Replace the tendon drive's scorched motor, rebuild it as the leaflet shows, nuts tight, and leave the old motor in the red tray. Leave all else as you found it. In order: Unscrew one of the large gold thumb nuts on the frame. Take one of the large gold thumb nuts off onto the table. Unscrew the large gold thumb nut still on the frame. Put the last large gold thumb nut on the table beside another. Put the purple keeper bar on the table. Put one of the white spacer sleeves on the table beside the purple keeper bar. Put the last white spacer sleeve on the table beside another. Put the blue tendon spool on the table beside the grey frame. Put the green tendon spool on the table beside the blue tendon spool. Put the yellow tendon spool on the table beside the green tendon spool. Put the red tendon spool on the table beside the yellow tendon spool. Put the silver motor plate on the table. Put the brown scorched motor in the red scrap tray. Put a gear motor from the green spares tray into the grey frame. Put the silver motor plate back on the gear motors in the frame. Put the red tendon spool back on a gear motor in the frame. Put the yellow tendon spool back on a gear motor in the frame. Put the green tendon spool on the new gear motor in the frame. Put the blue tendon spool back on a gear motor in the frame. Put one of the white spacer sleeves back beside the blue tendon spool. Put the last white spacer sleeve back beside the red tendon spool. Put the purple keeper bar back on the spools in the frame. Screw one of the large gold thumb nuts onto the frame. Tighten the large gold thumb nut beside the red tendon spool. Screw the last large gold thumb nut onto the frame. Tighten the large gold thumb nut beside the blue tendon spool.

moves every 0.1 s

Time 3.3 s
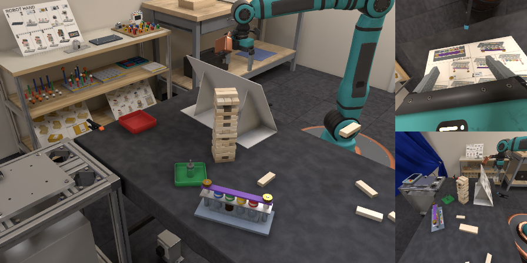C532 R546648619500600500571500430110

R501499500
R502499500
R503499502 B502500500
R504498503 B504500500
R505498504 B506501500
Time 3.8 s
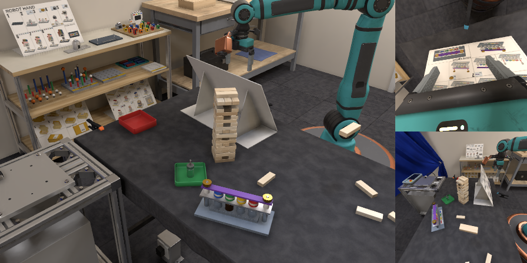C532 R546648619500600500571500430110

R506498506 B507501500
R508499508 B508501500
R508499510 B510501500
R510499511 B512502500
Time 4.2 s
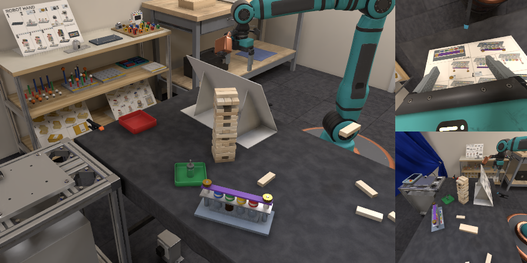C532 R545648618500600500571500430110

R511499512 B513502500
R512499513 B514502500
R512498515 B515501500
R512498515 B515501500
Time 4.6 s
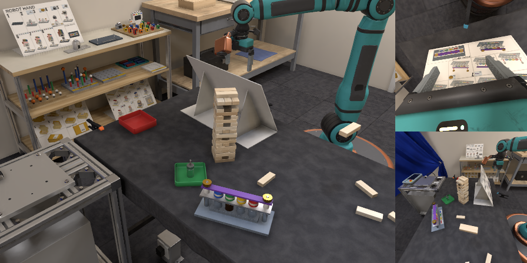C532 R545648618500600500571500430110

R513498516 B515502500
R514499516 B516502500
R514499516 B517502500
R513499516 B516502500
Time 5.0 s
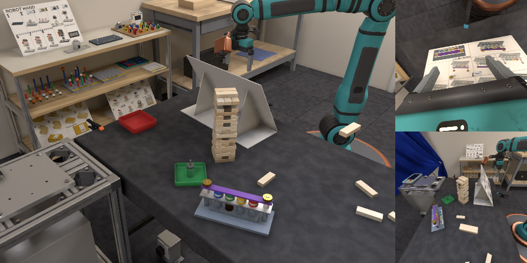C532 R545648618500600500571500430110

R513498515 B516502500
R513498515 B515502500
R512499514 B515502500
R512499514 B514502500
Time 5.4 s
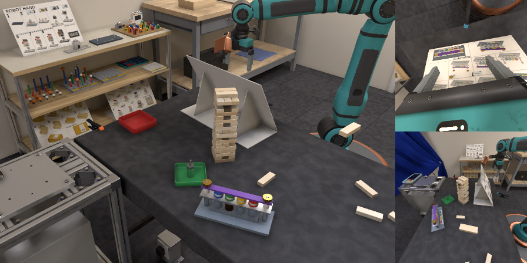C532 R545648618500600500571500430110

R511499513 B513501499
R510499512 B511501499
R509499510 B510501500
R508499508 B508501500
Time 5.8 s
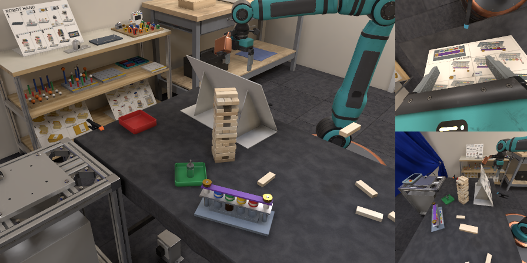C532 R545648618500600500571500430110

R507499507 B507501500
R506499506 B505501500
R504499504 B504500500
hold
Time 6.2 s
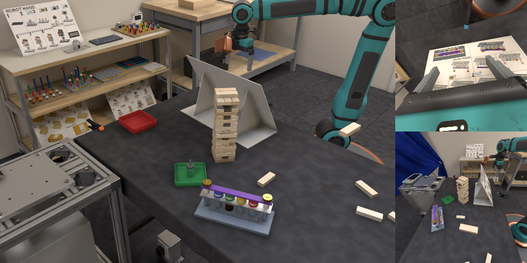C532 R545648618500600500571500430110

hold
hold
hold
R503485495500500500460
R506472488500500500460
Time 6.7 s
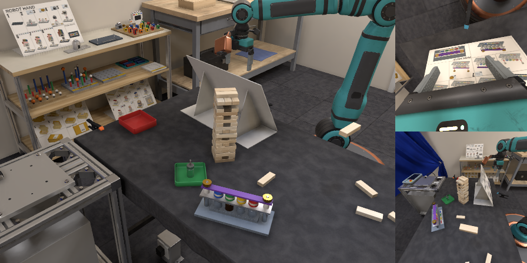C532 R545648619500600500571500430108

R511462473500500500460
R514461458500500500466
R516466446
R516473439
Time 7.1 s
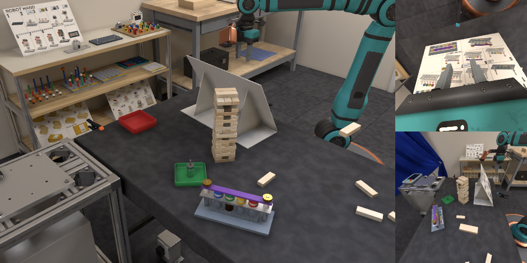C532 R549635606500600501571500430042

R515480436
R513484434
R511488433
R508491432
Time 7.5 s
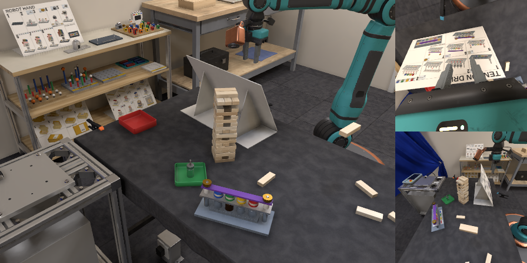C532 R553629586500600501571501430042

R506494432
R504495431
R502498431
R500499431499503500500
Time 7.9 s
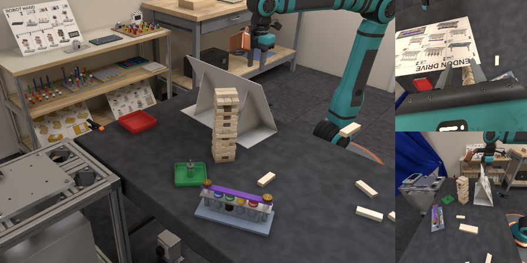C532 R555627559500600501571501430042

R498501431499510500500
R495502431499519500500
R493504431499526500500
R490505431499532500500
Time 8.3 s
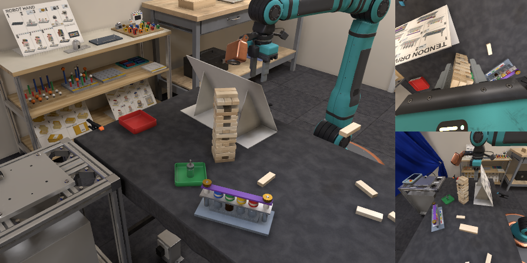C532 R553627535500600501557501418042

R488506432499536500500
R486507433499540500500
R483509434499543501500
R481510435499545501500
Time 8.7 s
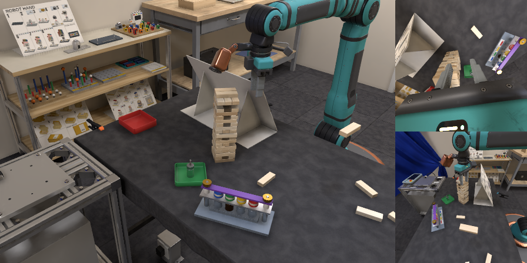C532 R548630511500600500513500401042

R478511437500546500500
R475513438500547500500
R471515440500548500500
R469517442499548500500
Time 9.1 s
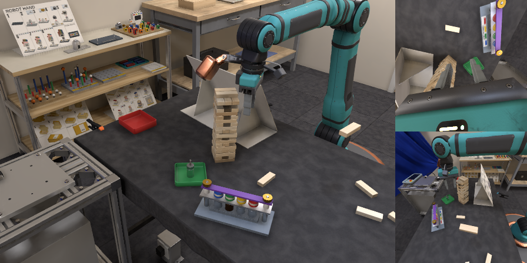C532 R540635489500600501457501410042

R465519446499547500500
R463521449500545500500
R459525453500543500500
R458529458500541500500
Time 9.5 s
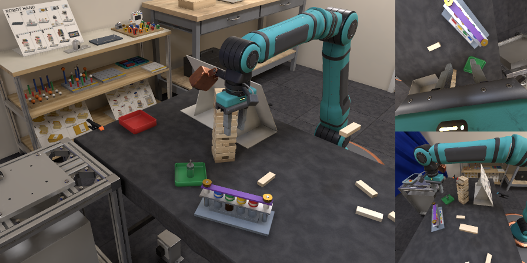C532 R528641473500600500419501441042

R456535465500537501500
R458541473500533501500
R466549482500527500500
R477553490499521500500
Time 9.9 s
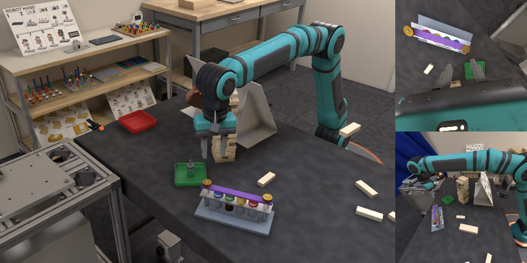C532 R512657460500600501401500485042

R488546496499513500500
R496533499
R499519501
R500510501
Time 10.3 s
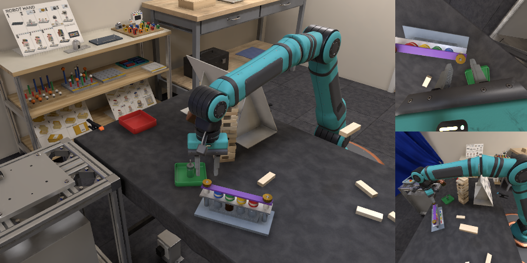C532 R509670458500600500400500497042

hold
hold
R501499500
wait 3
R501498501
R501497501
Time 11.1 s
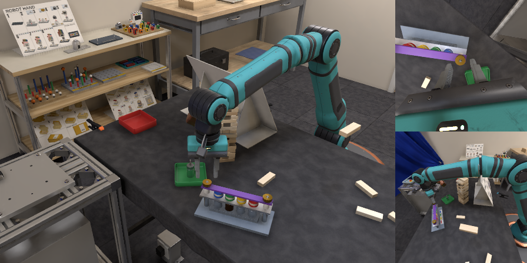C532 R509671458500600500400500497042

hold
R501498501
hold
hold
R502507500
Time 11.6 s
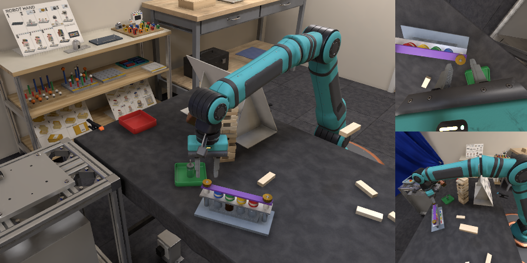C532 R509671459500600500400500497042

R502515499
R502520499
R501519500
R501513501
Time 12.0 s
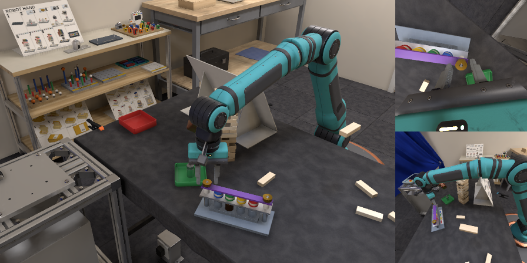C532 R509678458500600500400500497042

R501507501
hold
hold
hold
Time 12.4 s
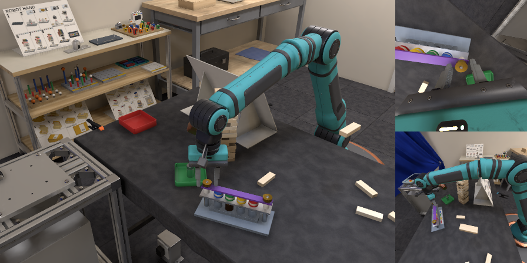C532 R509679458500600500400500497042

R501499500500500500460
R501499500500500500460
R501499500500500500473
hold
R501499501500497500500
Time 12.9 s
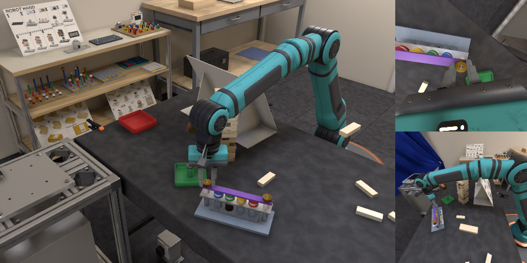C532 R509679458500600500400500497025

R501499501500477500500
R501499501500455500500
R501498500500439500500
R501498500500434500500
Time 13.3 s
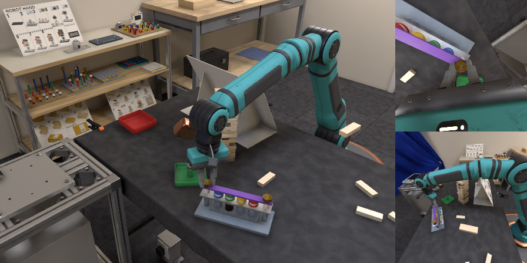C532 R509679458500600500411500455025

R501498500500433500500
R501498500500432500500
R501498500500432500500
R501499500500432500500
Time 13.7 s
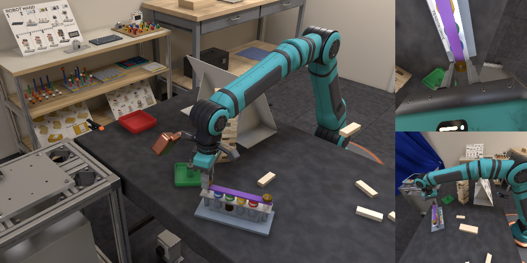C532 R509679458500600500473500404025

R501499500499433500500
R501499500499433500500
R501499500500432500500
R501499500500432500500
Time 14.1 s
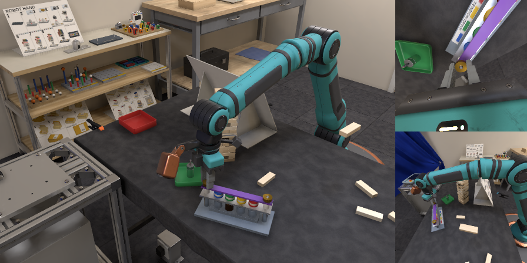C532 R509679458500600500552500415025

R501499500500432500500
R501499500500433499500
R501498500500433499500
R501498500500432499500
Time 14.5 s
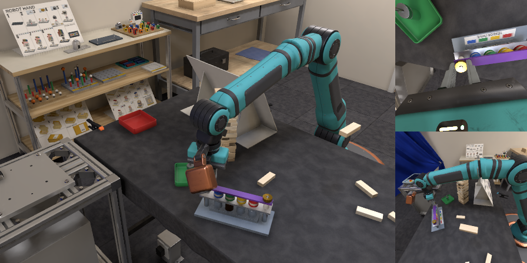C532 R509679458500600500598500481025

R501498500500432499500
R501498500500432499500
R501498500500433499500
R501498500500433499500
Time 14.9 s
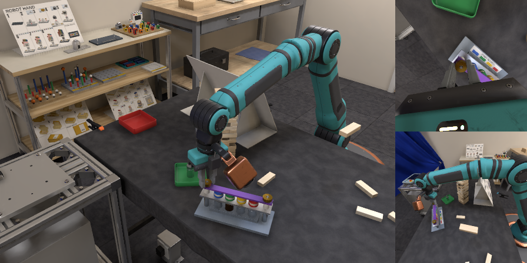C532 R509679458500600500580500560025

R501498500500432499500
R501498500500432499500
R501498500500432500500
R501498500500433500500
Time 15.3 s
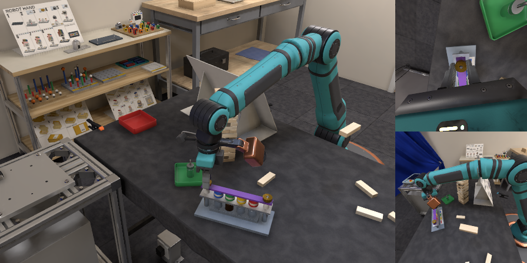C532 R509679458500600500510500600025

R501499500501434500500
R501499500501451500500
R501499500500473500500
hold
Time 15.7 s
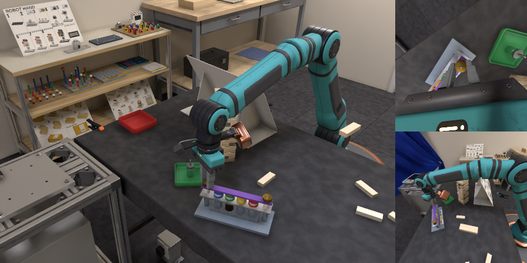C532 R509679458500600500449500586025

hold
hold
R501499500500500500512
hold
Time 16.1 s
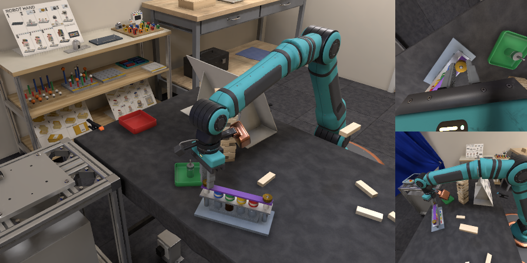C532 R509679458500600500447500585029

hold
R501498501
R501498501500502500500
R501498501500519500500
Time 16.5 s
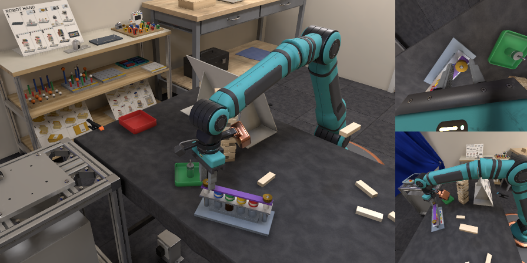C532 R509679458500600500449500586037

R500499501500540500500
R500499501500557500500
R500499501500564500500
R501498501500565500500
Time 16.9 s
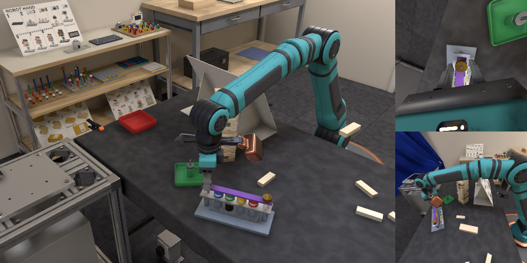C532 R509679458500600500503500600037

R501498501500566500500
R501498501500566500500
R500499501499566500500
R500499501499565501500
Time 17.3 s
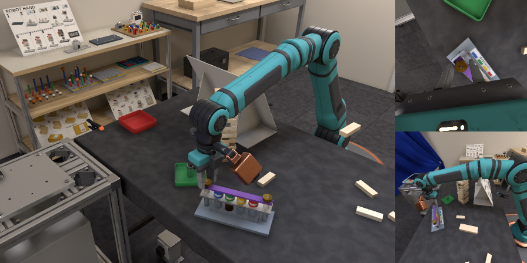C532 R509679458500600500581499559037

R501499501499565501500
R501498500500565500500
R501498500500566500500
R501499500500566500500
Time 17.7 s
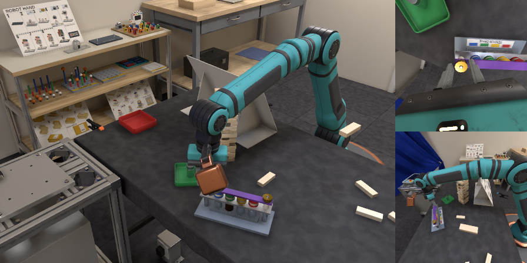C532 R509679458501600500598499482037

R501499501500566501500
R501498501500565501500
R501498501500565501500
R501499501500565501500
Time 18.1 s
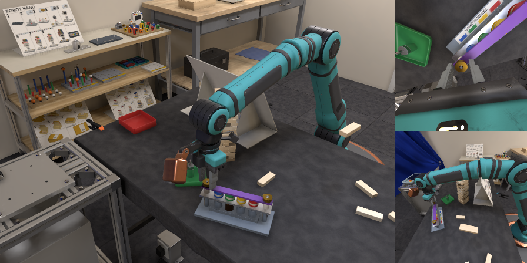C532 R509679458500600500564500423037

R501499500500566501500
R500499500500566500500
R500498500500566500500
R500499501500565500500
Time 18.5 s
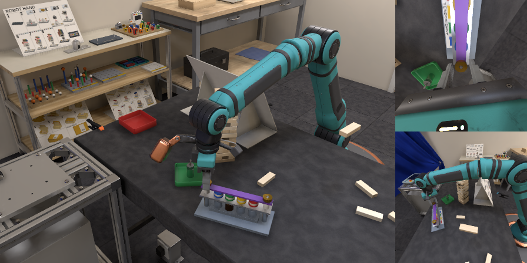C532 R509679458500600500478500402037

R501498501501565500500
R501499501501565500500
R501499500501566500500
R501499500500566500500
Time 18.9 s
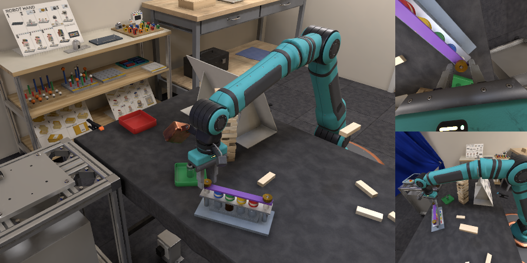C532 R509679458500600500420500439037

R501498500500566500500
R501498501500565500500
R500499501501553500500
R500499501500532500500
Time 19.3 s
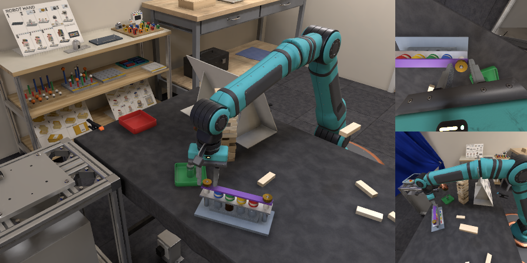C532 R509679458500600500402500518037

hold
hold
hold
hold
R501499500500500500463
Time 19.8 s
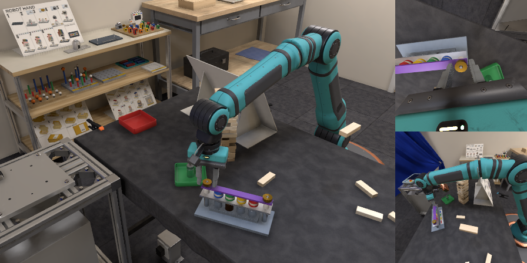C532 R509679458500600500403500524036

hold
hold
hold
R501498500500488500500
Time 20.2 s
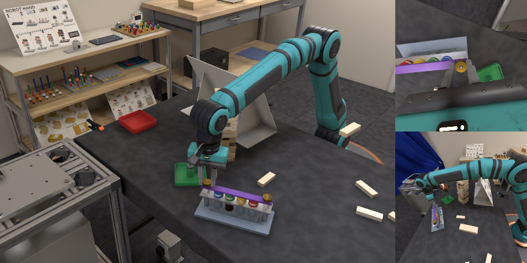C532 R509679458500600500403500524025

R501498500500466500500
R501498501500447500500
R501498501500438500500
R501498501500435500500
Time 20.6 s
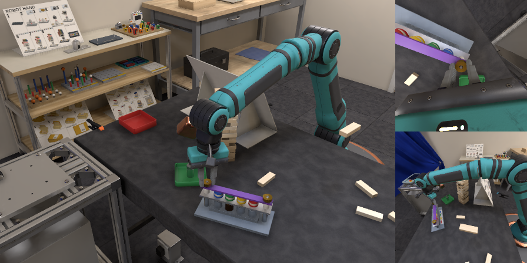C532 R509679458500600500404500472025

R501498501500435500500
R501498500500434500500
R501498500500434500500
R501498501500434500500
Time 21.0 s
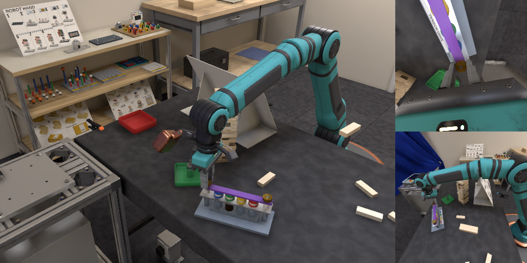C532 R509679458500600500454500411025

R501498501500435500500
R501498501500435500500
R501498501500435500500
R501498501500434500500
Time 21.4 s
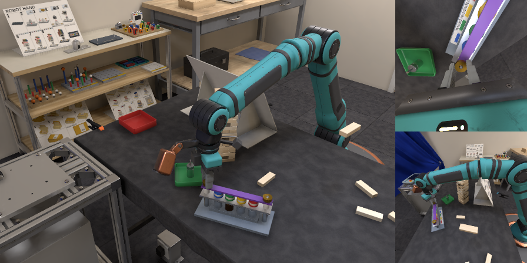C532 R509679458500600500541500409025

R501498501500434500500
R501498501500434500500
R501498501500435500500
R501498501500435500500
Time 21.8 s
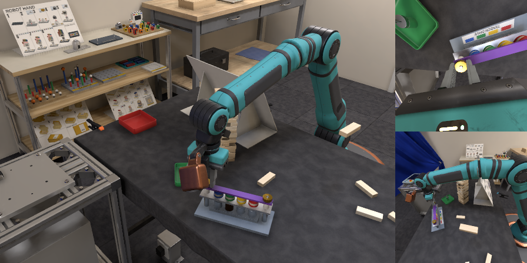C532 R509679458500600500594500467025

R501498501500434500500
R501498501500434500500
R501498501500434500500
R501498501500435500500
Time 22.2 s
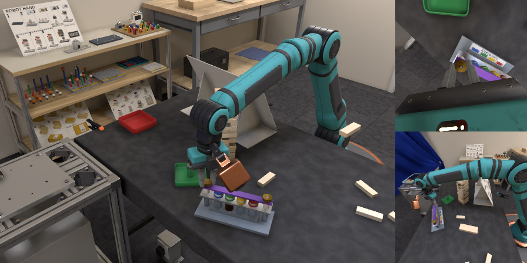C532 R509679458500600500589500545025

R501498501500435500500
R501498501500435500500
R501498501500434500500
R501498501500434500500
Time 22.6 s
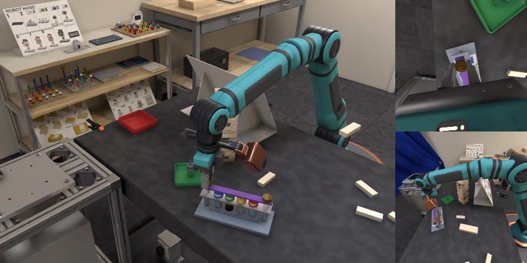C532 R509679458500600500539500592025

R500498501500434500500
R500498501500435500500
R500498501500441500500
R501498501500461500500
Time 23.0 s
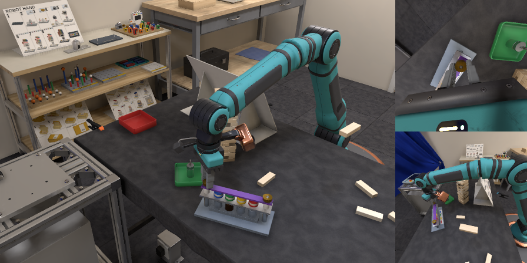C532 R509679458500600500456500590025

hold
hold
hold
hold
R500498501500500500512
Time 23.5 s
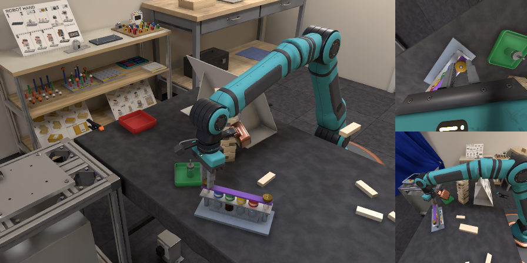C532 R509679458500600500448500586025

hold
hold
R501499500
R501499500500506500500
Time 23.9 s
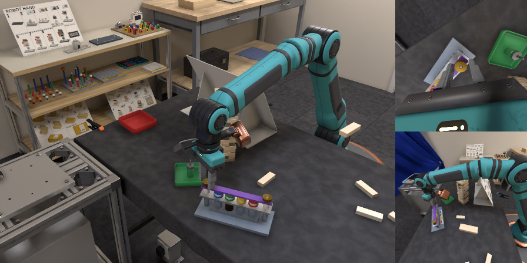C532 R509679458500600500448500586037

R501499500500526500500
R501499501500547500500
R501499501500561500500
R501499501500565500500
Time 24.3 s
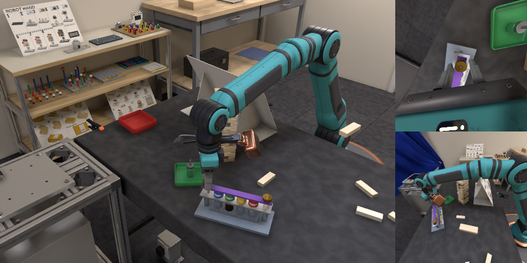C532 R509679458500600500501500600037

R500499501500566500500
R500499500500566500500
R500498500500566500500
R501498501499565500500
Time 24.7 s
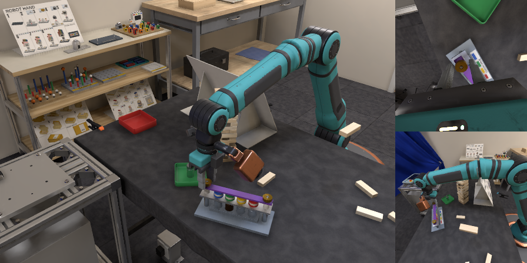C532 R509679458500600501573499568037

R501498501499565501500
R501498501499565501500
R501499500500566500500
R501499500500566500500
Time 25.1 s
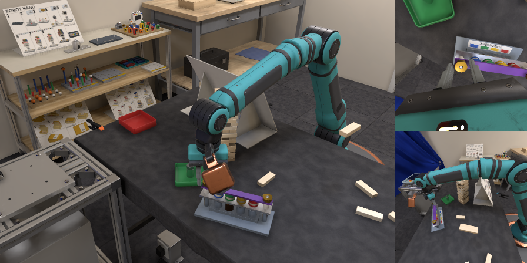C532 R509679458501600500600499494037

R500499501500566500500
R501498501500565501500
R501498501500565501500
R501499500500565501500
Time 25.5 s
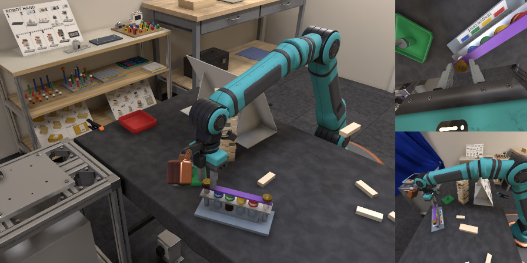C532 R509679458501600500565500424037

R500499500500566501500
R500499501500566501500
R501498501500566500500
R501498501500565500500
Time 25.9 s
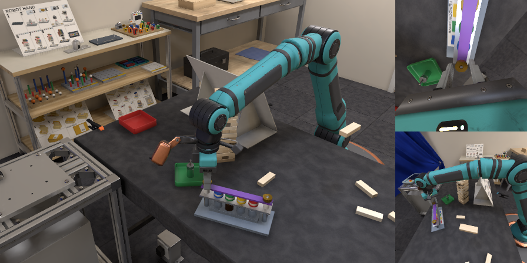C532 R509679458500600499490499400037

R501499500501565500500
R501499500501565500500
R501499500501566500500
R501498501500566500500
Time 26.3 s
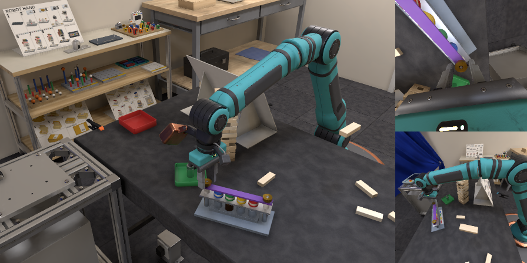C532 R509679458500600500422500438037

R501498501500566500500
R500499501500565500500
R500499500500563500500
R500499500500545500500
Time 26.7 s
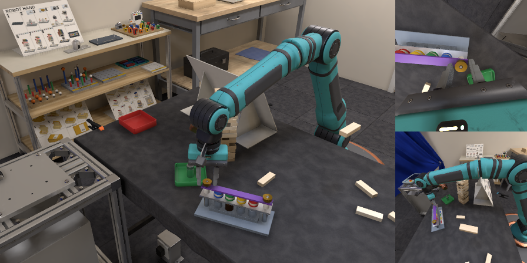C532 R509679458499600500401499511037

R501498500500524499500
hold
R501499501
hold
hold
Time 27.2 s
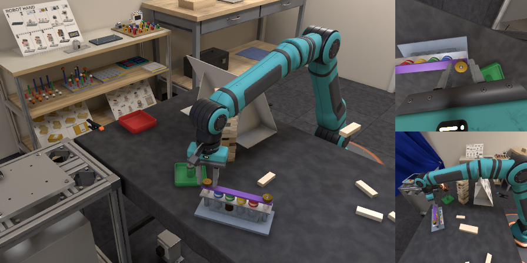C532 R509679458500600500403500524037

hold
R500498501500500500463
hold
hold
R501499500
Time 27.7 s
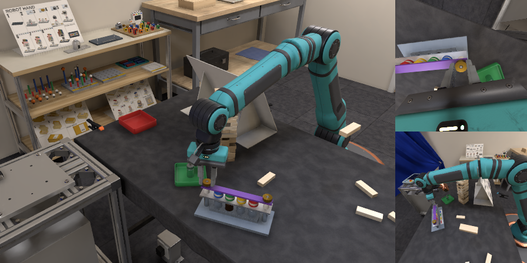C532 R509679458500600500403501524025

R501499500500490501500
R501499500500468501500
R501499500500449500500
R500499501500438500500
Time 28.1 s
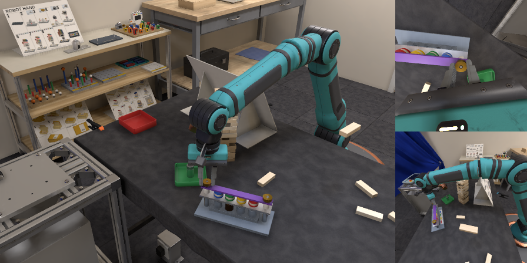C532 R509679458500600500400500493025

R501499501500435501500
R501499501500435501500
R501499500500435500500
R501499500500435500500
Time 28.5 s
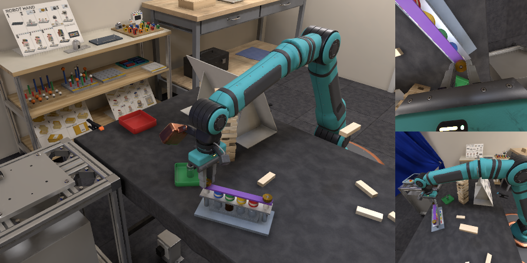C532 R509679458500600500428500431025

R501499501500434500500
R501499501499434500500
R501499501499434500500
R501499501499434500500
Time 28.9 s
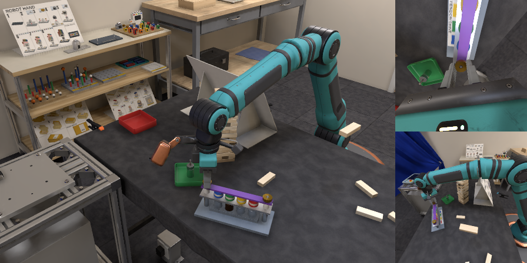C532 R509679458500600500510500401025

R501499501500435500500
R501499501500435500500
R501499501500435499500
R501499501500434499500
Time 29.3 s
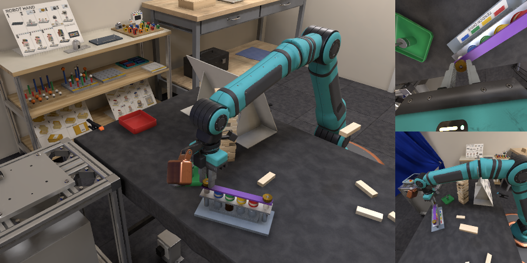C532 R509679458500600500572501431025

R501499501500434499500
R501499501500434499500
R501499501500435499500
R501499501500435499500
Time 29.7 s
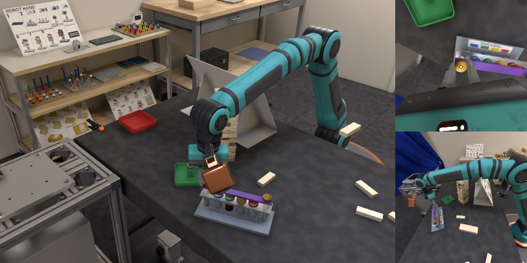C532 R509679458500600500599500514025

R501499501500434499500
R501499501500434500500
R501499501500434500500
R500499501501435500500
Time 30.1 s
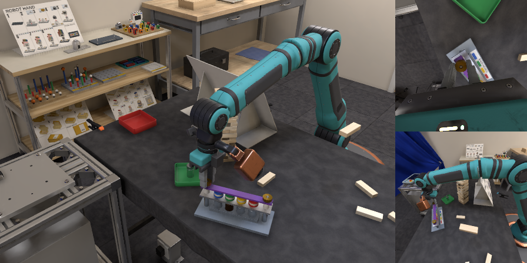C532 R509679458500600499558501581025

R500499501501435500500
R500499501501434500500
R500499501501434500500
R500499501501439500500
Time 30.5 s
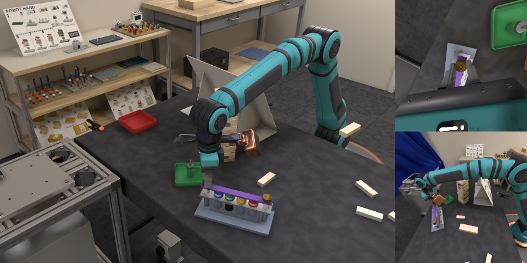C532 R509679458500600500482500598025

R500499501501459500500
hold
hold
hold
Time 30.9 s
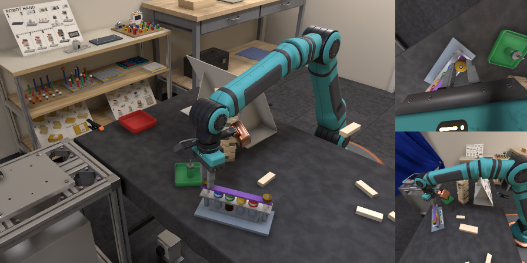C532 R509679458500600500448500585025

hold
R500499501500500501512
hold
hold
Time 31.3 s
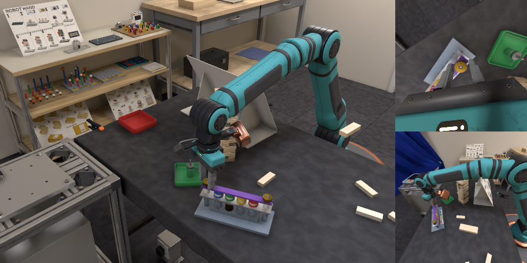C532 R509679459500600500448500585037

R501498500500500500500
R501498500500505500500
R501498500500524500500
R501499501500545500500
R501499501500560500500
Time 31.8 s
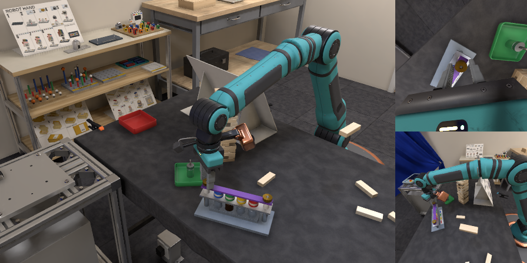C532 R509679458500600500462500593037

R501499501500565500500
R501498500500566500500
R501498500499566500500
R500498501499566500500
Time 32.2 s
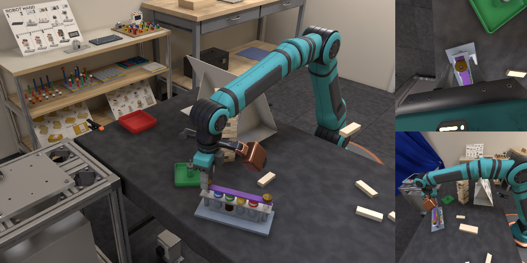C532 R509679458500600501548499588037

R500499501499565500500
R500499501500565500500
R501499500500565500500
R501498501500566501500
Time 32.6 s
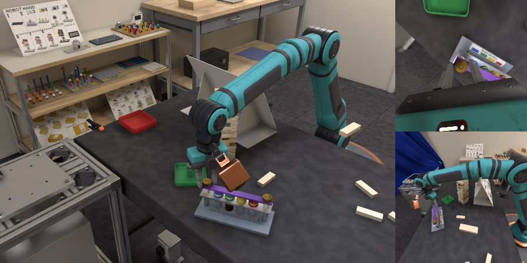C532 R509679458501600501596499527037

R501498501500566501500
R501498501500566501500
R501499500500565501500
R501499500500565501500
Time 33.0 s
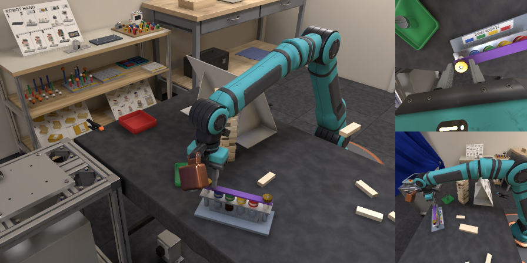C532 R509679458501600501586500449037

R501499500500565501500
R501498501500566501500
R501498501500566501500
R501498501500566500500
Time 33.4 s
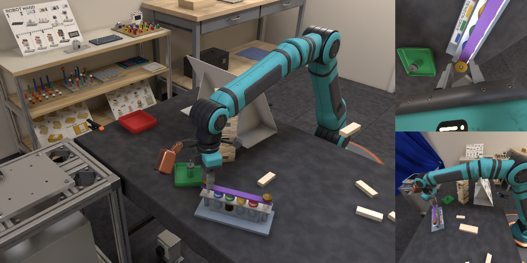C532 R509679458500600500532500405037

R500499500500565500500
R500499500500565500500
R500499500500565500500
R501499501501566500500
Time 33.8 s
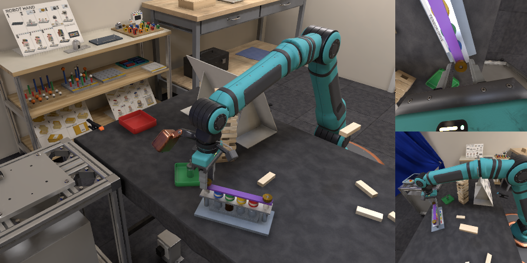C532 R509679458500600499446500416037

R501499501501566500500
R501499501501566500500
R501498500500565500500
R501498501500564500500
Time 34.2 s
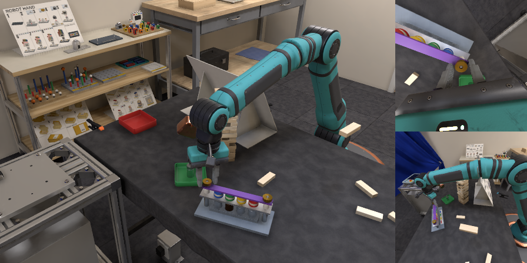C532 R509679458500600500402500482037

R501499500500547500500
R500499501500526500500
hold
hold
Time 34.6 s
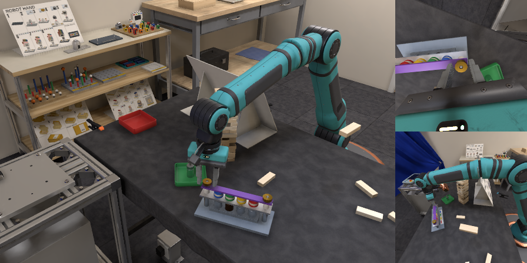C532 R509679458499600500403500524037

hold
R501499500500499499463
hold
R501499500500500500500
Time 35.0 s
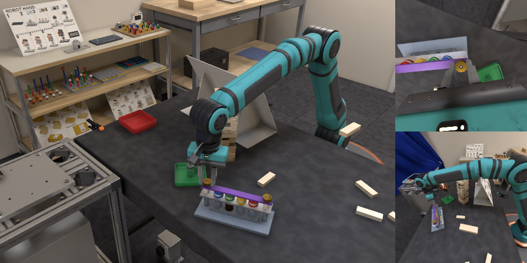C532 R509679458500600500403500523025

hold
R501499500500499500500
R501499500500482500500
R501499501500460500500
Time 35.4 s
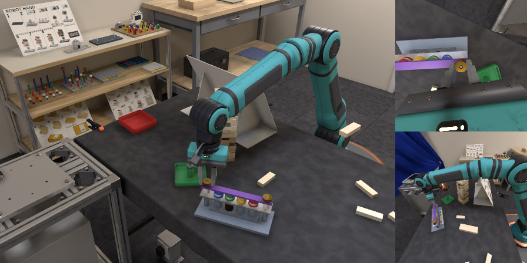C532 R509679458500600500401500512025

R501499501500443500500
R501499501500436500500
R501499500500435500500
R501498500500435500500
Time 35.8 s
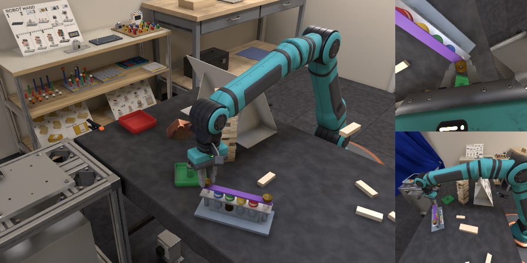C532 R509679458500600500420500440025

R501499500500435500500
R501499501500434500500
R501499501500434500500
R501499501500434500500
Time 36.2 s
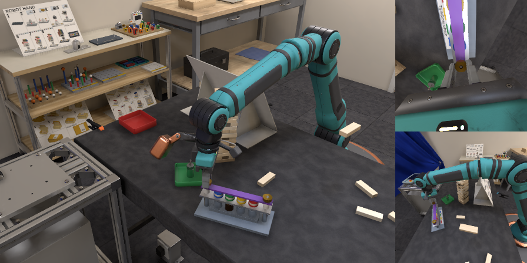C532 R509679458500600500488500401025

R501499501500434500500
R501499501500435500500
R501499501500435500500
R501499501500435500500
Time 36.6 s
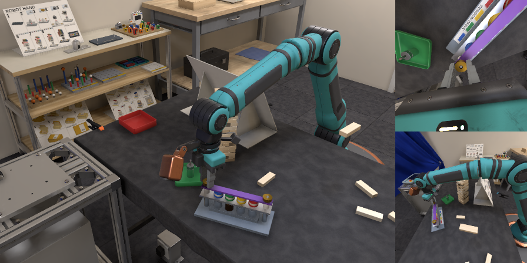C532 R509679458500600500563500423025

R501499501500434500500
R501499501500434500500
R501499501500434500500
R501499501500434500500
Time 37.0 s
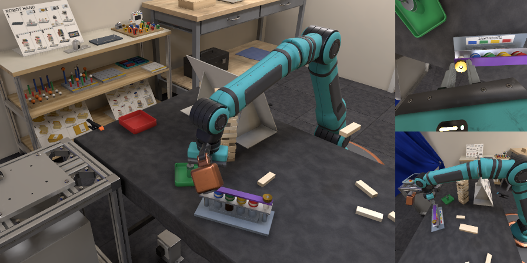C532 R509679458500600500600500492025

R501499501500435500500
R501499501500435500500
R501499501500435500500
R501499501500434500500
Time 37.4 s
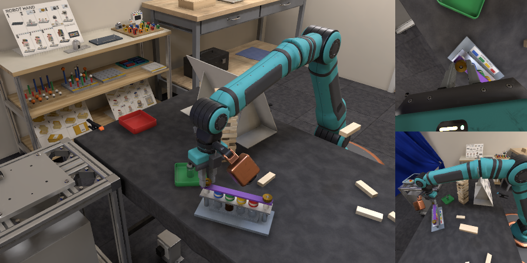C532 R509678458500600500575500566025

R501499501501434500500
R501499501501434500500
R500499501501434500500
R500499501500435500500
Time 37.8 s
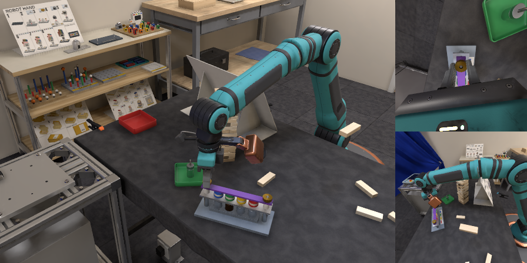C532 R509678458500600500504500600025

R500499501500435500500
R500499501501447500500
R500499501501468500500
R501499501500487500500
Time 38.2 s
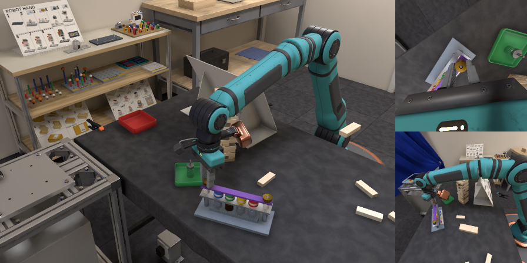C532 R509678458500600500449500586025

hold
hold
hold
R500499501500500500512
hold
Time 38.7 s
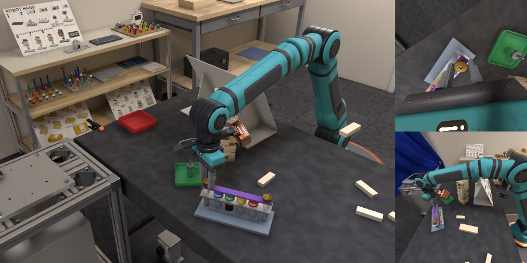C532 R509679458500600500448500586037

hold
R501498500
R501498500500512501500
R501498500500533501500
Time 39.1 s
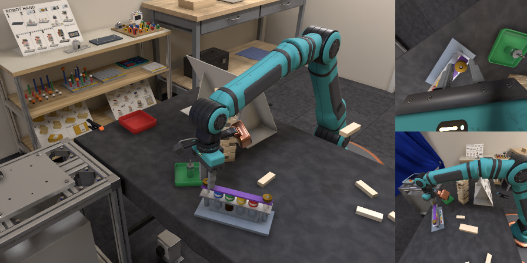C532 R509678458500600500455500589037

R501498501500553500500
R501499501500563500500
R501499501500566500500
R501499500500567500500
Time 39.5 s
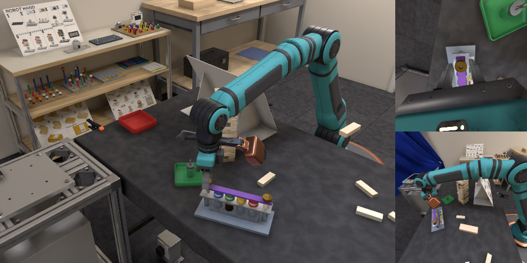C532 R509678458500600501528499596037

R501498501499567500500
R500498501499566500500
R500498501499566500500
R501499500500566500500
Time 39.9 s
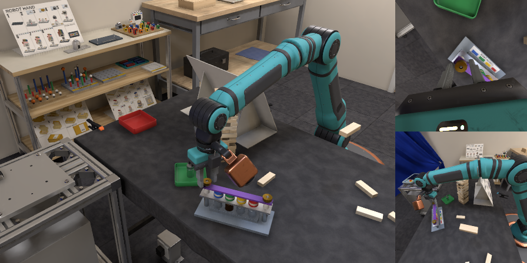C532 R509678458500600500589500545037

R501499500500567500500
R501499501500567501500
R501498501500566501500
R501498501500566501500
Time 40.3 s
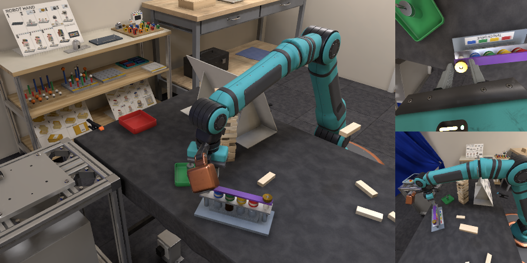C532 R509678459501600501594500466037

R501499500500566501500
R500499500500567501500
R501499500500567501500
R501498501500566501500
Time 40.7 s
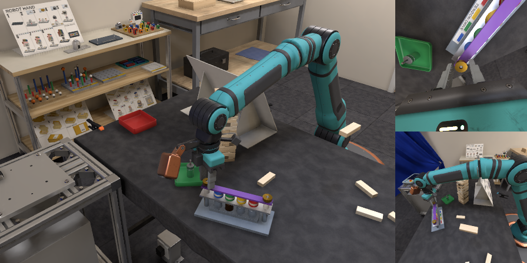C532 R509679458500600500539500408037

R501498501500566501500
R500498501500566500500
R500499500500566500500
R501499500500566500500
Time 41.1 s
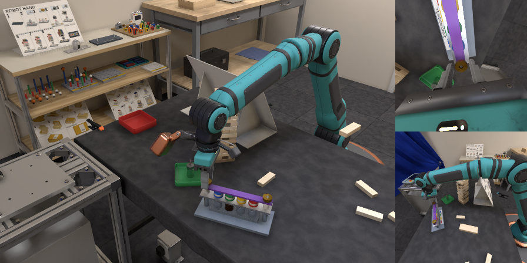C532 R509678458500600500460500408037

R501499500501567500500
R501499501501556500500
R500499501501535500500
R501499501500515500500
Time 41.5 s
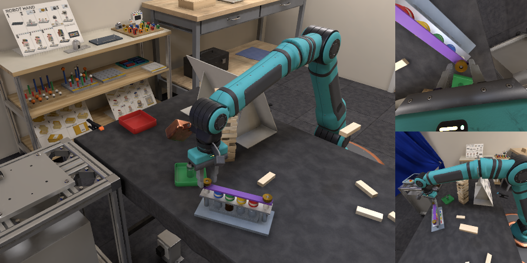C532 R509678458500600500415500447037

hold
hold
hold
R500498500500499500463
hold
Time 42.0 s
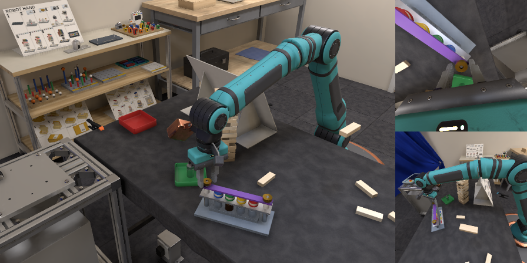C532 R509678458500600500414500448037

hold
hold
R501499501500490500500
R501499501500468500500
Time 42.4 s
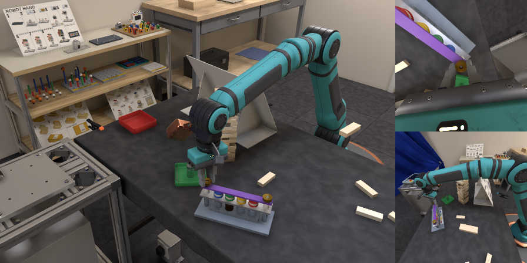C532 R509678458500600500415500447025

R501498501500448500500
R501498501500437500500
R501498501500434500500
R501499501500433500500
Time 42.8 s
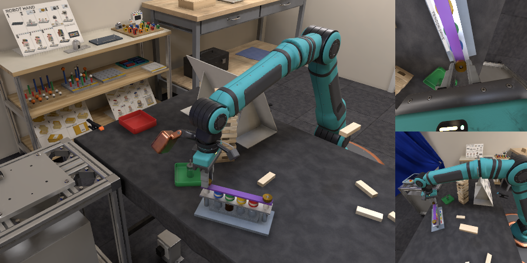C532 R509678458500600500470500405025

R501499501500433500500
R501499501500433500500
R501499501500433500500
R501499501500433500500
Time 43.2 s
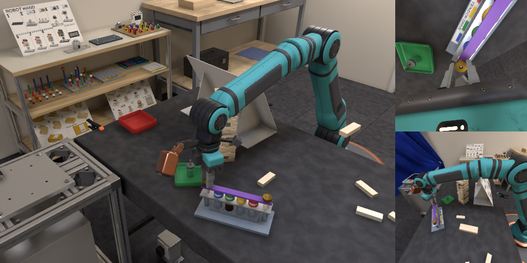C532 R509678458500600500550500413025

R501499501500432500500
R501498501500432500500
R501498501500433500500
R501498501500433500500
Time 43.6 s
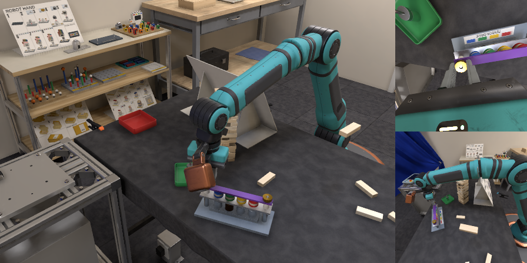C532 R509678458500600500598500478025

R501498501500433500500
R501498501500433500500
R501498501500433500500
R501499501500433500500
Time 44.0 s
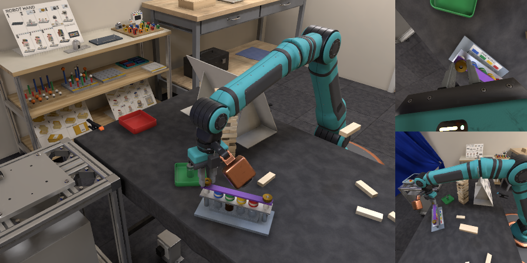C532 R509678458500600500582500557025

R501499501500433500500
R501499501501433500500
R501498501501432500500
R500497501501432500500
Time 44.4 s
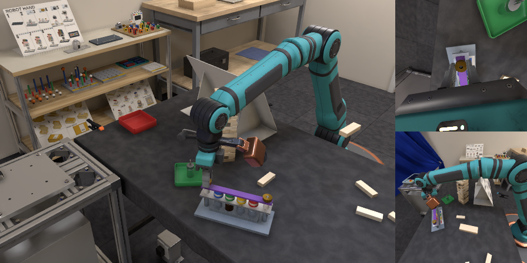C532 R509678458500600500514500599025

R500497501501443500500
R501497500500465500500
R501498500
hold
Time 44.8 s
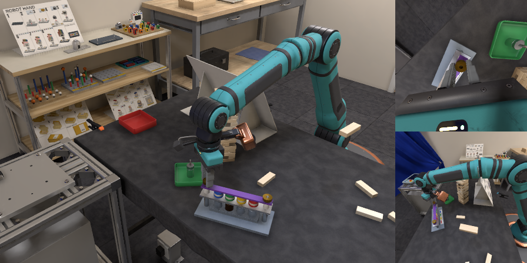C532 R509678458500600500464500593025

hold
hold
R501485501500501500500
R502473499500504500500
R510467488500519500500
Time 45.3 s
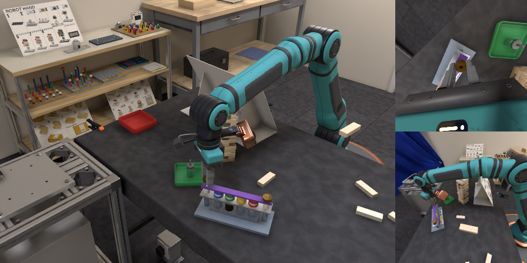C532 R509674458500600500465500594025

R520473474500536500500
R528488464500550500500
R530502461500557500500
R529512464499559500500
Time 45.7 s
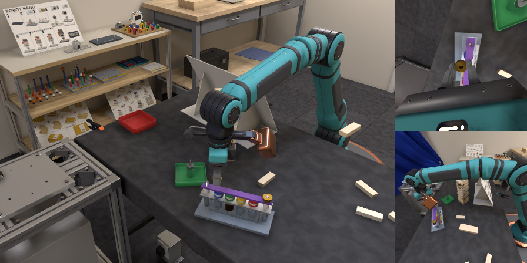C532 R516668449500600501508499600025

R527517466499560500500
R526520469499560500500
R524521470499561500500
R523523471499561500500
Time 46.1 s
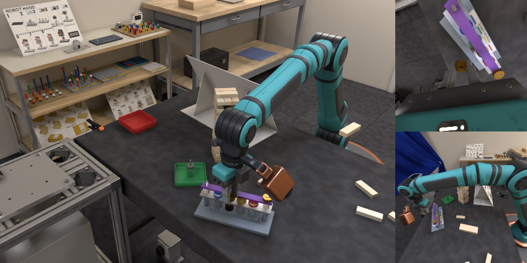C532 R525674437500600501573499568025

R522524471499561500500
R523528471499560501500
R523532471500560501500
R521537474500557501500
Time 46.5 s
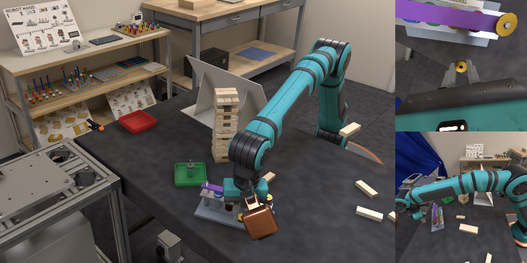C532 R534686426500600501600500492025

R518541478499552500500
R513539485499540500500
R508531492499524500500
R503519498
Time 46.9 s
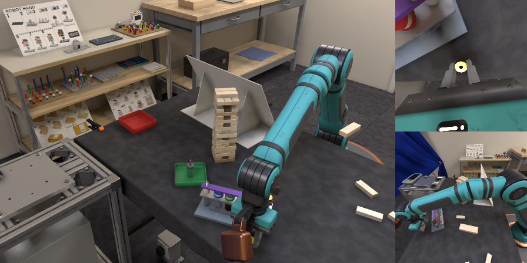C532 R539699419500600500582500443025

R500510501
R500504501
hold
R500499501
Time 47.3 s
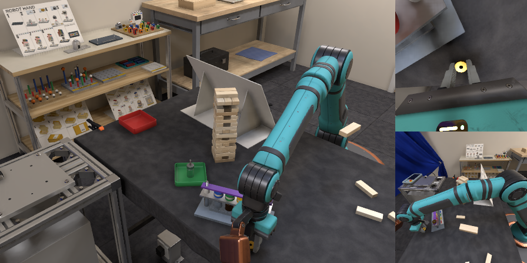C532 R539702419500600500581500441025

hold
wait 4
R499498502
hold
hold
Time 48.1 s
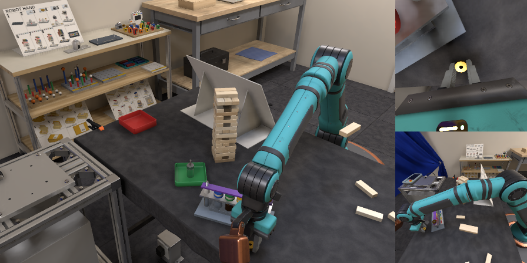C532 R539702419500600500581500441025

hold
R500499501500500500517
hold
hold
hold
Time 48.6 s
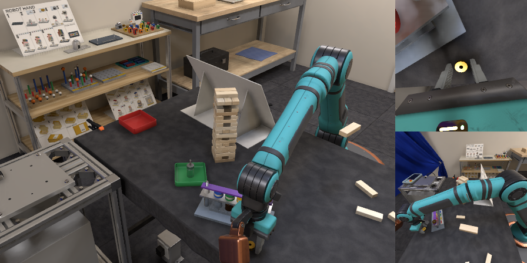C532 R539703419500600500581500441042

R501496501500503500500
R501484502500513500500
R502470503500527500500
R503458507500544500500
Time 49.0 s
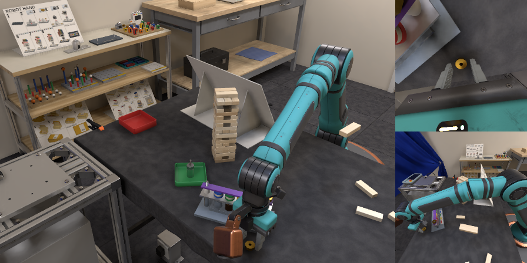C532 R539697419500600500567500426042

R505453511500557500500
R508455515500564500500
R509458517500566500500
R511462519500567501500
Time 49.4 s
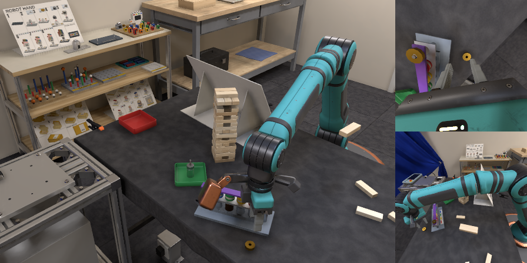C532 R542682424500600499497499400042

R512465521501567500500
R514467524501567500500
R515470527501567500500
R518477532501567500500
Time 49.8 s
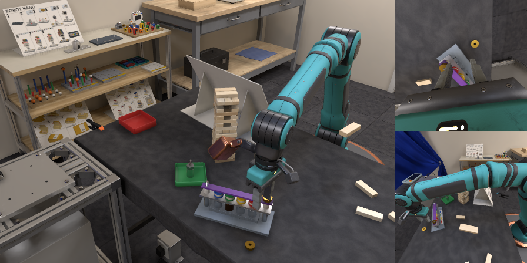C532 R547671432500600500425499434042

R521486537500566500500
R518500532500556499500
R512511522500539499500
R505516509501522499500
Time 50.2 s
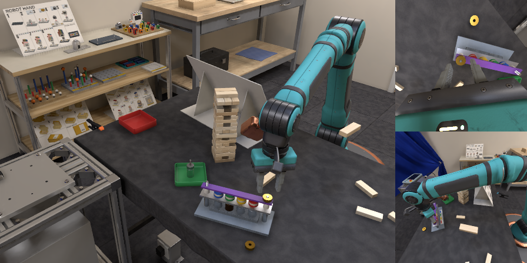C532 R552671442500600499400500491042

R501513503
R501506502
hold
hold
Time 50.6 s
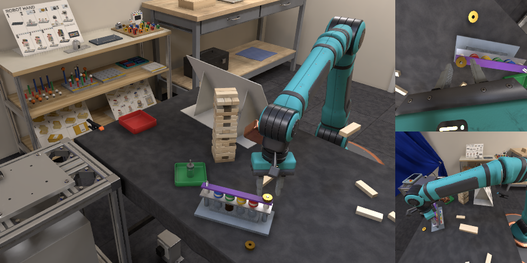C532 R552674442500600500400500496042

hold
R500500500
R500505500
R500510500
R500512501
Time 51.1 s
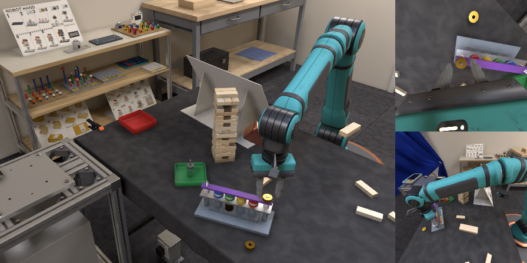C532 R552676442500600500400500496042

R500511501
R500507501
R500504501
hold
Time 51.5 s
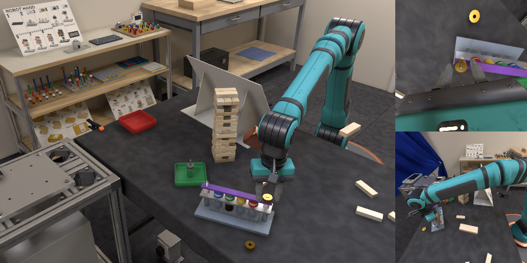C532 R552679442500600500400500496042

hold
R500499501
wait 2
R500499501500500500460
R500499501500500500460
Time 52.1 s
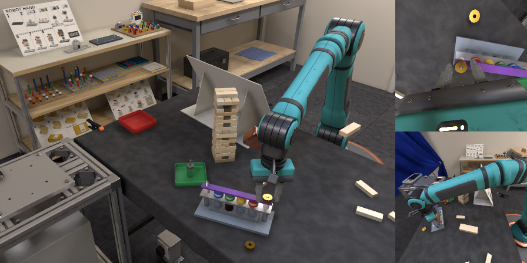C532 R552680442500600500400500496042

R500499501500500500464
hold
R500499501499488500500
R500498501499466500500
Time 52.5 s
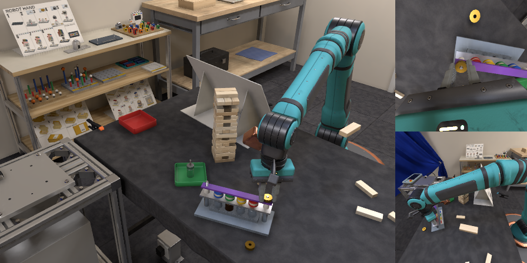C532 R552680442500600500400500493025

R500498501500445500500
R500498501500435500500
R500498501500432500500
R500498501499432500500
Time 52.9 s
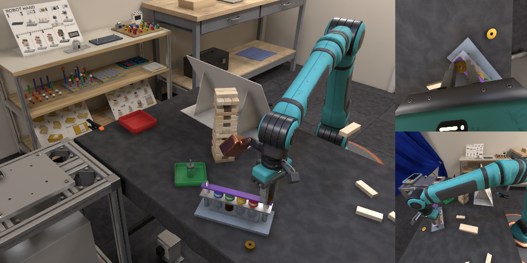C532 R552680442500600501430500429025

R499498501499432500500
R499498501499432500500
R499498501499432500500
R499498500499432500500
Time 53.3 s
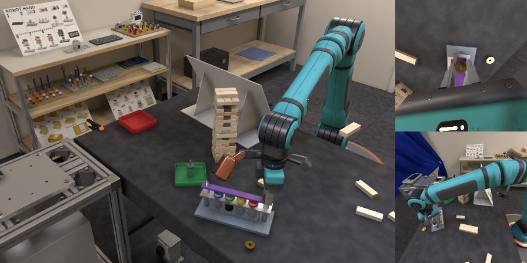C532 R552680442500600501495501400025

R499498500499432500500
R499498500499432500500
R499498500499432500500
R499498500500432500500
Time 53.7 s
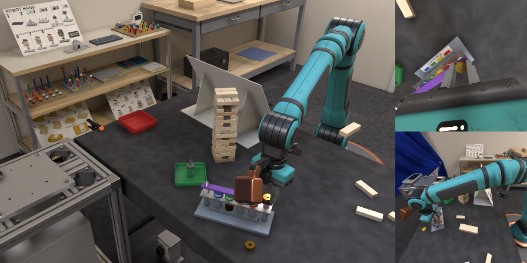C532 R552679443500600500578500437025

R499498500500432500500
R499498500500432499500
R500498500500432499500
R500498500500432499500
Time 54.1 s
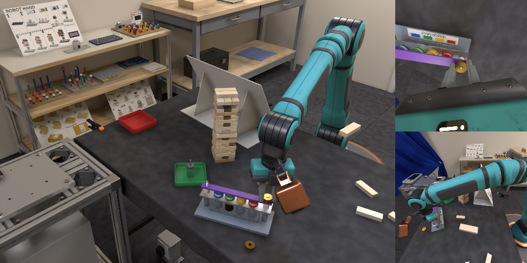C532 R552679443500600501600500505025

R500498500500432499500
R500498500500432499500
R500498500500432499500
R500498500500432499500
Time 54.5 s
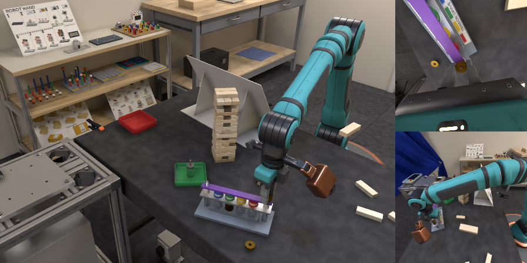C532 R552679442499600500555500584025

R501498500500432499500
R501498500500432500500
R501498500500432500500
R501498500500432500500
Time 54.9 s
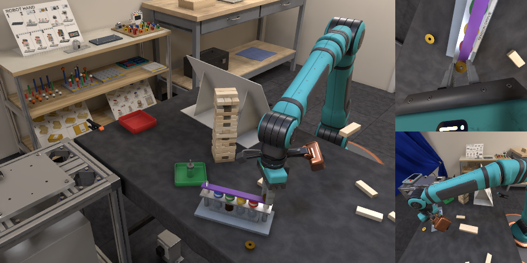C532 R552679442500600500475500597025

R501498501500444500500
R501498501500466500500
hold
hold
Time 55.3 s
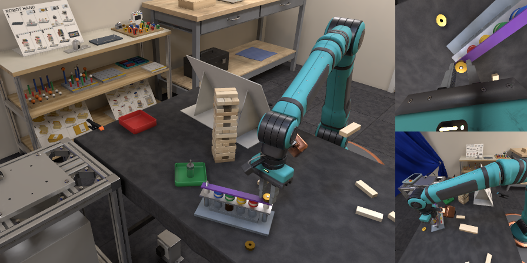C532 R552679442500600500432500573025

hold
hold
R501499501500500500512
hold
hold
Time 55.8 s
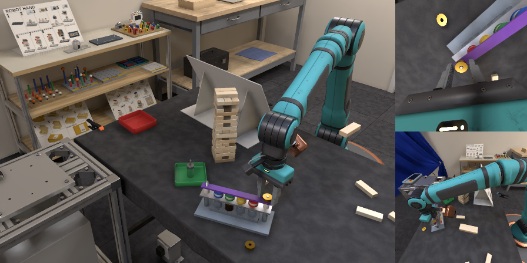C532 R552679442500600500431500572037

R500498501
R500498501500512500500
R500498501500534500500
R500499501500553500500
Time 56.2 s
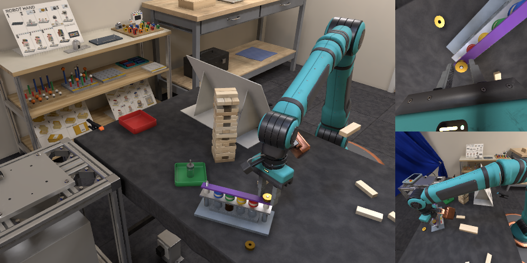C532 R552679442500600500442500582037

R500499501500562500500
R500499502500565500500
R500498502500566500500
R500498501499566500500
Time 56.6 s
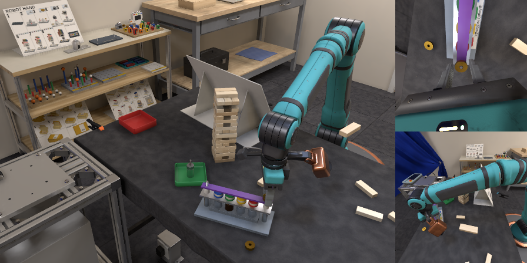C532 R552679442500600501516499599037

R500498501499566500500
R500499501499565500500
R500499501499565500500
R500499501499565500500
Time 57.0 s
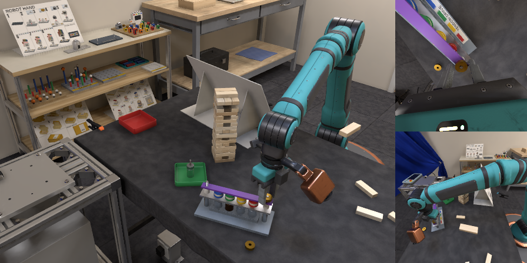C532 R552679442500600500582500557037

R500499501500566500500
R500498501500566500500
R500498501500566500500
R501498501500565501500
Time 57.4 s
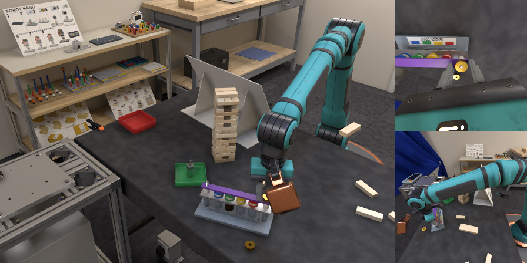C532 R552679442501600500598499479037

R501499501500565501500
R501499501500565501500
R500499501500566501500
R500498501500566501500
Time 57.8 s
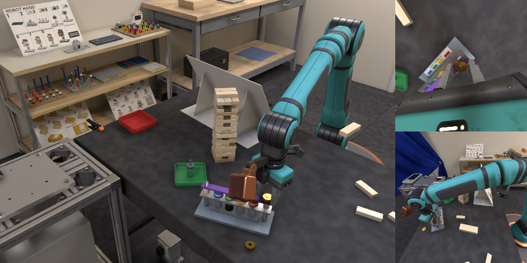C532 R552679442500600500553500415037

R500498501500566501500
R500498501500565500500
R500499501500565500500
R500499501500565500500
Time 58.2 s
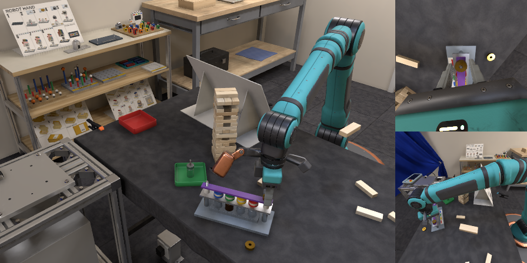C532 R552679442500600500486500401037

R500499501500566500500
R501498501500566500500
R500498501501566500500
R500498501501565500500
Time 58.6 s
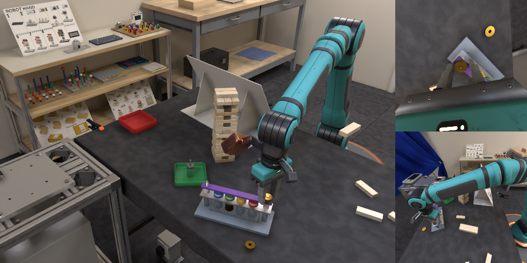C532 R552679442500600500413500450037

R500499501500559500500
R500499501500539500500
hold
hold
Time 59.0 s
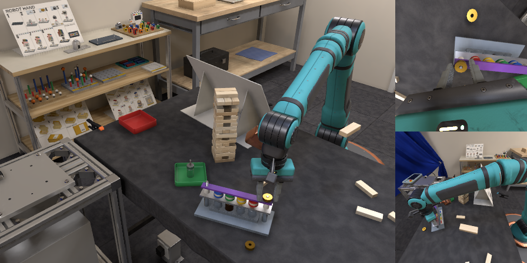C532 R552679442499600500400499502037

hold
hold
R501499501500500500463
hold
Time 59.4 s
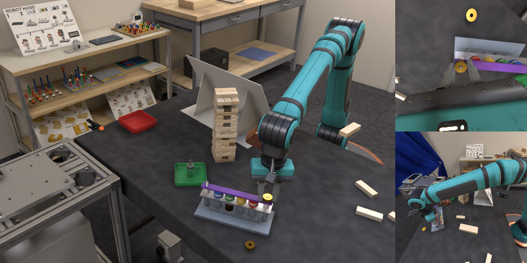C532 R552679442500600500400500503025

hold
hold
R500498501500493500500
R500498501500473500500
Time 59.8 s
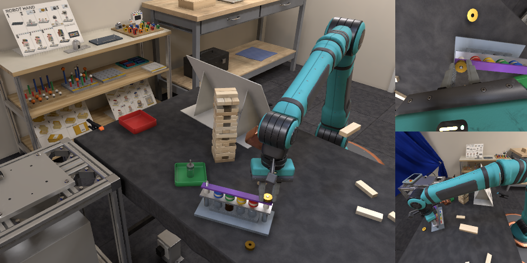C532 R552679442500600500400500498025

R500498501500452500500
R500498501500440500500
R500498501500436500500
R500498501500435500500
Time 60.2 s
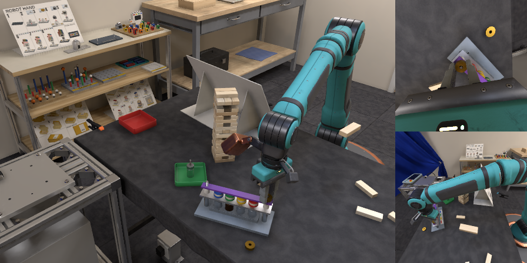C532 R552679442500600500426500433025

R500498501500434500500
R500498501500434500500
R500498501500434500500
R500498501500435500500
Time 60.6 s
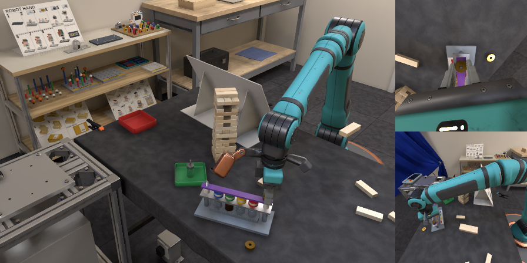C532 R552679442500600500498500400025

R500498501500435500500
R500498501500434500500
R500498501500434500500
R500498501500434500500
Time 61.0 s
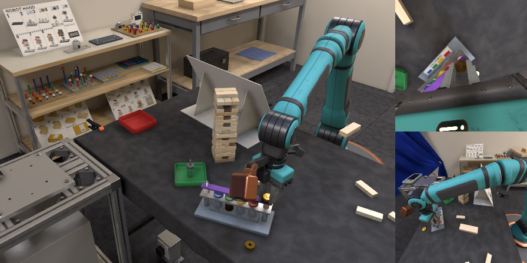C532 R552679442500600500570500429025

R500498501500435500500
R500498501500435500500
R500498501500434500500
R500498501500434500500
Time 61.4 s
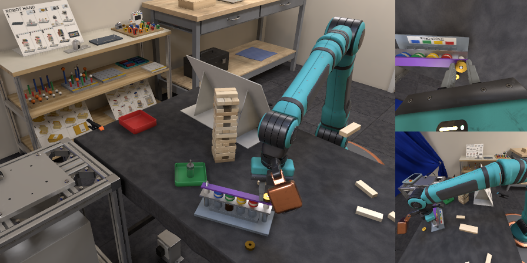C532 R552679442500600500600500502025

R500498501500434500500
R500498501500435500500
R500498501500435500500
R500498501500434500500
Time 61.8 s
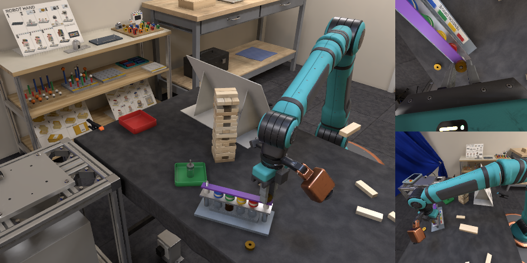C532 R552679442500600500568500573025

R500498501500434500500
R500498501500434500500
R500498501500435500500
R500498501500435500500
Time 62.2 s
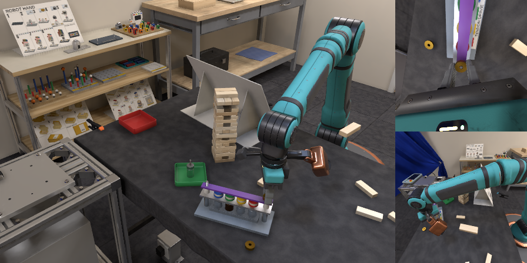C532 R552679442500600500504500600025

R500498501500434500500
R500498501500437500500
R500498501500454500500
hold
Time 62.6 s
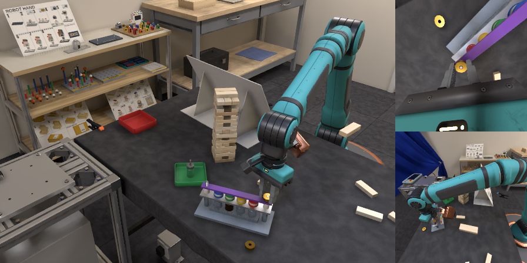C532 R552679442500600500433500574025

hold
hold
hold
R500498501500500501512
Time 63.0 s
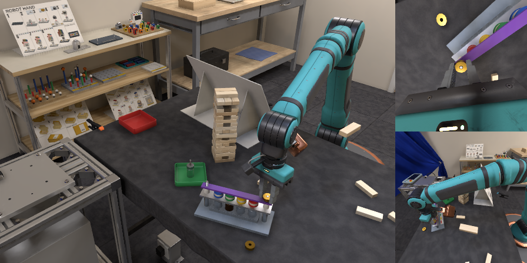C532 R552679442500600500431500573027

hold
hold
R500499501
R500499501500502500500
R500499501500520500500
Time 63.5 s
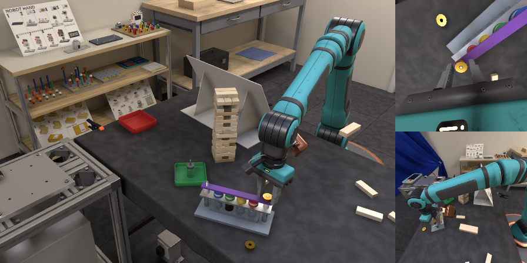C532 R552679442500600500432500573037

R500499501500542500500
R500499501500558500500
R500499501499564500500
R500499501499565500500
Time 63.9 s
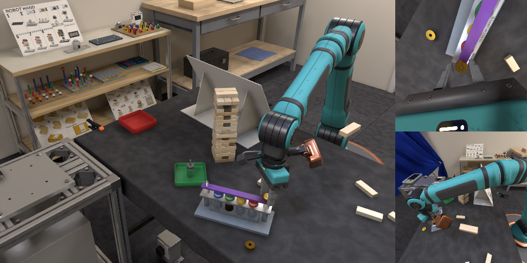C532 R552679442499600501484499599037

R500498501499566500500
R500498501499566500500
R500498501499566500500
R500499502499565500500
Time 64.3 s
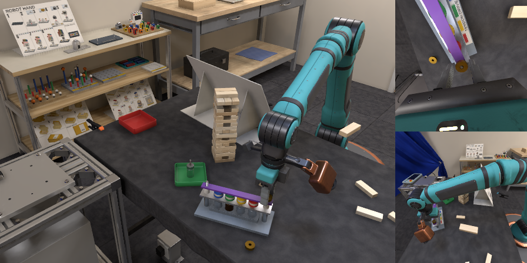C532 R552679442500600500560500580037

R501499501499565500500
R501499501499565500500
R501498501500566500500
R500498501500566500500
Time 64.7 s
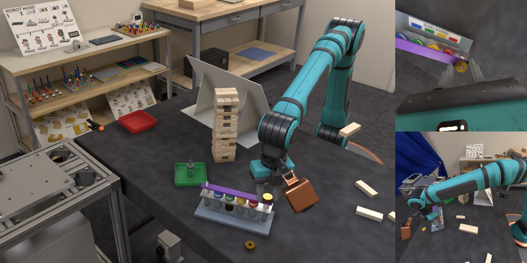C532 R552679442500600500599500512037

R500498501500566500500
R500499501499565501500
R500499501500565501500
R501499501500565501500
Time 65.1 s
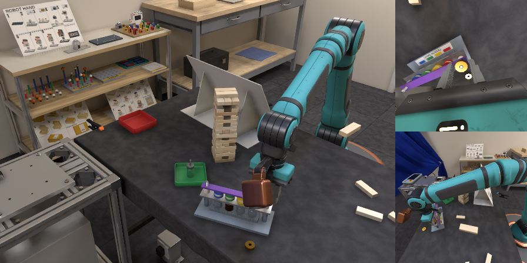C532 R552679442500600500583500445037

R500499501500566500500
R500498501500566500500
R500498501500566500500
R501498501500565501500
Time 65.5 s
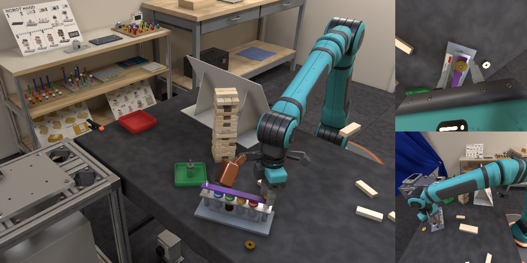C532 R552679442501600500507500400037

R501499501500565501500
R500499501501565500500
R500498501500566500500
R500498501500566500500
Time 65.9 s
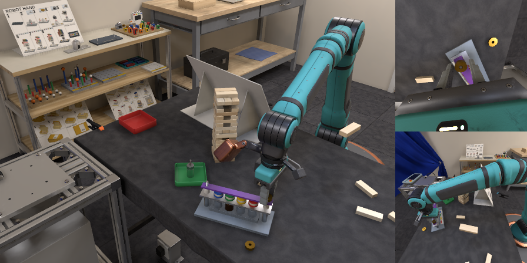C532 R552679442500600500433500425037

R501498501500566500500
R500499501500565499500
R500499501500551499500
R500499501501530499500
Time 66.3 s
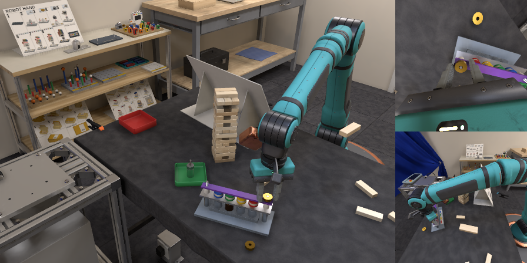C532 R552679442500600499401500486037

hold
R500499501500502500500
hold
hold
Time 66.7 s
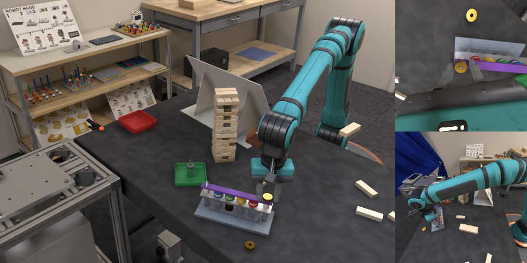C532 R552679442500600500400500503037

R500498501500500500463
hold
hold
hold
hold
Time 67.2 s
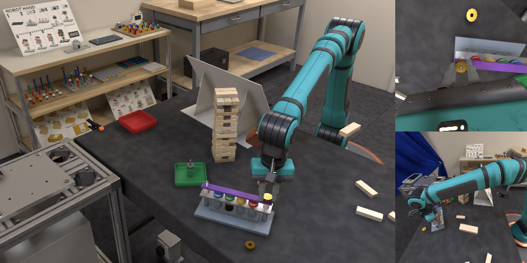C532 R552679442500600500400500503025

R500498501500486500500
R500498501500464500500
R500498501500445500500
R500498501500437500500
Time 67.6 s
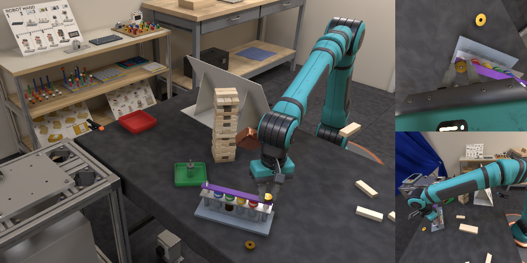C532 R552679442500600500405500468025

R500498501500435500500
R500498501500435500500
R500498501500435500500
R500498501500435500500
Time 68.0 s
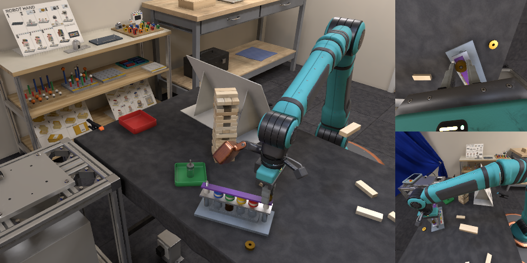C532 R552679442500600500456500410025

R500498501500434500500
R500498501500434500500
R500498501500434500500
R500498501500434500500
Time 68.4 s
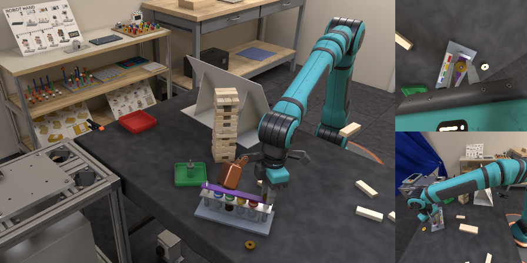C532 R552679442500600500525500403025

R500498501500435500500
R500498501500435500500
R500498501500435500500
R500498501500434500500
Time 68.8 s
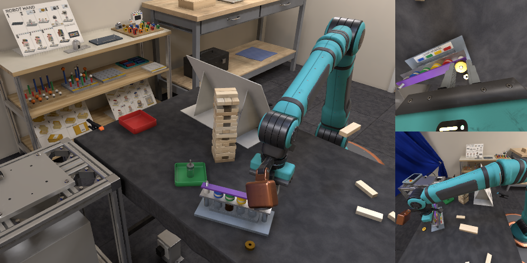C532 R552679442500600500592500460025

R500498501500434500500
R500498501500434500500
R500498501500434500500
R500498501500434500500
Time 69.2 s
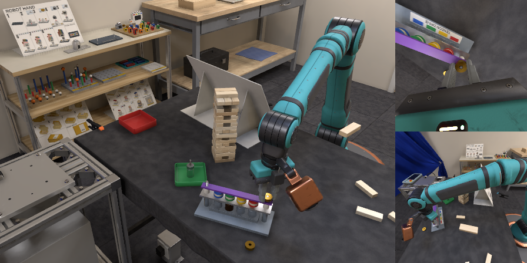C532 R552679442500600500592500539025

R500498501500435500500
R500498501500435500500
R500498501500435500500
R500498501501434500500
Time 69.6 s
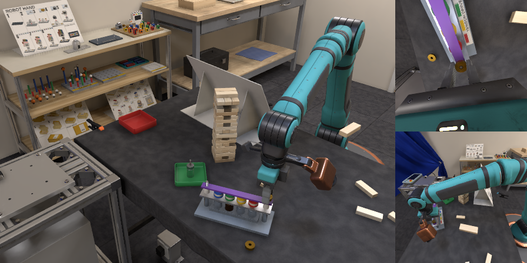C532 R552679442500600500536500593025

R500498501501434500500
R500498501500434500500
R500498501500435500500
R500498501500443500500
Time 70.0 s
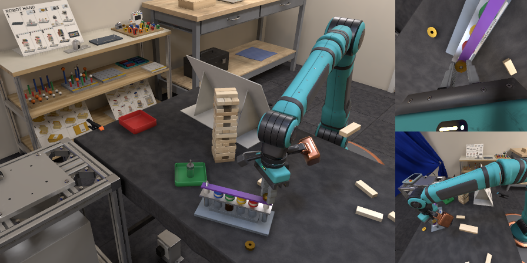C532 R552679442500600500458500591025

R500498501500463500500
hold
hold
hold
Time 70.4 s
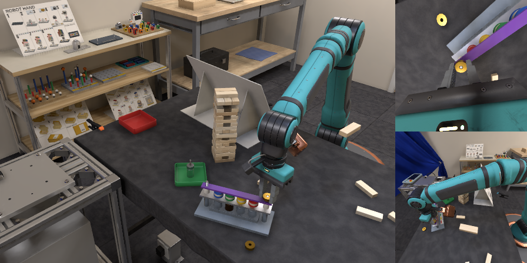C532 R552679442500600500431500572025

hold
R500498501500500500512
hold
hold
hold
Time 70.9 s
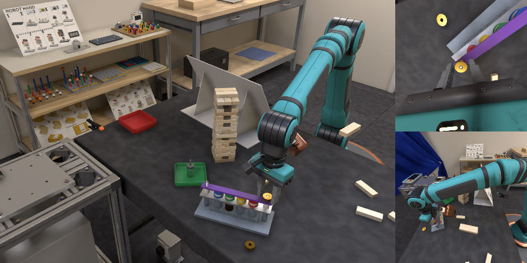C532 R552679442500600500431500572037

R500499501500508500500
R500499501500529500500
R500499501500549500500
R500499501500561500500
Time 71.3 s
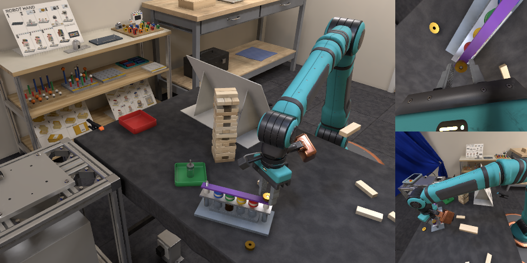C532 R552679442500600500463500593037

R500499501500565500500
R500498501500566500500
R500498501500566500500
R501498501499566500500
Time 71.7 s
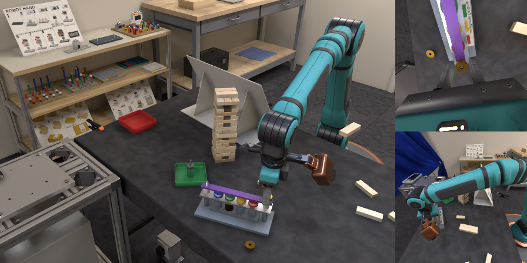C532 R552679442500600501541499591037

R501499501499566500500
R500499501499565500500
R500499501500565500500
R500499501500565500500
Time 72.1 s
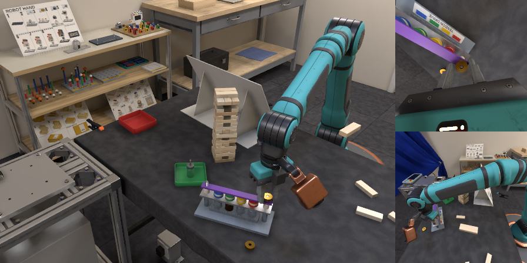C532 R552679442501600500594499533037

R501498501500566501500
R500498502500566501500
R500498501500566501500
R500499501499565501500
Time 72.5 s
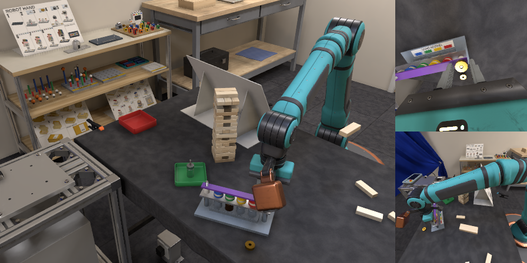C532 R552679442500600501589500455037

R501499501499565501500
R501499501500565500500
R500498501500566500500
R500498501500566500500
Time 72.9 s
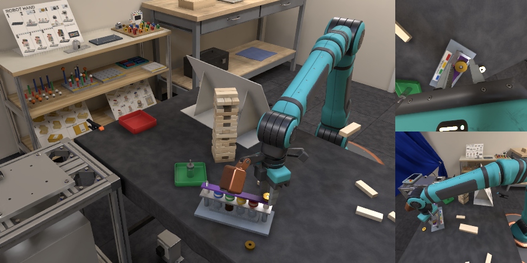C532 R552679442501600500529500404037

R500498501500566501500
R500498501500565501500
R500499501501565500500
R500499501500565500500
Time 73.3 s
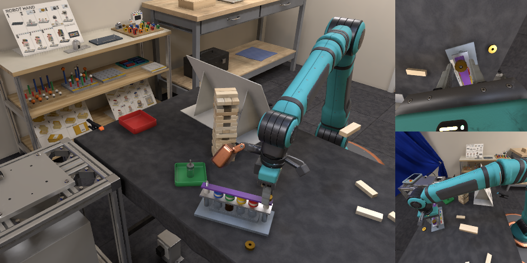C532 R552679442500600500452500412037

R500499501500566500500
R501498501500566500500
R501498501500566499500
R500499501500562499500
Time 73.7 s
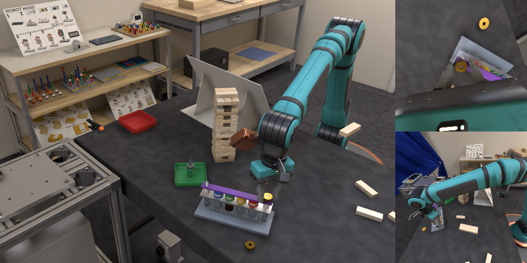C532 R552679442500600499403500475037

R500499501501543500500
hold
R500498501500506500500
hold
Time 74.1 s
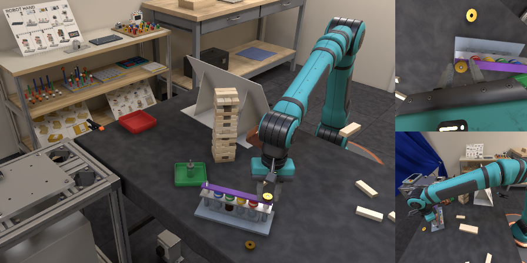C532 R552679442500600500400500503037

hold
R501499501500500500463
hold
hold
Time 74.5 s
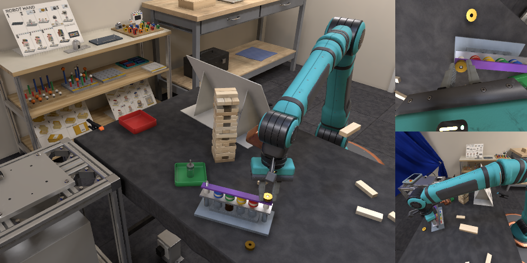C532 R552679442500600500400500503025

hold
R500499501500496500500
R500499501500477500500
R500499501500456500500
R500499501500441500500
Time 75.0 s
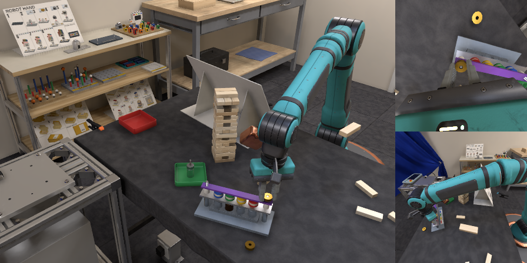C532 R552679442500600500402500479025

R500499501500436500500
R500499501500435500500
R500499501500435500500
R500499501500435500500
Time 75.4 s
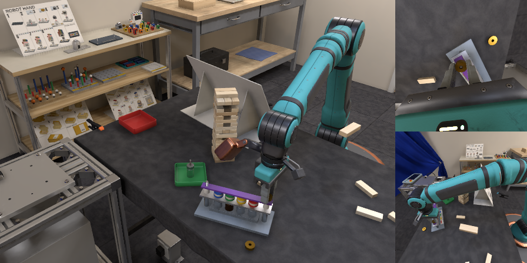C532 R552679442500600500446500416025

R500499501500434500500
R500499501500434500500
R500499501500434500500
R500499501500435500500
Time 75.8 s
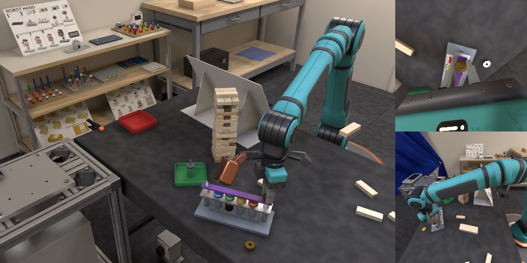C532 R552679442500600500514500401025

R500499501500435500500
R500499501500434500500
R500499501500434500500
R500499501500434500500
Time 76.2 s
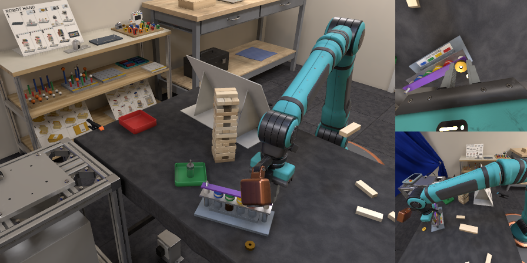C532 R552679442500600500586500450025

R500499501500435500500
R500499501500435500500
R500499501500434500500
R500499501500434500500
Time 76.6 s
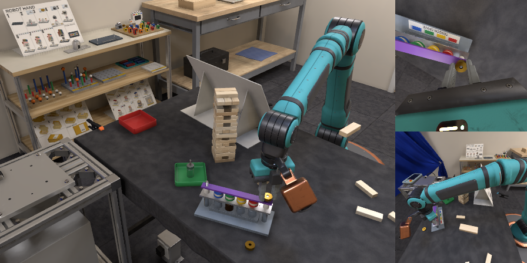C532 R552679442500600500596500527025

R500499501500434500500
R500499501500435500500
R500499501500435500500
R500499501500434500500
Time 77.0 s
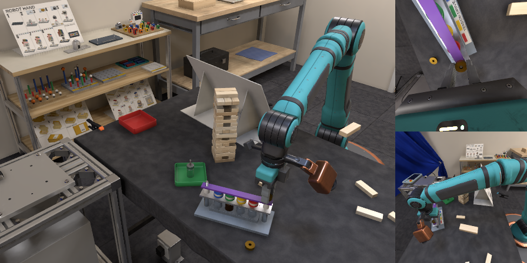C532 R552679442500600500556500583025

R500499501500434500500
R500499501500434500500
R500499501500435500500
R500499501500435500500
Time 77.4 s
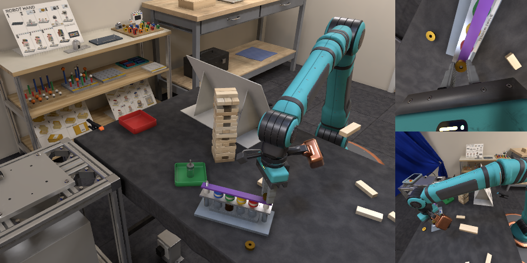C532 R552678442500600500469500595025

R500499501500450500500
R500499501500472500500
hold
hold
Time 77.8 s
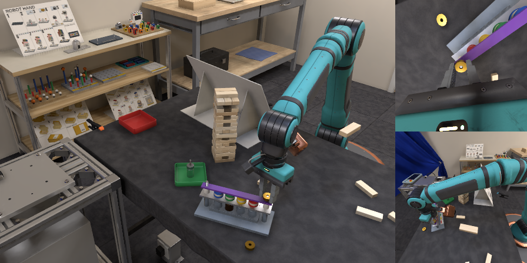C532 R552678442500600500431500573025

hold
R500499501500500500512
hold
R500499501500501500500
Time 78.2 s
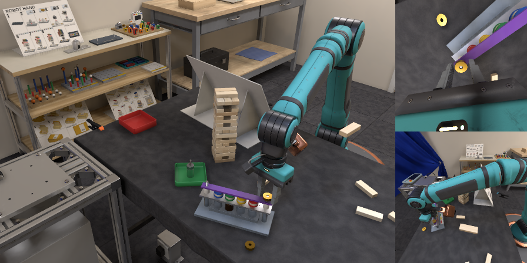C532 R552679442500600500431500572037

R500498501500516500500
R500498501500538500500
R500498501500556500500
R500499501500564500500
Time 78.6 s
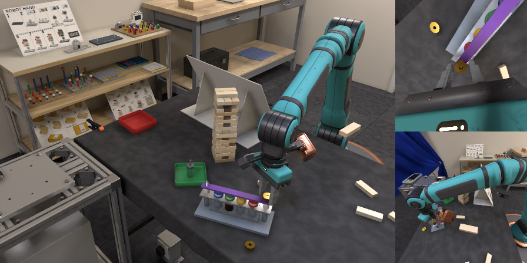C532 R552678442500600500462500592037

R500499501500566500500
R500499501500567500500
R500498501499567500500
R500498501499567500500
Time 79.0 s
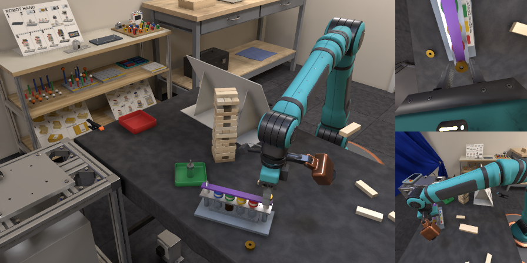C532 R552679442500600501541499591037

R500498501499566500500
R501499501500566500500
R501499501500566500500
R501499501500567501500
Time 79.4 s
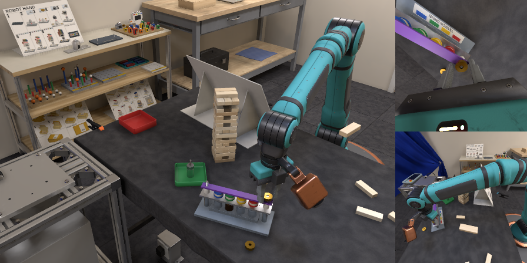C532 R552679442501600501591499542037

R500498501500567501500
R500498501499566501500
R500498501499566501500
R500499502500566501500
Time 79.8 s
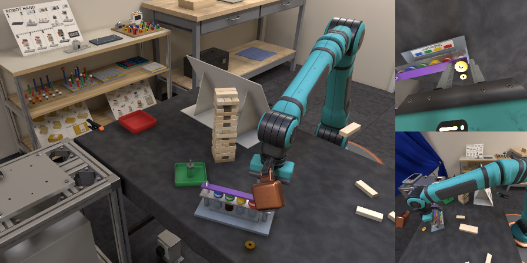C532 R552678442500600500589500454037

R500499501500566500500
R500499501500566500500
R500498501500567500500
R501498501500567501500
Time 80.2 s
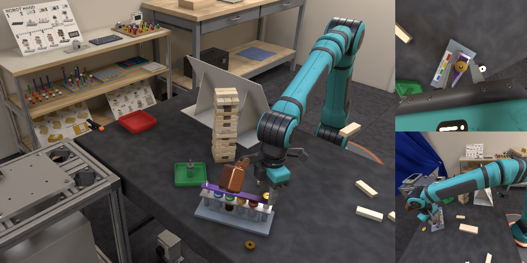C532 R552679442501600500527500404037

R501498501500566501500
R501499501500566500500
R500499501500566500500
R500499501501552500500
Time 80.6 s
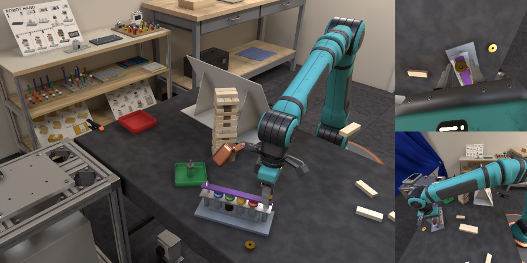C532 R552679442500600499448499414037

R500498501501530500500
hold
R500498501500503500500
R500499501
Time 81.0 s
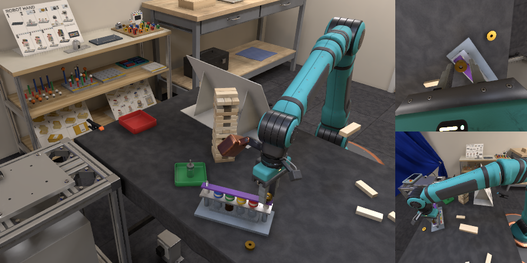C532 R552678442500600500427500431037

hold
R500499501500499500463
hold
hold
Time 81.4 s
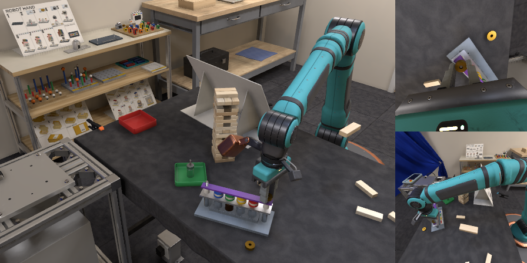C532 R552679442500600500428500431025

hold
hold
R500498501500486500500
R500498501500464500500
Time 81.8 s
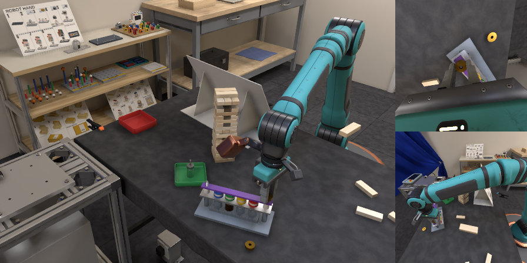C532 R552679442500600500434500425025

R500498501500445500500
R500498501500436500500
R500498501500433500500
R500498501500433500500
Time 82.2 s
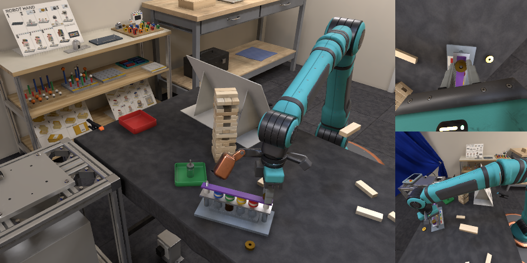C532 R552679442500600500506500400025

R500498501500433500500
R500498501500433500500
R500498501500433500500
R500498501500433500500
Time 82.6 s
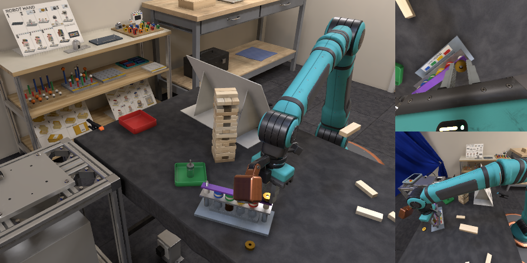C532 R552678442500600500577500436025

R500498501500433500500
R500498501500433500500
R500498501500433500500
R500498501500433500500
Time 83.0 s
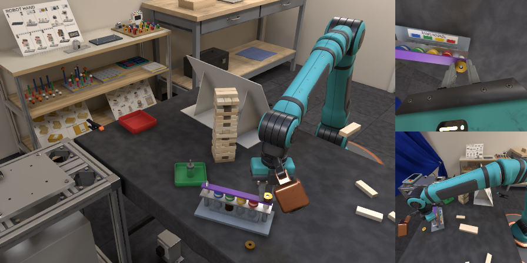C532 R552678442500600500599500513025

R500498501500433500500
R500498501500433500500
R500498501500433500500
R499498501500433500500
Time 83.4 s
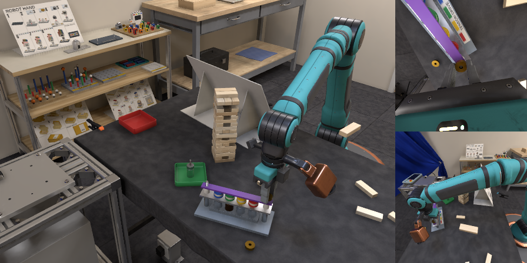C532 R552678442500600500558500581025

R499498501500433500500
R500498501501433500500
R500497501501433500500
R500497501501447501500
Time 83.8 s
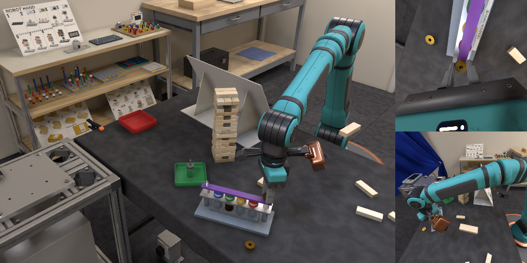C532 R552678442500600500490500599025

R500497501500469500500
hold
hold
hold
R500496501
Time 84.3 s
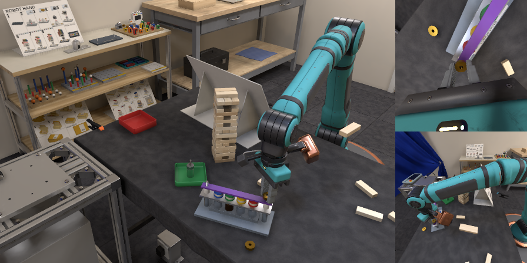C532 R552678442500600500463500593025

R500484501
R500472498500503501500
R500479483500518501500
R500497466500535500500
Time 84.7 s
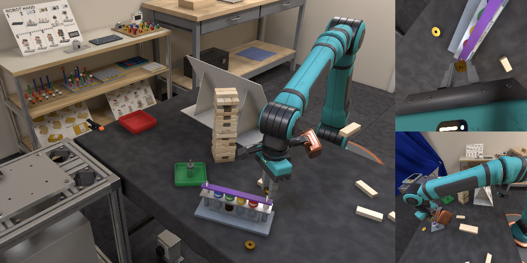C532 R552672442500600500466500594025

R499517456500550500500
R499528456499558500500
R500531461499562500500
R501534465499563500500
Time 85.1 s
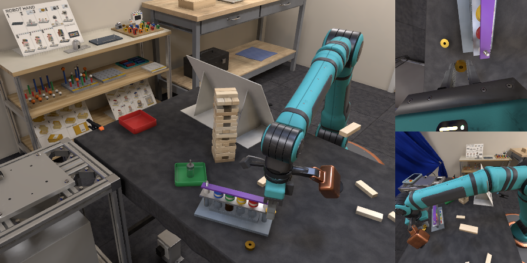C532 R552679425500600501534499594025

R500540468499563500500
R500548472499561501500
R500547480499549501500
R500538490499531501500
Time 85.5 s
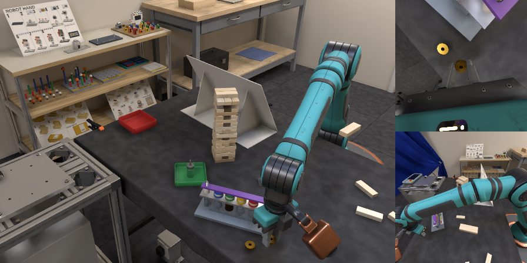C532 R552693416500600501585499553025

R500524497499515501500
R500513501
R500506501
hold
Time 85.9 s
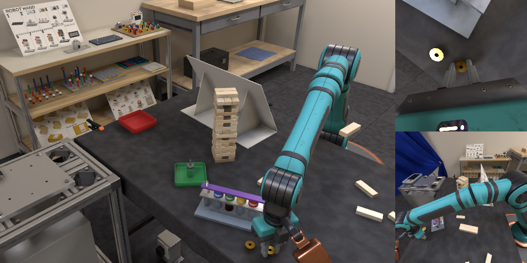C532 R552702414500600501594500535025

hold
hold
R500498501499500500513
hold
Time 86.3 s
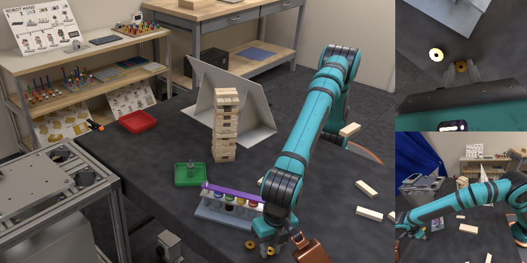C532 R552703414500600500594500535038

hold
hold
R500496502500502500500
R500485502500510500500
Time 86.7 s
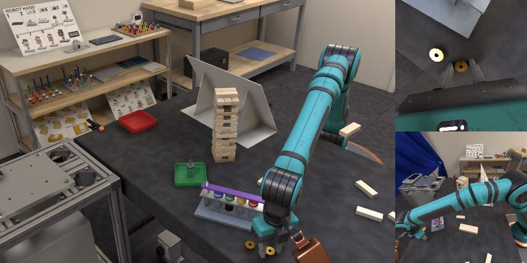C532 R552702414500600500594500535038

R499470504500522500500
R497455507500540500500
R494447513500555500500
R490448520500565500500
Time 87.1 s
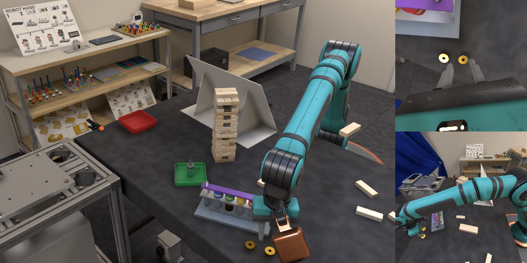C532 R550687417500600500599500484038

R487454527500568500500
R484464533500569500500
R481473538500569500500
R478482543500569500500
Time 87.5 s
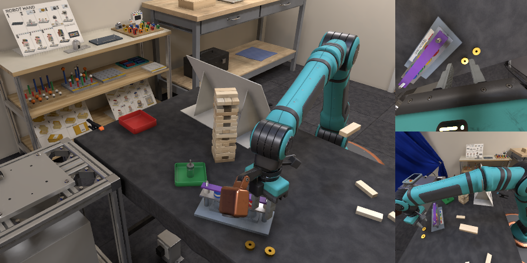C532 R544675428501600500553500416038

R476489546500568501500
R474497550501565501500
R475503550501558501500
R480508539501542500500
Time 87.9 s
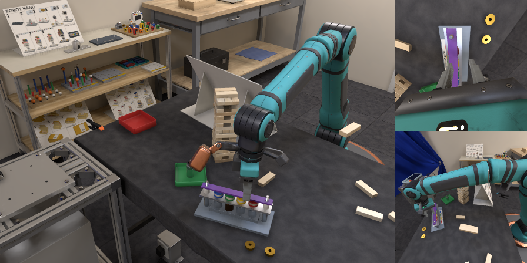C532 R536675444500600500480500402038

R487510526500525500500
R495509513
R498506505
R500503502
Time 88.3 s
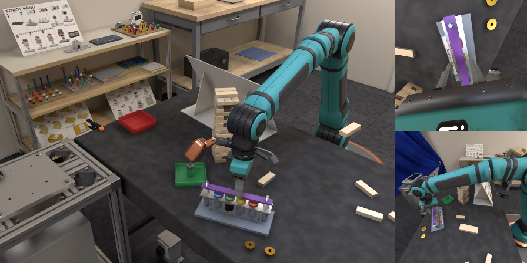C532 R533678449500600499466500406038

R500501501501500500500
hold
hold
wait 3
R501499500
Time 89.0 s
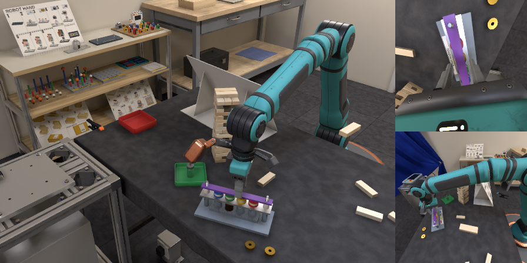C532 R533678449500600500465501406038

hold
hold
hold
R501503501
R501507502
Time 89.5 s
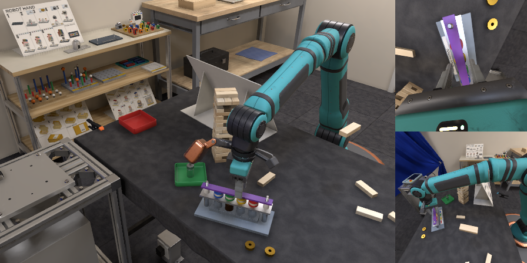C532 R533679449500600500465500406038

R501508502
R501506501
hold
hold
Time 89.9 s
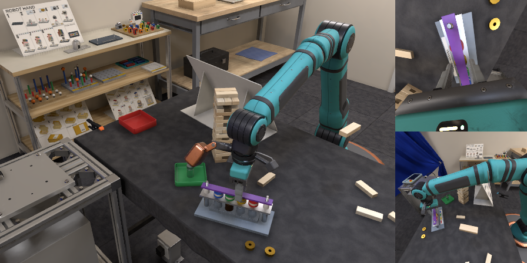C532 R534681449500600500465501406038

hold
hold
R500499501499501501462
hold
R500498501500500500500
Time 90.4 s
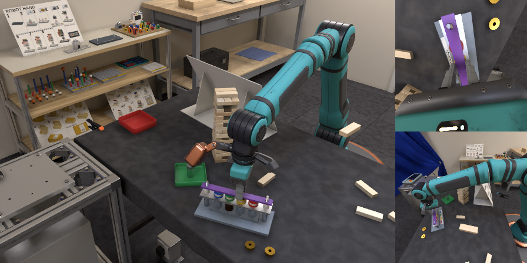C532 R534682449500600500465500406022

hold
R501490501
R501476501
R503458503
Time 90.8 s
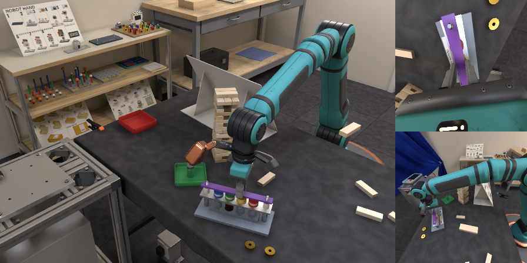C532 R534679449500600500465500406021

R507445507
R518449516500490500500
R533466528500472500500
R544489537500453500500
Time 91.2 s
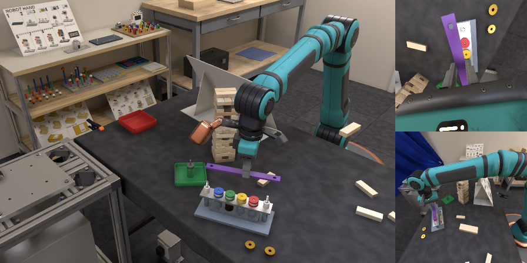C532 R539663454500600500477500403021

R549506541500440500500
R549517542500438500500
R549524541500443500500
R549527541500457499500
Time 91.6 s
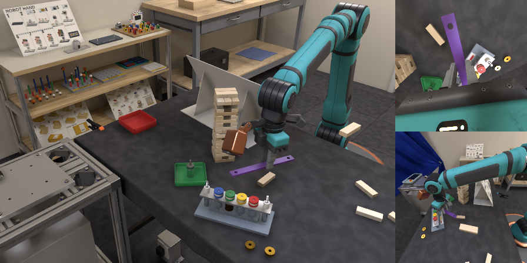C532 R556668468499600500547501412021

R548529541499476499500
R547531541
R547533540
R546535539500500500500
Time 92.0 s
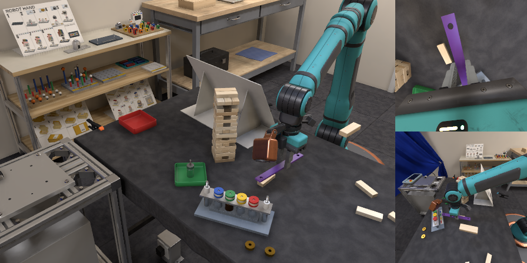C532 R573679482500600500565500424021

R545536538
R543538537
R541540534
R533538527
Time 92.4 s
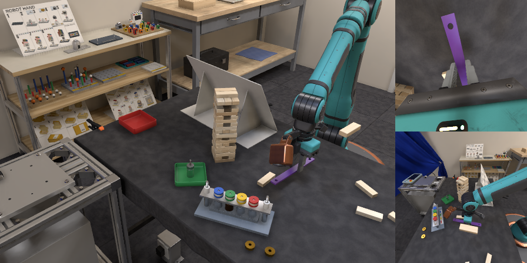C532 R588693494500600500564500424021

R520532517
R509522509
R503514504
R501506501
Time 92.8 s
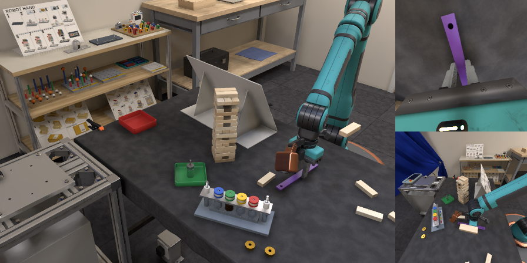C532 R593702499500600500564500424021

hold
hold
hold
R500499501500500500515
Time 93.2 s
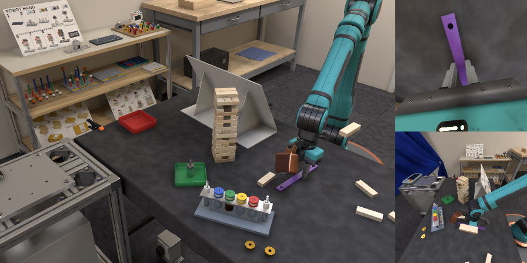C532 R593703499500600500564500424022

hold
hold
hold
R498492500500502500500
R492480497500505500500
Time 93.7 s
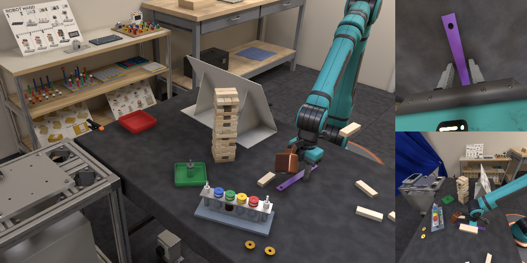C532 R593703499500600500564500423036

R481468491500510500500
R468461482500515500500
R458461474500521500500
R453463467500525500500
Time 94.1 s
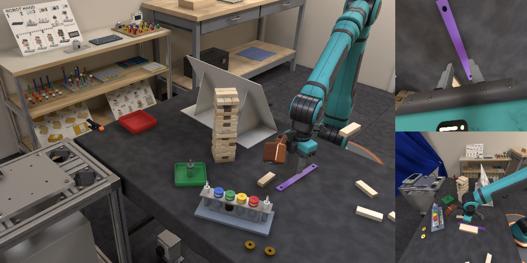C532 R583691493500600500551500414036

R453467461500528500500
R455470457500530501500
R459472452500530501500
R462474449500530501500
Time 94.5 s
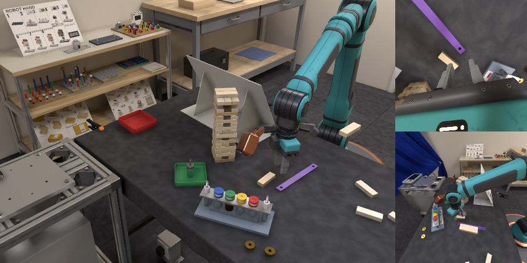C532 R568680479500600500517500402036

R466476445500530500500
R469479442500529500500
R475483439500526500500
R480487437500523500500
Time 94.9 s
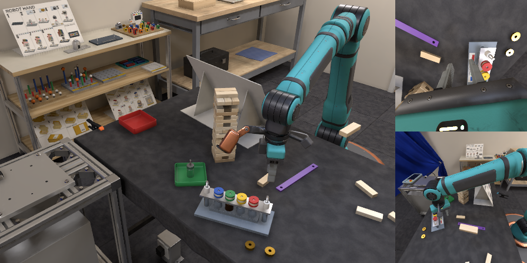C532 R556673459500600500482500402036

R487495445500518500500
R493503461500512500500
R498508479
R500507491499502501500
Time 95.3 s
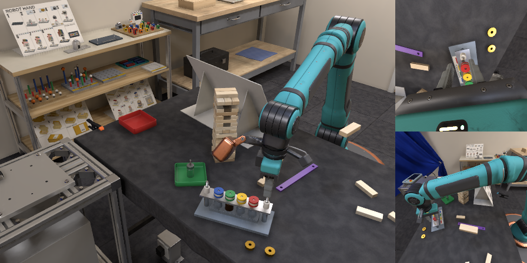C532 R553673443500600501465501406036

R500504498
hold
R500500501
hold
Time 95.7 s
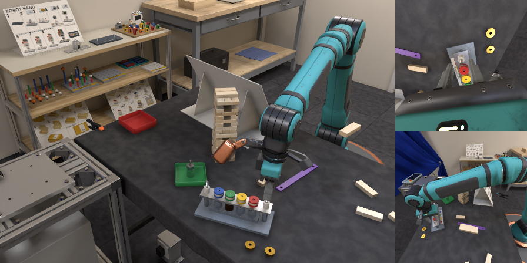C532 R553674442500600500465500406036

R500499501
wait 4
R499498502
hold
hold
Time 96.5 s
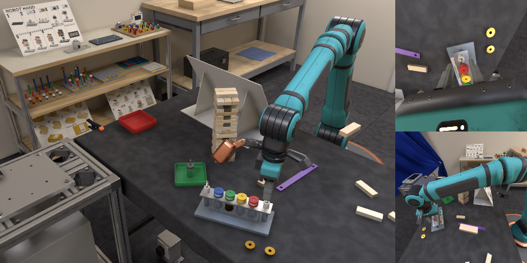C532 R552674442500600500465500406036

hold
hold
R501506501
R501514500
R500522500
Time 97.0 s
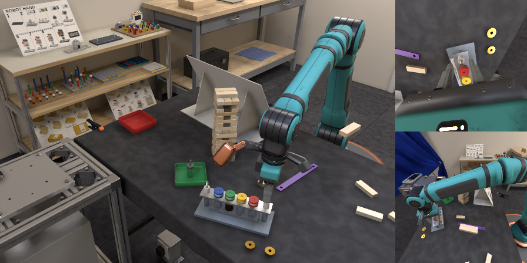C532 R552677442499600500465500406036

R500525501
R500522501
R500516501
R500509501
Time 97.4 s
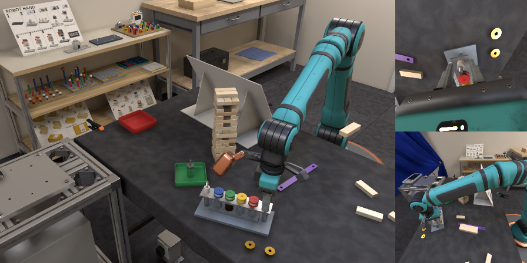C532 R552685442500600500465500406036

R500505502
hold
hold
hold
R501498500500500500464
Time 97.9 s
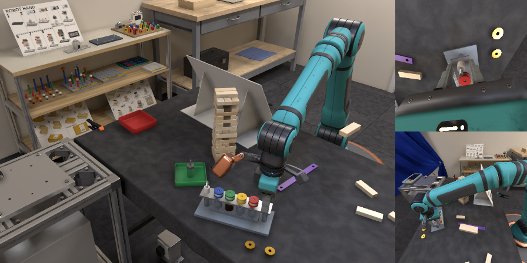C532 R552686442500600500465500406036

hold
hold
R500499501
R500496501
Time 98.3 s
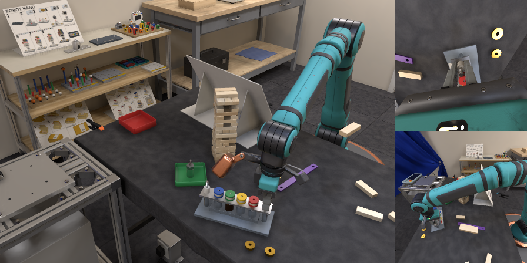C532 R552686442500600500465500406017

R500485501
R500470501
R501453502
R503447504
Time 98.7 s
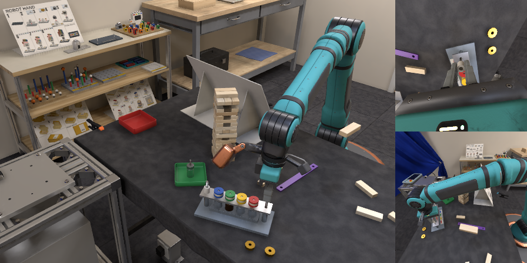C532 R552675442499600500465500406017

R511464514
R520492526
R526522533
R526539534
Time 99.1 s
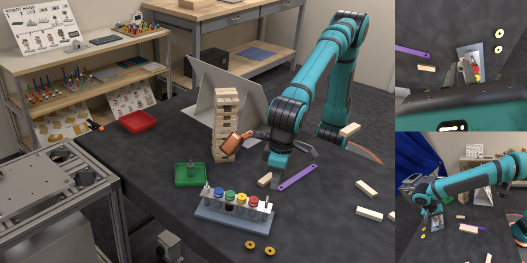C532 R558672449499600500465500406017

R525549532
R523552530
R522551528500501499500
R519548525
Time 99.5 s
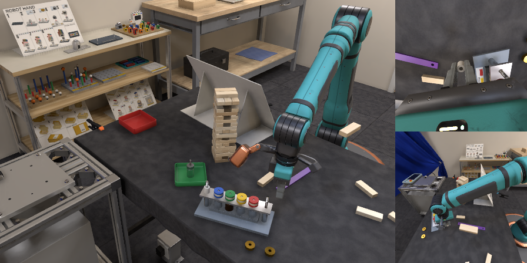C532 R567692460500600500465500407017

R513538517
R507527510
R502515504
R501508502
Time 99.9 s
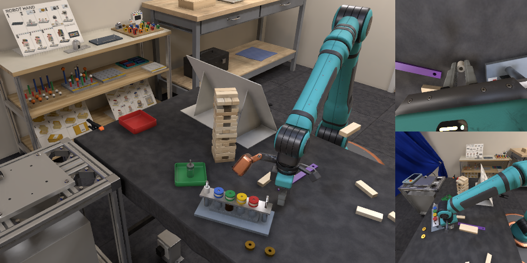C532 R569702464500600500464500407017

hold
hold
hold
R500499501500500501519
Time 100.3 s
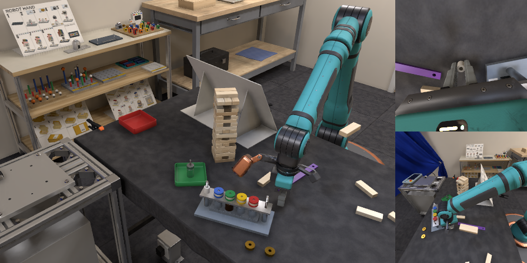C532 R569702464500600500464500407017

hold
hold
hold
R500497501
R496487503
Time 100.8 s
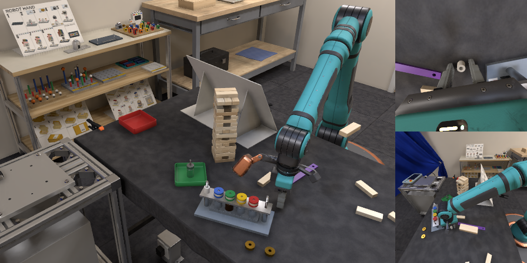C532 R569702464500600500464500407036

R490476506
R478465511
R465461515
R455461516
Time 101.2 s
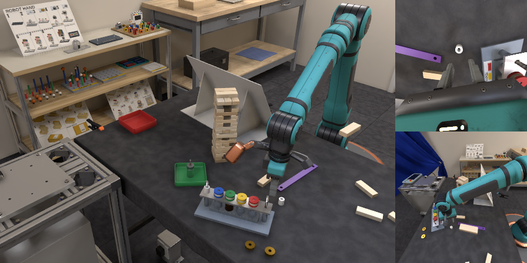C532 R561691467500600500464500407036

R448464514
R445467509
R443470505500499500500
R442472499
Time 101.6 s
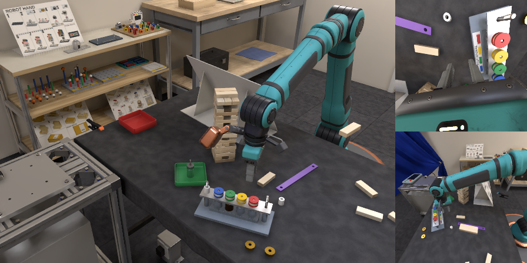C532 R541680470500600500465500406036

R441475494
R442477488
R443481483
R446486477
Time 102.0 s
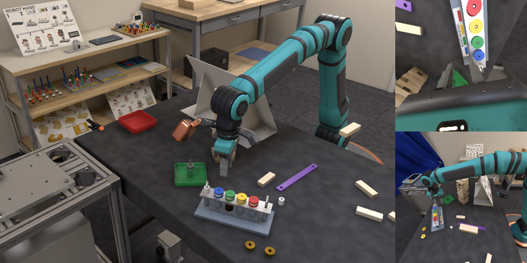C532 R521672465500600500465500406036

R452493474
R466501478
R481507487
R493508494
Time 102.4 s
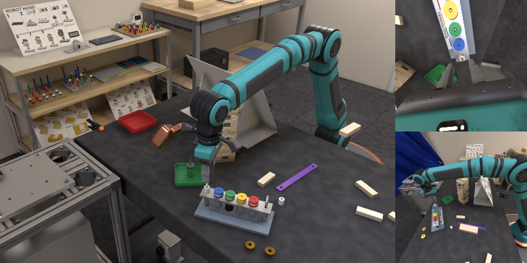C532 R509673459500600500465500406036

R498505499
R500503500
hold
hold
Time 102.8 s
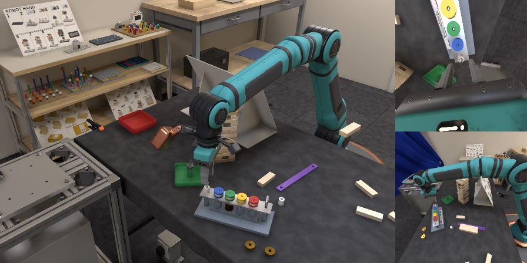C532 R509674458500600500465500406036

hold
hold
hold
R501499500
R502499500
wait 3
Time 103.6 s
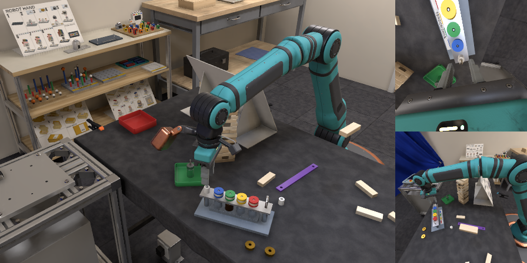C532 R509674458500600500465500406036

R500505501
R500513501
R500522501
R501525501
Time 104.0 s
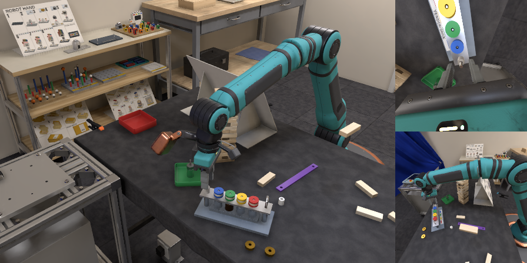C532 R509680458500600500465500406036

R501522501
R501515500
R501508500
R501504501
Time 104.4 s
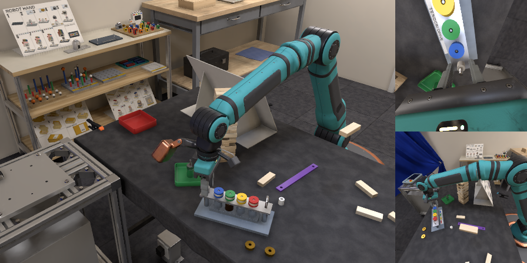C532 R509685458500600500465500406036

R501501501
hold
hold
R500499500500500500464
hold
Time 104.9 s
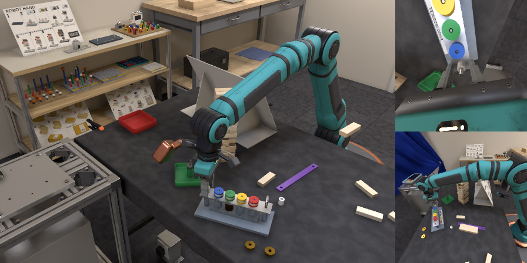C532 R509686458500600500465500406029

hold
hold
R501496501
R501484501
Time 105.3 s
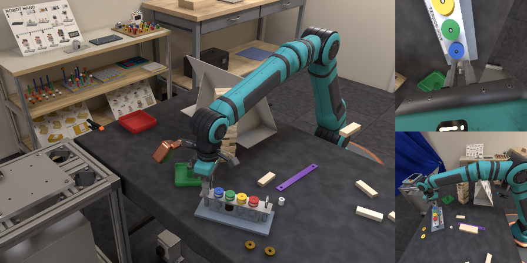C532 R509686458500600500465500406017

R501469501
R501452501
R504444501
R518450503
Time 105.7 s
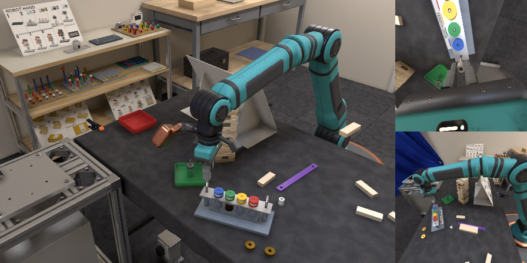C532 R510672458500600500465500406017

R535465505
R549489507
R556511508
R556528509
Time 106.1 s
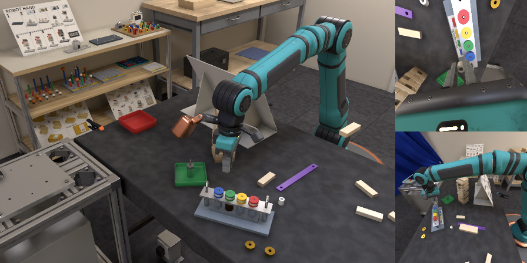C532 R526667461500600500465500406017

R555535509
R553538508
R552540508
R551541508
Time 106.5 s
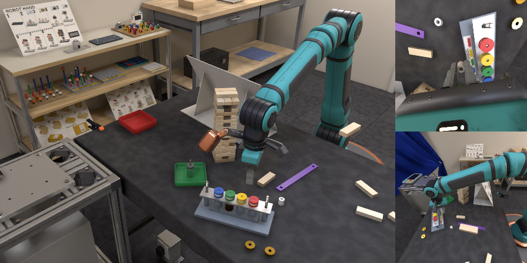C532 R543679463500600500465500406017

R550542508
R547542508
R541541507
R529534505
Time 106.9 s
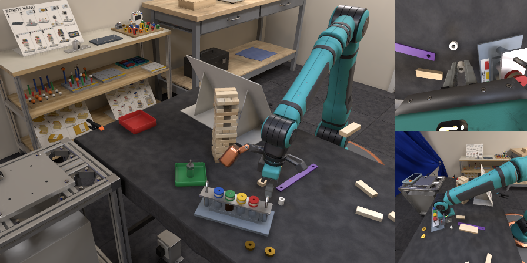C532 R560696466500600500465500406017

R516526503
R506515502
R502508501500501500500
hold
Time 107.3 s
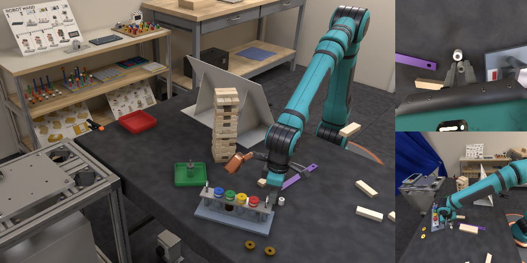C532 R563702466500600500465500406017

hold
R500499501
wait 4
R499499501
hold
hold
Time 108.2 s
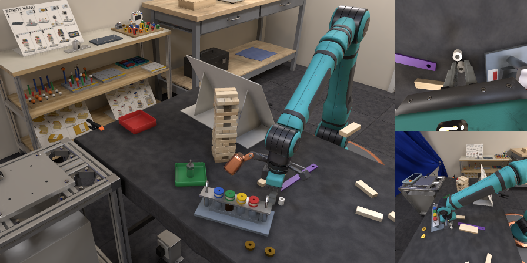C532 R563703466500600500464500407017

hold
R501498501500500500527
hold
hold
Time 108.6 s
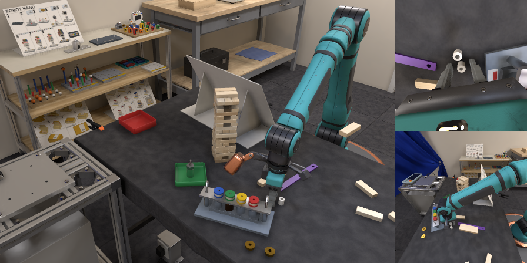C532 R563702466500600500464500407044

R500499501
R499497501
R497488500
R493475499
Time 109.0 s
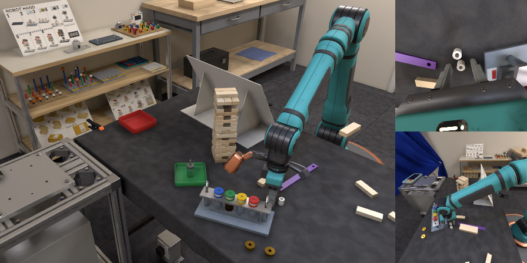C532 R562700466500600500464500407044

R482463496
R471456494
R460457491
R455460489
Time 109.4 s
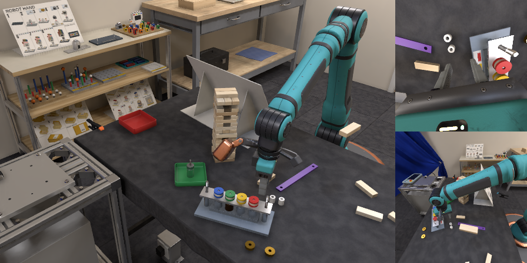C532 R552686463500600500464500407044

R450464488
R448468488
R445473488
R444479487
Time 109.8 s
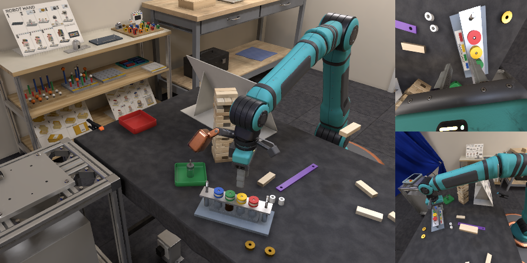C532 R536677459500600500464501407044

R447492488499499500500
R454506489
R470514493
R485515497
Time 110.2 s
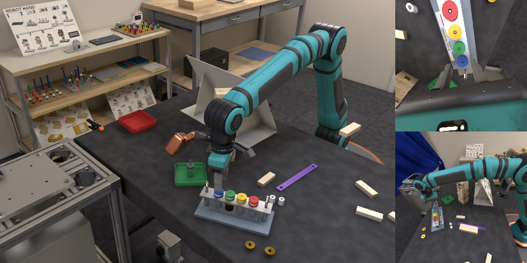C532 R519678455501600500465500406044

R496510499500500501500
R500507501
hold
hold
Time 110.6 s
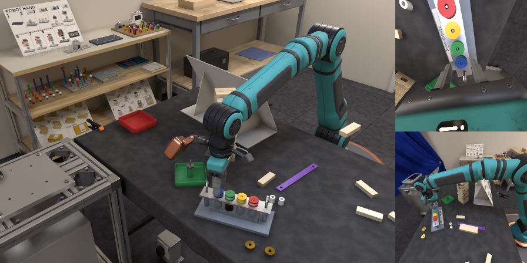C532 R518680455500600500465500406044

hold
hold
R501505500
R501511500
R500514500
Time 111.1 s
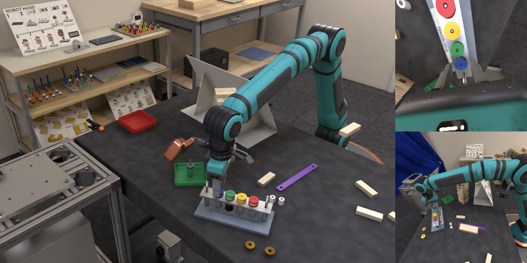C532 R518683455500600500465500406044

R500512501
R500507501
R501503501
R501501501
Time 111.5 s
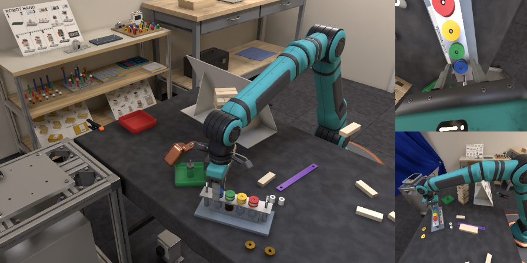C532 R518686455500600500465500406044

hold
hold
hold
R501498500500500500460
R501498500500500500460
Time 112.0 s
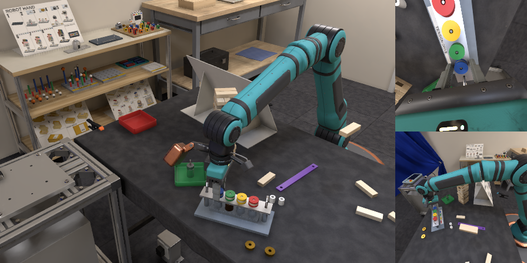C532 R518686455500600500465500406030

R500499501500500500460
R500499501
R500496501
R501484501
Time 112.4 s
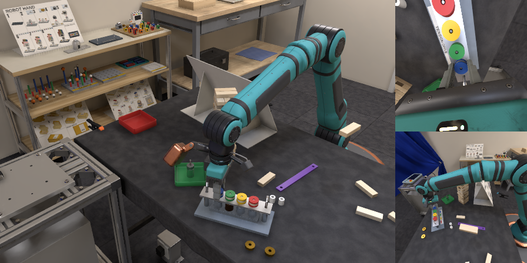C532 R518686455500600500465500406029

R502469503
R505457512
R509457523
R514481536
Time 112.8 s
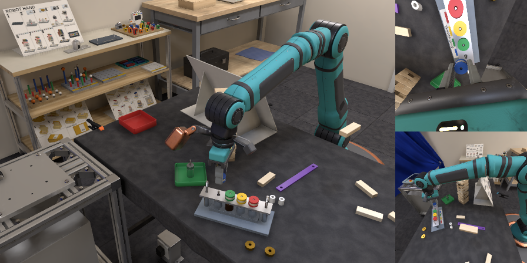C532 R520673460500600500465500406029

R517510545
R517537546
R516549542500501500500
R513555534
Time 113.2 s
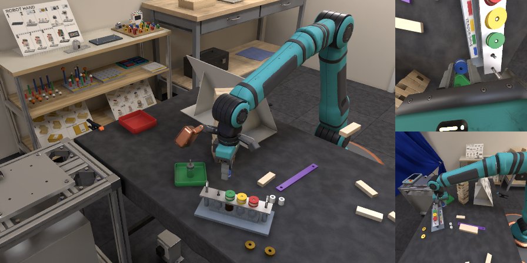C532 R526685475500600500465500406029

R510555526
R506546516
R504534507
R502520502
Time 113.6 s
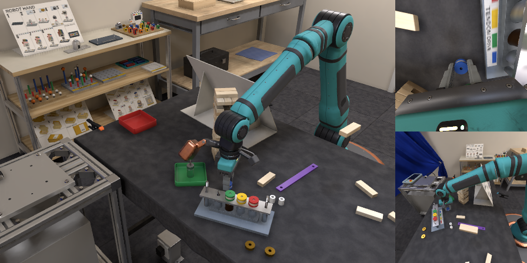C532 R527701480500600500464500407029

R501510501
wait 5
R501499500
hold
hold
R501499500500500500515
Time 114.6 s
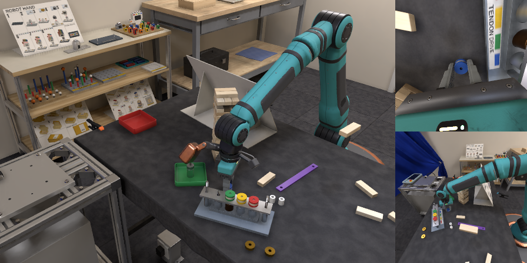C532 R527703480500600500464500407029

hold
hold
R501498500
R501491500
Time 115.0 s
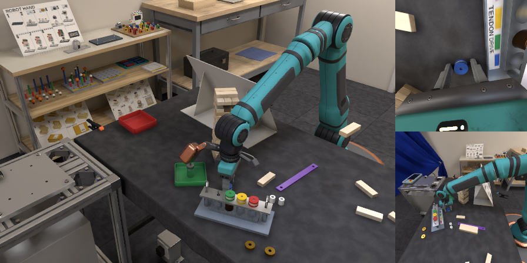C532 R528703480500600500464500407044

R501477498
R500461493
R500448483
R500446471
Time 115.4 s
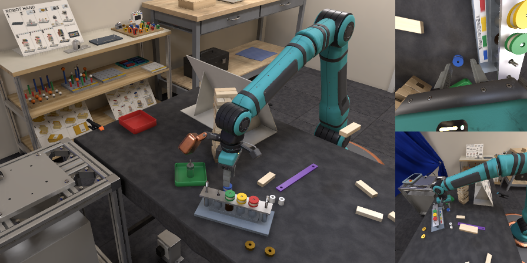C532 R528689476500600500464500407044

R499450459
R499461449
R499474442500499500500
R499490448
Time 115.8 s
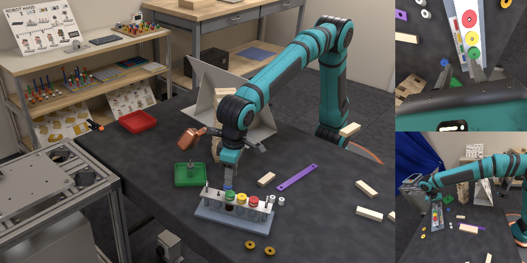C532 R527677458500600500465500406044

R499504464
R499511483
R500510494
R501505499
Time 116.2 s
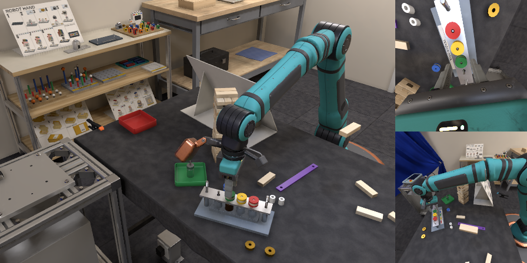C532 R527680452500600500465500406044

hold
hold
hold
R500505501
R500511501
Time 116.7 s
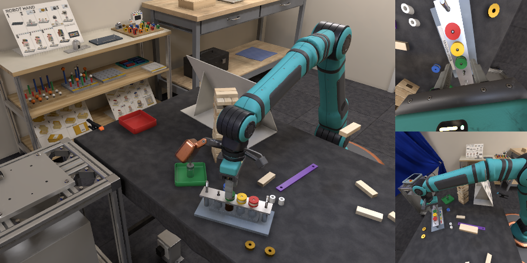C532 R527680452500600500465500406044

R500514501
R500512500
R500508500
R500505501
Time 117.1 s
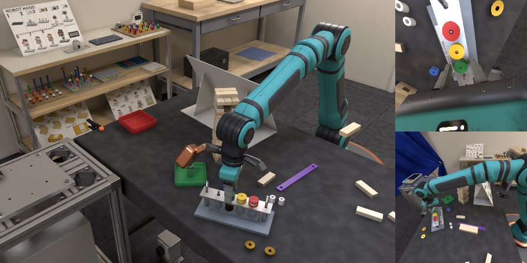C532 R527685452500600500465500406044

hold
hold
hold
R501498500500500500460
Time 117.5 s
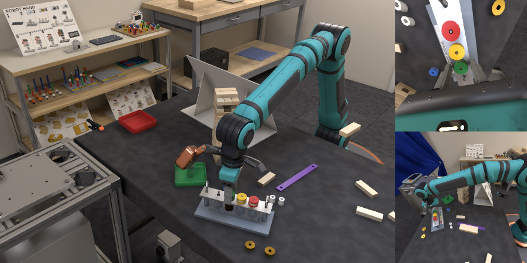C532 R527686452500600500465500406044

R501498500500500500460
R501499500500500500465
R500499501
R500496501
R500484501
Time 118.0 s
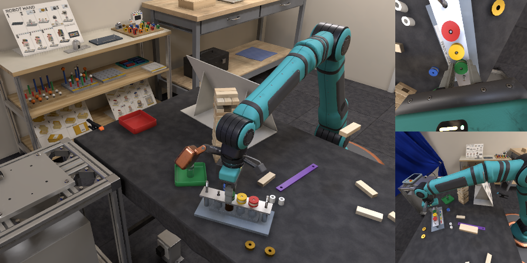C532 R527686452500600500465500406029

R501469503
R505457512
R510457524
R516481537
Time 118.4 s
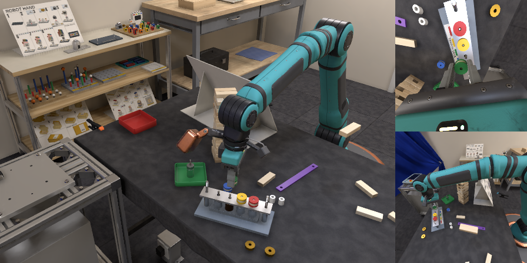C532 R528673456500600500465500406029

R519511544
R519536545
R517548541
R514554534500501500500
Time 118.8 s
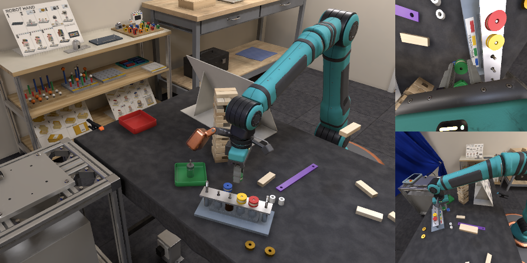C532 R535685471500600500465500406029

R511556525
R507547516
R504534508
R501519503
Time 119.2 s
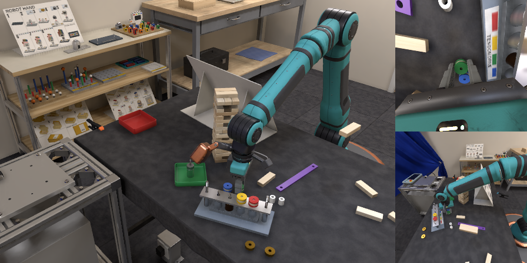C532 R537701476500600500464500407029

R500509501
hold
hold
hold
R501499500500500500515
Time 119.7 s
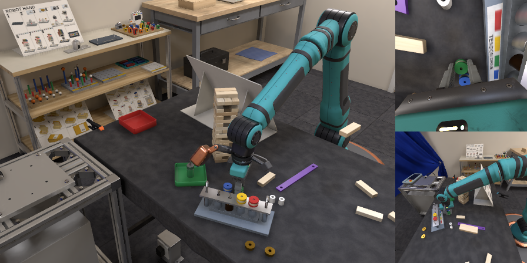C532 R537703476500600500464500407029

hold
hold
hold
R500497501
R500485500
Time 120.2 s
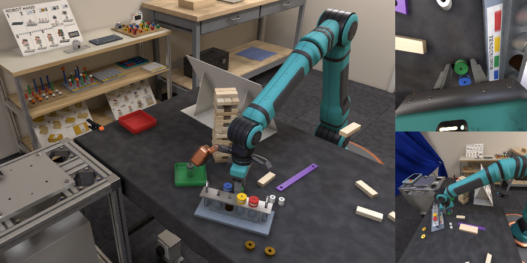C532 R537703476500600500464500407044

R500470497
R500454488
R499445478
R499446465
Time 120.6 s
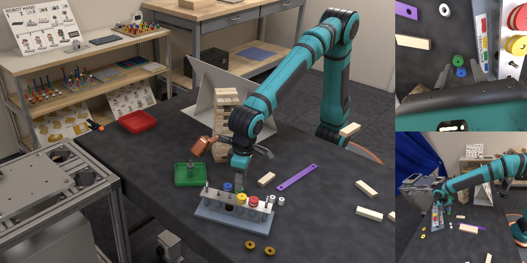C532 R537692474500600500464500407044

R498453454
R497468445500499500500
R497482443
R498498456
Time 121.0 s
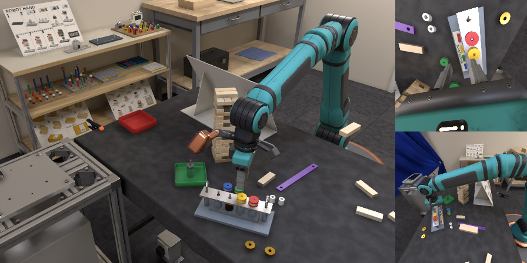C532 R536677458500600500465500406044

R499508474
R500511490
R500507497
R500504500
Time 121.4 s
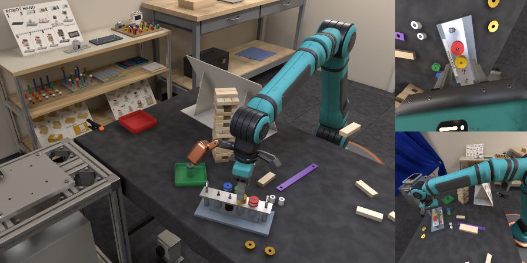C532 R535680448500600500465500406044

hold
hold
hold
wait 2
R500505501
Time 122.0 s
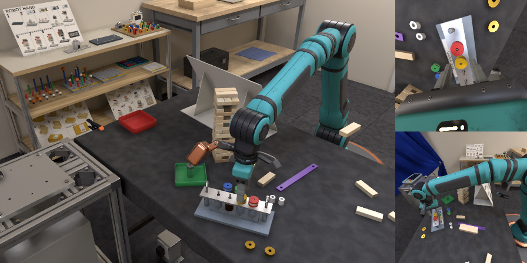C532 R535680448500600500465500406044

R500510501
R500513501
R501512501
R501508501
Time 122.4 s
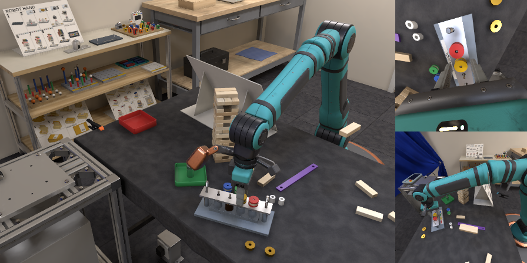C532 R535685448500600500465500406044

R500504501
R500501501
hold
hold
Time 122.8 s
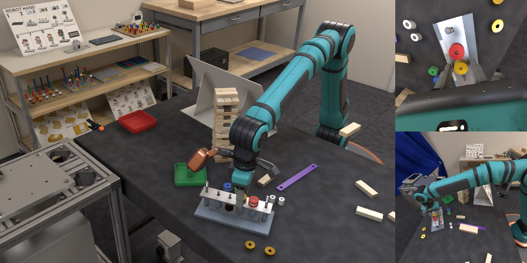C532 R535686448500600500465500406044

hold
R500499501500500500460
R500499501500500500460
R500499501500500500463
hold
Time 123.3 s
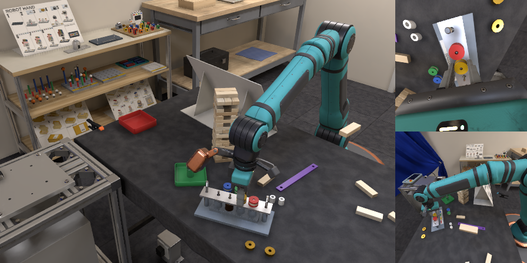C532 R535686449500600500465500406029

R501490501
R501476501
R503462507
R508454517
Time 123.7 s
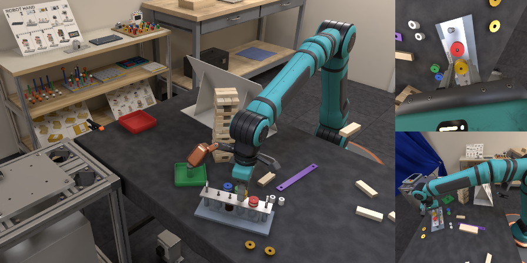C532 R535680449500600500465500406029

R513468530
R519495541
R520525545
R520544543
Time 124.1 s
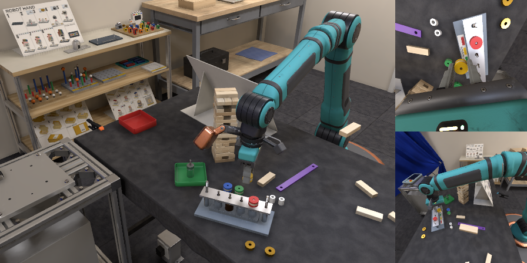C532 R541676461500600500465500406029

R517552537
R513556529
R509552520500501500500
R505541512
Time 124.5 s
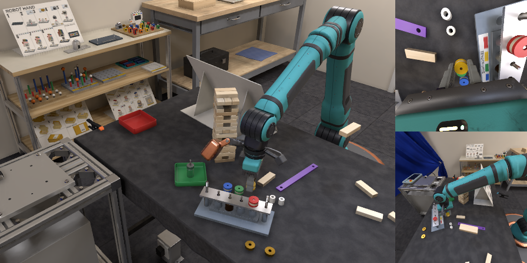C532 R545695472500600500465500406029

R503526505
R501514502
hold
hold
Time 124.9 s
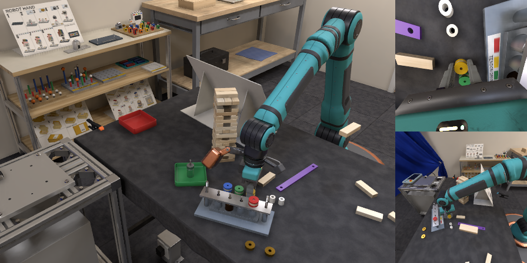C532 R546703473500600500464500407029

R501500501
hold
hold
hold
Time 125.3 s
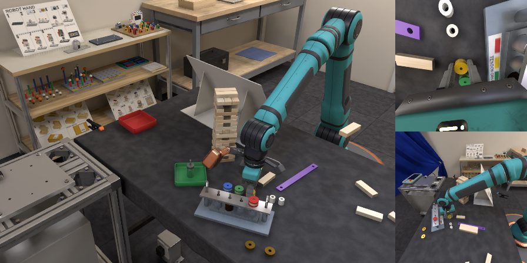C532 R546703473500600500464500407029

R500498500500500500515
hold
hold
hold
R500492500
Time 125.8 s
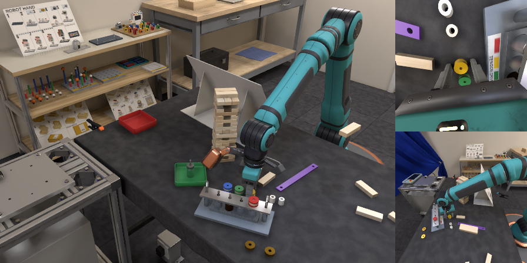C532 R546703473500600500464500407044

R500478499
R500462493
R499448484
R498445472
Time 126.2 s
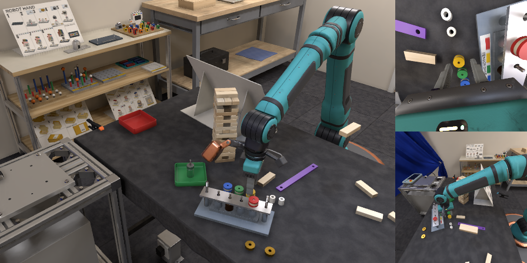C532 R546695471500600500464500407044

R497449460
R496460450500499500500
R496474443
R496490450
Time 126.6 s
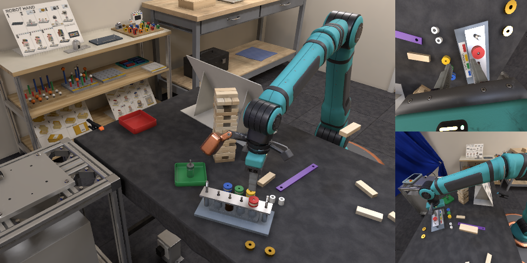C532 R544678457500600500465500406044

R498505466
R499511483
R500509494
R500505499
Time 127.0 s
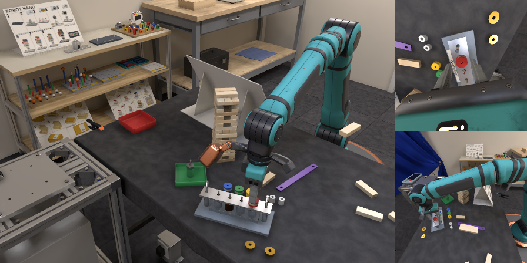C532 R544680445500600500465500406044

hold
hold
hold
R500505501
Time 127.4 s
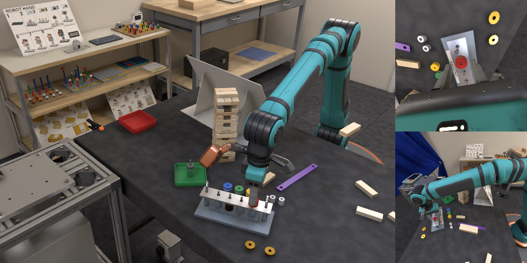C532 R544680445500600500465500406044

R500511501
R500514501
R500512501
R500507501500500500500
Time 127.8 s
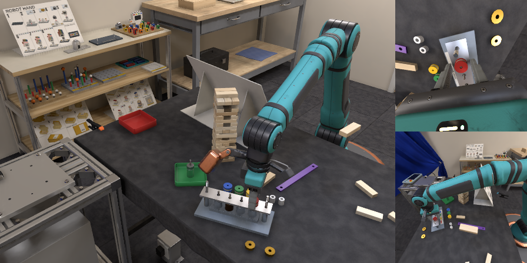C532 R543685445500600500465500406044

R500504500
hold
hold
hold
R501498501500500500460
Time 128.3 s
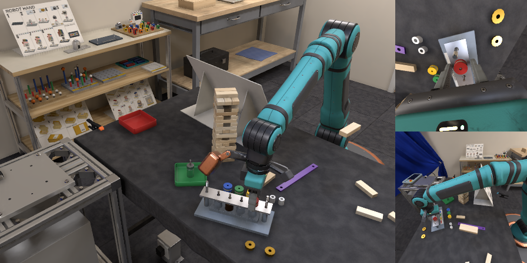C532 R543686445500600500465500406044

R500499501500500500460
R500499501500500500463
R500499501
R500496501
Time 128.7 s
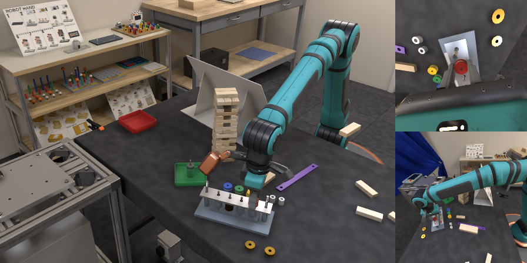C532 R543686445500600500465500406029

R500484501
R501469503
R506457512
R512457523
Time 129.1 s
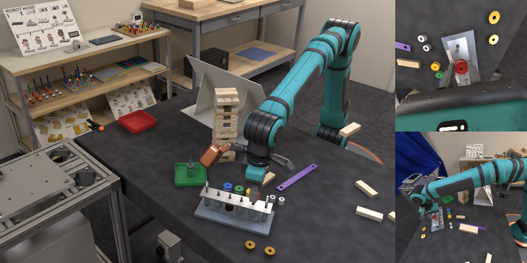C532 R544678446500600500465500406029

R517481535
R521511543
R521537544
R519549540
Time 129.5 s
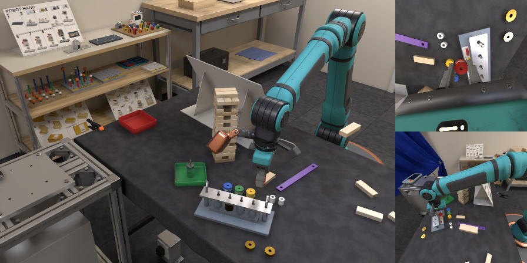C532 R550678459500600500465500406029

R515555532500501500500
R512556524
R508546515
R504533508
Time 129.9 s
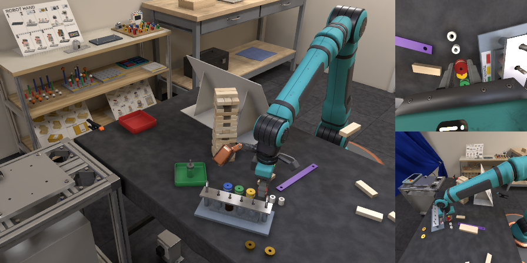C532 R555697468500600500464500407029

R501519503
R501510502
hold
hold
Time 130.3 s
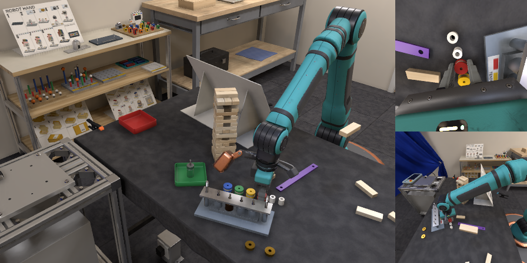C532 R555703469500600500464500407029

hold
R500499500500500500529
hold
hold
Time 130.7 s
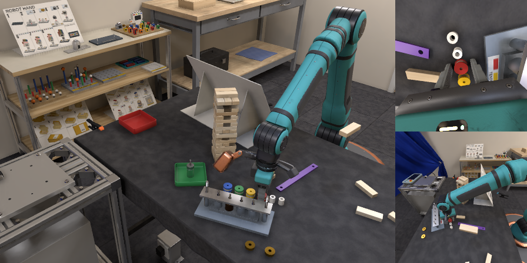C532 R555703469500600500464500407043

hold
R500491500
R499477499
R494461495
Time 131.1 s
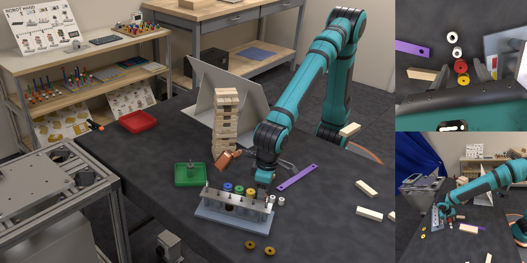C532 R555700469500600500464500407058

R487448489
R478446480
R469450471
R461462464500499500500
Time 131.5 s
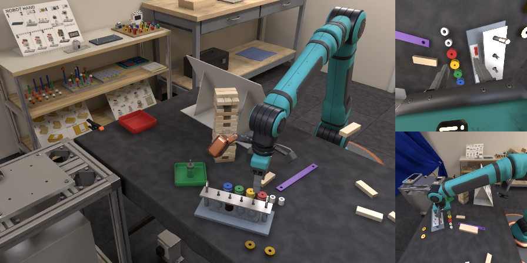C532 R548683463500600500464500407058

R456475460
R461491465
R473505476
R487511488
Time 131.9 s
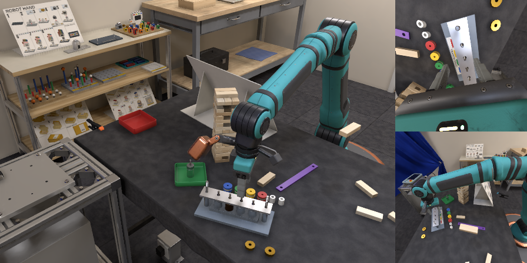C532 R535678450500600500465500406058

R495510496
R499505499
hold
hold
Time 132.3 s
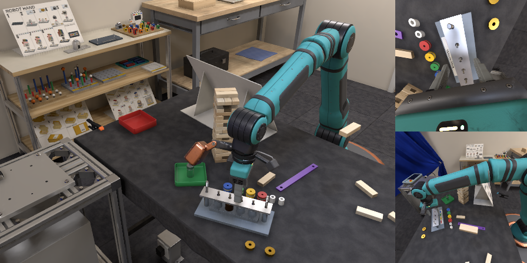C532 R534681449500600500465500406058

hold
R500507501
R500515501
R500518501
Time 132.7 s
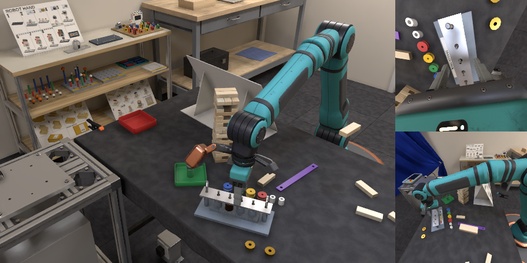C532 R534684449500600500465500406058

R500516501
R500510501
R500505501
R501502501
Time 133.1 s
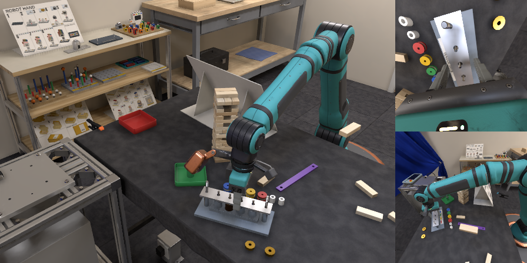C532 R533688449500600500465500406058

hold
R501499501
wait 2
R500498501500500500460
R500498501500500500460
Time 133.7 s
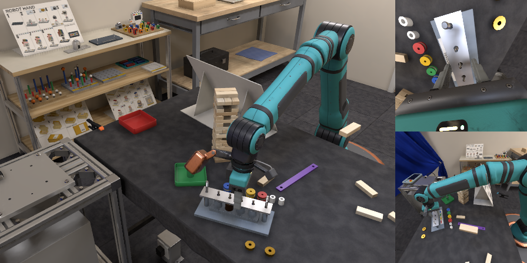C532 R534688449500600500465500406044

R500499501500500500460
R501499501500500500490
R501491501500500500490
R501478501500500500490
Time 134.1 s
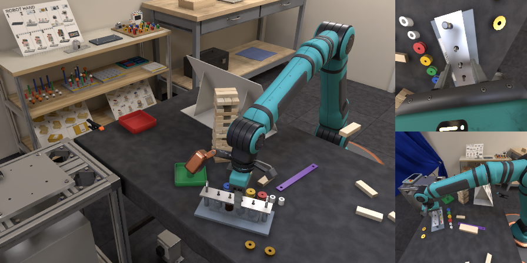C532 R534687449500600500465500406044

R500460501
R500446501
R504439505500498500500
R510439513500494500500
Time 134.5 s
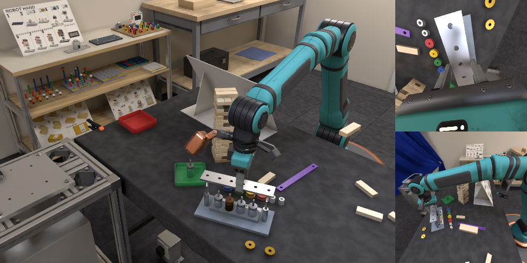C532 R534670450500600500466500406044

R519449525500484500500
R528466538500470500500
R535484546500457500500
R539499550500449500500
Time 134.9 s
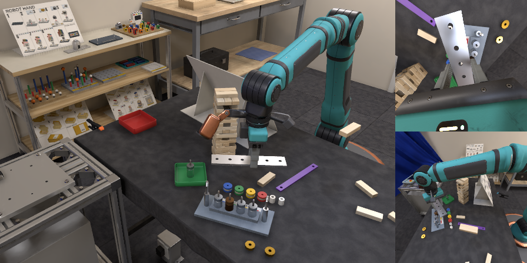C532 R542659460500600500496500400044

R539509551500447500500
R539515550500448500500
R538519550500457499500
R538522549500470499500
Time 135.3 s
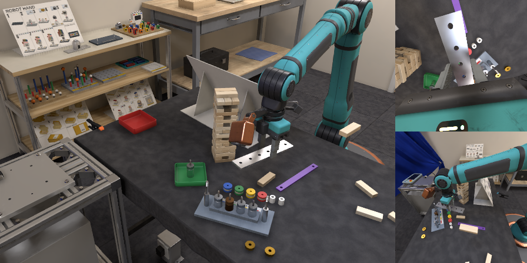C532 R557665480500600500559500419044

R537524548500483500500
R536526548
R536527547
R536529547
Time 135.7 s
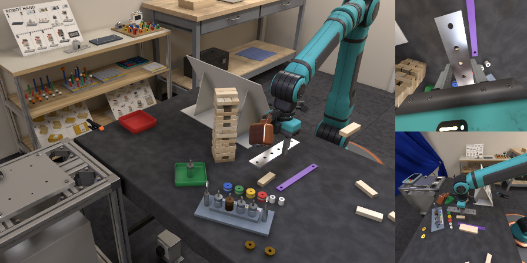C532 R568673494500600500567500426044

R535530546
R535530546
R534532545
R534533544
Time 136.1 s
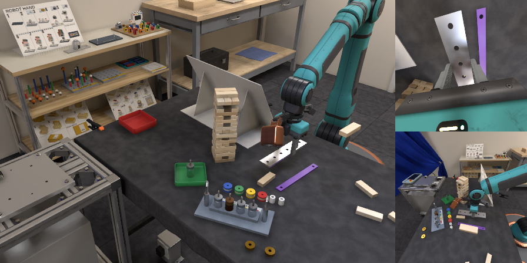C532 R582686512500600500567500426044

R532535542
R530536538
R523534530
R514527518
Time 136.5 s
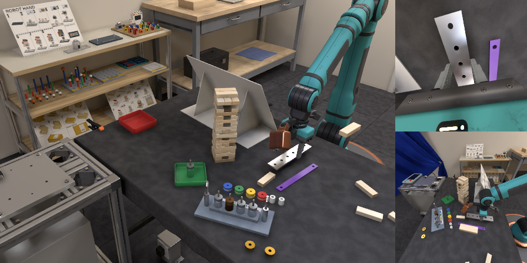C532 R592699525500600500567500426044

R506519508
R502511502
hold
hold
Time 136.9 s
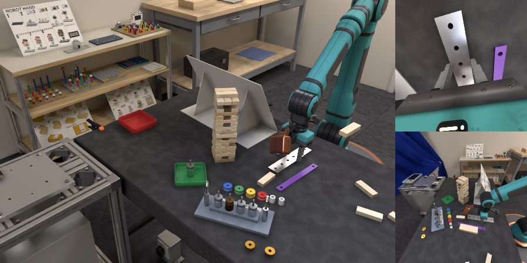C532 R592703526500600500567500426044

R500499501
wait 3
R501499500500500500512
hold
hold
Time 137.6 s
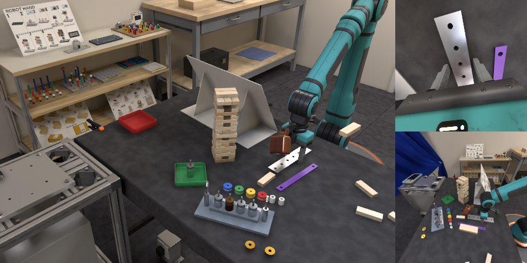C532 R592703525500600500567500426056

hold
R499492500
R497479497500502500500
R489468488500505500500
R478464475500510500500
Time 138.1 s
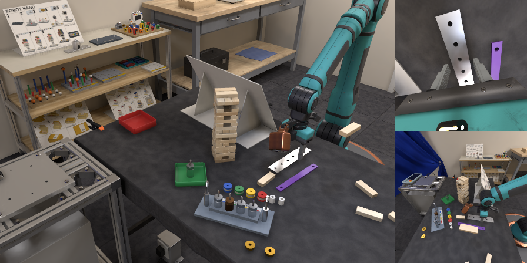C532 R592699525500600500566500425056

R466467462500515500500
R459473455500518500500
R457479452500520500500
R456482451500522500500
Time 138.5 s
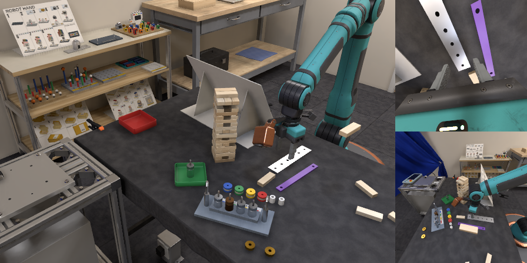C532 R578688510500600500549500413056

R456485450500524500500
R455487449499525501500
R455488449499525501500
R455489449500525501500
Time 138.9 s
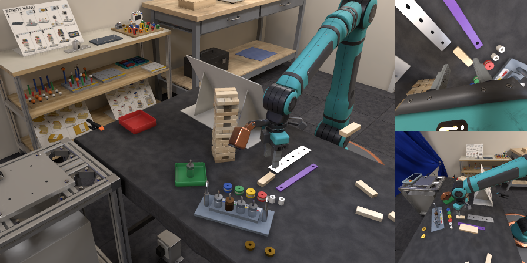C532 R562683492500600500521500402056

R455490449500525500500
R455492450500525500500
R455492450499524500500
R455493450500522501500
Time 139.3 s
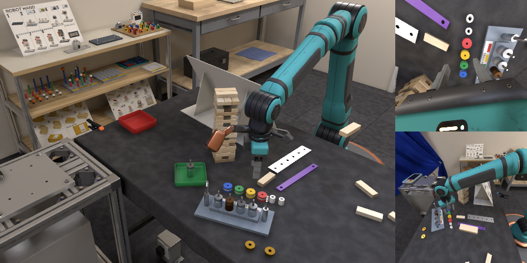C532 R546680474501600500490500400056

R455494449500520501500
R456496450500517501500
R463498458499513500500
R473502470499508500500
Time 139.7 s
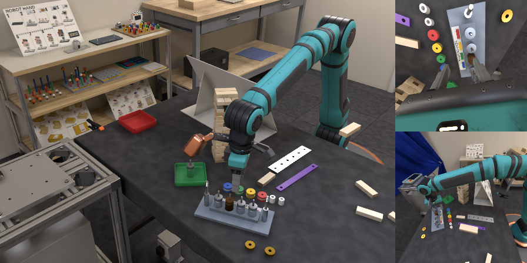C532 R531679456500600501469501405056

R485504483499504500500
R493504493
R498503498500501501500
hold
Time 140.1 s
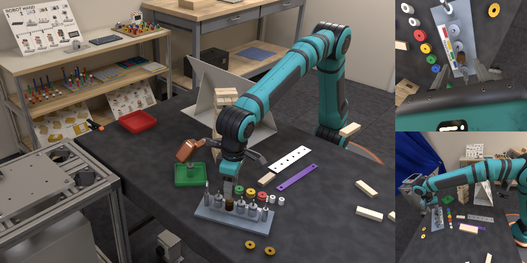C532 R526681452500600500465500406056

hold
hold
R500506501500500500487
R500514501
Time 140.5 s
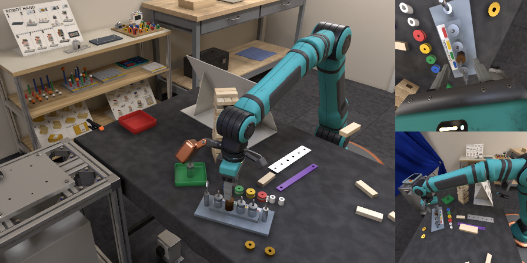C532 R527681452500600500465500406056

R500523501
R501526501
R501523501
R501517501
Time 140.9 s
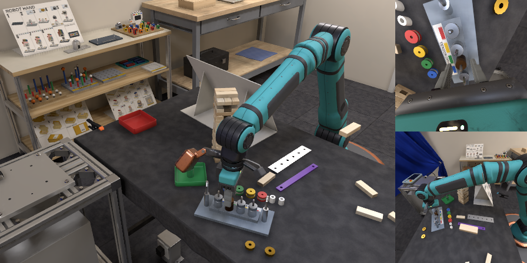C532 R527689452500600500465500406042

R500509501
R500504501
hold
hold
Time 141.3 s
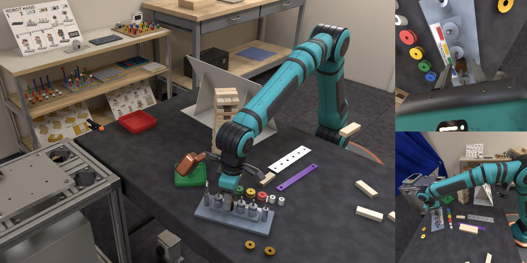C532 R526693452500600500465500406043

hold
R501499501500500500460
R501499501500500500460
R501499500500500500468
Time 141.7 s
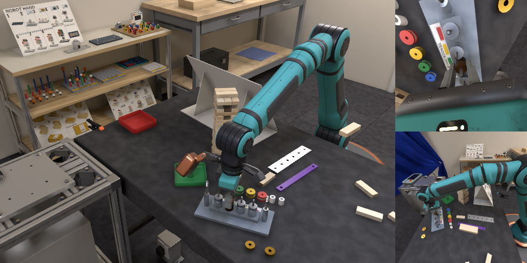C532 R527693452500600500465500406025

hold
R500496500
R500484501
R500469501
R499451503
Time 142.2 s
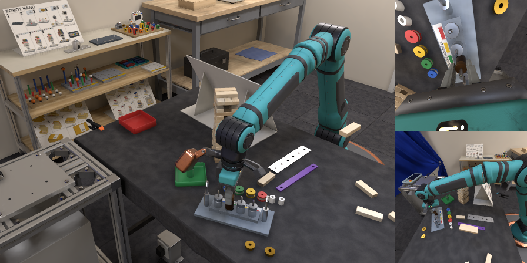C532 R526687452500600500465500406025

R496442508
R488443520
R480450532
R472463544
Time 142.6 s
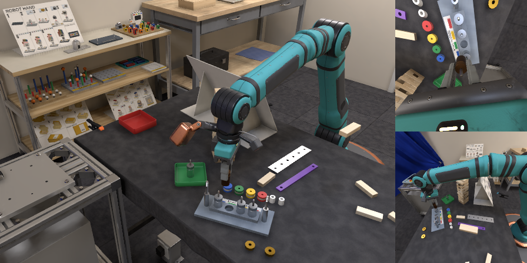C532 R522668459500600500465500406025

R467475551
R464484554
R464490556500500500500
R464495556
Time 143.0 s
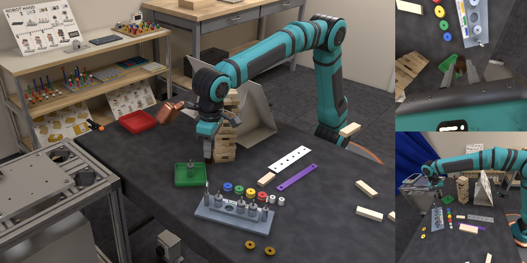C532 R509663478500600500465500406025

R464498556
R464500556
R464501556
R464503556
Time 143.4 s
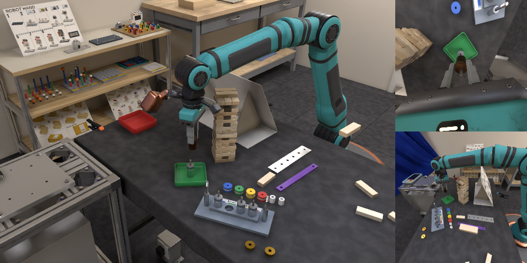C532 R496664497500600500465500406025

R464504556
R464506556
R464507556
R464508556
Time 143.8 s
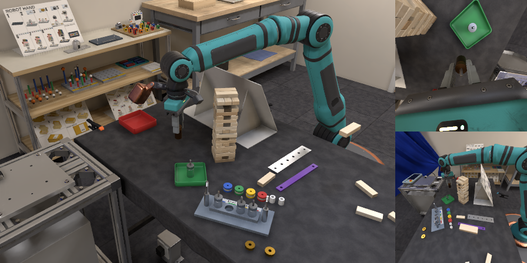C532 R483666517500600500465500406025

R464508555
R465509555
R465509555
R465509555
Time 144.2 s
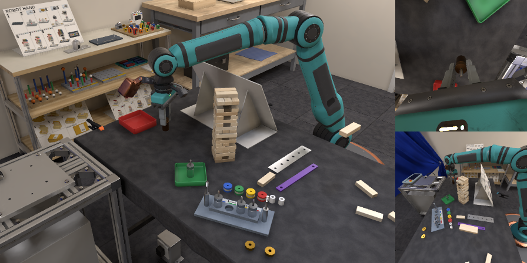C532 R470670536500600500465500406025

R465509555
R465511555
R465511555
R465512554
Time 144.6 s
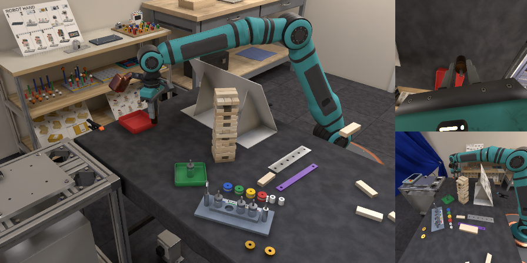C532 R459674553500600500465500406025

R465512554
R465513554
R465513554
R466513553
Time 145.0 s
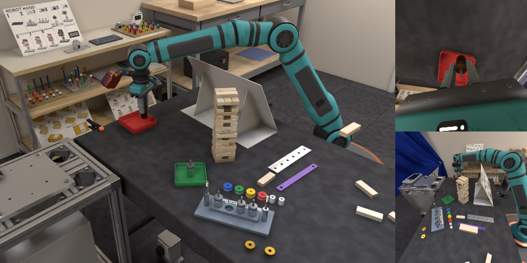C532 R444680575500600500465500406025

R469514549
R477513537
R486511524
R494507511
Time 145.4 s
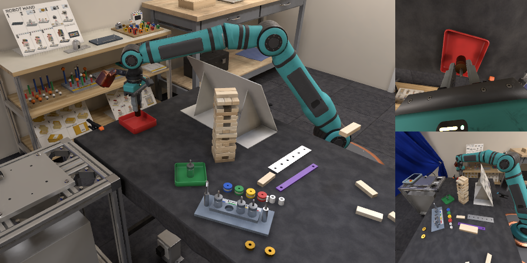C532 R436685587500600500465500406025

R498504504
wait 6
R502498500
hold
hold
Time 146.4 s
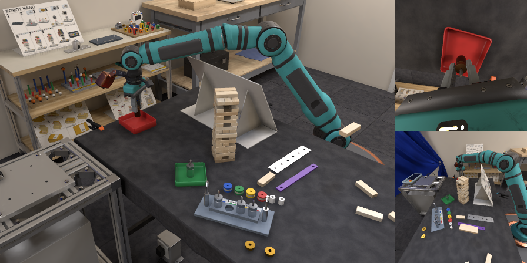C532 R436686587500600500465500406025

R502506500
R501514500
R501520500
R501519500
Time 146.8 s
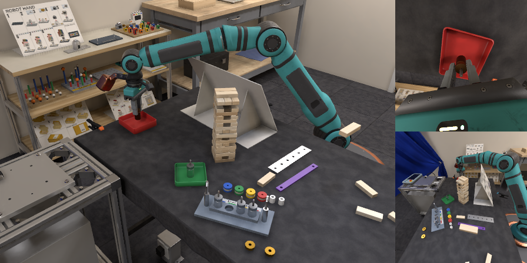C532 R436690587500600500465500406025

R502514500
R501508500
hold
hold
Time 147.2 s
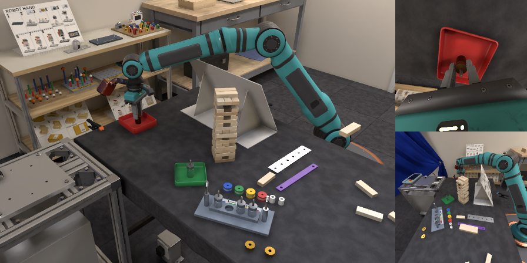C532 R436695587500600500465500406025

hold
hold
R502498500500500500512
hold
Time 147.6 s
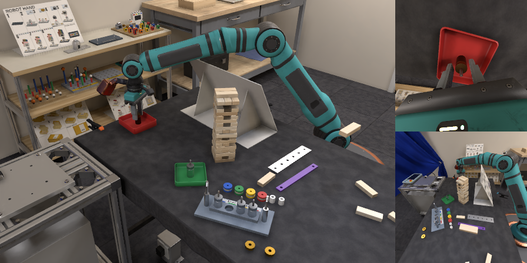C532 R436695587500600500465500406037

hold
R501499500
R501492500
R501479499
R505464494
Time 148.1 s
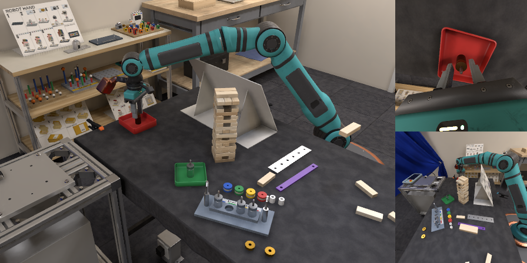C532 R436693587500600500465500406037

R510452486
R518450475
R525455464
R531466455
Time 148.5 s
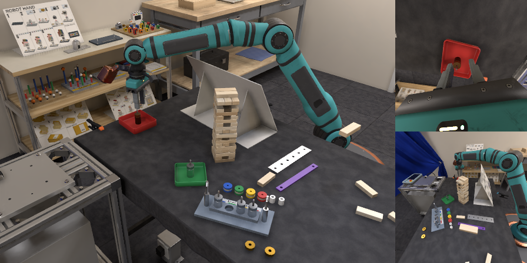C532 R442675578500600500465500406037

R534476450
R536485447
R537490446
R538495446
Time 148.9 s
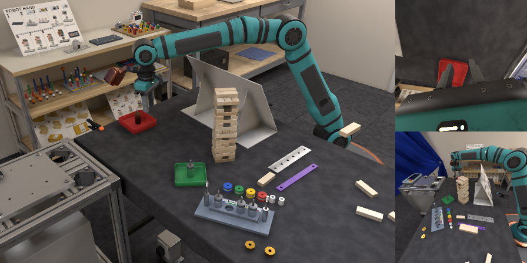C532 R454671559500600501465500406037

R538498446
R538501446
R537502445
R537504445
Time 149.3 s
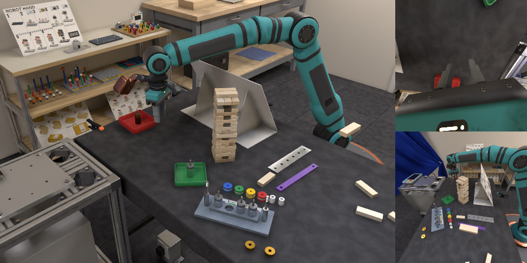C532 R467671540500600501465501406037

R537505446
R537506446
R537508446
R537509446
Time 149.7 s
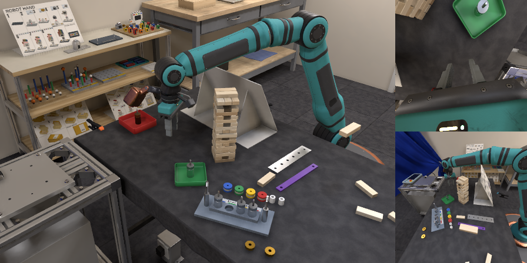C532 R480674521500600501465501406037

R538510446
R536511447
R535512449
R529513458
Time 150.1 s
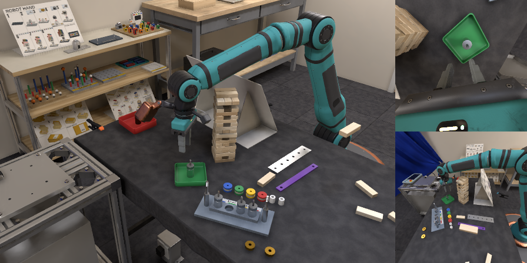C532 R492679503500600501465501406037

R521511471
R512509485
R506507494
hold
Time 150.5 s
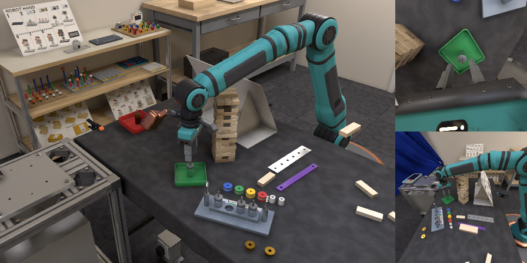C532 R496682497500600500465500406037

hold
R500499500
hold
hold
hold
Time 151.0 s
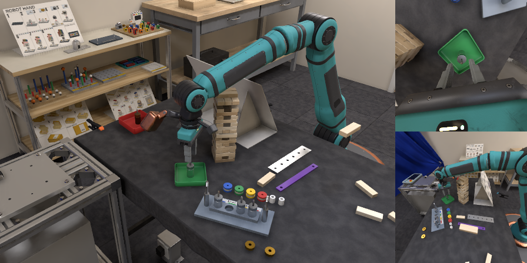C532 R496683497500600500465500406037

R501503500
R501508499
R501511499
R501510499
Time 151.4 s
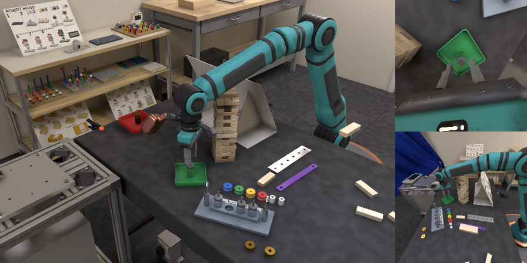C532 R496685497500600500465500406037

R501506500
R501503500
hold
hold
hold
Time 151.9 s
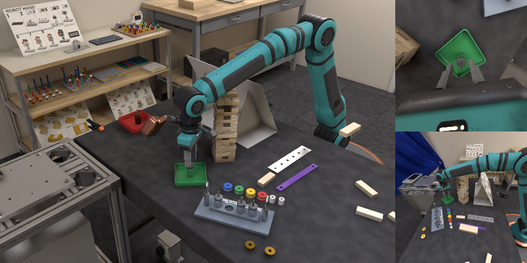C532 R496687497500600500465500406037

R501499501500500500463
hold
hold
hold
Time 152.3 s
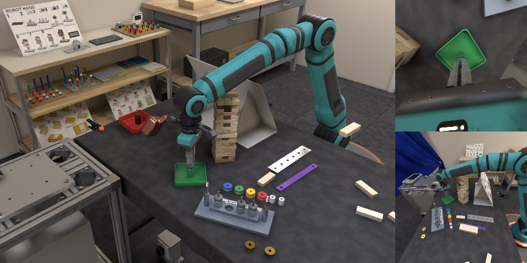C532 R496688497500600500465500406005

hold
hold
R509487497
R518476494
R531465486
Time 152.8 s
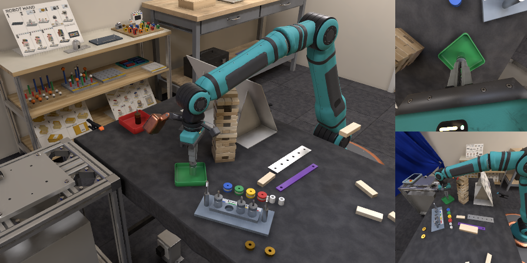C532 R499683496500600500465500406005

R540461479
R544461471
R544462466
R541466460
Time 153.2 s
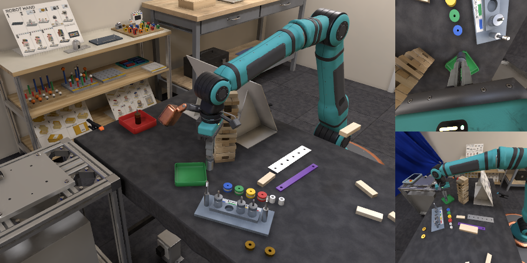C532 R514670485500600500465500406005

R538470454
R532476448
R527485444
R520500443
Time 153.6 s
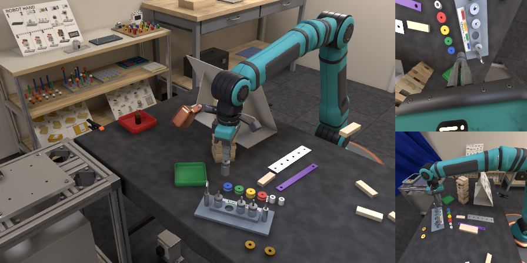C532 R524663467500600501465501406005

R513515445
R507533457
R503543471
R501540486
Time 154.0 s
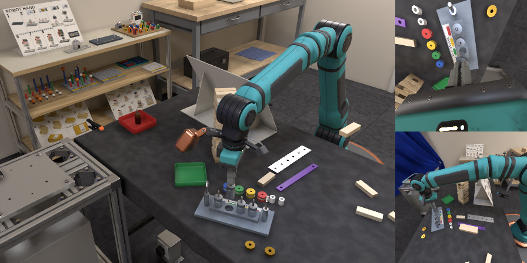C532 R527675453500600501465501406005

R500530495
R500517499
R500508500
hold
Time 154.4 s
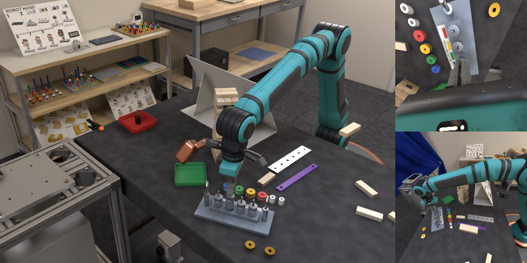C532 R527681452500600500465500406005

R501500501
hold
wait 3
R500499502
hold
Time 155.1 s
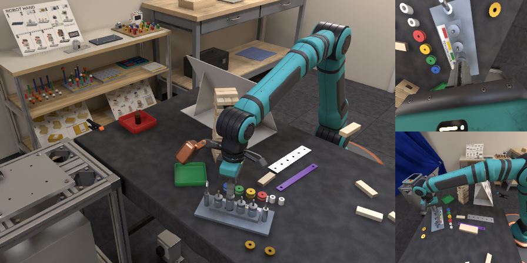C532 R527682452500600500465500406005

hold
R500498501
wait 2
R500501501
R500504501
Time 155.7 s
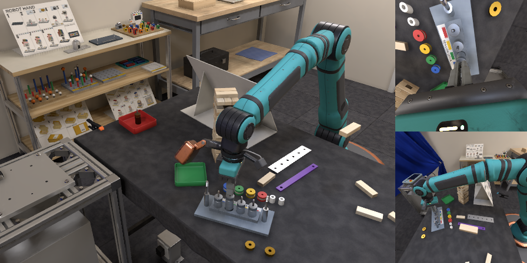C532 R527682452500600500465500406005

R500507501500499500500
R500508500
R501508501
R501505501
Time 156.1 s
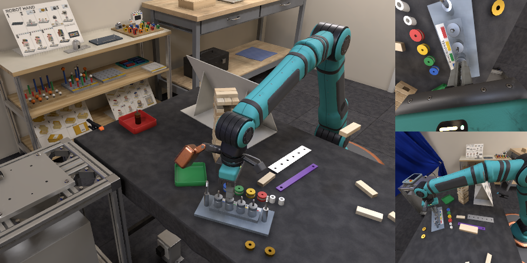C532 R526685452500600500466500406005

R501502501
hold
hold
R500500501500500500540
R500500501500500500540
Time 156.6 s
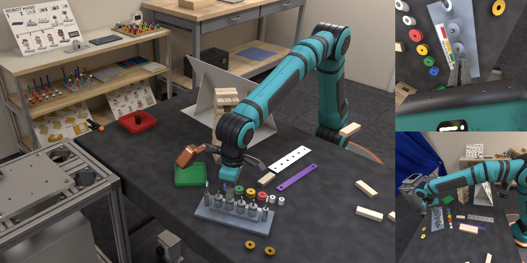C532 R526686452500600500466500406013

R500499501500500500540
R501498501500500500523
hold
hold
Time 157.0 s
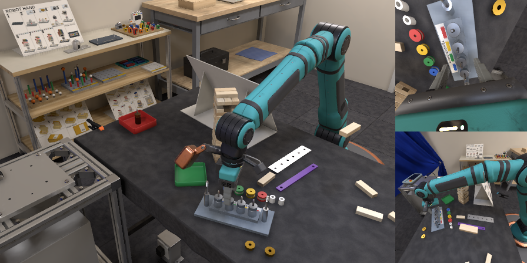C532 R527686452500600500466500406058

R502492502500499500500
R506480506500497500500
R515472517500493500500
R528472531499488501500
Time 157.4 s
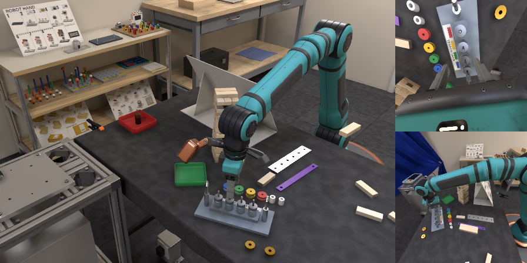C532 R528681454500600500469501405058

R538481543499484501500
R544491550500482500500
R546500552500480500500
R546506552501478500500
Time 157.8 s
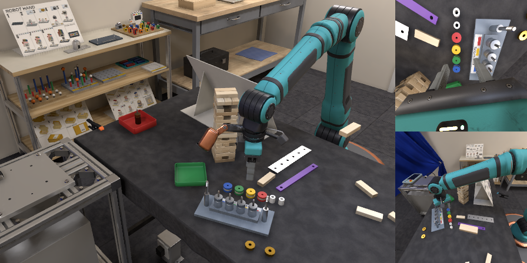C532 R544677472500600500493500400058

R546510551500476500500
R545512551500476500500
R545514551500476499500
R545515551500476499500
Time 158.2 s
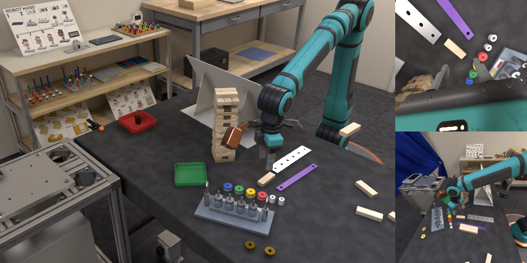C532 R560682490500600500522500403058

R545517551501476500500
R545518550500476500500
R545519550500477500500
R544520550500479500500
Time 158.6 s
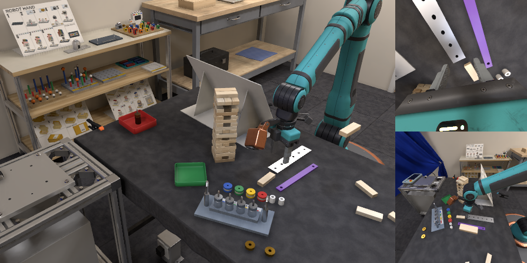C532 R576689507500600500549500413058

R544521549500481500500
R542521548500484499500
R536520541501488499500
R525518529501492500500
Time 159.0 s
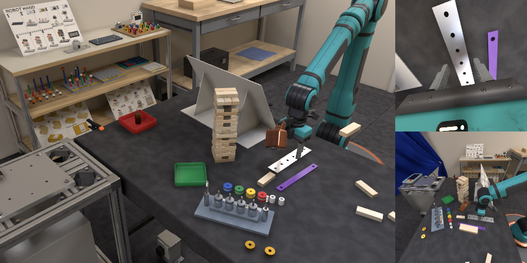C532 R590696523500600500565500424058

R515514517500495500500
R507509507500498500500
R503504503
hold
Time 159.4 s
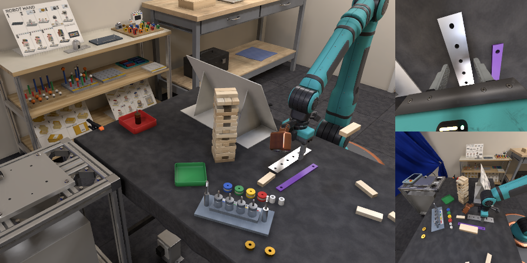C532 R592700526500600500567500426058

hold
hold
R500504500
R500508500
R500509500
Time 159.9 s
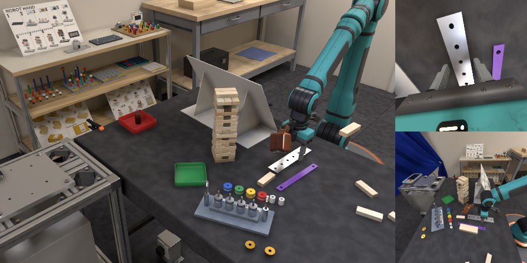C532 R592701526500600500567500426058

R500506501
R501503501
hold
hold
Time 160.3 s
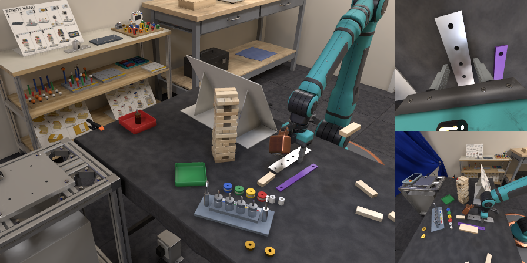C532 R592703526500600500567500426058

R500499500
hold
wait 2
R501499501500500500460
R501499501500500500460
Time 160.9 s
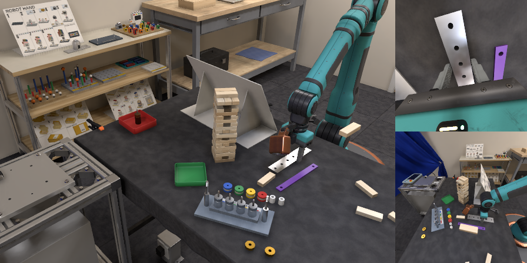C532 R592703526500600500567500426044

R501499501500500500460
R500499500500500500490
R499491498500501500490
R496478495500504500490
R490465487500508500500
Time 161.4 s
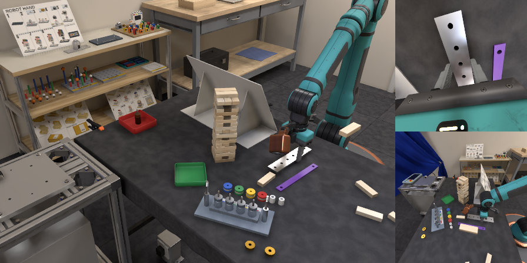C532 R592701525500600500566500425044

R480458475500512500500
R471459463500515500500
R465465455500518500500
R463471451500521500500
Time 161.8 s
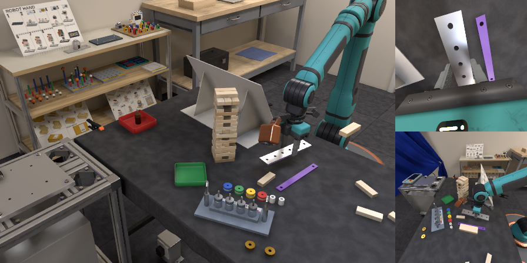C532 R583687514500600500552500415044

R462475450500522500500
R461479448499523501500
R460482448499524501500
R460484447500525501500
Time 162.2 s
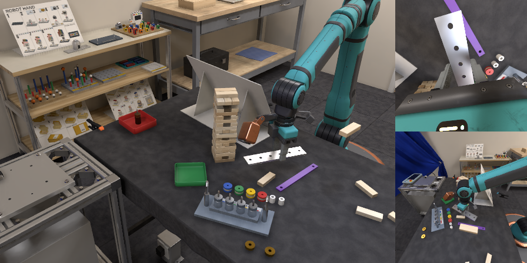C532 R569680495500600500526500403044

R459485447500525500500
R459487447500524500500
R459488447499523500500
R459489447499522501500
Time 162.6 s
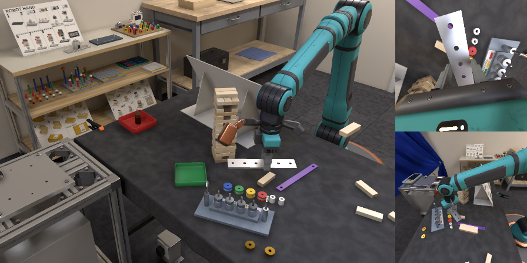C532 R556676479501600501499501400044

R459490447500521501500
R460492447500518501500
R460494448500516500500
R466498456499512500500
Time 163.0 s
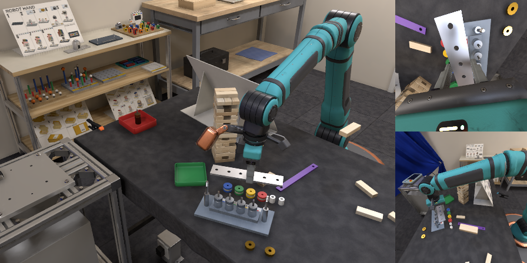C532 R540673458500600501473501404044

R476503470499508500500
R487505484
R495505494500502501500
hold
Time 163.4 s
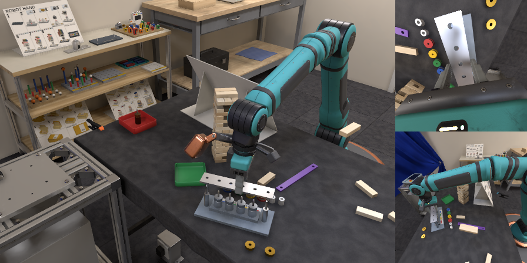C532 R533675449500600500466500406044

hold
hold
hold
R500502501
R500505501
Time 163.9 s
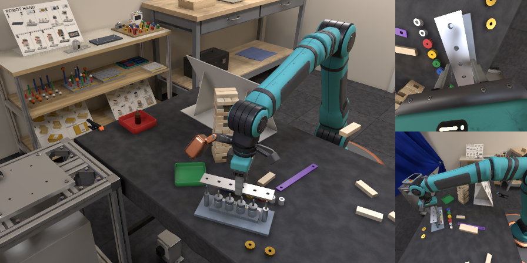C532 R533675449500600500465500406044

R501510501
R501514500
R501519500
R500522501
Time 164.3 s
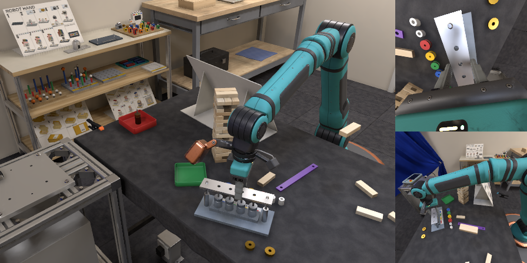C532 R534680449500600500465500406044

R500522501
R500519501
R501512501
R501506501
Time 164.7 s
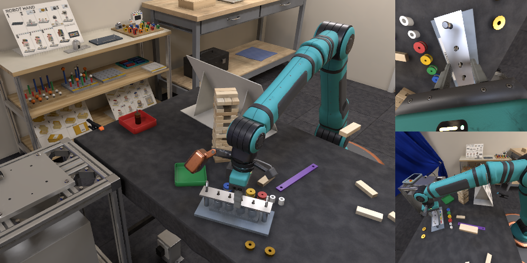C532 R533687449500600500465500406044

hold
hold
R500500501500500499512
hold
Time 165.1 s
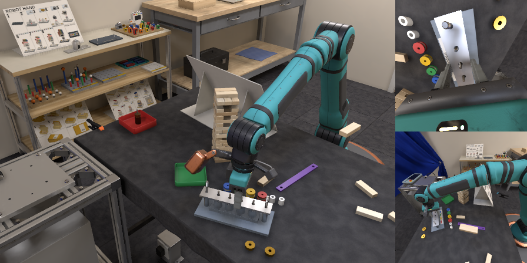C532 R534688449500600500465500406050

hold
hold
R501496501
R501487502
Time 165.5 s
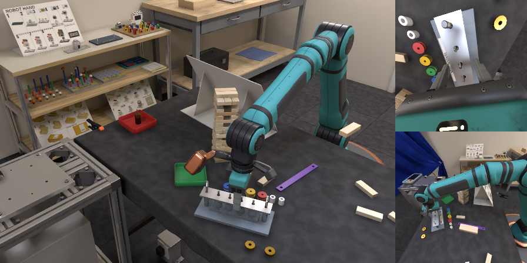C532 R533688449500600500465500406056

R504476504
R512466511
R521464520
R531478530
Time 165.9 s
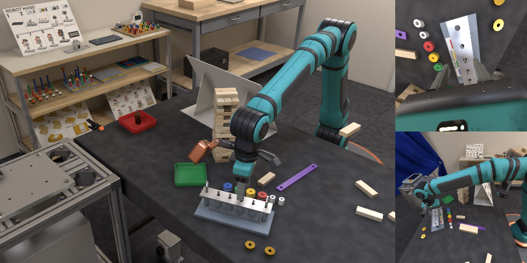C532 R537679452500600500465500406056

R537497536
R538518536500501500500
R535531534
R528539527
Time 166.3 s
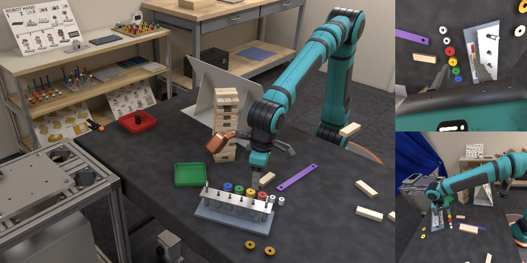C532 R549682464500600500465500406056

R520541519
R512534511
R506524505
R502513502
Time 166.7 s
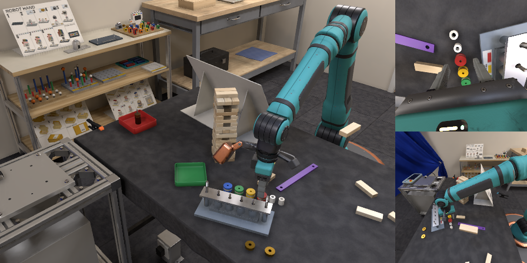C532 R555695469500600500464500407056

R501506501
hold
R500500501
hold
hold
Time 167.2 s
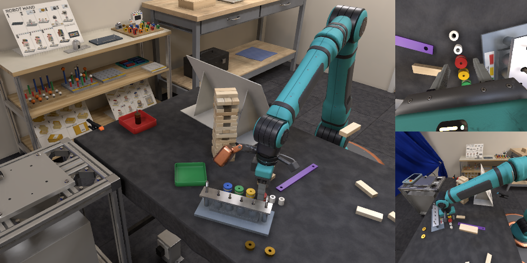C532 R555697469500600500465500407056

R501505501500500500489
R501511501
R501514501
R500512501
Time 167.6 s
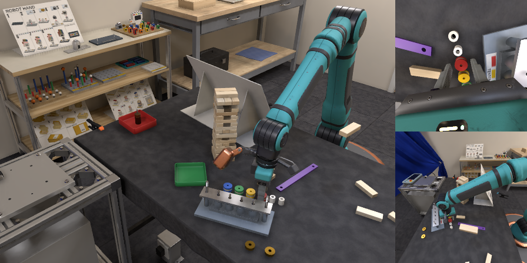C532 R555701469500600500465501407045

R500507501
R500504501
hold
hold
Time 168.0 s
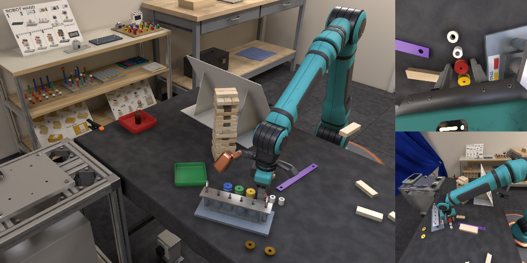C532 R555703469500600500465500407045

hold
R501499500500500500460
R501499500500500500460
R501499500500500500464
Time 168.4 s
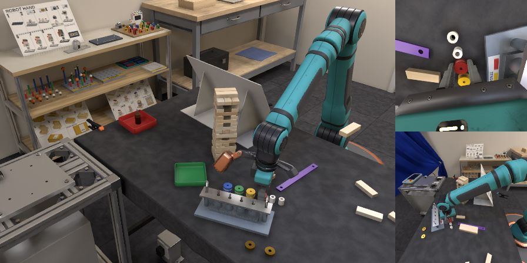C532 R555703469500600500464501407029

R500499501
R500496500
R498485497
R496471491
R491457482
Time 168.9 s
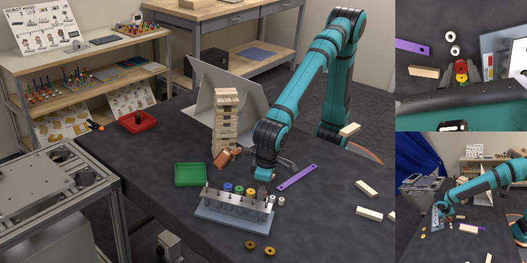C532 R554699468500600500464500407029

R487450473
R483448466
R481451461
R479465458499499500500
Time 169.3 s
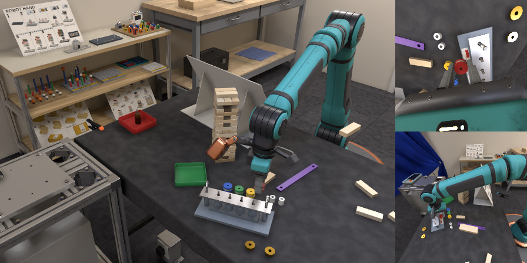C532 R549682457500600501464501407029

R480481460
R485499471
R492510485
R498512496
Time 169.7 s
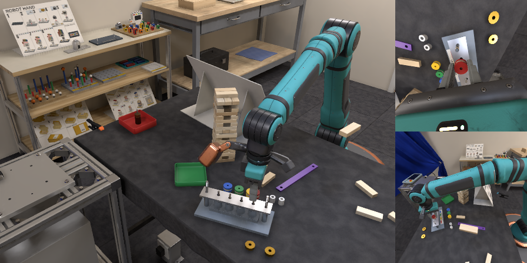C532 R543680446500600500465500406029

R500508500
R500503501
hold
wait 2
R501501501
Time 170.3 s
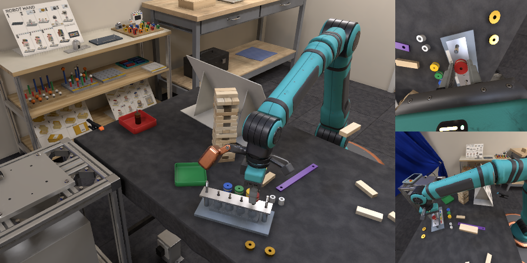C532 R543681446500600500465500406029

R501504501
R501506501
R501508501
R501508501
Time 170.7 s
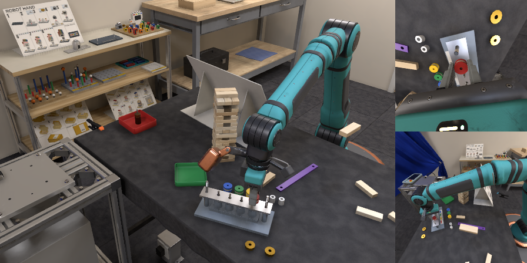C532 R543684446500600500465500406029

R500508501
R500506500
R500504501
hold
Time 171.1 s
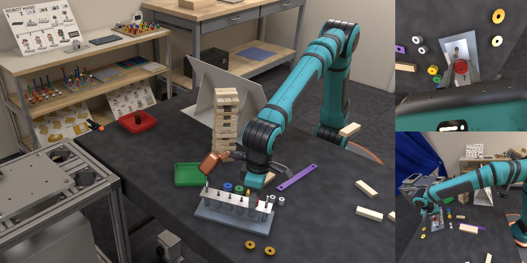C532 R543686445500600500465500406029

hold
R500500501500500500515
hold
hold
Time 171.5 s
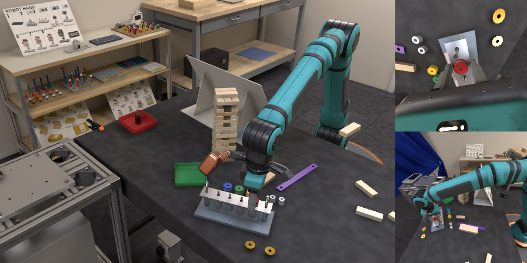C532 R543687445500600500465500406044

hold
R501496501
R501487501
R501474503
R501459510
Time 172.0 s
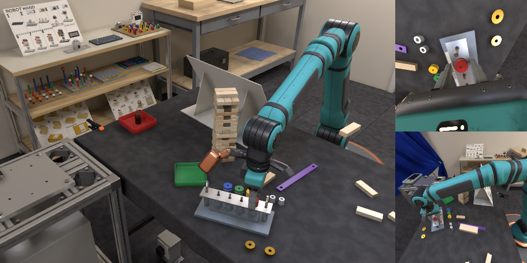C532 R543683446500600500465500406044

R502453519
R503473533500501500500
R504501544
R504528548
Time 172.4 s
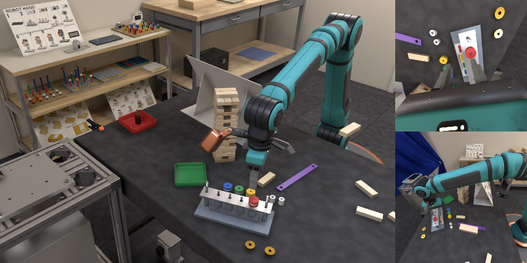C532 R544673453500600500465500406044

R505541545
R504547540
R504546534
R503537524
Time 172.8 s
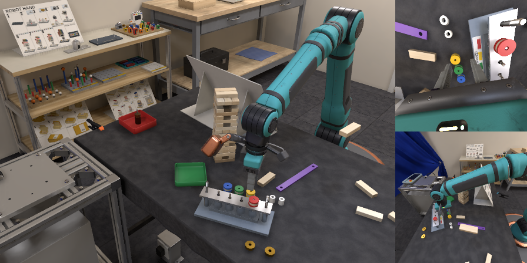C532 R546689469500600500464500407044

R502526515
R501515507
R501508503
hold
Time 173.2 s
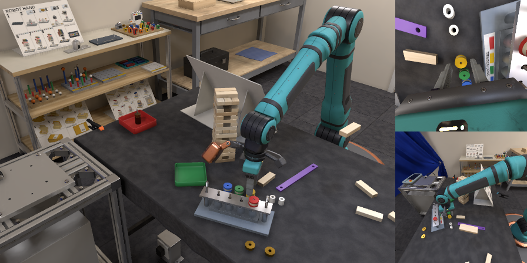C532 R546697473500600500465500406044

hold
hold
R500504501
R500510501
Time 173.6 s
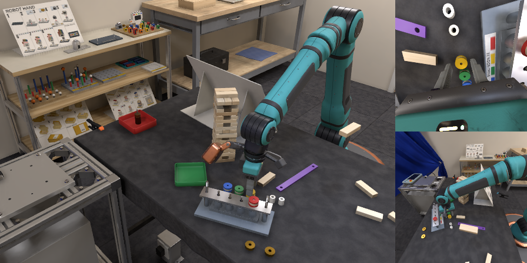C532 R546698473500600500465500406044

R500513501
R500512500
R501508500
R501505500
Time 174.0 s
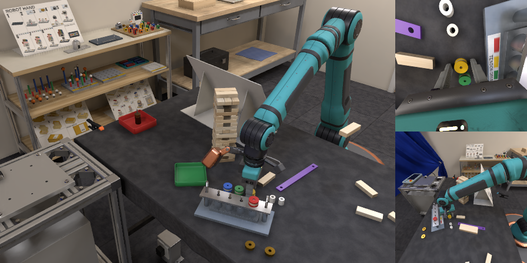C532 R546702473500600500465500406044

hold
hold
hold
R500499501500500500460
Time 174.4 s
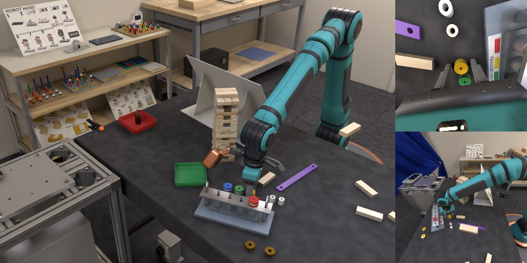C532 R546703473500600500465500406042

R500499501500500500460
R500499501500500500469
hold
R500496500
R499485496
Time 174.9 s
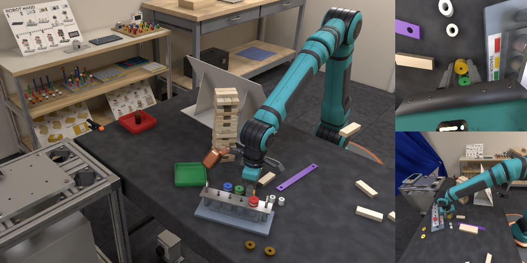C532 R546702473500600500465500406029

R496471491
R492457481
R488450472
R484448464
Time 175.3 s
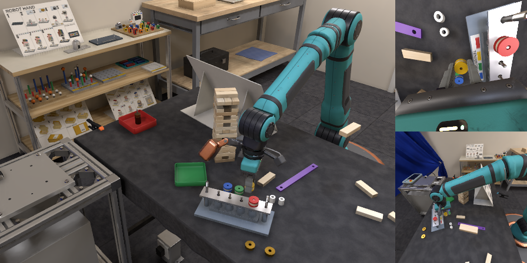C532 R543688466500600500465500407029

R482451460
R481463457
R482480458500499500500
R487498470
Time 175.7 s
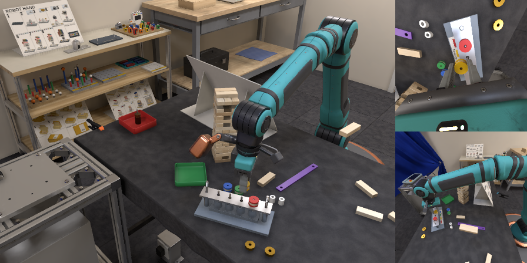C532 R537677453500600500465500406029

R493510484
R498512496
R500508500
hold
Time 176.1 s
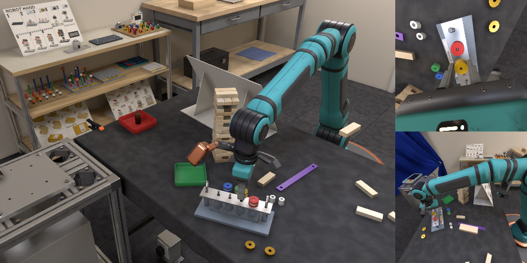C532 R535681449500600500465500406029

hold
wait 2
R500501501
R500504501
R501507501
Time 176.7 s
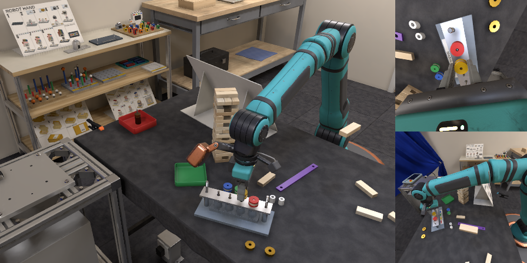C532 R535682449500600500465500406029

R501508501
R501508501
R500508501
R500506501
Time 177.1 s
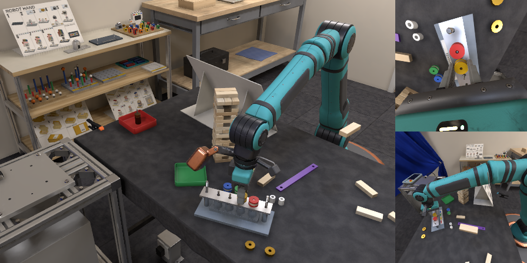C532 R535685449500600500465500406029

R500504501
hold
hold
R501500501500500500515
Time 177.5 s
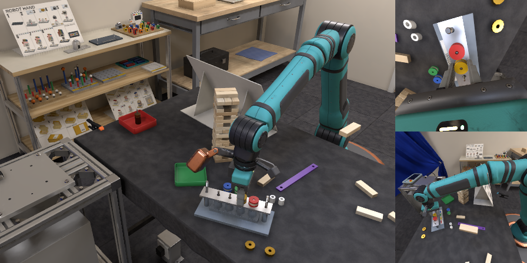C532 R535686449500600500465500406029

hold
hold
hold
R500496501
R500486501
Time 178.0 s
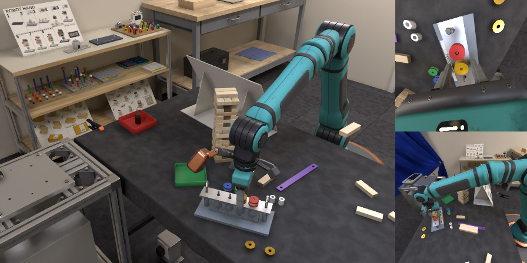C532 R535686449500600500465500406044

R500474503
R501459510
R502454519
R502473533500501500500
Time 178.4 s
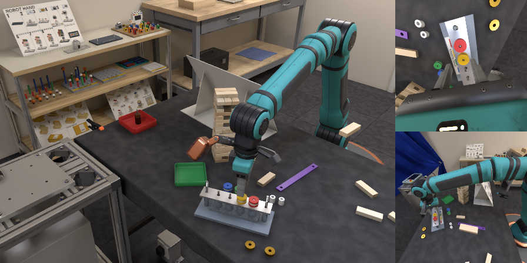C532 R535677450500600500465500406044

R503501544
R503529548
R503541546
R503546540
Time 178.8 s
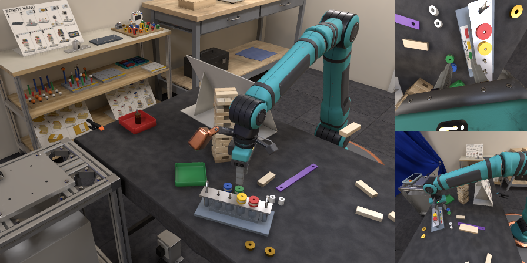C532 R536681467500600500464500407044

R503546534
R502537525
R502526515
R501515507
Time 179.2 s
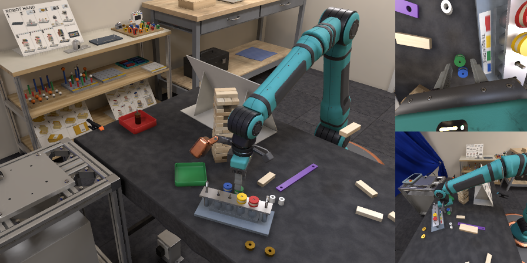C532 R537694476500600500465500407044

R500508503
hold
hold
hold
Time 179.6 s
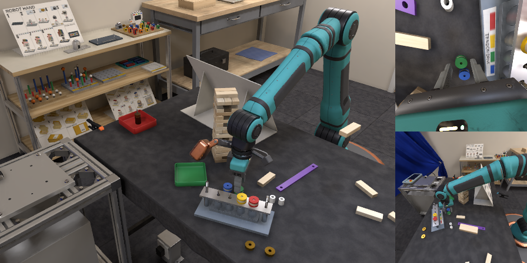C532 R537697477500600500465500406044

R501505500
R501511500
R501514500
R500511501
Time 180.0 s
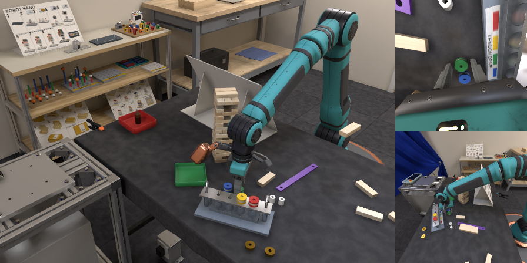C532 R537700477500600500465500406044

R500507501
R500504501
hold
hold
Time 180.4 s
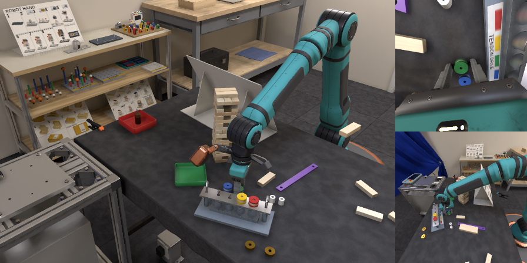C532 R537703477500600500465500406044

hold
R501499500500500500460
R501499500500500500460
R501499500500500500465
hold
R500497500
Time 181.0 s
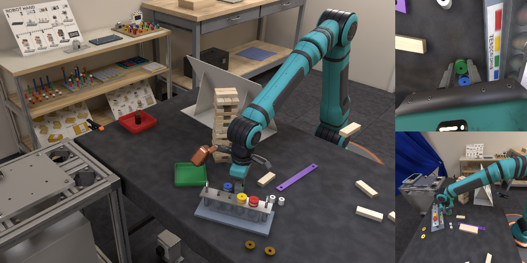C532 R537703476500600500465500407029

R499485497
R496471491
R492457481
R489449471
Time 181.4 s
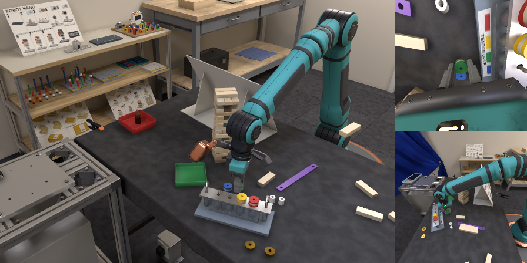C532 R535695474500600500465500407029

R486448463
R484451459
R483464457
R483480458
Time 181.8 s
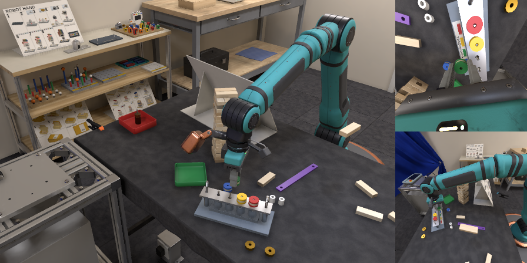C532 R530678460500600501465501406029

R488498469
R494510484
R498512495
R500508500
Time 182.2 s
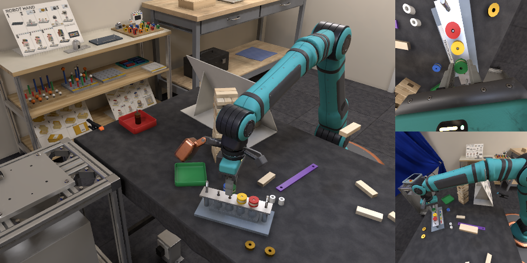C532 R527680452500600501465501406029

hold
hold
hold
hold
R500501501
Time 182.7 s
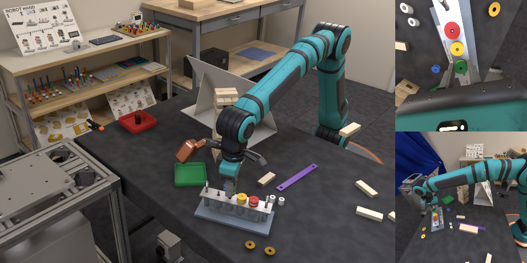C532 R527681452500600500465500406029

R501504501
R501506501
R501508501
R500508500
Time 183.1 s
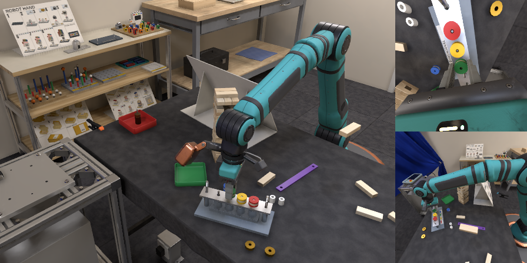C532 R527684452500600500465500406029

R500508500
R500506500
R501504501
hold
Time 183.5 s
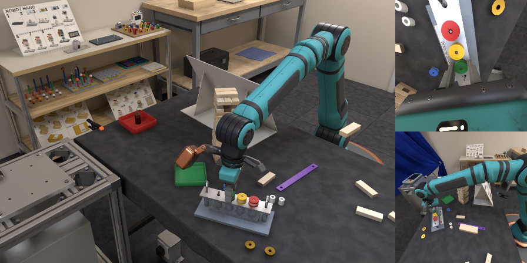C532 R527686452500600500465500406029

hold
hold
R500500501500499500515
hold
hold
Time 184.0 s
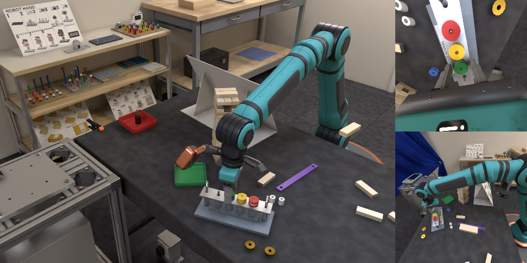C532 R527686452500600500465500406044

hold
R501491501
R501477503
R501469514
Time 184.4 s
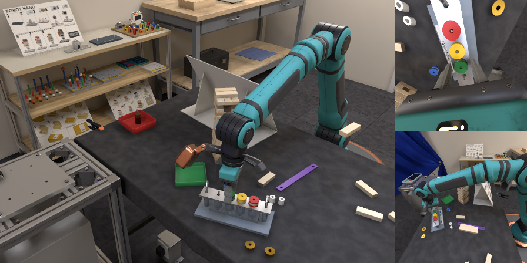C532 R527684452500600500465500406044

R501471534
R502487551
R502507559500501500500
R502527556
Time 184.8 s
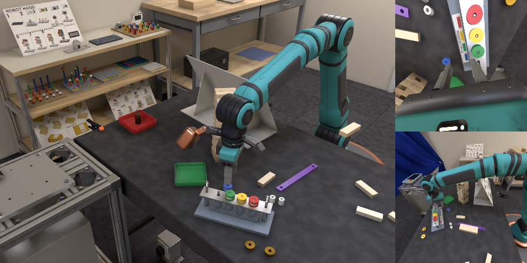C532 R527679466500600500465500406044

R502541547
R501544534
R501537520
R501525509
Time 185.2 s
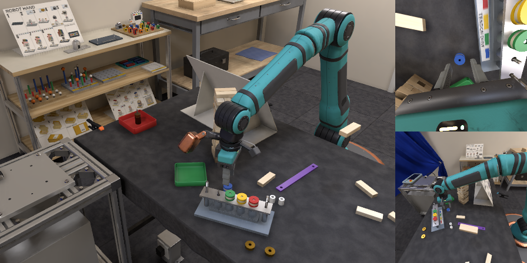C532 R527693480500600500465500406044

R501514503
R501506501
hold
R501500500
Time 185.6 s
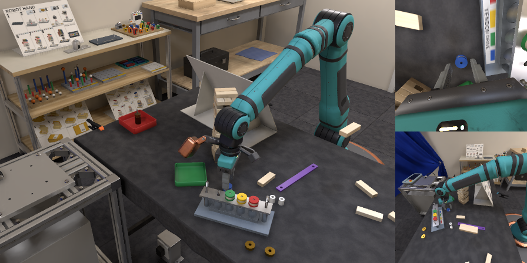C532 R527697480500600500465500406044

hold
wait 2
R501505500
R501510500
R501513500
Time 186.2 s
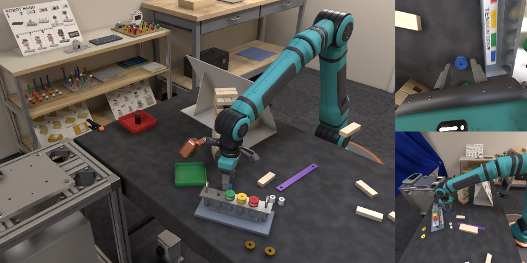C532 R527699480500600500465500406044

R501511500
R501507501
R500504501
hold
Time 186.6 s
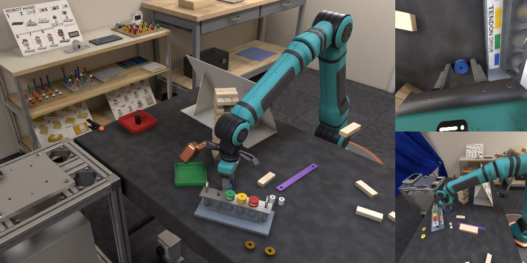C532 R527702480500600500465500406044

R500500500
hold
R501499500
hold
R501499501500500501460
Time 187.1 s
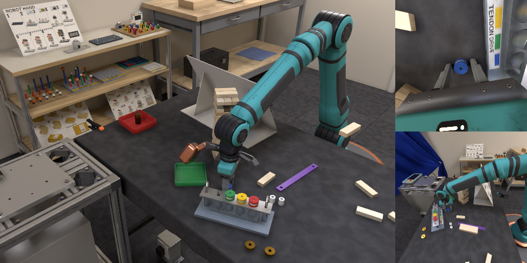C532 R527703480500600500465500406044

R501499501500500501460
R501498501500500500460
hold
R500496500
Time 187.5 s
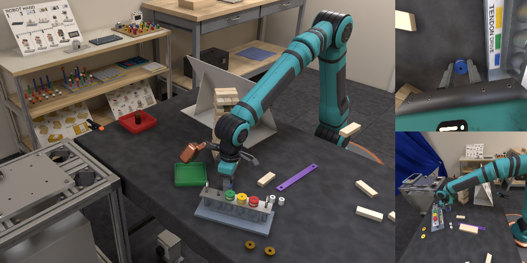C532 R527703480500600500465500406029

R499485496
R497471490
R493457480
R490450471
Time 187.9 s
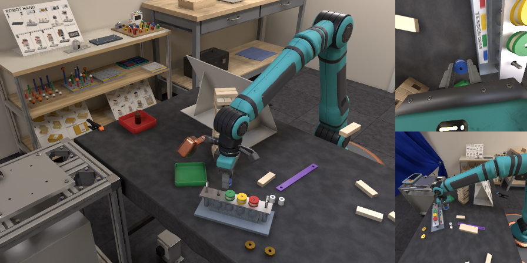C532 R526693476500600500464500407029

R487448463
R485451459
R484465456
R484480457
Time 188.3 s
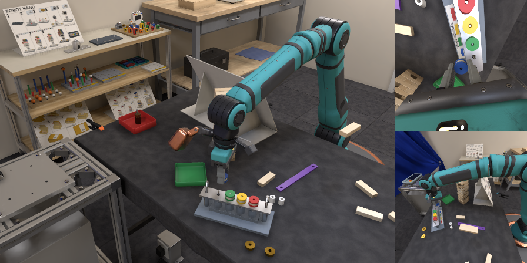C532 R521678463500600501465500407029

R488499469
R494510484
R499512495
R501508500
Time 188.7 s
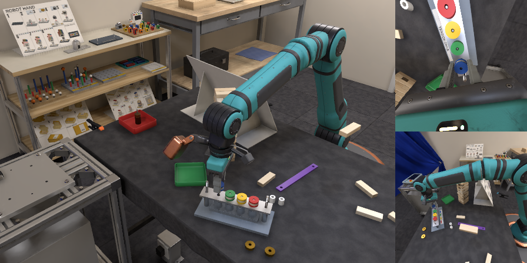C532 R518680455500600501465501406029

hold
R500501501
hold
hold
R501501500500499500500
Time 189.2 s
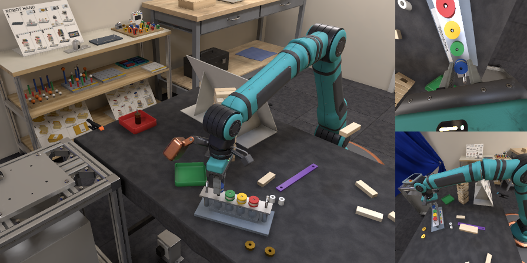C532 R518681455500600500465500406029

R501503500
R501506500
R500508501
R500509501
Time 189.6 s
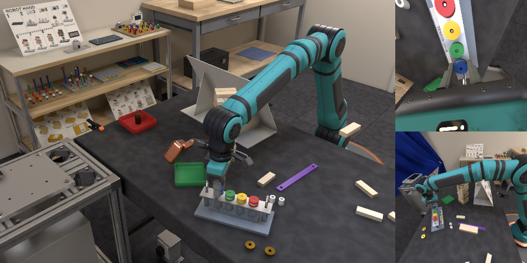C532 R518684455500600500465500406029

R500509501
R501506500
R501503500
R501501501
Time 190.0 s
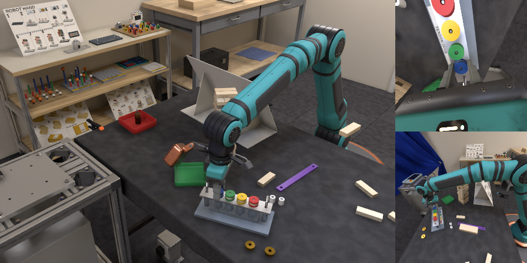C532 R518686455500600500465500406029

hold
hold
R500500501500500500512
hold
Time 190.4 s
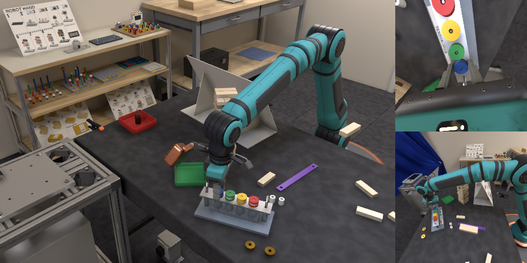C532 R518686455500600500465500406041

hold
R501498500
R502491501
R502480501
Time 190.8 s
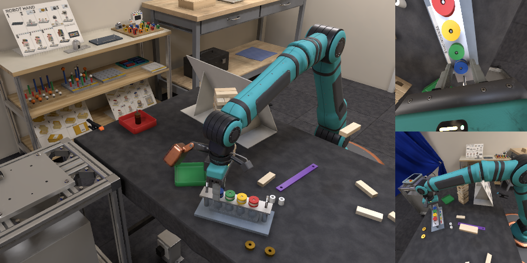C532 R518685455500600500465500406041

R508466502
R517454504
R533459508
R547477512
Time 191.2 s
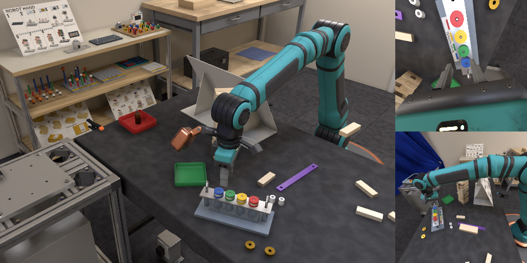C532 R523673456500600500465500406041

R556501515
R557519515500501500500
R556530515
R553535514
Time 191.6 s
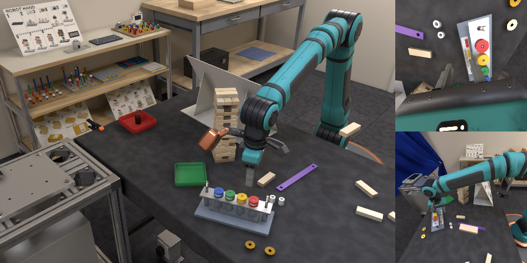C532 R545679462499600500465500407041

R551538513
R547539513
R539536511
R526528508
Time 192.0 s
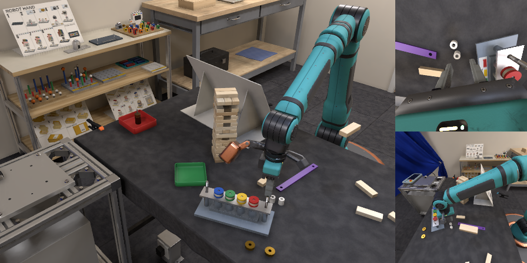C532 R560692465499600500464500407041

R514518504
R505510502
R502505501
hold
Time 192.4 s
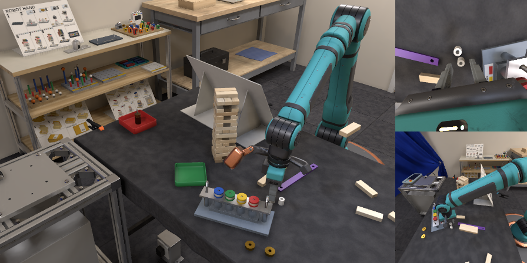C532 R563697466500600500465500407041

R500499501
hold
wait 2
R500505501
R501511501
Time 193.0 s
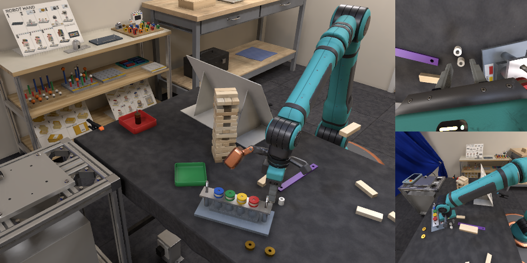C532 R563697466500600500465500406041

R501515501
R501513501
R500509501
hold
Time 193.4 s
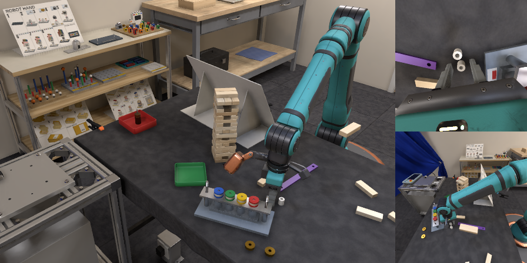C532 R563702466500600500465500406041

R500501501
hold
hold
R500499500500500500460
hold
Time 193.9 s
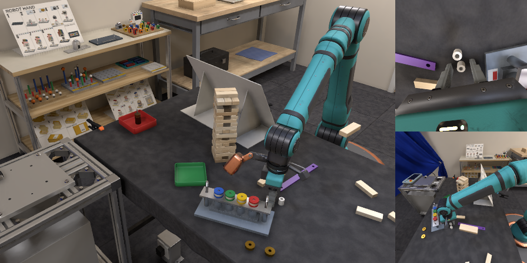C532 R563703466500600500465500406041

hold
hold
hold
hold
R498492501
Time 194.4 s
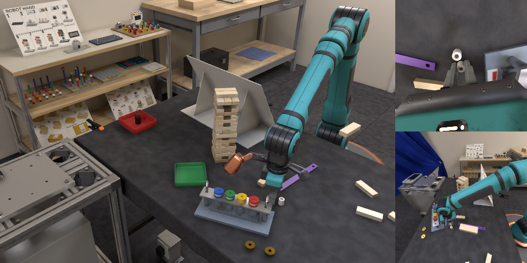C532 R562703466500600500465500406017

R494479500
R483466499
R470457497
R458456495
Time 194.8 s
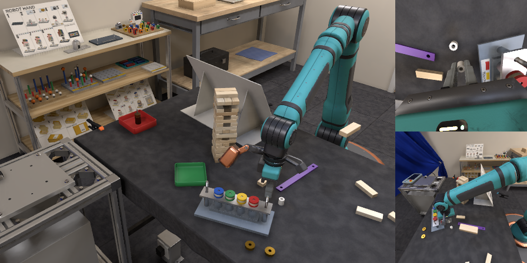C532 R557693465500600500465500406017

R450459493
R445463493
R443466492
R441469492
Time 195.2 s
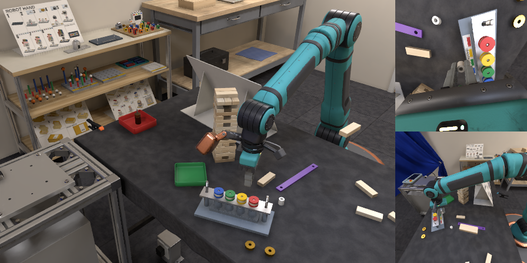C532 R541681463500600500465500406017

R440472492
R440476492
R440483493
R450492494
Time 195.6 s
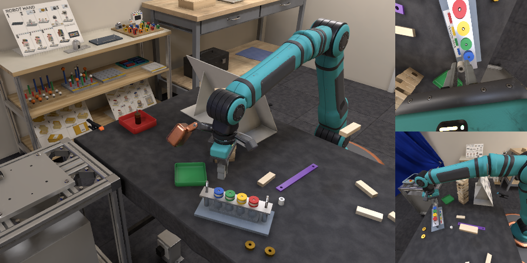C532 R518671459500600500465500406017

R467504496
R485509498499499501500
R495508500
R499504501
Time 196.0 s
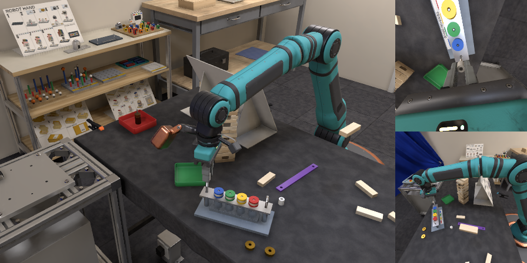C532 R509674458500600500465500406017

R500502501500500500500
R501500500
hold
hold
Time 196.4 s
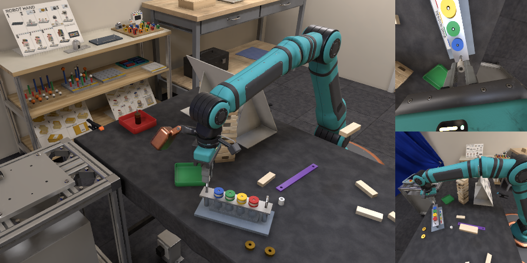C532 R509674458500600500465500406017

hold
R501501501
R501504500
R501508500
R501512500
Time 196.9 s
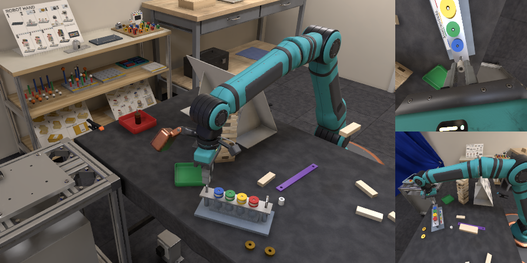C532 R509676458500600500465500406017

R501517501
R501521501
R501521501
R501517500
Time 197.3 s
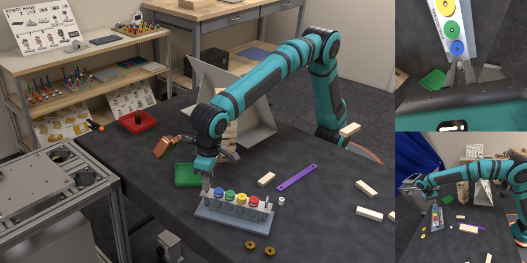C532 R509683458500600500465500406017

R501510500
R501505500
R501502500
hold
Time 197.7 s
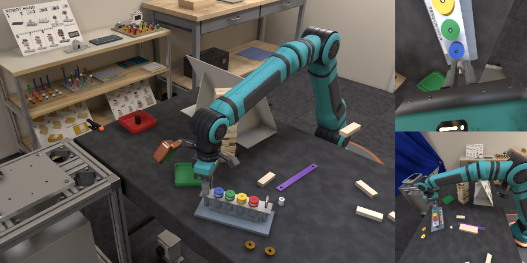C532 R509686458500600500465500406017

hold
R501499501500500500519
hold
hold
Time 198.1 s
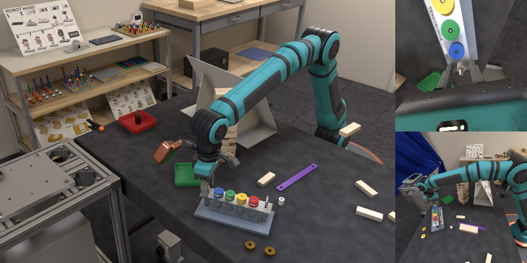C532 R509686458500600500465500406036

hold
R500496500
R502485499
R505472498
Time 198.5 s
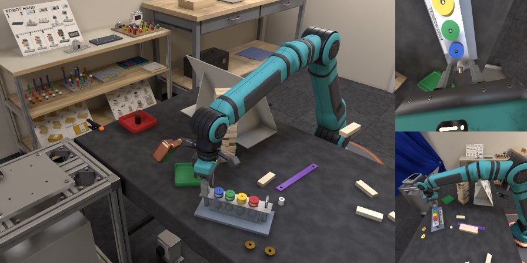C532 R509684458500600500465500406036

R516458493
R530454488
R546464484
R558480485
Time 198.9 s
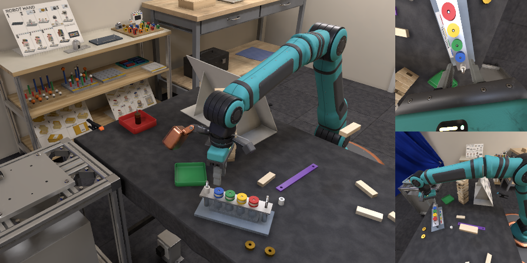C532 R520670454499600500465500406036

R564499490
R566511495
R566521502
R564526509
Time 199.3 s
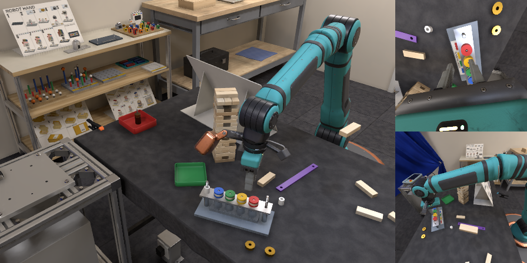C532 R543675452499600500465500406036

R560530515
R557533520500501499500
R552536524
R545536526
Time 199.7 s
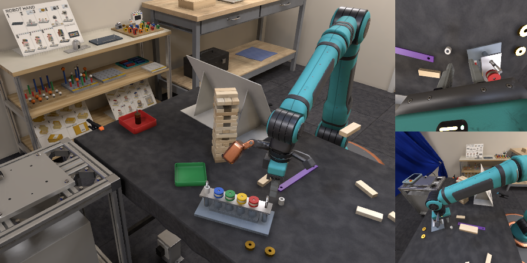C532 R563687459500600500465500407036

R532532522
R519525515
R508516508
R503509503500500500500
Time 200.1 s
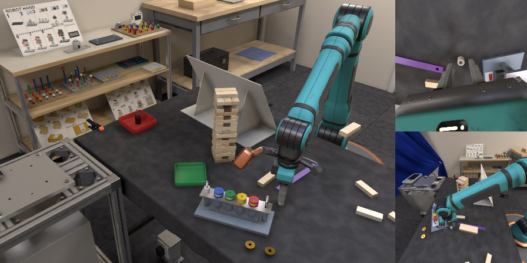C532 R569696464500600500464500407036

R501503501
hold
hold
hold
R500505501
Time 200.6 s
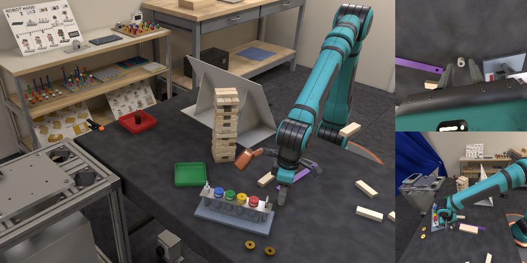C532 R570697464500600500464500407036

R500511501
R500515501
R500513501
R500508501
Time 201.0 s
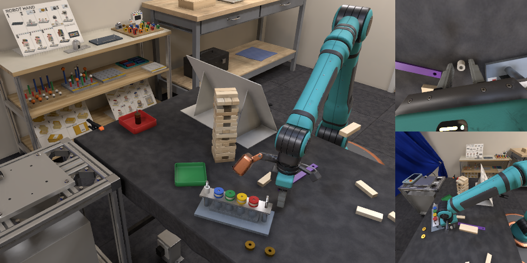C532 R570702464500600500464500407036

R500504501
hold
hold
hold
R500499500500500500464
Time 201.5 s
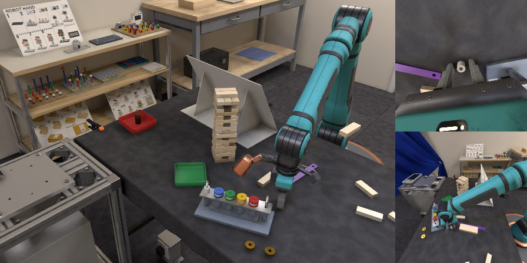C532 R569703464500600500464500407036

hold
hold
hold
R500496501
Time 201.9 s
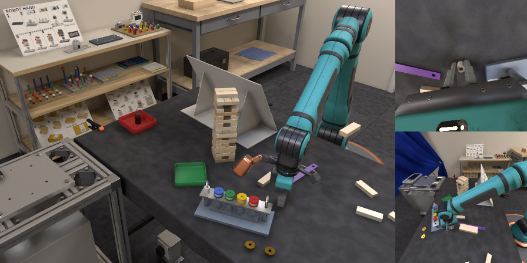C532 R569703463500600500464500407017

R500483500
R498468498
R492452491
R485444482
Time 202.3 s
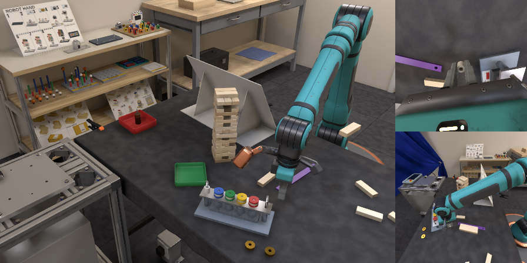C532 R569694462500600500464500407017

R477443472
R472448466500499500500
R468456461
R467466460
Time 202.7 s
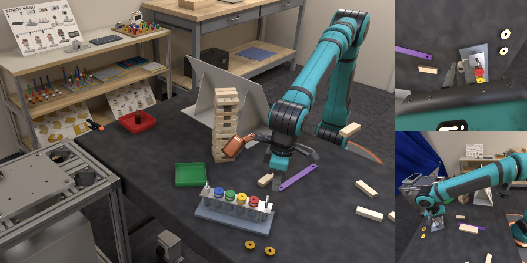C532 R558674449500600500465500406017

R474484468
R484501480
R493509492
R498508498
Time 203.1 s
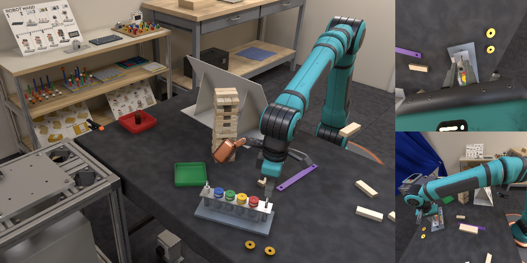C532 R553673442500600501465500406017

hold
hold
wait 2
R499501501
R499504501
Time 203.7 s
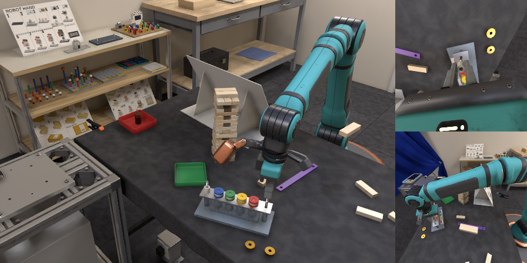C532 R553675442500600500465500406017

R499508501
R500512501
R500517501
R500521501
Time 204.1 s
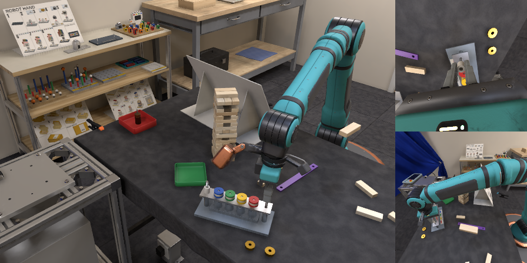C532 R552679442500600500465500406017

R500520501
R501516501
R501511501
R500506501
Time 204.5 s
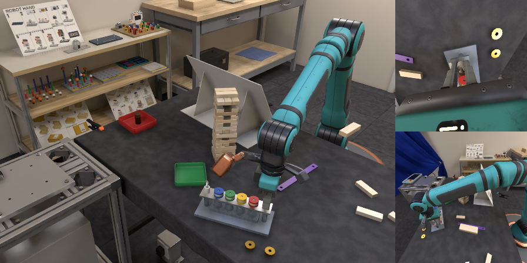C532 R552685442500600500465500406017

R500502501
hold
hold
R500500501500500500521
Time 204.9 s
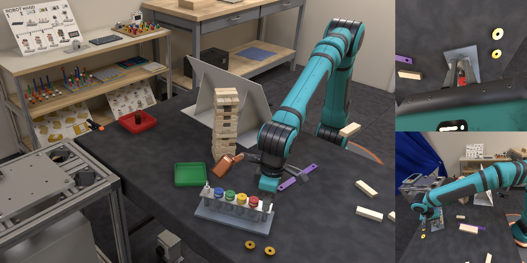C532 R552686442500600500465500406017

hold
R500499501
hold
R500490501
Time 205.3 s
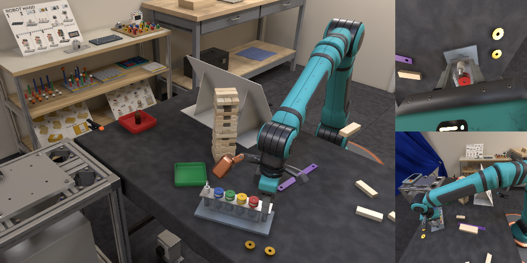C532 R552686442500600500465500406038

R500477501
R501462506500499500500
R502451514500496500500
R505457529500490500500
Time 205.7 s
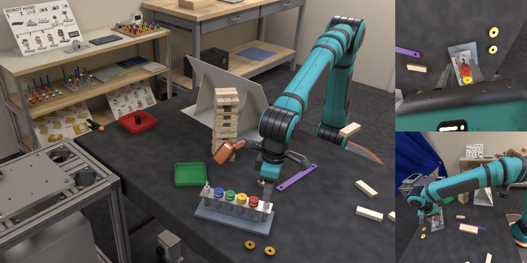C532 R552674445500600500468500405038

R510474547500484500500
R517496559500479500500
R522509563500475500500
R527517561500472500500
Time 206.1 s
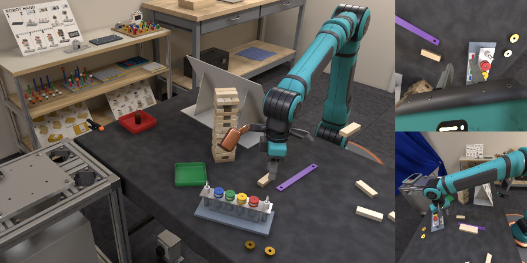C532 R558672464500600500494500400038

R532521558500470500500
R537524554500469500500
R540526551500469500500
R543528547500470500500
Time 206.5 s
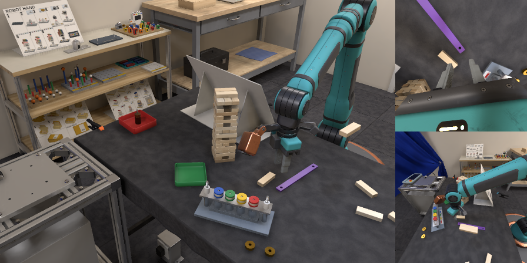C532 R571681483499600500531500405038

R545529544500472500500
R547531539500474500500
R548533534500477499500
R541532525500483499500
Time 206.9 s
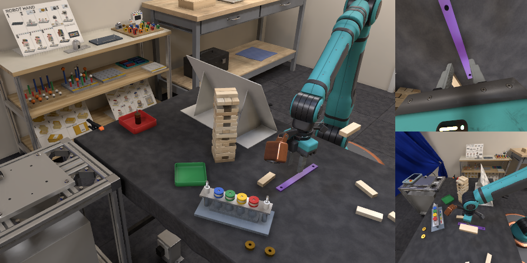C532 R587693496500600500559500419038

R529527516500489499500
R515520508500494500500
R506512503
R502506502
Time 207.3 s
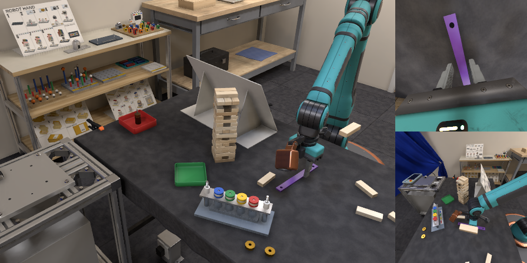C532 R593700499500600500565500424038

R501501501
hold
hold
R501504500
R501508500
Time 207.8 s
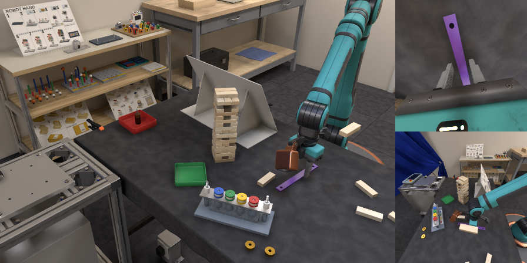C532 R593700499500600500565500424038

R501509500
R500506501
hold
hold
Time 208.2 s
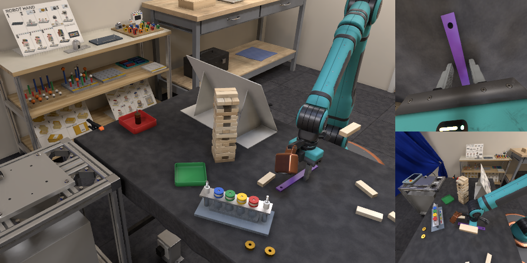C532 R593703499500600500565500424038

hold
R501499501500500500462
hold
hold
R500499500
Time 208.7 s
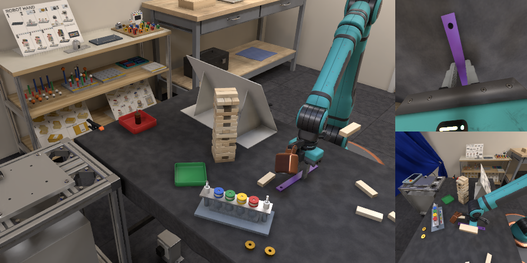C532 R593703499500600500565500424021

R499497500
R496487497
R490474492500504500500
R479464483500520500500
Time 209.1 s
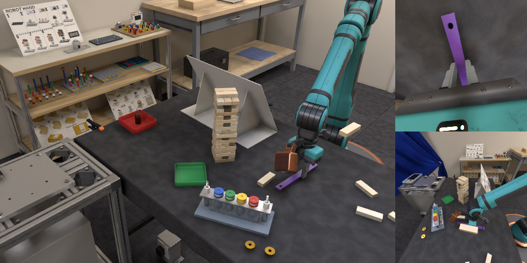C532 R592700497500600500564500423021

R469461474500538500500
R462465469500553500500
R460470467500560500500
R458472466500559501500
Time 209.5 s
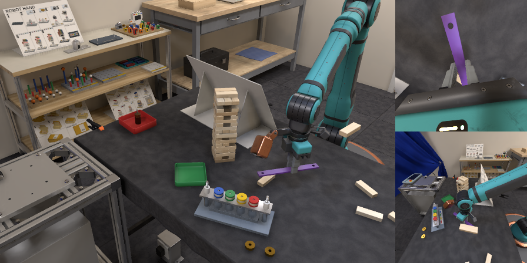C532 R581689489500600500523500403021

R456474464500552501500
R453475462500534500500
R452477461500517500500
R452478461
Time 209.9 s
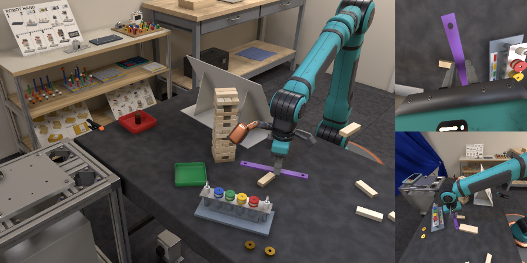C532 R564679474500600500466500406021

R452480461
R451482460
R451484460
R452489461
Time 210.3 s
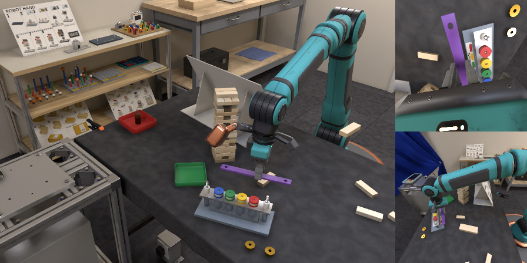C532 R546673460500600500465500406021

R456494464
R468502474
R482508485
R493509495
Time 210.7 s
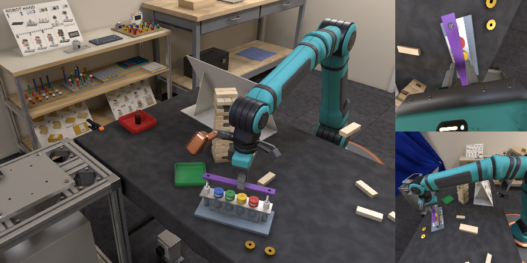C532 R534673449500600500465500406021

R498506499
hold
hold
hold
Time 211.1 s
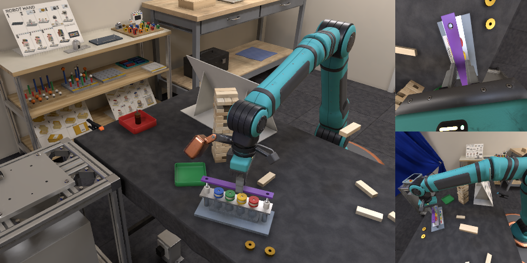C532 R533675449500600500465500406021

hold
R501501501
R502504501
R501508501
R501511501
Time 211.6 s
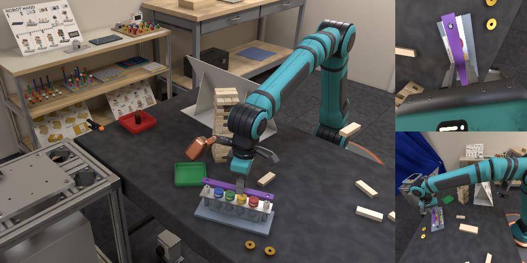C532 R534677449500600500465500406021

R500512501
R501512501
R501509501
R501505501
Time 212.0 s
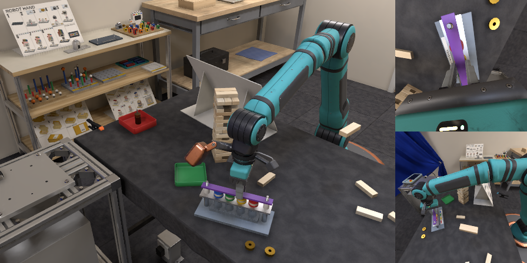C532 R534682449500600500465500406021

R500502501
hold
hold
R500500501500500500521
hold
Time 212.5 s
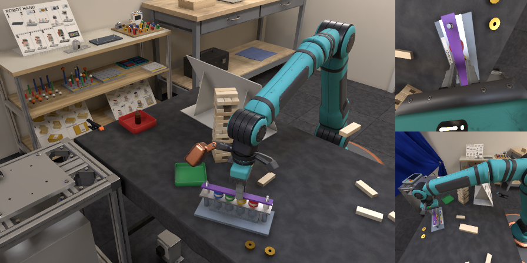C532 R534682449500600500465500406031

R500500501
hold
R501492500500494500500
R502479497500484500500
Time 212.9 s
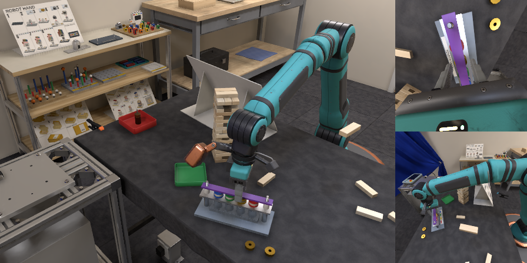C532 R534682449500600500466500406042

R507472488500468500500
R514475475500451500500
R519489465500440500500
R521504462500434500500
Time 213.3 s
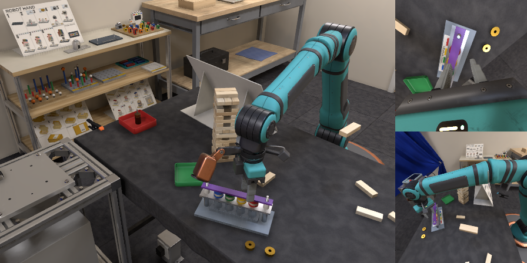C532 R538675440500600501527501404042

R520515463500433500500
R519521466499433500500
R518524467499433499500
R517526467499433499500
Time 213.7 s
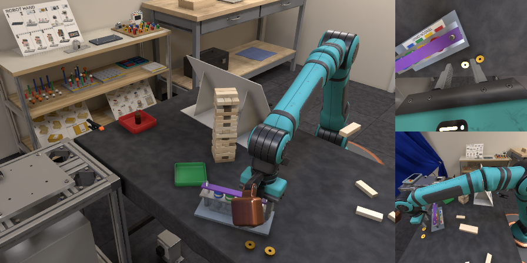C532 R545682428500600501589501454042

R518531467500434499500
R518534466500437500500
R516533470500448500500
R511527479499464499500
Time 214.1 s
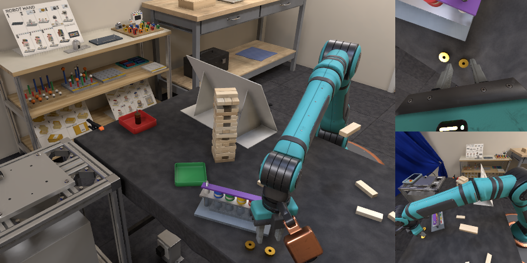C532 R551694416499600501597501524042

R506519489499481499500
R503510497
R501504500
hold
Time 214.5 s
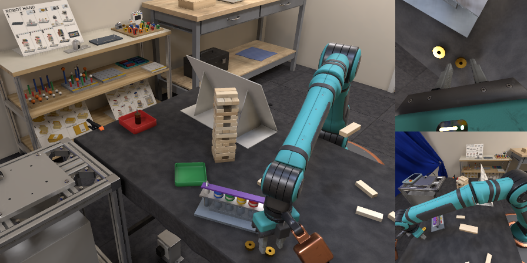C532 R552698414500600500594500535042

R500500501500500500500
hold
hold
hold
R500503501
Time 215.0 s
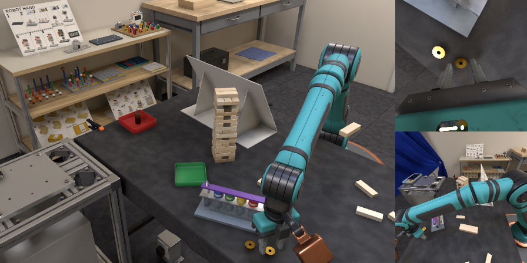C532 R552698414500600500594500535042

R500508502
R500510502
R499509501
R499505501
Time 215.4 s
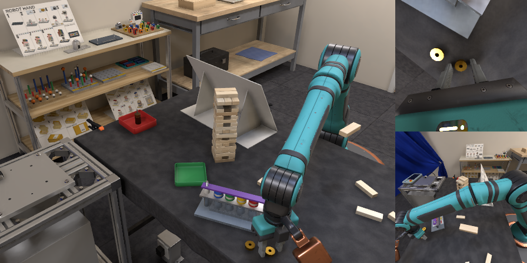C532 R552702414500600500594500535042

R500503501
hold
hold
hold
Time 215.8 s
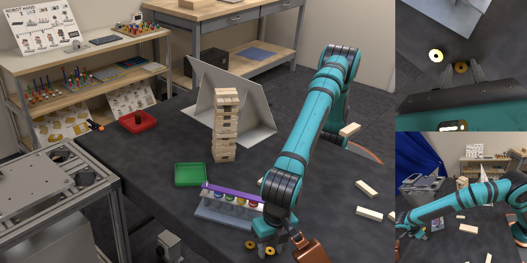C532 R552703414500600500594500535042

R500499501500500500460
R500499501500500500460
R500498501500500500464
R500498501
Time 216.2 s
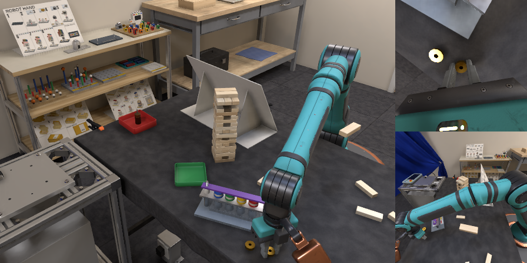C532 R552703414500600501594500535025

R500496501499498500500
R500483502499488500500
R500468503500475500500
R500453506500458500500
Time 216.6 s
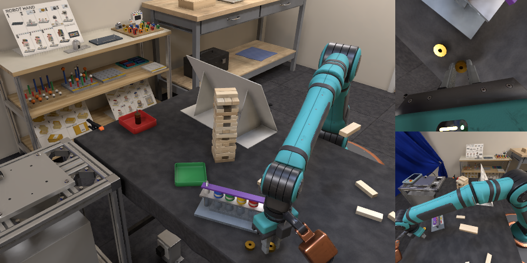C532 R552697414499600500585501552025

R500447510500445500500
R500448515500437499500
R500452520501435500500
R501461527501436500500
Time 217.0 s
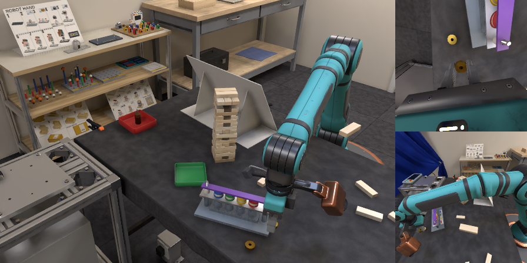C532 R552680420500600499526501596025

R501467534501436500500
R501475543501436500500
R501483552501437500500
R501493550501446500500
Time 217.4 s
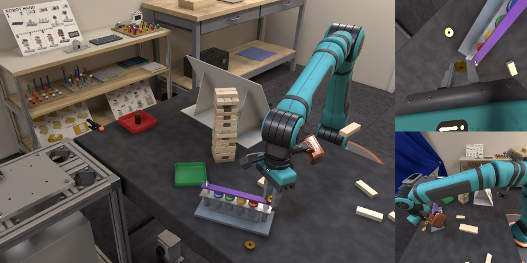C532 R552672434500600499451501587025

R501503539501463500500
R501509522501480500500
R500509511
R500505504
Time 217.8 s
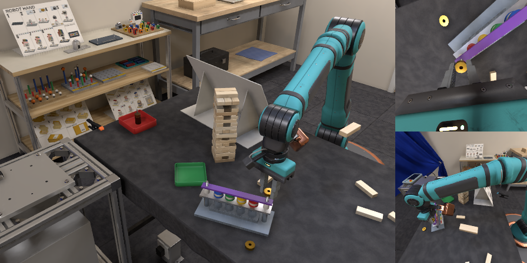C532 R552674442500600500431500572025

hold
hold
R501499501
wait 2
R500501501
R499504501
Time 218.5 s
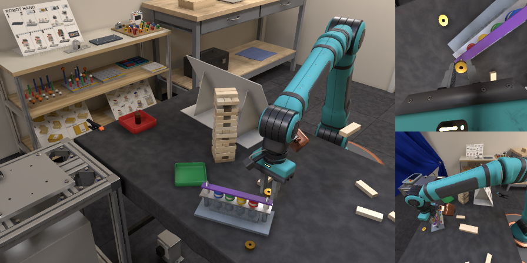C532 R552675442500600500431500572025

R499507501
R500509501
R500507501
R500505501
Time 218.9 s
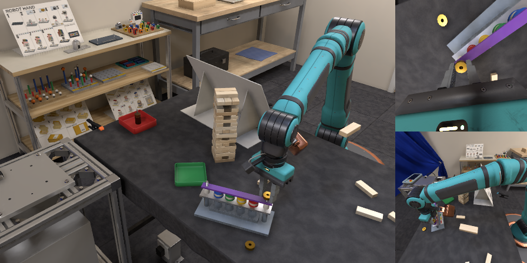C532 R552678442500600500431500572025

R500502501
hold
hold
hold
R500500501500523500500
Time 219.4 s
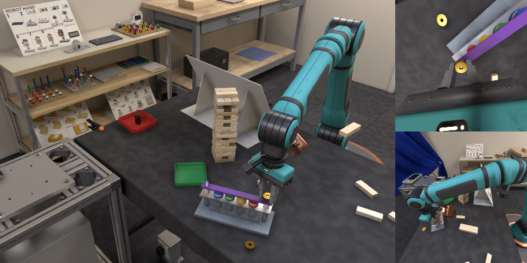C532 R552679442500600500431500572025

R500500501500546500500
R500500501500563500500
R500500501500567500500
R500500501500568500500
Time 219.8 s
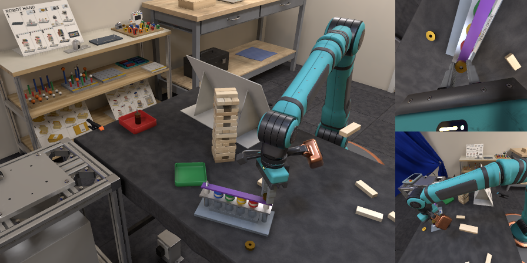C532 R552679442500600500488500599025

R500500501500569500500
R500500500500569500500
R500500500500569500500
R500500500500568501500
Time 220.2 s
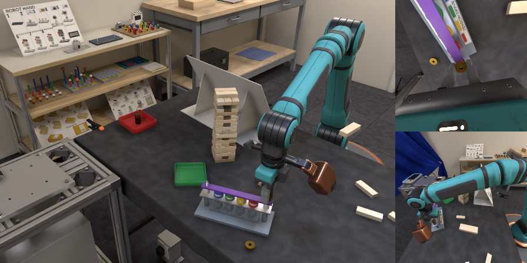C532 R552679442500600500565500576025

R500500500500568501500
R500500500500569501500
R500500500499569501500
R500500500499569501500
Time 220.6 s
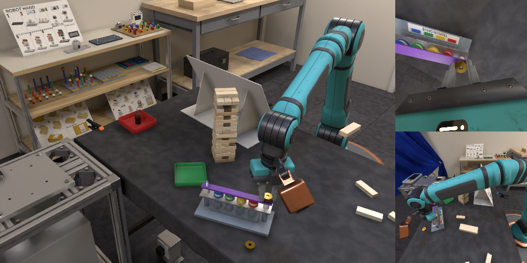C532 R552679442500600501600500503025

R500500500500568501500
R500500500500569501500
R500500500500569501500
R500500500500569501500
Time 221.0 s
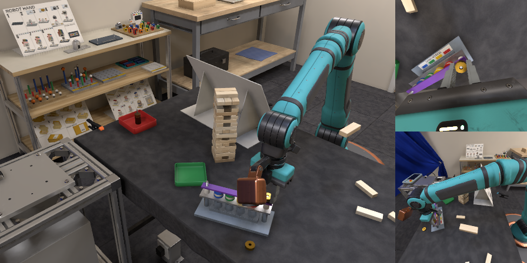C532 R552679442501600500569500428025

R500500500500568501500
R500500500500568501500
R500500500500568501500
R500500500500569501500
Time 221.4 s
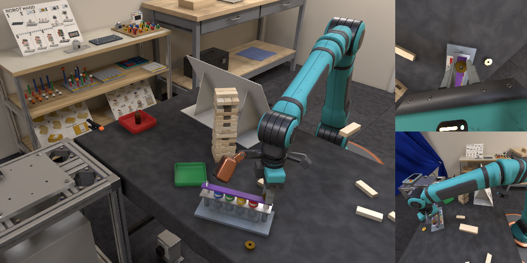C532 R552679442500600500493500400025

R500500501501569500500
R500500501501569500500
R500500501501569500500
R500500501501568500500
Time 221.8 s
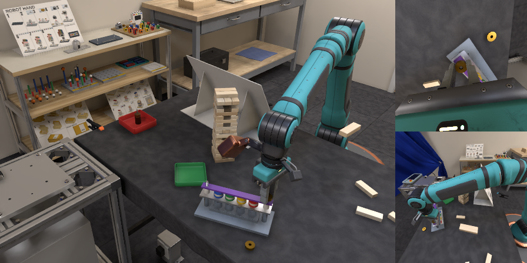C532 R552679442500600500421500438025

R500500501500568500500
R500500501500568500500
R500500501500565500500
R500500501500546499500
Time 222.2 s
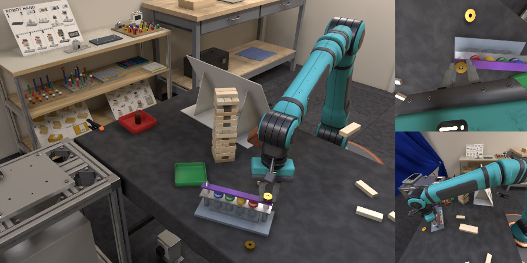C532 R552679442499600500401500515025

R500500501500524499500
hold
hold
hold
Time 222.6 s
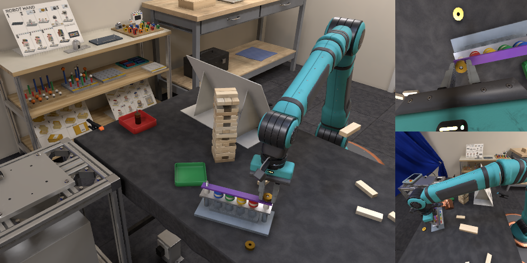C532 R552679442500600500407500536025

R500500501500500500512
hold
hold
hold
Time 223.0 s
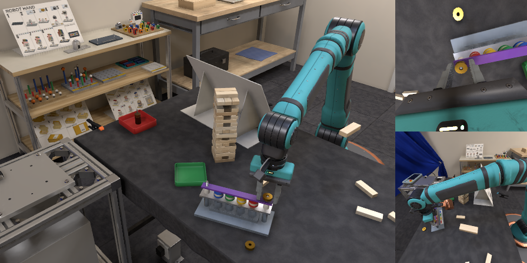C532 R552679442500600500407500536037

R501498501500496500500
R500497501500478500500
R500497501500457500500
R500497501500441500500
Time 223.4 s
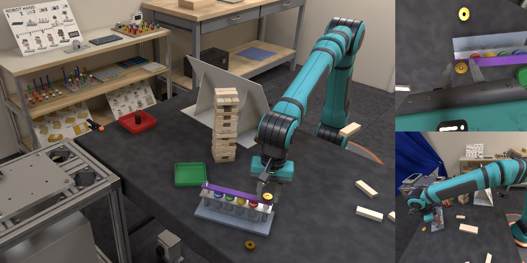C532 R552679442500600500401500513037

R501498501500436500500
R501498501500434500500
R500498501500434500500
R500498501500434500500
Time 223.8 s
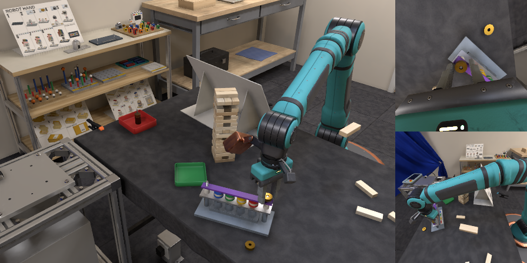C532 R552679442500600500421501438037

R500499501500435500500
R500499501499435500500
R500499501499434500500
R500498502499434500500
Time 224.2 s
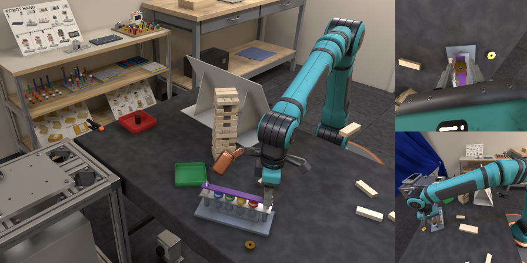C532 R552679442500600501490501401037

R501498502499434500500
R501498501499435500500
R500499501499435500500
R500499501499435500500
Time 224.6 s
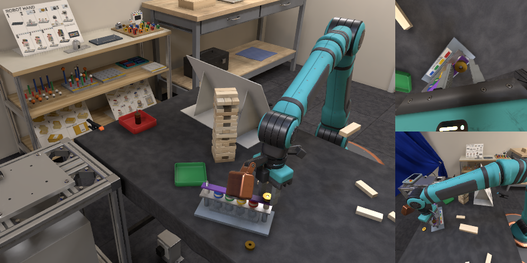C532 R552679442500600500565500424037

R500499501500434500500
R500498501500434500500
R500498501500434500500
R500499501500435499500
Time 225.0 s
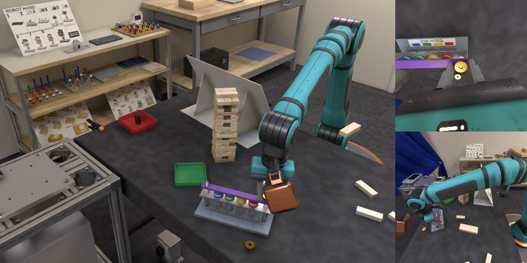C532 R552679442499600500600501494037

R500499501500435499500
R500499501500435499500
R500498501500434499500
R500498501500434500500
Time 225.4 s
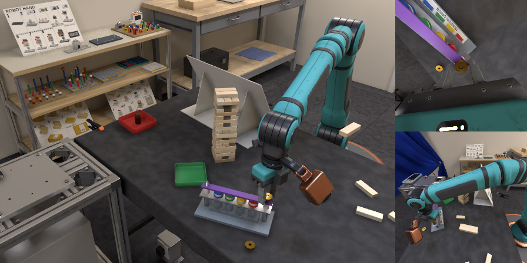C532 R552679442500600500580500560037

R500498501500434500500
R500499501500435500500
R500499501500435499500
R500499501501435500500
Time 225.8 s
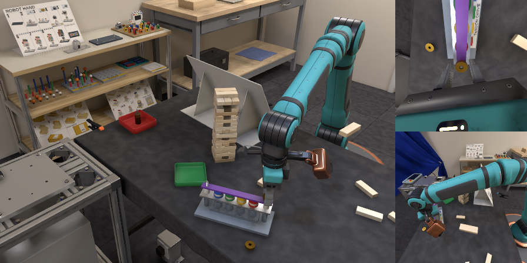C532 R552679442500600500502500600037

R500498501501450500500
R501498501500472500500
hold
hold
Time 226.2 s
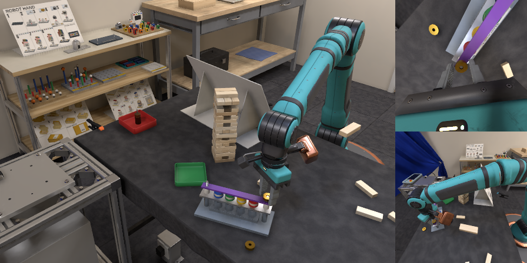C532 R552679442500600500459500591037

R500499501
R500499501500501500463
hold
hold
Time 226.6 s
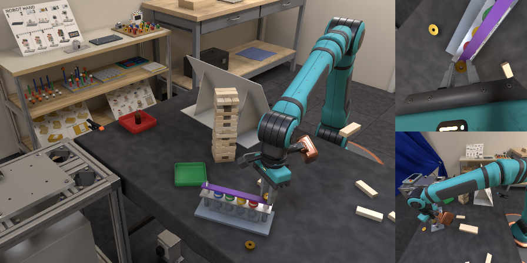C532 R552679442500600500459500591025

hold
hold
R500498501500516500500
R500498501500538500500
R500499501500556500500
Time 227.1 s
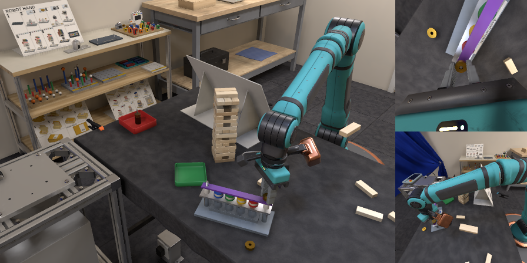C532 R552679442500600500476500597025

R500499501500563500500
R500499501500565500500
R500499501500565500500
R500499501500565500500
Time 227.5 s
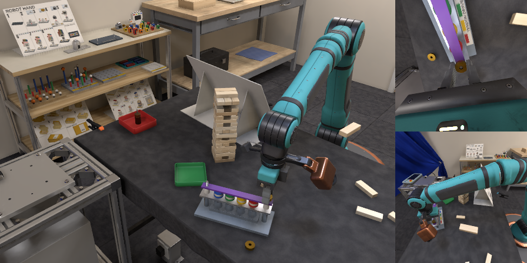C532 R552679442500600500552500585025

R500499501500565500500
R500498501500566500500
R500498500500566500500
R500498500500566500500
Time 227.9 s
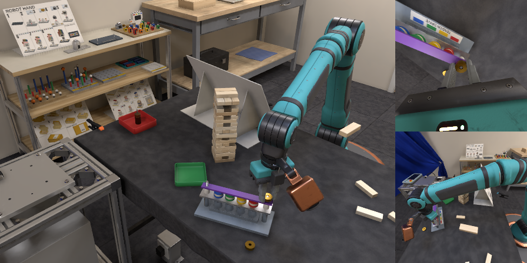C532 R552679442500600500598500522025

R500499500500565500500
R500499500500565501500
R500499500500566501500
R500499500500566501500
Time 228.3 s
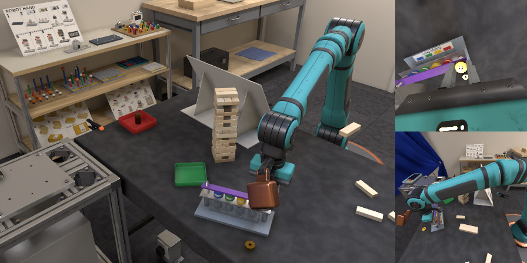C532 R552679442500600500589500454025

R500499501500566501500
R500499501500565501500
R500499501500565501500
R500499501500566501500
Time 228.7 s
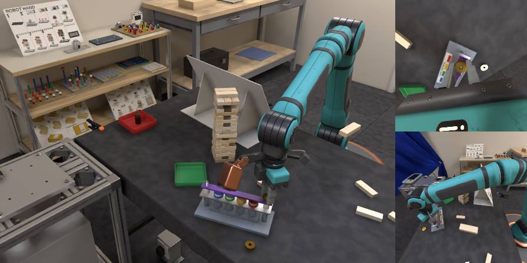C532 R552679442500600500518500402025

R500499501500566501500
R500498501500566500500
R500498501500565500500
R500498501501565500500
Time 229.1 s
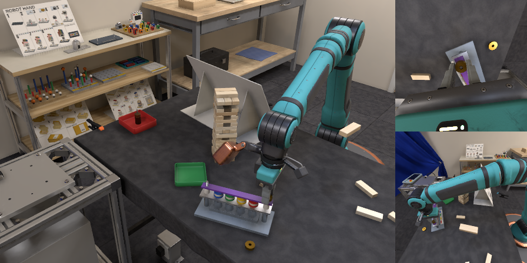C532 R552679442500600500442500419025

R500498501501566500500
R500499501500566500500
R500499501500566500500
R500499501500565500500
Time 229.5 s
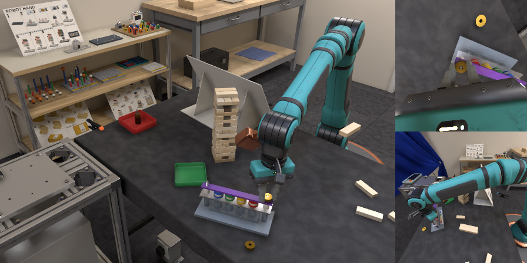C532 R552679442500600500401500486025

R500499501500555500500
R500498501500534500500
R500498501500515500500
hold
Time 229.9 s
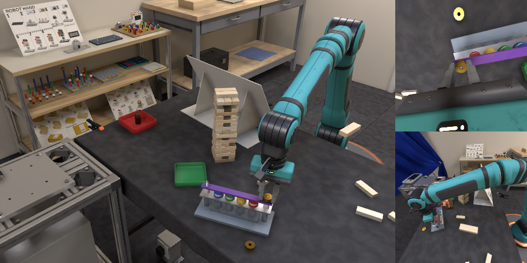C532 R552679442500600500406500535025

hold
hold
R500498501500500500512
hold
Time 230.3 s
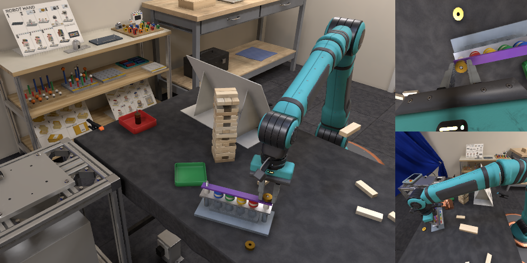C532 R552679442500600500407500536037

hold
hold
R500499501500490500500
R500499501500469500500
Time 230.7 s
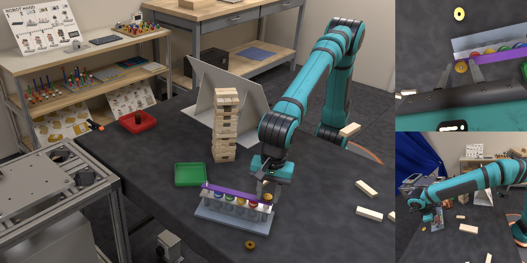C532 R552679442500600500406500533037

R500499501500449500500
R500499501500438500500
R501499501500435500500
R501499501500434500500
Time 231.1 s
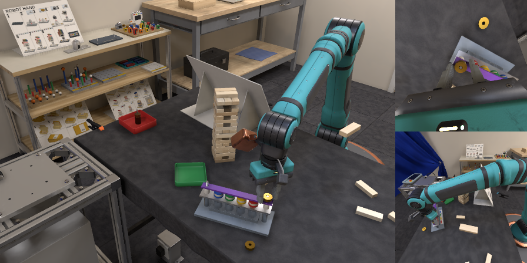C532 R552679442500600500409500458037

R501498501500434500500
R500498501500434500500
R500498501499435500500
R500499501499435500500
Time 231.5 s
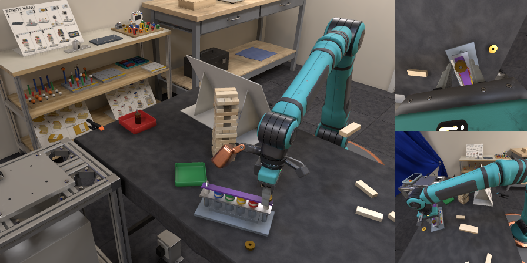C532 R552679442501600501468501405037

R500499502499435500500
R500499501499434501500
R500499501499434500500
R500498501499434500500
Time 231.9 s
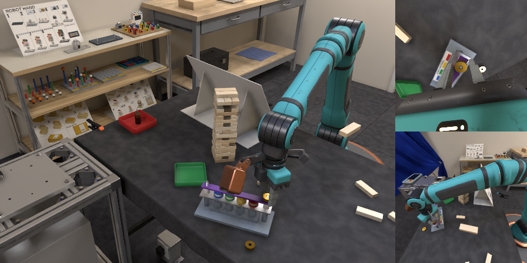C532 R552679442500600500546500411037

R500498501500435500500
R500498501500435500500
R501499501500435500500
R500499501500434499500
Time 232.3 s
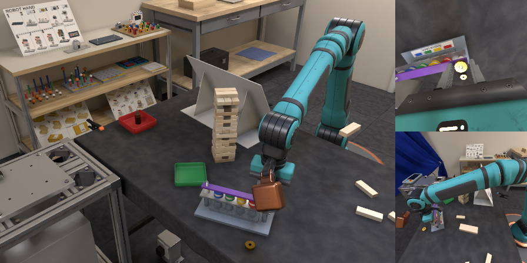C532 R552679442500600501596501472037

R500499502499434499500
R500498501499434499500
R500498501500435500500
R500498501500435500500
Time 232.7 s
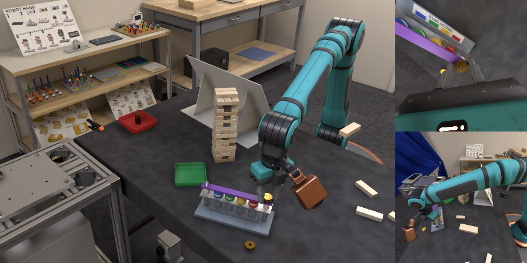C532 R552679442499600500587500550037

R500499501500435500500
R500499501500434499500
R500499501500434500500
R500498501501434500500
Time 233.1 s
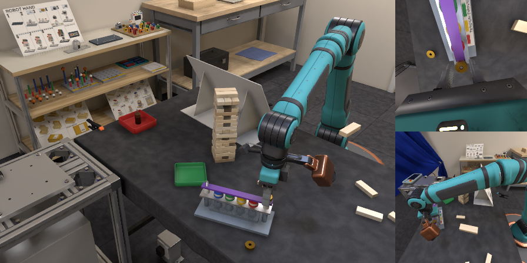C532 R552679442500600499524501597037

R500498501501435500500
R501498501501440500500
R500499501500459500500
R500499501500480500500
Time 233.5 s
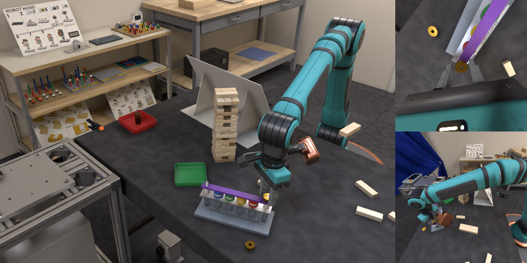C532 R552679442500600500461500592037

hold
hold
hold
R501498501500500500463
hold
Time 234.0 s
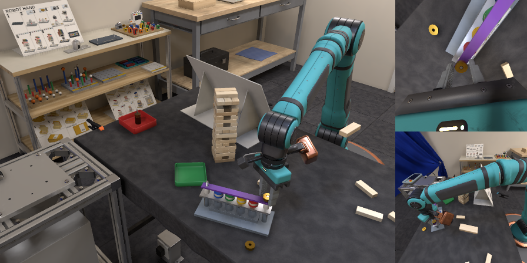C532 R552679442500600500459500591037

hold
R500499501
R500499501500505500500
R500499501500525500500
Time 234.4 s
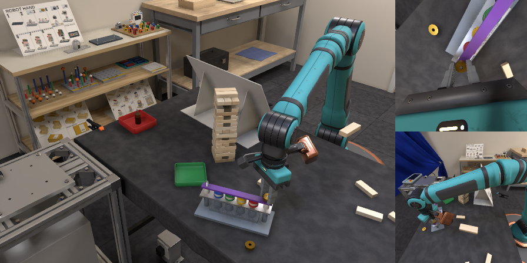C532 R552679442500600500460500592025

R500499501500546500500
R500499501500560500500
R500499501500564500500
R500499501500565500500
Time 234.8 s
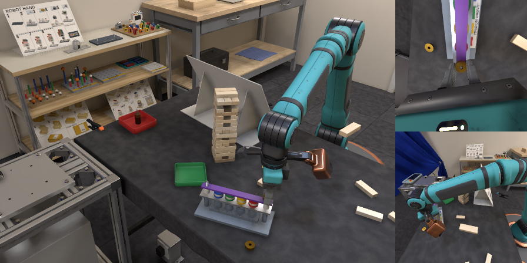C532 R552679442500600500522500598025

R500499501500565500500
R500499501500566500500
R500499501500566500500
R500499501500566500500
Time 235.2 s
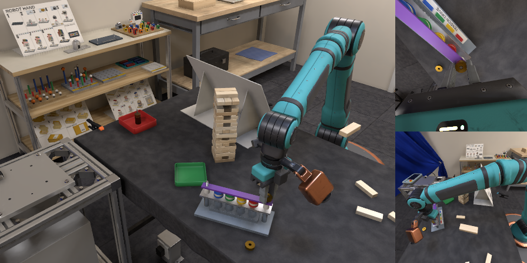C532 R552679442500600500586500552025

R500499500500565500500
R500499500500565501500
R500499500500566501500
R500499500500566501500
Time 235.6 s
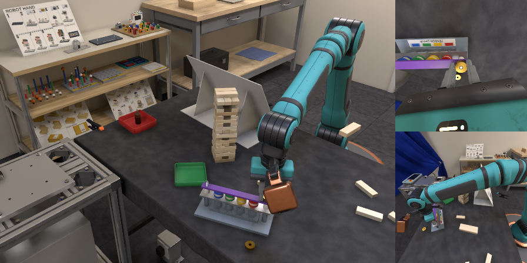C532 R552679442500600500599500484025

R500499500500566501500
R500499501500565501500
R500499501500565501500
R500499501500566501500
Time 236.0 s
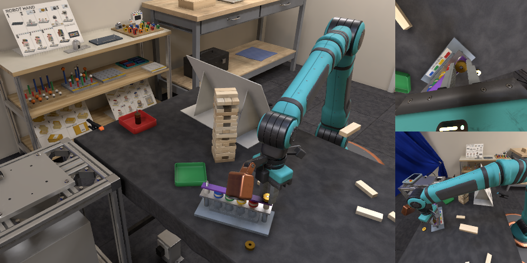C532 R552679442501600500548500413025

R500499501500566501500
R500499501500566501500
R500499501501565501500
R500499501501565500500
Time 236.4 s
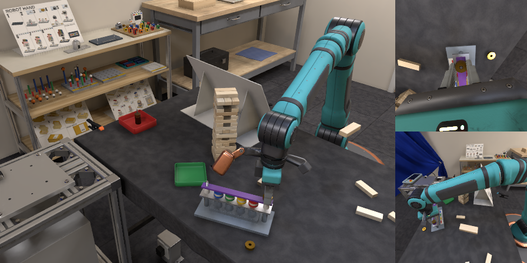C532 R552679442500600500470500405025

R500499501501566500500
R500499501501566500500
R500499501500566500500
R500499501500565500500
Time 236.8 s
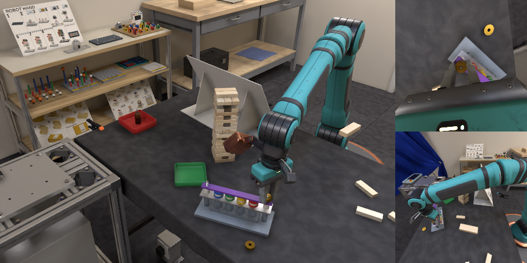C532 R552679442500600500410500456025

R500499501500565500500
R500499501500564500500
R500499501500548500500
R500499501500526500500
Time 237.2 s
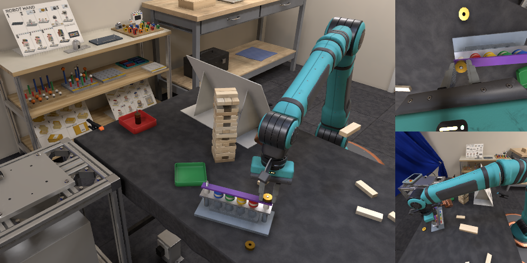C532 R552679442500600500404500528025

hold
hold
hold
R500499501500500500512
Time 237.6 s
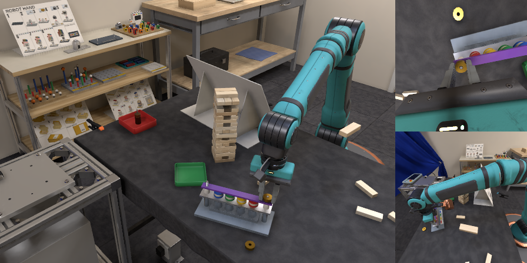C532 R552679442500600500407500535025

hold
hold
hold
R500498501500499500500
R500498501500482500500
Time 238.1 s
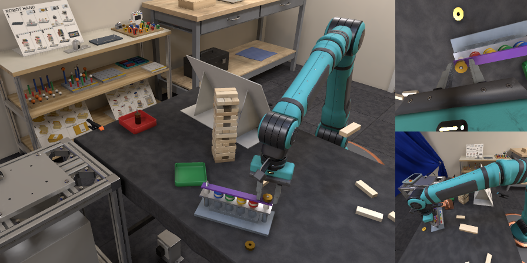C532 R552679442500600500406500534037

R500498501500460500500
R500499501500443500500
R501499501500436500500
R501499501500435500500
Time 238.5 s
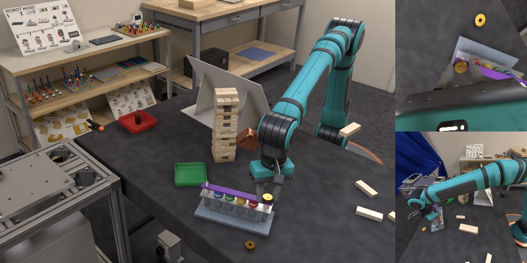C532 R552679442500600500405500469037

R501498501500434500500
R500498501500434500500
R500499501500434500500
R500499501499435500500
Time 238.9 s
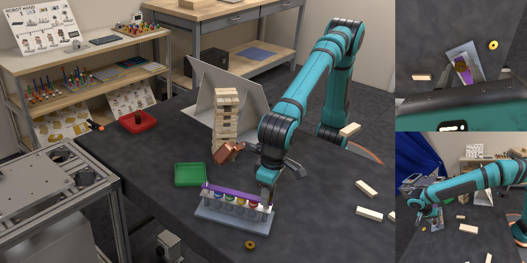C532 R552679442500600501457501410037

R500499501499435500500
R500498501499435500500
R500498501499434500500
R500499501499434500500
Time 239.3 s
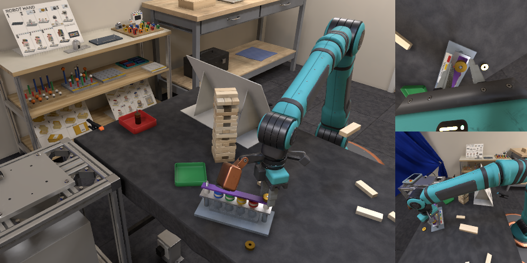C532 R552679442500600500535500406037

R500499502499434500500
R500499502500435500500
R500498501500435500500
R500498501500435500500
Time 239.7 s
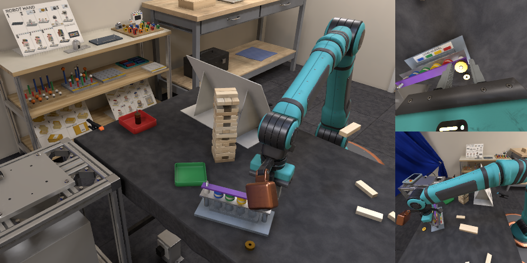C532 R552679442500600501592501460037

R500498501499434500500
R500498501499434499500
R500499501500434499500
R500499501500435499500
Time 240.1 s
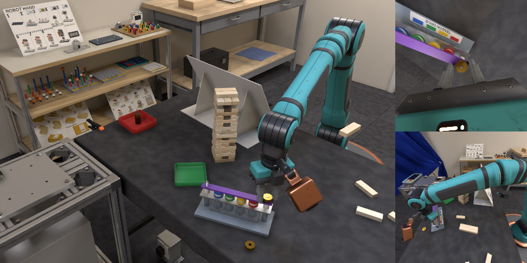C532 R552679442500600500592500539037

R501499501500435500500
R501498501500435500500
R500498501500434500500
R500498501501434500500
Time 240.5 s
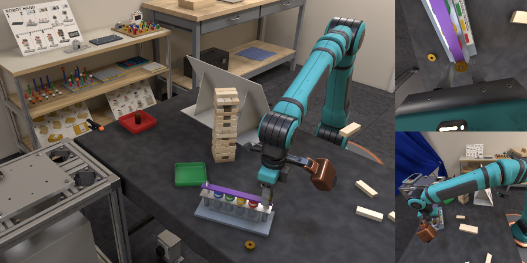C532 R552679442500600500536501593037

R500499501501435500500
R500499501501435500500
R500499501500447500500
R500498501500468500500
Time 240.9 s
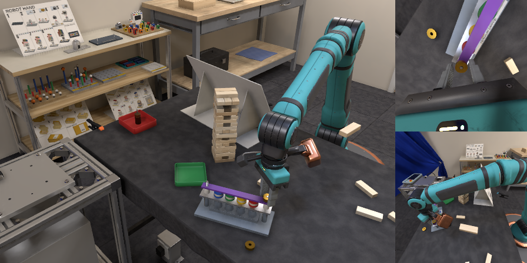C532 R552679442500600500465500594037

R500498501500487500500
hold
hold
hold
R501499501500500500463
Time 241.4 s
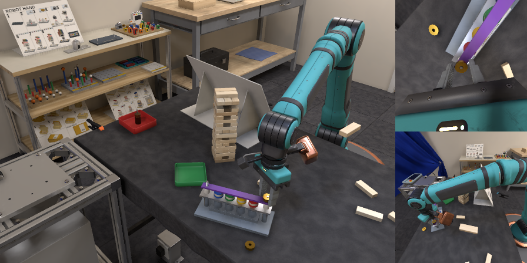C532 R552679442500600500459500591037

hold
hold
hold
R500499501500512500500
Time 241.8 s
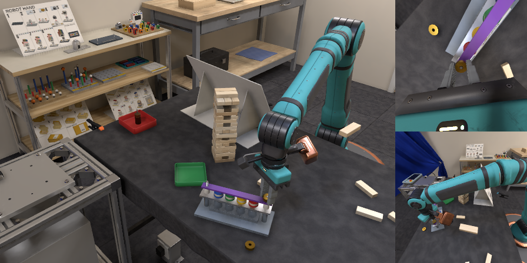C532 R552679442500600500459500591025

R500499501500534500500
R500499501500553500500
R500499501500562500500
R501499501500565500500
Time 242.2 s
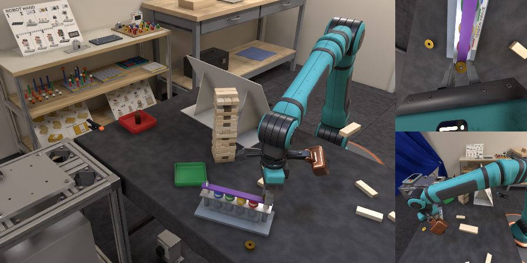C532 R552679442500600500510500599025

R501499501500565500500
R501499500500566500500
R500499500500565500500
R500499500499566500500
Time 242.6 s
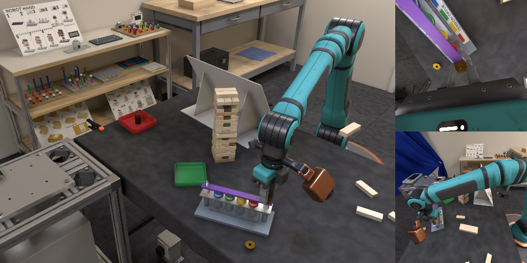C532 R552679442500600501579500562025

R500499500499566500500
R500499500499566500500
R500499500499565500500
R500499500499565501500
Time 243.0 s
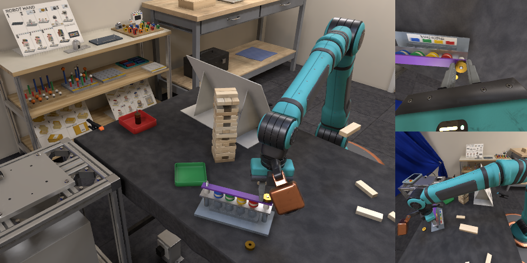C532 R552679442500600501599500486025

R500499500499565501500
R500499500500566501500
R500499500500566501500
R500499500500566501500
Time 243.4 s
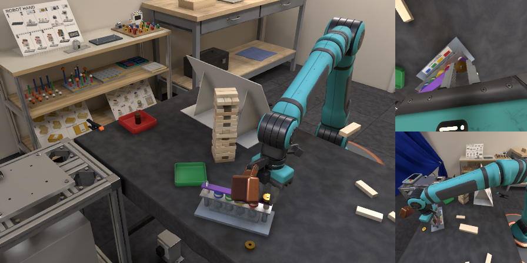C532 R552679442501600500558500419025

R499499500500566501500
R499499500500565501500
R499499501500565501500
R499499501500565501500
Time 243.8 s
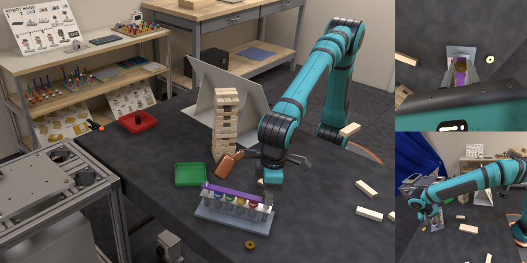C532 R552680442501600500482500402025

R499499501501566501500
R500499501501566500500
R500499501501566500500
R500499501500566500500
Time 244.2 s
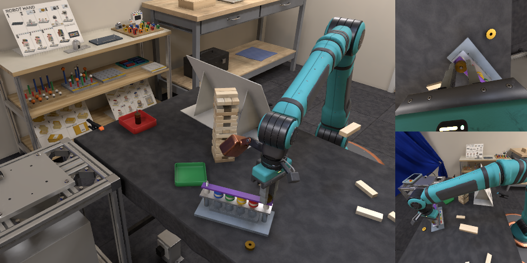C532 R552680442500600500417500445025

R500499501500566500500
R500499501500565500500
R500499501500559500500
R500499501500539500500
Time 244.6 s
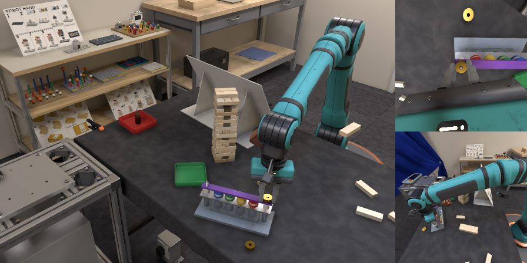C532 R552680442500600500402500520025

hold
hold
hold
hold
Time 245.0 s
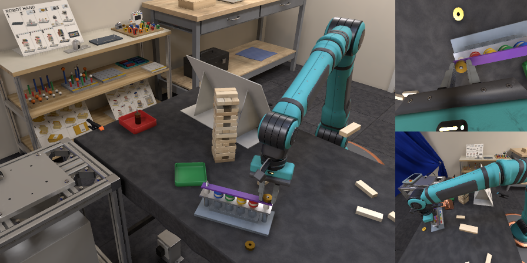C532 R552680442500600500407500536025

R500499501500500500512
hold
hold
hold
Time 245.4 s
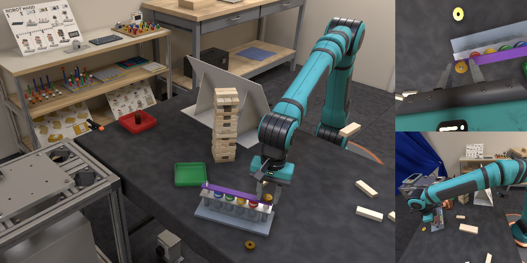C532 R552680442500600500407500536037

R500498501500493500500
R500498501500473500500
R500498501500451500500
R501499502500438500500
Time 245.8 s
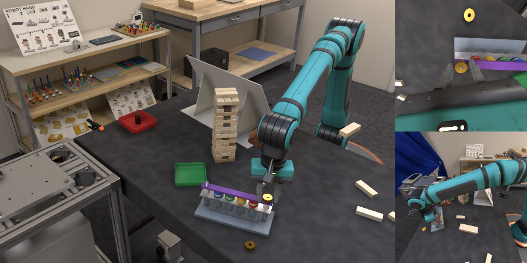C532 R552680442500600500400500499037

R501499502500433500500
R501499501500432500500
R500498501500432500500
R500499501500432500500
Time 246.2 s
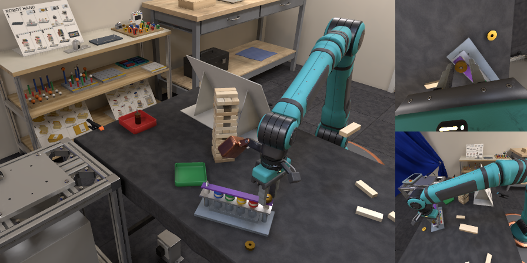C532 R552680442501600501433501426037

R500499501499432501500
R500499501499433500500
R500498501499433500500
R500498501500433500500
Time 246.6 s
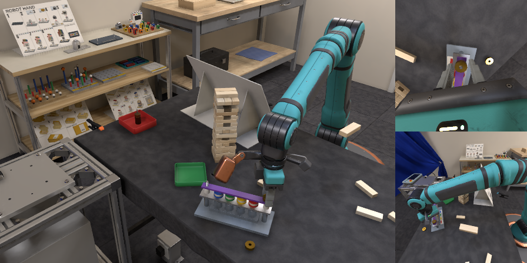C532 R552680442500600501510500400037

R500498501499432500500
R501499501499432500500
R500499501499432500500
R500499501500432500500
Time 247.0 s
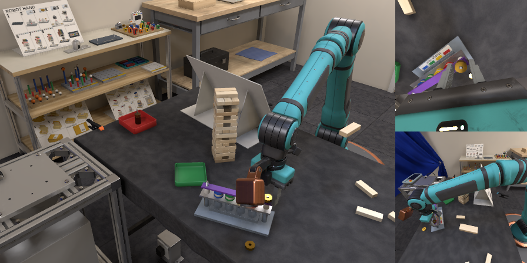C532 R552680442500600500574500432037

R500498501500433500500
R500498501500433500500
R500498501500433499500
R500499502500441499500
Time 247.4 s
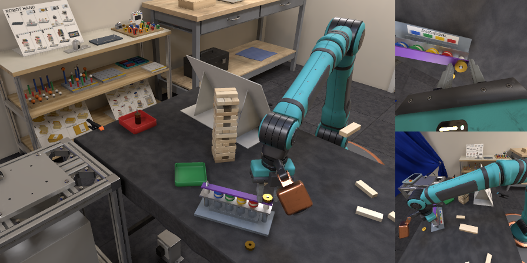C532 R552680442499600500598500518037

R500499501500462499500
hold
R500498501
hold
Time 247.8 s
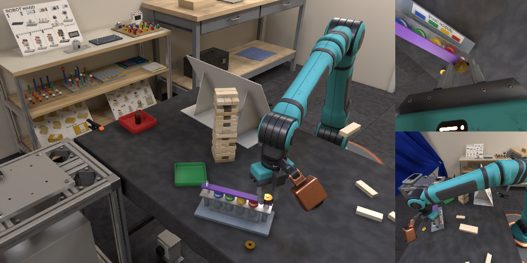C532 R552680442500600500591500541037

R500499501500500500500
hold
hold
R500498501499500500463
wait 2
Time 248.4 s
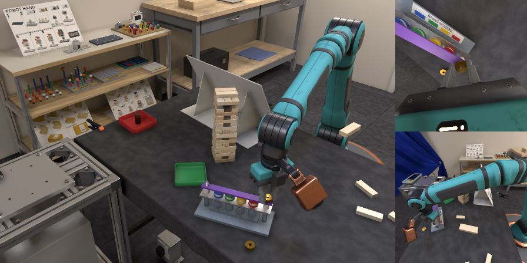C532 R552680442500600500591500541025

hold
R500498501500509500500
R500498501500530500500
R500498501500550500500
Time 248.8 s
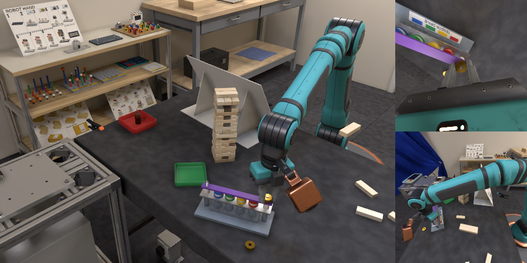C532 R552680442500600500596500529025

R500498501500562500500
R500498501500566500500
R500498501500567500500
R500498501500567500500
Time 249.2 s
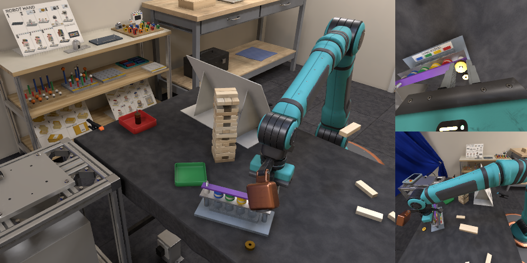C532 R552680442500600500583500445025

R500498501500567500500
R500498501500567500500
R501498501500568500500
R501498501500568500500
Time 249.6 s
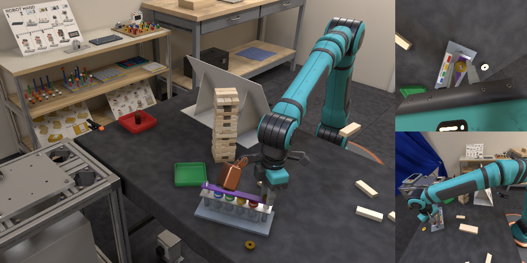C532 R552680442500600500516500401025

R501498501500567500500
R501498501500567500500
R500498501500567500500
R500498501500567500500
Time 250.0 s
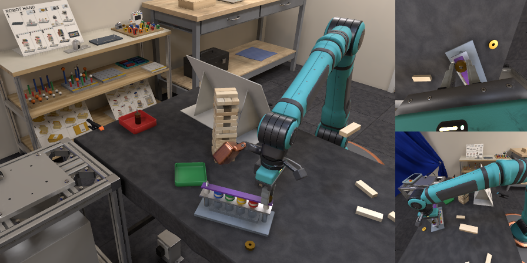C532 R552680442500600500446500416025

R500498501500567500500
R500498501500564500500
R500498501500556500500
R500498501500543500500
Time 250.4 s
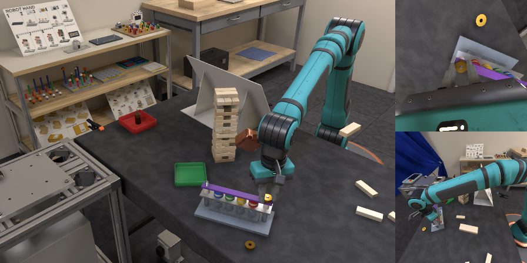C532 R552680442500600500403500476025

R500498501500526500500
hold
hold
hold
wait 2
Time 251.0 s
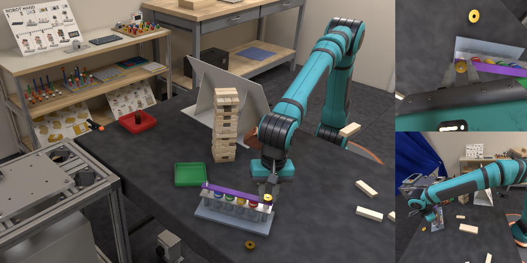C532 R552680442500600500400500497025

hold
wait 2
R500498501500502500517
hold
hold
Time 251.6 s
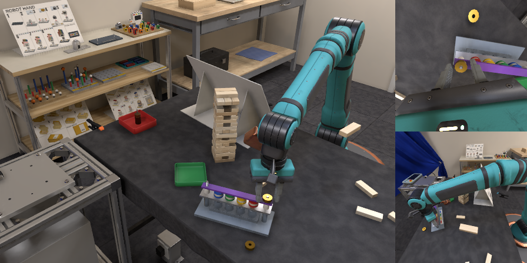C532 R552680442500600500400500498042

hold
R500494501500497500500
R500484501500488500500
R499471499500475500500
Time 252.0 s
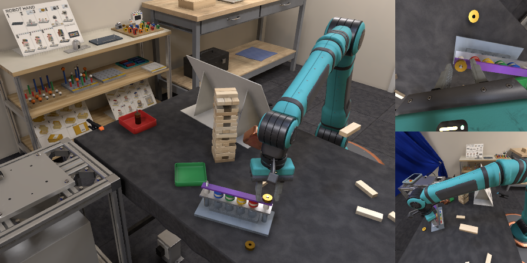C532 R552678442500600500400500494042

R496460495500458500500
R493462488500446500500
R488479480500439500500
R485501475500437500500
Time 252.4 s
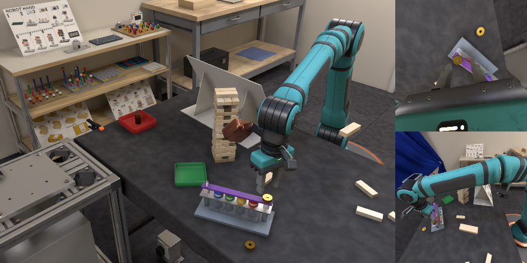C532 R550666438500600500420500440042

R485518474500436500500
R487527477499436500500
R488531480499436500500
R488533481499437500500
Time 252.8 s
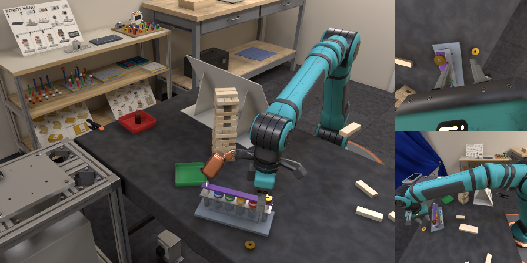C532 R545673430500600501477501403042

R488536481499437500500
R489539481499438500500
R489541481499441500500
R490539484499450500500
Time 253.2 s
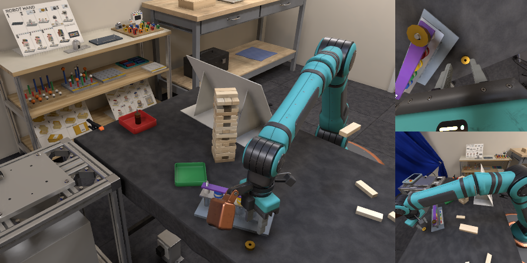C532 R541688422500600501558501419042

R493531489499466500500
R496521495499482500500
R498511499499493500500
R499505500
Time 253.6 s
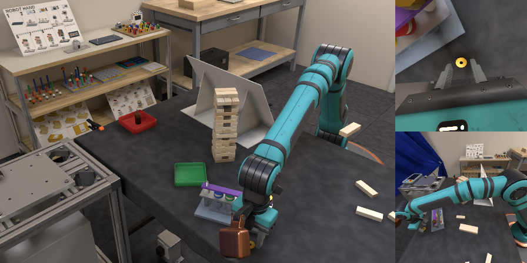C532 R539697419500600500581500441042

R500501501
R500499501500500500500
hold
hold
hold
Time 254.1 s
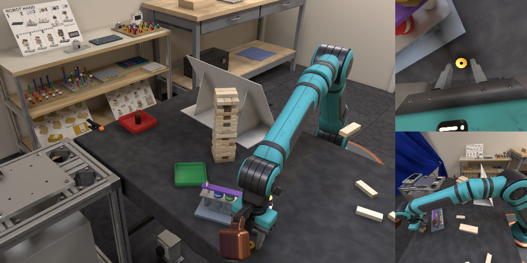C532 R539698419500600500581500441042

R501504501
R501509501
R500511501
R500509501
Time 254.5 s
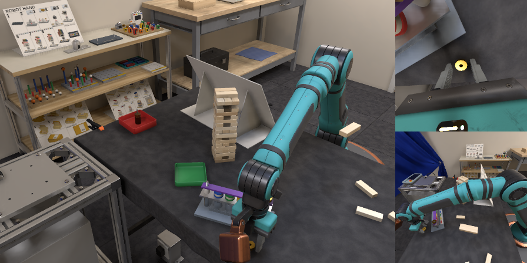C532 R539701419500600500581500441042

R500506501
hold
R500501501
hold
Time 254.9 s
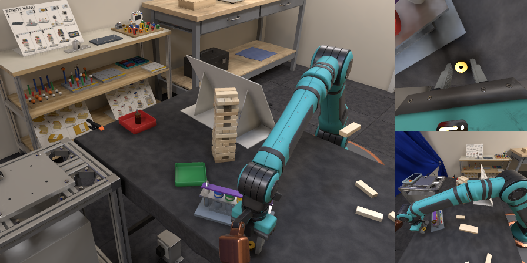C532 R539703419500600500581500441042

hold
hold
R500498501500500500460
R500498501500500500460
R500498501500500500460
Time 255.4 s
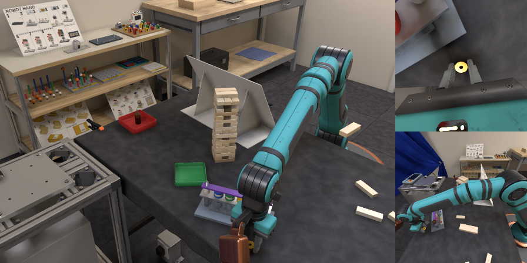C532 R539703419500600500581500441025

hold
R500496501500498500500
R499484503500492500500
R497470506500483500500
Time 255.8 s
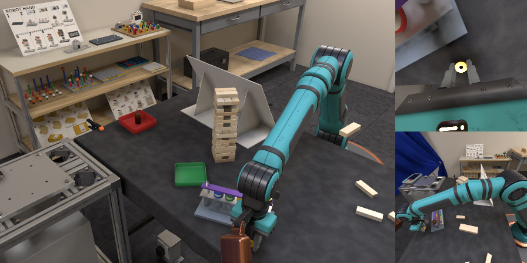C532 R539700419500600501584500446025

R491460514499467500500
R484458521499451500500
R480463527500441500500
R479470528500438500500
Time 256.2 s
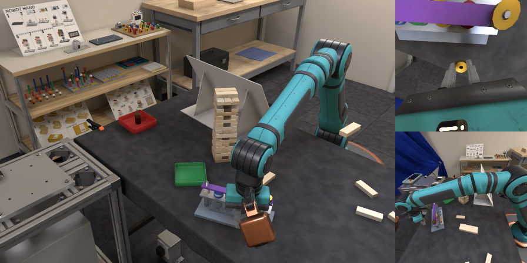C532 R533687426499600500600501501025

R479475529501437499500
R479479529501437499500
R478481529501437500500
R478482530500437500500
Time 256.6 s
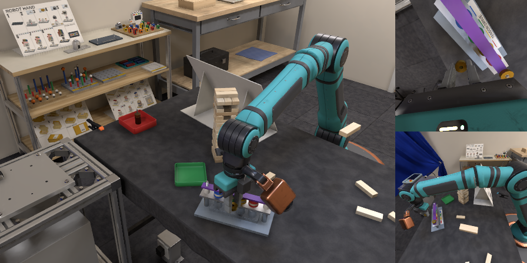C532 R526680436500600500571500571025

R478483530500437500500
R478484531501438500500
R477486531501439500500
R474486535501440500500
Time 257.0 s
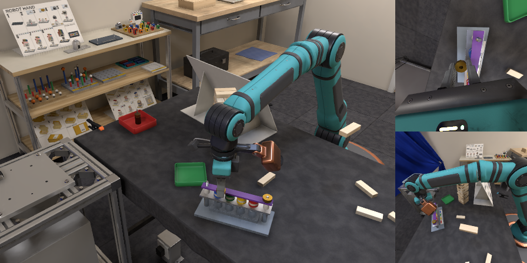C532 R518675447500600499502501600025

R472486538501441500500
R475490534501452500500
R482498525500468501500
R490504514500483501500
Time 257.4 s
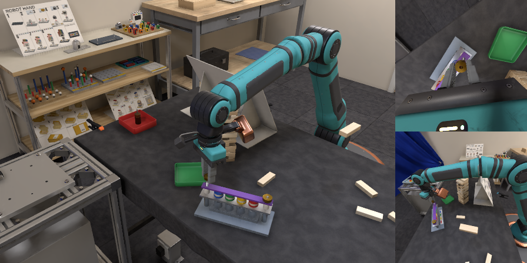C532 R510673457501600500453501588025

R497505506
R500503502
hold
hold
hold
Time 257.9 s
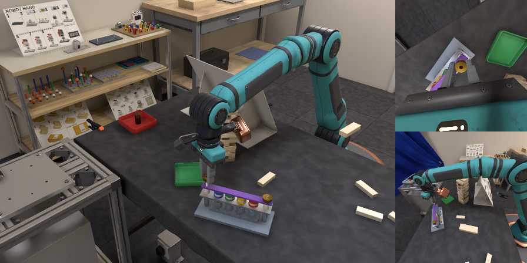C532 R509675458500600500448500585025

hold
hold
R501499500
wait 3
R501501501
R501504502
R501508502
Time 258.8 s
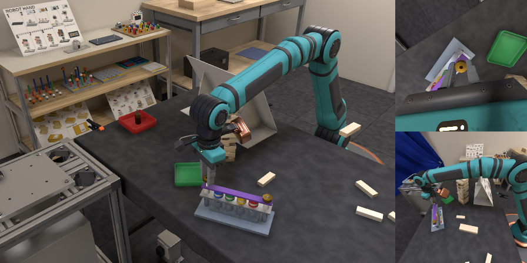C532 R509676458500600500448500585025

R500509501
R500507500
R500505500
R501502501
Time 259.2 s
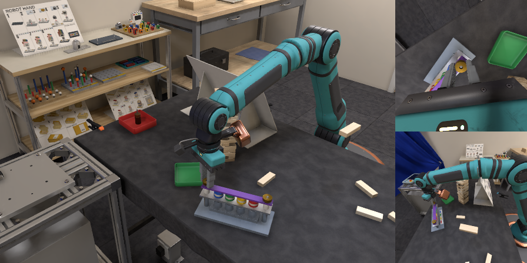C532 R509678458500600500448500585025

R501500501500500500500
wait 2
R501500501500523500500
R501500501500546500500
R501500501500563500500
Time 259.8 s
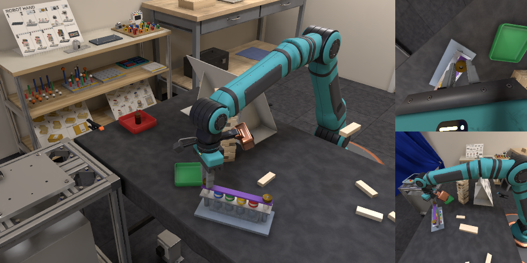C532 R509678458500600500460500592025

R501500501500567500500
R501500500500568500500
R501500500500569500500
R501500500500569500500
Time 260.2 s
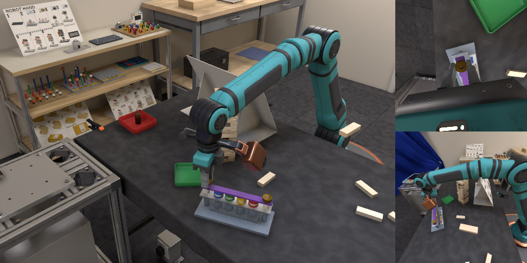C532 R509678458500600500548500588025

R501500500500569500500
R501500501500569500500
R501500500500569500500
R501500500500568500500
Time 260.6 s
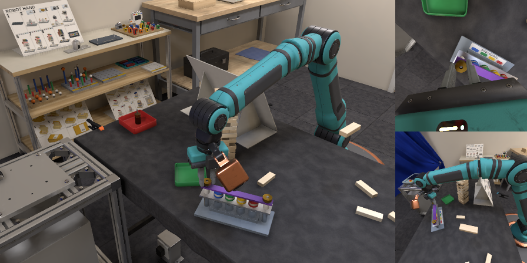C532 R509679458500600500594500533025

R501500500500568500500
R501500500500569500500
R501500500500569501500
R501500500500569501500
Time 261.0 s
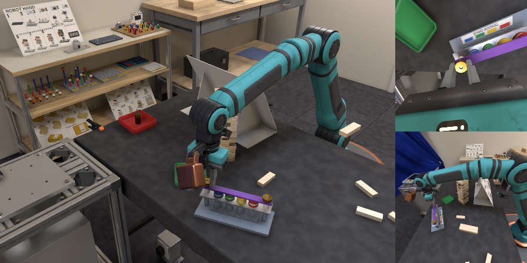C532 R509679458500600500582500443025

R501500500500568501500
R500500500500569500500
R500500500500569500500
R500500500500569501500
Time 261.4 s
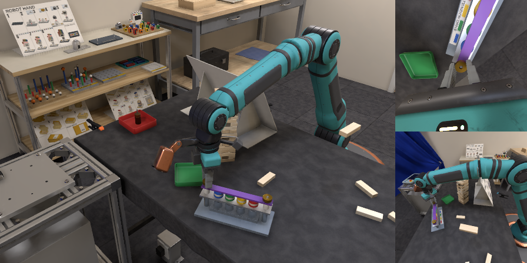C532 R509679458501600500513500401025

R500500500500568501500
R501500500501568500500
R501500500501569500500
R501500501501569500500
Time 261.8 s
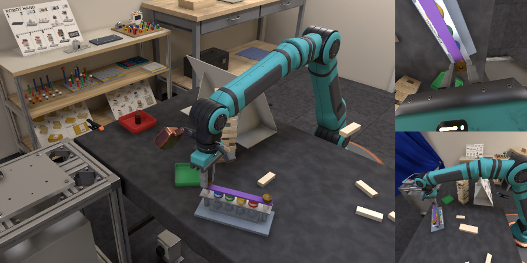C532 R509679458500600500444500417025

R501500501500569500500
R501500501500568500500
R501500501501568500500
R501500501501569500500
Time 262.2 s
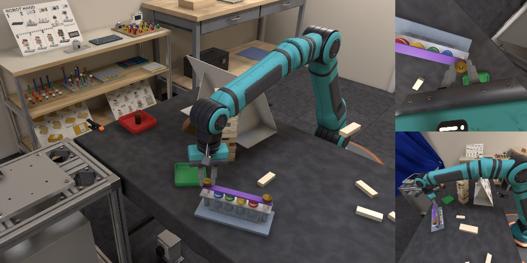C532 R509679458500600500400500496025

R501500501500565500500
R501500501500546500500
hold
hold
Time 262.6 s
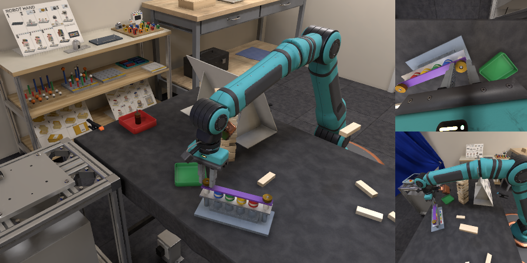C532 R509679458500600500415500553025

hold
hold
R501500501500501500512
hold
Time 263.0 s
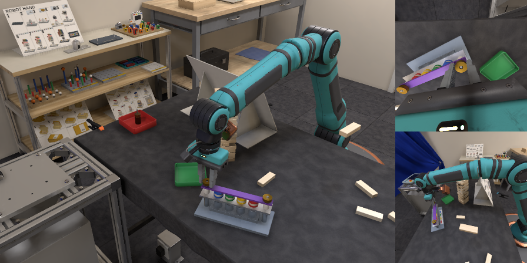C532 R509679458500600500416500554036

hold
hold
R501499500500496500500
R501498500500477500500
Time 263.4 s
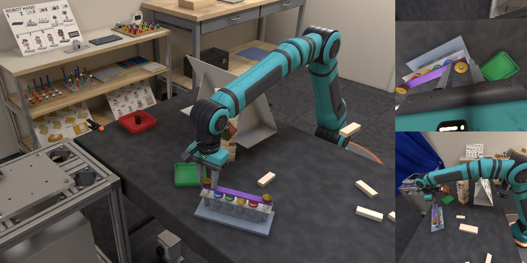C532 R509679458500600500415500552037

R501498500500456500500
R500497501500441500500
R500498501500436500500
R501499501500435500500
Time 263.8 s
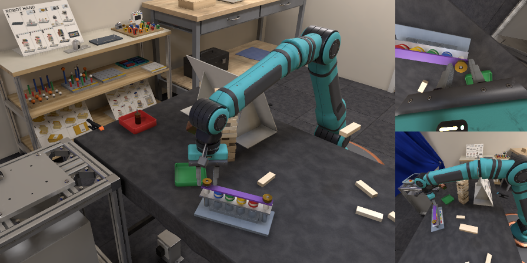C532 R509679458500600500401500485037

R501499500500434500500
R501498500500434500500
R501498500500434501500
R501499501499435501500
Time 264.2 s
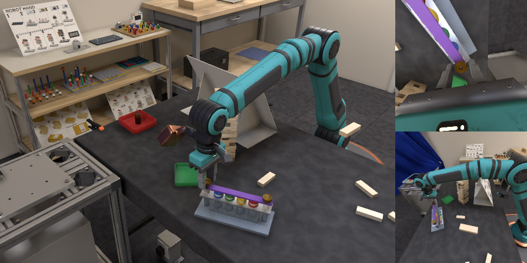C532 R509679458501600501434501425037

R501499501499435500500
R500499501500435500500
R500499501500434500500
R501498501499434500500
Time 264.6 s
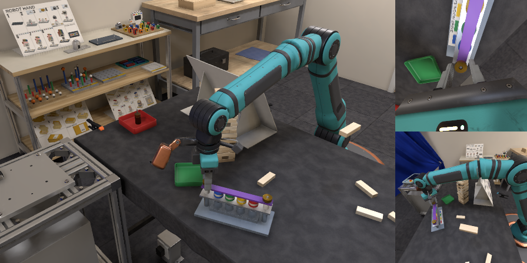C532 R509679458500600501519501402037

R501498501499434500500
R501498501499435500500
R500499500500435500500
R500499500500435500500
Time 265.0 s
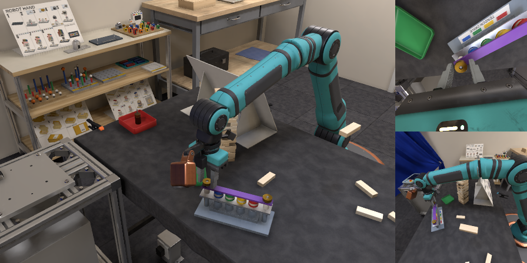C532 R509679458500600501584501445037

R500499500500434500500
R501498501500434499500
R501498501500434499500
R501498501500435499500
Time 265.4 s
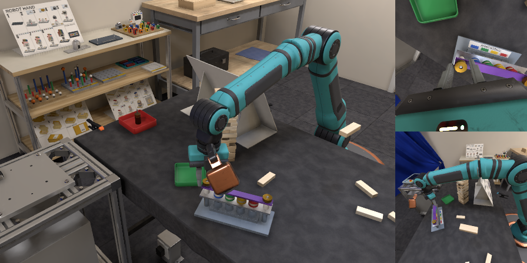C532 R509679458500600500597500523037

R500499501500435499500
R501499501500435499500
R501499500500434500500
R501499500500434500500
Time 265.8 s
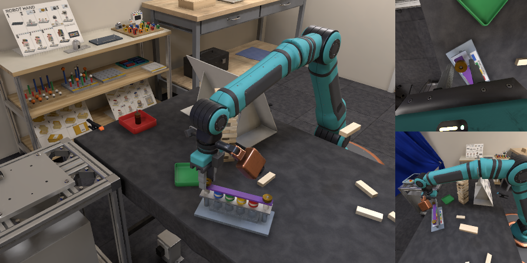C532 R509679458500600500551500586037

R500498500500434500500
R500499501500435499500
R500499501500451500500
R501499501501473500500
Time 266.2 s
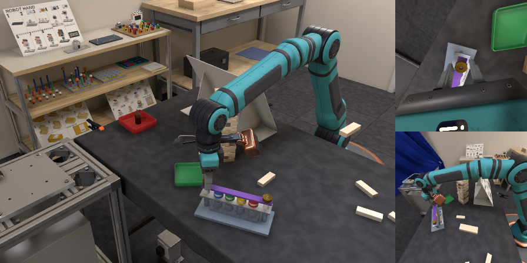C532 R509679458500600499483501599037

R501498501501490500500
hold
R501499500500500500500
R501499500500501500463
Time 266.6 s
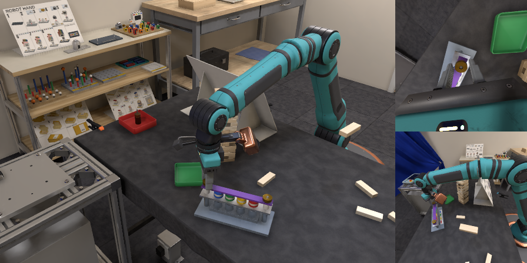C532 R509679458500600500479500598037

hold
hold
hold
hold
R500498501500516500500
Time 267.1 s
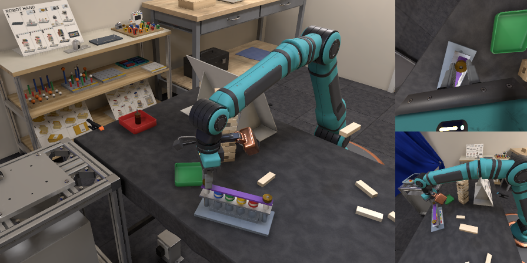C532 R509679458500600500480500598025

R500498501500538500500
R501498501500556500500
R501499500500563501500
R501499500500565501500
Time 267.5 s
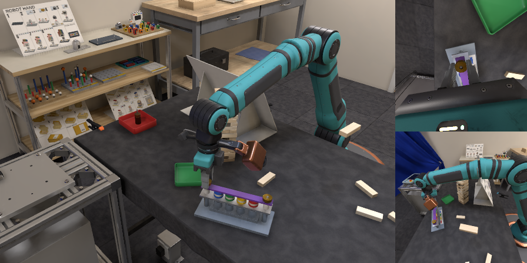C532 R509679458500600500544500590025

R501499500500565500500
R501499501500566500500
R501498501500566500500
R501498501500566501500
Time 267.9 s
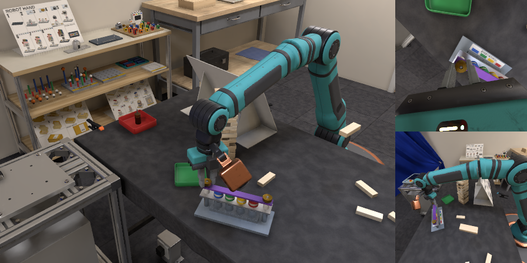C532 R509679458500600500595499530025

R501498501500565501500
R501498501500565501500
R501498501500565501500
R501498501500566501500
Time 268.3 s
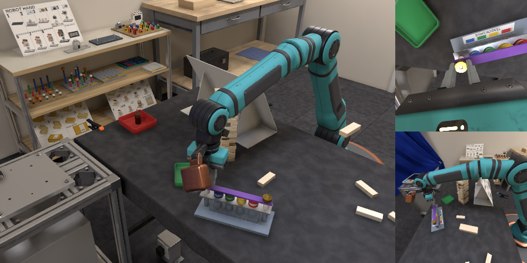C532 R509679458500600500588500453025

R501498501500566501500
R501498501500566500500
R501499501500565500500
R501499501501565500500
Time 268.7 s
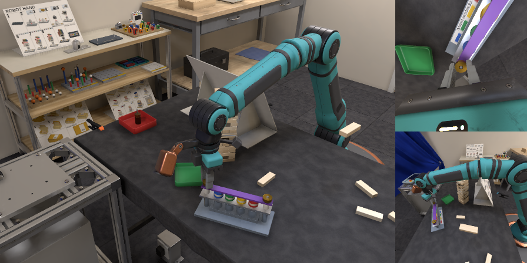C532 R509679458500600500527500404025

R501499501501566500500
R501499501501566500500
R501498500501566500500
R501498500501565500500
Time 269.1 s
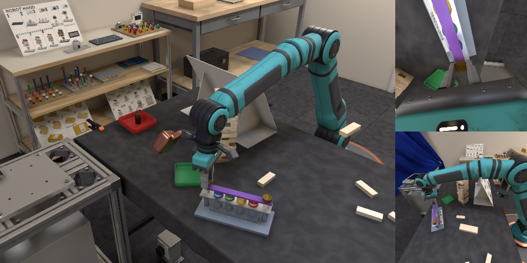C532 R509679458500600500449500414025

R501498500501565500500
R501498500500565500500
R501498500500566500500
R501498500500566500500
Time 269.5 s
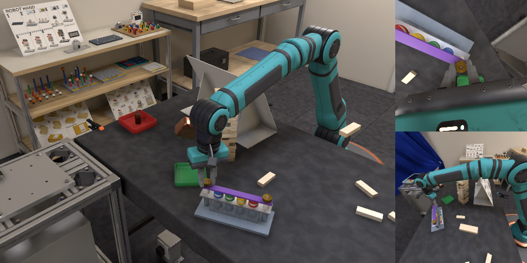C532 R509679458500600500403500477025

R501498500500566500500
R501498500500566500500
R501498500500555499500
R501498500500534499500
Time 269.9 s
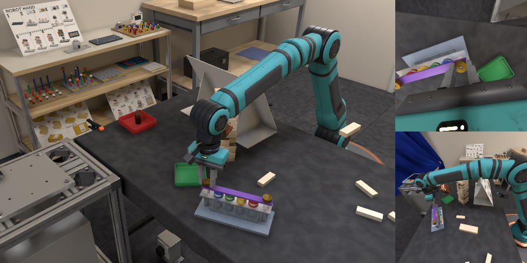C532 R509679458500600500413500548025

hold
R501498500500504500500
hold
hold
hold
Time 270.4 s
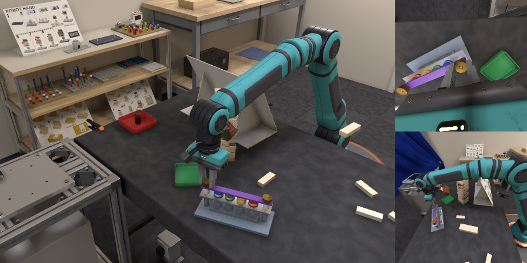C532 R509679458500600500416500555025

R501498500500499500512
hold
hold
hold
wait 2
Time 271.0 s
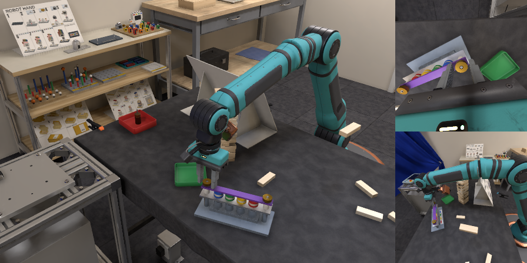C532 R509679458500600500416500555037

hold
R500499501
R500499501500490500500
R500499501500469500500
R501499501500449500500
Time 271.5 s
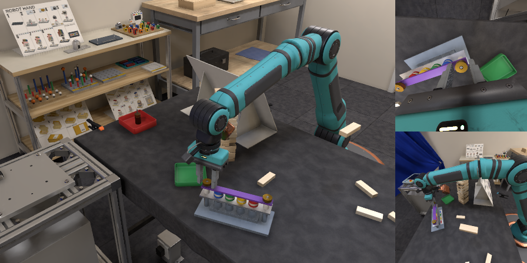C532 R509679458500600500410500543037

R501499501500438500500
R501499500500435500500
R501498500500435500500
R501498500500434500500
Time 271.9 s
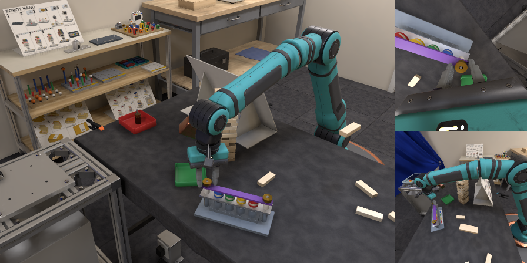C532 R509679458500600500405500468037

R501498501500434500500
R500499501499434500500
R500499501499435500500
R500499501499435500500
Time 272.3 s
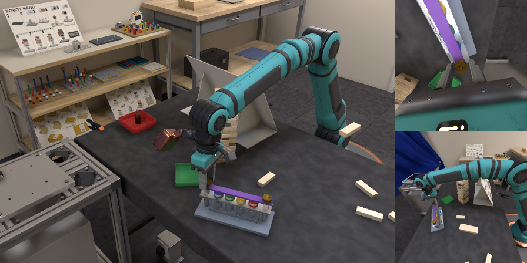C532 R509679458501600500458501409037

R501498501499435501500
R501498500499434501500
R501498500499434500500
R501499501500434500500
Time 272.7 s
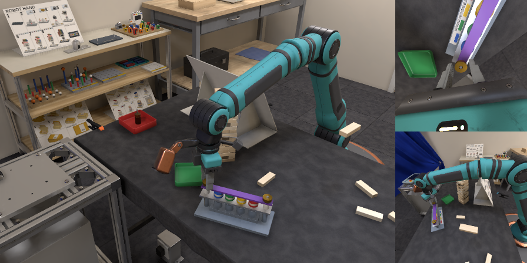C532 R509679458500600500536500407037

R500499501500435500500
R501499501500435500500
R501498501500435500500
R501499501500434499500
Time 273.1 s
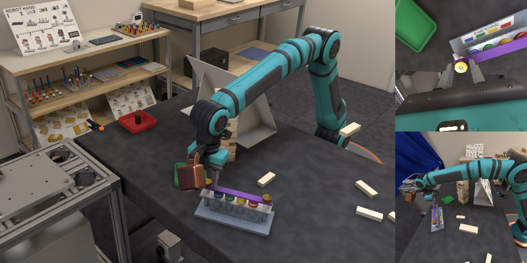C532 R509679458500600501592501461037

R500498501500434499500
R500499500500434499500
R500499500500435499500
R501499500500435499500
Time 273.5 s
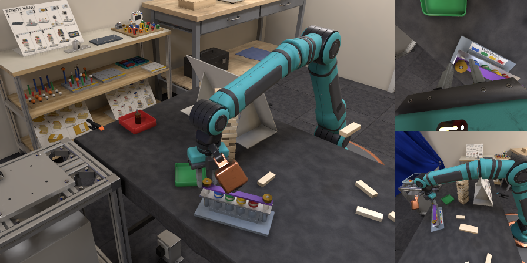C532 R509679458500600500592500540037

R501499501500435500500
R501498501500434500500
R501498501500434500500
R500498500500435499500
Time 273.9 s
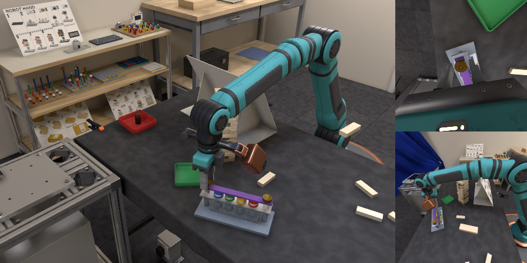C532 R509679458499600500535500594037

R500499500500440499500
R500499500500459500500
R501499501
R501498501501494500500
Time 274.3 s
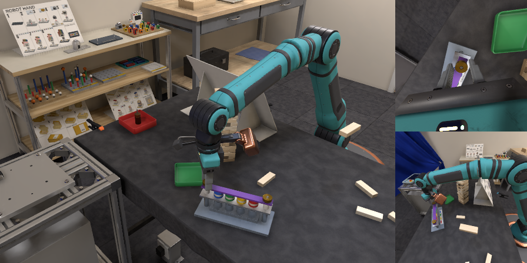C532 R509679458500600499480501598037

hold
hold
hold
R501499501500501500463
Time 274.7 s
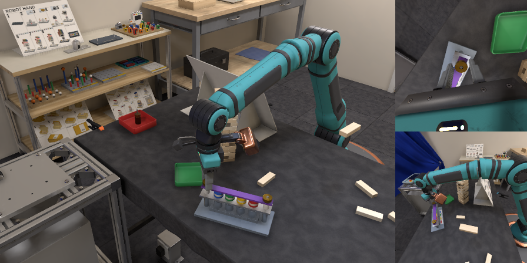C532 R509679458500600500479500598037

hold
hold
hold
R501499500500505500500
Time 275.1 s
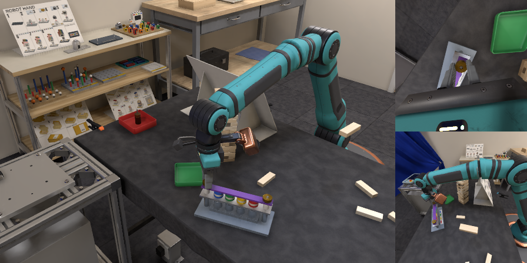C532 R509679458500600500479500598025

R501499500500524501500
R501499500500545501500
R501499500500560501500
R501499501499564500500
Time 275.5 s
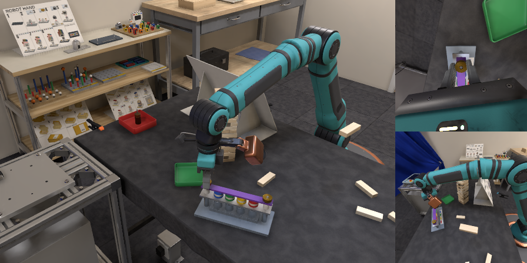C532 R509679458500600501523499597025

R501499501499565500500
R501499501500565500500
R501499500500566500500
R501499500500566501500
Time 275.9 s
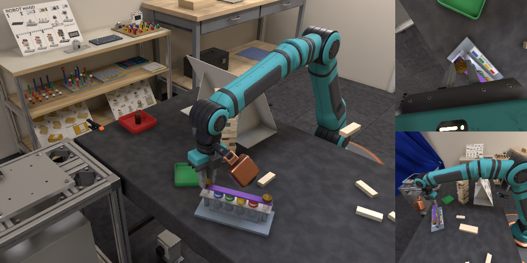C532 R509679458500600501586499551025

R501499500500566501500
R501499500500566501500
R501499500500565501500
R501499500500565501500
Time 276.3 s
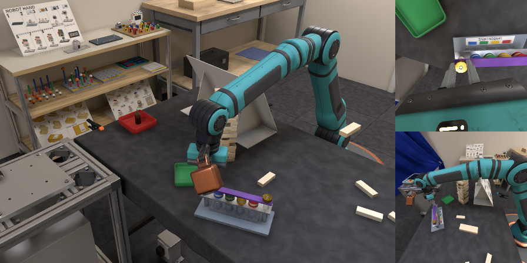C532 R509679458501600500596500473025

R501499501500565501500
R501499501500566501500
R501499501500566501500
R501499500500566501500
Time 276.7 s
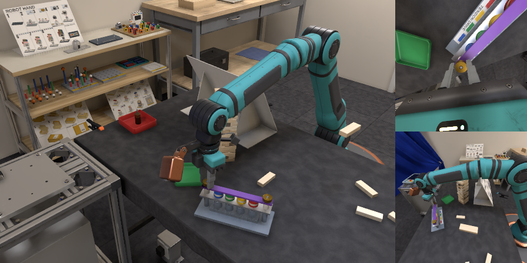C532 R509679458501600500556500417025

R501499500501566501500
R501499500501565500500
R501499500501565500500
R501499501501565500500
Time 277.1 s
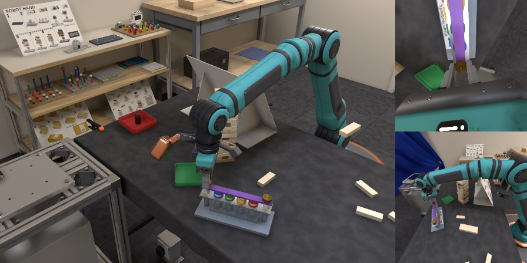C532 R509679458500600500479500402025

R501499501501566500500
R501499501501566500500
R501499500501566500500
R501499500501566500500
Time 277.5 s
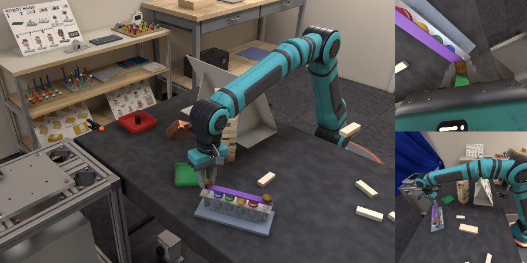C532 R509679458500600500410500456025

R501499500500565500500
R501499500500565500500
R501499500500564500500
R501499500500548500500
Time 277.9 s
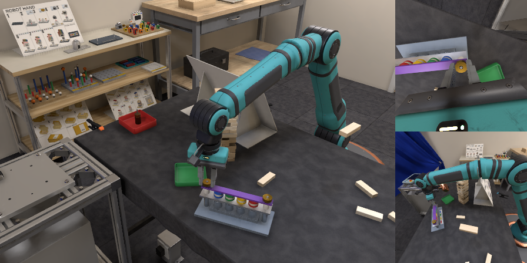C532 R509679458500600500406500534025

R501499501500526500500
hold
hold
hold
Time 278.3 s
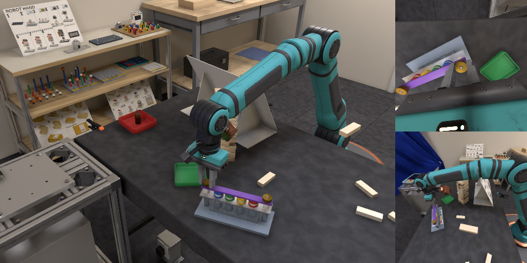C532 R509679458500600500416500554025

R501499500500500500512
hold
hold
hold
R500498501500499500500
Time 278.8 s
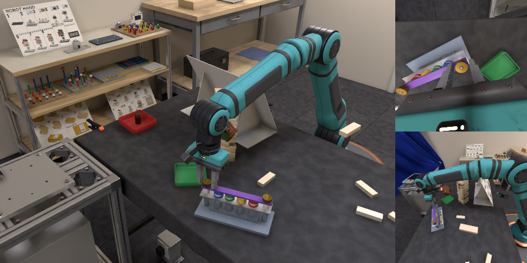C532 R509680458500600500416500554037

R500498501500482500500
R500498501500460500500
R501499501500443500500
R501499501500436500500
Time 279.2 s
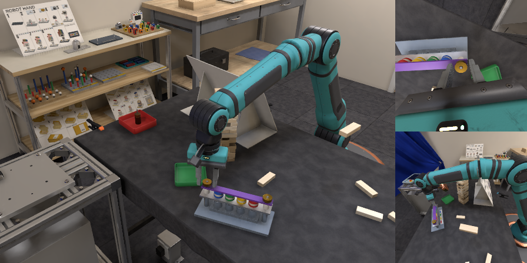C532 R509679458500600500402500519037

R501499501500435500500
R501498500500434500500
R501498500500434500500
R501498500500434500500
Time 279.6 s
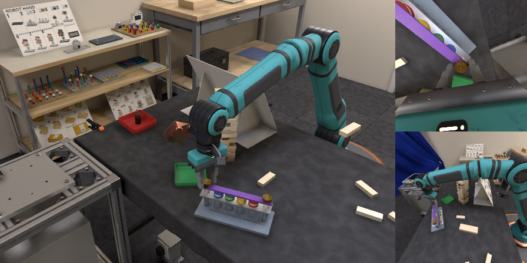C532 R509679458501600501424501434037

R501499501499435500500
R501499501499435500500
R500499501499435501500
R500498501499434501500
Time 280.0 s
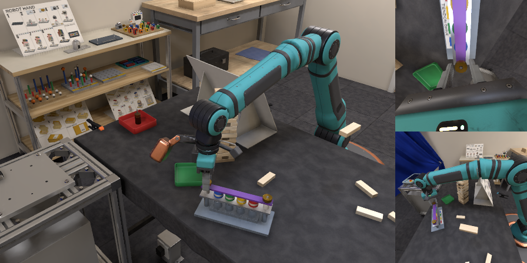C532 R509680458500600500484500401037

R501498501500434500500
R501498501500434500500
R501499500500435500500
R500499500499435500500
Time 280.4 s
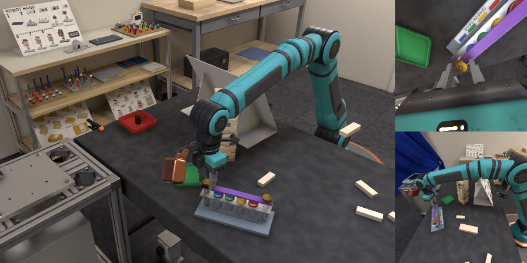C532 R509679458500600501568501427037

R500499501499435500500
R500499501500434499500
R501498501500434499500
R501498500500434499500
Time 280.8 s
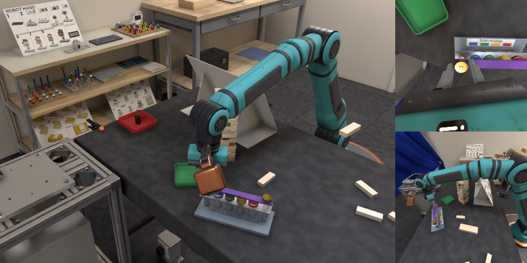C532 R509679458500600500600500499037

R501498501500435500500
R501499501500435500500
R501499501500435500500
R500499500500434499500
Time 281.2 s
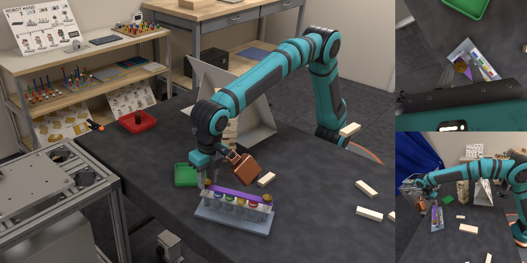C532 R509679458499600500570500571037

R500499500500434499500
R500499500500434499500
R501499501500435500500
R501498501501447500500
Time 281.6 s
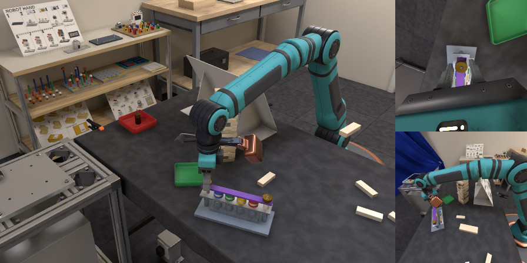C532 R509680458500600499498501600037

R501498501501468500500
hold
hold
hold
hold
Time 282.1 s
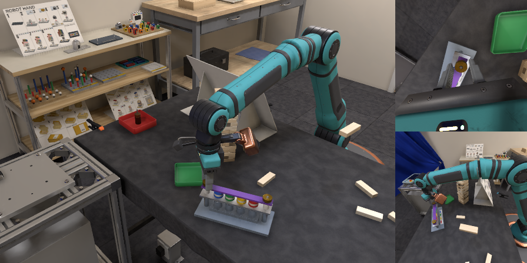C532 R509679458500600500479500598037

R501499500500500500463
hold
hold
hold
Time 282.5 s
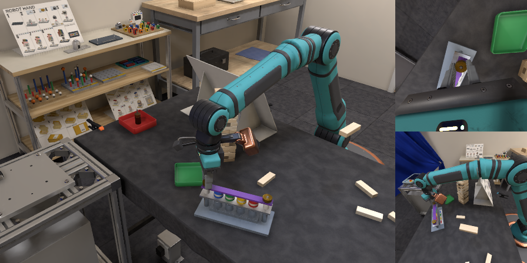C532 R509679458500600500479500598025

R500499501500512500500
R500499501500534501500
R500499501500553501500
R501499500500562501500
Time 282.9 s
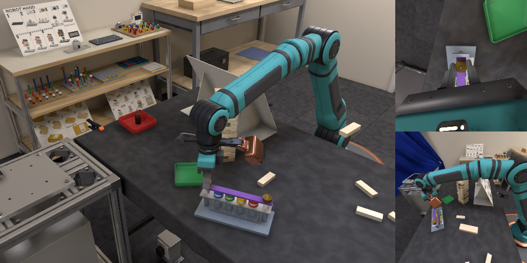C532 R509679458500600500512499599025

R501499500500565500500
R501499500500565500500
R500499501500566501500
R500499501500566501500
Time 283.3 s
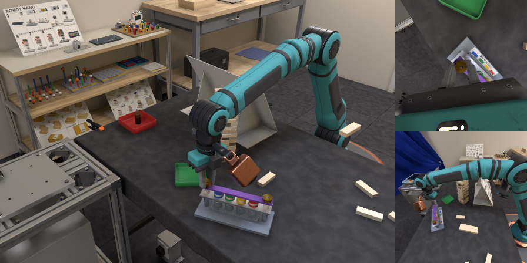C532 R509680458500600500585499552025

R500499501500566501500
R501499501500565501500
R501499501500565501500
R501499501500565501500
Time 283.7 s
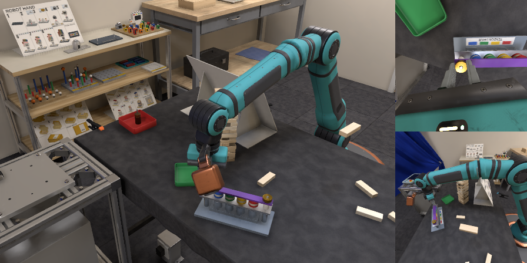C532 R509680458501600500597499475025

R501499501500566501500
R501499501500566501500
R501499501500566501500
R501499501501565501500
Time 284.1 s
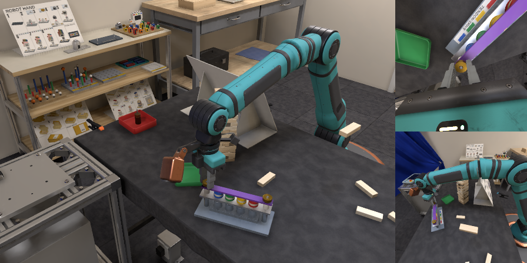C532 R509680458500600500557499418025

R501499501501565501500
R501499501501566500500
R501499501501566500500
R501499501501566500500
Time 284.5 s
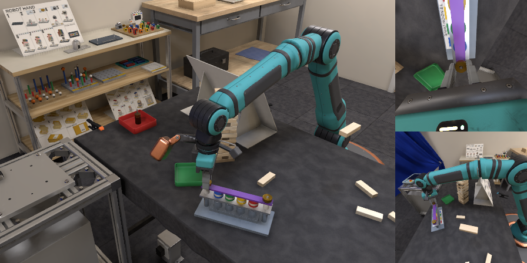C532 R509680458500600499471500404025

R501499501501565500500
R501499500501565500500
R501499500501565500500
R501499500501566500500
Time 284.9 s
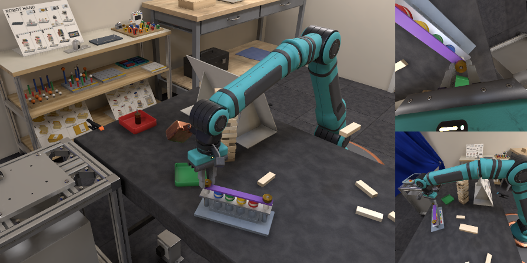C532 R509680458500600500411500454025

R501499500500566500500
R501499500500566500500
R501499500500566500500
R501499500500559500500
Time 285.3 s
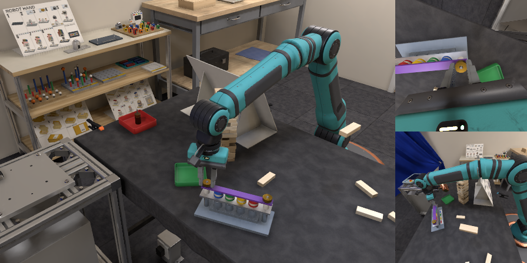C532 R509680458500600500405499533025

R501499500500539500500
hold
hold
hold
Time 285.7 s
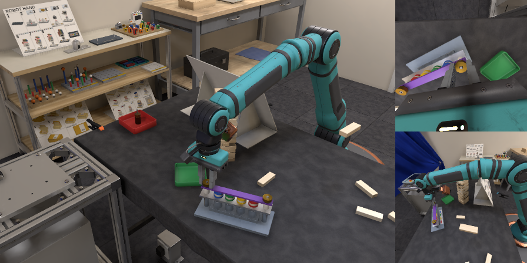C532 R509680458500600500416500555025

hold
R501499500500500500512
hold
hold
R500498501
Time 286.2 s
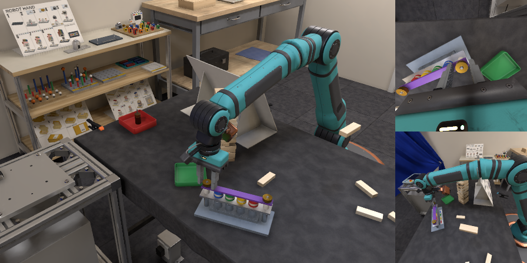C532 R509680458500600500416500555037

R500498501500492500500
R500498501500472500500
R501499501500451500500
R501498501500438500500
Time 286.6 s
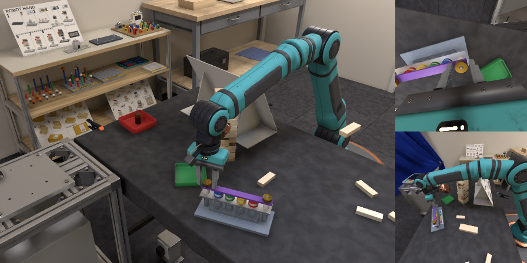C532 R509680458500600500404500530037

R501498501500433500500
R501498500500432500500
R501499500500432500500
R501499500500432500500
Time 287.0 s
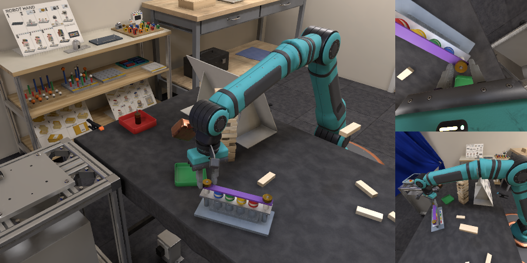C532 R509680458500600500409500459037

R500499501500432500500
R500499501499432500500
R500498501499433500500
R501498501499433500500
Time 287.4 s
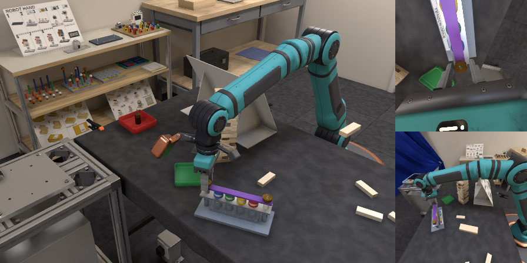C532 R509680458501600501479501402037

R501498501499433500500
R501499501499432500500
R501499500499432500500
R501499500499432500500
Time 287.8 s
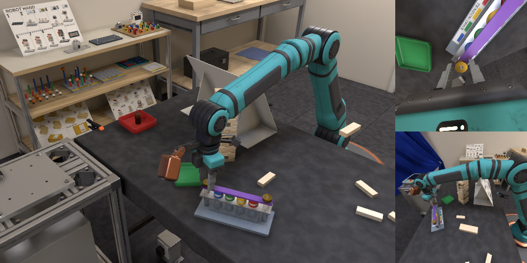C532 R509680458500600500558500418037

R501498500500432500500
R500498501500433500500
R500498501500433500500
R500499501499441500500
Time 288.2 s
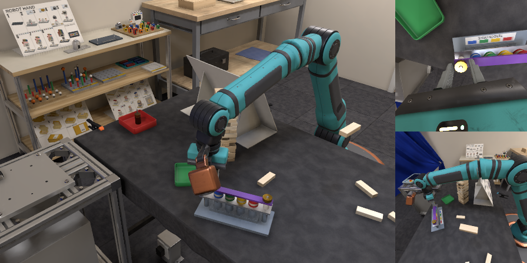C532 R509680458500600501599500487037

R501499501500462499500
R501499501500483499500
hold
hold
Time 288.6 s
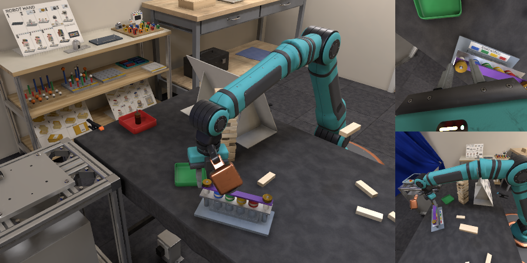C532 R509680458500600500598500521037

hold
R501498500500500500463
hold
hold
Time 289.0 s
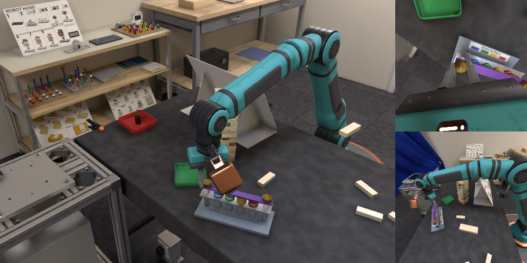C532 R509680458500600500598500521025

hold
R500499501500509500500
R500499501500530500500
R500499501500550501500
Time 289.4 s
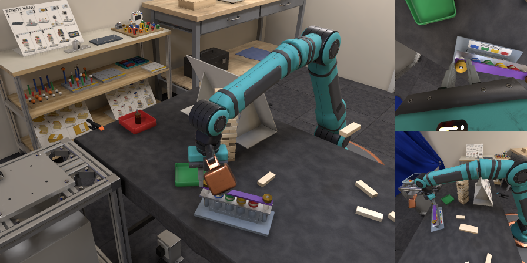C532 R509680458500600500600500501025

R501499500500563501500
R501499500500566501500
R501499500500567501500
R501499500500567501500
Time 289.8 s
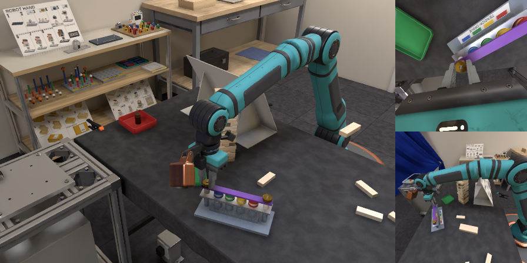C532 R509680458500600500570500428025

R501499501500567501500
R501499501500567501500
R501499501500567500500
R501499500501567500500
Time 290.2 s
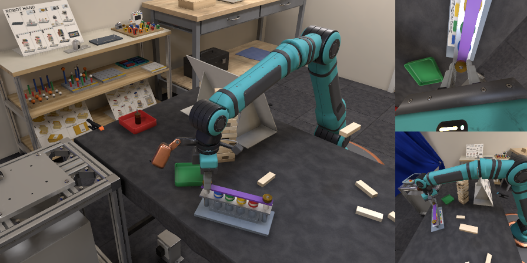C532 R509680458500600500495500400025

R501499500501567500500
R501499500501567500500
R501499500501567500500
R501499500500567500500
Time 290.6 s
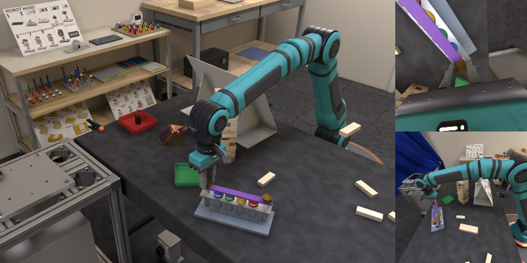C532 R509680458500600500423500436025

R501499500500567500500
R501499500500564500500
R501499500500556500500
R501499500500543500500
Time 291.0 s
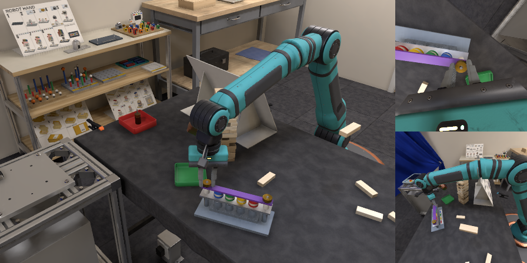C532 R509680458499600500400499503025

R501499500500526499500
hold
hold
hold
hold
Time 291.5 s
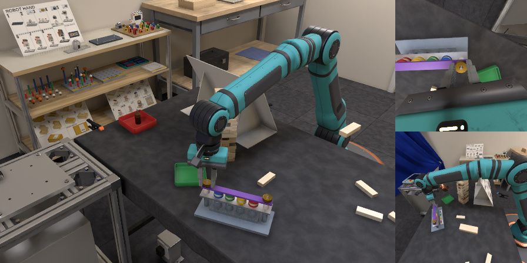C532 R509680458500600500402500517025

R501499501500502500535
hold
hold
hold
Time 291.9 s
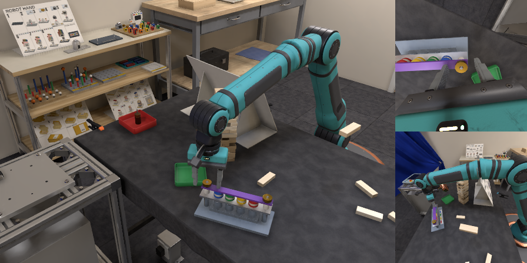C532 R509680458500600500402500519060

hold
hold
R501493500
R502481498
R505466496
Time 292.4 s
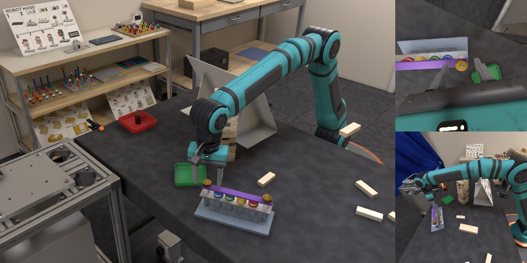C532 R509677458500600500402500519060

R507451494
R510441492
R511437491
R511443491
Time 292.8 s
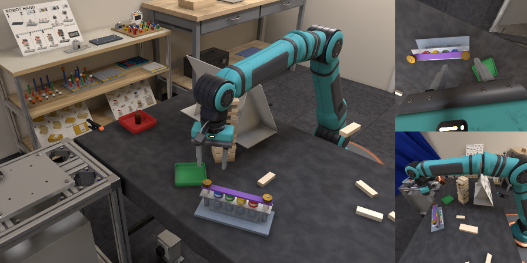C532 R512657455500600500402500519060

R508456492
R506472495
R503485497
R502493499
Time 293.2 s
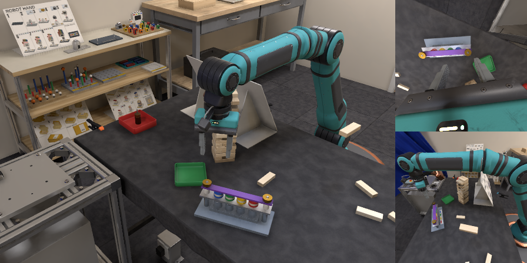C532 R514647453500600500402500519060

hold
hold
hold
R501499501
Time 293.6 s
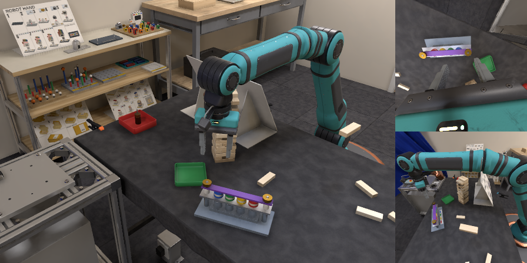C532 R514647453500600500402500519060

hold
hold
hold
hold
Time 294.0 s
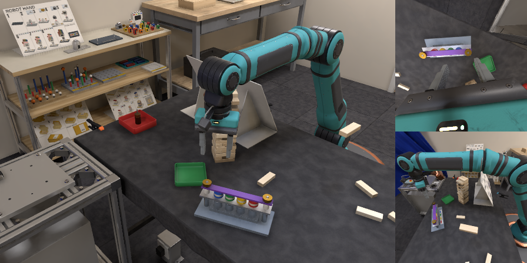C532 R514647453500600500402500519060

done
